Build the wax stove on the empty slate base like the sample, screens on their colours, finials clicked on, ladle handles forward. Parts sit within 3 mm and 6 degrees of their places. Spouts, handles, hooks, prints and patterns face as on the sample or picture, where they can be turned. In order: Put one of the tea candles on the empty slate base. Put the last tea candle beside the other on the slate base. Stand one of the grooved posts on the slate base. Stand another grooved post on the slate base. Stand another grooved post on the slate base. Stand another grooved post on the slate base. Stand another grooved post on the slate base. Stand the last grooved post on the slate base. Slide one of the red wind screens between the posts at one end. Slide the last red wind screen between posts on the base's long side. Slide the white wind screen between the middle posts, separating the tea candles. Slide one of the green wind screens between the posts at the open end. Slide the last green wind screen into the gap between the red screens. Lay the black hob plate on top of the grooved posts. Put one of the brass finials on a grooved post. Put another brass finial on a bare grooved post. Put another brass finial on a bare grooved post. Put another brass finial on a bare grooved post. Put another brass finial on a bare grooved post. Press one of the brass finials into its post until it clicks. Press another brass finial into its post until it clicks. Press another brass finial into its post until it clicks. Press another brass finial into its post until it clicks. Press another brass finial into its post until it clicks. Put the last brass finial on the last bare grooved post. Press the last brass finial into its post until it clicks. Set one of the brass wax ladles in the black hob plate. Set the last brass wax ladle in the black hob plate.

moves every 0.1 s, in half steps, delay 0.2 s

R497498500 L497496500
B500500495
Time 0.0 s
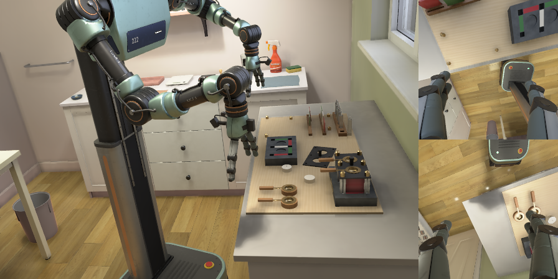C524 R506626494500600500545500589126t500425646i512574647m488574647e437587529 L533626667500600500455500411126t500575645i512426647m488426647e486539725

B501500481
R497500497 L496498499 B502500463
B503500447
B504500439
B504500437
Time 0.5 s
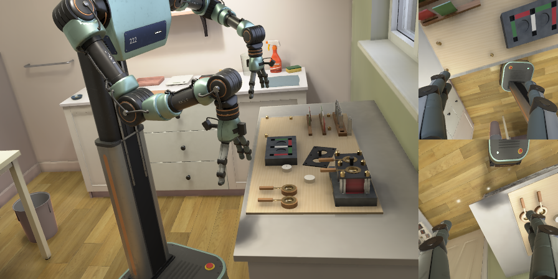C524 R498625488500600500552500586126t500425646i512574647m488574647e433587528 L537626658500600500448500414126t500575645i512426647m488426647e493539720

B504500441
B503500451
B501500468
hold
hold
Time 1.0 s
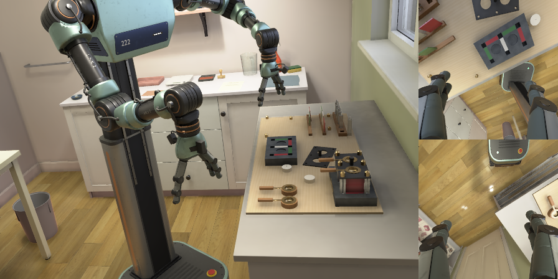C524 R473626471500600500568500573126t500425646i512574647m488574647e417587524 L546626629500600500432500427126t500575645i512426647m488426647e516540700

hold
hold
hold
hold
hold
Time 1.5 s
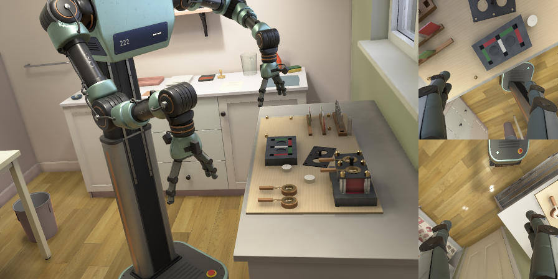C524 R472626471500600500569500573126t500425646i512574647m488574647e416587524 L546626629500600500431500427126t500575645i512426647m488426647e517540698

hold
hold
hold
L499498502t500499500i500501500m500501500
L511502499498504496500t500491500i500509500m500509500
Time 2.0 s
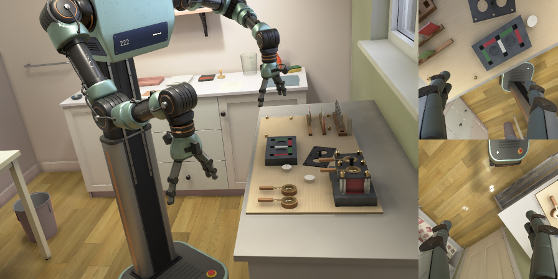C524 R472626471500600500569500573126t500425646i512574647m488574647e416587524 L546626629500600500431500427126t500575645i512426647m488426647e518540698

L528510498498508490500t500488500i500512500m500512500
L548520496494514485500t500489500i500511500m500511500
L563532493494520482500t500492500i500511500m500511500
L566546487499524483500t500494500i500511500m500511500
L559558476503528484500t500494500i500511500m500511500
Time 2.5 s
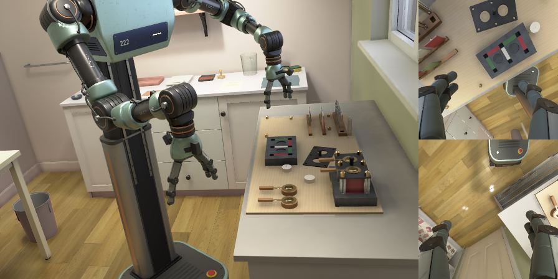C524 R472626471500600500569500573126t500425646i512574647m488574647e416587524 L557630628508600496425504435104t500561646i512441647m488441647e512552696

L541564461505532488500t500494500i500511500m500511500
L521566447506536492500t500493500i500511500m500511500
L500562435507536498500t500492500i500511500m500511500
L485558425509536502500t500492500i500511500m500511500
L474546418506536505500t500491500i500512500m500512500
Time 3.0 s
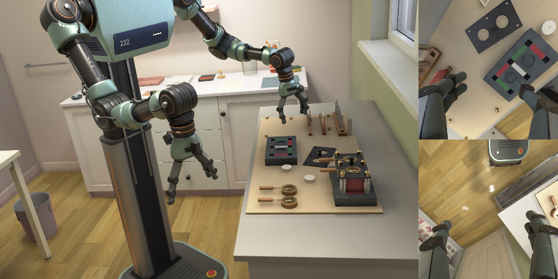C524 R472626471500600500569500573126t500425646i512574647m488574647e416587524 L567646619515599496411512457079t500552646i512456647m488456647e502577680

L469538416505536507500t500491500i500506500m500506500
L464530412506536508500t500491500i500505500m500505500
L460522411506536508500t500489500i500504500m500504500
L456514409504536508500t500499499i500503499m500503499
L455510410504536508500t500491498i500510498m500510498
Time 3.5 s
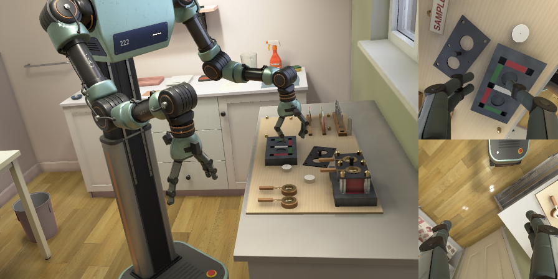C524 R472626471500600500569500573126t500425646i512574647m488574647e416587524 L560657597507600499401507488054t500539646i512468647m488468647e495592652

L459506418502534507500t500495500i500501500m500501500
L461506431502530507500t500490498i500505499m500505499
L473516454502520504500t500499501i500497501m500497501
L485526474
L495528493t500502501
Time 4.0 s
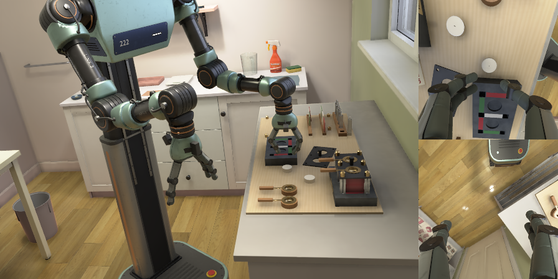C524 R472626471500600500569500573126t500425646i512574647m488574647e416587524 L549660575500600500402500518037t500528645i512474646m488474646e490594630

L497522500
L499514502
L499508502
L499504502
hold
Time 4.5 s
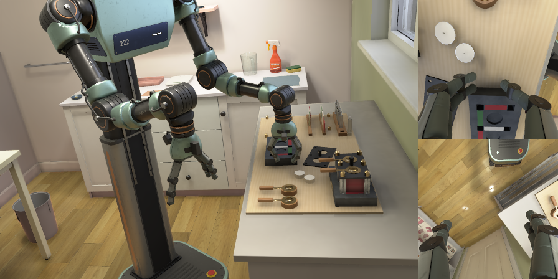C524 R472626471500600500569500573126t500425646i512574647m488574647e416587524 L548666573500600500402500520042t500530646i512471647m488471647e489594625

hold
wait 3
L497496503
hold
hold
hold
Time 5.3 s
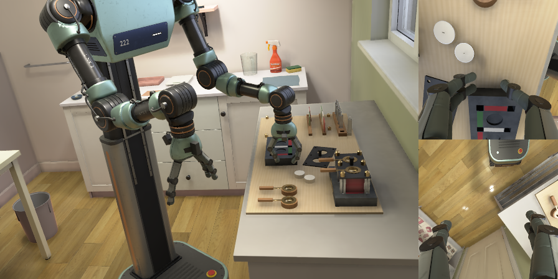C524 R472626471500600500569500573126t500425646i512574647m488574647e416587524 L548667573500600500402500520042t500530646i512471647m488471647e489594626

L497482500
L497466500
L499446502
L499434502500502500500
L499428502
L499430502
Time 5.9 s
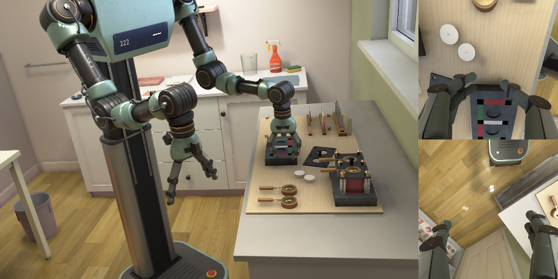C524 R472626471500600500569500573126t500425646i512574647m488574647e416587524 L548661573500600500402500520042t500530646i512471647m488471647e489594627

L499442502
L499458502
L500476500
hold
L499498502
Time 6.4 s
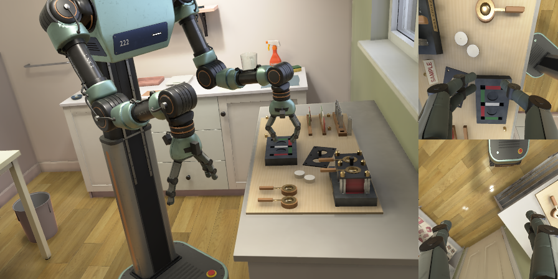C524 R472626471500600500569500573126t500425646i512574647m488574647e416587524 L548645573500600500402500521042t500530646i512471647m488471647e489594628

hold
hold
R499508502e501508498 L499508502e503508497
R499524502e501524498 L499524502e503524497
R499540502e501538498 L497540500e501538498
R499550502e500544500 L497550500e501544498
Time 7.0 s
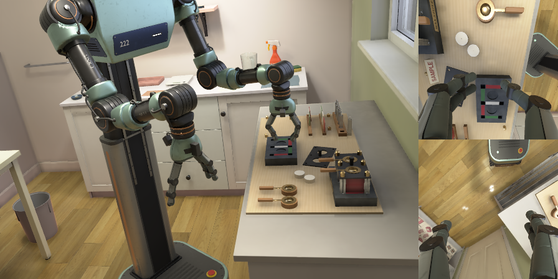C524 R472627471500600500569500573126t500425646i512574647m488574647e416587524 L548646574500600500402500521042t500530646i512471647m488471647e490594627

R499550502e500542500 L499550502e501542498
R496546502e501542498 L499546502e503542500
R497540500e501542498 L499540502e504542498
R497538500e503542497 L499540502e504542498
R499532502e503540497 L499532502e504540498
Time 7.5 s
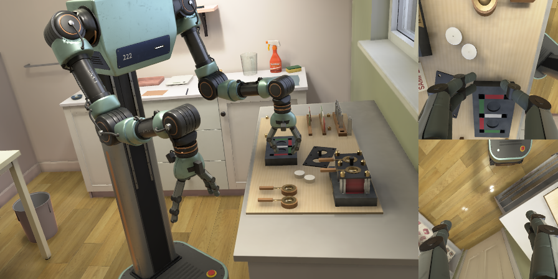C524 R472640471500600500569500573126t500425646i512574647m488574647e415598524 L548659573500600500402500521042t500530646i512471647m488471647e489605627

R499520502e505532497 L499518502e504534498
R499504502
hold
hold
hold
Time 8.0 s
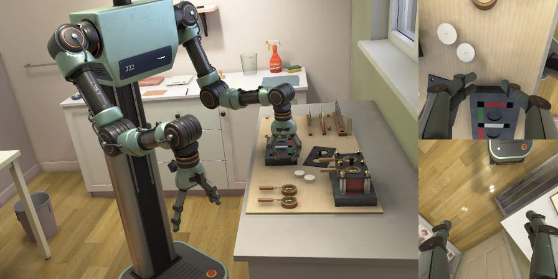C524 R472646471500600500569500573126t500425646i512574647m488574647e416607524 L548664573500600500402500521042t500530646i512471647m488471647e490615627

L498500499500498500500
L505502491500490500500
L510502482500480500500
L515504473500472500500
L519506469499466502500
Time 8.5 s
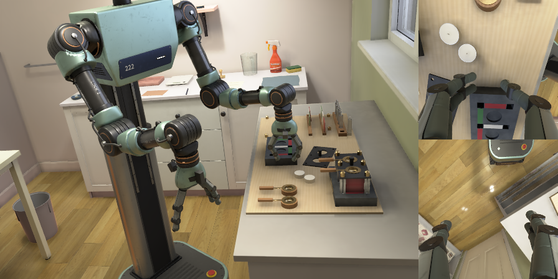C524 R472646471500600500569500573126t500425646i512574647m488574647e416607524 L549665572500600500401500513042t500530646i512471647m488471647e491614625

L521506465499462502500
L521506465498462499500
L519504469498466499500
L515502476500472500500
L511500481500478500500
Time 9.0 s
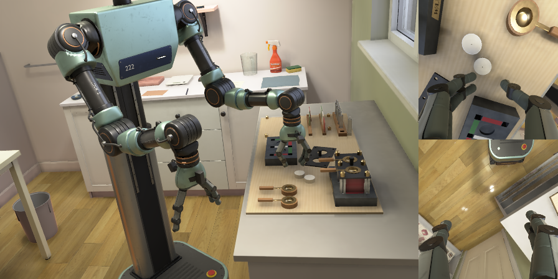C524 R472646471500600500569500573126t500425646i512574647m488574647e416607524 L554667563500600500401499484042t500530646i512471647m488471647e495610618

L507502488498486499500
L504500493498492499500
L501500498500494500500
hold
L500498500
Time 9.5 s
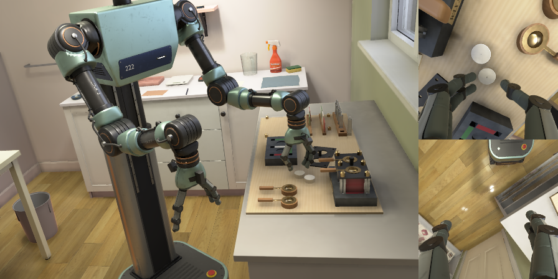C524 R472646471500600500569500573126t500425646i512574647m488574647e416607524 L557667559499600499405499469042t500530646i512471647m488471647e498608614

hold
hold
L497512500
L497526500501500498500
L500528500
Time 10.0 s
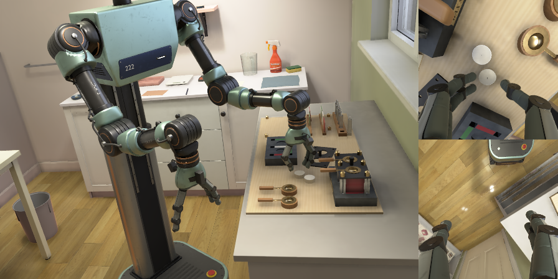C524 R472646471500600500569500573126t500425646i512574647m488574647e416607524 L557668559499600500405499469042t500530646i512471647m488471647e499607613

L500520500t500495500i500505500m500505500
L499514502
L497508503t500495500i500506500m500506500
L499504502t500495500i500506500m500506500
Lt500499500i500506500m500502500
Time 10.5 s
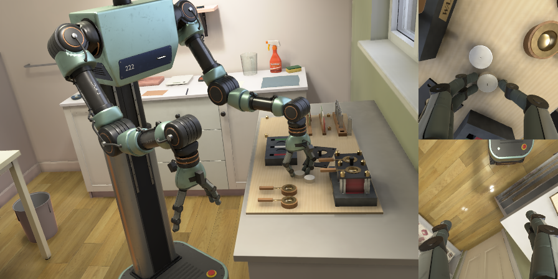C524 R472646471500600500569500573126t500425646i512574647m488574647e416607524 L557674559500600500405500469034t500526646i512475647m488475647e499607613

Lt500497499i500502499m500502499
Lt500494498i500503499m500504499
Lt500492497i500504498m500505498
Lt500494498i500503499m500504499
Li500504499
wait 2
L498480506
L496462515t500494499m500505499
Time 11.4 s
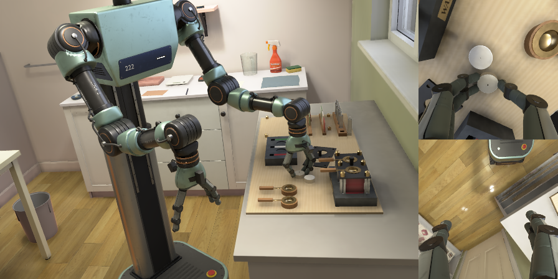C524 R472646471500600500569500573126t500425646i512574647m488574647e416607524 L558674559500600500405500469030t500524645i512478647m488477647e499607612

L495452535498502499500
L492456559
L489464588500502500500
L488474605502504501500
L488480610
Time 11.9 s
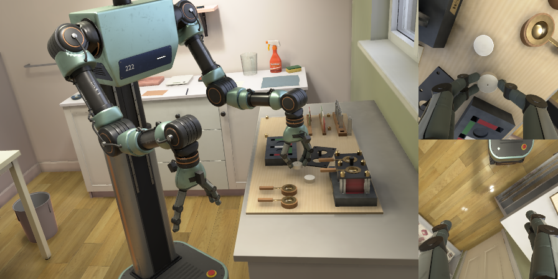C524 R472646471500600500569500573126t500425646i512574647m488574647e416607524 L557666566501600500405501470030t500524646i512478647m488477647e497610619

L489482613500504500500
L488484610
L487484609500502500500
L487484606502504501500
L487490599
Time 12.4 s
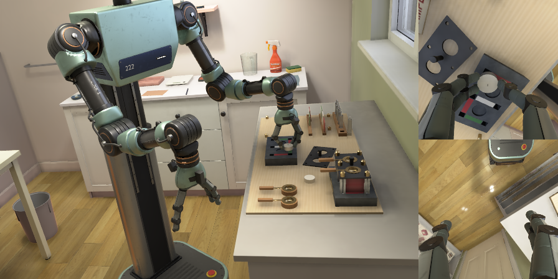C524 R472646471500600500569500573126t500425646i512574647m488574647e416607524 L554661594501600500404501472030t500524646i512478647m488477647e496612649

L491502576
L492514553499502502500
L494520526
L498520509
L500516500
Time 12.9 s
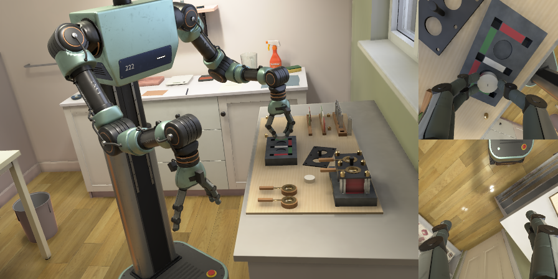C524 R472646471500600500569500573126t500425646i512574647m488574647e416607524 L551660616500600500403500475030t500524646i512478647m488477647e499601677

L498510499
L497504500
hold
hold
hold
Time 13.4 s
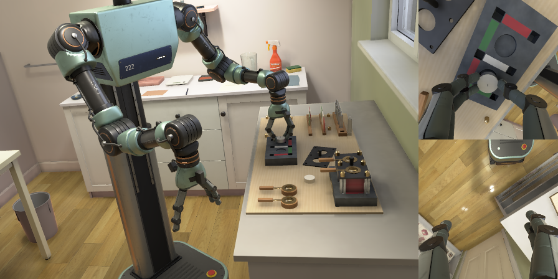C524 R472646471500600500569500573126t500425646i512574647m488574647e416607524 L551665617500600500403500475030t500524646i512478647m488477647e498601677

L498502499501500498500
L498508499
L498508499
L498504499
hold
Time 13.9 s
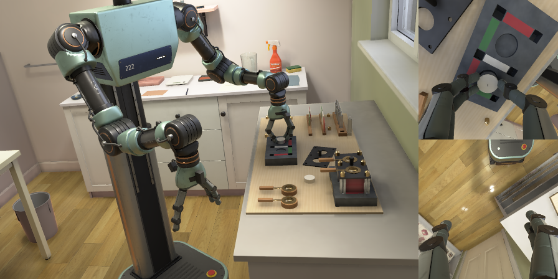C524 R472646471500600500569500573126t500425646i512574647m488574647e416607524 L551666617500600500403500475030t500524646i512478647m488477647e497602676

L499500502
hold
hold
L497498500t500495499i500504499m500504499
L497500500t500498500i500501500m500501500
L497502500t500501500i500499500m500499500
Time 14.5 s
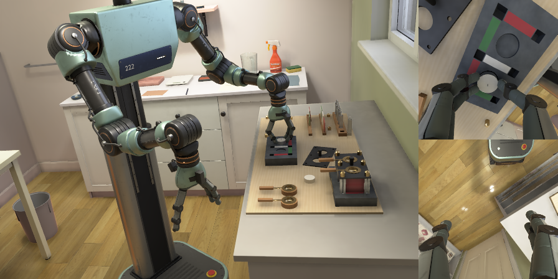C524 R472646471500600500569500573126t500425646i512574647m488574647e416607524 L551667617500600500403500475030t500524646i512478647m488477647e497603676

Lt500502500i500498500m500498500
Lt500503500i500496500m500497500
Lt500504500i500495500m500496500
L497496500t500504500m500496500
L497482500
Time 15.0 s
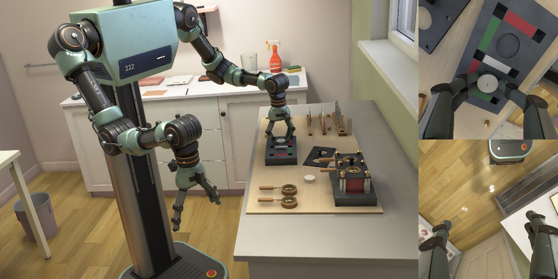C524 R472646471500600500569500573126t500425646i512574647m488574647e416607524 L551667617500600500403500475036t500527646i512474647m488474647e497603675

L498464499
L503454481500496500500
L506454458500494500500
L511470428500490500500
L514488405502486501500
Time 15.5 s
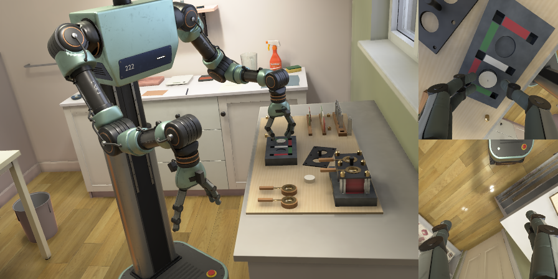C524 R472646471500600500569500573126t500425646i512574647m488574647e416607524 L552660614501600500404501473042t500531646i512471647m488471647e500603673

L517498389502484501500
L518500385500484500500
L517500389501484498500
L517500389500484497500
L517502389498486499500
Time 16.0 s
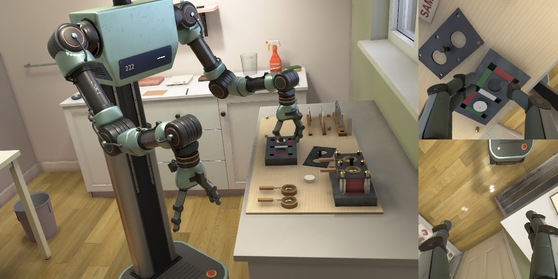C524 R472646471500600500569500573126t500425646i512574647m488574647e416607524 L557658588499600500408500461042t500531646i512471647m488471647e499612638

L519502390498486499500
L519502390498484499500
L516506396500484500500
L512516421500488500500
L507526451498494499500
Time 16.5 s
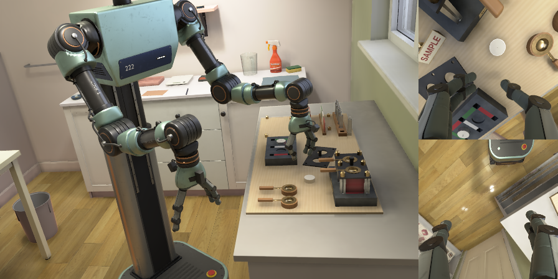C524 R472646471500600500569500573126t500425646i512574647m488574647e416607524 L562659562500600500413500450042t500531646i512471647m488471647e502606615

L501528480
L501524496498498499500
L499518502
L499510502
L499504502
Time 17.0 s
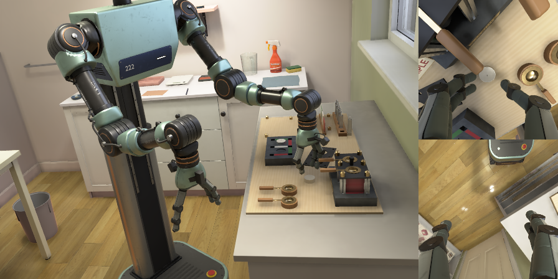C524 R472646471500600500569500573126t500425646i512574647m488574647e415607524 L564666549499600501416500445042t500531646i512471647m488471647e506599603

hold
hold
L499512502
L499526502498502499500
L499528502
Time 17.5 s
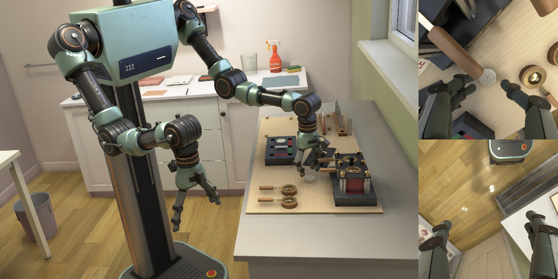C524 R472646471500600500569500573126t500425646i512574647m488574647e415607524 L564667549500600500417500445042t500531646i512471647m488471647e506599603

L499522502t500495500i500505500m500505500
L499514502t500494500i500506500m500506500
L499508502t500494500i500506500m500506500
L499502502t500494500i500506500m500506500
Lt500499500i500506500m500501500
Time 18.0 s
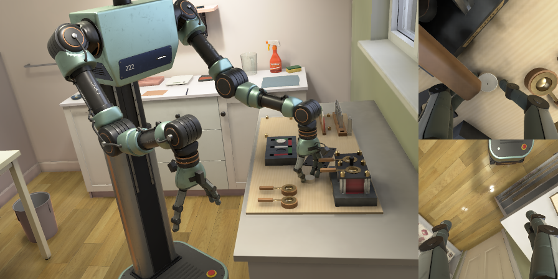C524 R472646471500600500569500573126t500425646i512574647m488574647e416607524 L564674549500600500416500446034t500526646i512476647m488475647e507598603

Lt500496499i500503499m500503499
Lt500492497i500504498m500505498
Lt500493498i500503499m500504499
Lt500494498i500503499
hold
hold
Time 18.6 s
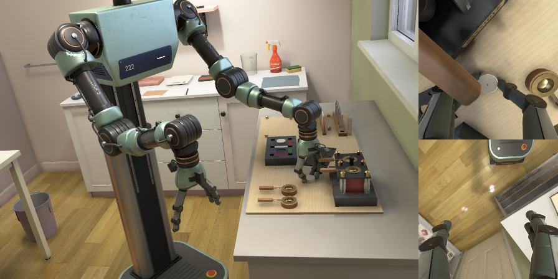C524 R472646471500600500569500573126t500425646i512574647m488574647e416607524 L564674549500600500416500446030t500524646i512477647m488477647e507598602

L496484507
L494470516
L488462539500502500500
L479462563
L472468583500502500500
L468474594500504500500i500505498m500505498
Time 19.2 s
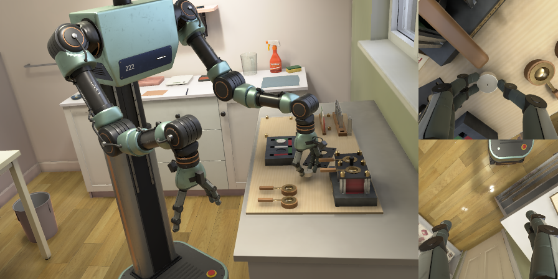C524 R472646471500600500569500573126t500425646i512574647m488574647e416607524 L563669554500600500416500446030t500524646i512477647m488477647e504602607

L469476599t500494498m500506498
L469478599502504501500t500493498
L470478598
L469478596500504500500i500505499m500505499
L470482592
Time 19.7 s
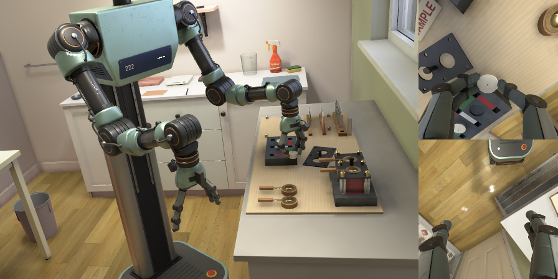C524 R472646471500600500569500573126t500425646i512574647m488574647e416607524 L554662581500600500414500449030t500524645i512478646m488477646e495613635

L474488580502502501500
L481502560502502501500
L487516534
L493522515
L498520506
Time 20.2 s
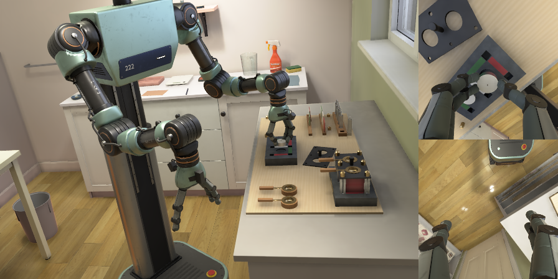C524 R472646471500600500569500573126t500425646i512574647m488574647e416607524 L548660599501600500413500451030t500524645i512477646m488477647e494612655

L499512502
L497508500
hold
hold
hold
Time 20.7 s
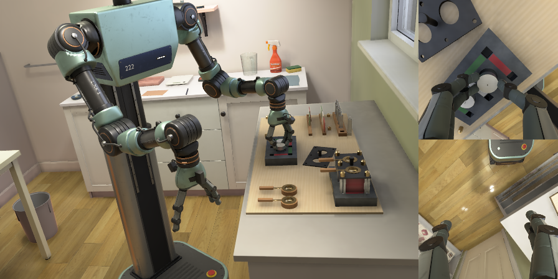C524 R472646471500600500569500573126t500425646i512574647m488574647e416607524 L548665600500600500413500451030t500524645i512477646m488477647e492612657

L498504499
L500508497
L500508497
L498506499
hold
hold
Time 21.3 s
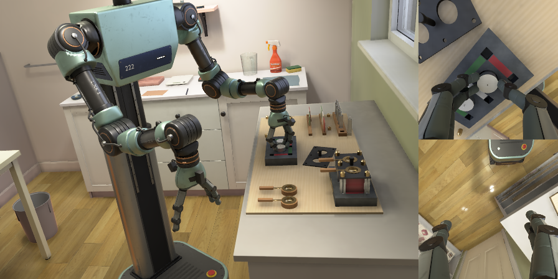C524 R472646471500600500569500573126t500425646i512574647m488574647e416607524 L548666600500600500413500451030t500524645i512477646m488477647e491613656

hold
L499500502t500497499i500502499m500503499
L499502502t500499500i500501500m500501500
Lt500502500i500498500m500498500
Lt500503500i500497500m500497500
Lt500504500i500496500m500496500
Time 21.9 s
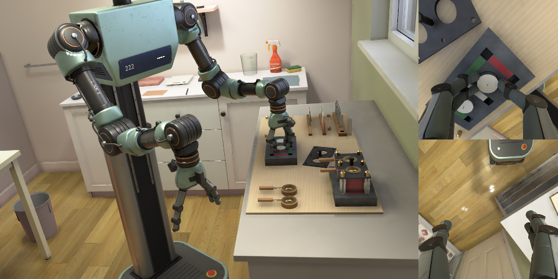C524 R472646471500600500569500573126t500425646i512574647m488574647e416607524 L548667600500600500413500451031t500525646i512477647m488477647e491613656

Lt500504500i500496500m500495500
hold
L497496500i500498500m500498500
L497486500
L497472500
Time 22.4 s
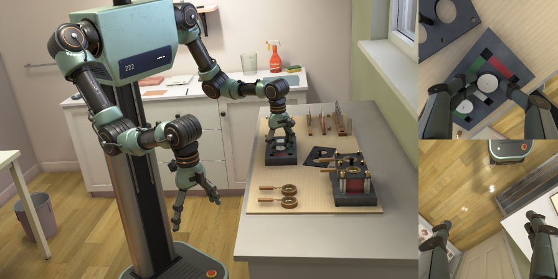C524 R472646471500600500569500573126t500425646i512574647m488574647e416607524 L548667600500600500413500451041t500530646i512472647m488472647e491613656

L499456502
L500448500
L500452500
L497464500
L497480500
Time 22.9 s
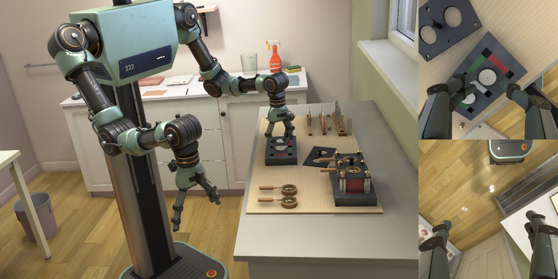C524 R472646471500600500569500573126t500425646i512574647m488574647e416607524 L548658600501600500413500451042t500530646i512471647m488471647e495611658

hold
hold
hold
L499498502 B499502499
B496506498
B492514495
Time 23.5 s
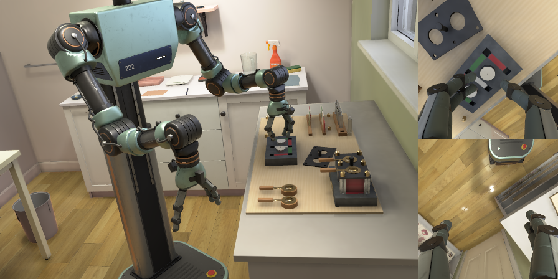C524 R472646471500600500569500573126t500425646i512574647m488574647e416607524 L548655599500600500413500451042t500530646i512471647m488471647e495611658

B487522492
B483530488
B479536486
B476542484
B472548482
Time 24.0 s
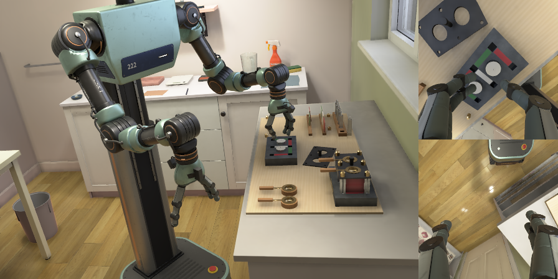C524 R471646478500600500570500571126t500425646i512574647m488574647e416607533 L550655605500600500412501453042t500530646i512471647m488471647e499611666

B470552480
R500498503 B467557479
B466559478
B465562477
B464564476
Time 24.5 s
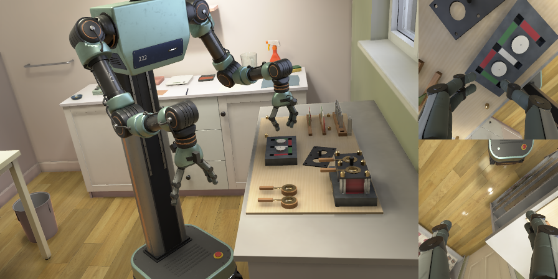C524 R469646504500600500575500566126t500425646i512574647m488574647e418607562 L557655625500600500409500459042t500530646i512471647m488471647e510611688

B464563476
B465562476
B465561477
B467558478
B468555479
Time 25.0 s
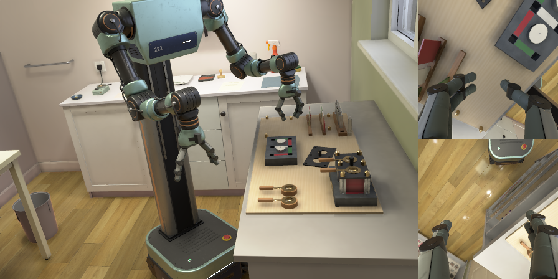C524 R470646537500600500580500559126t500425646i512574647m488574647e424607599 L568655650500600500406500467042t500530646i512471647m488471647e526611716

B471551480
B474546482
B477540485
B480535487
B484528489
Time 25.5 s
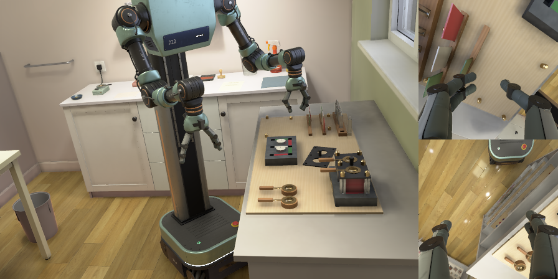C524 R473646567500600500585500553126t500425646i512574647m488574647e433607634 L580655671500600500403500475042t500530646i512471647m488471647e545611742

B488520492
B492513495
B496506498
hold
hold
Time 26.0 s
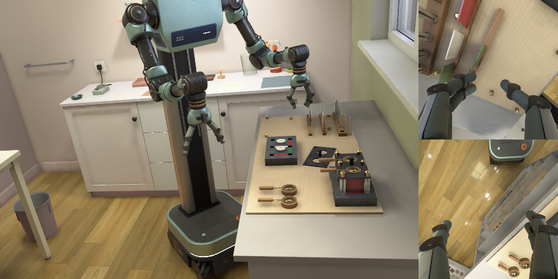C524 R475646578500600500587500550126t500425646i512574647m488574647e436607644 L585655679500600500403500478042t500530646i512471647m488471647e550611749

hold
hold
hold
L507496501493502499500t500495500i500505500m500505500
L517494499488502498500
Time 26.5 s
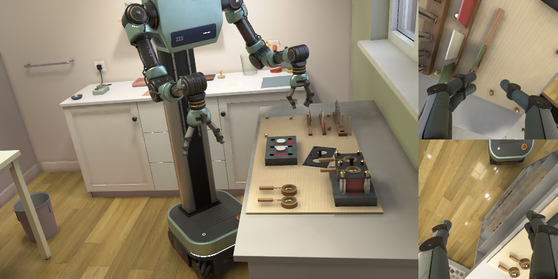C524 R475646577500600500587500550126t500425646i512574647m488574647e436607644 L584655679500600500403500478042t500530646i512471647m488471647e551611750

L529492496478504498500t500494500i500505500m500505500
L536490494471506497500t500495500i500505500m500505500
L541490495467508496500t500496499i500503499m500503499
L541490495464508496500t500498500i500502500m500503500
L541490495464508496500t500497499i500502499
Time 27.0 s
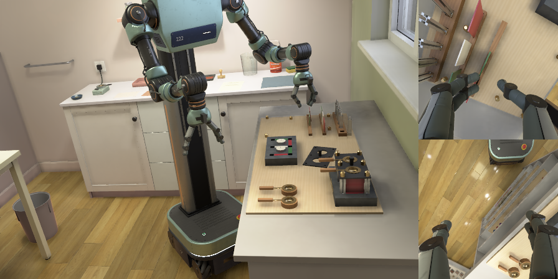C524 R475646578500600500587500550126t500425646i512574647m488574647e436607644 L591653677502599483402499481028t500523646i512478647m488478647e560603762

L541488495464508496500t500501500i500499500m500499500
L546488492463508495500t500500501i500500501m500501500
L553486490463508495500t500501501i500500501m500501500
L557486488463508495500m500501500
L559486489464508496500
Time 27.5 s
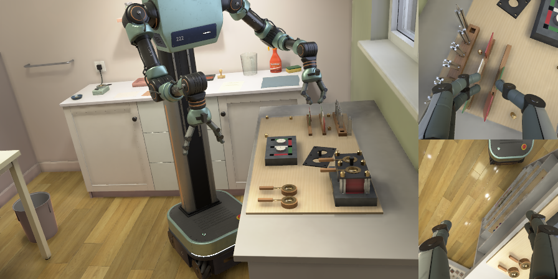C524 R475646578500600500587500550126t500425646i512574647m488574647e436607644 L602651675503590456401498489026t500522645i512479646m488479646e569590774

L556488489463508495500
L552488491463508495500
L542490493465508495500
L536494494470506496500
L526502493477504496500
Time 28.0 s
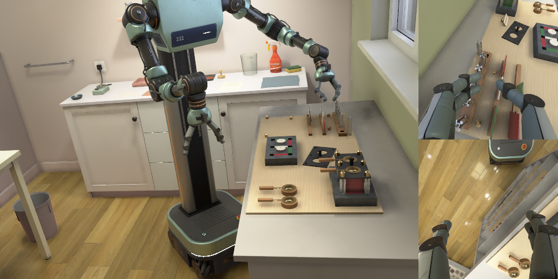C524 R475646578500600500587500550126t500425646i512574647m488574647e436607644 L617648672502570429400499497025t500522646i512479647m488480646e573583777

L518508494486502498500
L505514497
L498516499
L496512502
L496506502
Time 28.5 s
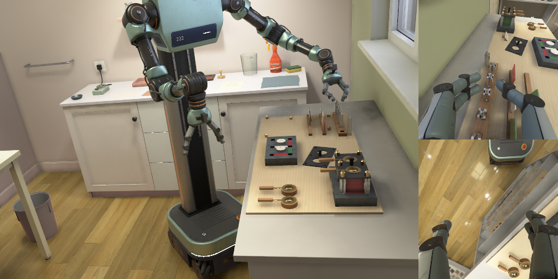C524 R475646578500600500587500550126t500425646i512574647m488574647e436607644 L624650670501557418400501500025t500522646i512479647m488480646e571590772

hold
hold
L499498502
hold
L499500502500502500500
L502514501501504498500
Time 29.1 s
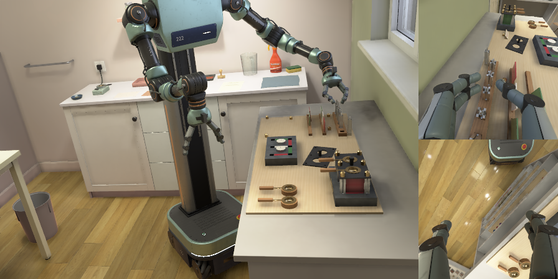C524 R475646578500600500587500550126t500425646i512574647m488574647e436607644 L624652670501557418400501500025t500522646i512479647m488480646e571590771

L503530500501504498500
L501540498500504500500
L500542500
L497532500
L496522502t500495500i500505500m500504500
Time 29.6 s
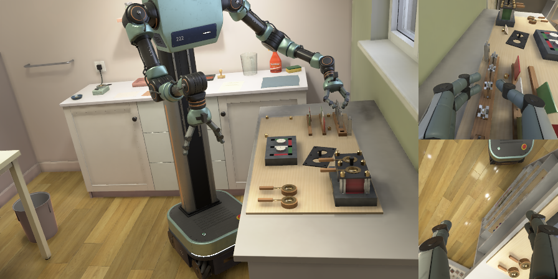C524 R475646578500600500587500550126t500425646i512574647m488574647e436607644 L625659670499557418400502503025t500522646i512479647m488480646e569594766

L497512500t500494500m500505500
L497508500t500494500i500506500
Lt500494500i500506500m500505500
Lt500494500i500506500m500505500
Lt500499499i500501499m500505500
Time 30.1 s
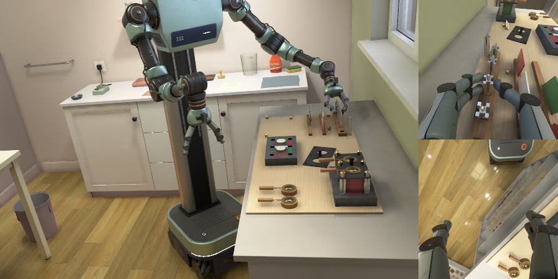C524 R475646578500600500587500550126t500425646i512574647m488574647e436607644 L625664670499557418400502503015t500516646i512485647m488484646e568597761

L499498502t500494497i500504498m500503499
Lt500490495i500507497m500505497
Lt500486494i500510496m500508496
hold
hold
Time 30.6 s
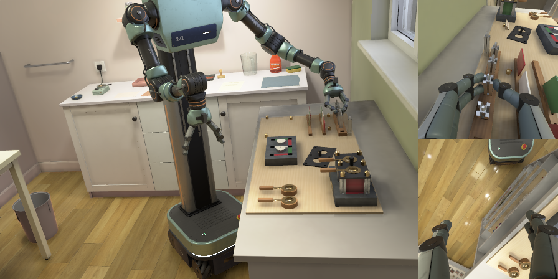C524 R475646578500600500587500550126t500425646i512574647m488574647e436607644 L625664670499557418400502503011t500514645i512486647m488486646e568598761

hold
hold
L497496500
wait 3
L496478502
L497458500
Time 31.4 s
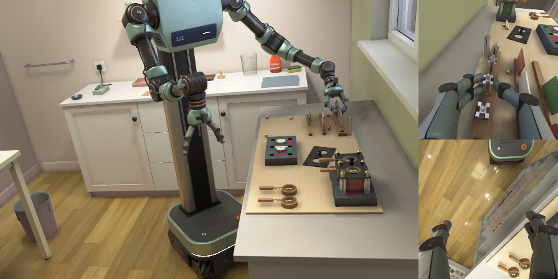C524 R475646578500600500587500550126t500425646i512574647m488574647e436607644 L625664670499557418400502503011t500514645i512486647m488486646e568598761

L494440498
L488432493
L476430482
L463438469498502499500
L443460452498504499500
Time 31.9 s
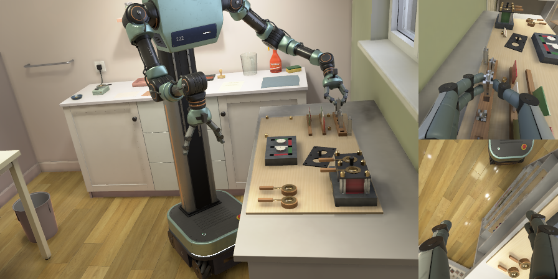C524 R475646578500600500587500550126t500425646i512574647m488574647e436607644 L624652668499558418400502503011t500514645i512486647m488486646e570592768

L428478437500504500500
L415490426500504500500
L417498428500506500500
L415502426500506500500
L417502428500506500500
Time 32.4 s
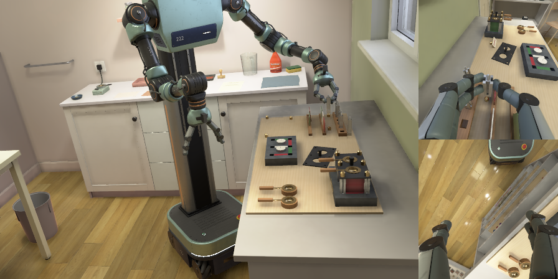C524 R475646578500600500587500550126t500425646i512574647m488574647e436607644 L605645651496558418400502507011t500514645i512486647m488486646e564599765

L417502428
L417502428500504500500
L419502429500506500500
L415502426500506500500
L415502426498506499500
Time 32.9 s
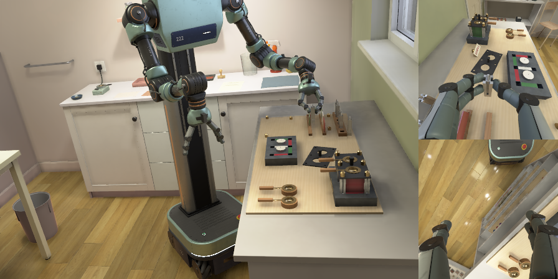C524 R475646578500600500587500550126t500425646i512574647m488574647e436607644 L584646632492558419401502511011t500514645i512486647m488486646e548612748

L415502426
L420504430500504500500
L429506438500504500500
L445516454500504500500
L463524469
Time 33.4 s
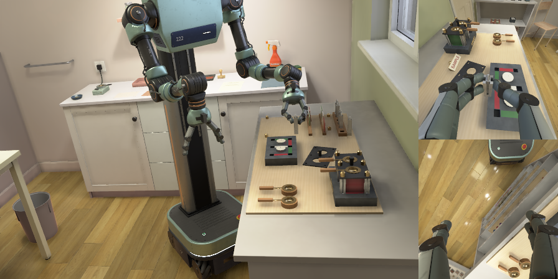C524 R475646578500600500587500550126t500425646i512574647m488574647e436607645 L565647614490557419401502514011t500514645i512486647m488486646e532617732

L482526487
L494522498t500489495m500509496
L500516503
L500508503
L500502503
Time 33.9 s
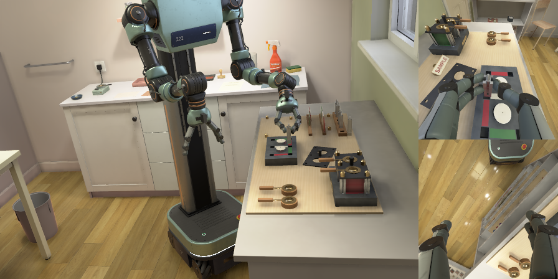C524 R475646578500600500587500550126t500425646i512574647m488574647e436607645 L558654608488557419401502516010t500514645i512486646m488486646e525617725

hold
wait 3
L500500503
hold
hold
hold
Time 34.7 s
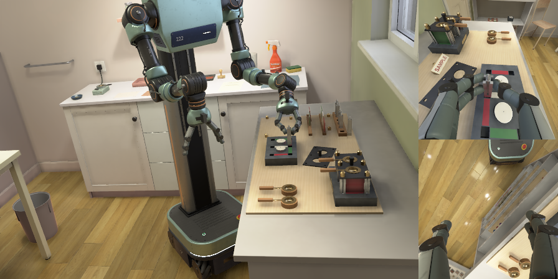C524 R475646578500600500587500550126t500425646i512574647m488574647e436607644 L558655608488557419401502516010t500514645i512486646m488486646e525617725

L499502502500498500500
L502506501500496500500
R499498502 L500504503498496499500
L499500502
L499498502
hold
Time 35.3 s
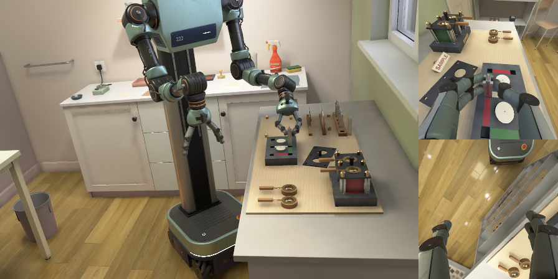C524 R475646578500600500587500550126t500425646i512574647m488574647e436607644 L559656608491557418401503513010t500514645i512486646m488486646e525617725

hold
L499500502
L497502500502500501500
L497504500
L499504502
L499504502
L499506502
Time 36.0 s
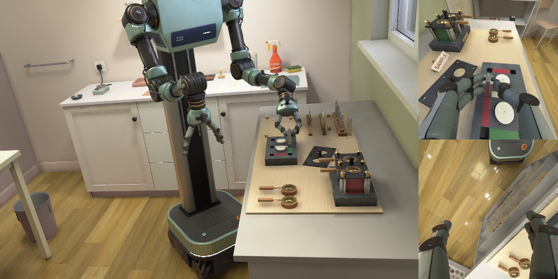C524 R475646577500600500587500550126t500425646i512574647m488574647e436607644 L558657608490557419401502513010t500514645i512486646m488486646e525617725

L499508502
L499508502
L499506502
L499506502
L499504502
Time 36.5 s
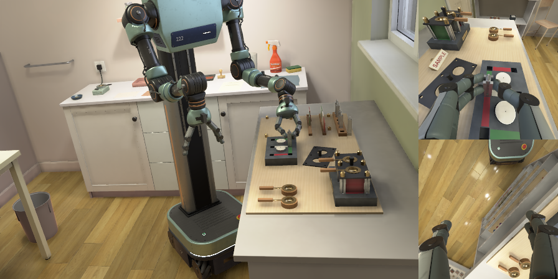C524 R475646577500600500587500550126t500425646i512574647m488574647e436607644 L558660608490557419401502513010t500514645i512486646m488486646e525617724

hold
hold
hold
L500500503t500494498i500505498m500505498
L500502503t500499500i500501500m500501500
Lt500501500i500498500m500499500
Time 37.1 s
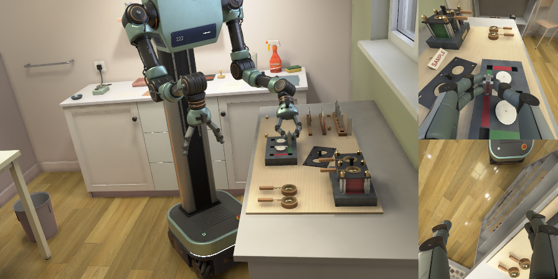C524 R475646578500600500587500550126t500425646i512574647m488574647e436607644 L558661608490557419401502513011t500514645i512486646m488486646e525617724

Lt500503500i500497500m500497500
Lt500504500i500496500m500496500
hold
L499496502t500503500
L499482502t500503500i500497500m500498500
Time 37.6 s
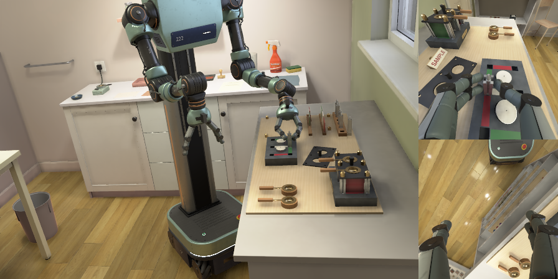C524 R475646578500600500587500550126t500425646i512574647m488574647e436607644 L559661608490557419401502513018t500518646i512483647m488483646e525617724

L499464502i500498500m500498500
L499444502
L502434504
L519442521
L538460542
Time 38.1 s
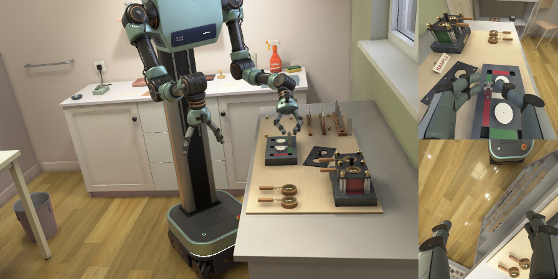C524 R475646578500600500587500550126t500425646i512574647m488574647e436607644 L559651608490557419401502513025t500521646i512480647m488480646e525617725

L557478563500498500500
L569488573
L575494579
L574496577
L571498578
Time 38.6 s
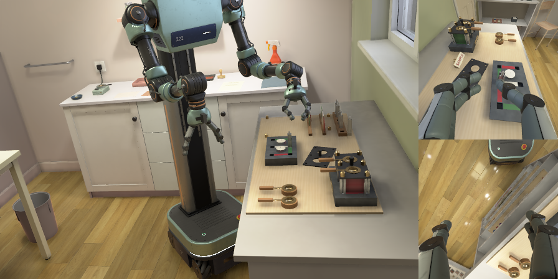C524 R475646578500600500587500550126t500425646i512574647m488574647e436607644 L574645624491558419401502512025t500522646i512480647m488480646e539616741

L571496578500498500500
L572496576
L575498579
L574498580
L572496579
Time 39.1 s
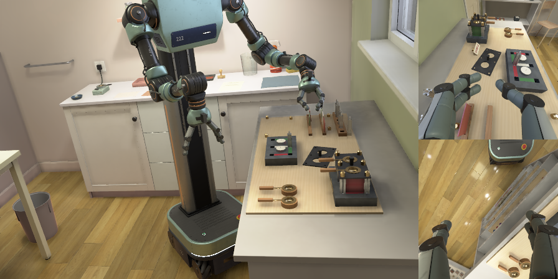C524 R475646578500600500587500550126t500425646i512574647m488574647e436607644 L591645642492558419401502512025t500522646i512480647m488480646e555608757

L571496578500498500500
L572494576
L572496579
L569496576
L568498575
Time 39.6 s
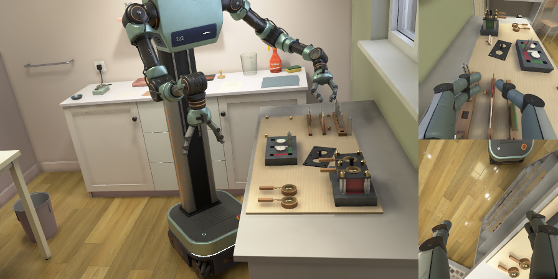C524 R475646578500600500587500550126t500425646i512574647m488574647e436607644 L611644663492558419401502511025t500522646i512480647m488480646e569591772

L563504568500498500500
L545514549
L524524528
L508526512
L499522504
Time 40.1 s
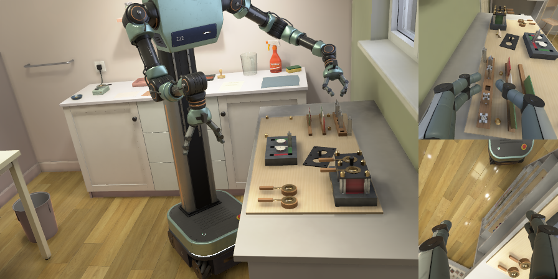C524 R475646578500600500587500550126t500425646i512574647m488574647e436607644 L627647679493558419401502510025t500522646i512480647m488480646e576581776

L496514502
L496508502
hold
hold
L497498500
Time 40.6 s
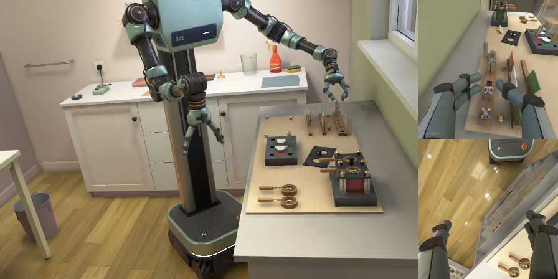C524 R475646578500600500587500550126t500425646i512574647m488574647e436607644 L627652680493558419401502510025t500522646i512480647m488480646e574586773

hold
L497498500
L497512500498500499500
L496528499
L497538497
L496542499
L497534500
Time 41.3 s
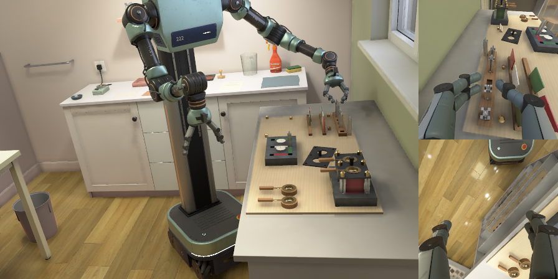C524 R475646578500600500587500550126t500425646i512574647m488574647e436607644 L627656680493557418401502510025t500522646i512480647m488480646e573588771

L497524500500500500500t500496500i500504500m500503501
L497514500t500494500i500506500m500504501
L496508502t500494500m500505500
L497502503500500500500t500494500i500506500m500506500
Lt500494500i500506500m500506500
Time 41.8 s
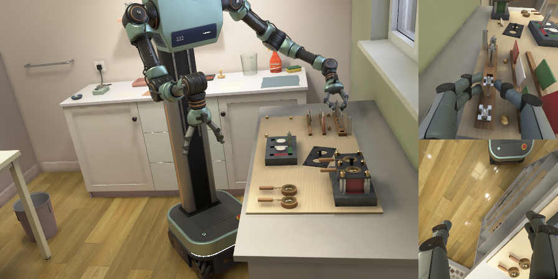C524 R475646578500600500587500550126t500425646i512574647m488574647e436607644 L627664680493557418401502510016t500516646i512484647m488483647e570594765

L497498500t500499500i500501500m500506500
Lt500495497i500504498m500504498
Lt500490495i500507496m500506496
Lt500486494i500510496m500508496
hold
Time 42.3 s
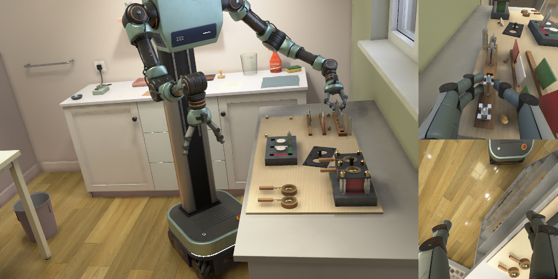C524 R475646578500600500587500550126t500425646i512574647m488574647e436607644 L627664680493557418401502510012t500515646i512486647m488486647e570594764

Lm500509497
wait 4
L497496500
hold
hold
L497478500
L496458499
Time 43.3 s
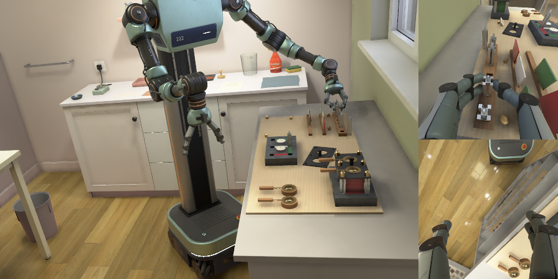C524 R475646578500600500587500550126t500425646i512574647m488574647e436607644 L627664680493557418401502510011t500514645i512486647m488486647e570594764

L490438497
L479434490
L458440478
L436454464500502500500
L418472452
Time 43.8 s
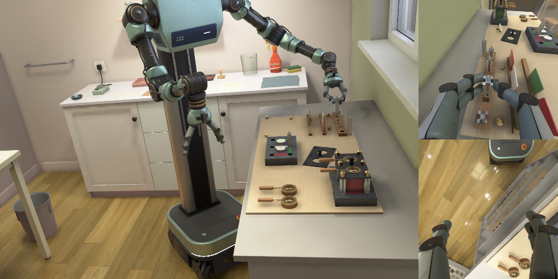C524 R475646578500600500587500550126t500425646i512574647m488574647e436607644 L625654679493557418401502510011t500514645i512486647m488486647e572588772

L406486444
L403494442497502500500
L401498443
L404498443500502500500
L403496442
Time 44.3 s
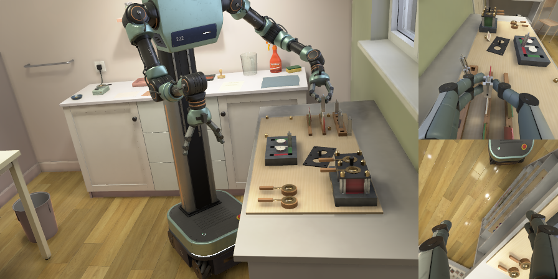C524 R475646578500600500587500550126t500425646i512574647m488574647e436607644 L604648666492557418401502511010t500514645i512486647m488486647e568589777

L403496442500502500500
L401498443
L401498443500504500500
L404498443
L404498443
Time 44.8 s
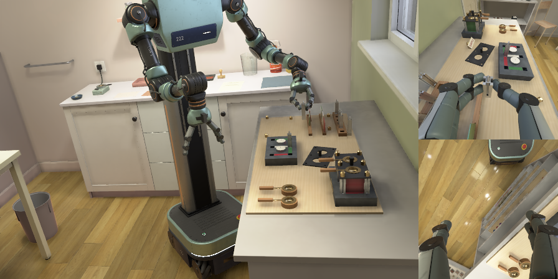C524 R475646578500600500587500550126t500425646i512574647m488574647e436607644 L577648648491557418401502512011t500514645i512486647m488486647e546608767

L404498443
L407500446500502500500
L412504450
L433514462500502500500
L454522474500502500500
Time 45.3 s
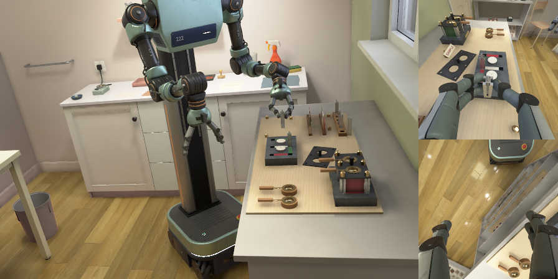C524 R475646578500600500587500550126t500425646i512574647m488574647e436607644 L552648633489557418401502514011t500514645i512486647m488486647e517618749

L478524489
L494522500
L500516503
L500510503
hold
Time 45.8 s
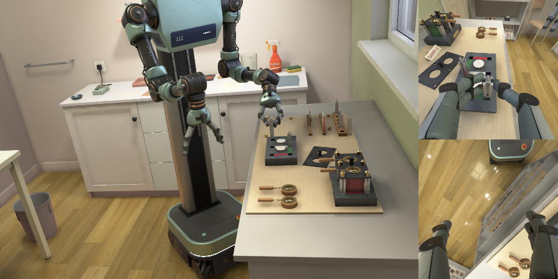C524 R475646577500600500587500550126t500425646i512574647m488574647e436607644 L544654628489557419401502515011t500514645i512486647m488486647e510618744

hold
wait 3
L500500503
hold
hold
L500498503
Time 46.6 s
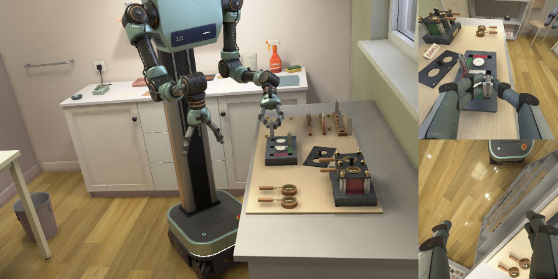C524 R475646578500600500587500550126t500425646i512574647m488574647e436607644 L544655628489557419401502515011t500514645i512486647m488486647e510618744

hold
hold
L500502500501500498500
L500506500503498500500
L500506500
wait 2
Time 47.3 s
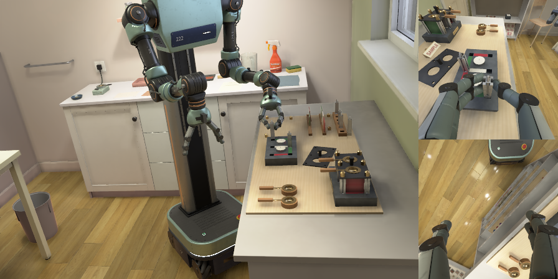C524 R475646578500600500587500550126t500425646i512574647m488574647e436607644 L544656628489558419401502514011t500514645i512486647m488486647e510618744

hold
L499498502
L497500500501500498500
L497504500
L499504502
L499506502
L500506503
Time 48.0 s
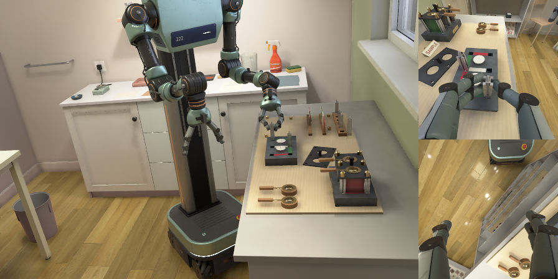C524 R475646577500600500587500550126t500425646i512574647m488574647e436607644 L544657628490559420401502514011t500514645i512486647m488486647e510618743

L499508502
L497508503
L497508503
L500506503
L500504503
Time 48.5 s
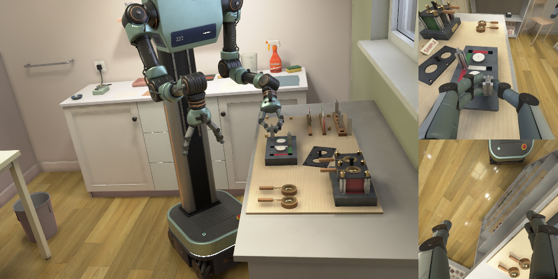C524 R475646577500600500587500550126t500425646i512574647m488574647e436607644 L544659628490559420401502514011t500514645i512486647m488486647e510618743

hold
L499500502
hold
hold
L499500502t500494498i500505498m500505498
L499502502t500499500i500501500m500501500
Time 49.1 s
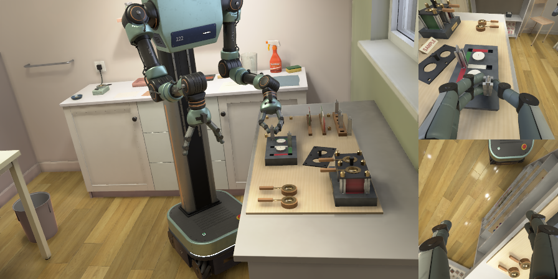C524 R475646578500600500587500550126t500425646i512574647m488574647e436607644 L544660628490559420401502514011t500514645i512486647m488486647e510618743

Lt500501500i500498500m500498500
Lt500503500i500497500m500497500
Lt500504500i500496500m500496500
Lt500505500i500496500m500496500
Lt500502500i500499500m500499500
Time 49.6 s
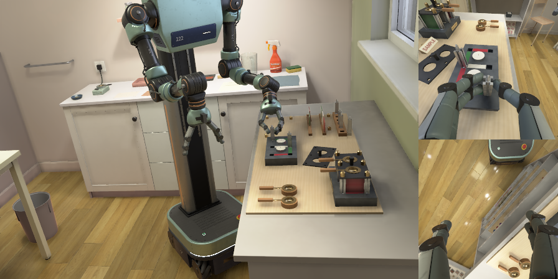C524 R475646578500600500587500550126t500425646i512574647m488574647e436607644 L544661628490559420401502514015t500516646i512484647m488484647e510618743

L500484503t500503500i500498500m500498500
L500464503
L500444503
L503434505
L523442519
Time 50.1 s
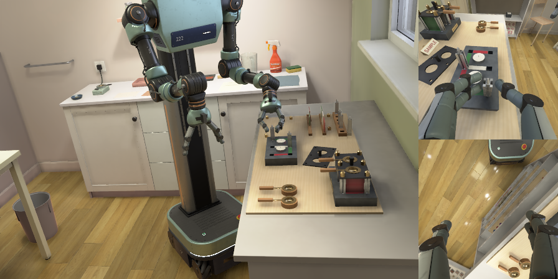C524 R475646577500600500587500550126t500425646i512574647m488574647e436607644 L544656628490559420401502514024t500521646i512480647m488480647e509618744

L547458537
L571478552
L585490564
L591496569
L590496567497500500500
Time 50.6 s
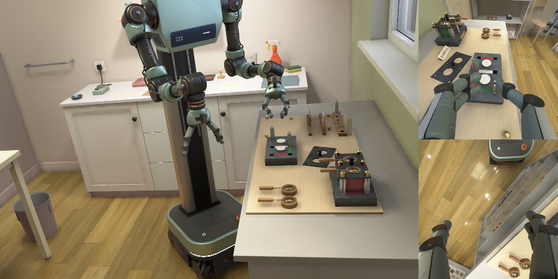C524 R474646577500600500587500550126t500425646i512574647m488574647e436607644 L553646635490559420401502514025t500522646i512480647m488480647e521617752

L588496566
L587498565500498500500
L588496566
L587498568
L587498568
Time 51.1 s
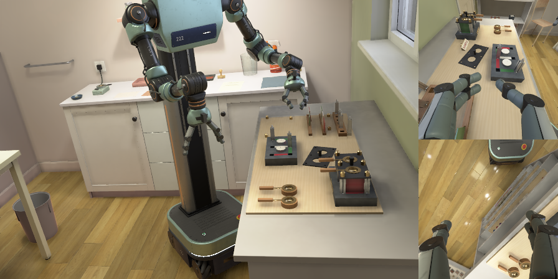C524 R475646578500600500587500550126t500425646i512574647m488574647e436607644 L577645652490558419401502514025t500522646i512480647m488480647e552603773

L590498567
L588496566497498500500
L585496564
L588494566
L587494568
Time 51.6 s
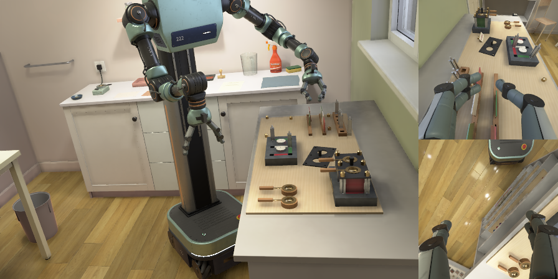C524 R475646578500600500587500550126t500425646i512574647m488574647e436607644 L601645670490558419401502513025t500522646i512480647m488480647e571581782

L582496564
L579500561
L561510546
L537524531
L516528516
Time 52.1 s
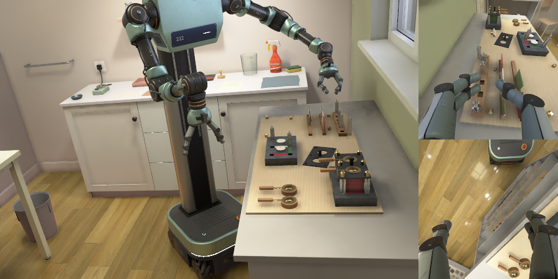C524 R475646578500600500587500550126t500425646i512574647m488574647e436607644 L624645687490557419401502513025t500522646i512480647m488480647e578573782

L503524505
L497516500
L494510500
L497502500
L497500500
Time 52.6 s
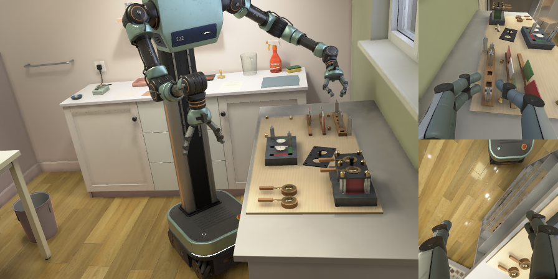C524 R475646578500600500587500550126t500425646i512574647m488574647e436607644 L629651691490557419401502513025t500522646i512480647m488480647e575581777

hold
hold
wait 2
L496496502
L494496500
hold
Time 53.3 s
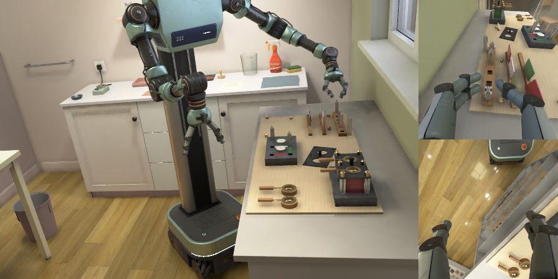C524 R475646578500600500587500550126t500425646i512574647m488574647e436607644 L629652691490557419401502513025t500522646i512480647m488480647e575581777

hold
L497512500500498500500
L497530500
L494540500
L496540499
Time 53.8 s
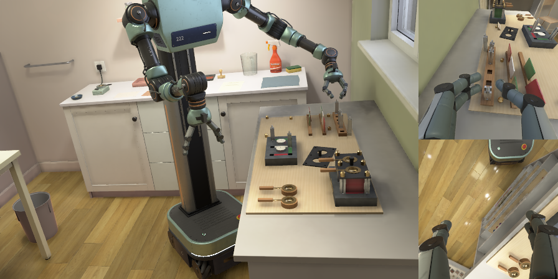C524 R475646578500600500587500550126t500425646i512574647m488574647e436607644 L629654691491557419401502512025t500522646i512480647m488480647e575582776

L497532500500498500500
L496522502t500494500i500505500m500505500
L496514502i500506500m500506500
L497508500t500494500i500506500m500506500
Lt500494499i500506499m500506499
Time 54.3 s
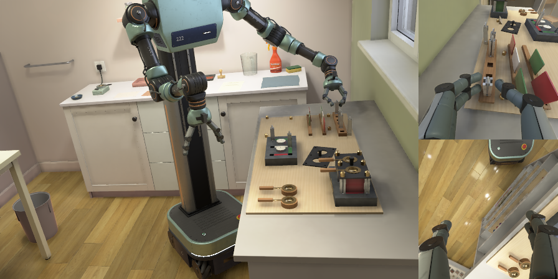C524 R475646578500600500587500550126t500425646i512574647m488574647e436607644 L628663691492557418401501511020t500519646i512482647m488482647e572590770

Lt500496499i500506499m500506499
L496498502i500503499m500503499
Lt500492497i500506498m500506498
Lt500487494i500509496m500509496
Lt500487494m500510496
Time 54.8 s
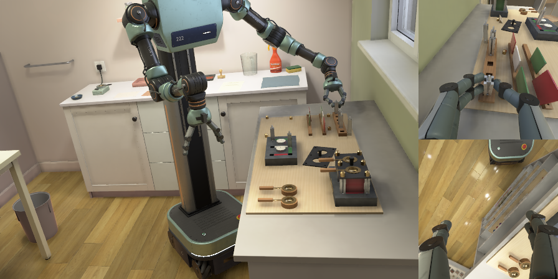C524 R475646578500600500587500550126t500425646i512574647m488574647e436607644 L628664691492557418401502511012t500515646i512486647m488486647e571591769

Lt500487495i500510496
Lm500510496
hold
hold
L499480502
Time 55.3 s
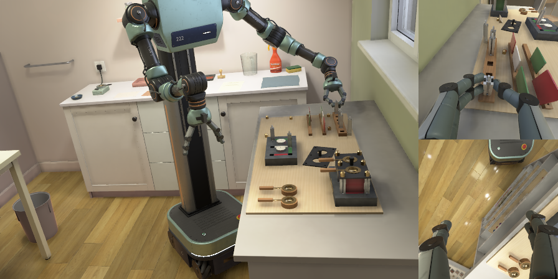C524 R475646578500600500587500550126t500425646i512574647m488574647e436607644 L628664691492557418401502511010t500514646i512487647m488486647e571591769

L497458500
L494440495
L483434489
L466440472
L449454455
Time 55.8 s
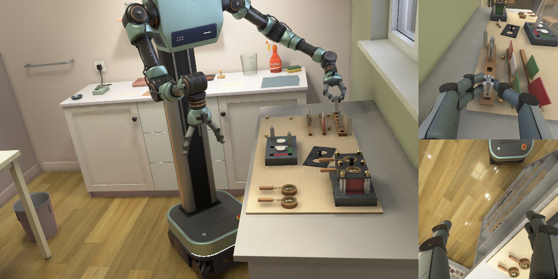C524 R475646578500600500587500550126t500425646i512574647m488574647e436607644 L627654690492558419401502511010t500514646i512487647m488487647e574582777

L434472439497502500500
L421486429
L420494425500502500500
L418496423500502500500
L418496426
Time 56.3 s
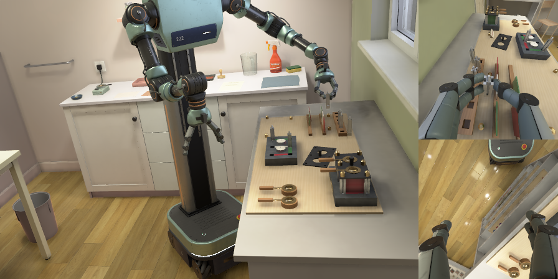C524 R475646578500600500587500550126t500425646i512574647m488574647e436607644 L611648673491557418401502512010t500514646i512487647m488487647e572583780

L420496428
L418496423500502500500
L420498425
L420498428
L420498428
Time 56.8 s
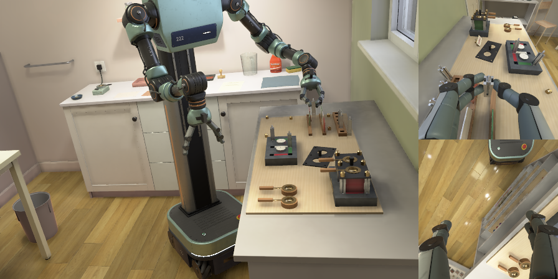C524 R475646578500600500587500550126t500425646i512574647m488574647e436607644 L592647655490557418401501513010t500514646i512487647m488487647e562597773

L418498426500502500500
L420500425
L423500430
L427504434
L446514452501502498500
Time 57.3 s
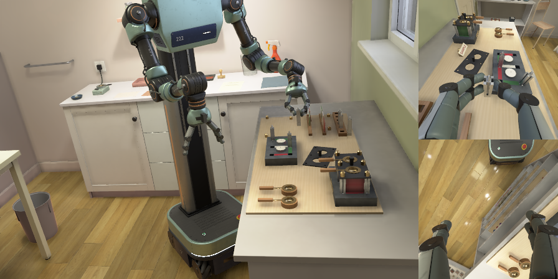C524 R475646578500600500587500550126t500425646i512574647m488574647e436607644 L569648633489557418401501514010t500514646i512487647m488487647e538615751

L465524470
L483524489
L496520499
L500514503
L500508503
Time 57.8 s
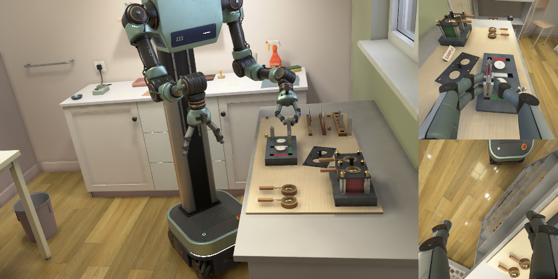C524 R475646577500600500587500550126t500425646i512574647m488574647e436607644 L561653625489557419401502515010t500514646i512487647m488487647e528618742

L499504502
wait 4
L500498503
hold
hold
L500498503
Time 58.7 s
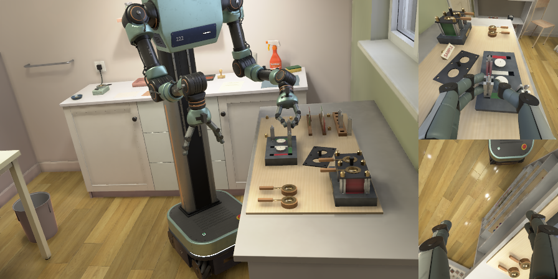C524 R475646578500600500587500550126t500425646i512574647m488574647e436607644 L562655625489557419401502515010t500514646i512487647m488487647e528618742

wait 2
L500504500502502501500
L501508498503504503500
hold
L500500500
hold
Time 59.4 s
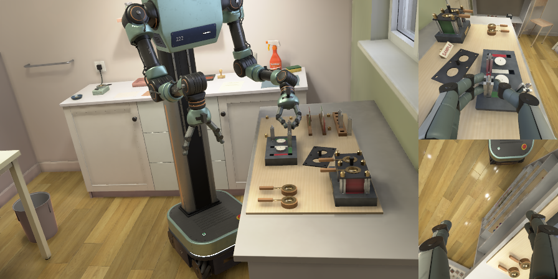C524 R475646578500600500587500550126t500425646i512574647m488574647e436607644 L562656625487558420401500517010t500514646i512487647m488487647e529618741

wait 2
L499500502
L499502502
L497506500
L496506502
L499508502
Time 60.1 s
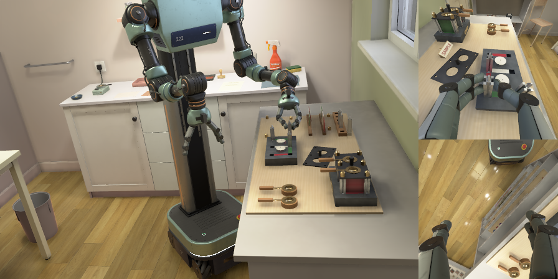C524 R475646578500600500587500550126t500425646i512574647m488574647e436607644 L562657625487558420401500517010t500514646i512487647m488487647e530618741

L500510503
L499510502
L499508502
L499506502
hold
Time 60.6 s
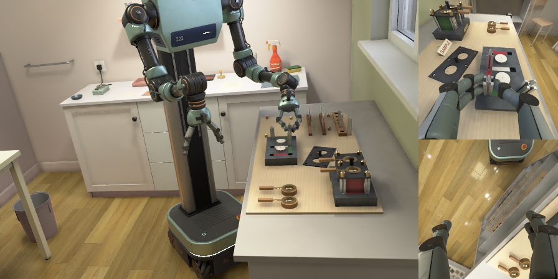C524 R475646578500600500587500550126t500425646i512574647m488574647e436607644 L562659625487558420401500517010t500514646i512487647m488487647e529618740

hold
hold
L499500502t500494497i500505498m500505498
L499502502t500501500i500501500m500501500
Lt500501500i500498500m500499500
Lt500502500i500497500m500497500
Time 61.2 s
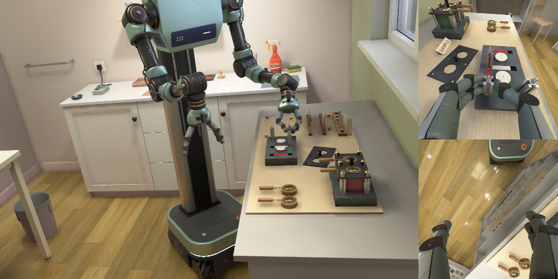C524 R475646578500600500587500550126t500425646i512574647m488574647e436607644 L562661625487558420401500517011t500515646i512486647m488486647e529618740

Lt500503500i500496500m500496500
Lt500505500i500496500m500495500
Lt500503500m500497500
L499494502
L499480502
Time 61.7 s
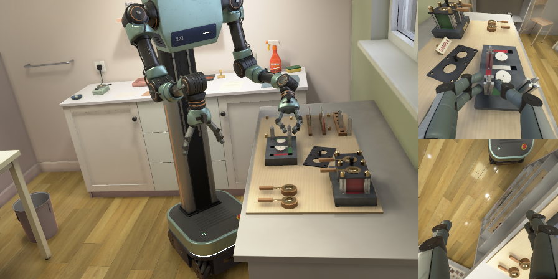C524 R475646578500600500587500550126t500425646i512574647m488574647e436607644 L562661625487558420401500517021t500520646i512482647m488482647e529618740

L499462502
L499442502
L499430502
L499432502
L499448502
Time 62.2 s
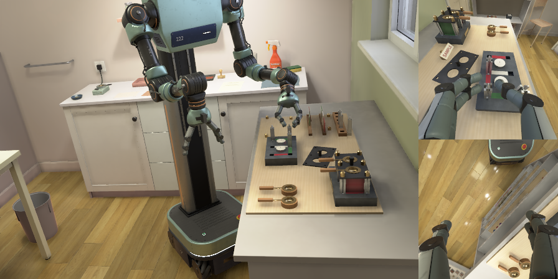C524 R475646578500600500587500550126t500425646i512574647m488574647e436607644 L562652625487558420401500517022t500520646i512481647m488481647e530618741

L499472502
hold
hold
hold
B500500495
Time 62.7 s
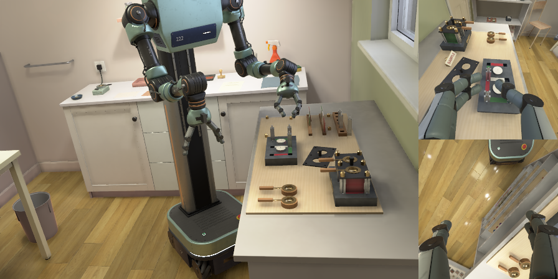C524 R475646578500600500587500550126t500425646i512574647m488574647e436607644 L562643625487558420401500517022t500520646i512481647m488481647e531617741

B499502481
B497505463
B496508448
B495509442
B496508445
B497506455
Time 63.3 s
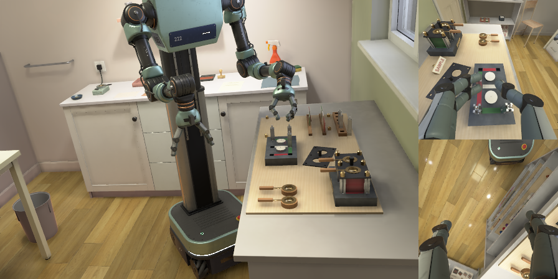C524 R459646579500600500592500540126t500425646i512574647m488574647e427607651 L551643616477558422404500528022t500520646i512481647m488481647e534617734

B498504472
hold
hold
hold
hold
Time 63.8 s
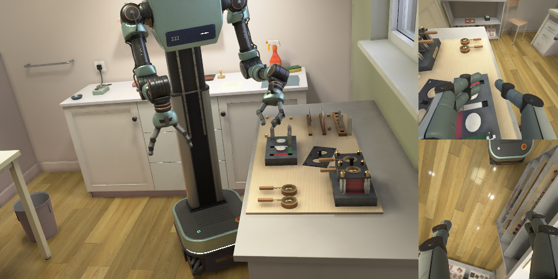C524 R444646582500600500596500529126t500425646i512574647m488574647e421607656 L539643608469559425408500539022t500520646i512481647m488481647e536617729

hold
L514498509t500501500i500499500m500499500
L533498517500498500500
L557498529m500499500
L573498538498496499500
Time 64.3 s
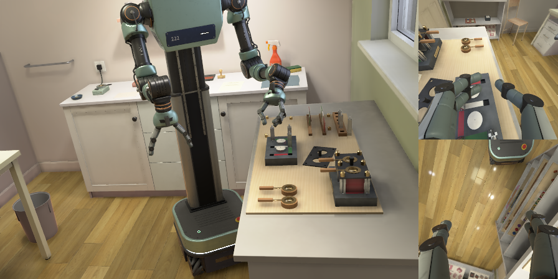C524 R444646582500600500596500529126t500425646i512574647m488574647e422607656 L542643609469558425408500538023t500521646i512480647m488481647e537617729

L583500544498496499500
L589500546500494500500
L594498547500494500500
L594498547498494499500
L592500546
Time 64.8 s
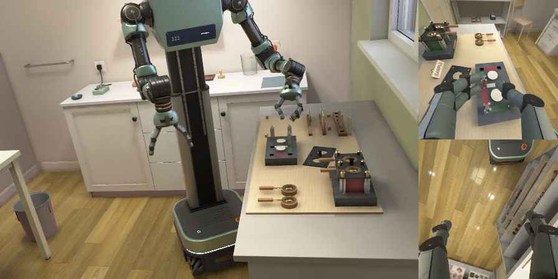C524 R444646582500600500596500529126t500425646i512574647m488574647e422607656 L562644620472559424406500534024t500521646i512480647m488480647e557610740

L592500546498496499500
L591498547500496500500
L591498547500496500500
L594498547498496499500
L591500547498496499500
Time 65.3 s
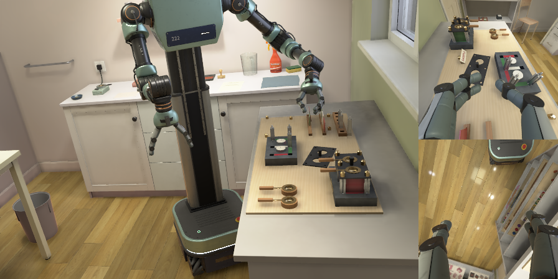C524 R444646582500600500596500529126t500425646i512574647m488574647e422607656 L587644632475558423405501531024t500521646i512480647m488480647e577594751

L591498547499496502500
L589498546499494502500
L583502544498494499500
L573508538
L549518526500498500500
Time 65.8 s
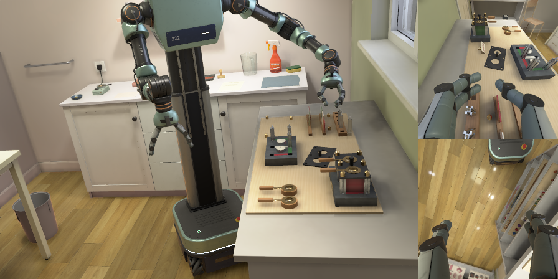C524 R445646582500600500596500529126t500425646i512574647m488574647e422607656 L612644644478557421404501527024t500521646i512480647m488480647e587581754

L524526515500498500500
L506526505
L499520502
L497510500
L497506503
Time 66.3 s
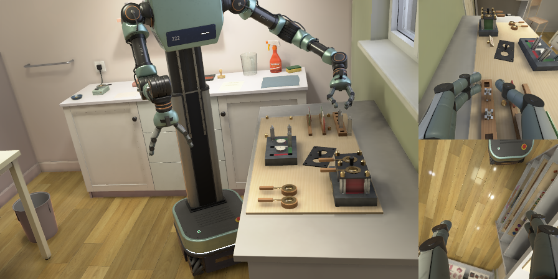C524 R444646582500600500596500529126t500425646i512574647m488574647e422607655 L622651649480557421403502526024t500521646i512480647m488480647e586584750

L497502503
hold
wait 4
L496496502
hold
hold
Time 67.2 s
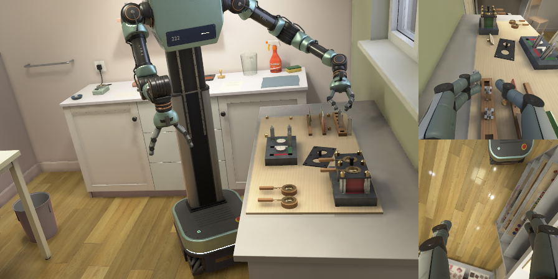C524 R444646582500600500596500529126t500425646i512574647m488574647e422607656 L622652649480557421403502526024t500521646i512480647m488480647e585585750

hold
L497514500500502500500
L497532500500504500500
L498542499500504500500
L498542499500504500500
L497532500
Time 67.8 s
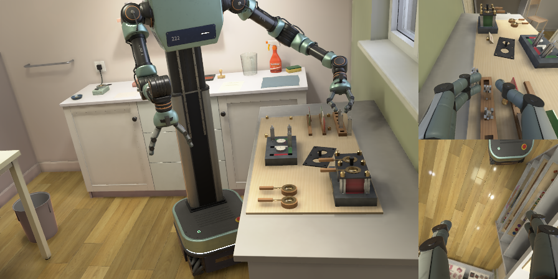C524 R444646582500600500596500529126t500425646i512574647m488574647e422607656 L621655649479557421404502527024t500521646i512480647m488480647e584588747

L496522502t500495500i500505500m500505500
L496512502t500494500i500506500m500506500
L496508502t500494500i500506500m500506500
Lt500494500i500506500m500506500
Lt500499500i500503500m500501500
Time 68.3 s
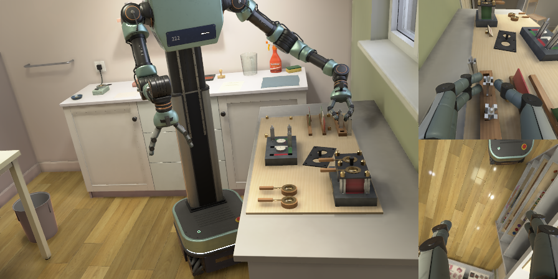C524 R444646582500600500596500529126t500425646i512574647m488574647e422607656 L621664648477557421404501529015t500517646i512484647m488484647e580593740

Lt500495498i500504498m500504498
Lt500490496i500507497m500507497
Lt500487494i500509496m500510496
Li500509496
Li500510496
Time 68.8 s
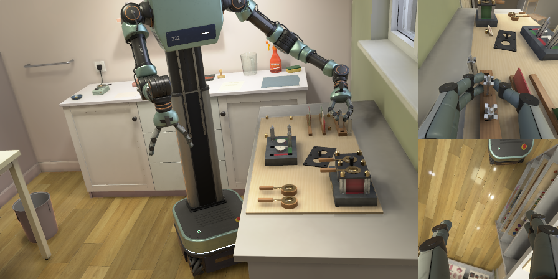C524 R444646582500600500596500529126t500425646i512574647m488574647e422607656 L621664648477557421404501529012t500515646i512486647m488486647e580593740

Lt500488495m500510496
hold
hold
L499478502
L494460500
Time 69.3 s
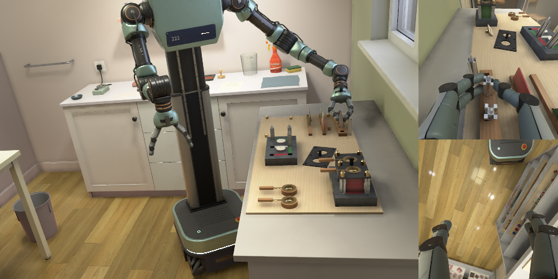C524 R444646582500600500596500529126t500425646i512574647m488574647e422607656 L621664648477557421404501529010t500514645i512486647m488486646e580593740

L479446490498500499500
L461446478
L436452462500498500500
L416464451500496500500
L404468443499496502500
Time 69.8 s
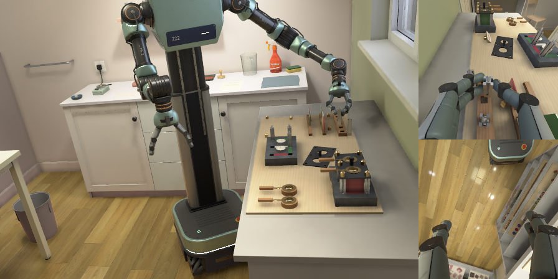C524 R445646582500600500596500529126t500425646i512574647m488574647e422607656 L616654645478557421404502528010t500514645i512486647m488486646e583588749

L401470441499496502500
L405472442500496500500
L407472443498496499500
L406472444500496500500
L405472442500496500500
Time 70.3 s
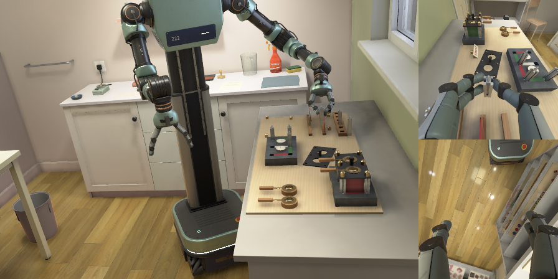C524 R444646582500600500596500529126t500425646i512574647m488574647e422607656 L592647629481557420403502525010t500514645i512486647m488486646e575597748

L404472440500494500500
L407472443
L404472443500496500500
L404472443500496500500
L404472443500496500500
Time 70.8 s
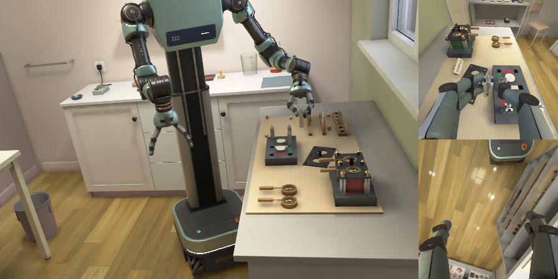C524 R444646582500600500596500529126t500425646i512574647m488574647e422607656 L568640613484557419402502521010t500514645i512486647m488486646e555611736

L408478444500496500500
L412496447500496500500
R499498502 L424520454500496500500
L446544468
L467560483
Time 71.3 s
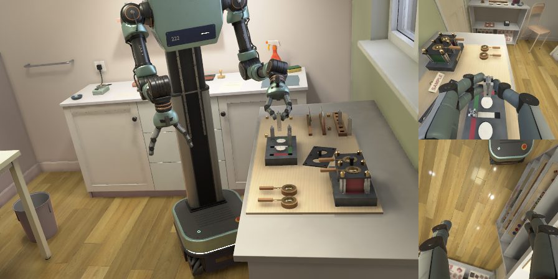C524 R444646582500600500596500529126t500425646i512574647m488574647e422607656 L546636599487557419401501517010t500514645i512486647m488486646e531617722

L487562494
L496556499
L499540502
L500526503
L500514503
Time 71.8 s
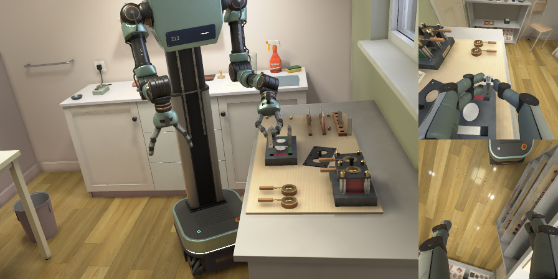C524 R444646582500600500596500529126t500425646i512574647m488574647e422607656 L538650594488557419401501516010t500514645i512486647m488486646e522617718

L500510503
hold
hold
L499498502
hold
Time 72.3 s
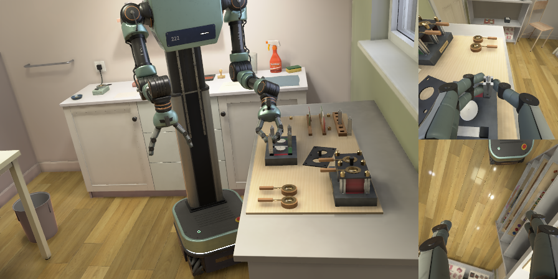C524 R444646582500600500596500529126t500425646i512574647m488574647e422607656 L538655594488557419401501516010t500514645i512486647m488486646e522617718

hold
hold
L500498503
hold
hold
L503502500501502498500
L504506498503502500500
L504504498503502500500
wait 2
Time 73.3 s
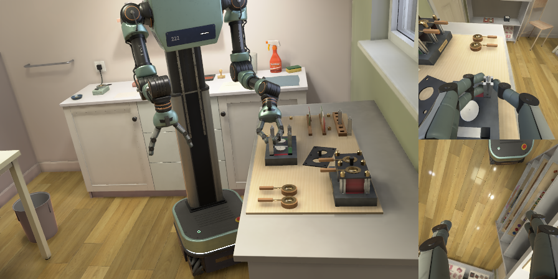C524 R444646582500600500596500529126t500425646i512574647m488574647e422607656 L538656594487558420401501517010t500514645i512486647m488486646e523617717

hold
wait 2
L497502503502502501500
L497506503
L500508503
L500508503
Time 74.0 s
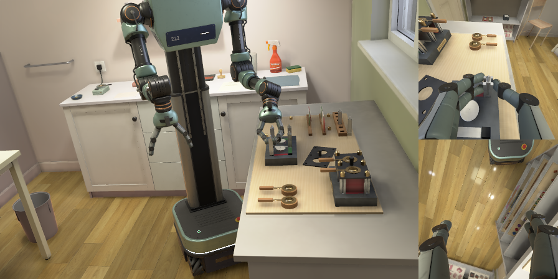C524 R444646582500600500596500529126t500425646i512574647m488574647e422607656 L538657594486559420402501518010t500514645i512486647m488486646e523617717

L500508503
L499508502
L499508502
L499506502
hold
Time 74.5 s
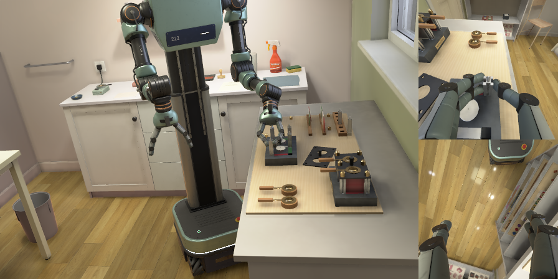C524 R444646582500600500596500529126t500425646i512574647m488574647e422607656 L538659594486559420402501518010t500514645i512486647m488486646e524617716

hold
hold
L500500503t500494498i500506498m500505499
L500502503t500499500i500501500m500501500
Lt500501500i500498500m500499500
Lt500502500i500497500m500497500
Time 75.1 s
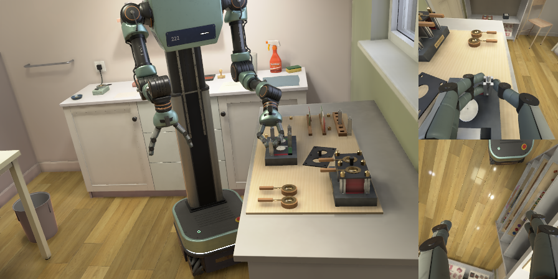C524 R444646582500600500596500529126t500425646i512574647m488574647e422607656 L538660594486559421402501518011t500514646i512486647m488486647e524617716

Lt500503499i500496499m500496499
Lt500504500i500496500m500496500
Lt500502500i500499500m500499500
L499484502t500504500i500497500m500497500
L499464502t500503500i500498500m500498500
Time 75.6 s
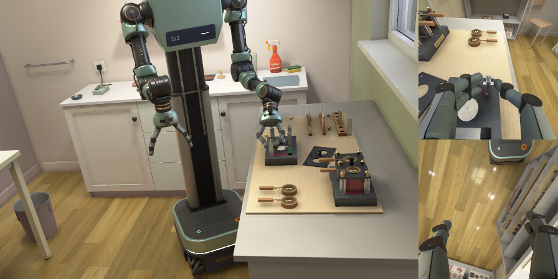C524 R444646582500600500596500529126t500425646i512574647m488574647e422607656 L538661594486559421402501518020t500519646i512481647m488482647e524617716

L500444503
L503434505
L514442514500494500500
L531462526499486502500
L548478540497476500500
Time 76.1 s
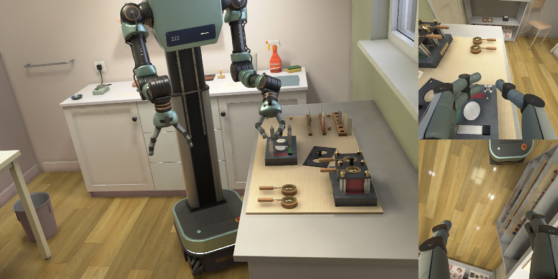C524 R444646582500600500596500529126t500425646i512574647m488574647e422607656 L540648595487559420401501517025t500522646i512480647m488480647e524617718

L560488550498466499500
L567494557498462499500
L567496557500462500500
L573496559500462500500
L573496559498460499500
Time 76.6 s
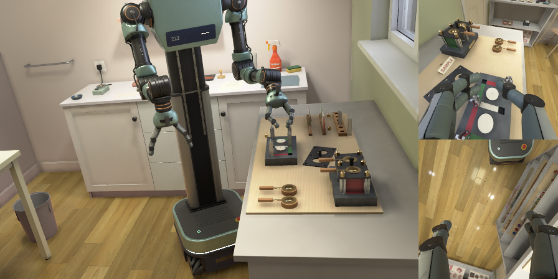C524 R444646582500600500596500529126t500425646i512574647m488574647e422607656 L555645607510558420401501488025t500522646i512480647m488480647e527618731

L573498559498460499500
L570498556501462498500
L572498558501462498500
L572496558498462499500
L573498559498460499500
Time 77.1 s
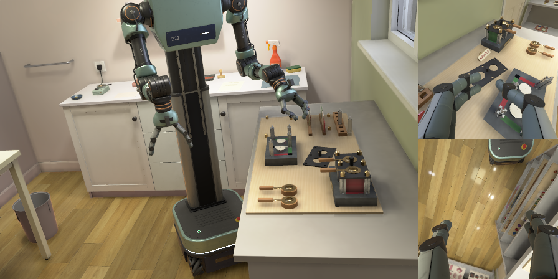C524 R444646582500600500596500529126t500425646i512574647m488574647e422607655 L573645621535558427409502458025t500522646i512480647m488480647e532617740

L573496559500460500500
L572496558500460500500
L572496558498460499500
L572498558498460499500
L575498557501460498500
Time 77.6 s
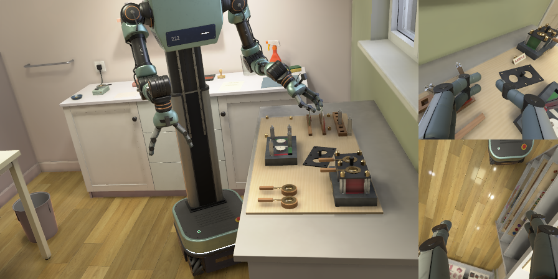C524 R444646582500600500596500529126t500425646i512574647m488574647e422607655 L595644638560558444431501427025t500522646i512480647m488480647e544613749

L572498555501462498500
L572496555500462500500
L563500550500462500500
L553504542498464499500
L538514532498476499500
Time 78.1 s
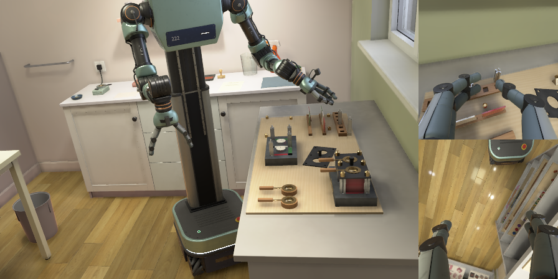C524 R444646582500600500596500529126t500425646i512574647m488574647e422607655 L615644653576558469460502408025t500522646i512480647m488480647e555609750

L526522522501490498500
L514526514
L503522505
L496516502
L497510500
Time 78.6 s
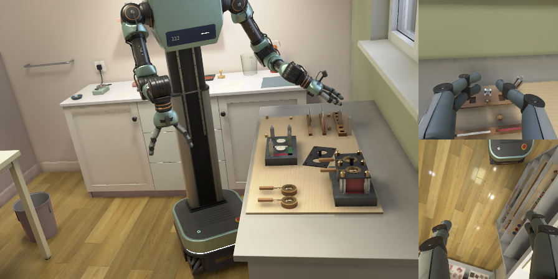C524 R444646582500600500596500529126t500425646i512574647m488574647e422607655 L621649658579557477471502404025t500522646i512480647m488480647e557608749

hold
L499500502
hold
hold
L499514502
L499532502499498502500
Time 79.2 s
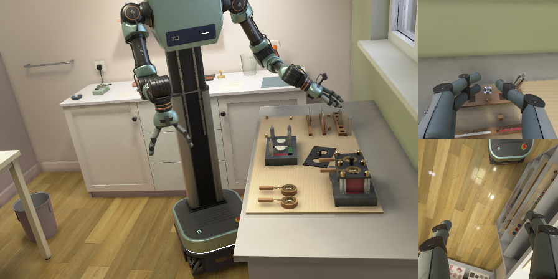C524 R444646582500600500596500529126t500425646i512574647m488574647e422607655 L621652658579557477471502404025t500522646i512480647m488480647e555609748

L499542502
L499542502
L499532502
L499522502t500495500i500504500m500504500
L499514502i500505500m500505500
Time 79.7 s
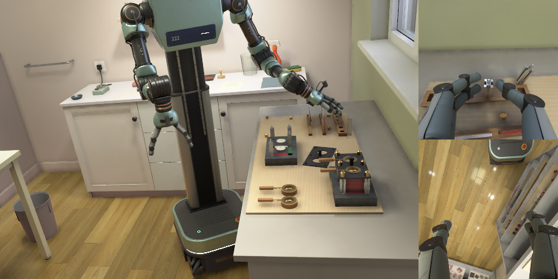C524 R444646582500600500596500529126t500425646i512574647m488574647e422607655 L621662658579557478472501404025t500522646i512480647m488480647e552611746

L499508502t500494500i500505500m500505500
L499502502t500494500i500505500m500505500
Lt500494500i500505500m500505500
Lt500499500i500501500m500501500
Lt500495497i500504498m500504498
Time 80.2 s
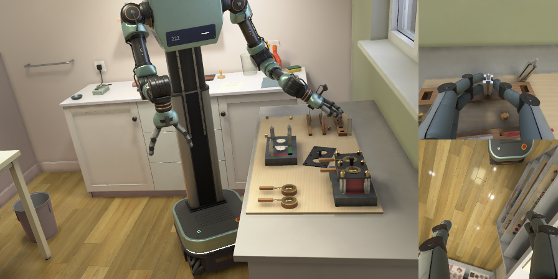C524 R444646582500600500596500529126t500425646i512574647m488574647e422607655 L621664658579557477472501404013t500515646i512485647m488485647e551612745

Lt500490495i500507497m500507497
Lt500487494i500509496m500509496
hold
Lm500509497
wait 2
L499480502
L497460500
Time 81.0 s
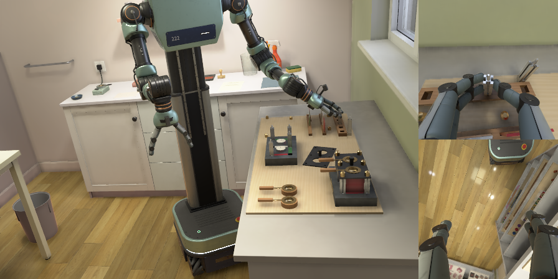C524 R444646582500600500596500529126t500425646i512574647m488574647e422607655 L621664658579557477472501404011t500514645i512486646m488486646e551612745

L488444495
L475440489500502500500
L466448485500512500500
L460464479500524500500
L450474476500532500500
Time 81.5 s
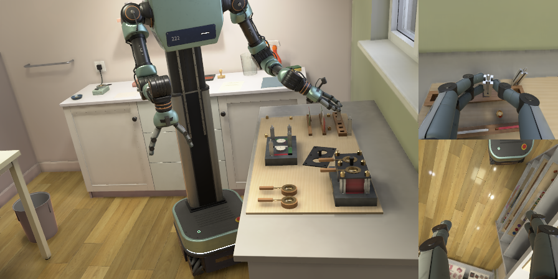C524 R444646582500600500596500529126t500425646i512574647m488574647e422607655 L619655657579557477471501404011t500514645i512486646m488486647e552611747

L439476470500536500500
L430478465500538500500
L427478460498540499500
L427480460498538499500
L428480461500538500500
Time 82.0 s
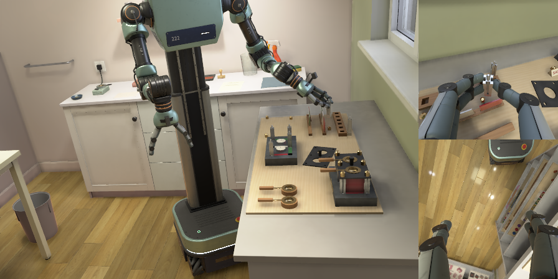C524 R444646582500600500596500529126t500425646i512574647m488574647e422607655 L603647648568558454443502418011t500514645i512486646m488486647e548611753

L427480462500538500500
L429480464500538500500
L428480461499538502500
L428480461499538502500
L428480461500540500500
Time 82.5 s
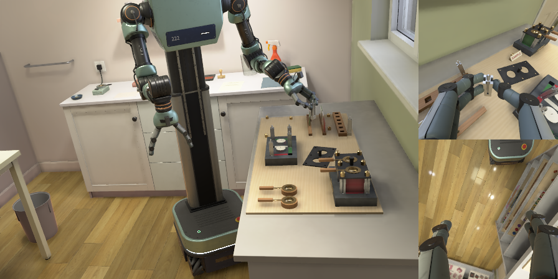C524 R444646582500600500596500529126t500425646i512574647m488574647e422607655 L586643638551557436421502439011t500514645i512486646m488486647e542613754

L428480461500538500500
L428480458500538500500
L430480459500538500500
L428480461500540500500
L430482462500540500500
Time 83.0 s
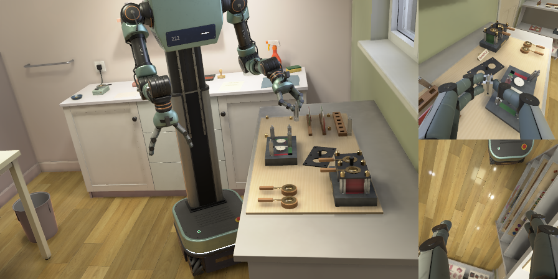C524 R444646582500600500596500529126t500425646i512574647m488574647e422607655 L567638626526558423405502469011t500514645i512486646m488486647e535615749

L434490463500540500500
L439498464499538502500
L451514472499532502500
L460530479500526500500
L470550486500516500500
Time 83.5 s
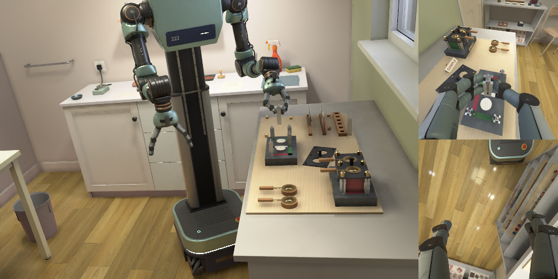C524 R444646582500600500596500529126t500425646i512574647m488574647e422607655 L549635616498557418400502503011t500514645i512486646m488486647e530618739

L479560490
L488558498
L494550500
L499538502
L499524502
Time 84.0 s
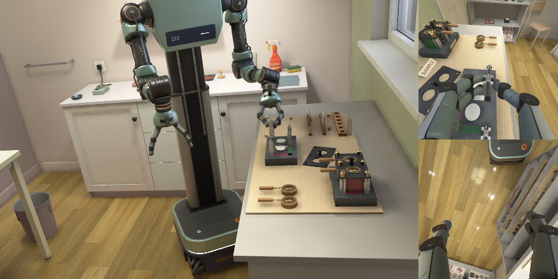C524 R444646582500600500596500529126t500425646i512574647m488574647e422607656 L542648611488557419401501515011t500514645i512486646m488486647e526618735

L500514503
L500508503
hold
hold
L499498502
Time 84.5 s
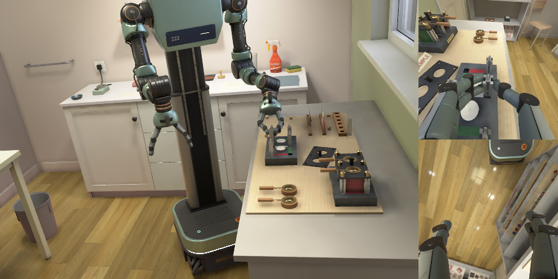C524 R444646582500600500596500529126t500425646i512574647m488574647e422607656 L541655611488557419401501515011t500514645i512486646m488486647e525618735

hold
Lt500489496i500508497m500510496
L499504502498498499500
L499510502496498499500
L499508502
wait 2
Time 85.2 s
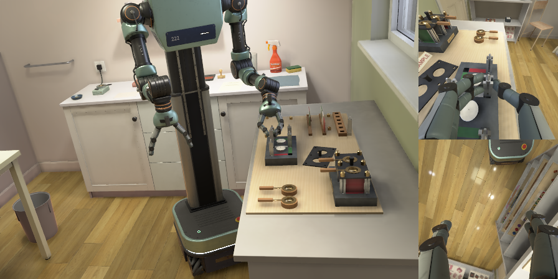C524 R444646582500600500596500529126t500425646i512574647m488574647e422607655 L541656611489556418401502514011t500514645i512486646m488486646e524618735

hold
L499498502
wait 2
L499500502501500498500
L500502503507500498500
L500504503
L499504502503502500500
L499508502
L500508500500500500500
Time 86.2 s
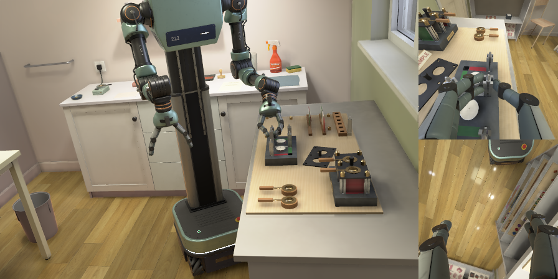C524 R444646582500600500596500529126t500425646i512574647m488574647e422607655 L541657611489559420401502515011t500514645i512486646m488486646e524618734

L499508502
L499508502
L500506503
hold
hold
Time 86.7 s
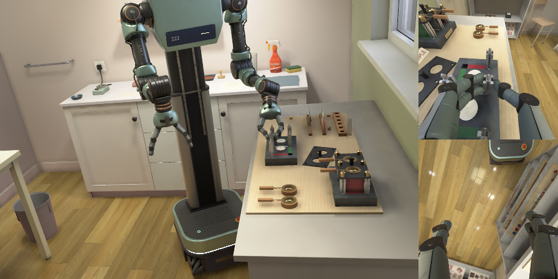C524 R444646582500600500596500529126t500425646i512574647m488574647e422607656 L541660611489559420401502515011t500514645i512486646m488486646e524618734

L499498502
hold
L499500502t500494498i500504499m500505498
L499502502t500500499i500501500m500501500
Lt500501500i500498500m500499500
Lt500503500i500497500m500497500
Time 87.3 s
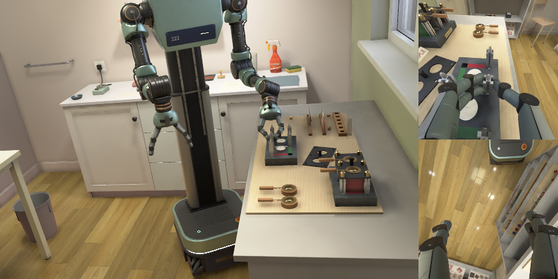C524 R444646582500600500596500529126t500425646i512574647m488574647e422607656 L541661611489559420401502515011t500514646i512486646m488486646e524618734

Lt500503500i500496500m500496500
Lt500503500
Lt500503500
hold
L500490503m500499500
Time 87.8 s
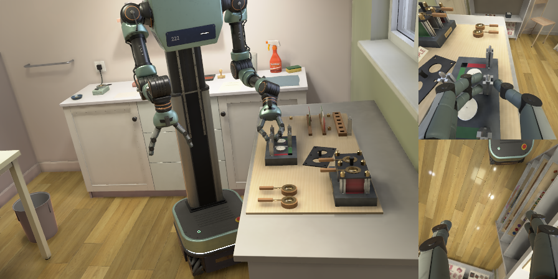C524 R444646582500600500596500529126t500425646i512574647m488574647e422607655 L541661611489559420401502515020t500519646i512482647m488482647e524618734

L500476503
L500460503
L499444502
L503438503
L515438504
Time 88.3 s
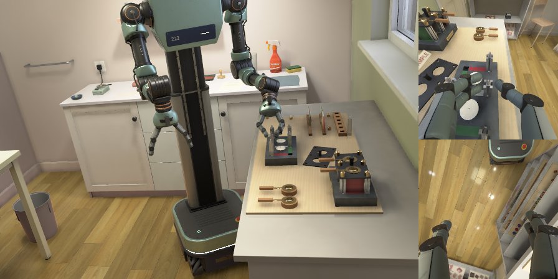C524 R444646582500600500596500529126t500425646i512574647m488574647e422607655 L541655611489559420401502515022t500520646i512481647m488481647e524618734

L531444510
L545452514
L548460517
L541474513
L526484509
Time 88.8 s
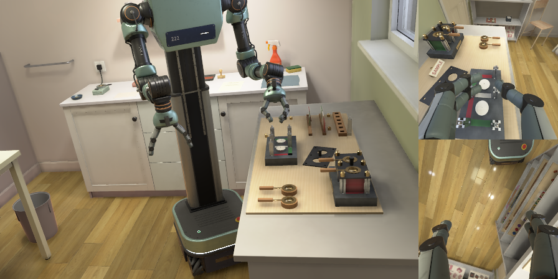C524 R444646582500600500596500529126t500425646i512574647m488574647e422607655 L548641613489559420401502515022t500520646i512481647m488481647e533617736

L512492505
L500496503
hold
hold
R499502502 L499504502
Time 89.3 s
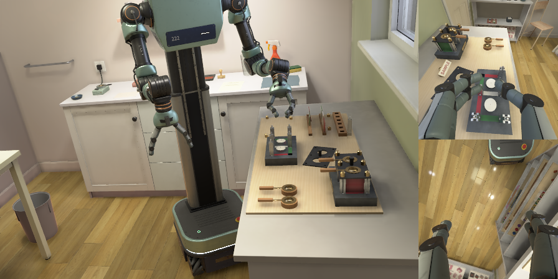C524 R444646582500600500596500529126t500425646i512574647m488574647e422607655 L553638615489559420401502515022t500520646i512481647m488481647e542616738

R499516502e501516498 L499516502e500518497
R499532502e501534498 L499532502e500536497
R500542503e501544498 L499542502e500546497
R499538502e501542498 L499538502e501542498
R499526502e500530497 L499526502e501532498
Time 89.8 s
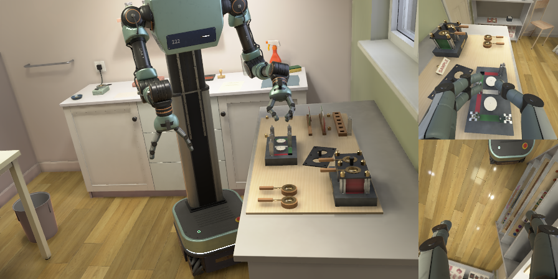C524 R444651582500600500596500529126t500425646i512574647m488574647e422610656 L553644615489559420401502515022t500520646i512481647m488481647e542619738

hold
hold
hold
hold
L509484505t500501500i500498500m500499500
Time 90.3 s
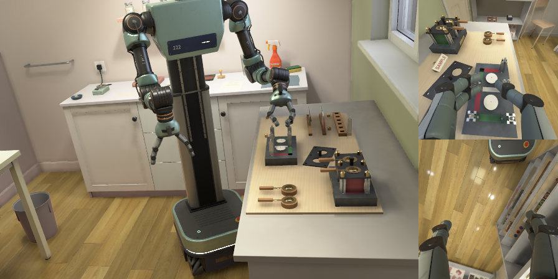C524 R444655582500600500596500529126t500425646i512574647m488574647e422617655 L553648615489559420401502515022t500520646i512481647m488481647e542625739

L525472508
L554472517500502500500t500501500m500499500
L582484524500504500500t500501500
L602494531500506500500
L608498533499506502500
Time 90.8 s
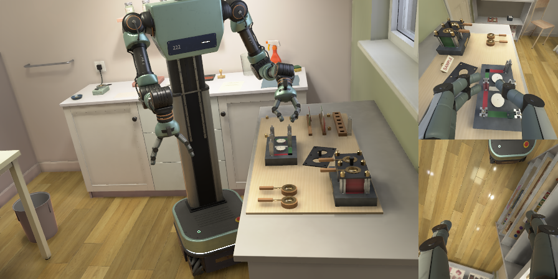C524 R444656582500600500596500529126t500425646i512574647m488574647e422617655 L561644617488559420401502516024t500521646i512480647m488480647e551623740

L606498532497504500500
L606498532498504499500
L606500532500504500500
L606498532499504502500
L608498530497504500500
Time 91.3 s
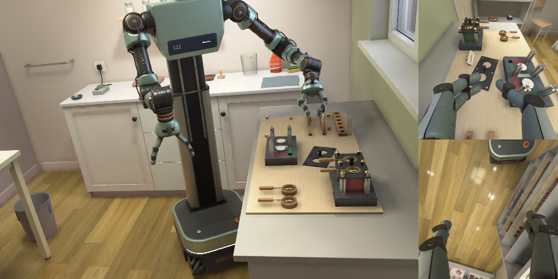C524 R444656582500600500596500529126t500425646i512574647m488574647e422617655 L592644626484559421402502521025t500522646i512479647m488480647e582600749

L606498529
L603500529500504500500
L593504529500504500500
L570516522498504499500
L542526515
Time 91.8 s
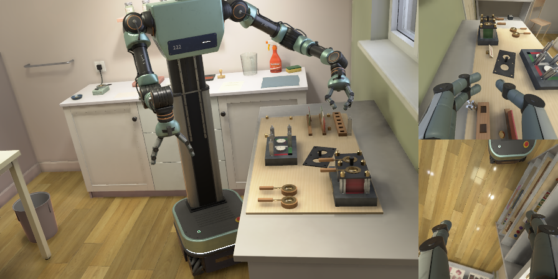C524 R444656582500600500596500529126t500425646i512574647m488574647e422617655 L618644633481558421403501525025t500522646i512479647m488480647e588592746

L518528507500500500500
L503522503
L496516502
L497508503
L499504502
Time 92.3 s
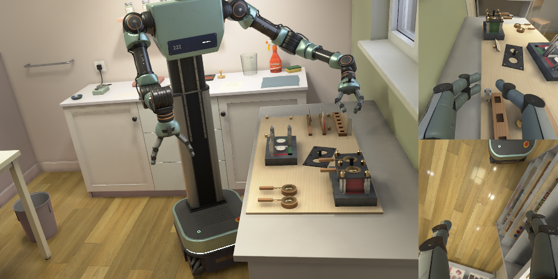C524 R444656582500600500596500529126t500425646i512574647m488574647e422617655 L627651636480557421403501526025t500522646i512479647m488480647e587596739

hold
hold
hold
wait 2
L496494502
hold
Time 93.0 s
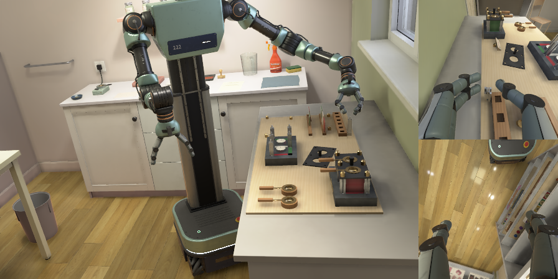C524 R444656582500600500596500529126t500425646i512574647m488574647e422617655 L627652636480558421403502526025t500522646i512479647m488480647e586597739

hold
hold
L496516502500498500500
L496534502500496500500
L494542500
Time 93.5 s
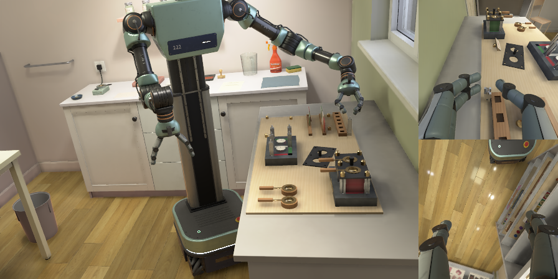C524 R444656582500600500596500529126t500425646i512574647m488574647e422617655 L626653636480558421403502525025t500522646i512479647m488480647e586597739

L496542502500498500500
L497534500500498500500
L499524502t500495500i500504500m500505500
L499514502i500505500
L499508502t500495500i500505500m500506500
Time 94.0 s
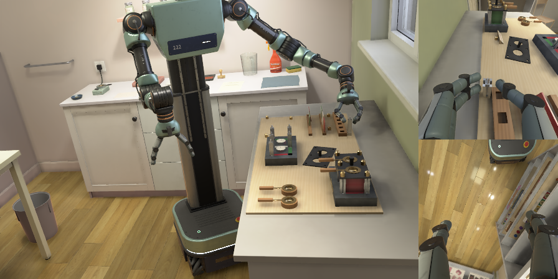C524 R444656582500600500596500529126t500425646i512574647m488574647e422617655 L626663635482557420403501523023t500521646i512480647m488481647e582602734

Lt500495500i500505500m500506500
L496498502t500495500i500505500m500506500
Lt500499500i500505500m500501500
Lt500496498i500503499m500504498
Lt500491496i500505497m500507497
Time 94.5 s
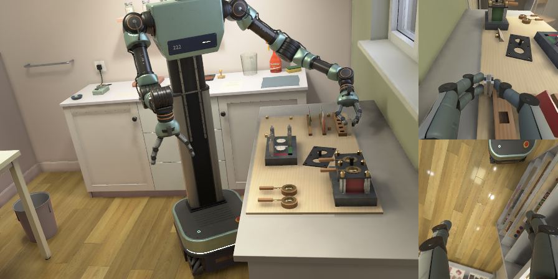C524 R444656582500600500596500529126t500425646i512574647m488574647e422617655 L626665635482557420403501523013t500516646i512486647m488486648e582602733

Lt500487494i500508496m500510496
hold
Lt500488495i500509497m500510496
hold
hold
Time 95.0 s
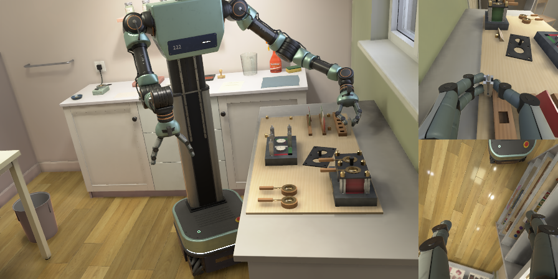C524 R444656582500600500596500529126t500425646i512574647m488574647e422617655 L626665635482558420403501523011t500514645i512486646m488487647e582602733

L499480502
L494462500
L482452493
L464452483
L442460467498498499500
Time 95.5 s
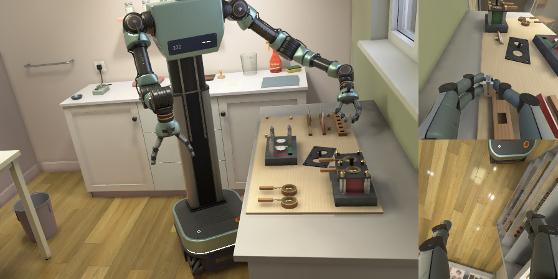C524 R445656582500600500596500529126t500425646i512574647m488574647e422617655 L626660635482558420403501523011t500514645i512486647m488487647e583601735

L421474454
L409484447499496502500
L407488446
L406488444500498500500
L407486446498498499500
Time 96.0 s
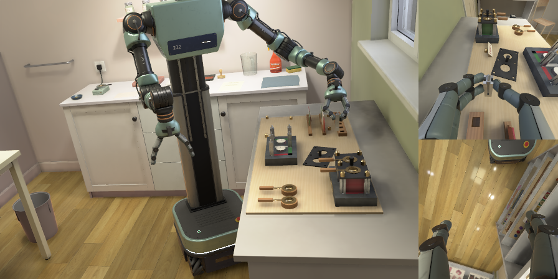C524 R444656582500600500596500529126t500425646i512574647m488574647e422617655 L606653623484557420402501521011t500514645i512486647m488487647e579605739

L409488447500498500500
L409488447500498500500
L410488445500498500500
L409488447500498500500
L409488447500498500500
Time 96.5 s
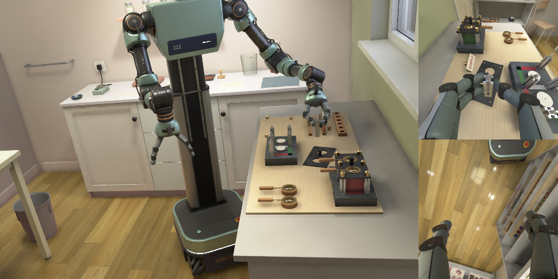C524 R444656582500600500596500529126t500425646i512574647m488574647e422617655 L585651609485557419402502519010t500514645i512486647m488487647e568614733

L409490447500496500500
L415492449
L421496454500498500500
L442508470
L463520482
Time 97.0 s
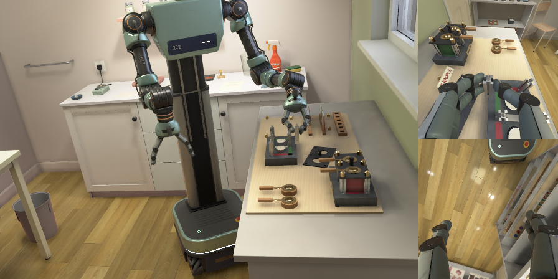C524 R444656582500600500596500529126t500425646i512574647m488574647e422617656 L560649594488557419401501516010t500514645i512486647m488487647e543624717

L485522493
L497518500
L500514503
L500508503
L499502502
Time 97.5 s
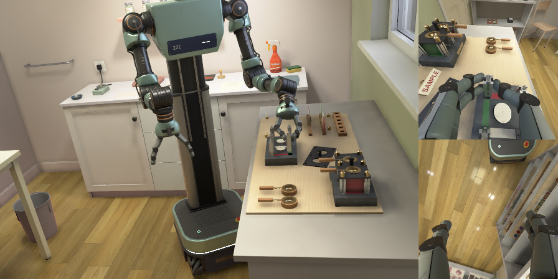C524 R444656582500600500596500529126t500425646i512574647m488574647e422617656 L555654591488557419401501516010t500514645i512486647m488487647e538625714

hold
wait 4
L502500501
hold
hold
hold
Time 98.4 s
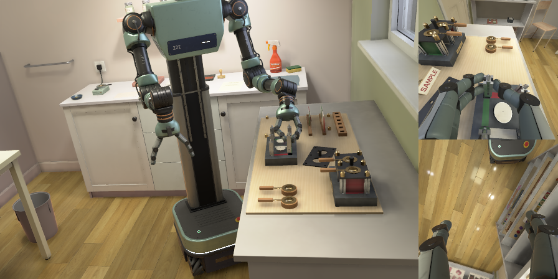C524 R444656582500600500596500529126t500425646i512574647m488574647e422617655 L555655591488557419401501516010t500514645i512486647m488487647e538625714

L500500503501498496500
L502504501501498493500
L502504501501500496500
hold
hold
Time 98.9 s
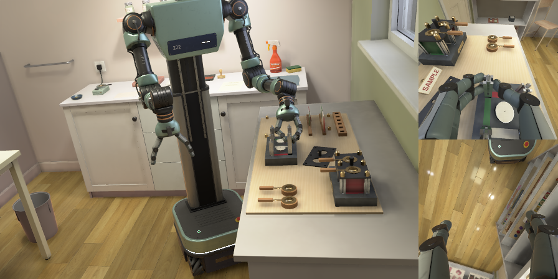C524 R444656582500600500596500529126t500425646i512574647m488574647e422617655 L556656591490558419401504515010t500514645i512486647m488487647e537625714

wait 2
L499498502
L497502500
L497504500
L499504502
L497504503
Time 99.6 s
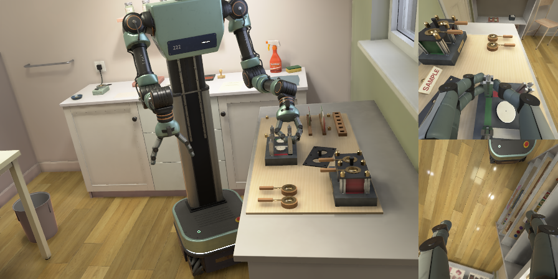C524 R444656582500600500596500529126t500425646i512574647m488574647e422617656 L556657591490558419401504516010t500514645i512486647m488487647e537625714

L497506503
L499508502t500489496i500509496m500511495
L500508503
L500508503
L500506503
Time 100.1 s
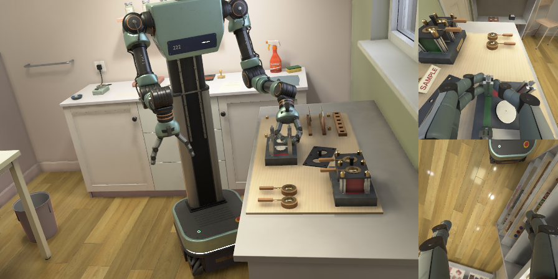C524 R444656582500600500596500529126t500425646i512574647m488574647e422617656 L556659591490558419401504516010t500515645i512487646m488487647e537625714

L499504502
hold
hold
hold
L499500502t500494498i500504498m500505498
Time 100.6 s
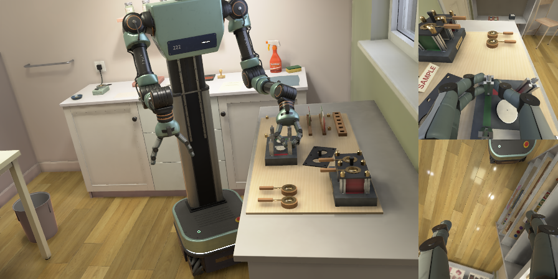C524 R444656582500600500596500529126t500425646i512574647m488574647e422617656 L556660591490558419401504516010t500515645i512487646m488488646e537625714

Lt500499500i500501500m500501500
L500500503t500502500i500499500m500499500
Lt500503500i500497500m500497500
Lt500504500i500496500m500496500
hold
L499496502t500499500i500499500m500501500
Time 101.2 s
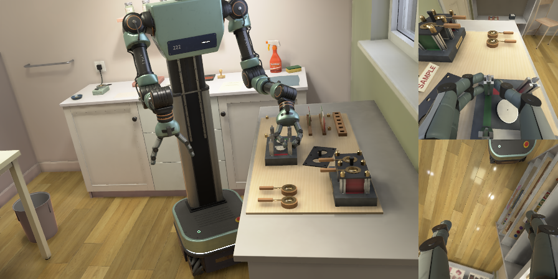C524 R444656582500600500596500529126t500425646i512574647m488574647e422617656 L556661591490558419401504516016t500518646i512484646m488485647e537625714

L499480502t500494498i500503499m500504499
L499462502t500497500i500502500m500501500
L502442504t500497499i500502500m500502499
L505432507503500500500t500495498i500504499m500505498
L516444521510500498500i500503499
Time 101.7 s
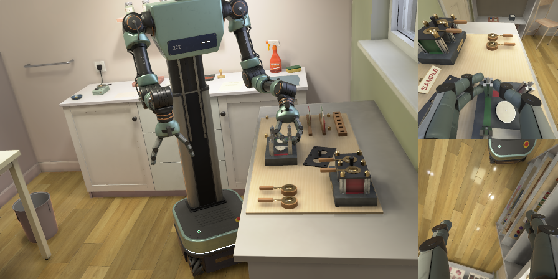C524 R444656582500600500596500529126t500425646i512574647m488574647e422617655 L556656591490558419401504516015t500516645i512484646m488485647e537625714

L530466539518500497500t500496499m500504499
L548488558527500496500t500497499m500503499
R500498503 L559496570532498493500
L564502580536498491500t500498500m500502500
L567504582539498491500i500501500
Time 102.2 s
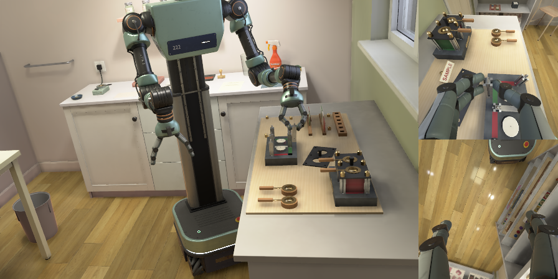C524 R444656582500600500596500529126t500425646i512574647m488574647e422617655 L564647600492570429401504516012t500515645i512485646m488486646e545624716

L567506582540500492500t500499500
L568504581540500492500m500501500
L568506581539498491500i500501500
L568506581539498491500t500500499i500500499
L564504580538498492500i500499500
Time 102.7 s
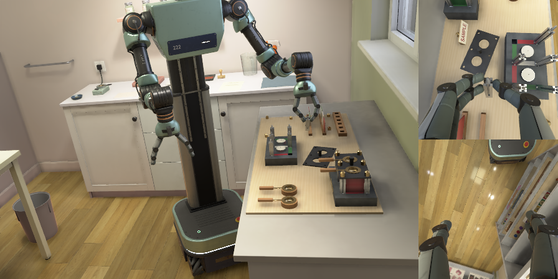C524 R444656582500600500596500529126t500425646i512574647m488574647e422617656 L582649622498591458402506517013t500515645i512485646m488486647e562618721

L564504580538498492500m500501499
L560508574539498491500t500499500i500501500
L553512565536498491500t500497500i500503500m500503499
L537520546525500495500t500495499i500504499m500504499
L523528532513500497500i500503499
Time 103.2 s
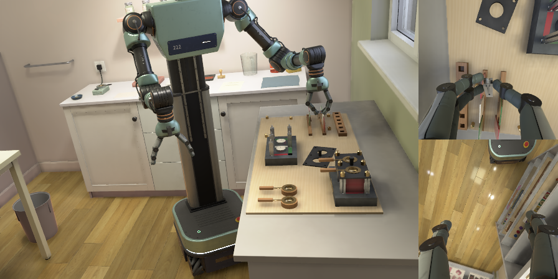C524 R444656582500600500596500529126t500425646i512574647m488574647e422617656 L600652645506600494402507517013t500516645i512485646m488486646e573610723

L510528516t500497499m500503499
L502524507t500498499i500501499m500502499
L499514502t500499500i500501500
L499510502m500501500
hold
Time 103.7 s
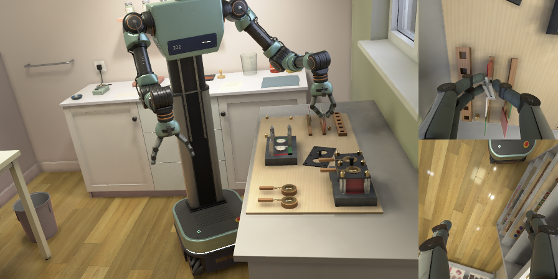C524 R444656582500600500596500529126t500425646i512574647m488574647e422617656 L603658649507600499402507518012t500515645i512485646m488487646e573611724

Lt500499500
Li500499500
Lt500500499m500500499
Lt500499500i500500499m500501500
Lt500497499i500502499m500502499
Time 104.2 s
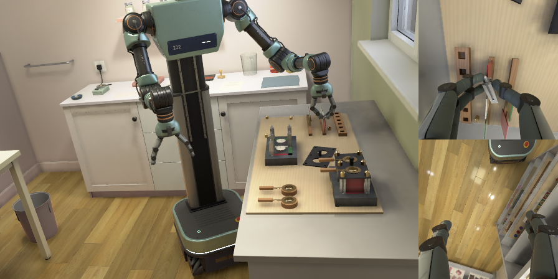C524 R444656582500600500596500529126t500425646i512574647m488574647e422617656 L603659649507600499402507517013t500516645i512485646m488487646e572611724

hold
hold
L499480502i500501500
L497462500
L489448491498500499500t500497499i500501500
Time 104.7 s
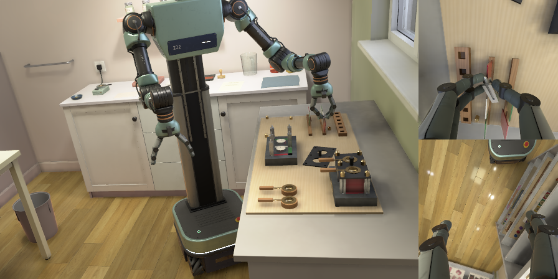C524 R444656582500600500596500529126t500425646i512574647m488574647e422617656 L603659649507600499402507517011t500515645i512486646m488487646e572611724

L481446482496502499500
L472460471484504500500
L464474465472504500500m500503499
L455484457463506500500
L450486448463506500500
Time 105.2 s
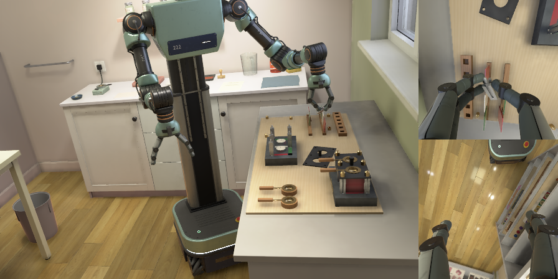C524 R444656582500600500596500529126t500425646i512574647m488574647e422617656 L598648643508599488402510519011t500515645i512486646m488487646e574610724

L444488440460506501500
L444488440462506499500
L442488441462506499500
L444488440462506499500
L447490442463508500500
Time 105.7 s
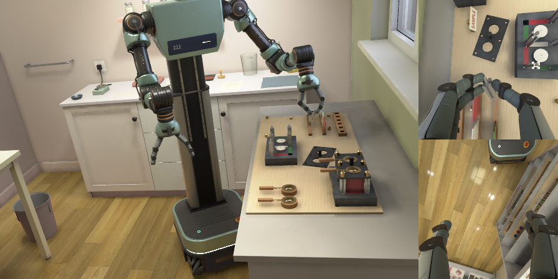C524 R444656582500600500596500529126t500425646i512574647m488574647e422617656 L586645628507591458403516519011t500515645i512486646m488487646e569614728

L447490442463508500500
L445490441460506501500
L445490441460506501500
L445490441462506499500
L445490441462506499500
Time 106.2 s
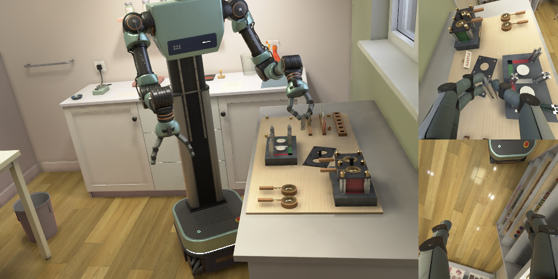C524 R444656582500600500596500529126t500425646i512574647m488574647e422617656 L572643611504571430404523518011t500515645i512486646m488487646e555621727

L448498446462506499500
L456506453463506500500
L462516461470504501500
L470524467477504499500m500502500
L480534478
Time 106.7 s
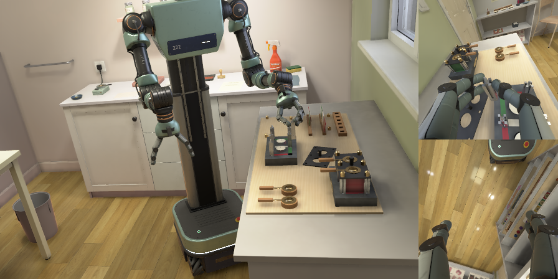C524 R444656582500600500596500529126t500425646i512574647m488574647e422617656 L559642596500544410405529515011t500515645i512486646m488487646e538626725

L487540487
L494532495499500502500m500503499
L499524502
L500514503
L500508503
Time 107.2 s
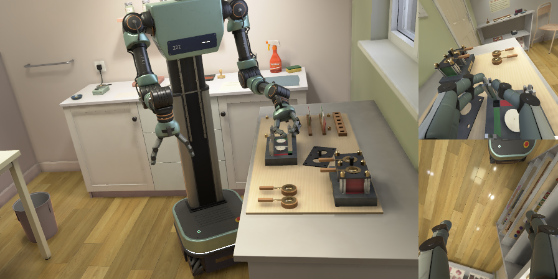C524 R444656582500600500596500529126t500425646i512574647m488574647e422617656 L555651591498537407406530514011t500514645i512486646m488487647e532627721

L499504502
hold
hold
hold
L496498502513502497500
L496500502522502495500
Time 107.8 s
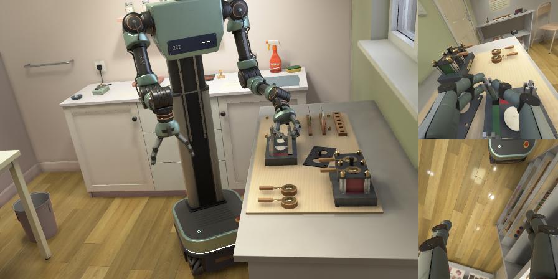C524 R444656582500600500596500529126t500425646i512574647m488574647e422617656 L555653591498537407406530514011t500514645i512486646m488487647e532627721

L500498500517500496500
hold
L499498502503500500500
hold
hold
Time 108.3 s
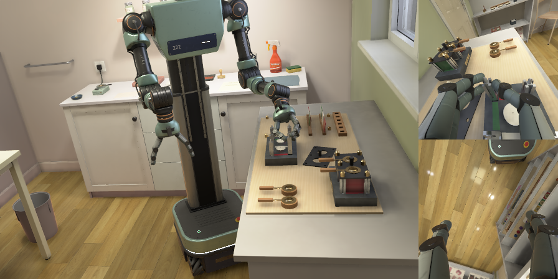C524 R444656582500600500596500529126t500425646i512574647m488574647e422617656 L555654591499547412406530518011t500514645i512486646m488487647e532627719

hold
hold
L499502504499500502500
L499504504
L499506504
L499504502
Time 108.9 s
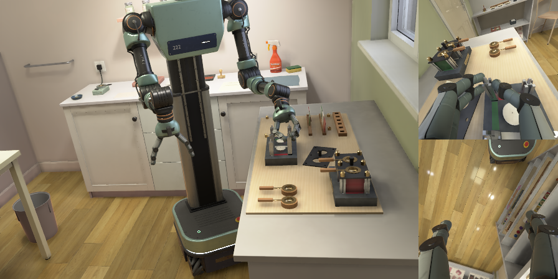C524 R444656582500600500596500529126t500425646i512574647m488574647e422617656 L555654591498548412406530518011t500514645i512486646m488487647e532627719

L499506502
L500508503
L499512504i500503499m500503499
L500498503m500504499
hold
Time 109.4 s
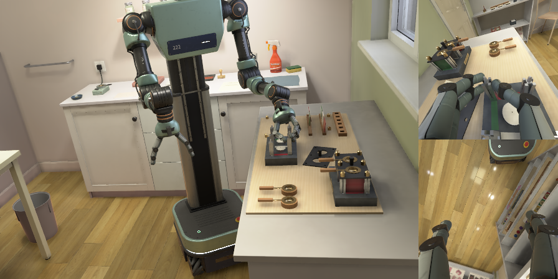C524 R444656582500600500596500529126t500425646i512574647m488574647e422617656 L555655591499547412406530517011t500514645i512486646m488487647e532627719

hold
hold
hold
hold
L497494503t500497499i500503499
L499490502t500498500i500502500m500503499
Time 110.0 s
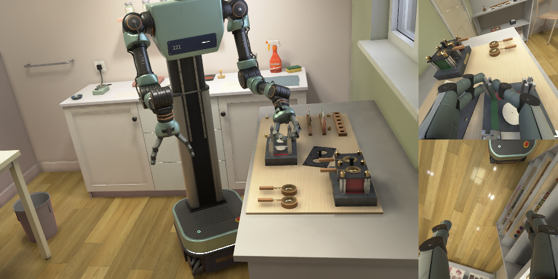C524 R444656582500600500596500529126t500425646i512574647m488574647e422617656 L555655591498547412406530518010t500514645i512487646m488487647e532627719

L499488502
L499488502
L500492503t500496499i500502499
hold
hold
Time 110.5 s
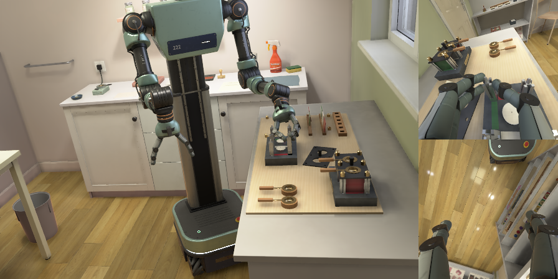C524 R444656582500600500596500529126t500425646i512574647m488574647e422617656 L555653591498548412406530518011t500515646i512487646m488487647e532627719

hold
L500500500499502502500
L502502501496504505500
L503504500498504506500
L502506501
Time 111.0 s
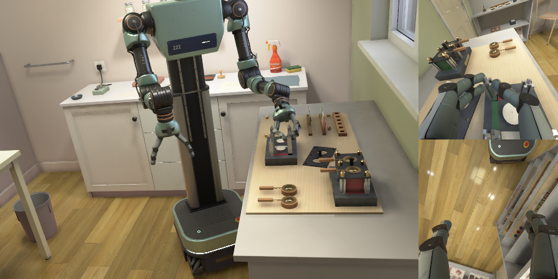C524 R444656582500600500596500529126t500425646i512574647m488574647e422617656 L555654591497547412406529518010t500514646i512487646m488487647e533627719

L502506501
L500506503
L499506502
L499508502
L499508502
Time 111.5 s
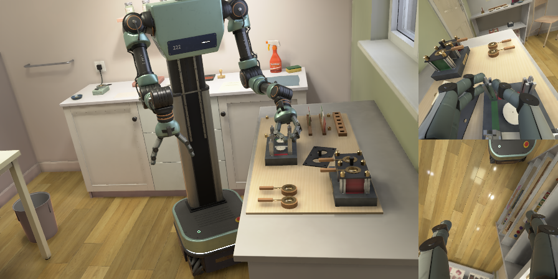C524 R444656582500600500596500529126t500425646i512574647m488574647e422617656 L555655591495546412406527520010t500514646i512487646m488487647e534627719

L499508502
L499504502
hold
hold
L500500503t500498500i500501500m500502500
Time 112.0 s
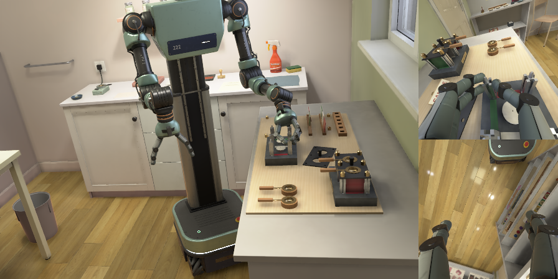C524 R444656582500600500596500529126t500425646i512574647m488574647e422617656 L555658591495546412406527520010t500514646i512487646m488487647e534627719

L500502503t500499500i500501500m500501500
Lt500502500i500498500m500499500
L499500502t500503500i500497500m500497500
Lt500504500i500496500m500496500
Lt500504500m500495500
L499496502t500501499i500499500m500498499
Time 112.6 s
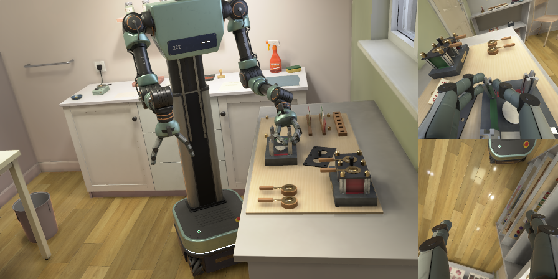C524 R444656582500600500596500529126t500425646i512574647m488574647e422617656 L555659591495546412406527520014t500516646i512485646m488486647e534627719

L499482502t500504499i500496500m500496499
L500462503m500497500
L502444504
L504434508t500498500i500502500m500502500
L513444519506498500500t500496500i500504500m500505500
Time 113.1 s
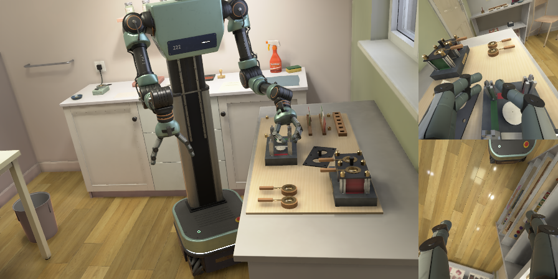C524 R444656582500600500596500529126t500425646i512574647m488574647e422617656 L555655591495546412406527520024t500522645i512481646m488480646e534627719

L527466533516496500500t500496500
L540486549527496499500t500500501i500499500m500501500
L549498560534494500500t500497499i500502499m500502499
L554504566537492500500t500499500i500500501m500501500
L559504570538492498500t500496499i500503500m500503500
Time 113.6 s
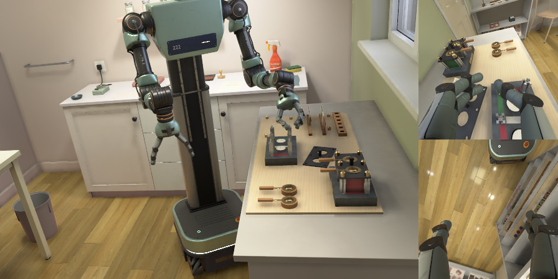C524 R444656582500600500596500529126t500425646i512574647m488574647e422617656 L561644598497556417405525520019t500519645i512483646m488484647e541626722

L559506570538492498500t500496498i500503499m500504499
L559506570538492498500t500499500i500501500m500500501
L557506569538492498500t500499500i500501500m500501500
L557506569540492499500t500497499i500503499m500502499
L557506569540492499500t500501501i500500501m500499500
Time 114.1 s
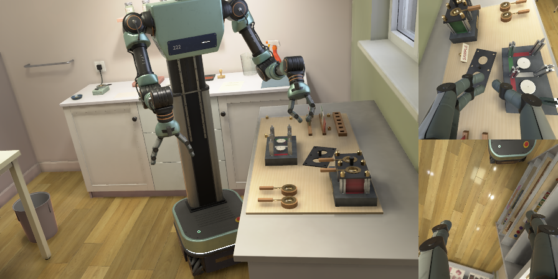C524 R444656582500600500596500529126t500425646i512574647m488574647e422617656 L576647616503580441404519521012t500515644i512485646m488487646e557620726

L557508569538492498500
L560508569538494498500
L558508567538492498500
L552508562538492498500
L542512553535492498500
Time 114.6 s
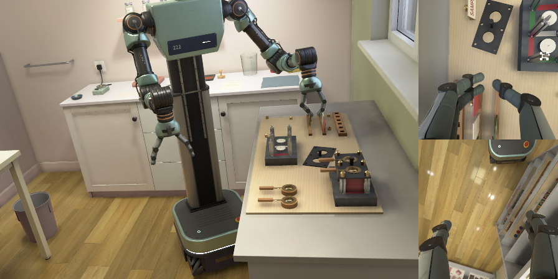C524 R444656582500600500596500529126t500425646i512574647m488574647e422617656 L594650637507597476403512519014t500516645i512485647m488486646e572611726

L533520541526496501500
L522528529513498500500
L511528517
L502524510
L497516503
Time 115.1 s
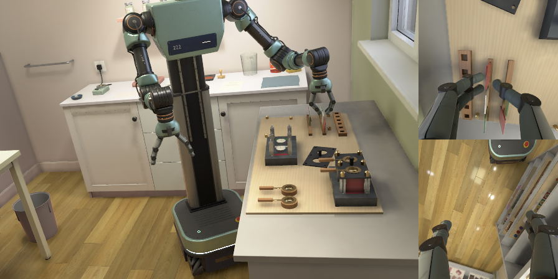C524 R444656582500600500596500529126t500425646i512574647m488574647e422617656 L603656649507600498402507517014t500516645i512485647m488485646e573610725

L497510500
L497504500
hold
L499498502
hold
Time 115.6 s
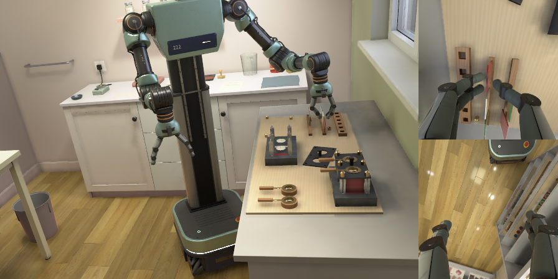C524 R444656582500600500596500529126t500425646i512574647m488574647e422617656 L603659649508600498402508517014t500516645i512485647m488485646e572611725

L499498502
L502506501
L503518503501502498500
L502524501
L499522502
L499518502
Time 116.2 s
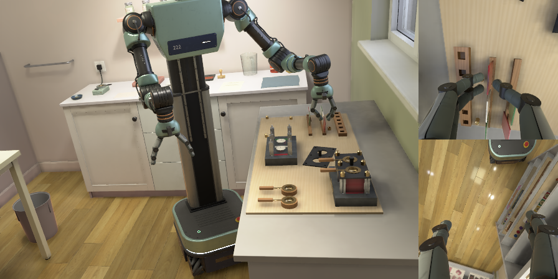C524 R444656582500600500596500529126t500425646i512574647m488574647e422617656 L604663649508600499402508518014t500516645i512485647m488485646e571612724

L499512502t500498500i500504499m500502500
L499508502t500495500i500506499m500505500
L499506502i500506500
Lt500495500i500505500m500505500
Lt500495500i500505500m500505500
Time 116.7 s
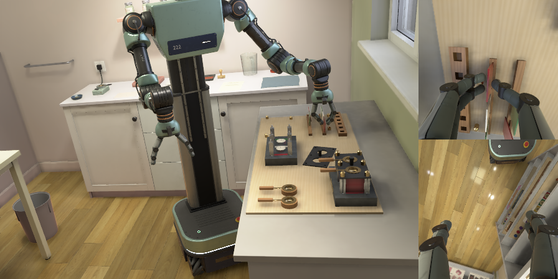C524 R444656582500600500596500529126t500425646i512574647m488574647e422617656 L604667649508600499402508518006t500512645i512489647m488489647e570613724

Lt500499500i500505500m500505500
Lt500498499i500501499m500501499
Lt500493496i500505497m500504497
Lt500487494i500508496m500507496
Lt500485493i500511495m500510496
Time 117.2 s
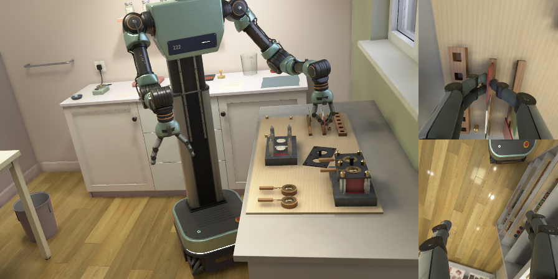C524 R444656582500600500596500529126t500425646i512574647m488574647e422617656 L604667649508600499402508518001t500510646i512493647m488493646e570613724

hold
Lt500487494
hold
L499496502
L499482502
L497464500
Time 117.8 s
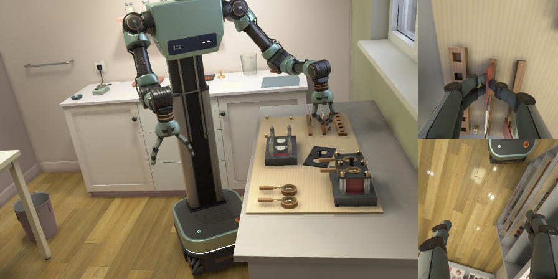C524 R444656582500600500596500529126t500425646i512574647m488574647e422617656 L604667649508600499402508518000t500508645i512493646m488493646e570613724

L490452494500504500500
L479452485500510500500
L469460474501520498500
L463468466501530498500
L455474460501536498500
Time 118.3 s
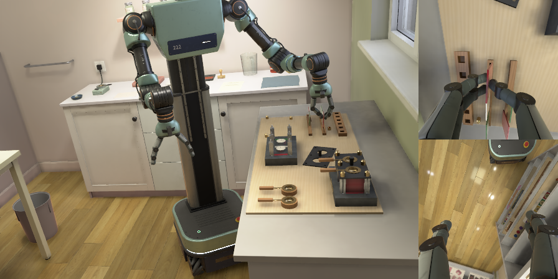C524 R444656582500600500596500529126t500425646i512574647m488574647e422617656 L601657646508600498404509525000t500508645i512493646m488493646e570612721

L451476456503538497500
L449476455503538497500
L448474453501538498500
L448474453500538497500
L448474453500538497500
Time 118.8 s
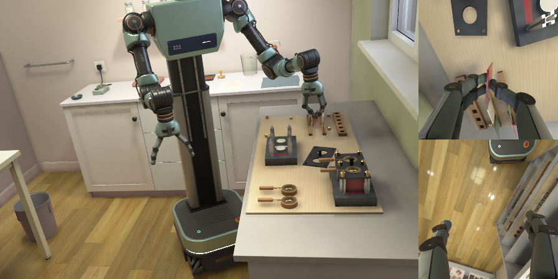C524 R444656582500600500596500529126t500425646i512574647m488574647e422617656 L590652635509600497416509553000t500508645i512493646m488493646e562615711

L449476455503538497500
L449476455503538497500
L448476453501538498500
L449476455501538498500
L450474453500538497500
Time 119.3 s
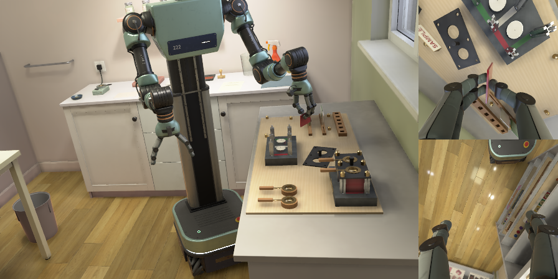C524 R444656582500600500596500529126t500425646i512574647m488574647e422617656 L577646622510599495440510579000t500508645i512493646m488493646e549616697

L449474452500538497500
L448474453501538498500
L449476455503538497500
L450476453501538496500
L449476455500538497500
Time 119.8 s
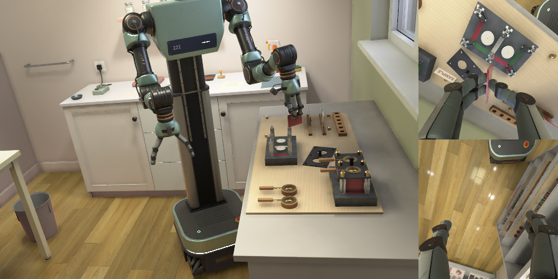C524 R444656582500600500596500529126t500425646i512574647m488574647e422617656 L564639609510599493471510595000t500508645i512493646m488493646e537613685

L451478456501538498500
L454482459501538498500
L463488466500536497500
L469494471500534497500
L474510478500522500500
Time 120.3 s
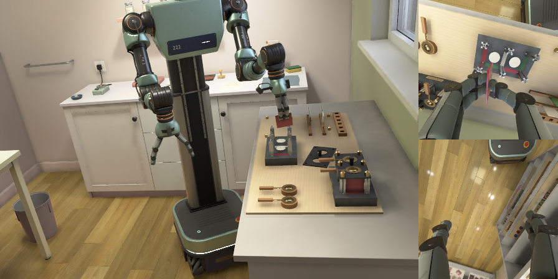C524 R444656582500600500596500529126t500425646i512574647m488574647e422617656 L550634596509599490509509599000t500508645i512493646m488493646e526605674

L475524479500510500500
L485528487
L495522496
L500516503
L502510504
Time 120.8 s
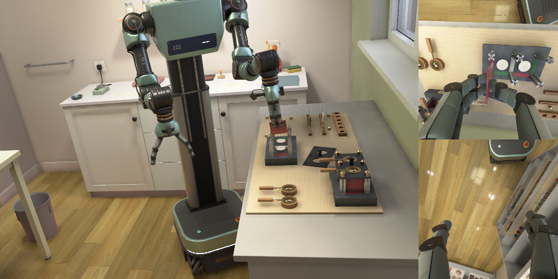C524 R444656582500600500596500529126t500425646i512574647m488574647e422617656 L545640591509599490519508598000t500508645i512493646m488493646e524603672

L500504503
hold
hold
L500500506490500502500
L500502506483500504500
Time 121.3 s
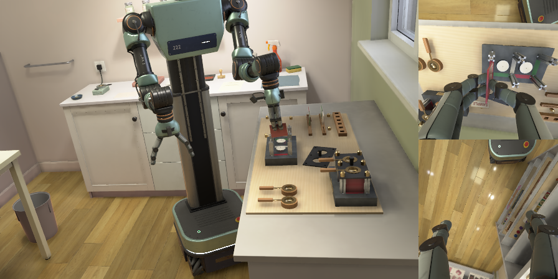C524 R444656582500600500596500529126t500425646i512574647m488574647e422617656 L545641591509599490519508598000t500508645i512493646m488493646e524604673

hold
hold
hold
hold
hold
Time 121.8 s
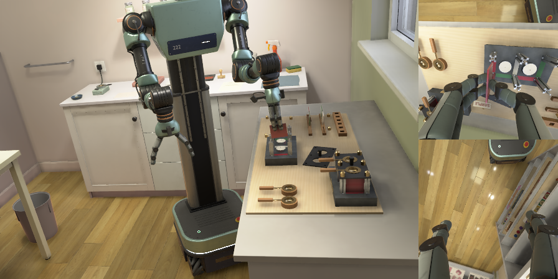C524 R444656582500600500596500529126t500425646i512574647m488574647e422617656 L546642592507598483518516597000t500508645i512493646m488493646e524607676

hold
hold
L500500503
L500506503497502500500
L503510503
L503510503
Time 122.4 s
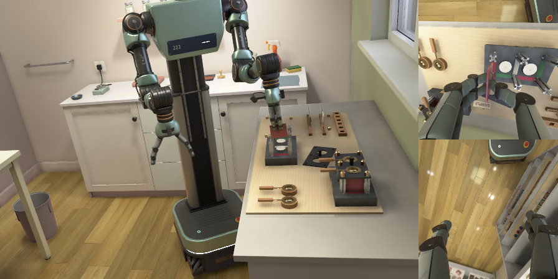C524 R444656582500600500596500529126t500425646i512574647m488574647e422617656 L546642591507598483518516597000t500508645i512493646m488493646e524607676

L502510501
L499510502
L497508503
L497506503
L497506503
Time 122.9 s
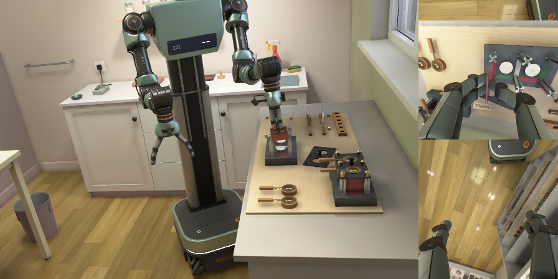C524 R444656582500600500596500529126t500425646i512574647m488574647e422617656 L546645591507598482519517597000t500508645i512493646m488493646e524608677

L497506503
L499506502500500503500
L502506501501500508500
L507506501501500511500
L510506501501500514500
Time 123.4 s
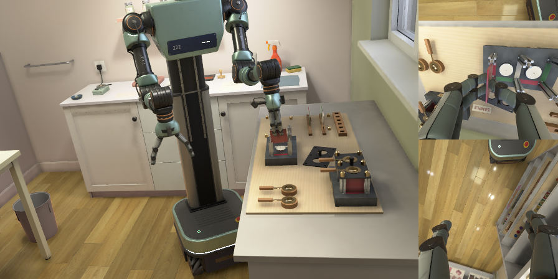C524 R444656582500600500596500529126t500425646i512574647m488574647e422617656 L545647591506598482519517597000t500508645i512493646m488493646e524609678

L509504502503500513500
hold
hold
hold
hold
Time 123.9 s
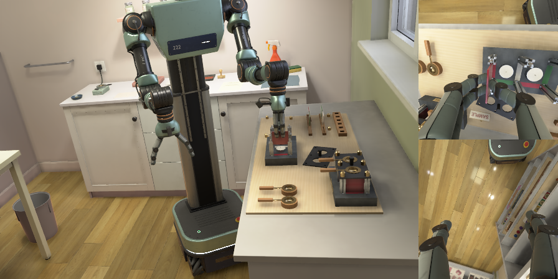C524 R444656582500600500596500529126t500425646i512574647m488574647e422617656 L547649591497599483517517597000t500508645i512493646m488493646e530608677

L499512502
L500526503
L500534503
L500532503
L500528503
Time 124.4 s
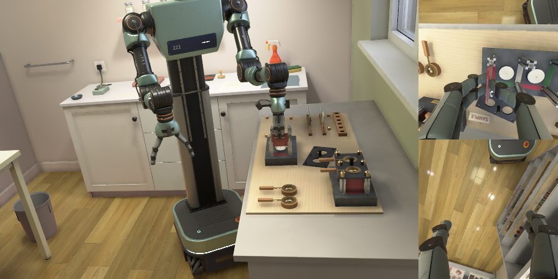C524 R444656582500600500596500529126t500425646i512574647m488574647e422617656 L547652591497599483517517597000t500508645i512493646m488493646e529608677

L500520503
L499512502
L500506503
L500504503
hold
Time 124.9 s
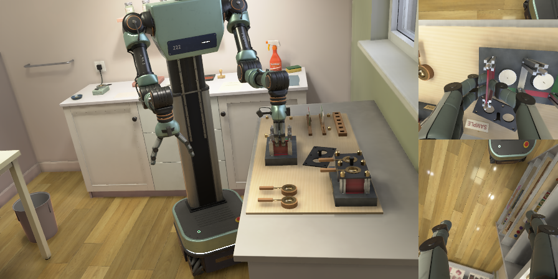C524 R444656582500600500596500529126t500425646i512574647m488574647e422617656 L547659591497599483517517597000t500508645i512493646m488493646e530609678

hold
hold
L499498502t500494498i500506498m500505498
L499500502t500499500i500501500m500501500
Lt500501500i500498500m500498500
L500500503t500502500i500497500m500497500
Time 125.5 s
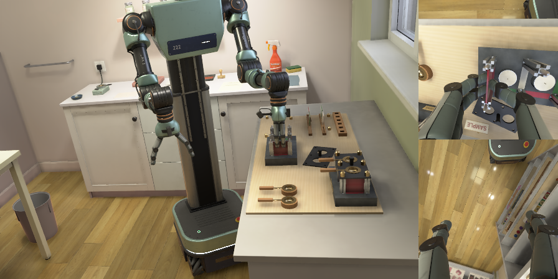C524 R444656582500600500596500529126t500425646i512574647m488574647e422617656 L547660591497599483517517597000t500509645i512493646m488493646e530609678

Lt500504499i500496499m500496499
Lt500506500i500494500m500494500
hold
L500494503
L500482503
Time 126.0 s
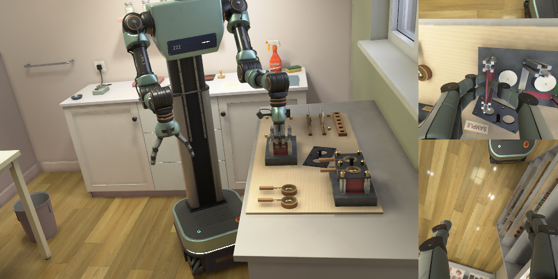C524 R444656582500600500596500529126t500425646i512574647m488574647e422617656 L547660591497599483517517597008t500513645i512489646m488489646e530609678

L499470502i500499500
L499462502
L499464502
L499476502
hold
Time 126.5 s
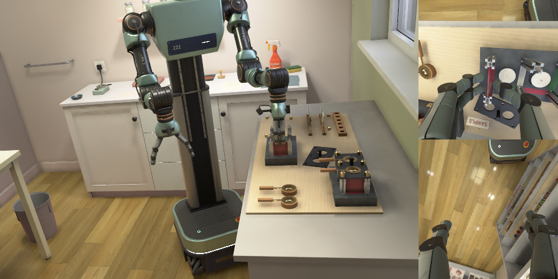C524 R444656582500600500596500529126t500425646i512574647m488574647e422617656 L547654591497599483517517597014t500516645i512485646m488485646e529608678

hold
L500498503
hold
R500490503e500490497 L500490503e503488497
R500474503e500474497 L500476503e503474497
R500458503e501460496 L500458503e503460497
R500448503e501454496 L500448503e501454496
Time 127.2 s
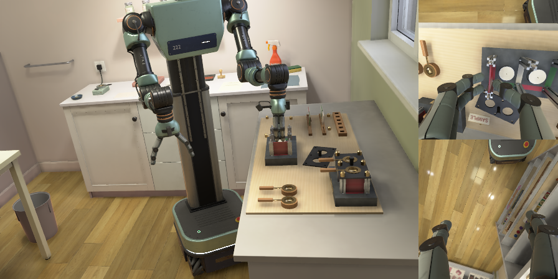C524 R444654582500600500596500529126t500425646i512574647m488574647e422615656 L547651591497599483517517597014t500516645i512485646m488485646e529606677

R499446502e502454494 L500446503e501452496
R499450502e501454496 L499448502e501454496
R499456502e501456496 L499454502e501454496
R500456503e501456496 L499456502e503454497
R500458503e500456497 L500460503e501456498
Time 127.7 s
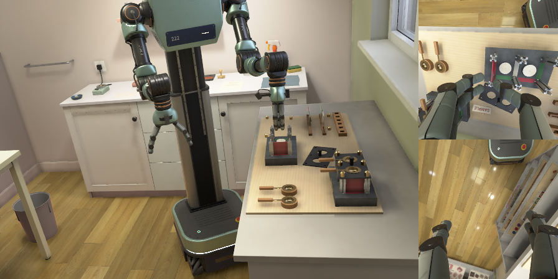C524 R444643582500600500596500529126t500425646i512574647m488574647e422605655 L547640591497599483517517597014t500516645i512485646m488485646e530597677

R500456503e500456497 L500458503e501456498
R500462503e500456497 L500462503e501456498
R500472503e500460500 L499470502e501458498
R499486502
R499496502
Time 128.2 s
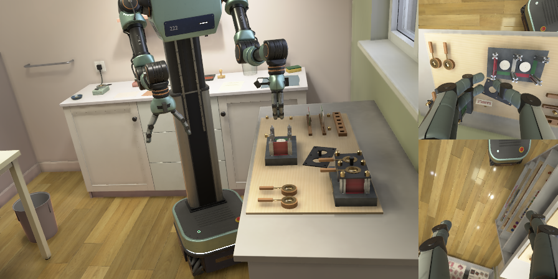C524 R444631582500600500596500529126t500425646i512574647m488574647e422592656 L547628591497599483517517597014t500516645i512485646m488485646e529584677

hold
hold
hold
L507500519500506500500
L514504536501514498500
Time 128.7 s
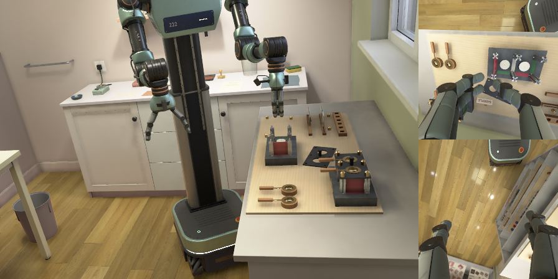C524 R444631582500600500596500529126t500425646i512574647m488574647e422592656 L547628591497599483517517597014t500516645i512485646m488485646e529583677

L527510554503524497500
L536514566502530494500
L539518577502534494500
L541518582504538495500
L540516580505538494500
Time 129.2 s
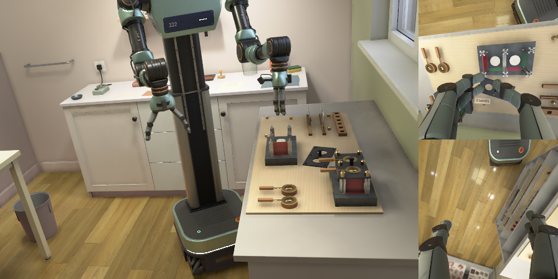C524 R444631582500600500596500529126t500425646i512574647m488574647e422592656 L552630601496599485532515593014t500516645i512485646m488485646e532589685

L538516576505538494500
L536518575504538495500
L536516572504538495500
L536516572505538494500
L536516572505538494500
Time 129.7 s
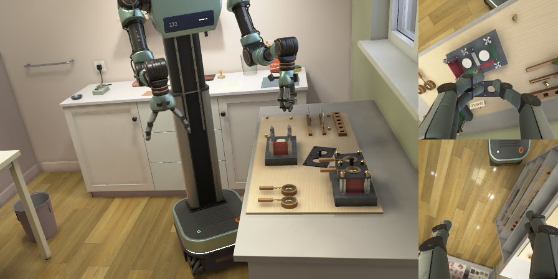C524 R444631582500600500596500529126t500425646i512574647m488574647e422592656 L562635621497599489563510577014t500516645i512485646m488485646e540596701

L538518579504536495500
L541518584504534495500
L545520593504534495500
L547522597502536494500
L548522598502536494500
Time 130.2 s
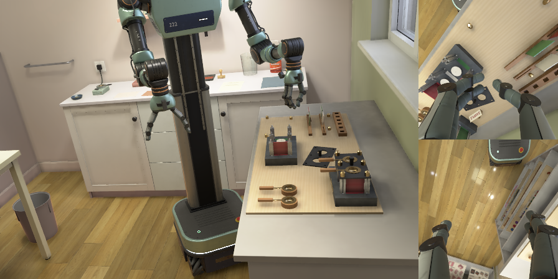C524 R444631582500600500596500529126t500425646i512574647m488574647e422592655 L573641644499600494587503549014t500516645i512485646m488485646e554597725

L548522595505538494500
L543520588505538494500
L541518584504538495500
L540518583504536495500
L541518584504538495500
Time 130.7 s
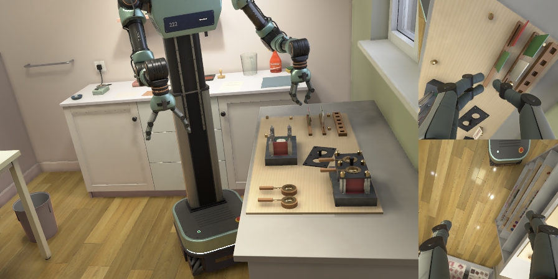C524 R444631582500600500596500529126t500425646i512574647m488574647e422592655 L585646666503600497598498520014t500516645i512485646m488485646e568588746

L535520576502538494500
L530522564502534494500
L521528546503522497500
L514532530
L506530515
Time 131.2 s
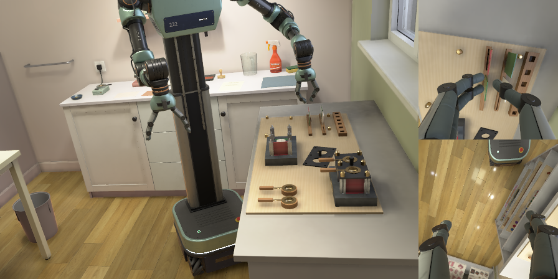C524 R444631582500600500596500529126t500425646i512574647m488574647e422592655 L596653687507600498599493485014t500516645i512485646m488485646e581568763

L499522507
L499514502
L497508500
L497502500
hold
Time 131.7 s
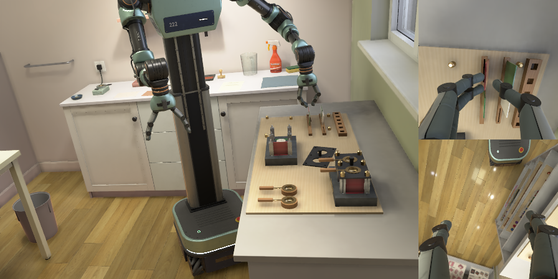C524 R444631582500600500596500529126t500425646i512574647m488574647e422592655 L597659690507600499598493483014t500516645i512485646m488485646e578571763

hold
L496510502500502497500
L495520503
L495524503500502497500
L496522505
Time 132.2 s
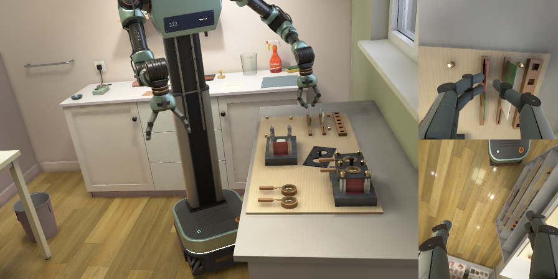C524 R444631582500600500596500529126t500425646i512574647m488574647e422592655 L597661690507600499598493483014t500516645i512485646m488485646e576573763

L495518503
L496512502t500496500i500504500m500504500
L499508502t500495500i500505500
L500506500t500495500i500505500m500504500
Lt500495500i500505500m500505500
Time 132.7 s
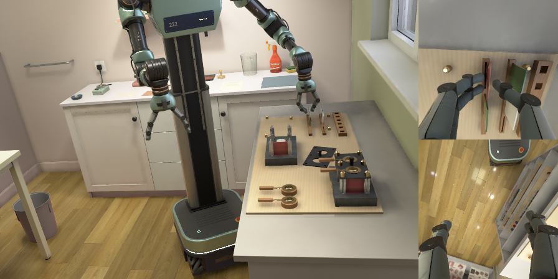C524 R444631582500600500596500529126t500425646i512574647m488574647e422592655 L596667690508600499598492482013t500515645i512486647m488486646e572578762

Lt500495500i500505500
Lt500495500i500505500m500505500
Lt500499500i500501500m500501500
Lt500494497i500505498m500504498
Lt500489494i500509496m500508496
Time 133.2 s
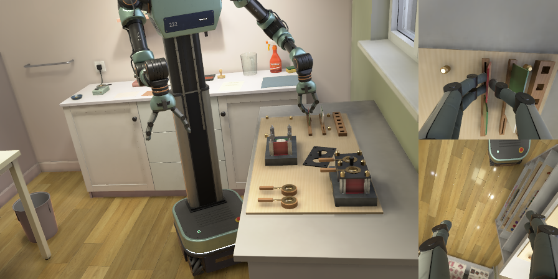C524 R444631582500600500596500529126t500425646i512574647m488574647e422592655 L596668690509600499598491482000t500509646i512492647m488492647e571579762

Lt500485492i500512494m500511495
hold
Lm500511495
hold
hold
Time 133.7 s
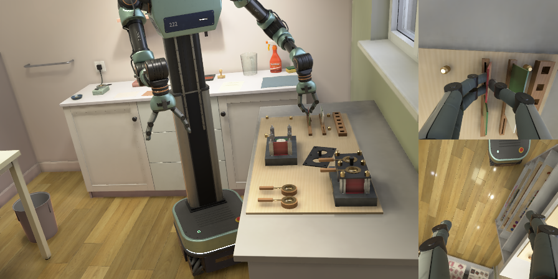C524 R444631582500600500596500529126t500425646i512574647m488574647e422592655 L596668690508600499598491482000t500507645i512493646m488492646e571579762

hold
L497480503
L497462500
L497444497
L492434494
L489430483
L482438469499500502500
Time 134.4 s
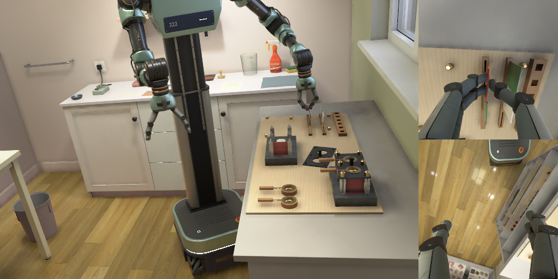C524 R444631582500600500596500529126t500425646i512574647m488574647e422592655 L596661690509600499598491482000t500507645i512493646m488492646e575574763

L473448446497500503500
L463456429498500506500
L454466415496500507500
L454476412498500506500
L454482409498500506500
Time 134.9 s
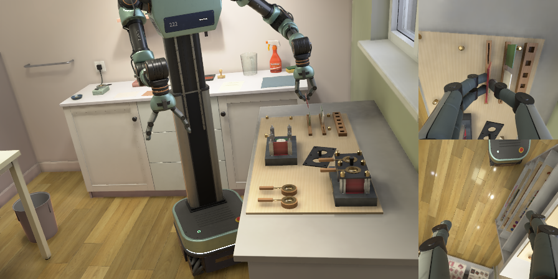C524 R445631582500600500596500529126t500425646i512574647m488574647e422592655 L591647679506600497598493482000t500507645i512493646m488492646e579574758

L452482410498500506500
L451480406496500507500
L452480410498500506500
L454480409496500505500
L452480408496500505500
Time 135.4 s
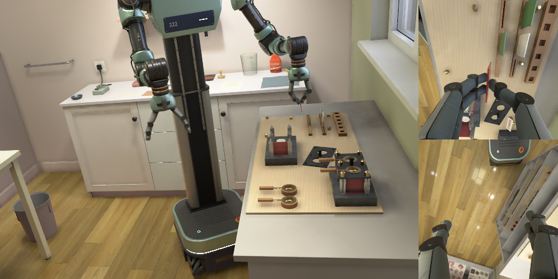C524 R444631582500600500596500529126t500425646i512574647m488574647e422592655 L579641654500600495598499482000t500507645i512493646m488492646e561593734

L452480408496502507500
L452480410496502507500
L457486417498500506500
L461492425496500505500
L471504444497500503500
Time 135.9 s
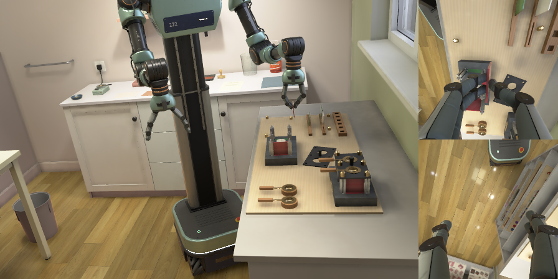C524 R444631582500600500596500529126t500425646i512574647m488574647e422592656 L567637630494600493598505481000t500507645i512493646m488492646e547596708

L483516467
L492520488
L496518499
L500512503
L500508503
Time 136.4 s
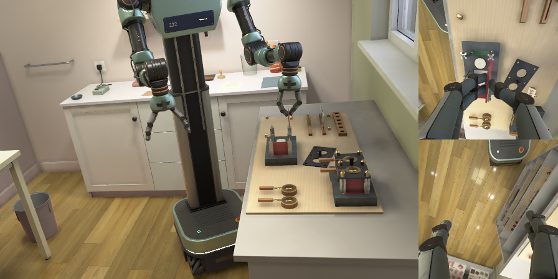C524 R444631582500600500596500529126t500425646i512574647m488574647e422592656 L560640616491599492598507481000t500507645i512493646m488492646e540594696

hold
hold
hold
L507498501499500502500
L516500500
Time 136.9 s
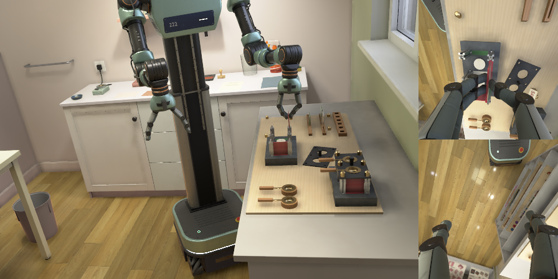C524 R444631582500600500596500529126t500425646i512574647m488574647e422592656 L560641616491599491598507481000t500507645i512493646m488492646e540594697

L516498500
L510498501499500502500
hold
L502498501
hold
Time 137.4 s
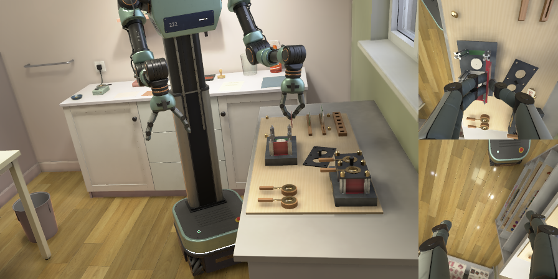C524 R444631582500600500596500529126t500425646i512574647m488574647e422592656 L563642616490599491598508481000t500507645i512493646m488492646e543593697

hold
L487500503502498501500
L478500505502496504500
L481500505502496504500
hold
hold
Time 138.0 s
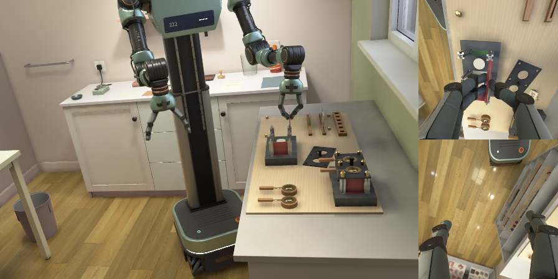C524 R444631582500600500596500529126t500425646i512574647m488574647e422592656 L560642616488599491598510483000t500507645i512493646m488492646e542593697

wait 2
L499500502
L500504500
L502508501
L502510501
L500510503
L499508502
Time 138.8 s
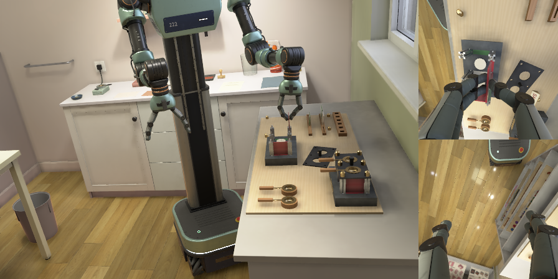C524 R444631582500600500596500529126t500425646i512574647m488574647e422592656 L560643616488599491598511483000t500507645i512493646m488492646e542593696

L499508502
L499506504
L500506506
L500506506
L500508503503500500500
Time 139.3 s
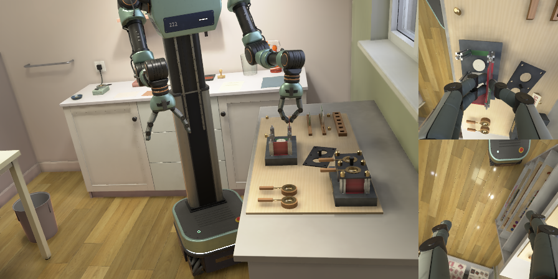C524 R444631582500600500596500529126t500425646i512574647m488574647e422592656 L561646616488599491598511483000t500507645i512493646m488492646e542594697

L498506499507500498500
L498506493511500499500
L496506492514500499500
L497504495511500496500
hold
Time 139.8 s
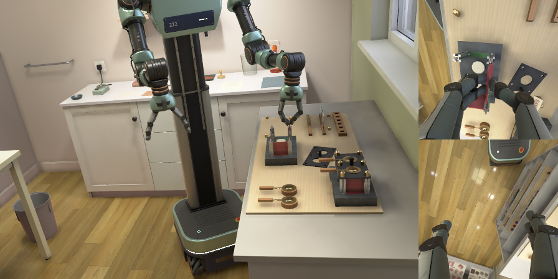C524 R444631582500600500596500529126t500425646i512574647m488574647e422592656 L561649616488599498598511484000t500507645i512493646m488492646e541591692

hold
L499496504500500500500
hold
L499504502
L500516500
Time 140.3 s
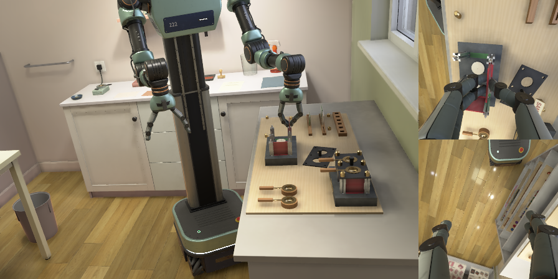C524 R444631582500600500596500529126t500425646i512574647m488574647e422592656 L560649615490599501598510484000t500507645i512493646m488492646e541590690

L499528502
L500532503
L500532503
L500524503
L500516503
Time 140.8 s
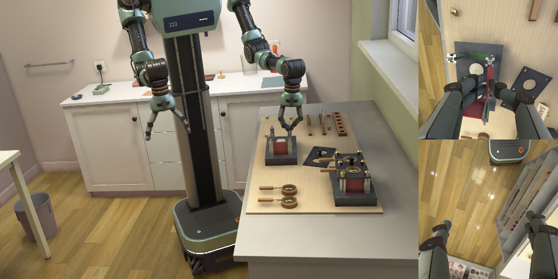C524 R444631582500600500596500529126t500425646i512574647m488574647e422592656 L560654615490599502598510484000t500507645i512493646m488492646e540590690

L499510502
L499506502
hold
hold
hold
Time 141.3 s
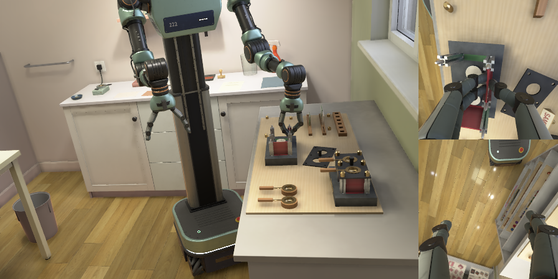C524 R444631582500600500596500529126t500425646i512574647m488574647e422592656 L560659615490599501598510484000t500507645i512493646m488492646e541590689

L500500503t500492497i500507497m500507497
L500502503t500499500i500501500m500501500
Lt500501500i500499500m500499500
Lt500502500i500498500m500497500
Lt500503499i500497499m500497499
Lt500506500i500494500m500494500
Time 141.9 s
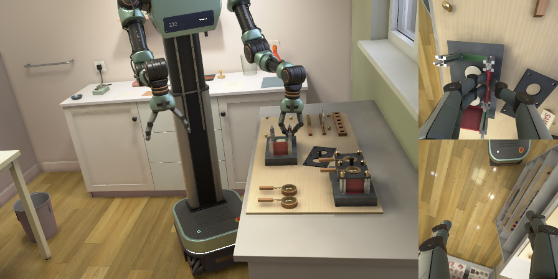C524 R444631582500600500596500529126t500425646i512574647m488574647e422592656 L561660615490599501598510484001t500509646i512491647m488491647e541590689

L499496502t500506500i500494500m500495500
L499482502
L497466503
L505450509
L515444520
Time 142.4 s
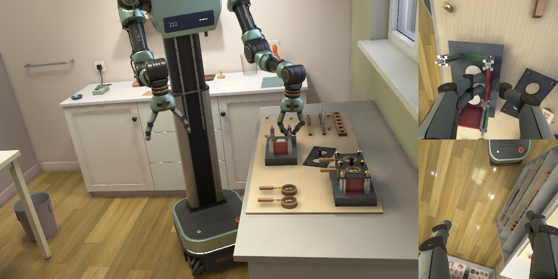C524 R444631582500600500596500529126t500425646i512574647m488574647e422592656 L561658615490599501598510484013t500516645i512485647m488485646e541590689

L532456540
L549474560
L565490575
L568500581500502500500
L571506583
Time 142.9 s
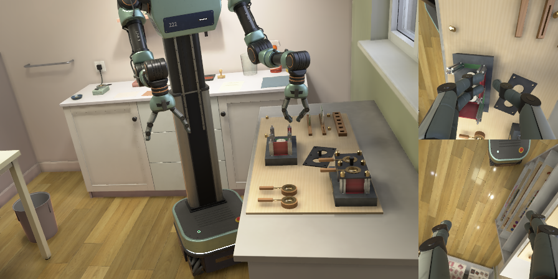C524 R444631582500600500596500529126t500425646i512574647m488574647e422592656 L570648626490599501598510484014t500516645i512485647m488485646e548593700

L571506583
L571506583501500498500
L571506583
L570506582
L570506582498500499500
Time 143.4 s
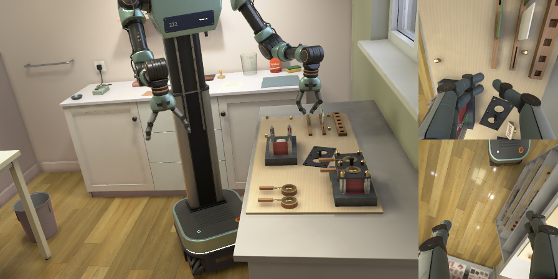C524 R444631582500600500596500529126t500425646i512574647m488574647e422592656 L587650646491600502598509484014t500516645i512485647m488485646e561593717

L567508579
L560512574
L545520556501500498500
L526528532
L510528513
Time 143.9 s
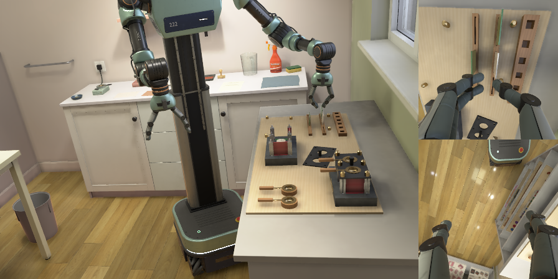C524 R445630582500600500596500529126t500425646i512574647m488574647e422592655 L605654667491600501598509484014t500516645i512485647m488485646e576583737

L500522506
L497514500
L499508502
L499504502
hold
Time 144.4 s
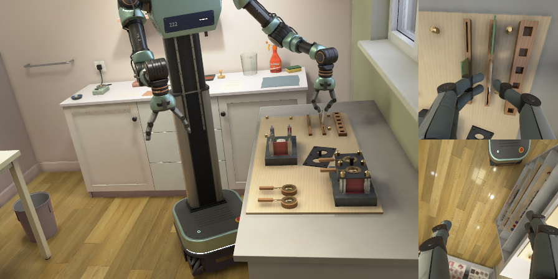C524 R444631582500600500596500529126t500425646i512574647m488574647e422592655 L607659668492600502598509484014t500516645i512485647m488485646e574584736

hold
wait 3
L496496502
hold
hold
hold
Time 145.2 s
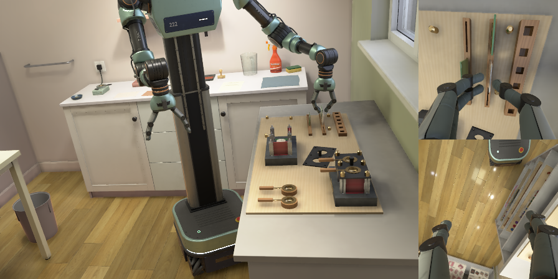C524 R444631582500600500596500529126t500425646i512574647m488574647e422592655 L607660668492600502598508484014t500516645i512485647m488485646e574584736

L499512502498502499500
L502528501498504499500
L502530501
L500524500t500496500i500504500m500503500
L497514500t500495500i500505500m500504500
L499508502i500505500m500504500
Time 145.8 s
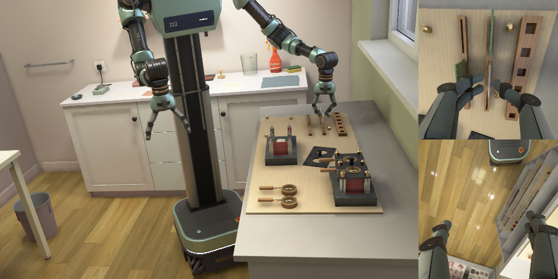C524 R444631582500600500596500529126t500425646i512574647m488574647e422592655 L607664668492600501598508482014t500516645i512485647m488485646e573586734

Lt500495500i500505500m500504500
Lt500495500i500505500m500504500
Lt500495500i500505500m500504500
Lt500501500i500501500m500505500
Lt500499499i500502499m500501500
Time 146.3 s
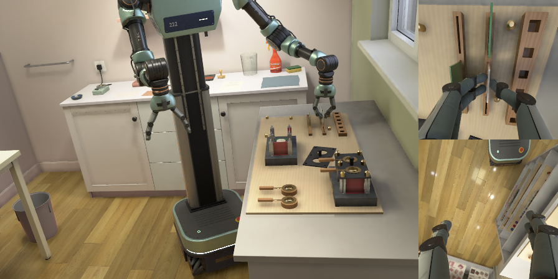C524 R444631582500600500596500529126t500425646i512574647m488574647e422592655 L608667668492600501598508482002t500509645i512491647m488490646e572587733

Lt500492496i500506497m500504498
Lt500486494i500510496m500507496
Lt500484492i500512495m500510495
hold
Lt500486493
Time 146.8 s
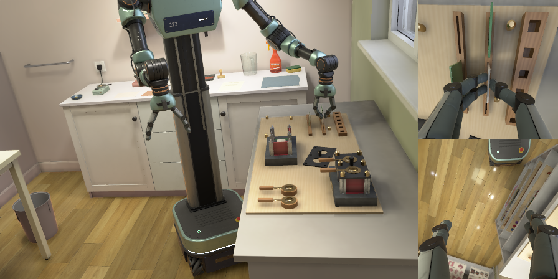C524 R444631582500600500596500529126t500425646i512574647m488574647e422592655 L607667668492600501598508482000t500508645i512492647m488492646e572587733

L499494502i500512494
L499480502
L496462499
L486454491500496500500
L477454481500490500500
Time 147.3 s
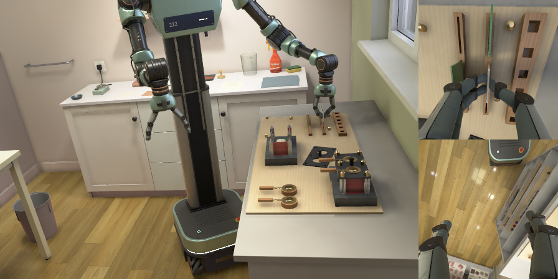C524 R444631582500600500596500529126t500425646i512574647m488574647e422592655 L607666668492600501598508482000t500507645i512492646m488492646e572586734

L469462471502478501500
L464470465503468503500
L458478460503464503500
L455478454502462501500
L450478450502462501500
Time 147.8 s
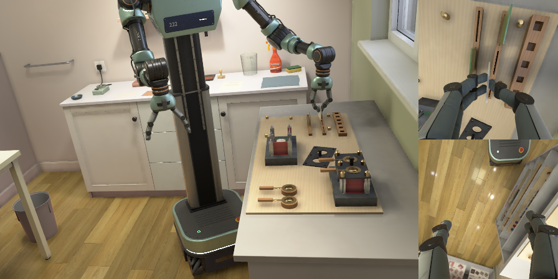C524 R444631582500600500596500529126t500425646i512574647m488574647e422592655 L601655661491600501600509500000t500507645i512493646m488492646e571587731

R497498503 L450478450502462501500
L452478452502464501500
L450478453503464503500
L449476452503462503500
L452478452502462501500
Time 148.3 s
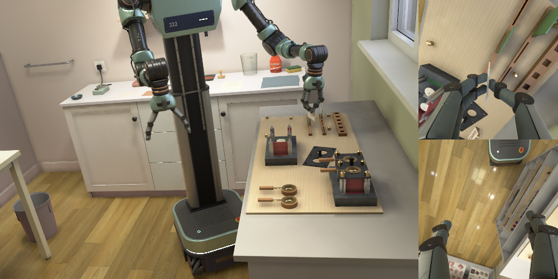C524 R444631582500600500596500529126t500425646i512574647m488574647e422592656 L590651649490600500595510530000t500507645i512493646m488492646e565591723

L452478452502462501500
L450478450502462501500
L449478452502462501500
L450478453502462501500
L452478452503462503500
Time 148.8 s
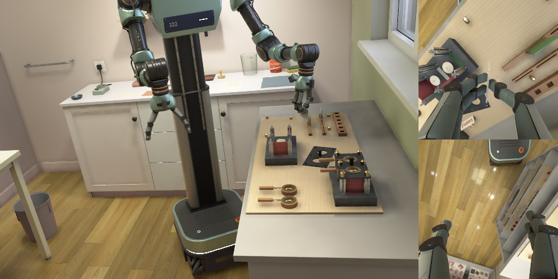C524 R444631582500600500596500529126t500425646i512574647m488574647e422592656 L577645636489599498578510561000t500507645i512493646m488492646e556594712

L453478453503464503500
L452478452502462501500
L450478453502462501500
L450478453502462501500
L452480455502462501500
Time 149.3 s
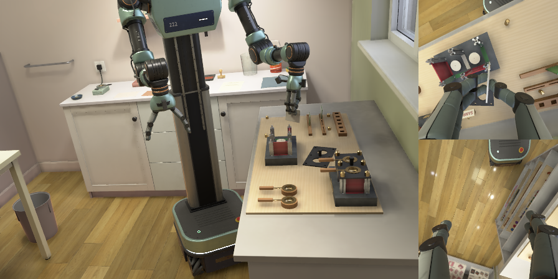C524 R444631582500600500596500529126t500425646i512574647m488574647e422592656 L565640623488599496553509584000t500507645i512493646m488492646e546594700

L458484460502464501500i500511495m500511495
L467492467502468501500
L474502475502478501500
L480512480500488500500
L488518490
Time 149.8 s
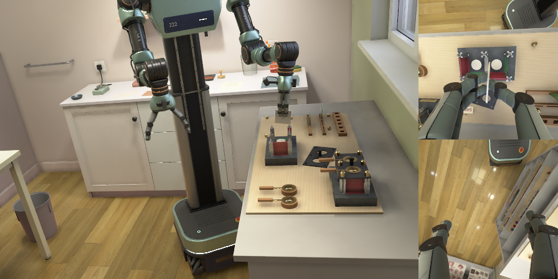C524 R444631582500600500596500529126t500425646i512574647m488574647e422592656 L553636610489599495520508598000t500507645i512493646m488492646e536590688

L496518499
L500514503
L500510503
hold
hold
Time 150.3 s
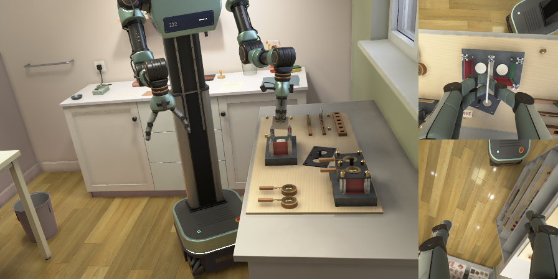C524 R444631582500600500596500529126t500425646i512574647m488574647e422592656 L551641608489599494517508598000t500507645i512493646m488492646e535590688

hold
hold
hold
L502498504
hold
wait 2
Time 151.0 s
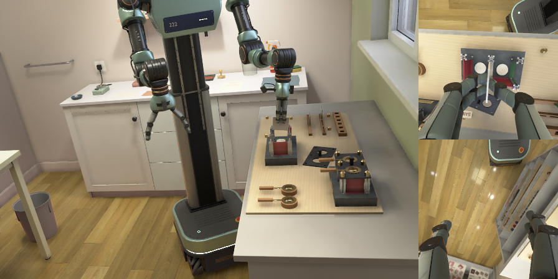C524 R444631582500600500596500529126t500425646i512574647m488574647e422592656 L551641608489599494517508598000t500507645i512493646m488492646e535590688

L497500503504498498500
L497500503508498496500
L497498503
L499498502503500500500
L499498504
hold
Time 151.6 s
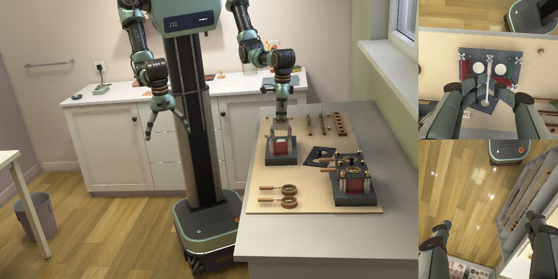C524 R444631582500600500596500529126t500425646i512574647m488574647e422592656 L551642608490600498516504599000t500507645i512493646m488492646e534589686

hold
hold
L499500502
L499504502
L499506502
L497508503
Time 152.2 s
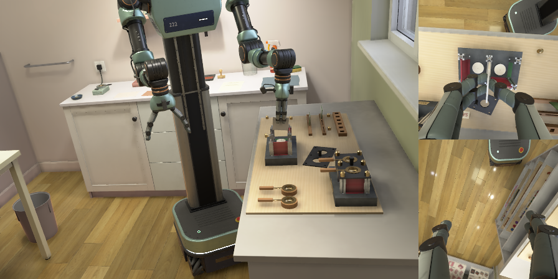C524 R444631582500600500596500529126t500425646i512574647m488574647e422592656 L551642608490599498516503599000t500507645i512493646m488492646e534589686

L497510503
L497510503
L499508502
L499508502
L502506501
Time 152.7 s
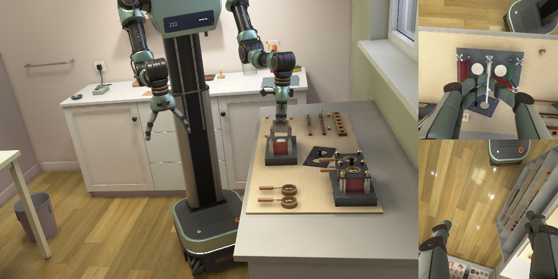C524 R444631582500600500596500529126t500425646i512574647m488574647e422592656 L551645608490599498516503599000t500507645i512493646m488492646e534589686

L503506503
L503506503500500497500
L497506503500500494500
L492506504498500490500
L490506502496500486500
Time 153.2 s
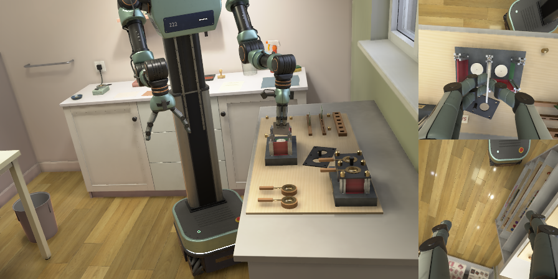C524 R444631582500600500596500529126t500425646i512574647m488574647e422592656 L551647608491600498516503599000t500507645i512493646m488492646e534589686

L492506504497500485500
L495502503t500487494m500512494
hold
hold
hold
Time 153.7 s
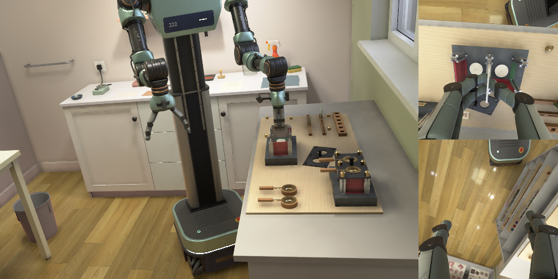C524 R444631582500600500596500529126t500425646i512574647m488574647e422592656 L550649609500600497517503599000t500507645i512493646m488492646e529591688

L499512502
L497526503
L499534504
L500532503
L500526503
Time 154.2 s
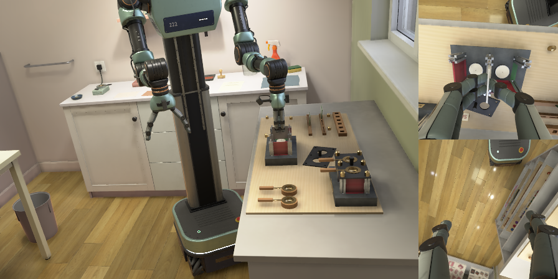C524 R444631582500600500596500529126t500425646i512574647m488574647e422592656 L550653609500600497517503599000t500507645i512493646m488493646e529591688

L500518503
L500512503
L500508503
hold
hold
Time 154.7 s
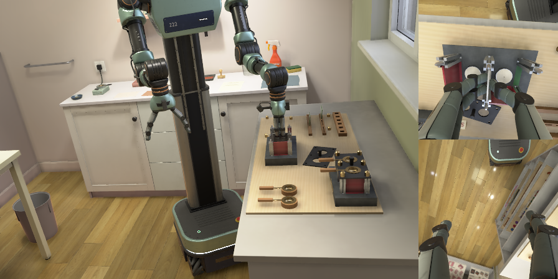C524 R444631582500600500596500529126t500425646i512574647m488574647e422592656 L550659609500600497517503599000t500507645i512493646m488492646e529591688

L499498502
hold
Lt500490495i500508497m500509496
L500500503t500497499i500503499m500503499
Lt500501500i500499500m500499500
L500500503t500502500i500498500m500498500
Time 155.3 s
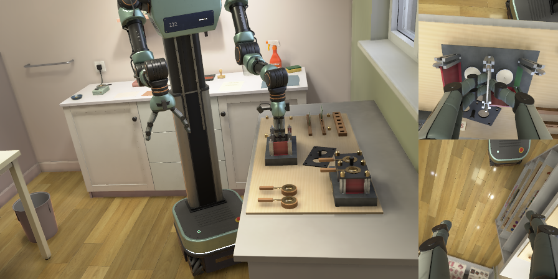C524 R444631582500600500596500529126t500425646i512574647m488574647e422592656 L550659609500600497517503599000t500507645i512492647m488492646e530591687

Lt500503500i500497500m500497500
Lt500504500i500496500m500496500
Lt500506500i500495500m500494500
L499496502t500505500m500496500
L499480502
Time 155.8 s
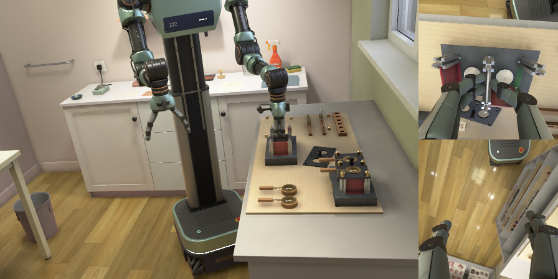C524 R444631582500600500596500529126t500425646i512574647m488574647e422592656 L550660609500600497517503599007t500512645i512488647m488488646e530590687

L500462503
L507448514i500499500
L516444524
L526456535500512500500
L529476540500526500500
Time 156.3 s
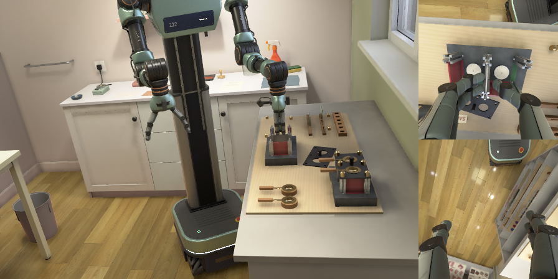C524 R444631582500600500596500529126t500425646i512574647m488574647e422592656 L551650611501600496517503599014t500516645i512485647m488485646e530592690

L537492549500536500500
L545496559499540502500
L550500565500538503500
L552502569500538503500
L553504571500540500500
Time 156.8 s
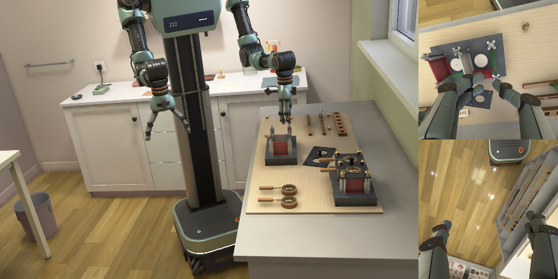C524 R444631582500600500596500529126t500425646i512574647m488574647e422592656 L560647622499600496542504591014t500516645i512485647m488485646e535596699

L552504569500540500500
L552504569499540502500
L553502568499538502500
L553502568502538501500
L553502568502538501500
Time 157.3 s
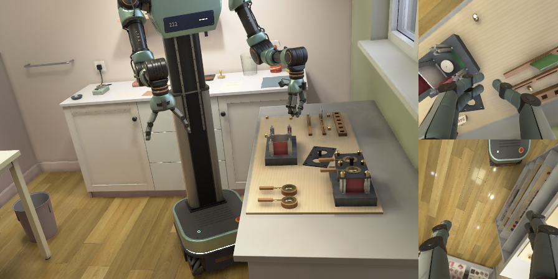C524 R444631582500600500596500529126t500425646i512574647m488574647e422592656 L574649640496600496572505570014t500516645i512485647m488485646e549597716

L550502568499538502500
L552504569499538502500
L553504571499538502500
L552502569499538502500
L550502568500538500500
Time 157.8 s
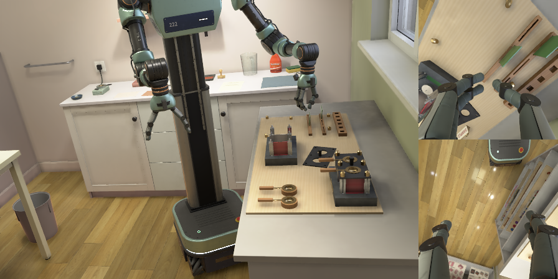C524 R444631582500600500596500529126t500425646i512574647m488574647e422592656 L590650660494600498593507537014t500516645i512485647m488485646e568589737

L551502566500540500500
L551502566500538500500
L548502567499538502500
L544504563500538503500
L537508552500536500500
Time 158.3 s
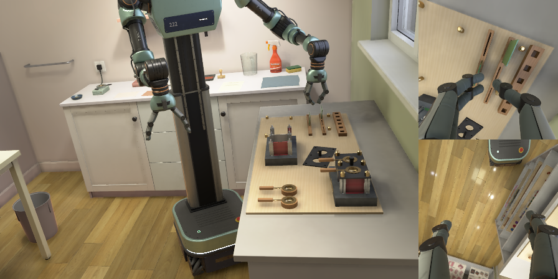C524 R444631582500600500596500529126t500425646i512574647m488574647e422592655 L602651676493600500600507506014t500516645i512485647m488485646e579578749

L528518539500524500500
L518526528500510500500
L510526516500504500500
L502522507
L497516500
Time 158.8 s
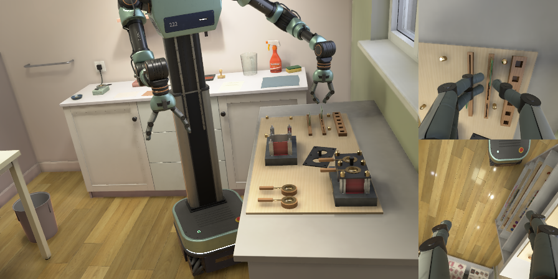C524 R444631582500600500596500529126t500425646i512574647m488574647e422592655 L611657687492600501598508484014t500516645i512485647m488485646e583570754

L497510500
hold
hold
hold
hold
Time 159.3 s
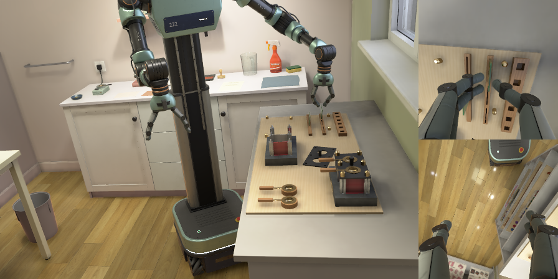C524 R444631582500600500596500529126t500425646i512574647m488574647e422592655 L610660687492600501598508484014t500516645i512485647m488485646e582573753

hold
L496498502
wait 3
L499512504
L500526506
L499528504
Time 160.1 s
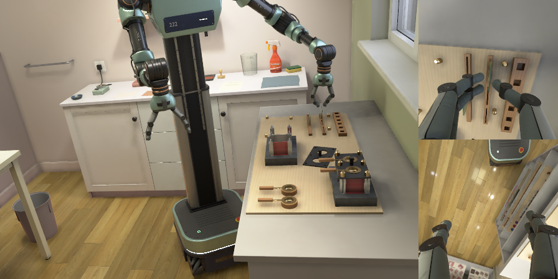C524 R444631582500600500596500529126t500425646i512574647m488574647e422592655 L610660687492600501598508484014t500516645i512485647m488485646e581573753

L499520502t500496500i500505500m500504500
L499516502t500495500
L497508500t500495500i500506500m500504500
L497502500t500495500i500506500m500504500
Lt500495500i500506500m500504500
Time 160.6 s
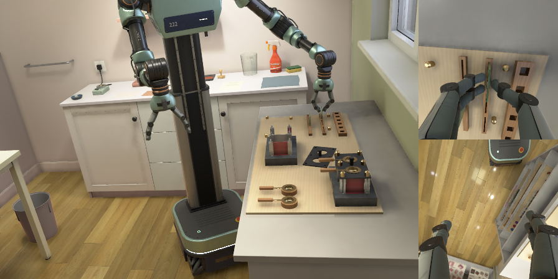C524 R444631582500600500596500529126t500425646i512574647m488574647e422592655 L611667688492600501598509484007t500512645i512489647m488488646e578577751

L499498502t500495500i500505499m500505500
Lt500501500i500501499m500505500
Lt500496498i500504498m500502499
Lt500490495i500509496m500505497
Lt500484492i500512495m500508495
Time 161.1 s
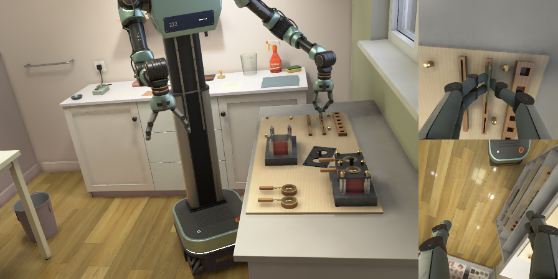C524 R444631582500600500596500529126t500425646i512574647m488574647e422592655 L611667688492600501598508484000t500510646i512492647m488492647e578578750

Lt500484492i500513494m500510495
Lt500485493
Lt500486493
L497494500
L497478500
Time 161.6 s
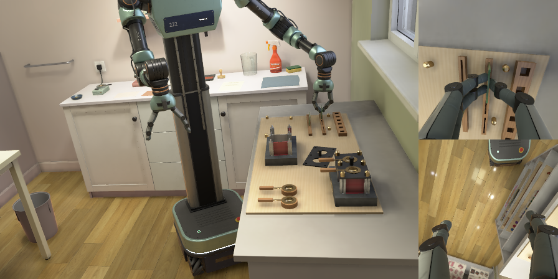C524 R444631582500600500596500529126t500425646i512574647m488574647e422592655 L611667688492600501598508484000t500507645i512493647m488492646e578578750

L497460500
L488448493
L477444484501496498500
L471454476498484499500
L469468471498472499500
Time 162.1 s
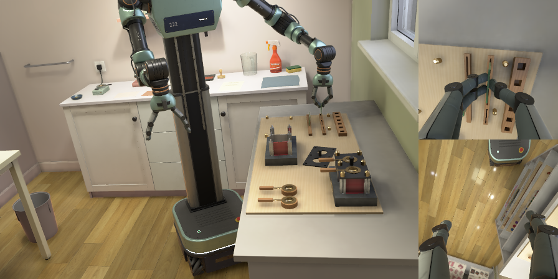C524 R445631582500600500596500529126t500425646i512574647m488574647e422592655 L609657686492600501599508485000t500507645i512493647m488492646e582572753

L461476465498466499500
L457478458498464499500
L452480455498462499500
L447482451497462497500
L446482449498462496500
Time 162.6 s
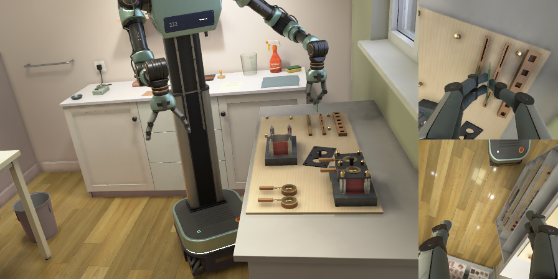C524 R444631582500600500596500529126t500425646i512574647m488574647e422592655 L600652677494600498599506511000t500507645i512493647m488492646e581574752

L446482449498462496500
L447482451498462499500
L446482449498462499500
L447482451498462496500
L446482449498462496500
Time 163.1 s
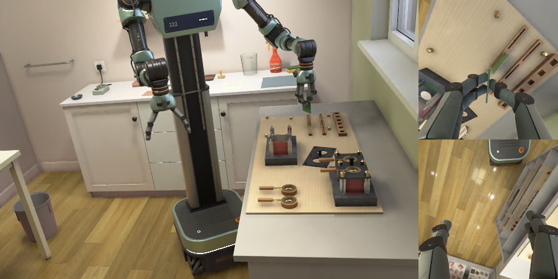C524 R444631582500600500596500529126t500425646i512574647m488574647e422592655 L587648663497600495590505544000t500507645i512493647m488492646e571586744

L446482449497462497500
L449482449498462499500
L449484449498462499500
L447484451498462496500
L447484451498462496500
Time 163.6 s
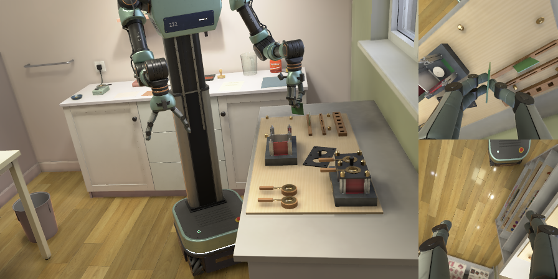C524 R444631582500600500596500529126t500425646i512574647m488574647e422592656 L573643648502600494567503575000t500507645i512493647m488492646e551598728

L446482449497462497500
L449482452497464497500
L447482451497462497500
L450484453500464497500
L455486457500466497500
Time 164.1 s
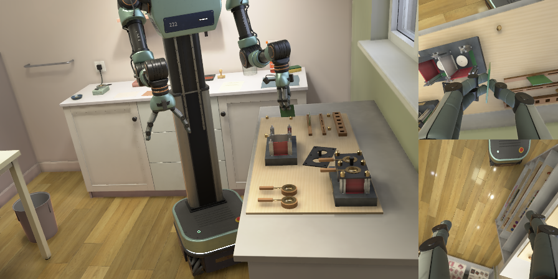C524 R444631582500600500596500529126t500425646i512574647m488574647e422592656 L561639635507600493541503591000t500507645i512493647m488492646e536601715

L467494467498476499500
L478502479498486499500
L489510491498492499500
L496516499
L500514503
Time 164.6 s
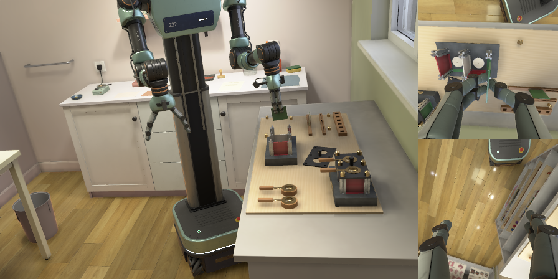C524 R444631582500600500596500529126t500425646i512574647m488574647e422592656 L552639626510599495518503598000t500507645i512493647m488492646e523599703

L500510503
L500504503
hold
hold
hold
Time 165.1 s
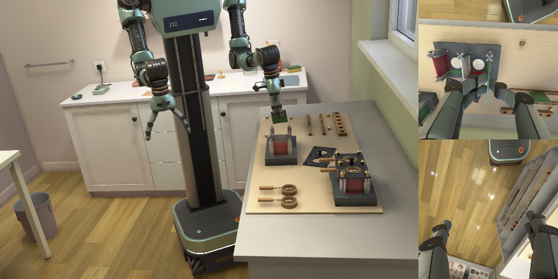C524 R444631582500600500596500529126t500425646i512574647m488574647e422592656 L552641626510599495518504598000t500507645i512493647m488492646e523599704

hold
L500498503
hold
L500500503
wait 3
L500508500499498502500
L500518500500496503500
L499514502
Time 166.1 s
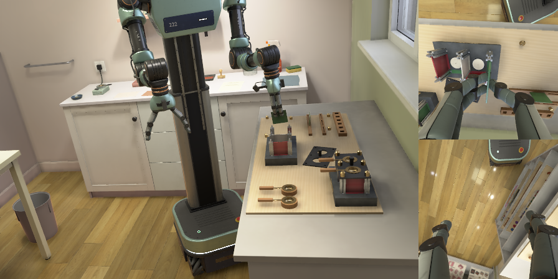C524 R444631582500600500596500529126t500425646i512574647m488574647e422592656 L552642626510599494518504598000t500507645i512493647m488492646e523599704

hold
L499498502
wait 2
L502500501
L502504501498498499500
L500508500
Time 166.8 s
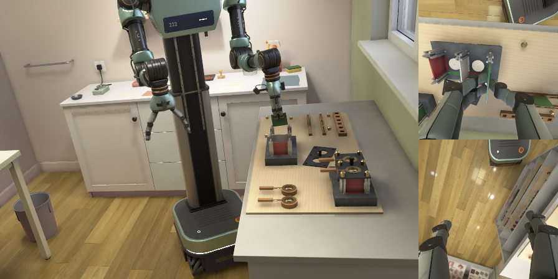C524 R444631582500600500596500529126t500425646i512574647m488574647e422592656 L552644626509599495516504599000t500507645i512493647m488492646e524599704

L497508503
L496506502
L496506502
L499506502500500503500
L504506501501500508500
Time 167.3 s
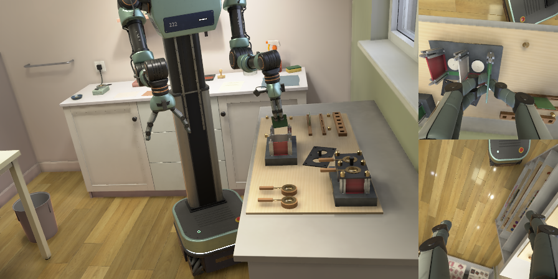C524 R444631582500600500596500529126t500425646i512574647m488574647e422592656 L551647626509599494516504599000t500507645i512493647m488492646e523599705

L507506501503500513500
L510506501503500515500
L507506501503500513500
L504500501500500506500
L500498503
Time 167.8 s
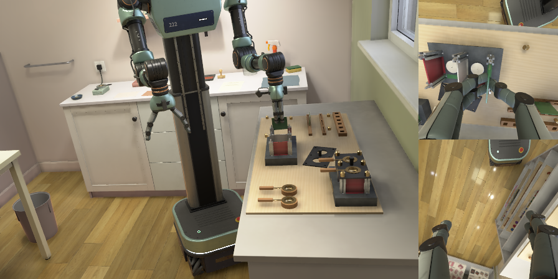C524 R444631582500600500596500529126t500425646i512574647m488574647e422592656 L552649625501600496515504599000t500507645i512493647m488492646e528599704

hold
hold
L499512502
L500526503
L500534503
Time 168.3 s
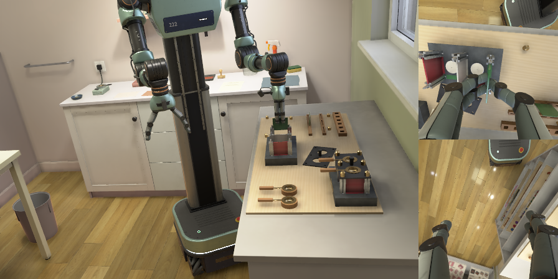C524 R444631582500600500596500529126t500425646i512574647m488574647e422592656 L553649625499600496515504599000t500507645i512493647m488492646e530598704

L499532502
L499528502
L499520502
L500510503
L500506503
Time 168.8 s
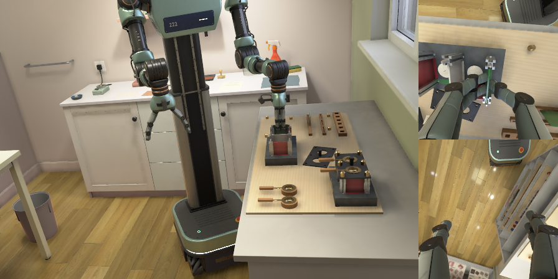C524 R444631582500600500596500529126t500425646i512574647m488574647e422592656 L553657625499600497515504599000t500507645i512493647m488492646e530598704

L500504503
hold
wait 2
L499500502t500493497i500506498m500506498
Lt500501500i500501500m500501500
L499500502t500502500i500499500m500499500
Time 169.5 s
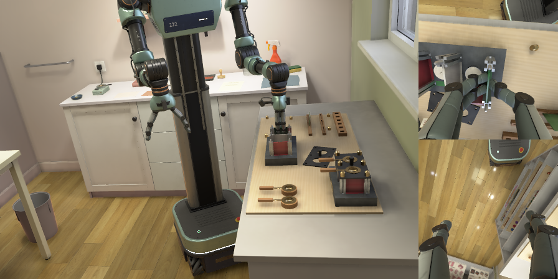C524 R444631582500600500596500529126t500425646i512574647m488574647e422592656 L553659626499600496515504599000t500507645i512493647m488492646e530598704

Lt500502500i500497500m500497500
Lt500503500i500496500m500496500
Lt500506500i500493500m500493500
Lm500496500
L499482502m500497500
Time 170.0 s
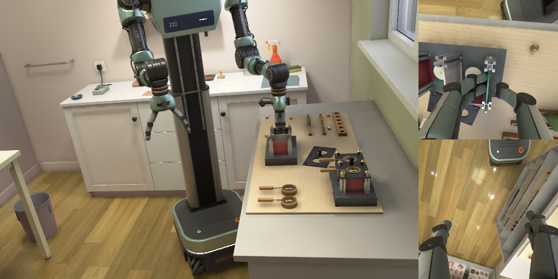C524 R444631582500600500596500529126t500425646i512574647m488574647e422592656 L553660625499600496515504599004t500511645i512490647m488490646e530598704

L499464502
L500442503
L500430503
L500434503
L499448502
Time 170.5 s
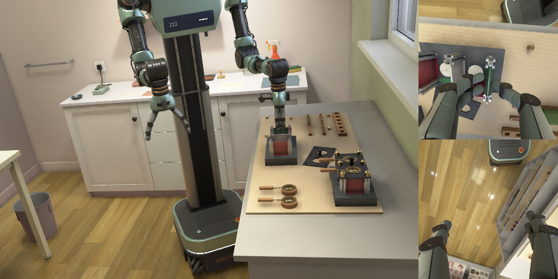C524 R444631582500600500596500529126t500425646i512574647m488574647e422592656 L553651625499600496515504599014t500516645i512485647m488485646e530598704

L499470502
hold
hold
hold
B500497496
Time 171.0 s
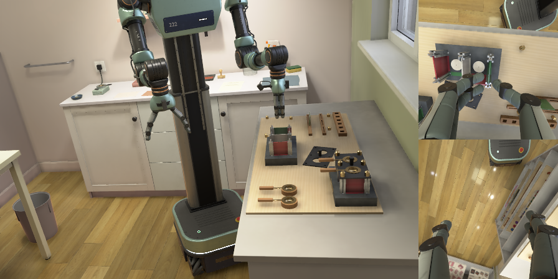C524 R444631582500600500596500529126t500425646i512574647m488574647e422592656 L553642625499600496515504599014t500516645i512485647m488485646e530598703

B501487483
B502475466
B503469457
B503472462
B502484479
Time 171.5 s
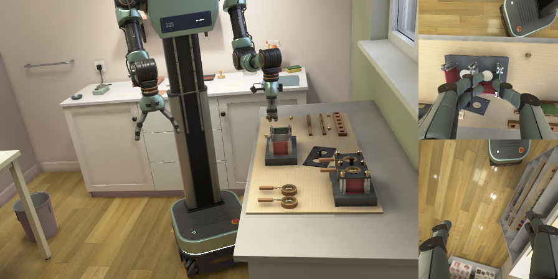C524 R426630581499600500598501522126t500425646i512574647m488574647e408592656 L538643616498600496523504597014t500516645i512485647m488485646e520598694

hold
hold
hold
hold
hold
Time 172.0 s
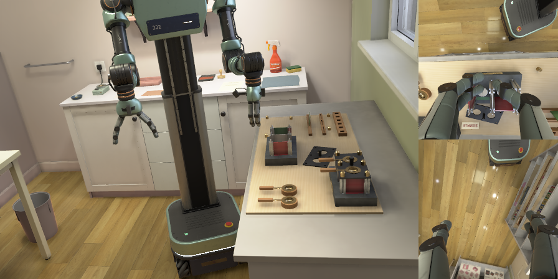C524 R417630581500600500598500518126t500425646i512574647m488574647e402592657 L530643612498600496527504596014t500516645i512485647m488485646e516598691

hold
hold
hold
hold
hold
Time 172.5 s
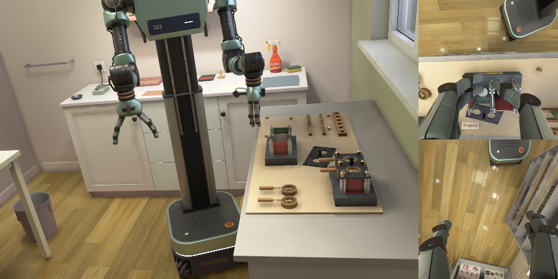C524 R414631580500600500598500518126t500425646i512574647m488574647e402592656 L528642611499600497527504596014t500516645i512485647m488485646e515598690

L509500511500506500500
L519500521500514500500
L534502534500524500500
L545506543499532502500
L554506551499536502500
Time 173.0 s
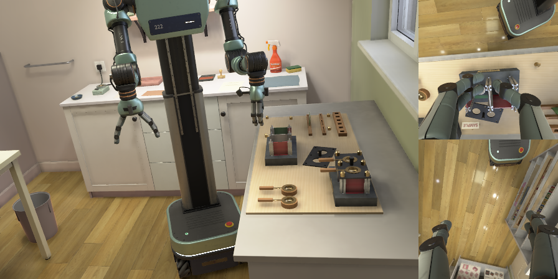C524 R415631580500600500598500518126t500425646i512574647m488574647e402592656 L533643615498600497536504593014t500516645i512485647m488485646e520599694

L556506552499538502500
L556506552499540502500
L553506549499538502500
L550506547500538500500
L548506545500538500500
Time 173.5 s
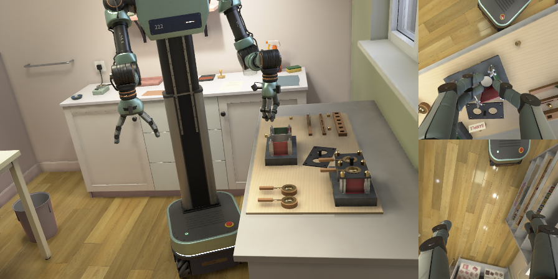C524 R416631580500600500598500518126t500425646i512574647m488574647e402592656 L547645628496600496565506575014t500516645i512485647m488485646e536598708

L550506547499538502500
L554506551499538502500
L565508560500538500500
L574508567500538500500
L577508573499540502500
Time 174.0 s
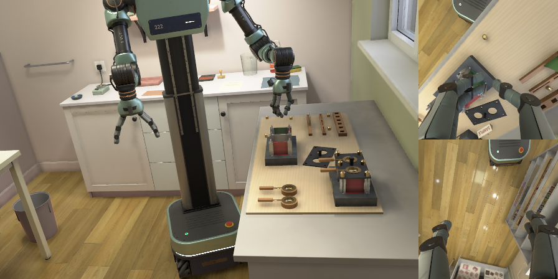C524 R416631580500600500598500518126t500425646i512574647m488574647e402592656 L561647641494600498587506549014t500516645i512485647m488485646e553591721

L571508568499538502500
L566508561499538502500
L562506557500538500500
L557506556500538500500
L556506555500540500500
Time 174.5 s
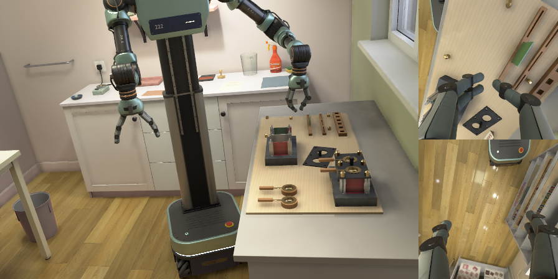C524 R416631581500600500598500518126t500425646i512574647m488574647e402592656 L578650656492600499598508519014t500516645i512485647m488485646e569577733

L551508548499538502500
L542512540499534502500
L531522531500522500500
L520528522500510500500
L510526513
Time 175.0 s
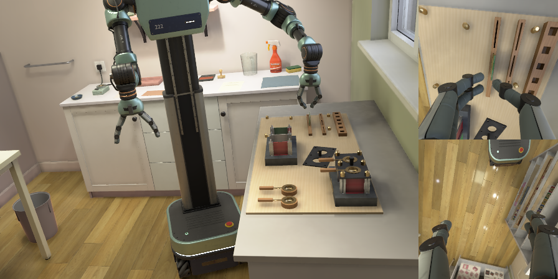C524 R416631580500600500598500518126t500425646i512574647m488574647e402592656 L592653668492600501599509486014t500516645i512485647m488485646e578563738

L500520506
L496514502
L497510500
L499504502
hold
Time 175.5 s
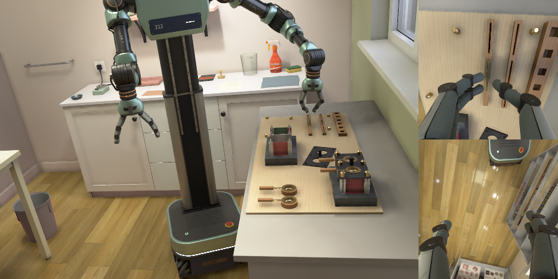C524 R416631580500600500598500518126t500425646i512574647m488574647e402592656 L594659670491600502598509484014t500516645i512485647m488485646e575567738

hold
hold
hold
L496496502
L494496500
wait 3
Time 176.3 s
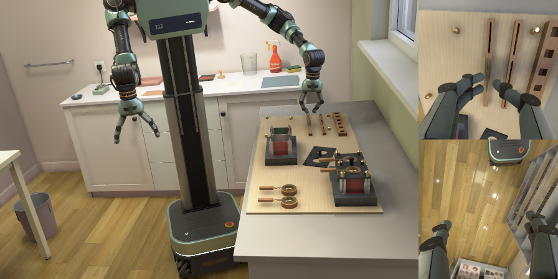C524 R416631580500600500598500518126t500425646i512574647m488574647e402592656 L594660670491600502598509484014t500516645i512485647m488485646e575568738

L496508502498502499500
L495520503500504497500
L495524503
L495522503
L496518502
L496512502t500496500i500506499m500504500
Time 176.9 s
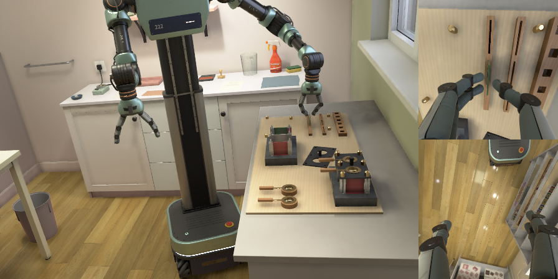C524 R416631580500600500598500518126t500425646i512574647m488574647e402592656 L593663670493600502598508482014t500516645i512485647m488485646e572572738

L499506502t500495500
L499504502t500495500i500506500m500504500
Lt500495500i500505500m500505500
Lt500495500i500505500m500505500
Lt500495500i500505500m500505500
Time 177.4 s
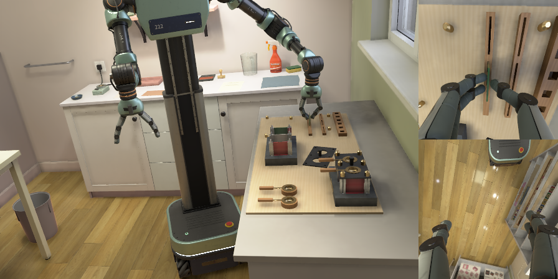C524 R416631580500600500598500518126t500425646i512574647m488574647e402592656 L593667670493600502598508482005t500512645i512490647m488488646e570575737

Lt500501500i500500499m500505500
L497498503t500494497i500505497m500503498
Lt500488494i500509496m500507496
Lt500483492i500512495m500510495
Lt500485492
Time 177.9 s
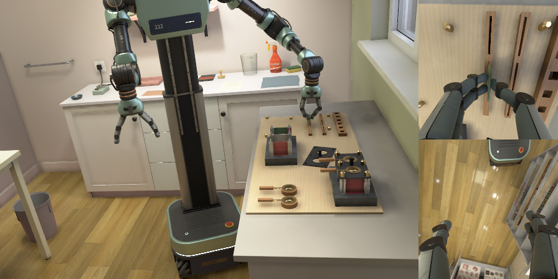C524 R416631580500600500598500518126t500425646i512574647m488574647e402592656 L593667671493600502598508482000t500510646i512492647m488493647e570575737

Li500512495
Lt500486493
L499494502
L499478502
L497460497
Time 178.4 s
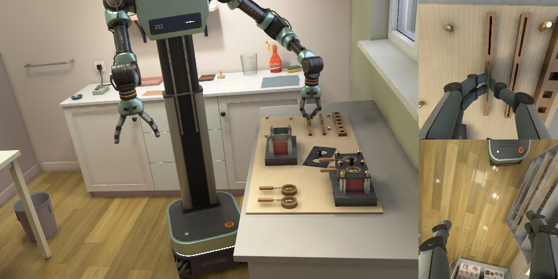C524 R416631580500600500598500518126t500425646i512574647m488574647e402592656 L593667671493600502598508482000t500507645i512493647m488493646e570575737

L488450480497500500500
L477448459
L462454434497500500500
L453462416496500499500
L448466404496500499500
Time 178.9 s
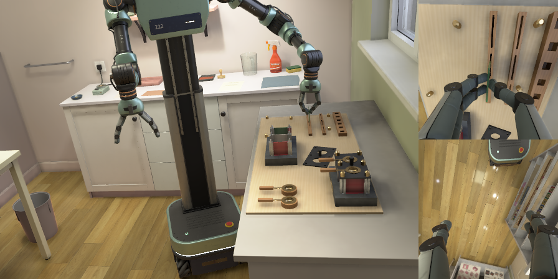C524 R416631581500600500598500518126t500425646i512574647m488574647e402592656 L591658666493600501598507482000t500507645i512493647m488492646e573570737

L448468404496500499500
L449468405496500499500
R497498503 L448468404496500499500
L446470405496500499500
L446470405494500498500
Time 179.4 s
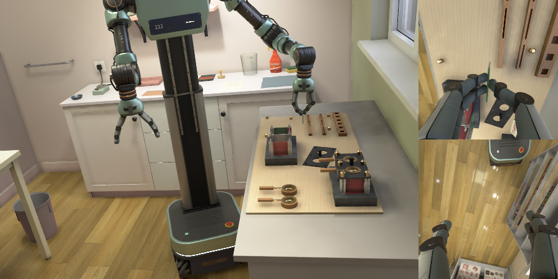C524 R416631580500600500598500518126t500425646i512574647m488574647e402592656 L579649642493600497598506482000t500507645i512493647m488492646e563584721

L448468407494500498500
L449468405496500499500
L449470408496500499500
L453472416496500499500m500511495
L461480431496500499500
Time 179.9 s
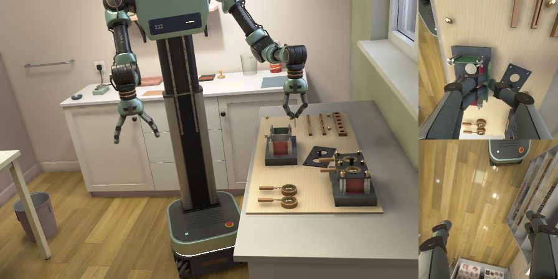C524 R416631580500600500598500518126t500425646i512574647m488574647e402592656 L565642616494600493598505482000t500507645i512493647m488492646e548591697

L473490448
L485504474
L494514492
L499516502
L499510504
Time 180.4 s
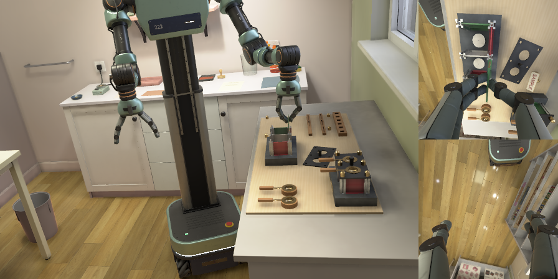C524 R415631580500600500598500518126t500425646i512574647m488574647e402592656 L557639599495599491598504481000t500507645i512493647m488492646e538589681

L500502503
hold
hold
hold
L499500502
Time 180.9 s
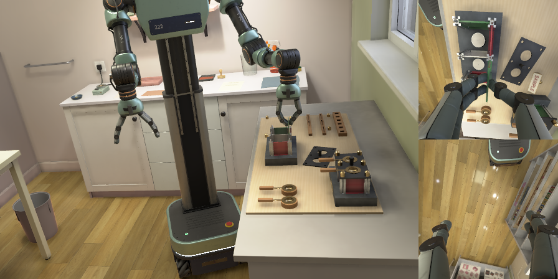C524 R416631580500600500598500518126t500425646i512574647m488574647e402592656 L557641599495599491598504481000t500507645i512493647m488492646e538589681

L499504502
L500508500502498501500
L500508500
L498508499502498501500
L497508500
L499508502502498501500
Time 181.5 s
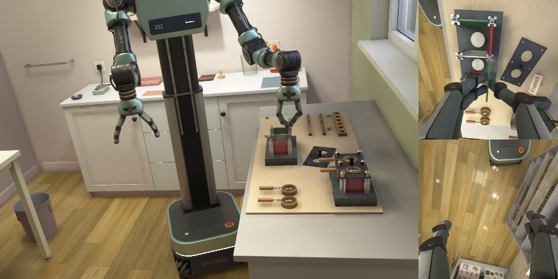C524 R416631580500600500598500518126t500425646i512574647m488574647e402592656 L557643599494599491598504482000t500507645i512493647m488492646e538588680

L500508503
L500506503
L500506506
L500506506
L499506504
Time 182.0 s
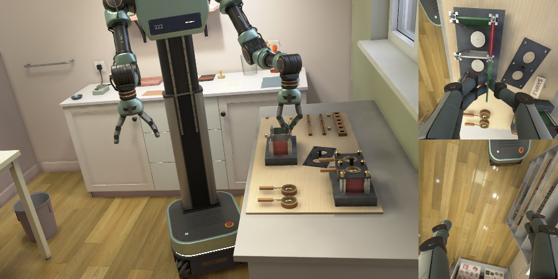C524 R416631580500600500598500518126t500425646i512574647m488574647e402592656 L557646598493599492598505483000t500507645i512493647m488492646e538588680

L499506502503500497500
L498506499508500496500
L497504495513500497500
L496504492514500499500
L497504495511500499500
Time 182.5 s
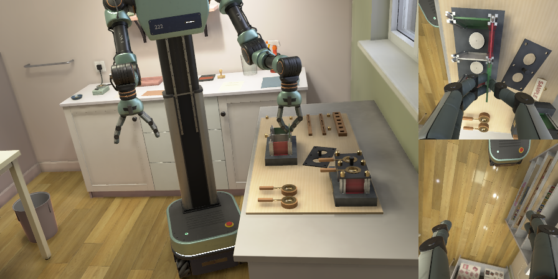C524 R416631580500600500598500518126t500425646i512574647m488574647e402592656 L557648599495600495599505484000t500507645i512493647m488492646e537587678

hold
L497498503501500498500
L499496504
hold
hold
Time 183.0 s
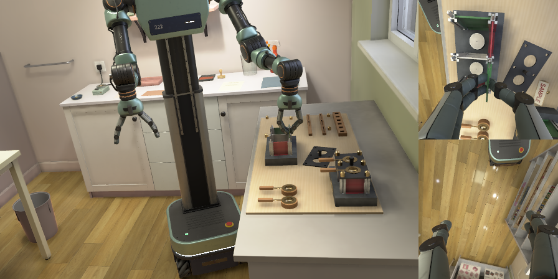C524 R416631580500600500598500518126t500425646i512574647m488574647e402592656 L557649597495600503599505484000t500507645i512493647m488492646e536584672

L499512502
L499526502
L499534502
L499532502
L497526503
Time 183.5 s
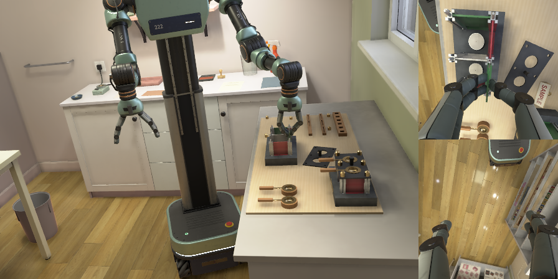C524 R416631580500600500598500518126t500425646i512574647m488574647e402592656 L557652598496600503599505484000t500507645i512493647m488492646e535583671

L497518503
L500510503t500487493m500512494
L500506503
hold
hold
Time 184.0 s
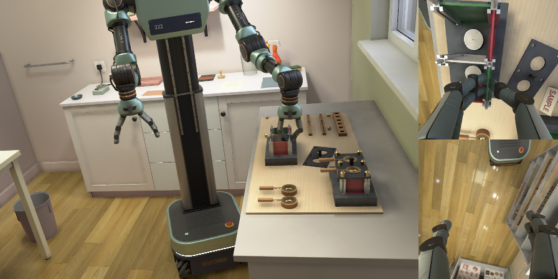C524 R416631580500600500598500518126t500425646i512574647m488574647e402592656 L557659597495600503599505484000t500507645i512493647m488493646e535582670

hold
L499500502t500493497i500506497m500506497
L499502502t500499500i500501500m500501500
Lt500501500i500498500m500499500
L499500504t500503500i500497500m500497500
Lt500504500i500496500m500496500
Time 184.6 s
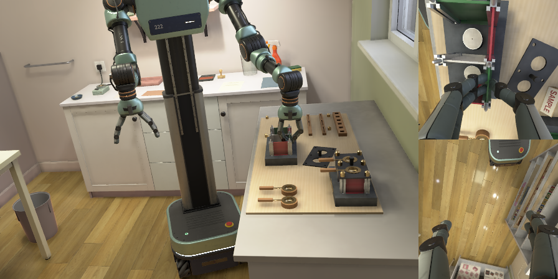C524 R415631580500600500598500518126t500425646i512574647m488574647e402592656 L557660597496600503599505484000t500509645i512492647m488492646e535582669

Lt500506500i500493500m500494500
Lt500505500i500495500
hold
hold
L499498504t500501500
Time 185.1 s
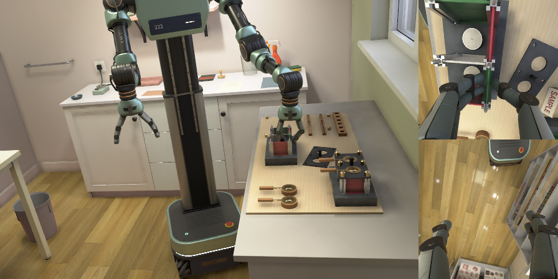C524 R416631580500600500598500518126t500425646i512574647m488574647e402592656 L557660597496600503599505484012t500515645i512486647m488486646e535582669

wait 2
L500496503
hold
L499486504t500505500i500495500m500495500
L497470503
L500454503
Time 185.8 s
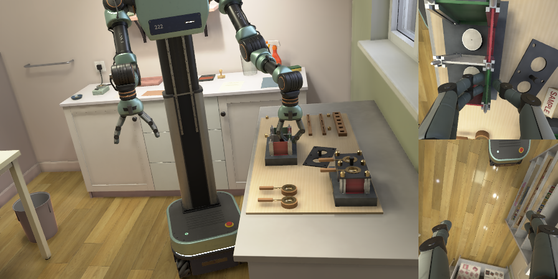C524 R416631580500600500598500518126t500425646i512574647m488574647e402592656 L557660598496600503599505484015t500517645i512485647m488485646e535582670

L503444500500496500500
L506450500498488499500
L506470500497476497500
L507490501495468496500
L508498499494464495500
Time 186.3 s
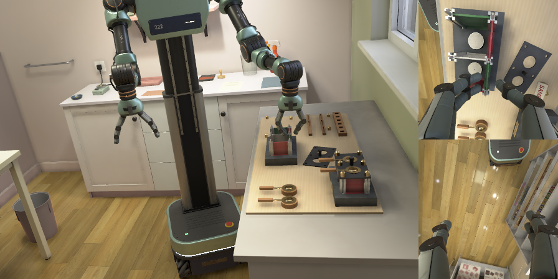C524 R416631580500600500598500518126t500425646i512574647m488574647e402592656 L558650597496600502599504488024t500521645i512480647m488480646e536584672

L511502499494462495500
L511504499494462495500
L511506499494462495500
L511506499494462495500
L511504499494462498500
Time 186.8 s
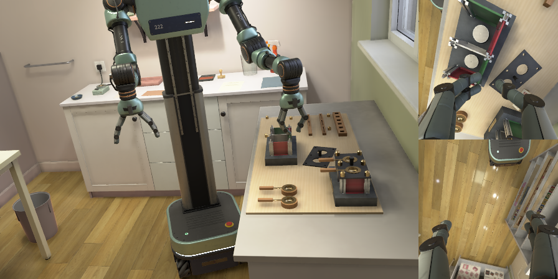C524 R416631580500600500598500518126t500425646i512574647m488574647e402592656 L561649597500600497598500520024t500521645i512480647m488480646e536585675

L510504501491462498500
L510504501491462498500
L510504501491462498500
L511502499491464498500
L510504501491464498500
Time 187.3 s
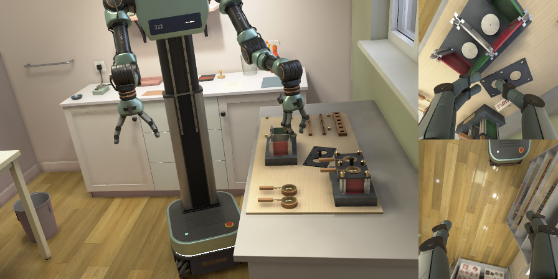C524 R416631580500600500598500518126t500425646i512574647m488574647e402592656 L564651596505599491585500552024t500521645i512480647m488480646e537587677

L510504501491462498500
L510502501490462499500
L510500501490464499500
L510500501489464501500
L510502501489462501500
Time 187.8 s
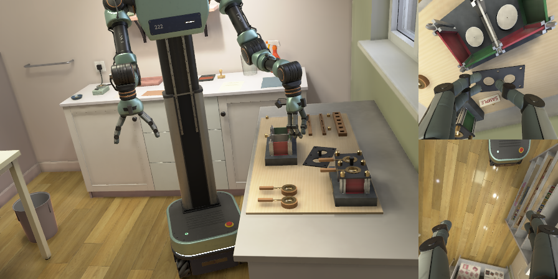C524 R416631580500600500598500518126t500425646i512574647m488574647e402592656 L567653595511599486563504578024t500521645i512480647m488480646e537588679

L510502501489462501500
L510500501487464503500
L510500501487464503500
L510500501487464503500
L510500501489464501500
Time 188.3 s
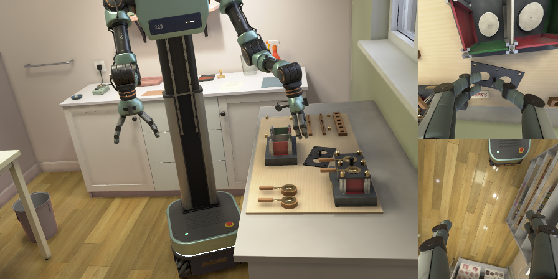C524 R416631580500600500598500518126t500425646i512574647m488574647e402592656 L570654594515597481533513593024t500521645i512480647m488480646e537589682

L510500501487464503500
L507500501486464504500
L510500501486466504500
L510498501486464504500
L509498502485464506500
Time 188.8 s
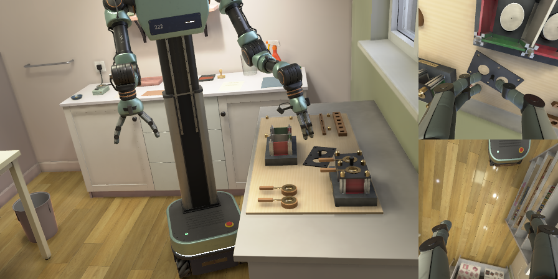C524 R416631580500600500598500518126t500425646i512574647m488574647e402592656 L573654594520595476501525597024t500521645i512480647m488480646e537591684

L507498501485466506500
L508498499485466506500
L507498501485466506500
L509498502485466506500
L509498502484466507500
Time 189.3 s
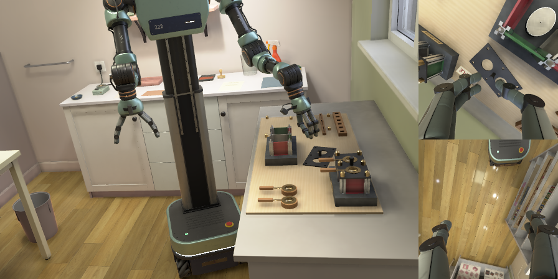C524 R416631580500600500598500518126t500425646i512574647m488574647e402592656 L576654593524592470469536588024t500521645i512480647m488480646e538592687

L507496501482466509500
L507496501482466509500
L507496501482466509500
L507496501482468509500
L507496501482468509500
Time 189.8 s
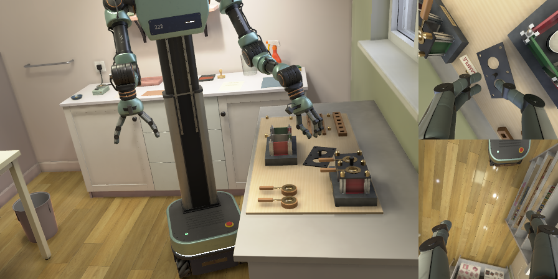C524 R416631580500600500598500518126t500425646i512574647m488574647e402592656 L578654593528589465442545568024t500521645i512480647m488480646e538593689

L507494501482468509500
L507494501484466510500
L507496501483468511500
L506496502480470512500
L506494502480470512500
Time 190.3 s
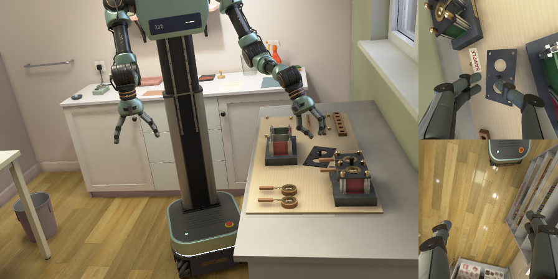C524 R416631580500600500598500518126t500425646i512574647m488574647e402592656 L581653593532586460421547539024t500521645i512480647m488480646e538594692

L504494501480470512500
L504498501480470512500
L503502503481470513500
L503504500483472511500
L502516501485478508500
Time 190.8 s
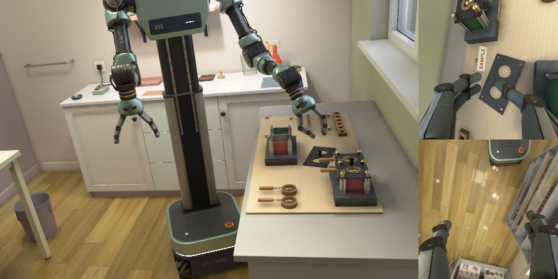C524 R416631580500600500598500518126t500425646i512574647m488574647e402592656 L583653592535581454409541504024t500521645i512480647m488480646e539595695

L502534501
L500540503
L499530502500500500500
L499518502
L500512503
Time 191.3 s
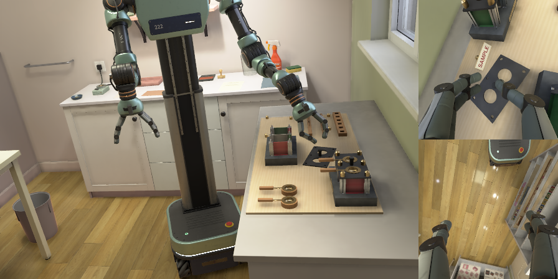C524 R416631580500600500598500518126t500425646i512574647m488574647e402592656 L583660592537579452407536489024t500521645i512480647m488480646e537595694

L500506503
hold
hold
hold
hold
hold
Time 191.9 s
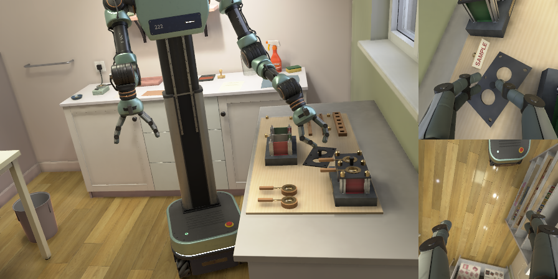C524 R416631580500600500598500518126t500425646i512574647m488574647e402592656 L584663592537580452407536489024t500521645i512480647m488480646e537595693

L497498500
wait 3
L500510500
L498524499
L498530499
L497526500
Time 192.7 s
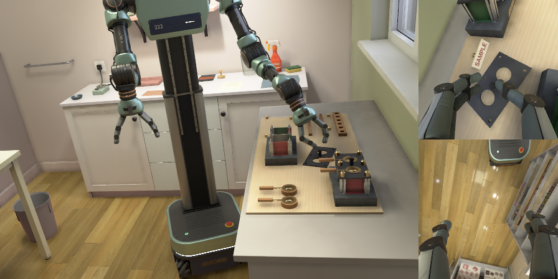C524 R416631580500600500598500518126t500425646i512574647m488574647e402592656 L584665592537580452407536489024t500521645i512480647m488480646e536594691

L499520502
L499514502t500496500i500505500m500504500
L500508503t500495500
L499506504t500495500i500505500m500504500
Lt500495500i500506500m500505500
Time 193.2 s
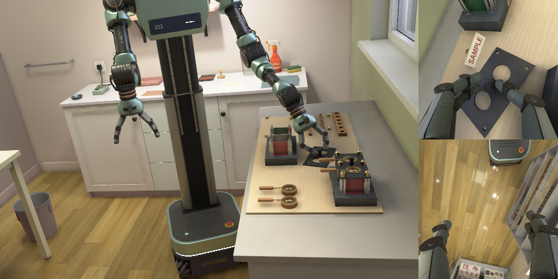C524 R416631580500600500598500518126t500425646i512574647m488574647e402592656 L583671591537580452407536489022t500520645i512481647m488481646e536593688

Lt500495500i500506500
Lt500495500i500506500m500505500
Lt500495500i500506500m500505500
L499498502t500500499i500506500m500500499
Lt500497499i500502499m500503499
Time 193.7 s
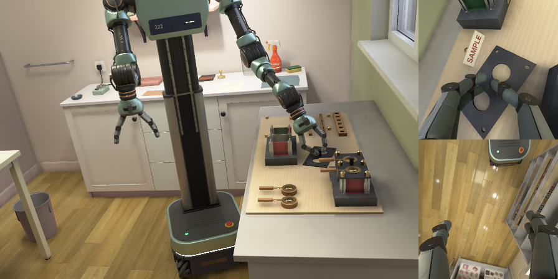C524 R416631580500600500598500518126t500425646i512574647m488574647e402592656 L583672591537580452407536489007t500513646i512490647m488487647e536593688

Lt500493497i500504498m500506498
Lt500489495i500506496m500510496
Lt500489495
Lt500489495m500510496
Li500503499m500510496
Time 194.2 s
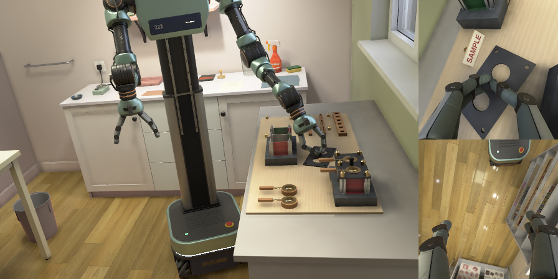C524 R416631580500600500598500518126t500425646i512574647m488574647e402592656 L583672591537580452407536489000t500510645i512497645m488488646e536593688

Lt500490496
Lm500511496
Li500502499
L499494502
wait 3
L497476503
L497456503
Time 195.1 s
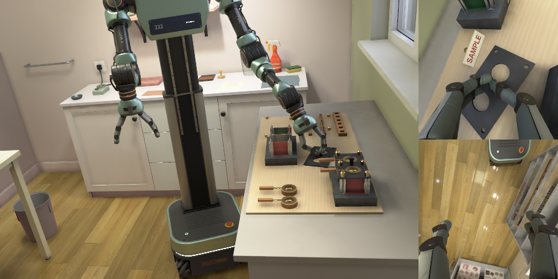C524 R416631580500600500598500518126t500425646i512574647m488574647e402592656 L583672591537580452407536489000t500509645i512498644m488488646e536593688

L496438505
L492426506
L484422510500498500500
L473424514500494500500
L449430523502486501500
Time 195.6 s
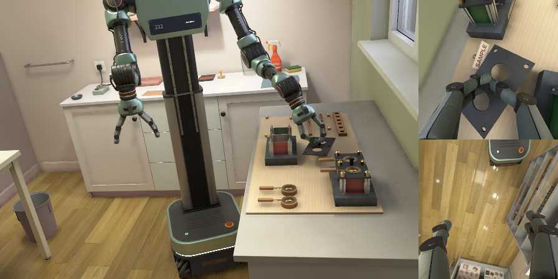C524 R416631580500600500598500518126t500425646i512574647m488574647e402592656 L582657592537580452407536489000t500509645i512498644m488488646e537595696

L428436533504478501500
L413444542504474501500
L406450544504472501500
L406458544504472501500i500501500m500512495
L417466540504474501500
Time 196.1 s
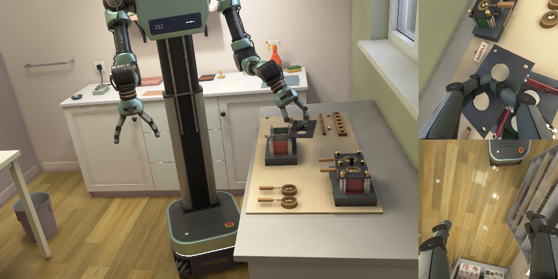C524 R416631580500600500598500518126t500425646i512574647m488574647e402592656 L564642601544581462411536473000t500509645i512498644m488488647e523600701

L435486531504482501500
L458504519503490500500
L480516512
L493518505500498500500
L499514502
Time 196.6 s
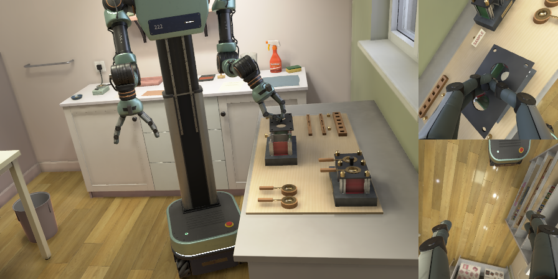C524 R415631580500600500598500518126t500425646i512574647m488574647e402592656 L550639607548582471415536461000t500509645i512497645m488488646e508601702

L499508502
hold
hold
hold
hold
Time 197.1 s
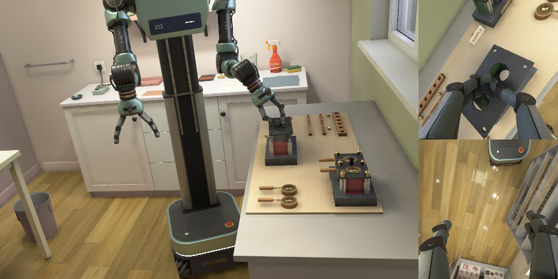C524 R416631580500600500598500518126t500425646i512574647m488574647e402592656 L549643608548582471415536461000t500509645i512497645m488488646e506602703

L502498501
hold
L500498503
hold
hold
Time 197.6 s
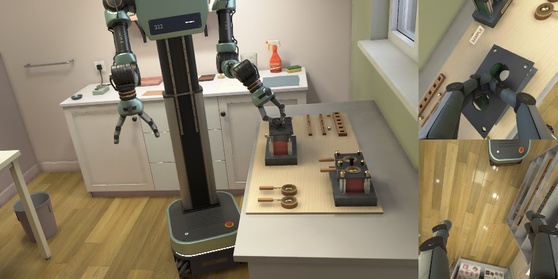C524 R416631580500600500598500518126t500425646i512574647m488574647e402592656 L550643608548582471415536461000t500509645i512497645m488488646e507602703

L499504502498502499500
L499510502496504499500
L497514503496506499500
L497512503497506500500
L497508503497504500500m500513495
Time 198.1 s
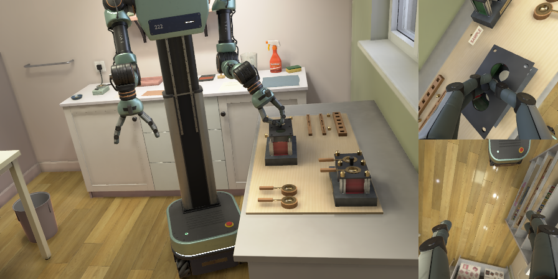C524 R415631580500600500598500518126t500425646i512574647m488574647e402592656 L549645607548581468414536462000t500509645i512497645m488488646e507602705

hold
hold
hold
hold
L499498502i500500501m500513494
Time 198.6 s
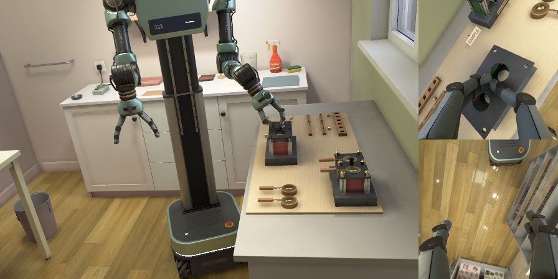C524 R416631580500600500598500518126t500425646i512574647m488574647e402592656 L549646607547581466414535463000t500509645i512498645m488488647e507602706

L499502502
L499504502
L500504503
L500504503
L499506504
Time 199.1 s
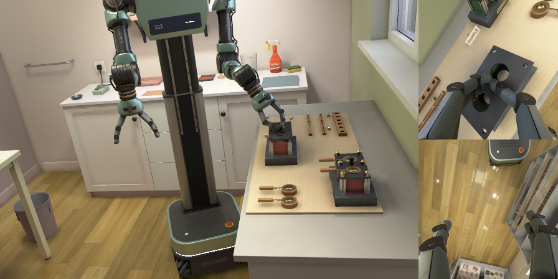C524 R416631580500600500598500518126t500425646i512574647m488574647e402592656 L549648607547581466414535463000t500509645i512497646m488488646e507602706

L497508503
L499508502
L499504502i500501499
hold
hold
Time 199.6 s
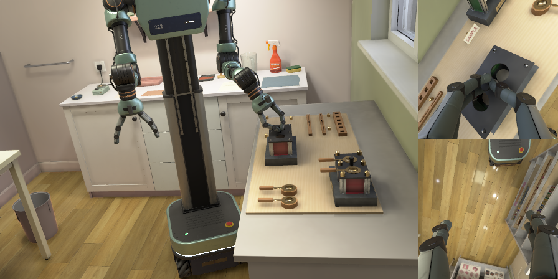C524 R416631580500600500598500518126t500425646i512574647m488574647e402592656 L549650607548581466414535464000t500509645i512497646m488488646e507602706

L500500503t500495498m500507498
L500502503t500501500i500500501m500501500
Lt500501500i500498501m500499500
Lt500503499i500497500m500497499
Lt500503500i500495500m500496500
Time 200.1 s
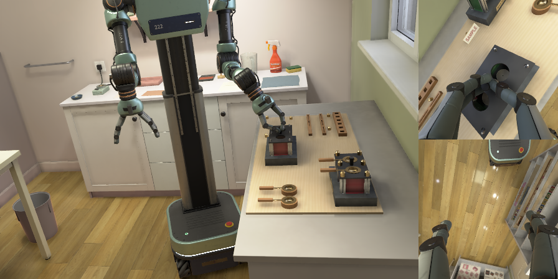C524 R415631580500600500598500518126t500425646i512574647m488574647e402592656 L549651607548581466414535463002t500511645i512497646m488487647e507602706

Lt500508500i500486500m500492499
Li500483501m500492500
Li500488501m500496500
Li500495501m500501500
hold
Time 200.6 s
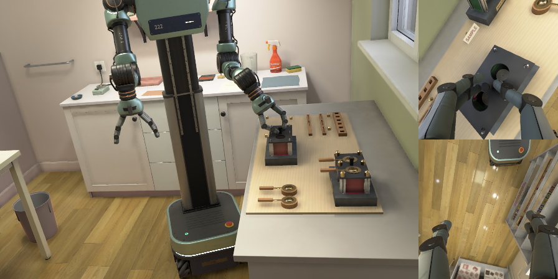C524 R415631580500600500598500518126t500425646i512574647m488574647e402592656 L549651607548581466414535463020t500518645i512483646m488479646e507602706

Lm500502500
Li500501500
hold
L499496502
L499484502
L500466503t500499500i500501500m500502500
L498454512t500498500i500502500
L495454525502500504500t500499500i500501500m500501500
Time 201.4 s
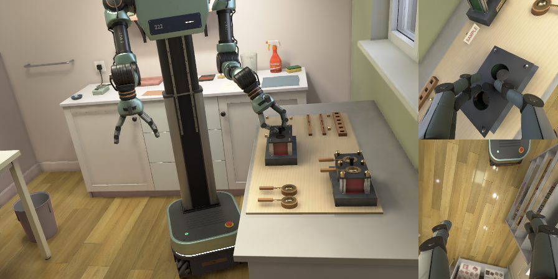C524 R415631580500600500598500518126t500425646i512574647m488574647e402592656 L549649607548581466414535463021t500519645i512482646m488481646e507602706

L494476542508500512500t500497499i500503499m500502499
L491502558516500518500t500501500i500500501m500500501
L490524575521500525500t500501501i500500501m500500501
L486536585522498526500i500499500
L485542592522498526500
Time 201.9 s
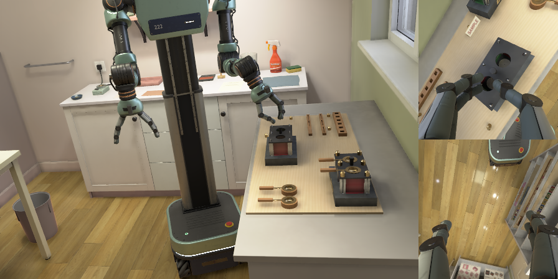C524 R415631580500600500598500518126t500425646i512574647m488574647e402592656 L547645619537589474410528466018t500518645i512483647m488483647e510603712

L484542594522498529500
L484542591522498529500
L486542588522498526500
L487542578519498524500
L490538562516500521500
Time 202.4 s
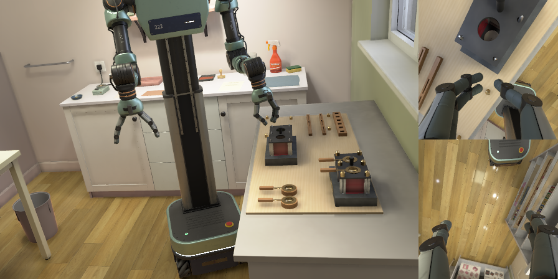C524 R415631580500600500598500518126t500425646i512574647m488574647e402592656 L542655641516598491406512469019t500519646i512483646m488483647e520603723

L492538540511500515500
L496536523
L497530510
L498522506
L499512502
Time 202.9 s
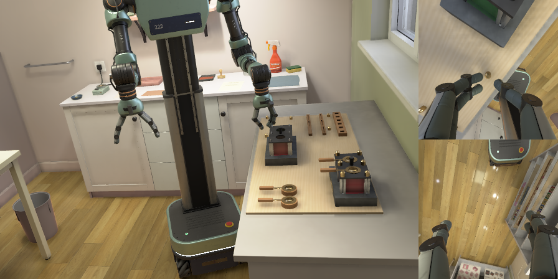C524 R416631580500600500598500518126t500425646i512574647m488574647e402592656 L540666653503600501405503469019t500518646i512483646m488483647e526601731

L499508502
hold
hold
hold
L499512502
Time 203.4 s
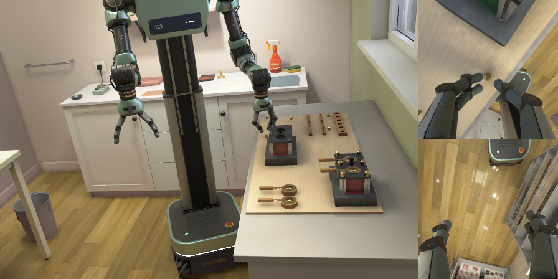C524 R416631580500600500598500518126t500425646i512574647m488574647e402592656 L540669653503600501405503469019t500518646i512483646m488483647e525601731

L499524502500500497500
L499526502
L499520502t500495500i500503501m500505500
L499514502i500504501m500506500
L499508502t500494500i500505500m500506500
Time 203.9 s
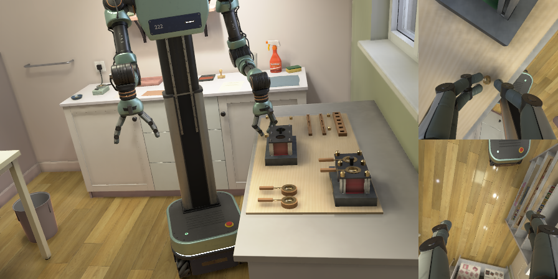C524 R416631580500600500598500518126t500425646i512574647m488574647e402592656 L540674653504600501405505469017t500517646i512483647m488484647e524601730

Lt500494500i500506500m500506500
Lt500494500i500506500m500506500
Lt500499499i500506499m500502499
Lt500496498i500503498m500504498
Lt500492496i500504497m500506497
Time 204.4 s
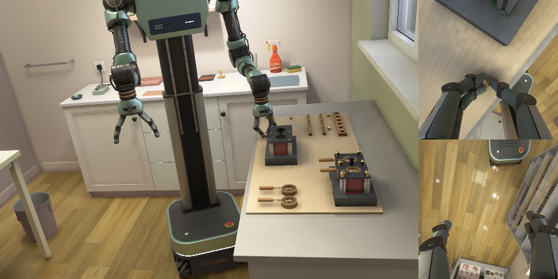C524 R415631580500600500598500518126t500425646i512574647m488574647e402592656 L540675653504600501405504469005t500512647i512489648m488490648e523602729

Lt500488495i500506497m500508497
Li500507497
Lm500508497
Lt500491496
hold
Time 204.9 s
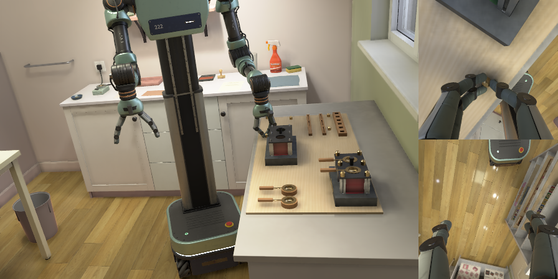C524 R416631580500600500598500518126t500425646i512574647m488574647e402592656 L540675653504600501405505469003t500510645i512489646m488491647e523602729

L500496500
L500482500
L500462500
L500444497
L498434490
L498432480
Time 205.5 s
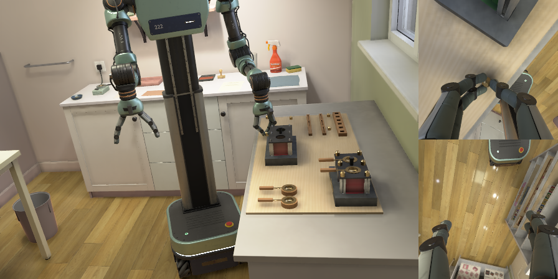C524 R416631580500600500598500518126t500425646i512574647m488574647e402592656 L540670653504600501405505469003t500510645i512489646m488491647e524601730

L499436467
L497442445
L496448424500502500500
L495460407500504500500
L494472398
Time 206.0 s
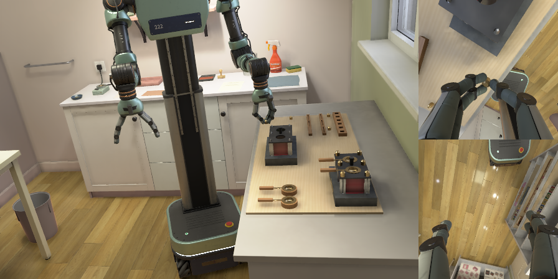C524 R416631580500600500598500518126t500425646i512574647m488574647e402592656 L540655645504600501405504469003t500510645i512489646m488491647e525602723

L494476396500502500500
L494476398500504500500
L495476400
L495478400
L496482405498502499500
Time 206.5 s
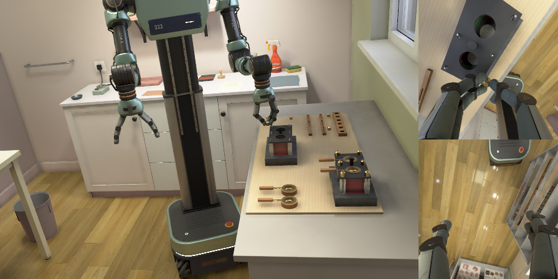C524 R416631580500600500598500518126t500425646i512574647m488574647e402592656 L539647619504600501404504472003t500510645i512489646m488491647e521599696

L495486410497504500500
L496500436
L498512462
L497520485
L500518497
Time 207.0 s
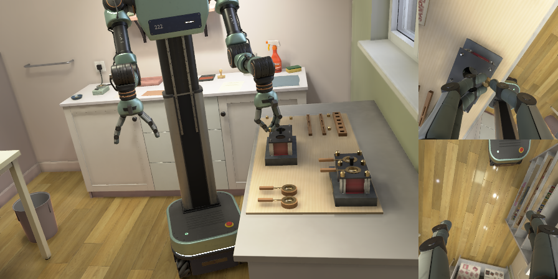C524 R415631580500600500598500518126t500425646i512574647m488574647e402592656 L538644595504600501404504474003t500510645i512489646m488491647e521588673

L500512503
L500506503
L499504502
hold
hold
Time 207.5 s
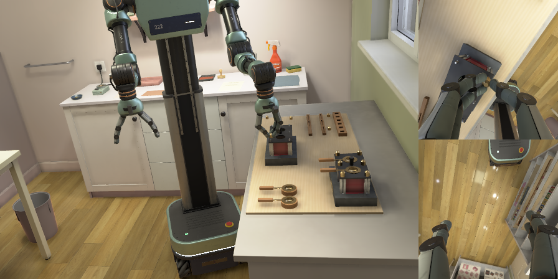C524 R415631580500600500598500518126t500425646i512574647m488574647e402592656 L538649592504600501404504474003t500510645i512489646m488491647e521586670

hold
L498504506500502500500
L496512507
L496514505
L499508502500502500500
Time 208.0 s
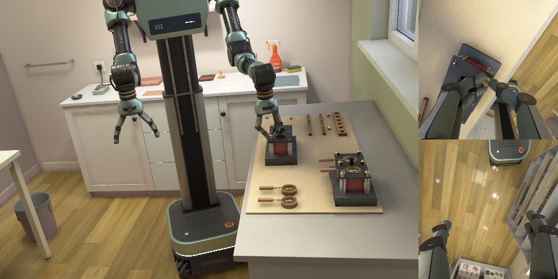C524 R415631580500600500598500518126t500425646i512574647m488574647e402592656 L537650593504600501403504475003t500510645i512489646m488491647e520587671

hold
hold
hold
L499500504t500495498i500504498m500504498
L499502504t500499500i500501500m500501500
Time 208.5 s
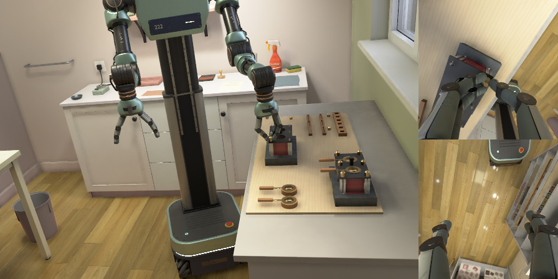C524 R415631580500600500598500518126t500425646i512574647m488574647e402592656 L537652592504600501403504476003t500510645i512489646m488491647e520587670

L499502502t500502500i500498500m500498500
Lt500503500i500497500m500497500
Lt500503500i500496500m500496500
Lt500506500i500493500m500492500
L500498503i500493500m500492500
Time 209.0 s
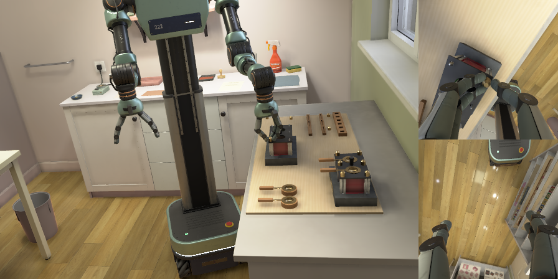C524 R415631580500600500598500518126t500425646i512574647m488574647e402592656 L537652592504600501403504476009t500514646i512487646m488488647e520587670

Li500495500
Li500499500m500499500
Li500501500
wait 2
L500478503i500501500
L500460506i500501500m500501500
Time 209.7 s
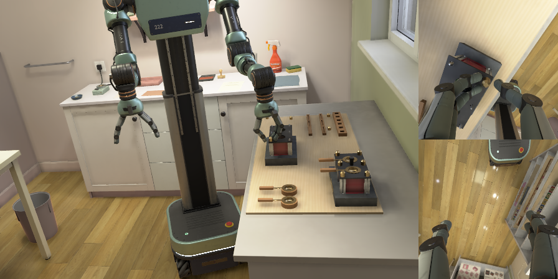C524 R415631580500600500598500518126t500425646i512574647m488574647e402592656 L537652593504600501403504476020t500519646i512481646m488482647e520587671

L506450521500498500500i500501500
L514454543503496500500
L526472569502490501500
L533494588500484500500
L537512602500482500500
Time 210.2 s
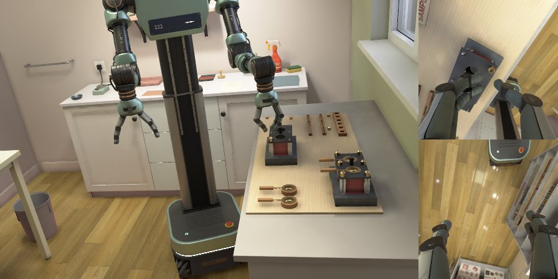C524 R415631580500600500598500518126t500425646i512574647m488574647e402592656 L539643598504600501404504474019t500519646i512482646m488483647e521589674

L539518606500482500500
L540518604502482501500
L539518603502482501500
L538520605501482498500
L536520603500484500500
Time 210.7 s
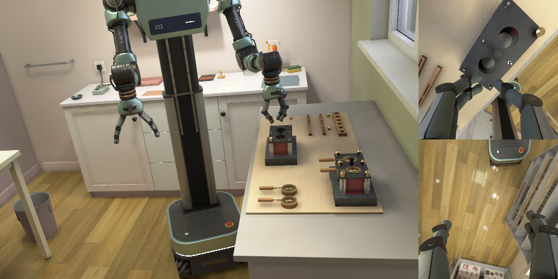C524 R416631580500600500598500518126t500425646i512574647m488574647e402592656 L549646624503600502409504458019t500519646i512483646m488483647e531598698

L537518602500484500500
L539520606502482501500
L538520605502482501500
L539520603500482500500
L539518603500484500500
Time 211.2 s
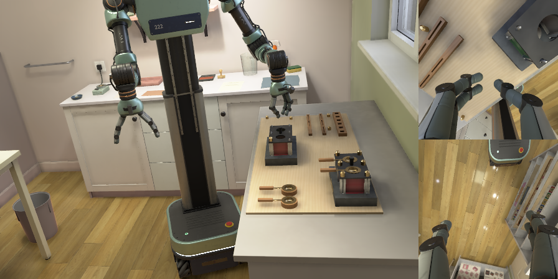C524 R416631580500600500598500518126t500425646i512574647m488574647e402592656 L559652651503600502417504444019t500519646i512483646m488483647e547594727

L539518606500484500500
L539518606500484500500
L537518602500482500500
L534520596500482500500
L531524591500484500500
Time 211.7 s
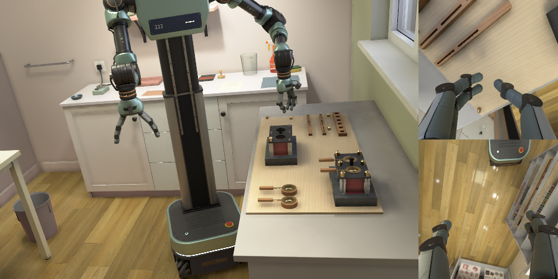C524 R416631580500600500598500518126t500425646i512574647m488574647e402592656 L569657679503600503426504433019t500519646i512483646m488483647e569570749

L523528566500490500500
L515532541500494500500
L506530521
L499524507
L497514500
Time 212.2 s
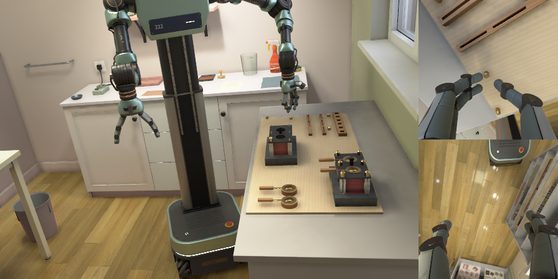C524 R416631580500600500598500518126t500425646i512574647m488574647e402592656 L576665696503600503434504425019t500519646i512483646m488483647e577553753

L497510500
hold
hold
hold
hold
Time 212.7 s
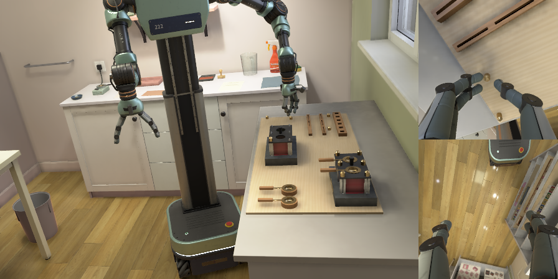C524 R416631580500600500598500518126t500425646i512574647m488574647e402592656 L576669696503600503434504425019t500519646i512483646m488483647e572559756

L497512503
L496524505500502500500
L495526503
L497520503t500495500i500504500m500505500
L499514502m500506500
L499508502t500495500i500505500m500506500
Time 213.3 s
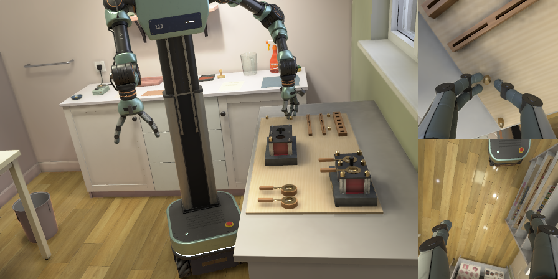C524 R416631580500600500598500518126t500425646i512574647m488574647e402592656 L575673697502600503433504426019t500518646i512483646m488483647e568565757

Lt500495500i500505500m500506500
Lt500495500i500505500m500506500
Lt500499500i500505500m500506500
Lt500497498i500502499m500503498
Lt500493497i500504498m500505497
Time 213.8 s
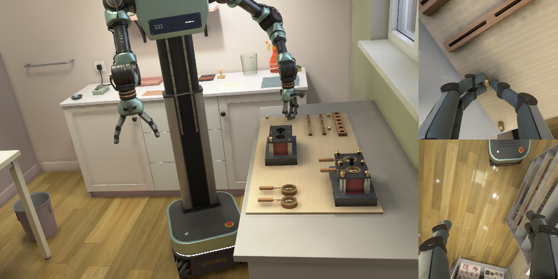C524 R416631580500600500598500518126t500425646i512574647m488574647e402592656 L575675697502600503433504426006t500513646i512488647m488491648e566567757

Lt500489495i500506497m500506496
Lt500489495
Li500507497m500506497
hold
hold
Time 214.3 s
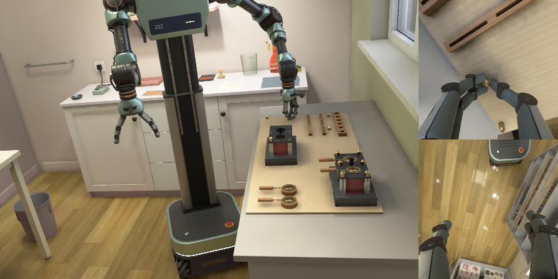C524 R416631580500600500598500518126t500425646i512574647m488574647e402592656 L576675697503600503433504426003t500511645i512489646m488492646e566567757

L494482495
L490464484
L482456459500496500500
L472458437500492500500
L463462417500492500500
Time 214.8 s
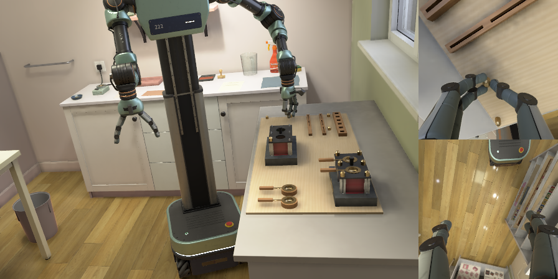C524 R416631580500600500598500518126t500425646i512574647m488574647e402592656 L574669693503600503434504425003t500511645i512490646m488492646e569565756

L459464406500492500500
L457466402500490500500
L457466402500490500500
L457466399500490500500
L459466403500492500500
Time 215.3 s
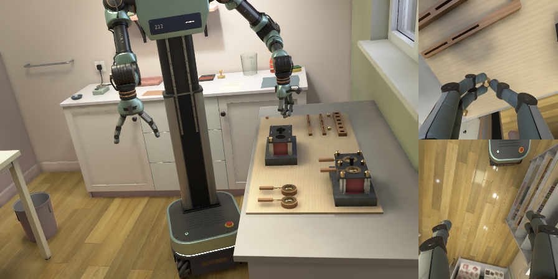C524 R416631580500600500598500518126t500425646i512574647m488574647e402592656 L565661671502600503440504420003t500511645i512490646m488492646e561579747

L457466402498492499500
L459466403498490499500
L459468403500490500500
L458468404500490500500
L457466402498492499500
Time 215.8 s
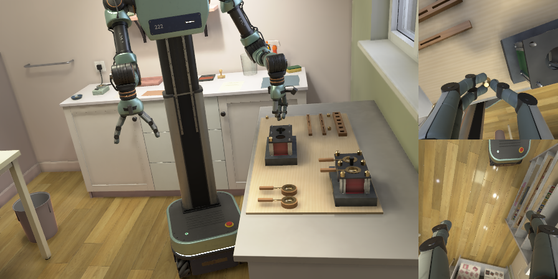C524 R416631580500600500598500518126t500425646i512574647m488574647e402592656 L555653644502600503447504415003t500511645i512490646m488492646e544596724

L459466406498492499500
L461468407500490500500
L464474412500490500500
L471490429
L479506451498496499500
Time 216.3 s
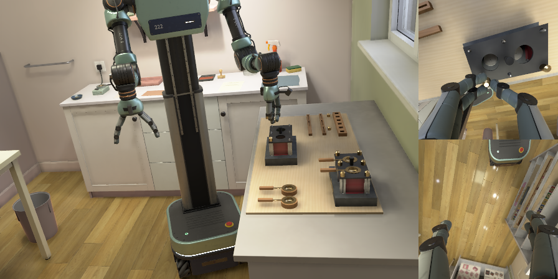C524 R415631580500600500598500518126t500425646i512574647m488574647e402592656 L544645618501600504454504411003t500511645i512490646m488492646e529598696

L490516478
L495518496
L500516503
L500510503
hold
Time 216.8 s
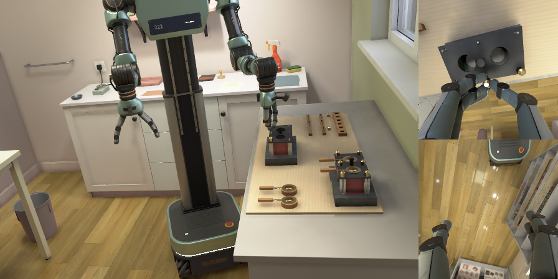C524 R416631580500600500598500518126t500425646i512574647m488574647e402592656 L541648609502600504457504410003t500511645i512490646m488492646e523595685

hold
hold
L500498503t500491497i500508496m500506498
L500500503
L499506504
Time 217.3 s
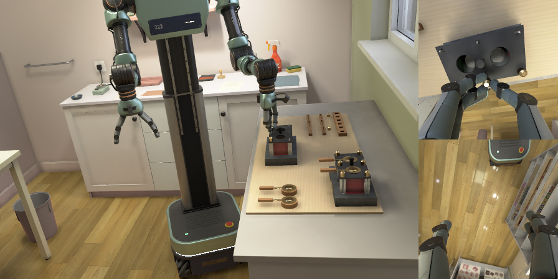C524 R415631580500600500598500518126t500425646i512574647m488574647e402592656 L541649609502600504457504410003t500511645i512490646m488492646e523595685

L499512504500498500500
L500514503
L500510503
hold
hold
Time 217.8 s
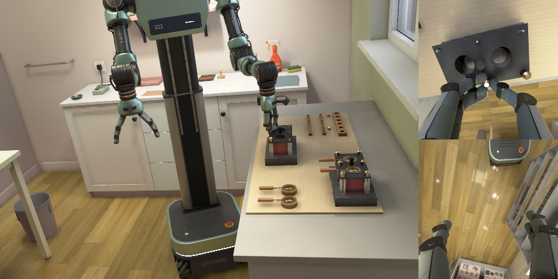C524 R415631580500600500598500518126t500425646i512574647m488574647e402592656 L541652609502600504457504410003t500511645i512490646m488492646e523595685

hold
L500500503t500495498i500504499m500503499
L500502503t500499500i500501500m500501500
Lt500502500i500499500m500498500
L499500502t500503500i500497500m500497500
Lt500504500i500496500m500496500
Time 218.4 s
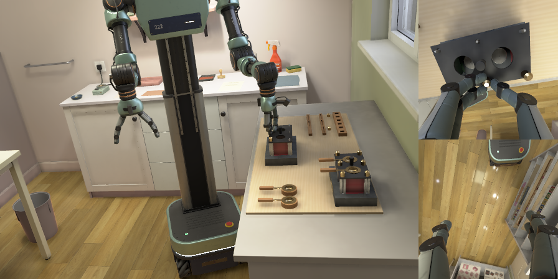C524 R415631580500600500598500518126t500425646i512574647m488574647e402592656 L541652609502600504457504410006t500512646i512489646m488491647e523595685

Lt500506500i500493500m500492500
Lt500506500i500492500m500491500
Lt500505500i500497500m500494500
L500492503t500504500m500498500
L500474503
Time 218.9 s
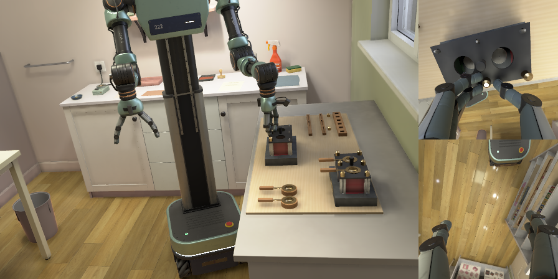C524 R416631580500600500598500518126t500425646i512574647m488574647e402592656 L541653609502600504457504410019t500518645i512481646m488483647e523595685

L501460511500502500500t500499499i500499500
L502462535500506500500t500494499i500502500m500504499
L504474564502510501500t500499500i500500501m500501500
L506494589502514501500t500497499i500503499m500503499
L509510604500516500500t500501500i500501500m500499500
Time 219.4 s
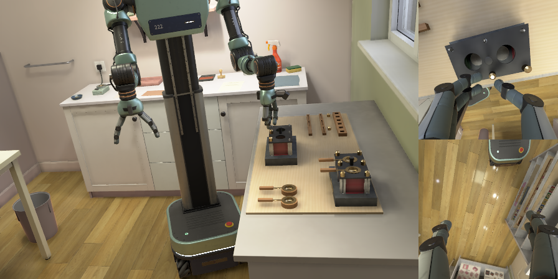C524 R415631580500600500598500518126t500425646i512574647m488574647e402592656 L541645616502600504454504411018t500517645i512482646m488483646e525597691

L510516610500516500500t500501501
L508516609500516500500t500501501
L507518607502518501500
L507520610502518501500
L508518609500518500500
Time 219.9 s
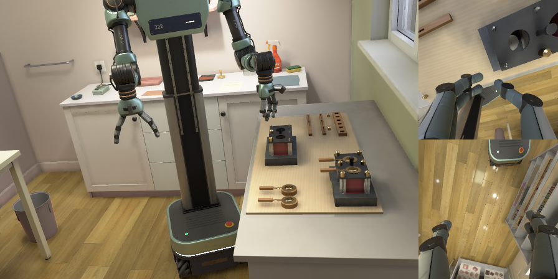C524 R416631580500600500598500518126t500425646i512574647m488574647e402592656 L543649644502600503441504419018t500518645i512483646m488483646e531601720

L508518611500518500500
L508518609500516500500
L510518610502516501500
L508518609502518501500
L508518609500518500500
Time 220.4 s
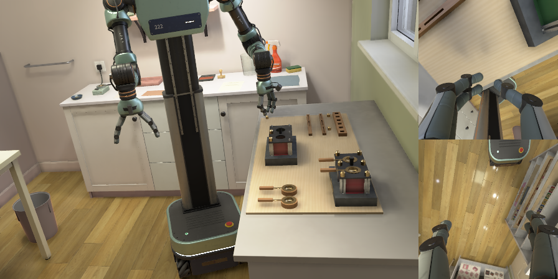C524 R416631580500600500598500518126t500425646i512574647m488574647e402592656 L545654672503600503429504430018t500518645i512483646m488483646e545589750

L507518610500516500500
L507518607500516500500
L507520600500518500500
L505526588500516500500
L502530559
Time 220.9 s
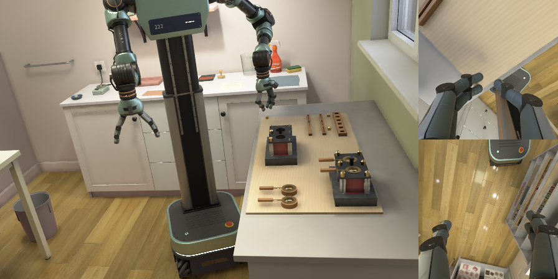C524 R416631580500600500598500518126t500425646i512574647m488574647e402592656 L547659697503600503420504440018t500518645i512483646m488483646e558569765

L502532535500504500500
L501528514
L499522504
L497514500
L497506500
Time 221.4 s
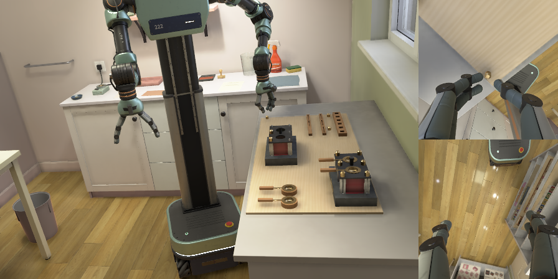C524 R416631580500600500598500518126t500425646i512574647m488574647e402592656 L548667708503600502416504446018t500518645i512483646m488483646e557562771

L499502502
hold
hold
L499512502
L500524500500498500500
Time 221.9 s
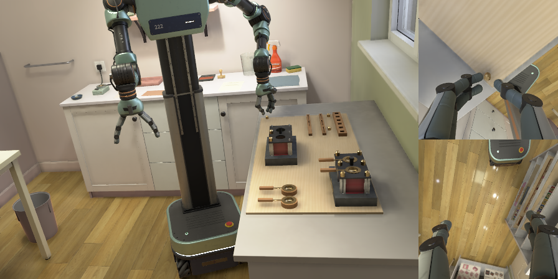C524 R416631580500600500598500518126t500425646i512574647m488574647e402592656 L548669708503600502416504446018t500518645i512483646m488483646e554565772

L497526500
L499520502t500496500i500504500m500503500
L499514502t500495500m500504500
L500508500t500495500i500505500
Lt500495500i500505500m500504500
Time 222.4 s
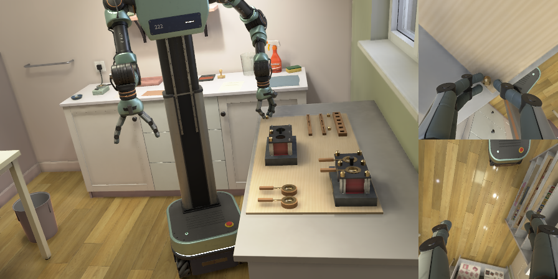C524 R416631580500600500598500518126t500425646i512574647m488574647e402592656 L548674708503600503417504445015t500516645i512485646m488484646e549570772

L499500502t500495500i500505500m500504500
Lt500495500i500505500m500504500
Lt500499500i500501500m500499500
Lt500496498i500503498m500503499
Lt500492496i500506497m500506498
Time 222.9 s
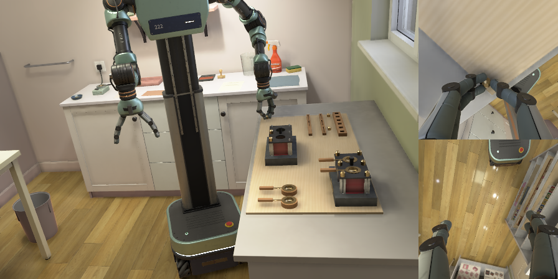C524 R416631580500600500598500518126t500425646i512574647m488574647e402592656 L548675708503600502417504445006t500511646i512489647m488487647e548571772

Lt500490495i500508497m500508497
Lt500494497i500505498m500505498
hold
hold
L498482496i500504498
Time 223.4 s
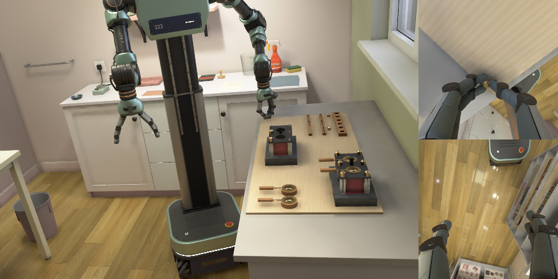C524 R416631580500600500598500518126t500425646i512574647m488574647e402592656 L548675708503600503417504445004t500511645i512491646m488489646e548571772

L497464485
L496456458
L494458432500502500500
L494462411
L491464399500502500500
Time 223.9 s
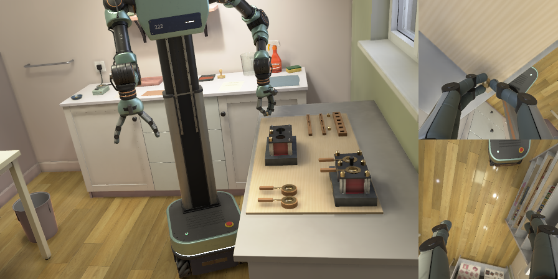C524 R416631580500600500598500518126t500425646i512574647m488574647e402592656 L548667700503600502416504445004t500511645i512491646m488489646e552571768

L491464396500502500500t500493497
L491466399500504500500m500505498
L492466394
L492466394498502499500i500505498
L491466396498502499500
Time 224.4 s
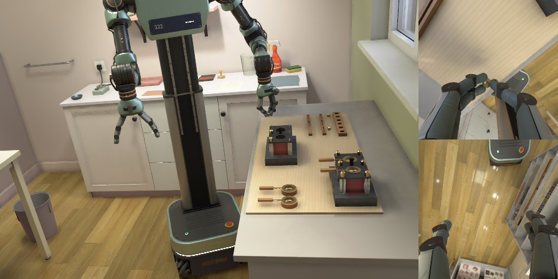C524 R416631580500600500598500518126t500425646i512574647m488574647e402592656 L546659672503600503415504447004t500510645i512490646m488489646e543590750

L492466397m500506497
L492464394500502500500t500492497
L492464397
L491466399500502500500
L492470410498504499500i500506497m500506498
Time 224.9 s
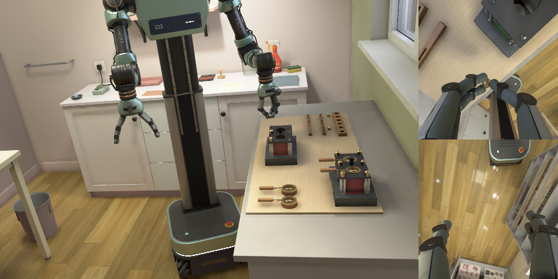C524 R416631580500600500598500518126t500425646i512574647m488574647e402592656 L545650644503600502414504449004t500510645i512490646m488489646e533600721

L493478424t500492496
L495490446i500506498
L498504472500500500500
L500514494
L500516503
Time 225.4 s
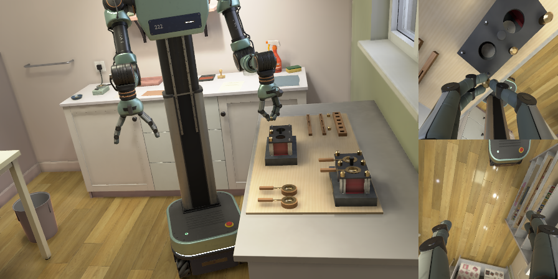C524 R415631580500600500598500518126t500425646i512574647m488574647e402592656 L544646626503600502413504450003t500510645i512490646m488488646e527600703

L500510503
hold
hold
hold
L497508503
L496516502
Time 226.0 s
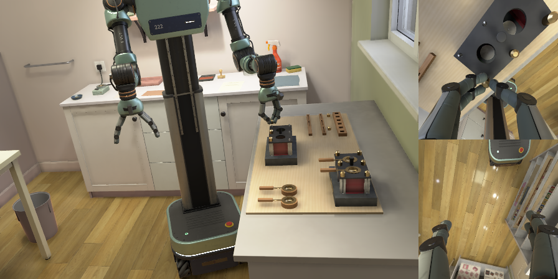C524 R416631580500600500598500518126t500425646i512574647m488574647e402592656 L544649626503600502413504450003t500510645i512490646m488488646e527600703

L497514503
L499508502498500499500
hold
hold
hold
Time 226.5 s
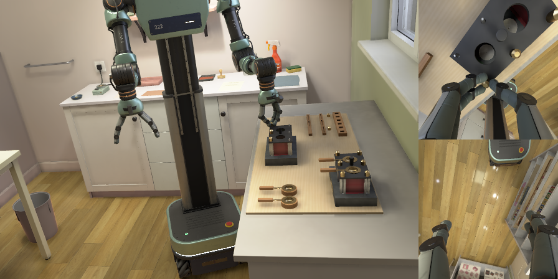C524 R416631580500600500598500518126t500425646i512574647m488574647e402592656 L543652626504600502413504450003t500510645i512490646m488488646e526600703

L499500502t500496499i500504499m500504499
L499502502t500501500i500501500m500501500
L500502503t500501500i500499500m500499500
Lt500502500i500497500m500497500
Lt500503500i500496500m500496500
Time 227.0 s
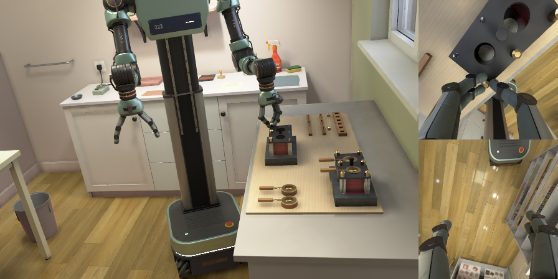C524 R415631580500600500598500518126t500425646i512574647m488574647e402592656 L543652626504600502413504450006t500511645i512490647m488488646e526600704

Lt500506500i500493500m500494500
Lt500506500i500493500m500493500
Lm500497500
L499488502i500498500m500500501
L499470502m500502500
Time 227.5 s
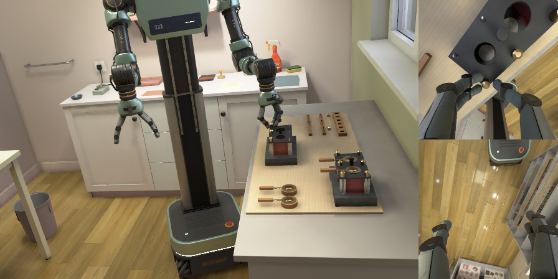C524 R416631580500600500598500518126t500425646i512574647m488574647e402592656 L543653626504600502413504450019t500518645i512482646m488480646e526600704

L512462505500498500500t500499500i500501500m500501500
L531464513500492497500t500495499i500504499m500502499
L556480523498486496500t500499500i500501500
L580500533498480493500t500501500m500501500
L596516538496476492500t500503501
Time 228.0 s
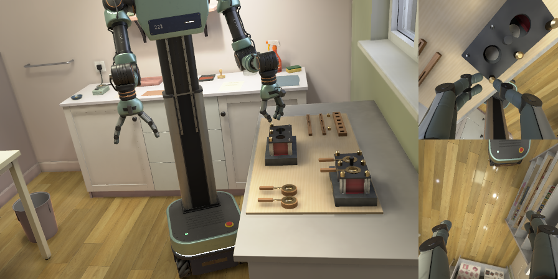C524 R415631580500600500598500518126t500425646i512574647m488574647e402592656 L549646629505600502416505446015t500516645i512484646m488483646e533599706

L597522540496476492500
L596522538496476492500
L596522538496476492500
L596522538496476492500
L596522538496476492500
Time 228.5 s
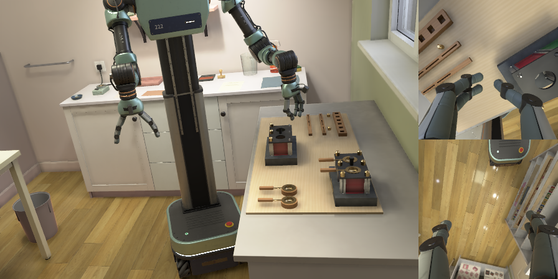C524 R416631580500600500598500518126t500425646i512574647m488574647e402592656 L572651637512599501429509430018t500518646i512483646m488483646e548594714

L596522538496476492500
L597524540496476492500
L590524536495476491500
L587524534496476489500
L566528527498482493500
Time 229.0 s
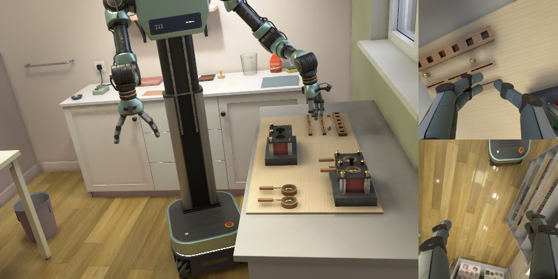C524 R416631580500600500598500518126t500425646i512574647m488574647e402592656 L600658648519598501448511415018t500518646i512483646m488483646e563584721

L543532518498490496500
L518532510500498497500
L503526505
L496516502
L496510502
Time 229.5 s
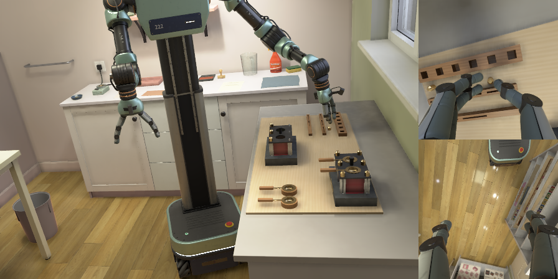C524 R416631580500600500598500518126t500425646i512574647m488574647e402592656 L611667652522597502456512411018t500518646i512483646m488483646e563584718

L499504502
hold
hold
hold
hold
hold
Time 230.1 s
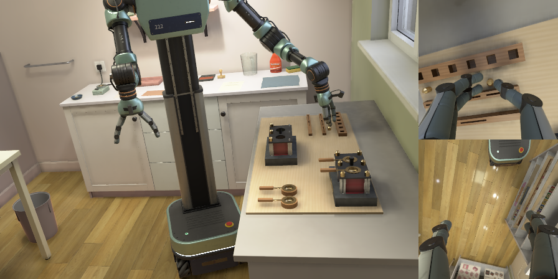C524 R416631580500600500598500518126t500425646i512574647m488574647e402592656 L611668652522597502456512411018t500518646i512483646m488483646e562585717

L496496502
L494496500
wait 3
L499510502
L499524502
L497524500
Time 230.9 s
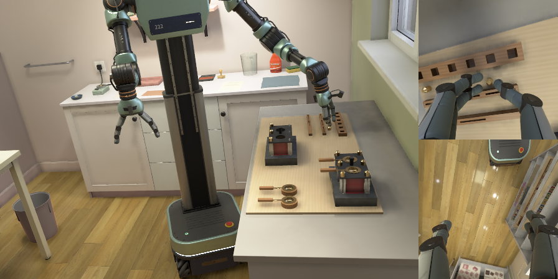C524 R416631580500600500598500518126t500425646i512574647m488574647e402592656 L611668652523597502456512411018t500518646i512483646m488483646e562585717

L497518500t500495500i500503500m500503500
L497512503i500504500m500504500
L497508503t500495500i500504500m500504500
L499502502t500495500i500504500m500504500
Lt500495500i500504500m500499500
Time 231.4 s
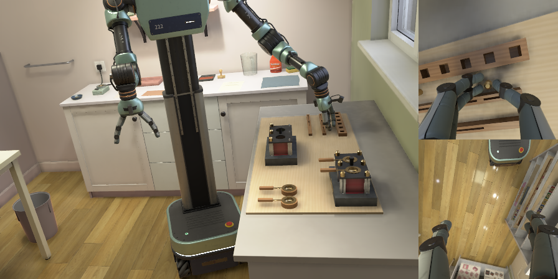C524 R416631580500600500598500518126t500425646i512574647m488574647e402592656 L611674652522597502456512411012t500514646i512486646m488486646e559587714

Lt500500499i500504500m500499500
Lt500501499i500504500
Li500504500
Li500505500
Lt500499500i500500499m500501500
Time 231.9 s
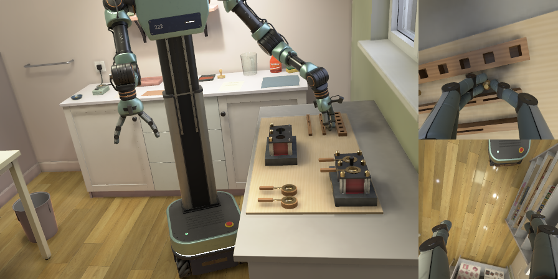C524 R416631580500600500598500518126t500425646i512574647m488574647e402592656 L611675652522597502456512411008t500513645i512491646m488485647e559587714

Lt500496499i500502499m500504499
Lt500492497i500504498m500507498
Lt500492496i500505498m500507497
L497496500t500497499i500501500m500505499
L496480499t500499500i500498501m500504499
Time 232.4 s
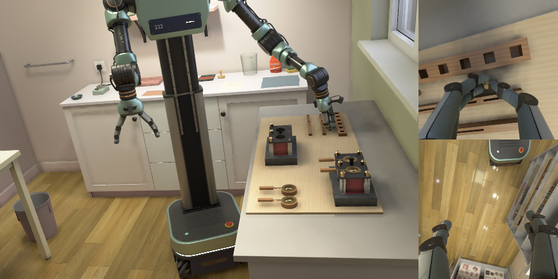C524 R416631580500600500598500518126t500425646i512574647m488574647e402592656 L611675652522597502456512411003t500510644i512496645m488486646e559587714

L490460494i500498501
L476448482m500505498
L457446467500502500500
L439450449
L425456437500502500500
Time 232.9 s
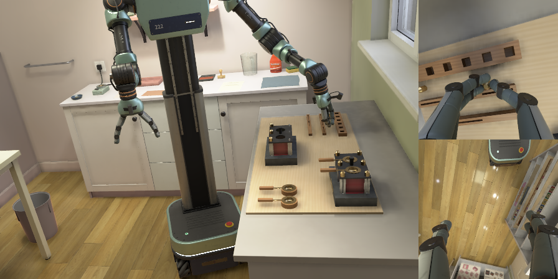C524 R416631580500600500598500518126t500425646i512574647m488574647e402592656 L608668650523597502456512411003t500511645i512496645m488486647e561586716

L417460431500502500500
L416462429500502500500
L417462431500502500500
L417462431500504500500
L420464433
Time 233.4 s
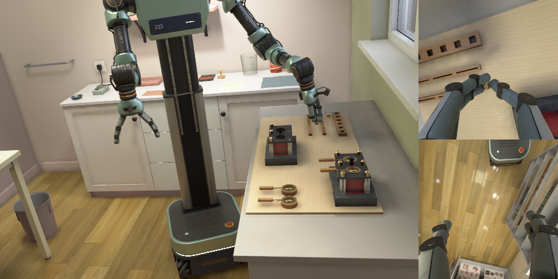C524 R416631580500600500598500518126t500425646i512574647m488574647e402592656 L588657632523597502454512412003t500511645i512496645m488486647e549593705

L419464432500502500500
L420464433500502500500
L423466436
L440478450500502500500
L456488463
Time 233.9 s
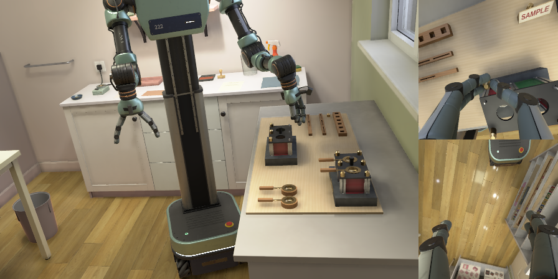C524 R416631580500600500598500518126t500425646i512574647m488574647e402592656 L567647613523597501452512413003t500511645i512496645m488486646e533594688

L476504482499502502500
L493514496
L500516503
L499510502
hold
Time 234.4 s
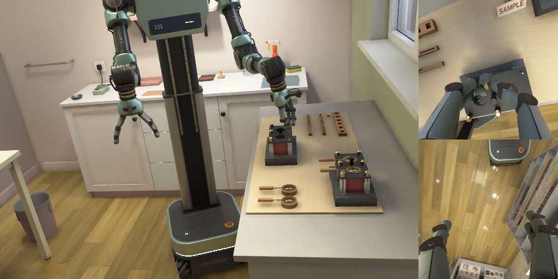C524 R415631580500600500598500518126t500425646i512574647m488574647e402592656 L559647606522597501451512414003t500511645i512496645m488486646e528593684

hold
hold
L500498503
hold
L502498504
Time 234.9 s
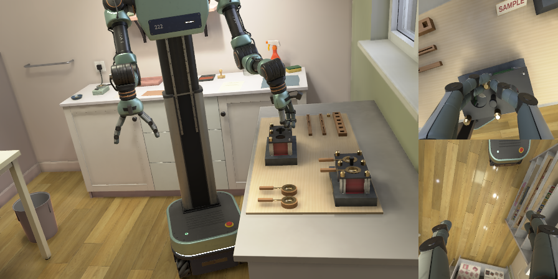C524 R415631580500600500598500518126t500425646i512574647m488574647e402592656 L559649606522598501451512414003t500511645i512496645m488486646e528593683

L502498504
hold
L500498503
hold
L499500502
L496506499501500498500
L494512498
L494512498
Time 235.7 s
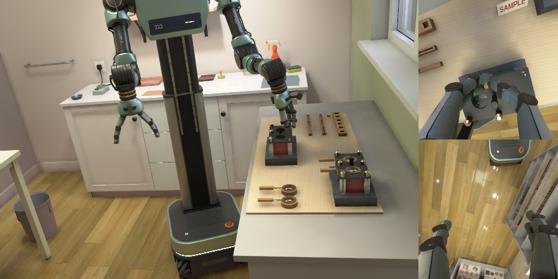C524 R416631580500600500598500518126t500425646i512574647m488574647e402592656 L560649606522598501451512414003t500511645i512496645m488486646e528593684

L497506500
L500502503
L500500503
hold
hold
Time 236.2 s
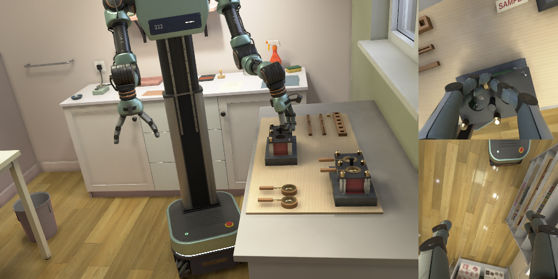C524 R416631580500600500598500518126t500425646i512574647m488574647e402592656 L559652606523597501451513414003t500511645i512496645m488486646e527593683

hold
hold
hold
L499496502
hold
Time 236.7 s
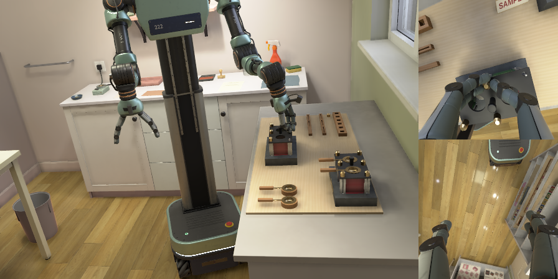C524 R416631580500600500598500518126t500425646i512574647m488574647e402592656 L559652606523597501451513414003t500511645i512496645m488486646e527593683

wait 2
L499500502t500499499m500502499
L499502502t500501500m500501500
Lt500501500i500498500m500499500
Lt500503500i500497500m500497500
Lt500504500i500495500m500496500
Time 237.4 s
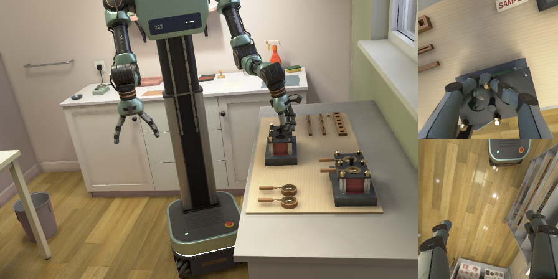C524 R416631580500600500598500518126t500425646i512574647m488574647e402592656 L559652605523597501451513414005t500512645i512495645m488486647e527593683

Lt500505500i500490501m500494500
Li500490501m500497500
L499484504m500501500
L499468504
L510460516500498500500
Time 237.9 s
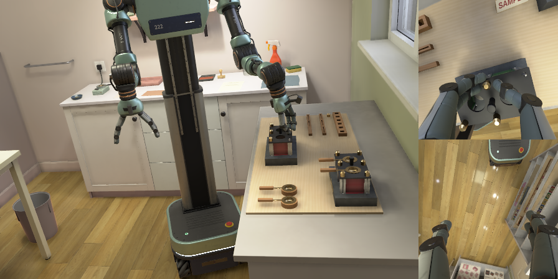C524 R416631580500600500598500518126t500425646i512574647m488574647e402592656 L559652605523597501451513414018t500518645i512485646m488480647e527593683

L523464535499496502500
L539482559499490504500
L554500576500486506500
L561512585500486506500
L560514587498486506500
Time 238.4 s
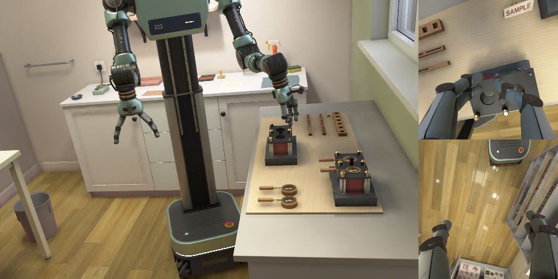C524 R415631580500600500598500518126t500425646i512574647m488574647e402592656 L564645614521598502455511411018t500518645i512483646m488483647e536595693

L560516587499486507500
L560516587499486507500
L559516586499486507500
L559516589500484506500
L562516588500484506500
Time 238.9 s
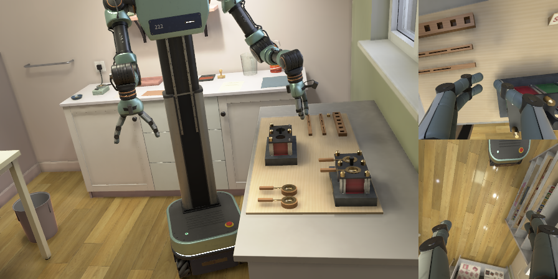C524 R416631580500600500598500518126t500425646i512574647m488574647e402592656 L579649634516599503465508407018t500518645i512483646m488483647e551592710

L559514586498486506500
L560514587498486506500
L559516586499486507500
L559516586500486506500
L559514586500486506500
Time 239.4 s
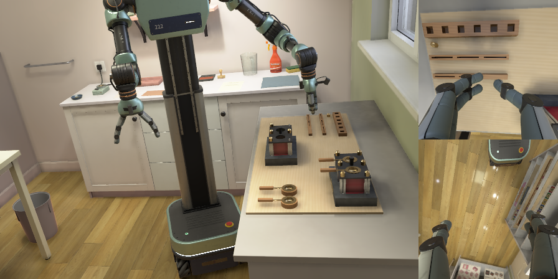C524 R416631580500600500598500518126t500425646i512574647m488574647e402592656 L595654657510599504478506403018t500518645i512483646m488483647e569578730

L557514584498486506500
L557516587498486506500
L556518583500486506500
L549520572500486506500
L536526554
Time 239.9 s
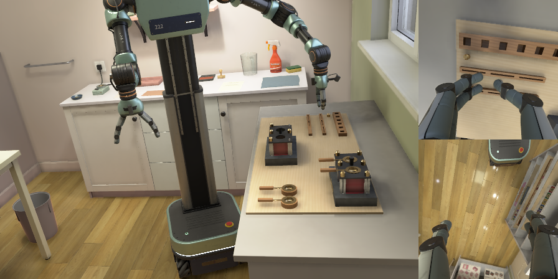C524 R416631580500600500598500518126t500425646i512574647m488574647e402592656 L610659680503600504490504401018t500518645i512483646m488483647e579560740

L520532535499496502500
L504528514
L499522504
L497514500501500498500
L496508502
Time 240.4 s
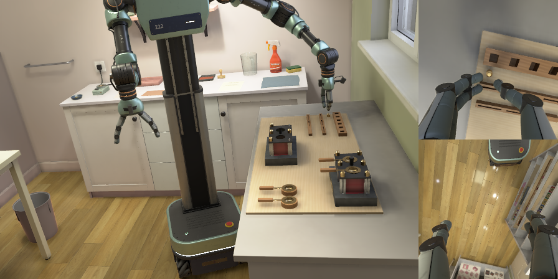C524 R416631580500600500598500518126t500425646i512574647m488574647e402592656 L619666692500600503497503400018t500518645i512483646m488483647e578562741

L497502503
hold
hold
hold
hold
hold
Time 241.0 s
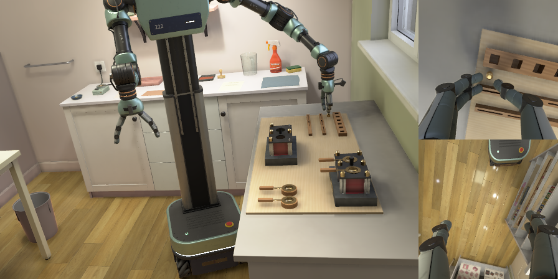C524 R416631580500600500598500518126t500425646i512574647m488574647e402592656 L619669692500600504497504400018t500518645i512483646m488483647e576565740

L497496500
hold
hold
Lt500504500i500497500m500497500
Lt500508500i500492500m500492500
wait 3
L499508504
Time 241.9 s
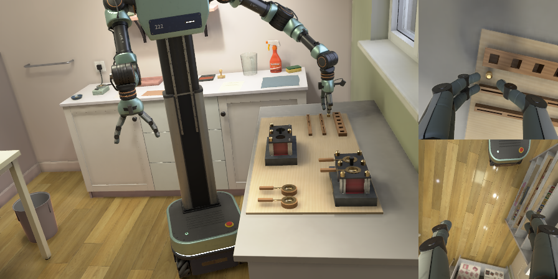C524 R416631580500600500598500518126t500425646i512574647m488574647e402592656 L619669691500600504497504400030t500524645i512477646m488477647e576565740

L504520508
L504526508
L502520504t500499500i500502500m500502500
L499514502t500496500i500504500m500505500
L497508500i500504500
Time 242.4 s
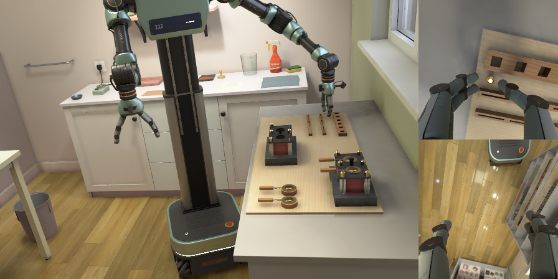C524 R416631580500600500598500518126t500425646i512574647m488574647e402592656 L619672692500600504497504400034t500526645i512475646m488475647e574569738

L497504503t500496500i500504500m500505500
Lt500496500i500504500m500505500
Li500504500m500505500
Lt500496500i500504500m500505500
Lt500496500i500504500m500505500
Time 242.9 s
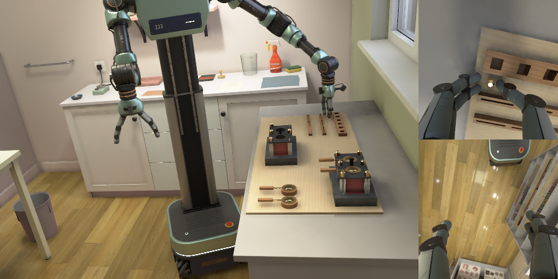C524 R416631580500600500598500518126t500425646i512574647m488574647e402592656 L619675692500600504497504400024t500521645i512480646m488481647e573571737

Li500504500m500505500
L497498503t500496500i500504500m500505500
Lt500496500i500504500m500505500
Lt500495500i500504500m500505500
Lt500495500i500504500m500505500
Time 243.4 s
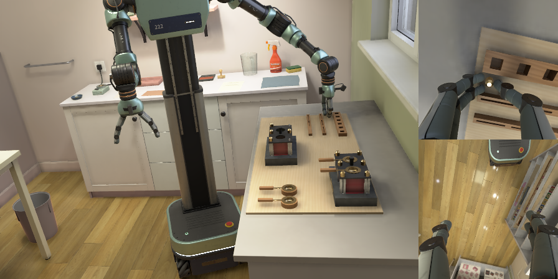C524 R416631580500600500598500518126t500425646i512574647m488574647e402592656 L619675692500600504497504400013t500518645i512486646m488488647e573571737

Lt500495500i500505500m500505500
Lt500499500i500502500
Lt500496498i500502499m500503499
Lt500492496i500504497m500504497
Lt500488495i500506497m500506496
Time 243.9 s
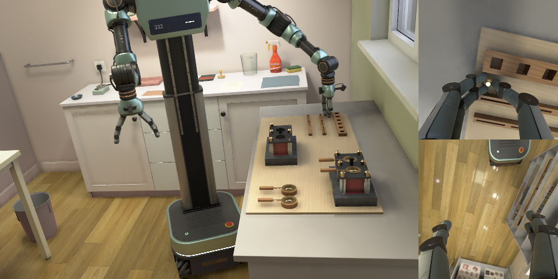C524 R416631580500600500598500518126t500425646i512574647m488574647e402592656 L619675692500600504497504400006t500515646i512490647m488494647e573571737

Lt500490496
L497496500i500507498
L494484498
L491468492i500508497
L477460475500502500500
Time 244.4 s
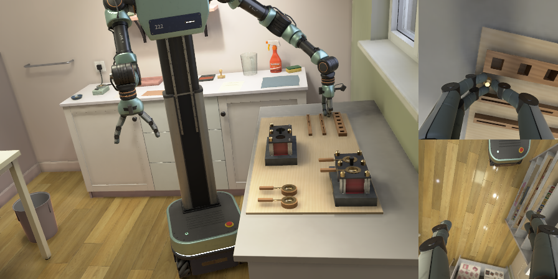C524 R416631580500600500598500518126t500425646i512574647m488574647e402592656 L619675692500600504497504400003t500513645i512490646m488495646e573570737

L458458454
L442460436500502500500
L434464426500502500500
L431468421
L431468421500502500500
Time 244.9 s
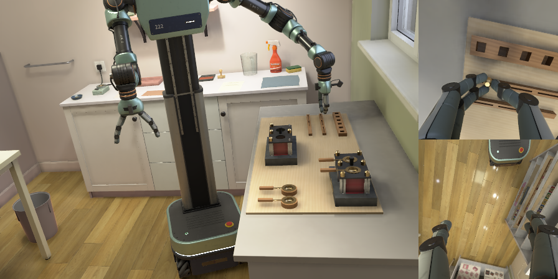C524 R416631580500600500598500518126t500425646i512574647m488574647e402592656 L612666683501600504496504400003t500513645i512490646m488495646e576566739

L431468424
L431468424499502502500
L431470424
L431470424500502500500
L431470421
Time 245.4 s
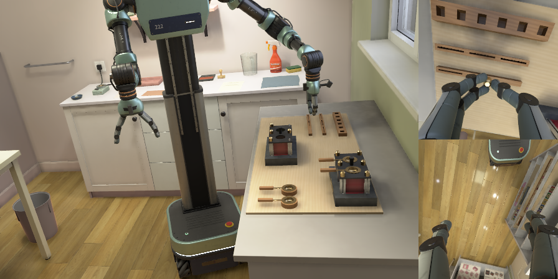C524 R416631580500600500598500518126t500425646i512574647m488574647e402592656 L592658660500600504494504400003t500513645i512490646m488495646e568579730

L431468421500502500500
L429468422
L429468422500502500500
L432470425500504500500
L437472429
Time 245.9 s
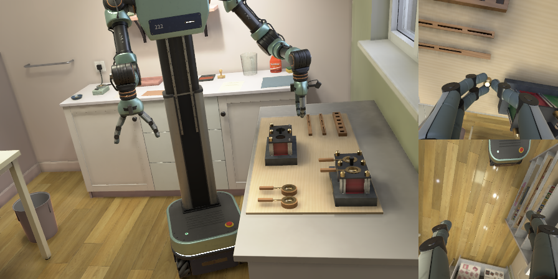C524 R416631580500600500598500518126t500425646i512574647m488574647e402592656 L575650639500600504493504400003t500513645i512490646m488495646e554591712

L450482445
L461492459
L478504479
L492512494
L500514503i500508496m500504498
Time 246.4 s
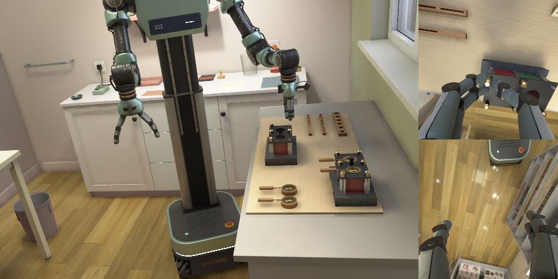C524 R416631580500600500598500518126t500425646i512574647m488574647e402592656 L562646624500600504491504401003t500513645i512490646m488495646e543594699

L499510504
L500506503
hold
hold
hold
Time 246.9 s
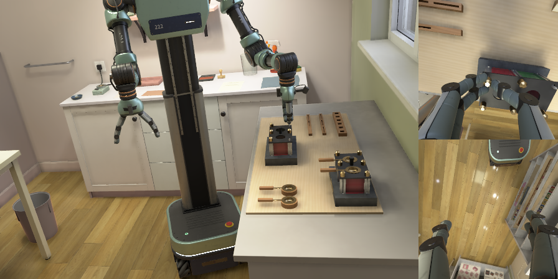C524 R416631580500600500598500518126t500425646i512574647m488574647e402592656 L561649623500600504491504401003t500513645i512491646m488494646e541594698

hold
hold
hold
L499498504
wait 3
L499504504
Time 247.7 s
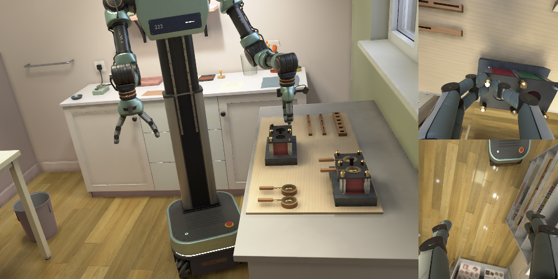C524 R416631580500600500598500518126t500425646i512574647m488574647e402592656 L561649623500600504491504401003t500513645i512491646m488494646e542594698

L498512506
L498512506
L497508503
L499504502498500499500
hold
hold
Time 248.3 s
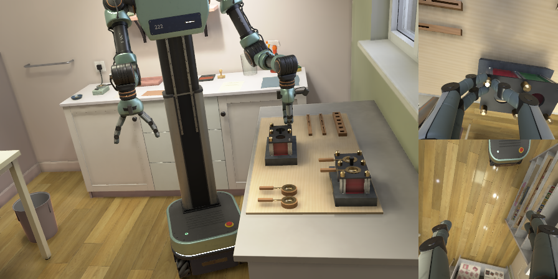C524 R416631580500600500598500518126t500425646i512574647m488574647e402592656 L561651624500600504491504401003t500513645i512491646m488494646e541595699

hold
L499500502t500496498i500504498m500502499
Lt500499500i500501500m500501500
L499500502t500501500i500499500m500499500
Lt500503500i500497500m500497500
Lt500504500i500496500m500496500
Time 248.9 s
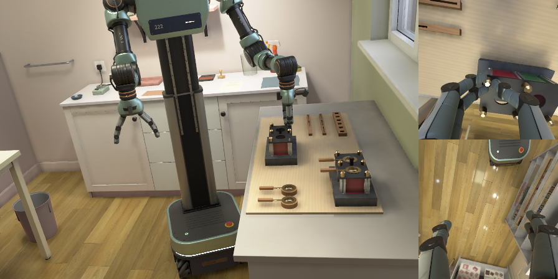C524 R416631580500600500598500518126t500425646i512574647m488574647e402592656 L561652624501600504491504400005t500514645i512490646m488494646e541595699

Lt500506500i500494500m500490500
Lt500503500i500494500m500488500
Lm500492500
Lm500497501
Li500499501
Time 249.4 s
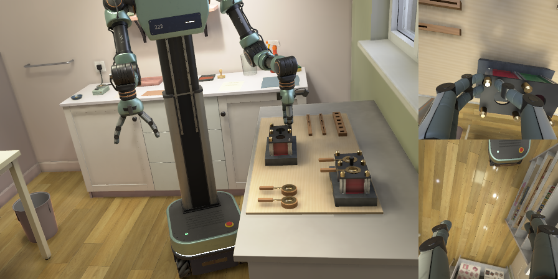C524 R416631580500600500598500518126t500425646i512574647m488574647e402592656 L561652624501600504491504400019t500519645i512483646m488482646e541595699

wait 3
L499490502
L500482503t500496500i500505500m500505500
L500478503496500502500t500495500i500506500m500506500
L500482506493500502500i500506499m500506499
L499490504493500502500t500495500i500506499m500506499
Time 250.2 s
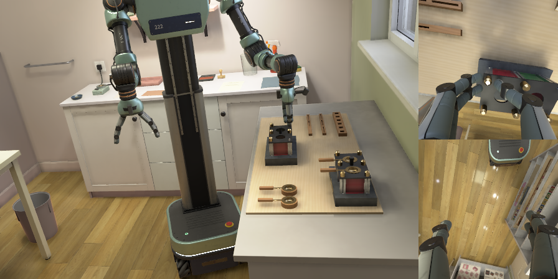C524 R416631580500600500598500518126t500425646i512574647m488574647e402592656 L561650624500600503491503400014t500516645i512485647m488485647e542595700

L499494502t500495500i500505500m500505500
Lt500495500i500504500m500504500
Lt500495500i500504500m500504500
Lt500495500i500505500m500505500
Lt500498499i500502499m500502499
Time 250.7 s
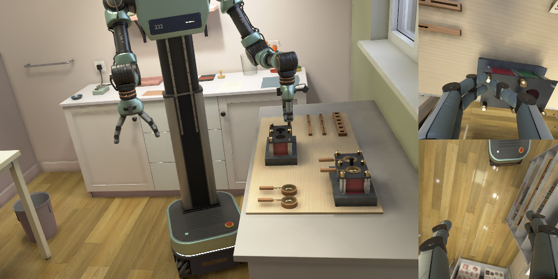C524 R416631580500600500598500518126t500425646i512574647m488574647e402592656 L561649624499600500491500400001t500510645i512491647m488492647e543595702

Lt500492496i500507497m500507497
Lt500484492i500512494m500512494
L499506504t500480489i500516492m500516492
L500512503t500488494i500510496m500510496
L497516503t500495497i500505498m500505498
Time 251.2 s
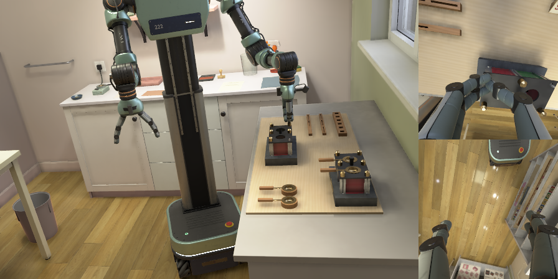C524 R416631580500600500598500518126t500425646i512574647m488574647e402592656 L562649624499600500491500400000t500502643i512497645m488497645e543595702

L499522504t500503501i500499500m500499500
L499526504t500501500i500501499m500502499
L499530507t500492496i500508496m500509496
L499534507t500485492i500514493m500515492
L499536510i500515494m500515493
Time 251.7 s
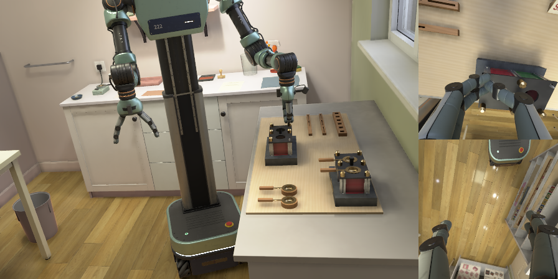C524 R415631581500600500598500518126t500425646i512574647m488574647e402592656 L561650623500600498491498400000t500502641i512496645m488496646e543595701

L499534510504500501500t500488495
L501530514
L501518514t500491497
L501508514
L500496513
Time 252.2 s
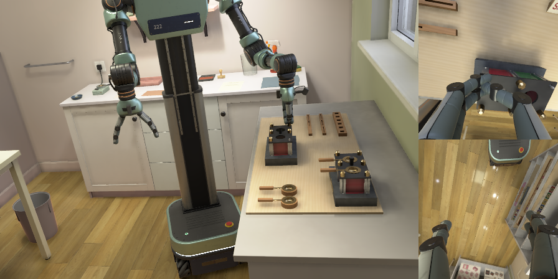C524 R415631580500600500598500518126t500425646i512574647m488574647e402592656 L561650623501600498491499400000t500497638i512498645m488498645e542595700

L501488511t500489495
L499488507t500489494
Lt500489494i500513493m500513493
hold
hold
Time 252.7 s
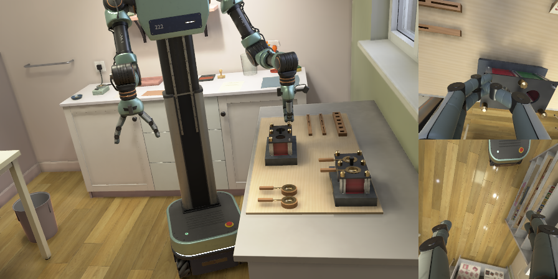C524 R416631580500600500598500518126t500425646i512574647m488574647e402592656 L562649624500600500491500400000t500497640i512499645m488499645e543595702

Lt500491495i500511494m500512494
Lt500497498i500506497m500506497
Lt500503502i500501500m500501500
L500498500t500507503i500498501m500498501
Li500498501
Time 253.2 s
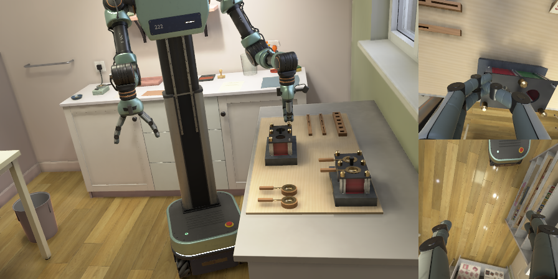C524 R416631580500600500598500518126t500425646i512574647m488574647e402592656 L562649624500600500491500400000t500498641i512498646m488498646e543595702

Lt500506502
Lm500499500
Lt500506502
L499490502i500498500
L497476500
L494468482m500498501
L489476457
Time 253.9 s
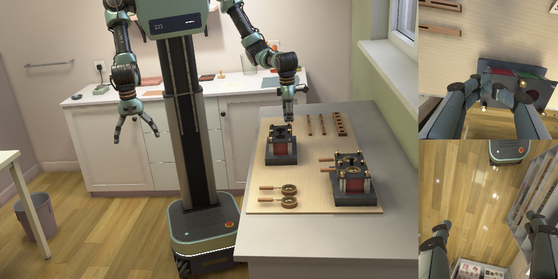C524 R416631580500600500598500518126t500425646i512574647m488574647e402592656 L562648624500600500491500400000t500501641i512497646m488497646e543595701

L484490435
L482502425t500506502
L486514439i500497501
L493526468498500499500
L496528489m500497501
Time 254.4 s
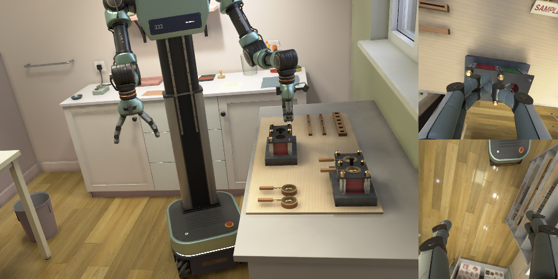C524 R416631580500600500598500518126t500425646i512574647m488574647e402592656 L559645610500600500491500400000t500501640i512497646m488497646e538591685

L499520502
L499514504
L499514504t500501501i500502500m500502499
L499520504t500494498i500508496m500509495
L499526504t500487494i500515492m500515492
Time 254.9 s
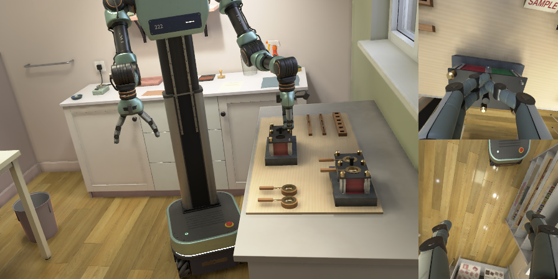C524 R416630581500600500598500518126t500425646i512574647m488574647e402592657 L558650607500600499491499400000t500503640i512495646m488495647e536591684

L499530504t500486494i500516491m500516491
L500532506
L499528504t500491497
Li500513494
L499520502
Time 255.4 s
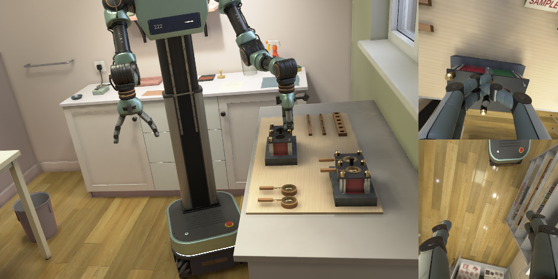C524 R415630581500600500598500518126t500425646i512574647m488574647e402592656 L558651607501600499491499400000t500496637i512498644m488498644e536590683

L499508502
L497496503t500492497i500514494m500514494
L499486504
L499482504
Lt500493497i500513494m500513494
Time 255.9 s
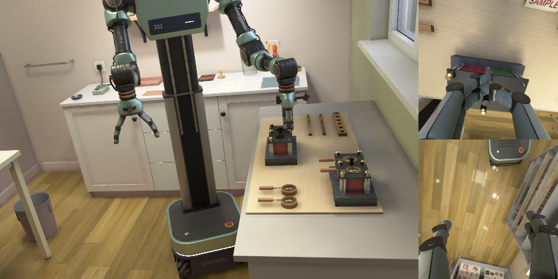C524 R416631580500600500598500518126t500425646i512574647m488574647e402592656 L558650606500600500491500400000t500495639i512497645m488498645e536591684

Lt500491496i500513493m500513493
Lt500491495i500514493m500514493
Lt500494497i500512494m500512494
Lt500495498i500511495m500511495
hold
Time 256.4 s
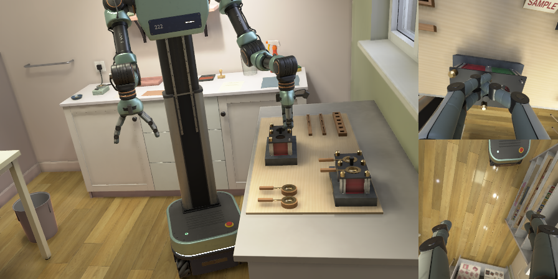C524 R415631581500600500598500518126t500425646i512574647m488574647e402592656 L558649607500600500491500400000t500496640i512498646m488498646e536591684

L499504502t500497500i500509496m500508496
L497512503t500503502i500503498m500503498
L497518503t500507503i500500499m500499500
L499522504t500509504i500499501m500498501
L499530504t500507503i500500501m500499501
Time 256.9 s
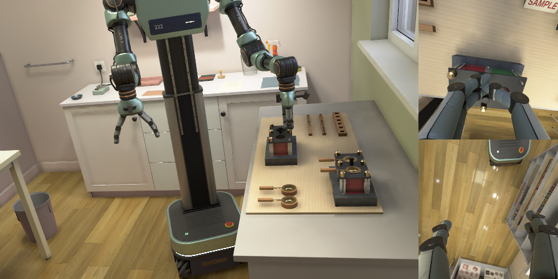C524 R415630580500600500598500518126t500425646i512574647m488574647e402592656 L558649606500600499491499400000t500497641i512497646m488498646e536591684

L499536504t500499500i500505498m500504498
L500540506t500492496i500510495m500510495
L499544504t500488493i500514493m500513493
Lt500488494
Lm500511496
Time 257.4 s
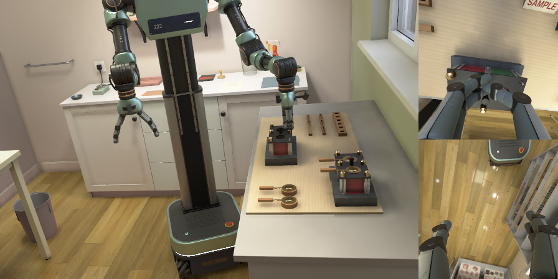C524 R415630581500600500598500518126t500425646i512574647m488574647e402591656 L558650607501600499491499400000t500497639i512500643m488500643e536590683

L499526502t500489495m500511496
L499512502t500489495i500512496
L499498502
L499488502
L497488503t500493496i500510495m500510495
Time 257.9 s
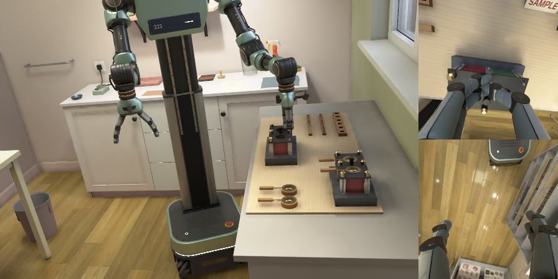C524 R415631581500600500598500518126t500425646i512574647m488574647e402592656 L558650607501600499491499400000t500496640i512500644m488500644e536591683

Lt500502501i500503499m500503499
L498494506t500506503i500500501m500499501
Lt500508503i500498501m500498501
Li500498501m500498501
hold
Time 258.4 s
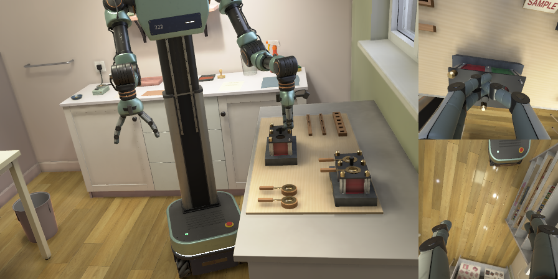C524 R415631580500600500598500518126t500425646i512574647m488574647e402592656 L558649607500600500491500400000t500497641i512498646m488498646e536591684

L499496502i500499500
L496482502
L488470505t500506502
L465472510
L439484514i500498500
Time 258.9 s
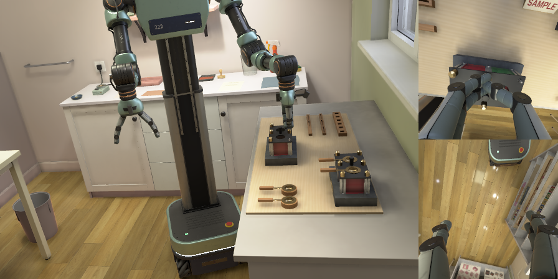C524 R416631580500600500598500518126t500425646i512574647m488574647e402592656 L558647607500600500491500400000t500499641i512497646m488497647e536591684

L425498515i500498501m500498501
L429512513t500506503
L453524510m500497501
L476528506t500506502i500497501
L495524503
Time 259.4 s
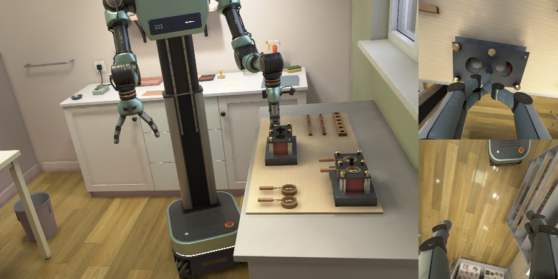C524 R415631580500600500598500518126t500425646i512574647m488574647e402592656 L544645609500600500491500400000t500500640i512497646m488498646e527595687

L500520503t500506502
L500514503m500496501
L500520503t500506503
L500526503m500495502
L500530503i500495503
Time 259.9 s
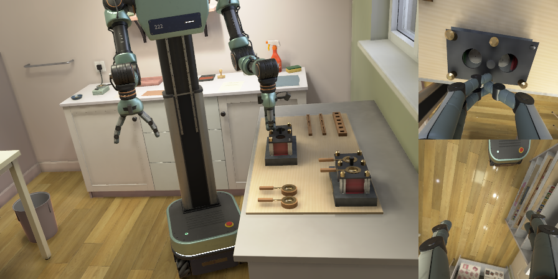C524 R415630581500600500598500518126t500425646i512574647m488574647e402592656 L541650610500600499491499400000t500501639i512499645m488499645e525596688

L499532502t500506502m500494503
L499536502t500501501i500498501m500498501
Lt500493497i500505498m500505498
L500532500t500487494i500510495m500510495
L500520500t500488495i500511496m500511496
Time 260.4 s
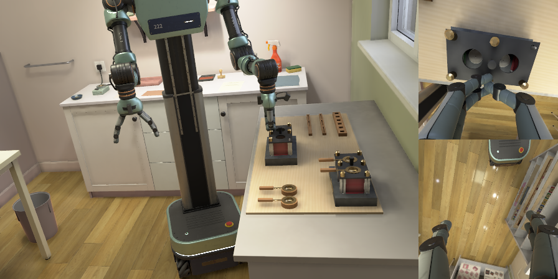C524 R415630581500600500598500518126t500425646i512574647m488574647e402591656 L541650610501600499491499400000t500501639i512499644m488500644e525596688

L500506500t500488495m500510496
L500496500i500511496m500511496
L499488502m500512495
L499488502t500489494i500513494
Lt500488494m500512493
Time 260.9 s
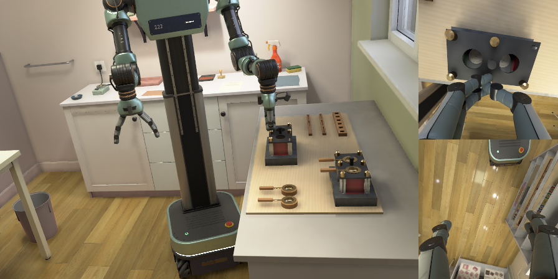C524 R415631580500600500598500518126t500425646i512574647m488574647e402592656 L541650610500600500491500400000t500497639i512499644m488499644e525596688

Lm500512493
Lt500491495i500510495m500510495
Lt500498499i500504498m500504498
Lt500504502i500499500m500499500
L500492500t500507503i500497501m500497501
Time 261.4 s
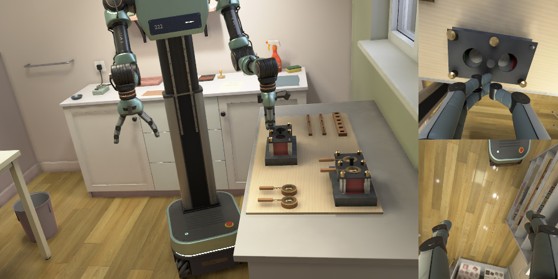C524 R415631581500600500598500518126t500425646i512574647m488574647e402592656 L541649610500600500491500400000t500497641i512499645m488499645e525596688

L498478499
L496470489
L492476462t500506502
L487486437
L485500425502500501500m500498501
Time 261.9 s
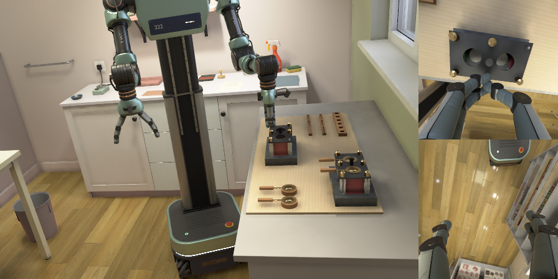C524 R416631580500600500598500518126t500425646i512574647m488574647e402592656 L541645608500600500491500400000t500499641i512497646m488497646e524594684

L486514436i500498501
L492524462
L496526486t500506502
L498522499m500497501
L499514502
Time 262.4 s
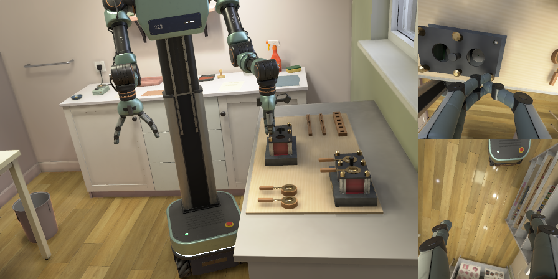C524 R415631580500600500598500518126t500425646i512574647m488574647e402592656 L538647593499600501491501400000t500500640i512497646m488497646e523587671

L499516504i500497501
L500522503
L500526503t500506502i500496502
L499530504m500495503
L499534504i500495503
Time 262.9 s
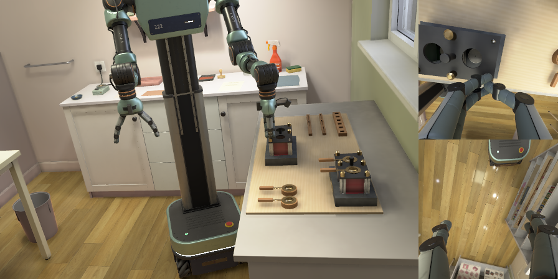C524 R415630581500600500598500518126t500425646i512574647m488574647e402592656 L538650592500600500491500400000t500501640i512498645m488499645e523586670

L499536504
Lm500494503
L500532503t500499501i500500501m500499501
L500520503t500491497i500506498m500506498
L500508503t500487494i500511495m500511495
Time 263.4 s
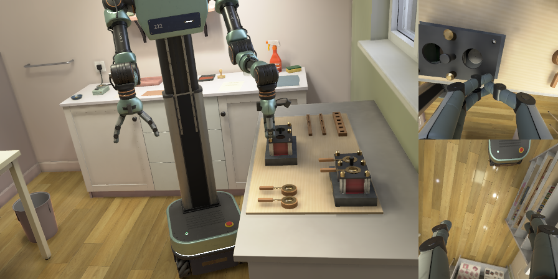C524 R415630581500600500598500518126t500425646i512574647m488574647e402591656 L538650592500600499491499400000t500502639i512499644m488499644e523585670

L499496502t500487494
L497488503i500512494m500512494
hold
L499492507t500488494
Li500513494m500512494
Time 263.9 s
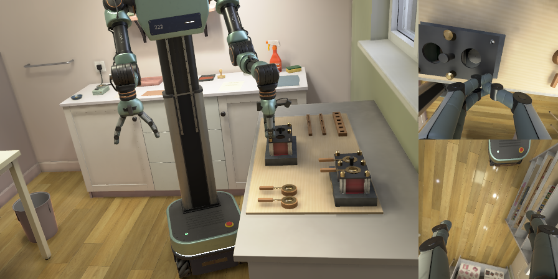C524 R416631580500600500598500518126t500425646i512574647m488574647e402592656 L538650592499600500491500400000t500498639i512499644m488499644e522586670

Lm500513494
hold
L500498500t500490494i500512494m500512494
L500484506t500496498i500506497m500506497
L501470514t500502501i500501499m500501499
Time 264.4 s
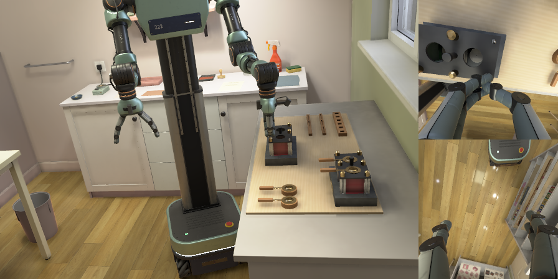C524 R415631580500600500598500518126t500425646i512574647m488574647e402592656 L538649593499600500491500400000t500497640i512499645m488499645e523586671

L507468542498506499500t500506503i500498501m500498501
L512478573500512500500i500498501m500498501
L518492596500514500500
L522500605500516500500t500505502
L519508608501516498500m500499500
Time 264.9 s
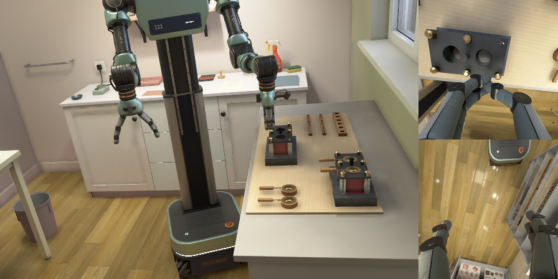C524 R415631580500600500598500518126t500425646i512574647m488574647e402592656 L540643603500600500486500401000t500499641i512497646m488497646e524594683

L516512597501516498500t500506502
L511520571i500499501m500498501
L508528540502504501500i500498501m500498501
L503526518
L499520507
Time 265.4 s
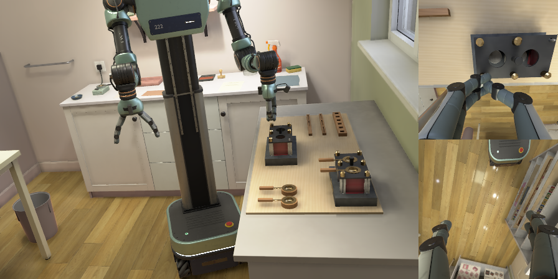C524 R416631581500600500598500518126t500425646i512574647m488574647e402592656 L544646625501600500474500403000t500500641i512497646m488497646e529600703

L499514502
L499516502t500503502i500500499m500500499
L500522503500500500500t500496498i500507496m500507496
L500526503t500489495i500514493m500514493
L500530503t500488495i500516492m500515492
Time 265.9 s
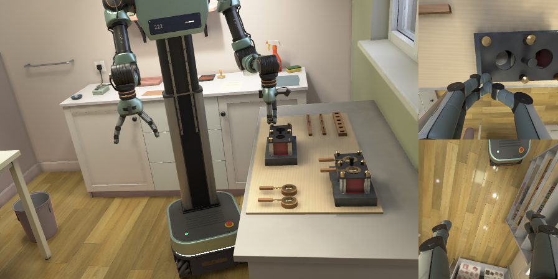C524 R415630581500600500598500518126t500425646i512574647m488574647e402592656 L544650627500600500474500404000t500499640i512496647m488496646e530600705

L500532503m500515492
L500530500
Li500514493m500515493
L500518503t500491496i500515493
L500506503
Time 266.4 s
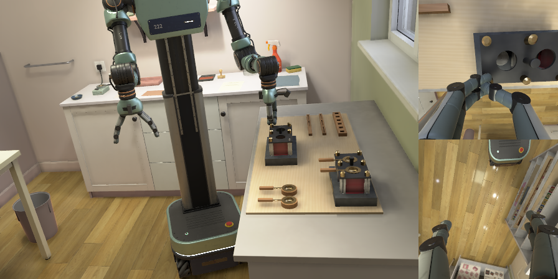C524 R415631581500600500598500518126t500425646i512574647m488574647e402591656 L544651627501600499474500404000t500495638i512498645m488498645e529600705

L499494502t500490496
L499484502
L499482502
Lt500496499i500509496m500509496
Lt500499500i500507497m500507497
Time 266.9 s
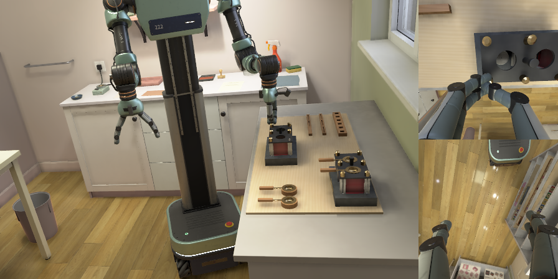C524 R416631580500600500598500518126t500425646i512574647m488574647e402592656 L544649627500600500474500404000t500496640i512498646m488498646e530600705

Lt500500501i500506497m500505497
Lt500503502i500503498m500503498
hold
Lt500501501i500505497m500505497
Lt500500501i500506497m500506497
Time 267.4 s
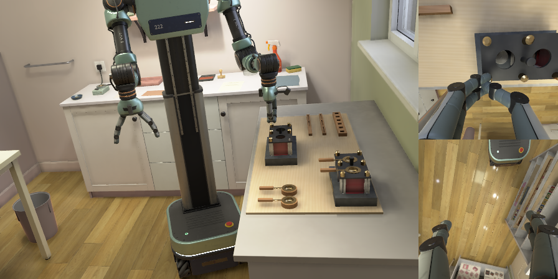C524 R416631580500600500598500518126t500425646i512574647m488574647e402592656 L544649627500600500474500404000t500497641i512497647m488497646e530600705

Lt500503501i500504498m500504498
Lt500506503i500501500m500501500
Lt500508503i500499500m500499500
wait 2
Lt500506503i500500499
Li500500499
L499486502i500499500
L499472502
L500464500t500507503
L500464503m500499501
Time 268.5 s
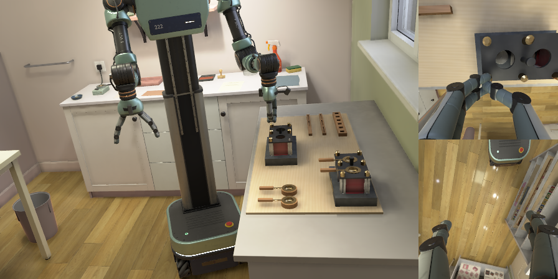C524 R416631580500600500598500518126t500425646i512574647m488574647e402592656 L544648627500600500474500404000t500498640i512496646m488497646e530600705

L500476503i500499501
L500488503t500507503
Lt500507502m500498500
hold
Lm500497501
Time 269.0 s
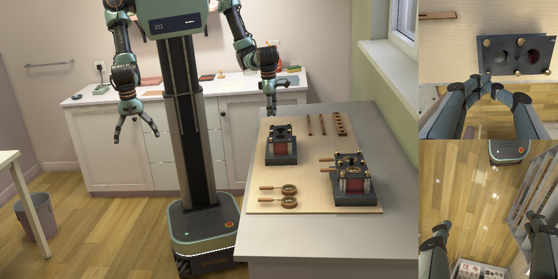C524 R416631580500600500598500518126t500425646i512574647m488574647e402592656 L544641627500600500474500404000t500499640i512497647m488497647e532599704

hold
L497500503t500506503i500497501
hold
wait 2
Li500499500 B502499500
Lt500500499i500501499m500501499 B508499499
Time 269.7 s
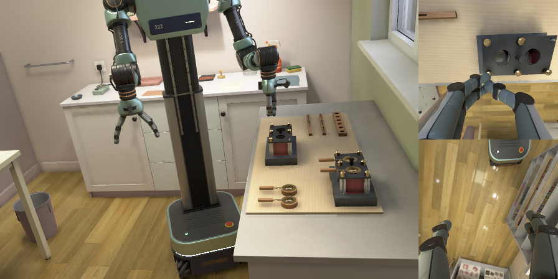C524 R416631580500600500598500518126t500425646i512574647m488574647e402592656 L544641627500600500474500404000t500504641i512495647m488495647e531599704

L499498502t500491496i500509496m500508496 B518498498
Lt500483491i500515492m500515492 B529497497
B539495496
Lt500493497i500507497m500507497 B548494495
Lt500499500i500502499m500502499 B554493495
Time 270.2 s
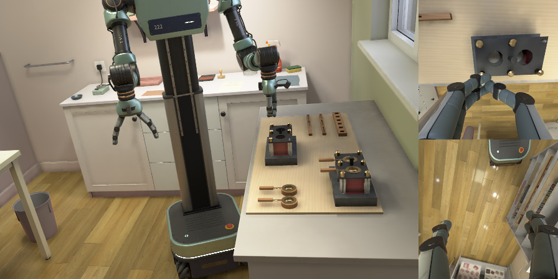C524 R415630575500600500598500518126t500425646i512574647m488574647e402592650 L544641621500600500473500404000t500501640i512498646m488497646e532599697

Lt500505502i500498501m500498501 B559492494
Lt500504502i500498501 B560492494
B561493494
B559493494
B556493494
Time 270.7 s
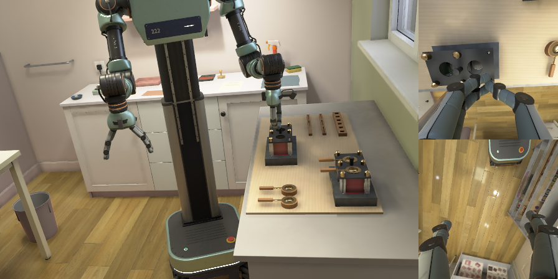C524 R414631545500600500599500516126t500425646i512574647m488574647e402592622 L543641589500600500471500404000t500503642i512496647m488496647e532599666

B550494495
B542495496
B534496496
Lt500501501i500501500 B523497497
B513498499
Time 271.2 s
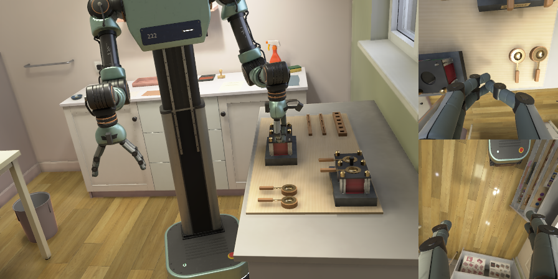C524 R412631518500600500599500514126t500425646i512574647m488574647e401592595 L542641559500600500469500405000t500504642i512496647m488496647e533599637

hold
hold
Li500501499
Lm500501500
Lt500501501
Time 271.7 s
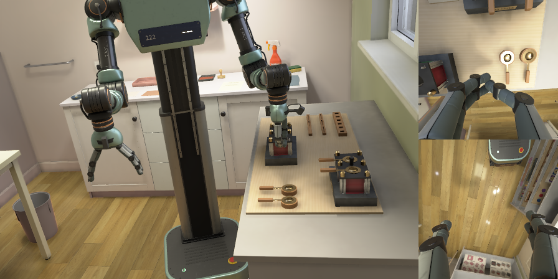C524 R411631512500600500599500513126t500425646i512574647m488574647e401592589 L542641553500600500469500405000t500503642i512496647m488496647e533599631

hold
hold
hold
hold
hold
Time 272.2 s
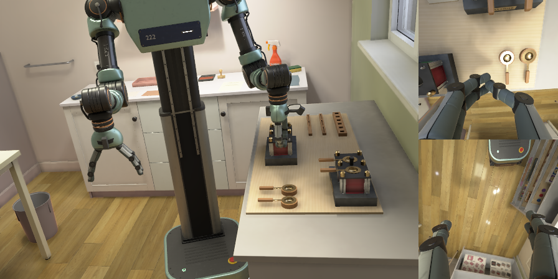C524 R411631512500600500599500513126t500425646i512574647m488574647e401592589 L542641552500600500469500405000t500503642i512496647m488496647e533599630

L515502507
L534510510t500505501i500497500m500497500
L557518519502500501500t500512502i500491501m500490501
L573520525t500516502i500487500m500486500
L588524529502502501500i500489500
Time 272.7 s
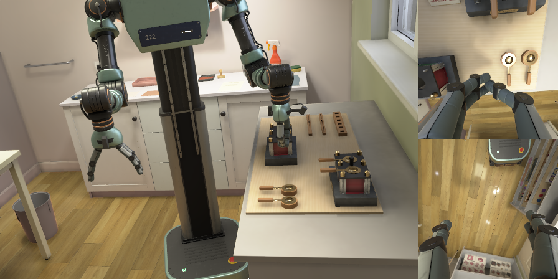C524 R411631512500600500599500513126t500425646i512574647m488574647e401592589 L545642554500600500469500405000t500504642i512495647m488495647e536599631

L592526530t500506501
L596528531502502501500m500498500
L595528530i500499500
L594528532
L594526532502500501500t500499501
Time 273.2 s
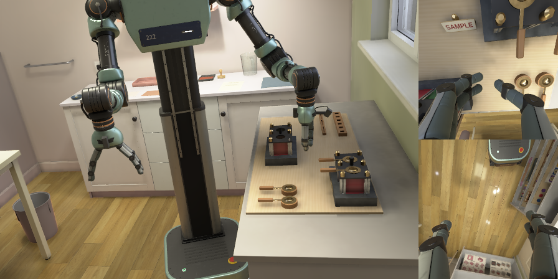C524 R411631512500600500599500513126t500425646i512574647m488574647e401592589 L568649561499600502468501405020t500519645i512482647m488482647e555591638

L594526532
L593526529t500499500
L586530528500502500500
L573532525
L550534518
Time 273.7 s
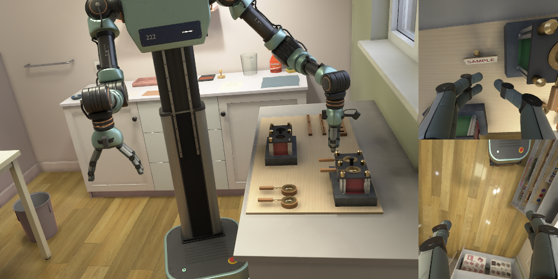C524 R411631512500600500599500513126t500425646i512574647m488574647e401592589 L593657569497600503468502405019t500519646i512482647m488482647e566583640

L525534511500500500500
L505528504
L500518503
L497512503
L496506502
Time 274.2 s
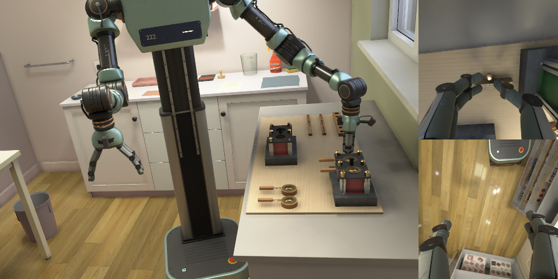C524 R411631512500600500599500513126t500425646i512574647m488574647e401592589 L605667572496600503467502406019t500518645i512482647m488482647e566582634

L497502500
L499498502
hold
hold
hold
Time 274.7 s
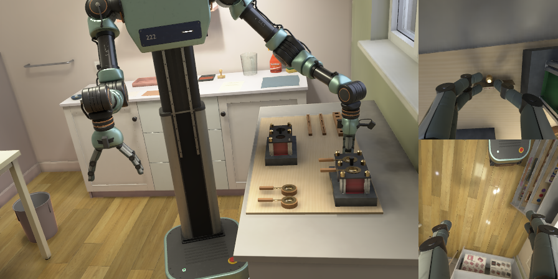C524 R411631512500600500599500513126t500425646i512574647m488574647e401592589 L605669572497600503467502406019t500518645i512482647m488482647e566583633

hold
L499496502
L499494502
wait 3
L497500500500502500500
L497504500500506500500
L496506499500508500500
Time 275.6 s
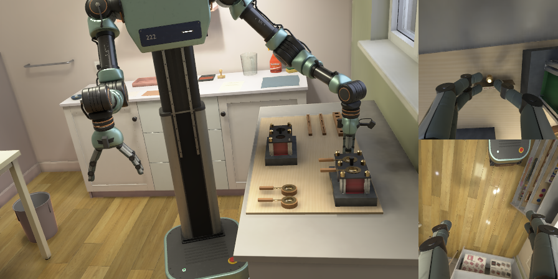C524 R411631512500600500599500513126t500425646i512574647m488574647e401592589 L605668572497600503467502406019t500518645i512482647m488482647e566582633

L497508500500508500500
L497508500
L497508500
L497506500500500500500
L499508502
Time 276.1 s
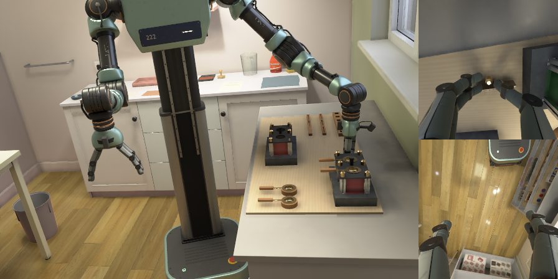C524 R411631512500600500599500513126t500425646i512574647m488574647e401592589 L605671572497600504462502408019t500518645i512482647m488482647e565583631

L497508503
L497508503
L499506502
L499506502
L497506500
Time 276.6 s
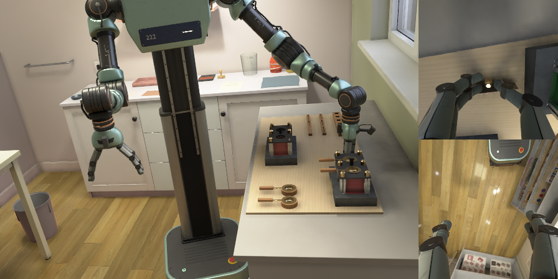C524 R411631512500600500599500513126t500425646i512574647m488574647e401592589 L604674572496600504462502408019t500518645i512482647m488482647e564583629

hold
Li500501500
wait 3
Li500501499
hold
L499496502i500501499
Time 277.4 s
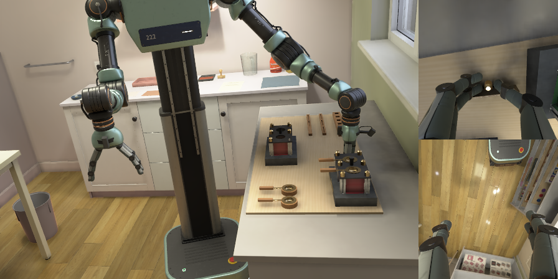C524 R411631512500600500599500513126t500425646i512574647m488574647e401592589 L605675572497600504462502408019t500518645i512483646m488482647e563583628

Lt500496500i500504500m500506499
hold
L497496503t500496501m500506500
Lt500496500i500504500m500505500
Lt500501500i500504500m500499500
Li500504500
Li500504500m500499499
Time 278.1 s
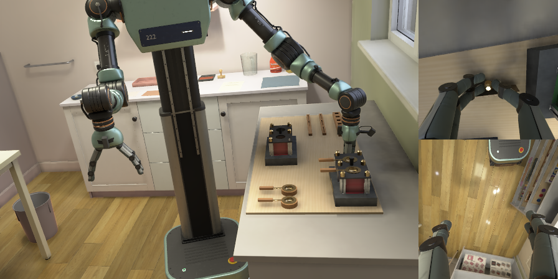C524 R411631512500600500599500513126t500425646i512574647m488574647e401592589 L605675572496600504462502408009t500514646i512488646m488487647e563583628

Li500504500
Li500504500
Lt500499500i500499500
Lt500495498i500501499m500503499
Lt500496500i500503500m500503500
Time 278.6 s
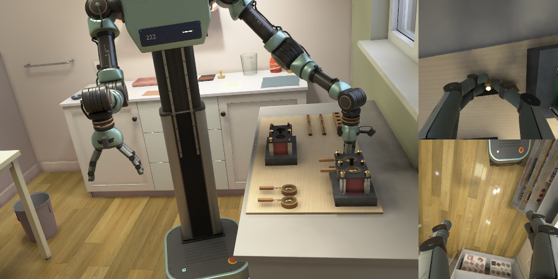C524 R411631512500600500599500513126t500425646i512574647m488574647e401592589 L605675572496600504462502408009t500516646i512493646m488486646e563583628

Lt500498500m500501500
Lt500499499i500500499m500502499
Lt500497498i500501499m500503499
Li500500499
Lt500496499i500502500m500505499
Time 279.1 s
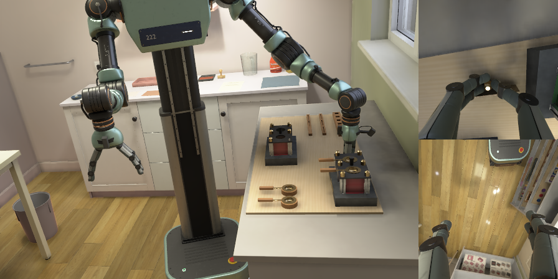C524 R411631512500600500599500513126t500425646i512574647m488574647e401592589 L605675572496600504462502408005t500513645i512495646m488486647e563583628

hold
hold
Lm500505498
hold
hold
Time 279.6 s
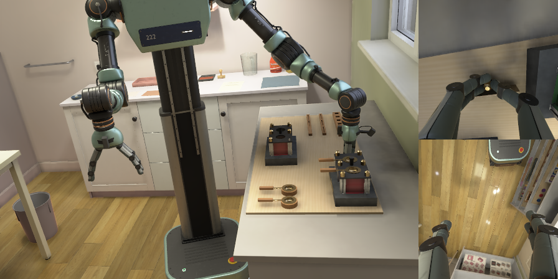C524 R411631512500600500599500513126t500425646i512574647m488574647e401592589 L605675572496600504462502408003t500512645i512497645m488487647e563583628

L499478502
L496458502
L485444508
L467436514500502500500
L442438522500508500500
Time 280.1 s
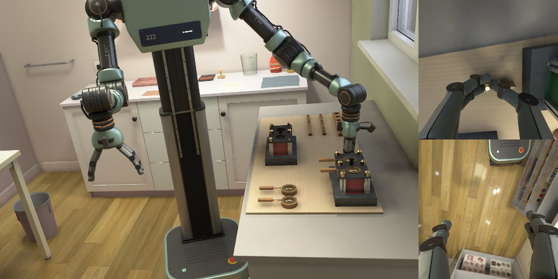C524 R411631512500600500599500513126t500425646i512574647m488574647e401592589 L604670572497600504462502408003t500512645i512497645m488487647e565583631

L420446530500512500500
L406454534502514501500
L400456536500514503500
L398460537500514503500
L401460537499514502500
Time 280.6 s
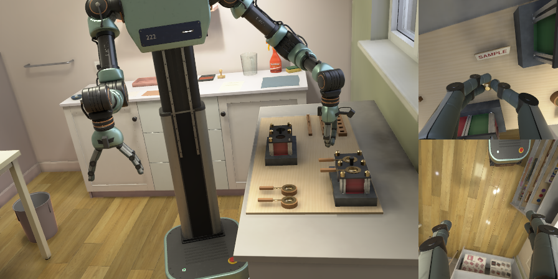C524 R411631512500600500599500513126t500425646i512574647m488574647e401592589 L583655579497600504453502412003t500512645i512497645m488487647e569580653

L404462534500514500500
L411464532500512500500
L426474526500510503500
L444486521500508503500
L470502511
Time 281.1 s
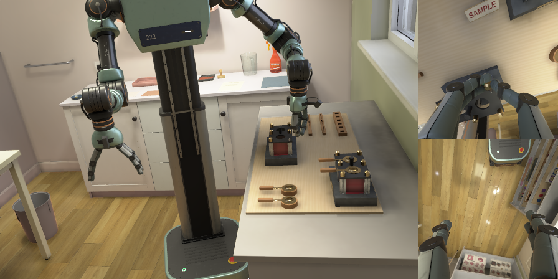C524 R411631512500600500599500513126t500425646i512574647m488574647e401592588 L562647587498600504444502417003t500512645i512497645m488487647e568579663

L488514505
L499516502
L500510500
hold
hold
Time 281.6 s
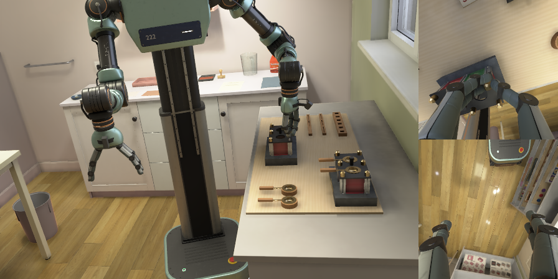C524 R411631512500600500599500513126t500425646i512574647m488574647e401592588 L556648589497600504442502419003t500512645i512497645m488487647e564582665

hold
L502506501
L503514500501500498500
L501514498
L500508500
L500504500
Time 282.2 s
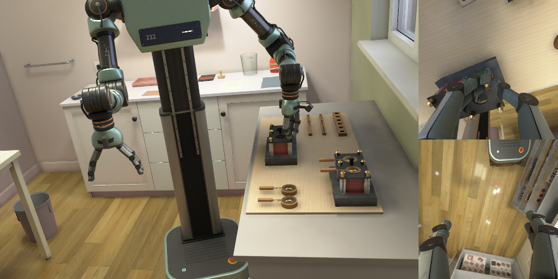C524 R411631512500600500599500513126t500425646i512574647m488574647e401592588 L557651588497600505442503419003t500512645i512497645m488487647e562584665

L499500502
hold
hold
L499500502t500498500
L499502502t500499500m500502500
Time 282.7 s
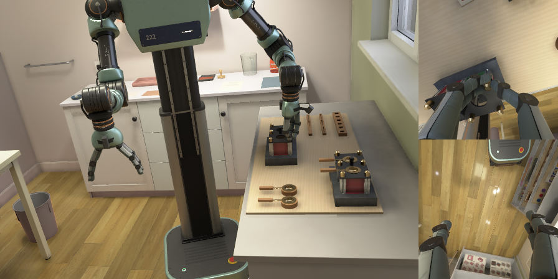C524 R411631512500600500599500513126t500425646i512574647m488574647e401592588 L557652588497600505442503419003t500512645i512497645m488487647e560585664

Lt500501500i500499500m500499500
Lt500502499i500497500m500497500
Lt500503500i500496500m500496500
Lt500504500i500495500m500495500
Lt500504500i500489501m500497500
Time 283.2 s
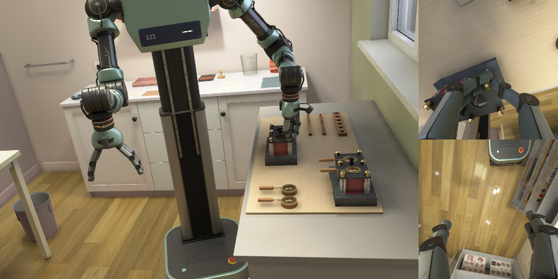C524 R411631512500600500599500513126t500425646i512574647m488574647e401592588 L557652588498600505442503419007t500514645i512496645m488485647e560585664

Lt500503500i500489501m500499500
L497494503
L497482503
L496476505497502497500t500496500i500504500m500505500
L491482508491500495500i500504500
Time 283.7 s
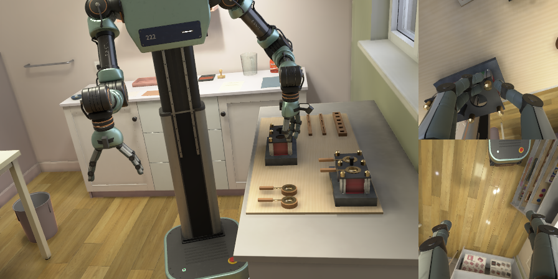C524 R411631512500600500599500513126t500425646i512574647m488574647e401592588 L557652588498600505442503419019t500519645i512484646m488482647e560585665

L488490508488500495500t500496500i500504500m500505500
Lt500496500i500504500m500505500
L496496505t500496500i500504500m500505500
Lt500496500i500504500m500505500
L499502502t500496500i500504500m500505500
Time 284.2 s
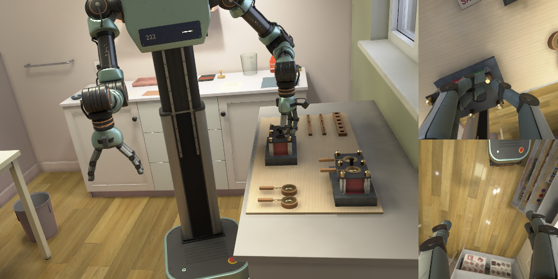C524 R411631512500600500599500513126t500425646i512574647m488574647e401592588 L555649589500600499441500419008t500513645i512488646m488488647e563582668

L499508502t500496500i500504500m500506499
L499512502t500496500i500504500m500504499
L499514502t500499500i500501500m500501500
L499516502t500497498i500503498m500503498
L500522503
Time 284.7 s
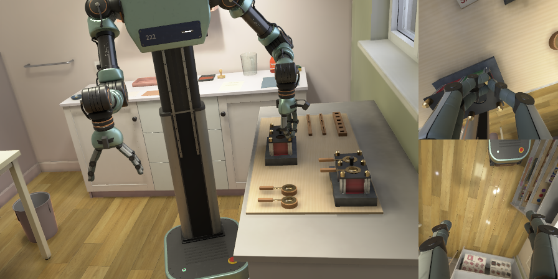C524 R411631512500600500599500513126t500425646i512574647m488574647e401592588 L555650589500600499441499419000t500507645i512493647m488494646e562583668

L502524504
L502526504
L502528504
hold
L502522504
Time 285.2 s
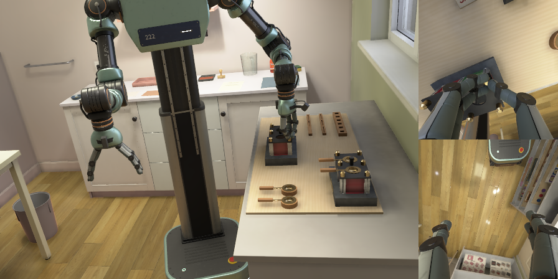C524 R411631512500600500599500513126t500425646i512574647m488574647e401591588 L555651589501600499441499419000t500507643i512493645m488494645e560584668

L502510504
L502498504
L502488504
L499482504
Lm500504499
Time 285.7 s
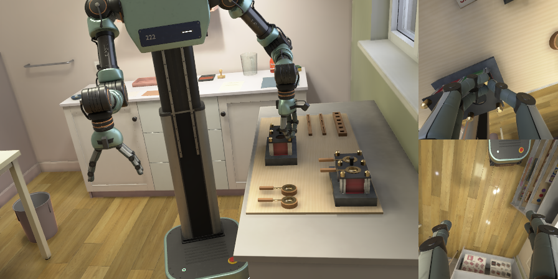C524 R411631512500600500599500513126t500425646i512574647m488574647e401592588 L555651589500600500441500419000t500507644i512492646m488494646e562583668

hold
Lt500498499m500503499
Lt500497499i500502499m500503499
Lt500496499i500503499m500504499
Lt500495498i500504499m500504498
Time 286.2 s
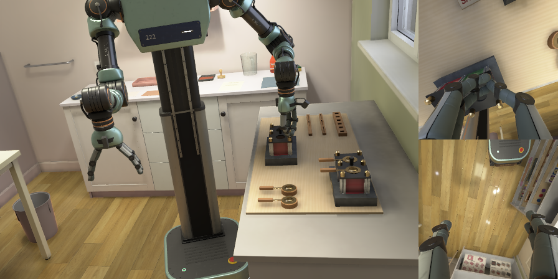C524 R411631512500600500599500513126t500425646i512574647m488574647e401592588 L555649589500600499441500419000t500506643i512495645m488496645e563582668

Lt500495498i500504499m500505498
L497496500t500495498
L495486496500502500500t500500499i500499499m500499499
L492480491500506500500t500509501i500491501m500490501
L490484487500518500500t500514502i500486501m500485501
L490494487498528499500t500513502
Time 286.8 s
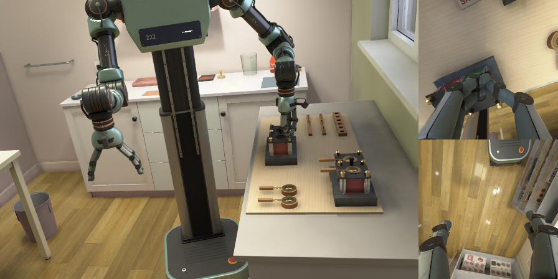C524 R411631512500600500599500513126t500425646i512574647m488574647e401592588 L555648589500600499441500419000t500505643i512496645m488496645e563582668

L489500485498536499500
L486502483500538497500
L484504479501538498500
L485504477500540500500
L485504477500540500500
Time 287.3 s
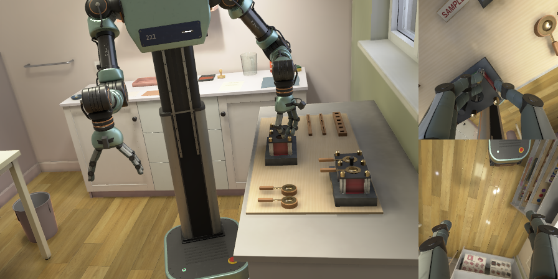C524 R411631512500600500599500513126t500425646i512574647m488574647e401592588 L552647584501600499423500437020t500519645i512482646m488482646e558587664

L485504477498540499500
L484504476498538499500
L484506476498538499500
L485506477498538499500
L485504477498540499500
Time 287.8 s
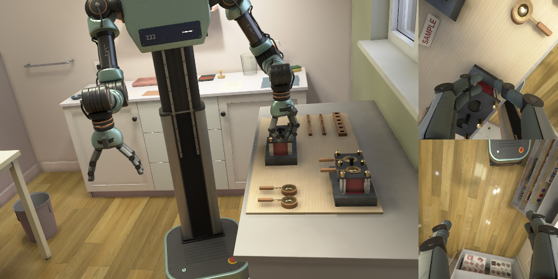C524 R411631512500600500599500513126t500425646i512574647m488574647e401592589 L549648578501600499405500468021t500520645i512482646m488482646e548594658

L485504477501540498500
L485504477501538498500
L484504476498538499500
L484504476498540499500
L485506477498540499500
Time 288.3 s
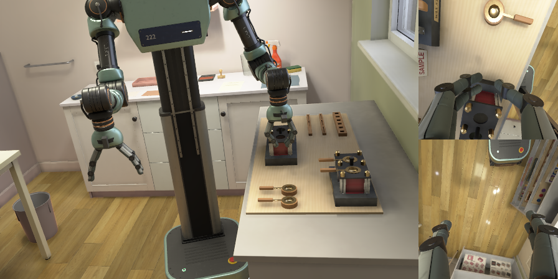C524 R411631512500600500599500513126t500425646i512574647m488574647e401592589 L545650570501600498400501506021t500520645i512482646m488482646e538599650

L485506477498540499500
L485504477500538500500
L485504477500538500500
L485504477498538499500
L485504477498538499500
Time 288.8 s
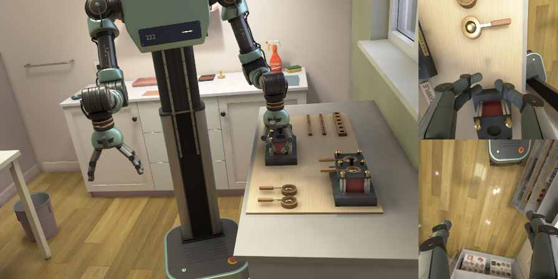C524 R411631512500600500599500513126t500425646i512574647m488574647e401592589 L541652564501600497408502538021t500520645i512482646m488482646e533601645

L485504477498538499500
L485504477498538499500
L485504477498538499500
L485504477501538498500
L487504476501540498500
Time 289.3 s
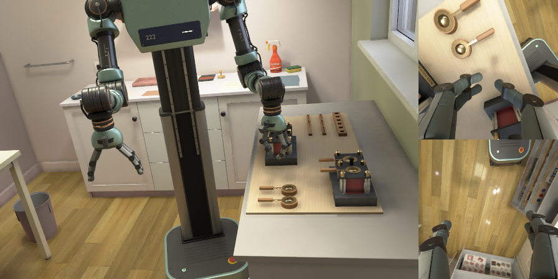C524 R411631512500600500599500513126t500425646i512574647m488574647e401592589 L537653557501600496426503567021t500520645i512482646m488482646e527602639

L485504477500540500500
L485506477498540499500
L487506478498538499500
L485504477498538499500
L485504477500538500500
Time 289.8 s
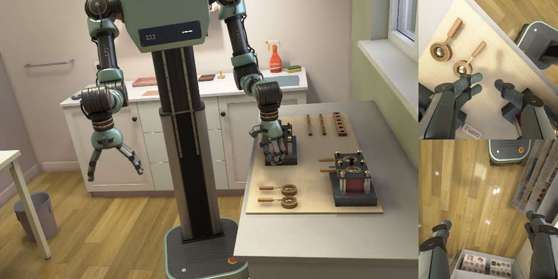C524 R411631512500600500599500513126t500425646i512574647m488574647e401592589 L533655550500600497458503591021t500520645i512482646m488482646e522601631

L487504478500538500500
L487504478498538499500
L489504483498538499500
L489506485498538499500
L490506487500538500500
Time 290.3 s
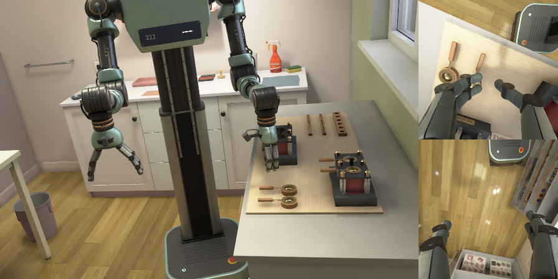C524 R411631512500600500599500513126t500425646i512574647m488574647e401592589 L530657544500600496489504599021t500520645i512482646m488482646e519600626

L490508487500532500500
L492518485498520499500
L490530484
L493528489500502500500
L497522497
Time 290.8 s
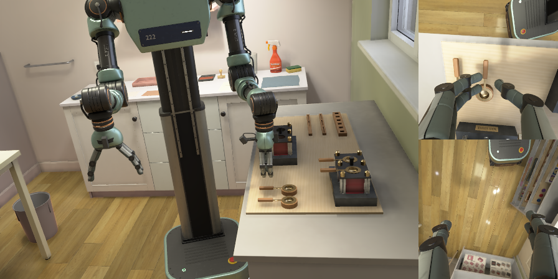C524 R411631512500600500599500513126t500425646i512574647m488574647e401592589 L528660540499600496518504598021t500520645i512482646m488482646e517599621

L500514503
L500508503
L500504503
hold
hold
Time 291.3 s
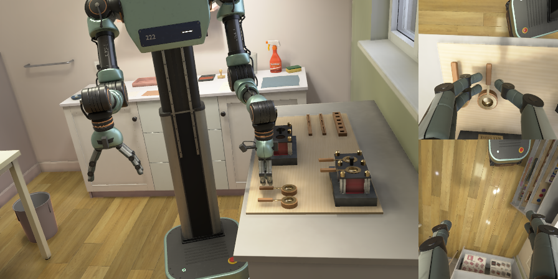C524 R411631512500600500599500513126t500425646i512574647m488574647e401592589 L527666538499600496519504598021t500520645i512482646m488482646e517599619

hold
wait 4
L502512501
L502526501500498500500
L502528501
L500520503t500496500i500503500m500504500
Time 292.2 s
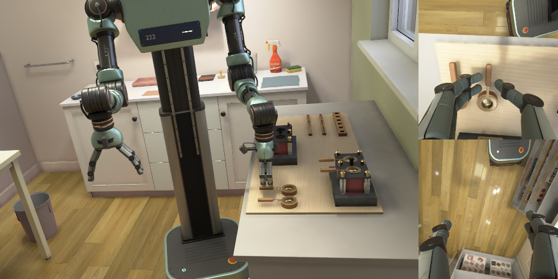C524 R411631512500600500599500513126t500425646i512574647m488574647e401592589 L527668538499600497519504598021t500520645i512482646m488482646e517599619

L500512503t500495500i500504500m500505500
L500508503t500495500
L499504502t500495500i500504500m500505500
Lt500495500i500504500m500505500
Lt500495500i500504500m500502500
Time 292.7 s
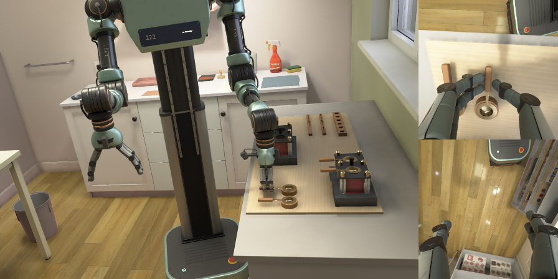C524 R411631512500600500599500513126t500425646i512574647m488574647e401592589 L527673538499600496518504598012t500515645i512485646m488486646e517598618

Lt500499499i500499500
Lt500492496i500506498m500507497
Lt500484492i500512495m500513494
Lt500479489i500516493m500517492
hold
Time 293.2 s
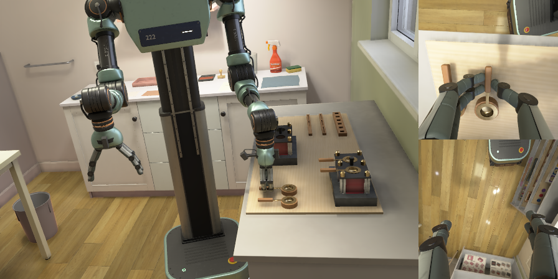C524 R411631512500600500599500513126t500425646i512574647m488574647e401592589 L527673538499600496518504598008t500512645i512487646m488488647e517598618

hold
L500480503t500481490
L502460507
L504448527
L504448551
L507452579
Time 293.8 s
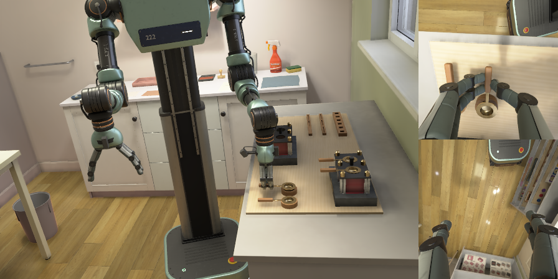C524 R411631512500600500599500513126t500425646i512574647m488574647e401592589 L527669539499600496518504598006t500511645i512488646m488488646e517599619

L508456596
L511462606
L511462606
L510462603500500500500
L509462604
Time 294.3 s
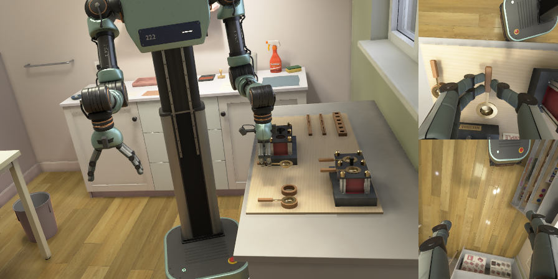C524 R411631512500600500599500513126t500425646i512574647m488574647e401592589 L529657559499600496518504598006t500511645i512488646m488488646e519603640

L511462606
L510464603
L511464606
L510464603
L510466600
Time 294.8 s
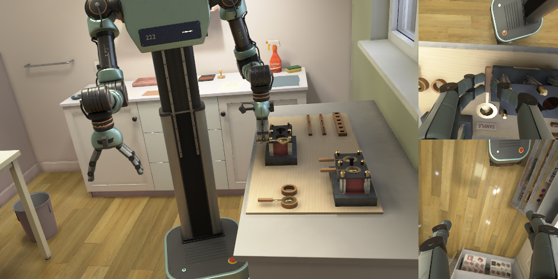C524 R411631512500600500599500513126t500425646i512574647m488574647e401592588 L532648586499600496518504598006t500511645i512488646m488488646e531598668

L510468594500500500500
L508482587
L506500580
L504520561
L502536535
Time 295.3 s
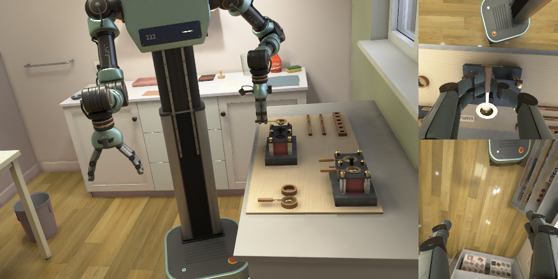C524 R411631512500600500599500513126t500425646i512574647m488574647e401592588 L534640611499600495518505598006t500511645i512488646m488488646e560572689

L500536516
L498526506
L497516500
L499512502
hold
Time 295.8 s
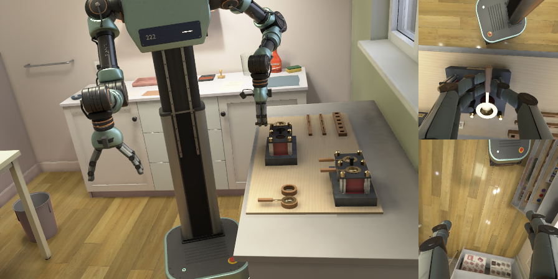C524 R411631512500600500599500513126t500425646i512574647m488574647e401592588 L535648620499600496518504598006t500511645i512488646m488488646e560566695

hold
L499498502
hold
hold
hold
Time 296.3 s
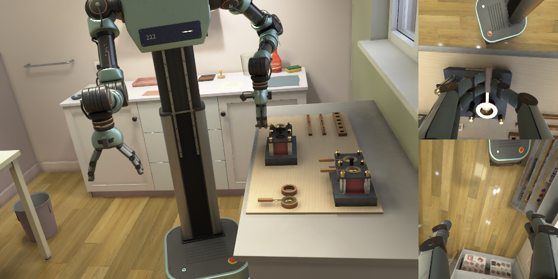C524 R411631512500600500599500513126t500425646i512574647m488574647e401592588 L535649620499600496518504598006t500511645i512488646m488488646e557568696

L499506502498500496500
L497514503498500493500
L495516503
L496512502500500497500
L499508502
L500506503
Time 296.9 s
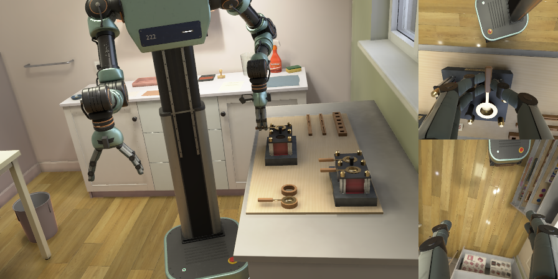C524 R411631512500600500599500513126t500425646i512574647m488574647e401592588 L534652620502600495518505598006t500511645i512488646m488488646e548573698

L500504503
L499500502498500499500
L499498502
hold
L499498502500500500500t500486493i500512495m500513495
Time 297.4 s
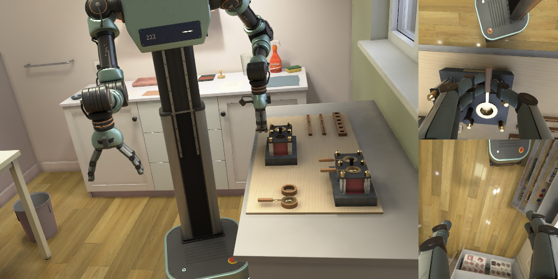C524 R411631512500600500599500513126t500425646i512574647m488574647e401592588 L534654620502600495518505598006t500511645i512488646m488488646e546573699

Lt500495498i500504499m500504499
Lt500501500i500499500m500499500
Lt500502500i500498500m500498500
Lt500503500i500497500m500497500
Lt500504500i500496500m500496500
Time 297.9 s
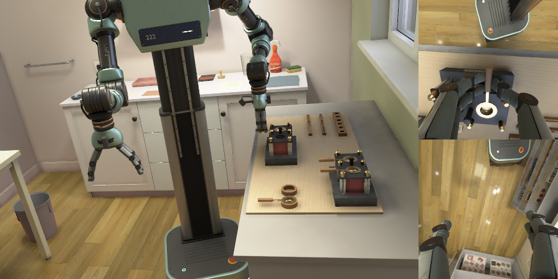C524 R411631512500600500599500513126t500425646i512574647m488574647e401592588 L534654620502600495518505598008t500513645i512487646m488487647e546573698

Lt500505500i500496500
Lm500497500
hold
hold
hold
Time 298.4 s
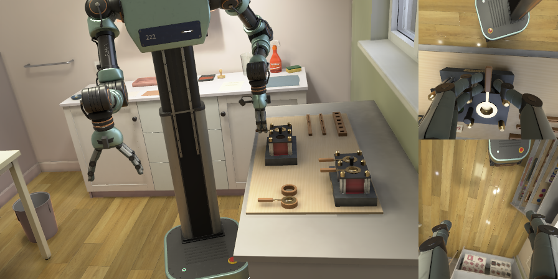C524 R411631512500600500599500513126t500425646i512574647m488574647e401592588 L534654620502600495518505598020t500519645i512482646m488482647e546573698

hold
L499480502
L498464499
L498460477
L494468451
L490484421
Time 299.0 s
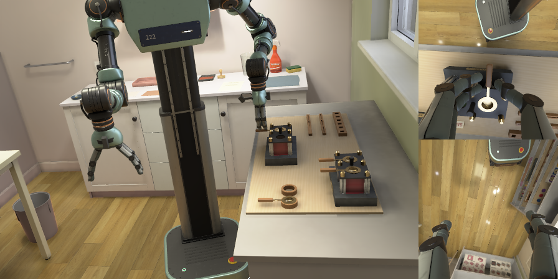C524 R411631512500600500599500513126t500425646i512574647m488574647e401592588 L534649620503600495518505598020t500519645i512482646m488482647e550571698

L487502403
L483510392502500501500
L485512393
L487512395
L488512396
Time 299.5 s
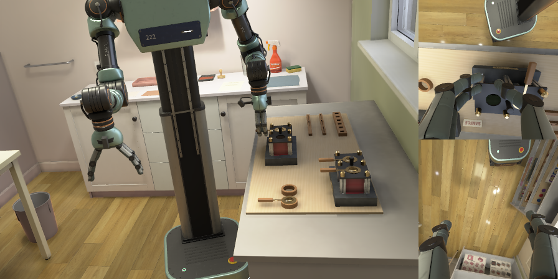C524 R411631512500600500599500513126t500425646i512574647m488574647e401592588 L532648596502600495518504598020t500519645i512482646m488482647e535591681

L487512395499502502500
L487512395
L488514396
L487514395500500500500
L487512395
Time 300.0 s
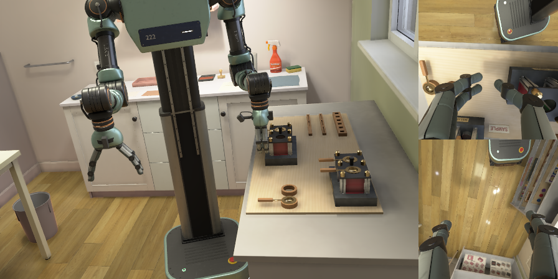C524 R411631512500600500599500513126t500425646i512574647m488574647e401592589 L528652565501600496519504598020t500519645i512482646m488482647e519603646

L488512393499500502500
L489512394
L488512396
L489514402
L490518413500500500500
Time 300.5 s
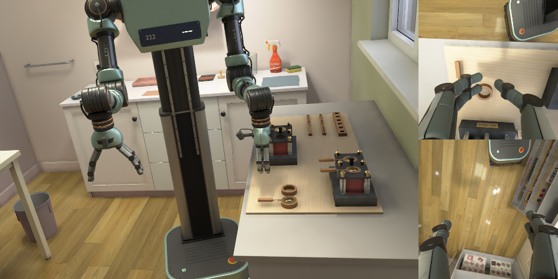C524 R411631512500600500599500513126t500425646i512574647m488574647e401592589 L526656539500600496519504598020t500519645i512482646m488482647e516600623

L491526435
L495532462
L499530489
L498522499
L500514503
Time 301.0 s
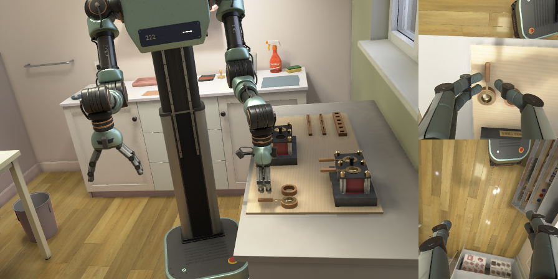C524 R411631512500600500599500513126t500425646i512574647m488574647e401592589 L524663521500600497519503598020t500519645i512482646m488482647e516590602

L500508503
hold
L500500503
hold
hold
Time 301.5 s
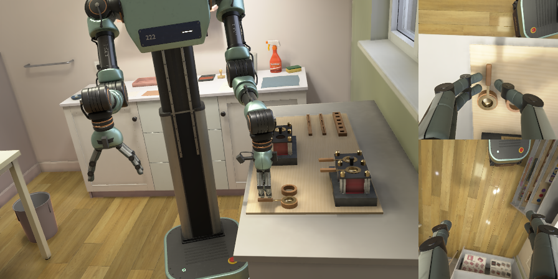C524 R411631512500600500599500513126t500425646i512574647m488574647e401592589 L524666520500600496519504598020t500519645i512482646m488482647e516589600

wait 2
L500512503499500502500
L502524504499498502500
L502526504
L502518501t500496500i500503500m500505500
L500512503i500504500
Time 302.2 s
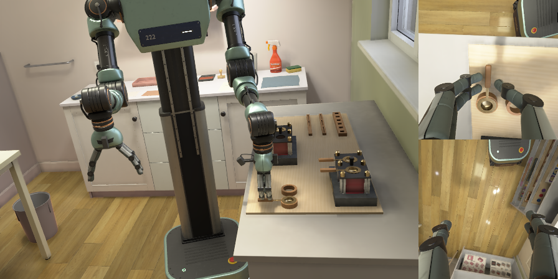C524 R411631512500600500599500513126t500425646i512574647m488574647e401592589 L524670521499600496518504598020t500519645i512482646m488482647e516589599

L499508502t500496500m500506499
Lt500496500i500504500m500506499
Lt500496500i500504500m500505500
Lt500501500i500504500m500499500
Lt500501500i500504500m500499500
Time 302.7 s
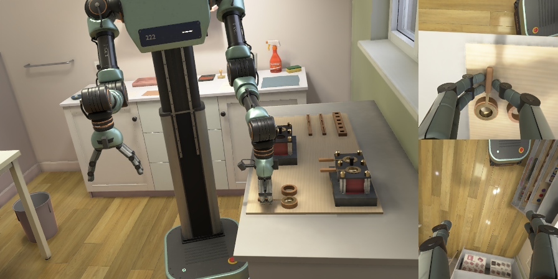C524 R411631512500600500599500513126t500425646i512574647m488574647e401592589 L524673521499600496518504598010t500514645i512486646m488488647e517588598

Lt500494498i500502499m500504498
Lt500485494i500507497m500511496
Lt500479490i500512494m500516493
Lt500479490i500515493m500517493
Lt500480490
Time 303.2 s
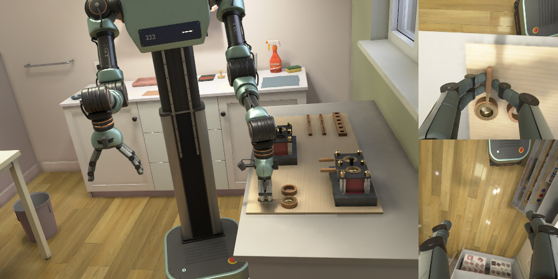C524 R411631512500600500599500513126t500425646i512574647m488574647e401592589 L524673521499600496518504598007t500512645i512488646m488489646e517588598

Lt500481490
L500494503
L502478504
L501460508
L503452531
L504454561
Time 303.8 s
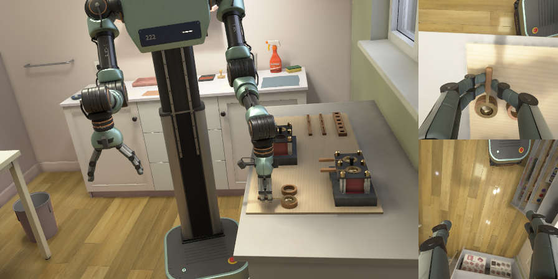C524 R411631512500600500599500513126t500425646i512574647m488574647e401592589 L524669521499600496518504598006t500512645i512489646m488489646e516589601

L508460590
L511466606
L511470611
L511472611
L511472611
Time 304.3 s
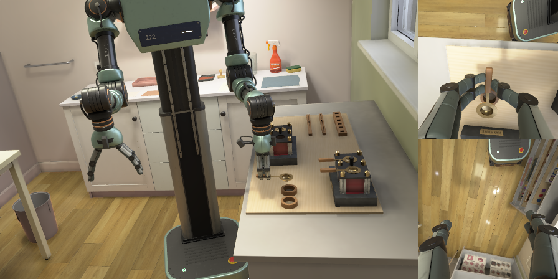C524 R411631512500600500599500513126t500425646i512574647m488574647e401592589 L526660540499600495518505598006t500512645i512489646m488489646e516599619

L511472608
L510472613
L510472613
L510474613
L511474608
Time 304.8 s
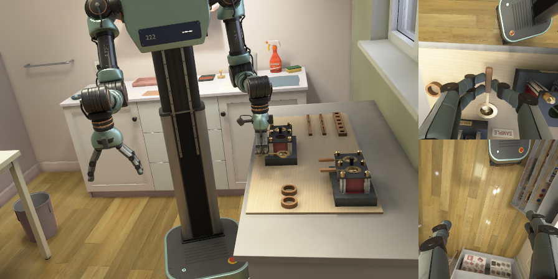C524 R411631512500600500599500513126t500425646i512574647m488574647e401592589 L528653569499600495518505598006t500512645i512489646m488489646e519603648

L511474608
L512476601
L509484583
L505492562
L502506535
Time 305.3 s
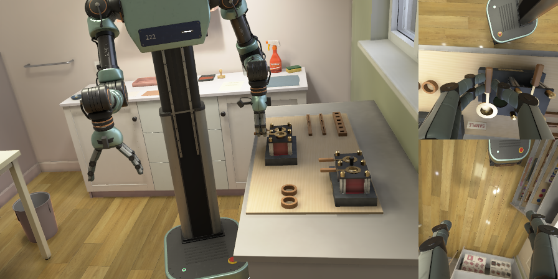C524 R411631512500600500599500513126t500425646i512574647m488574647e401592588 L531646597499600496518505598006t500512645i512489646m488489646e533594677

L498516514
L497516503
L500510500t500481491m500517492
hold
hold
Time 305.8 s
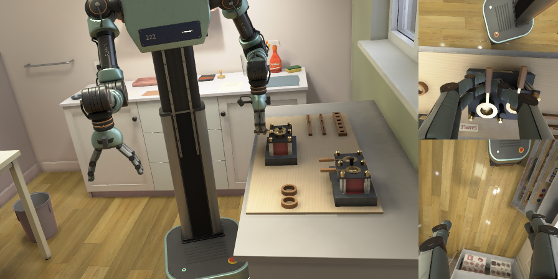C524 R411631512500600500599500513126t500425646i512574647m488574647e401592588 L531649603499600496518504598006t500512645i512489646m488489646e538588685

hold
L499506502497500495500
L497514500494500492500
L497516500
L499514502
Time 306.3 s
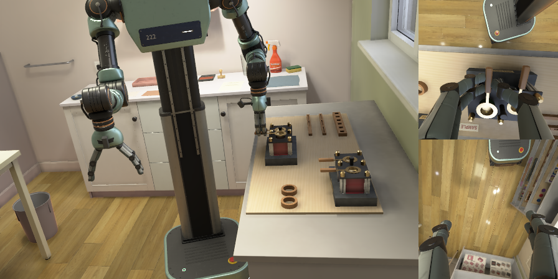C524 R411631512500600500599500513126t500425646i512574647m488574647e401592588 L531651603501600495518505598006t500512645i512489646m488489646e536589685

L500510503
L500506503
hold
L499500502
hold
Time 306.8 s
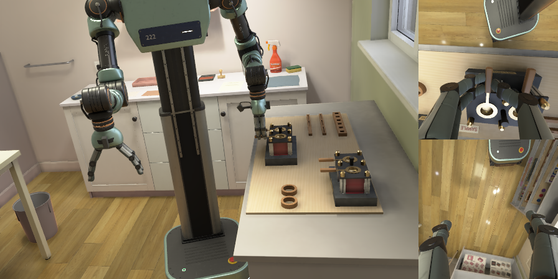C524 R411631512500600500599500513126t500425646i512574647m488574647e401592588 L531654603502600493518506598006t500512645i512489646m488489646e532589686

hold
Lt500486493i500511495m500514494
Lt500495498i500504499m500505498
Lt500501500i500499500m500499500
Lt500502500i500498500m500498500
Lt500503500i500497500m500497500
Lt500503500i500496500m500496500
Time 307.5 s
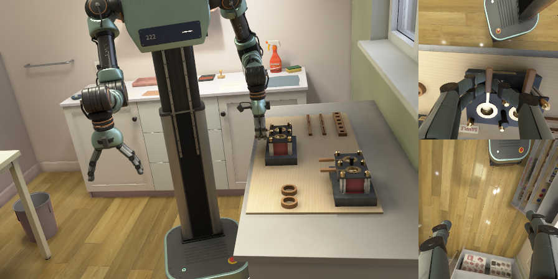C524 R411631512500600500599500513126t500425646i512574647m488574647e401592588 L531654603502600493518506598008t500514645i512488646m488488647e532590686

Lt500504500i500495500m500495500
hold
hold
Lt500501500
hold
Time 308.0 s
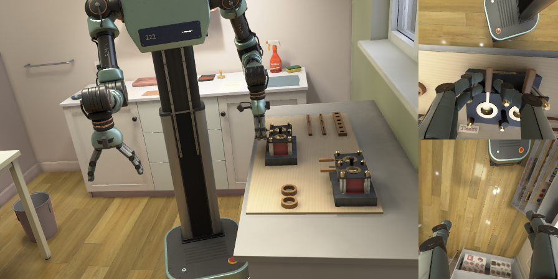C524 R411631512500600500599500513126t500425646i512574647m488574647e401592588 L531654603502600493518506598020t500519645i512482646m488482647e532590686

hold
L500482503t500509500i500492500m500491500
L500460503t500510500i500490500
L499440502m500492500
L499432502
L499434502t500501500
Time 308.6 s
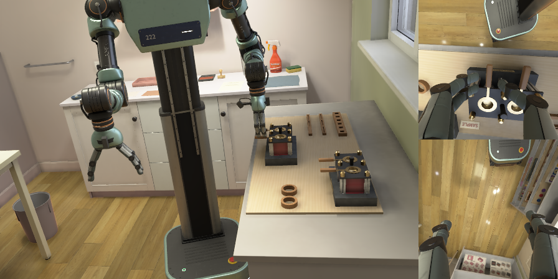C524 R411631512500600500599500513126t500425646i512574647m488574647e401592588 L531648603502600493518506598035t500527645i512475646m488475647e534589686

L500444503
L499460502
L499472502
L499482502
L500488500
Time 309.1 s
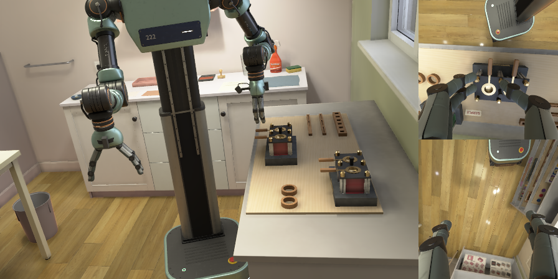C524 R411631512500600500599500513126t500425646i512574647m488574647e401592588 L531634603502600493518506598040t500529645i512472646m488472647e546585685

L499494502
hold
hold
hold
hold
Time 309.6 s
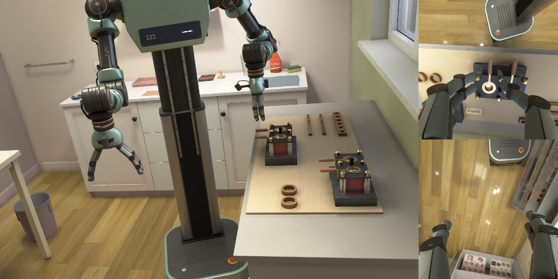C524 R411631512500600500599500513126t500425646i512574647m488574647e401592588 L531633603502600493518506598040t500529645i512472646m488472647e548584684

hold
hold
hold
hold
hold
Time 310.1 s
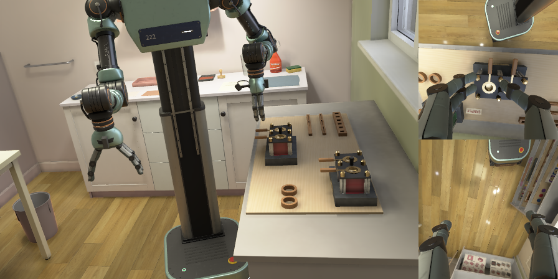C524 R411631512500600500599500513126t500425646i512574647m488574647e401592588 L531633603502600493518506598040t500529645i512472646m488472647e548584684

done
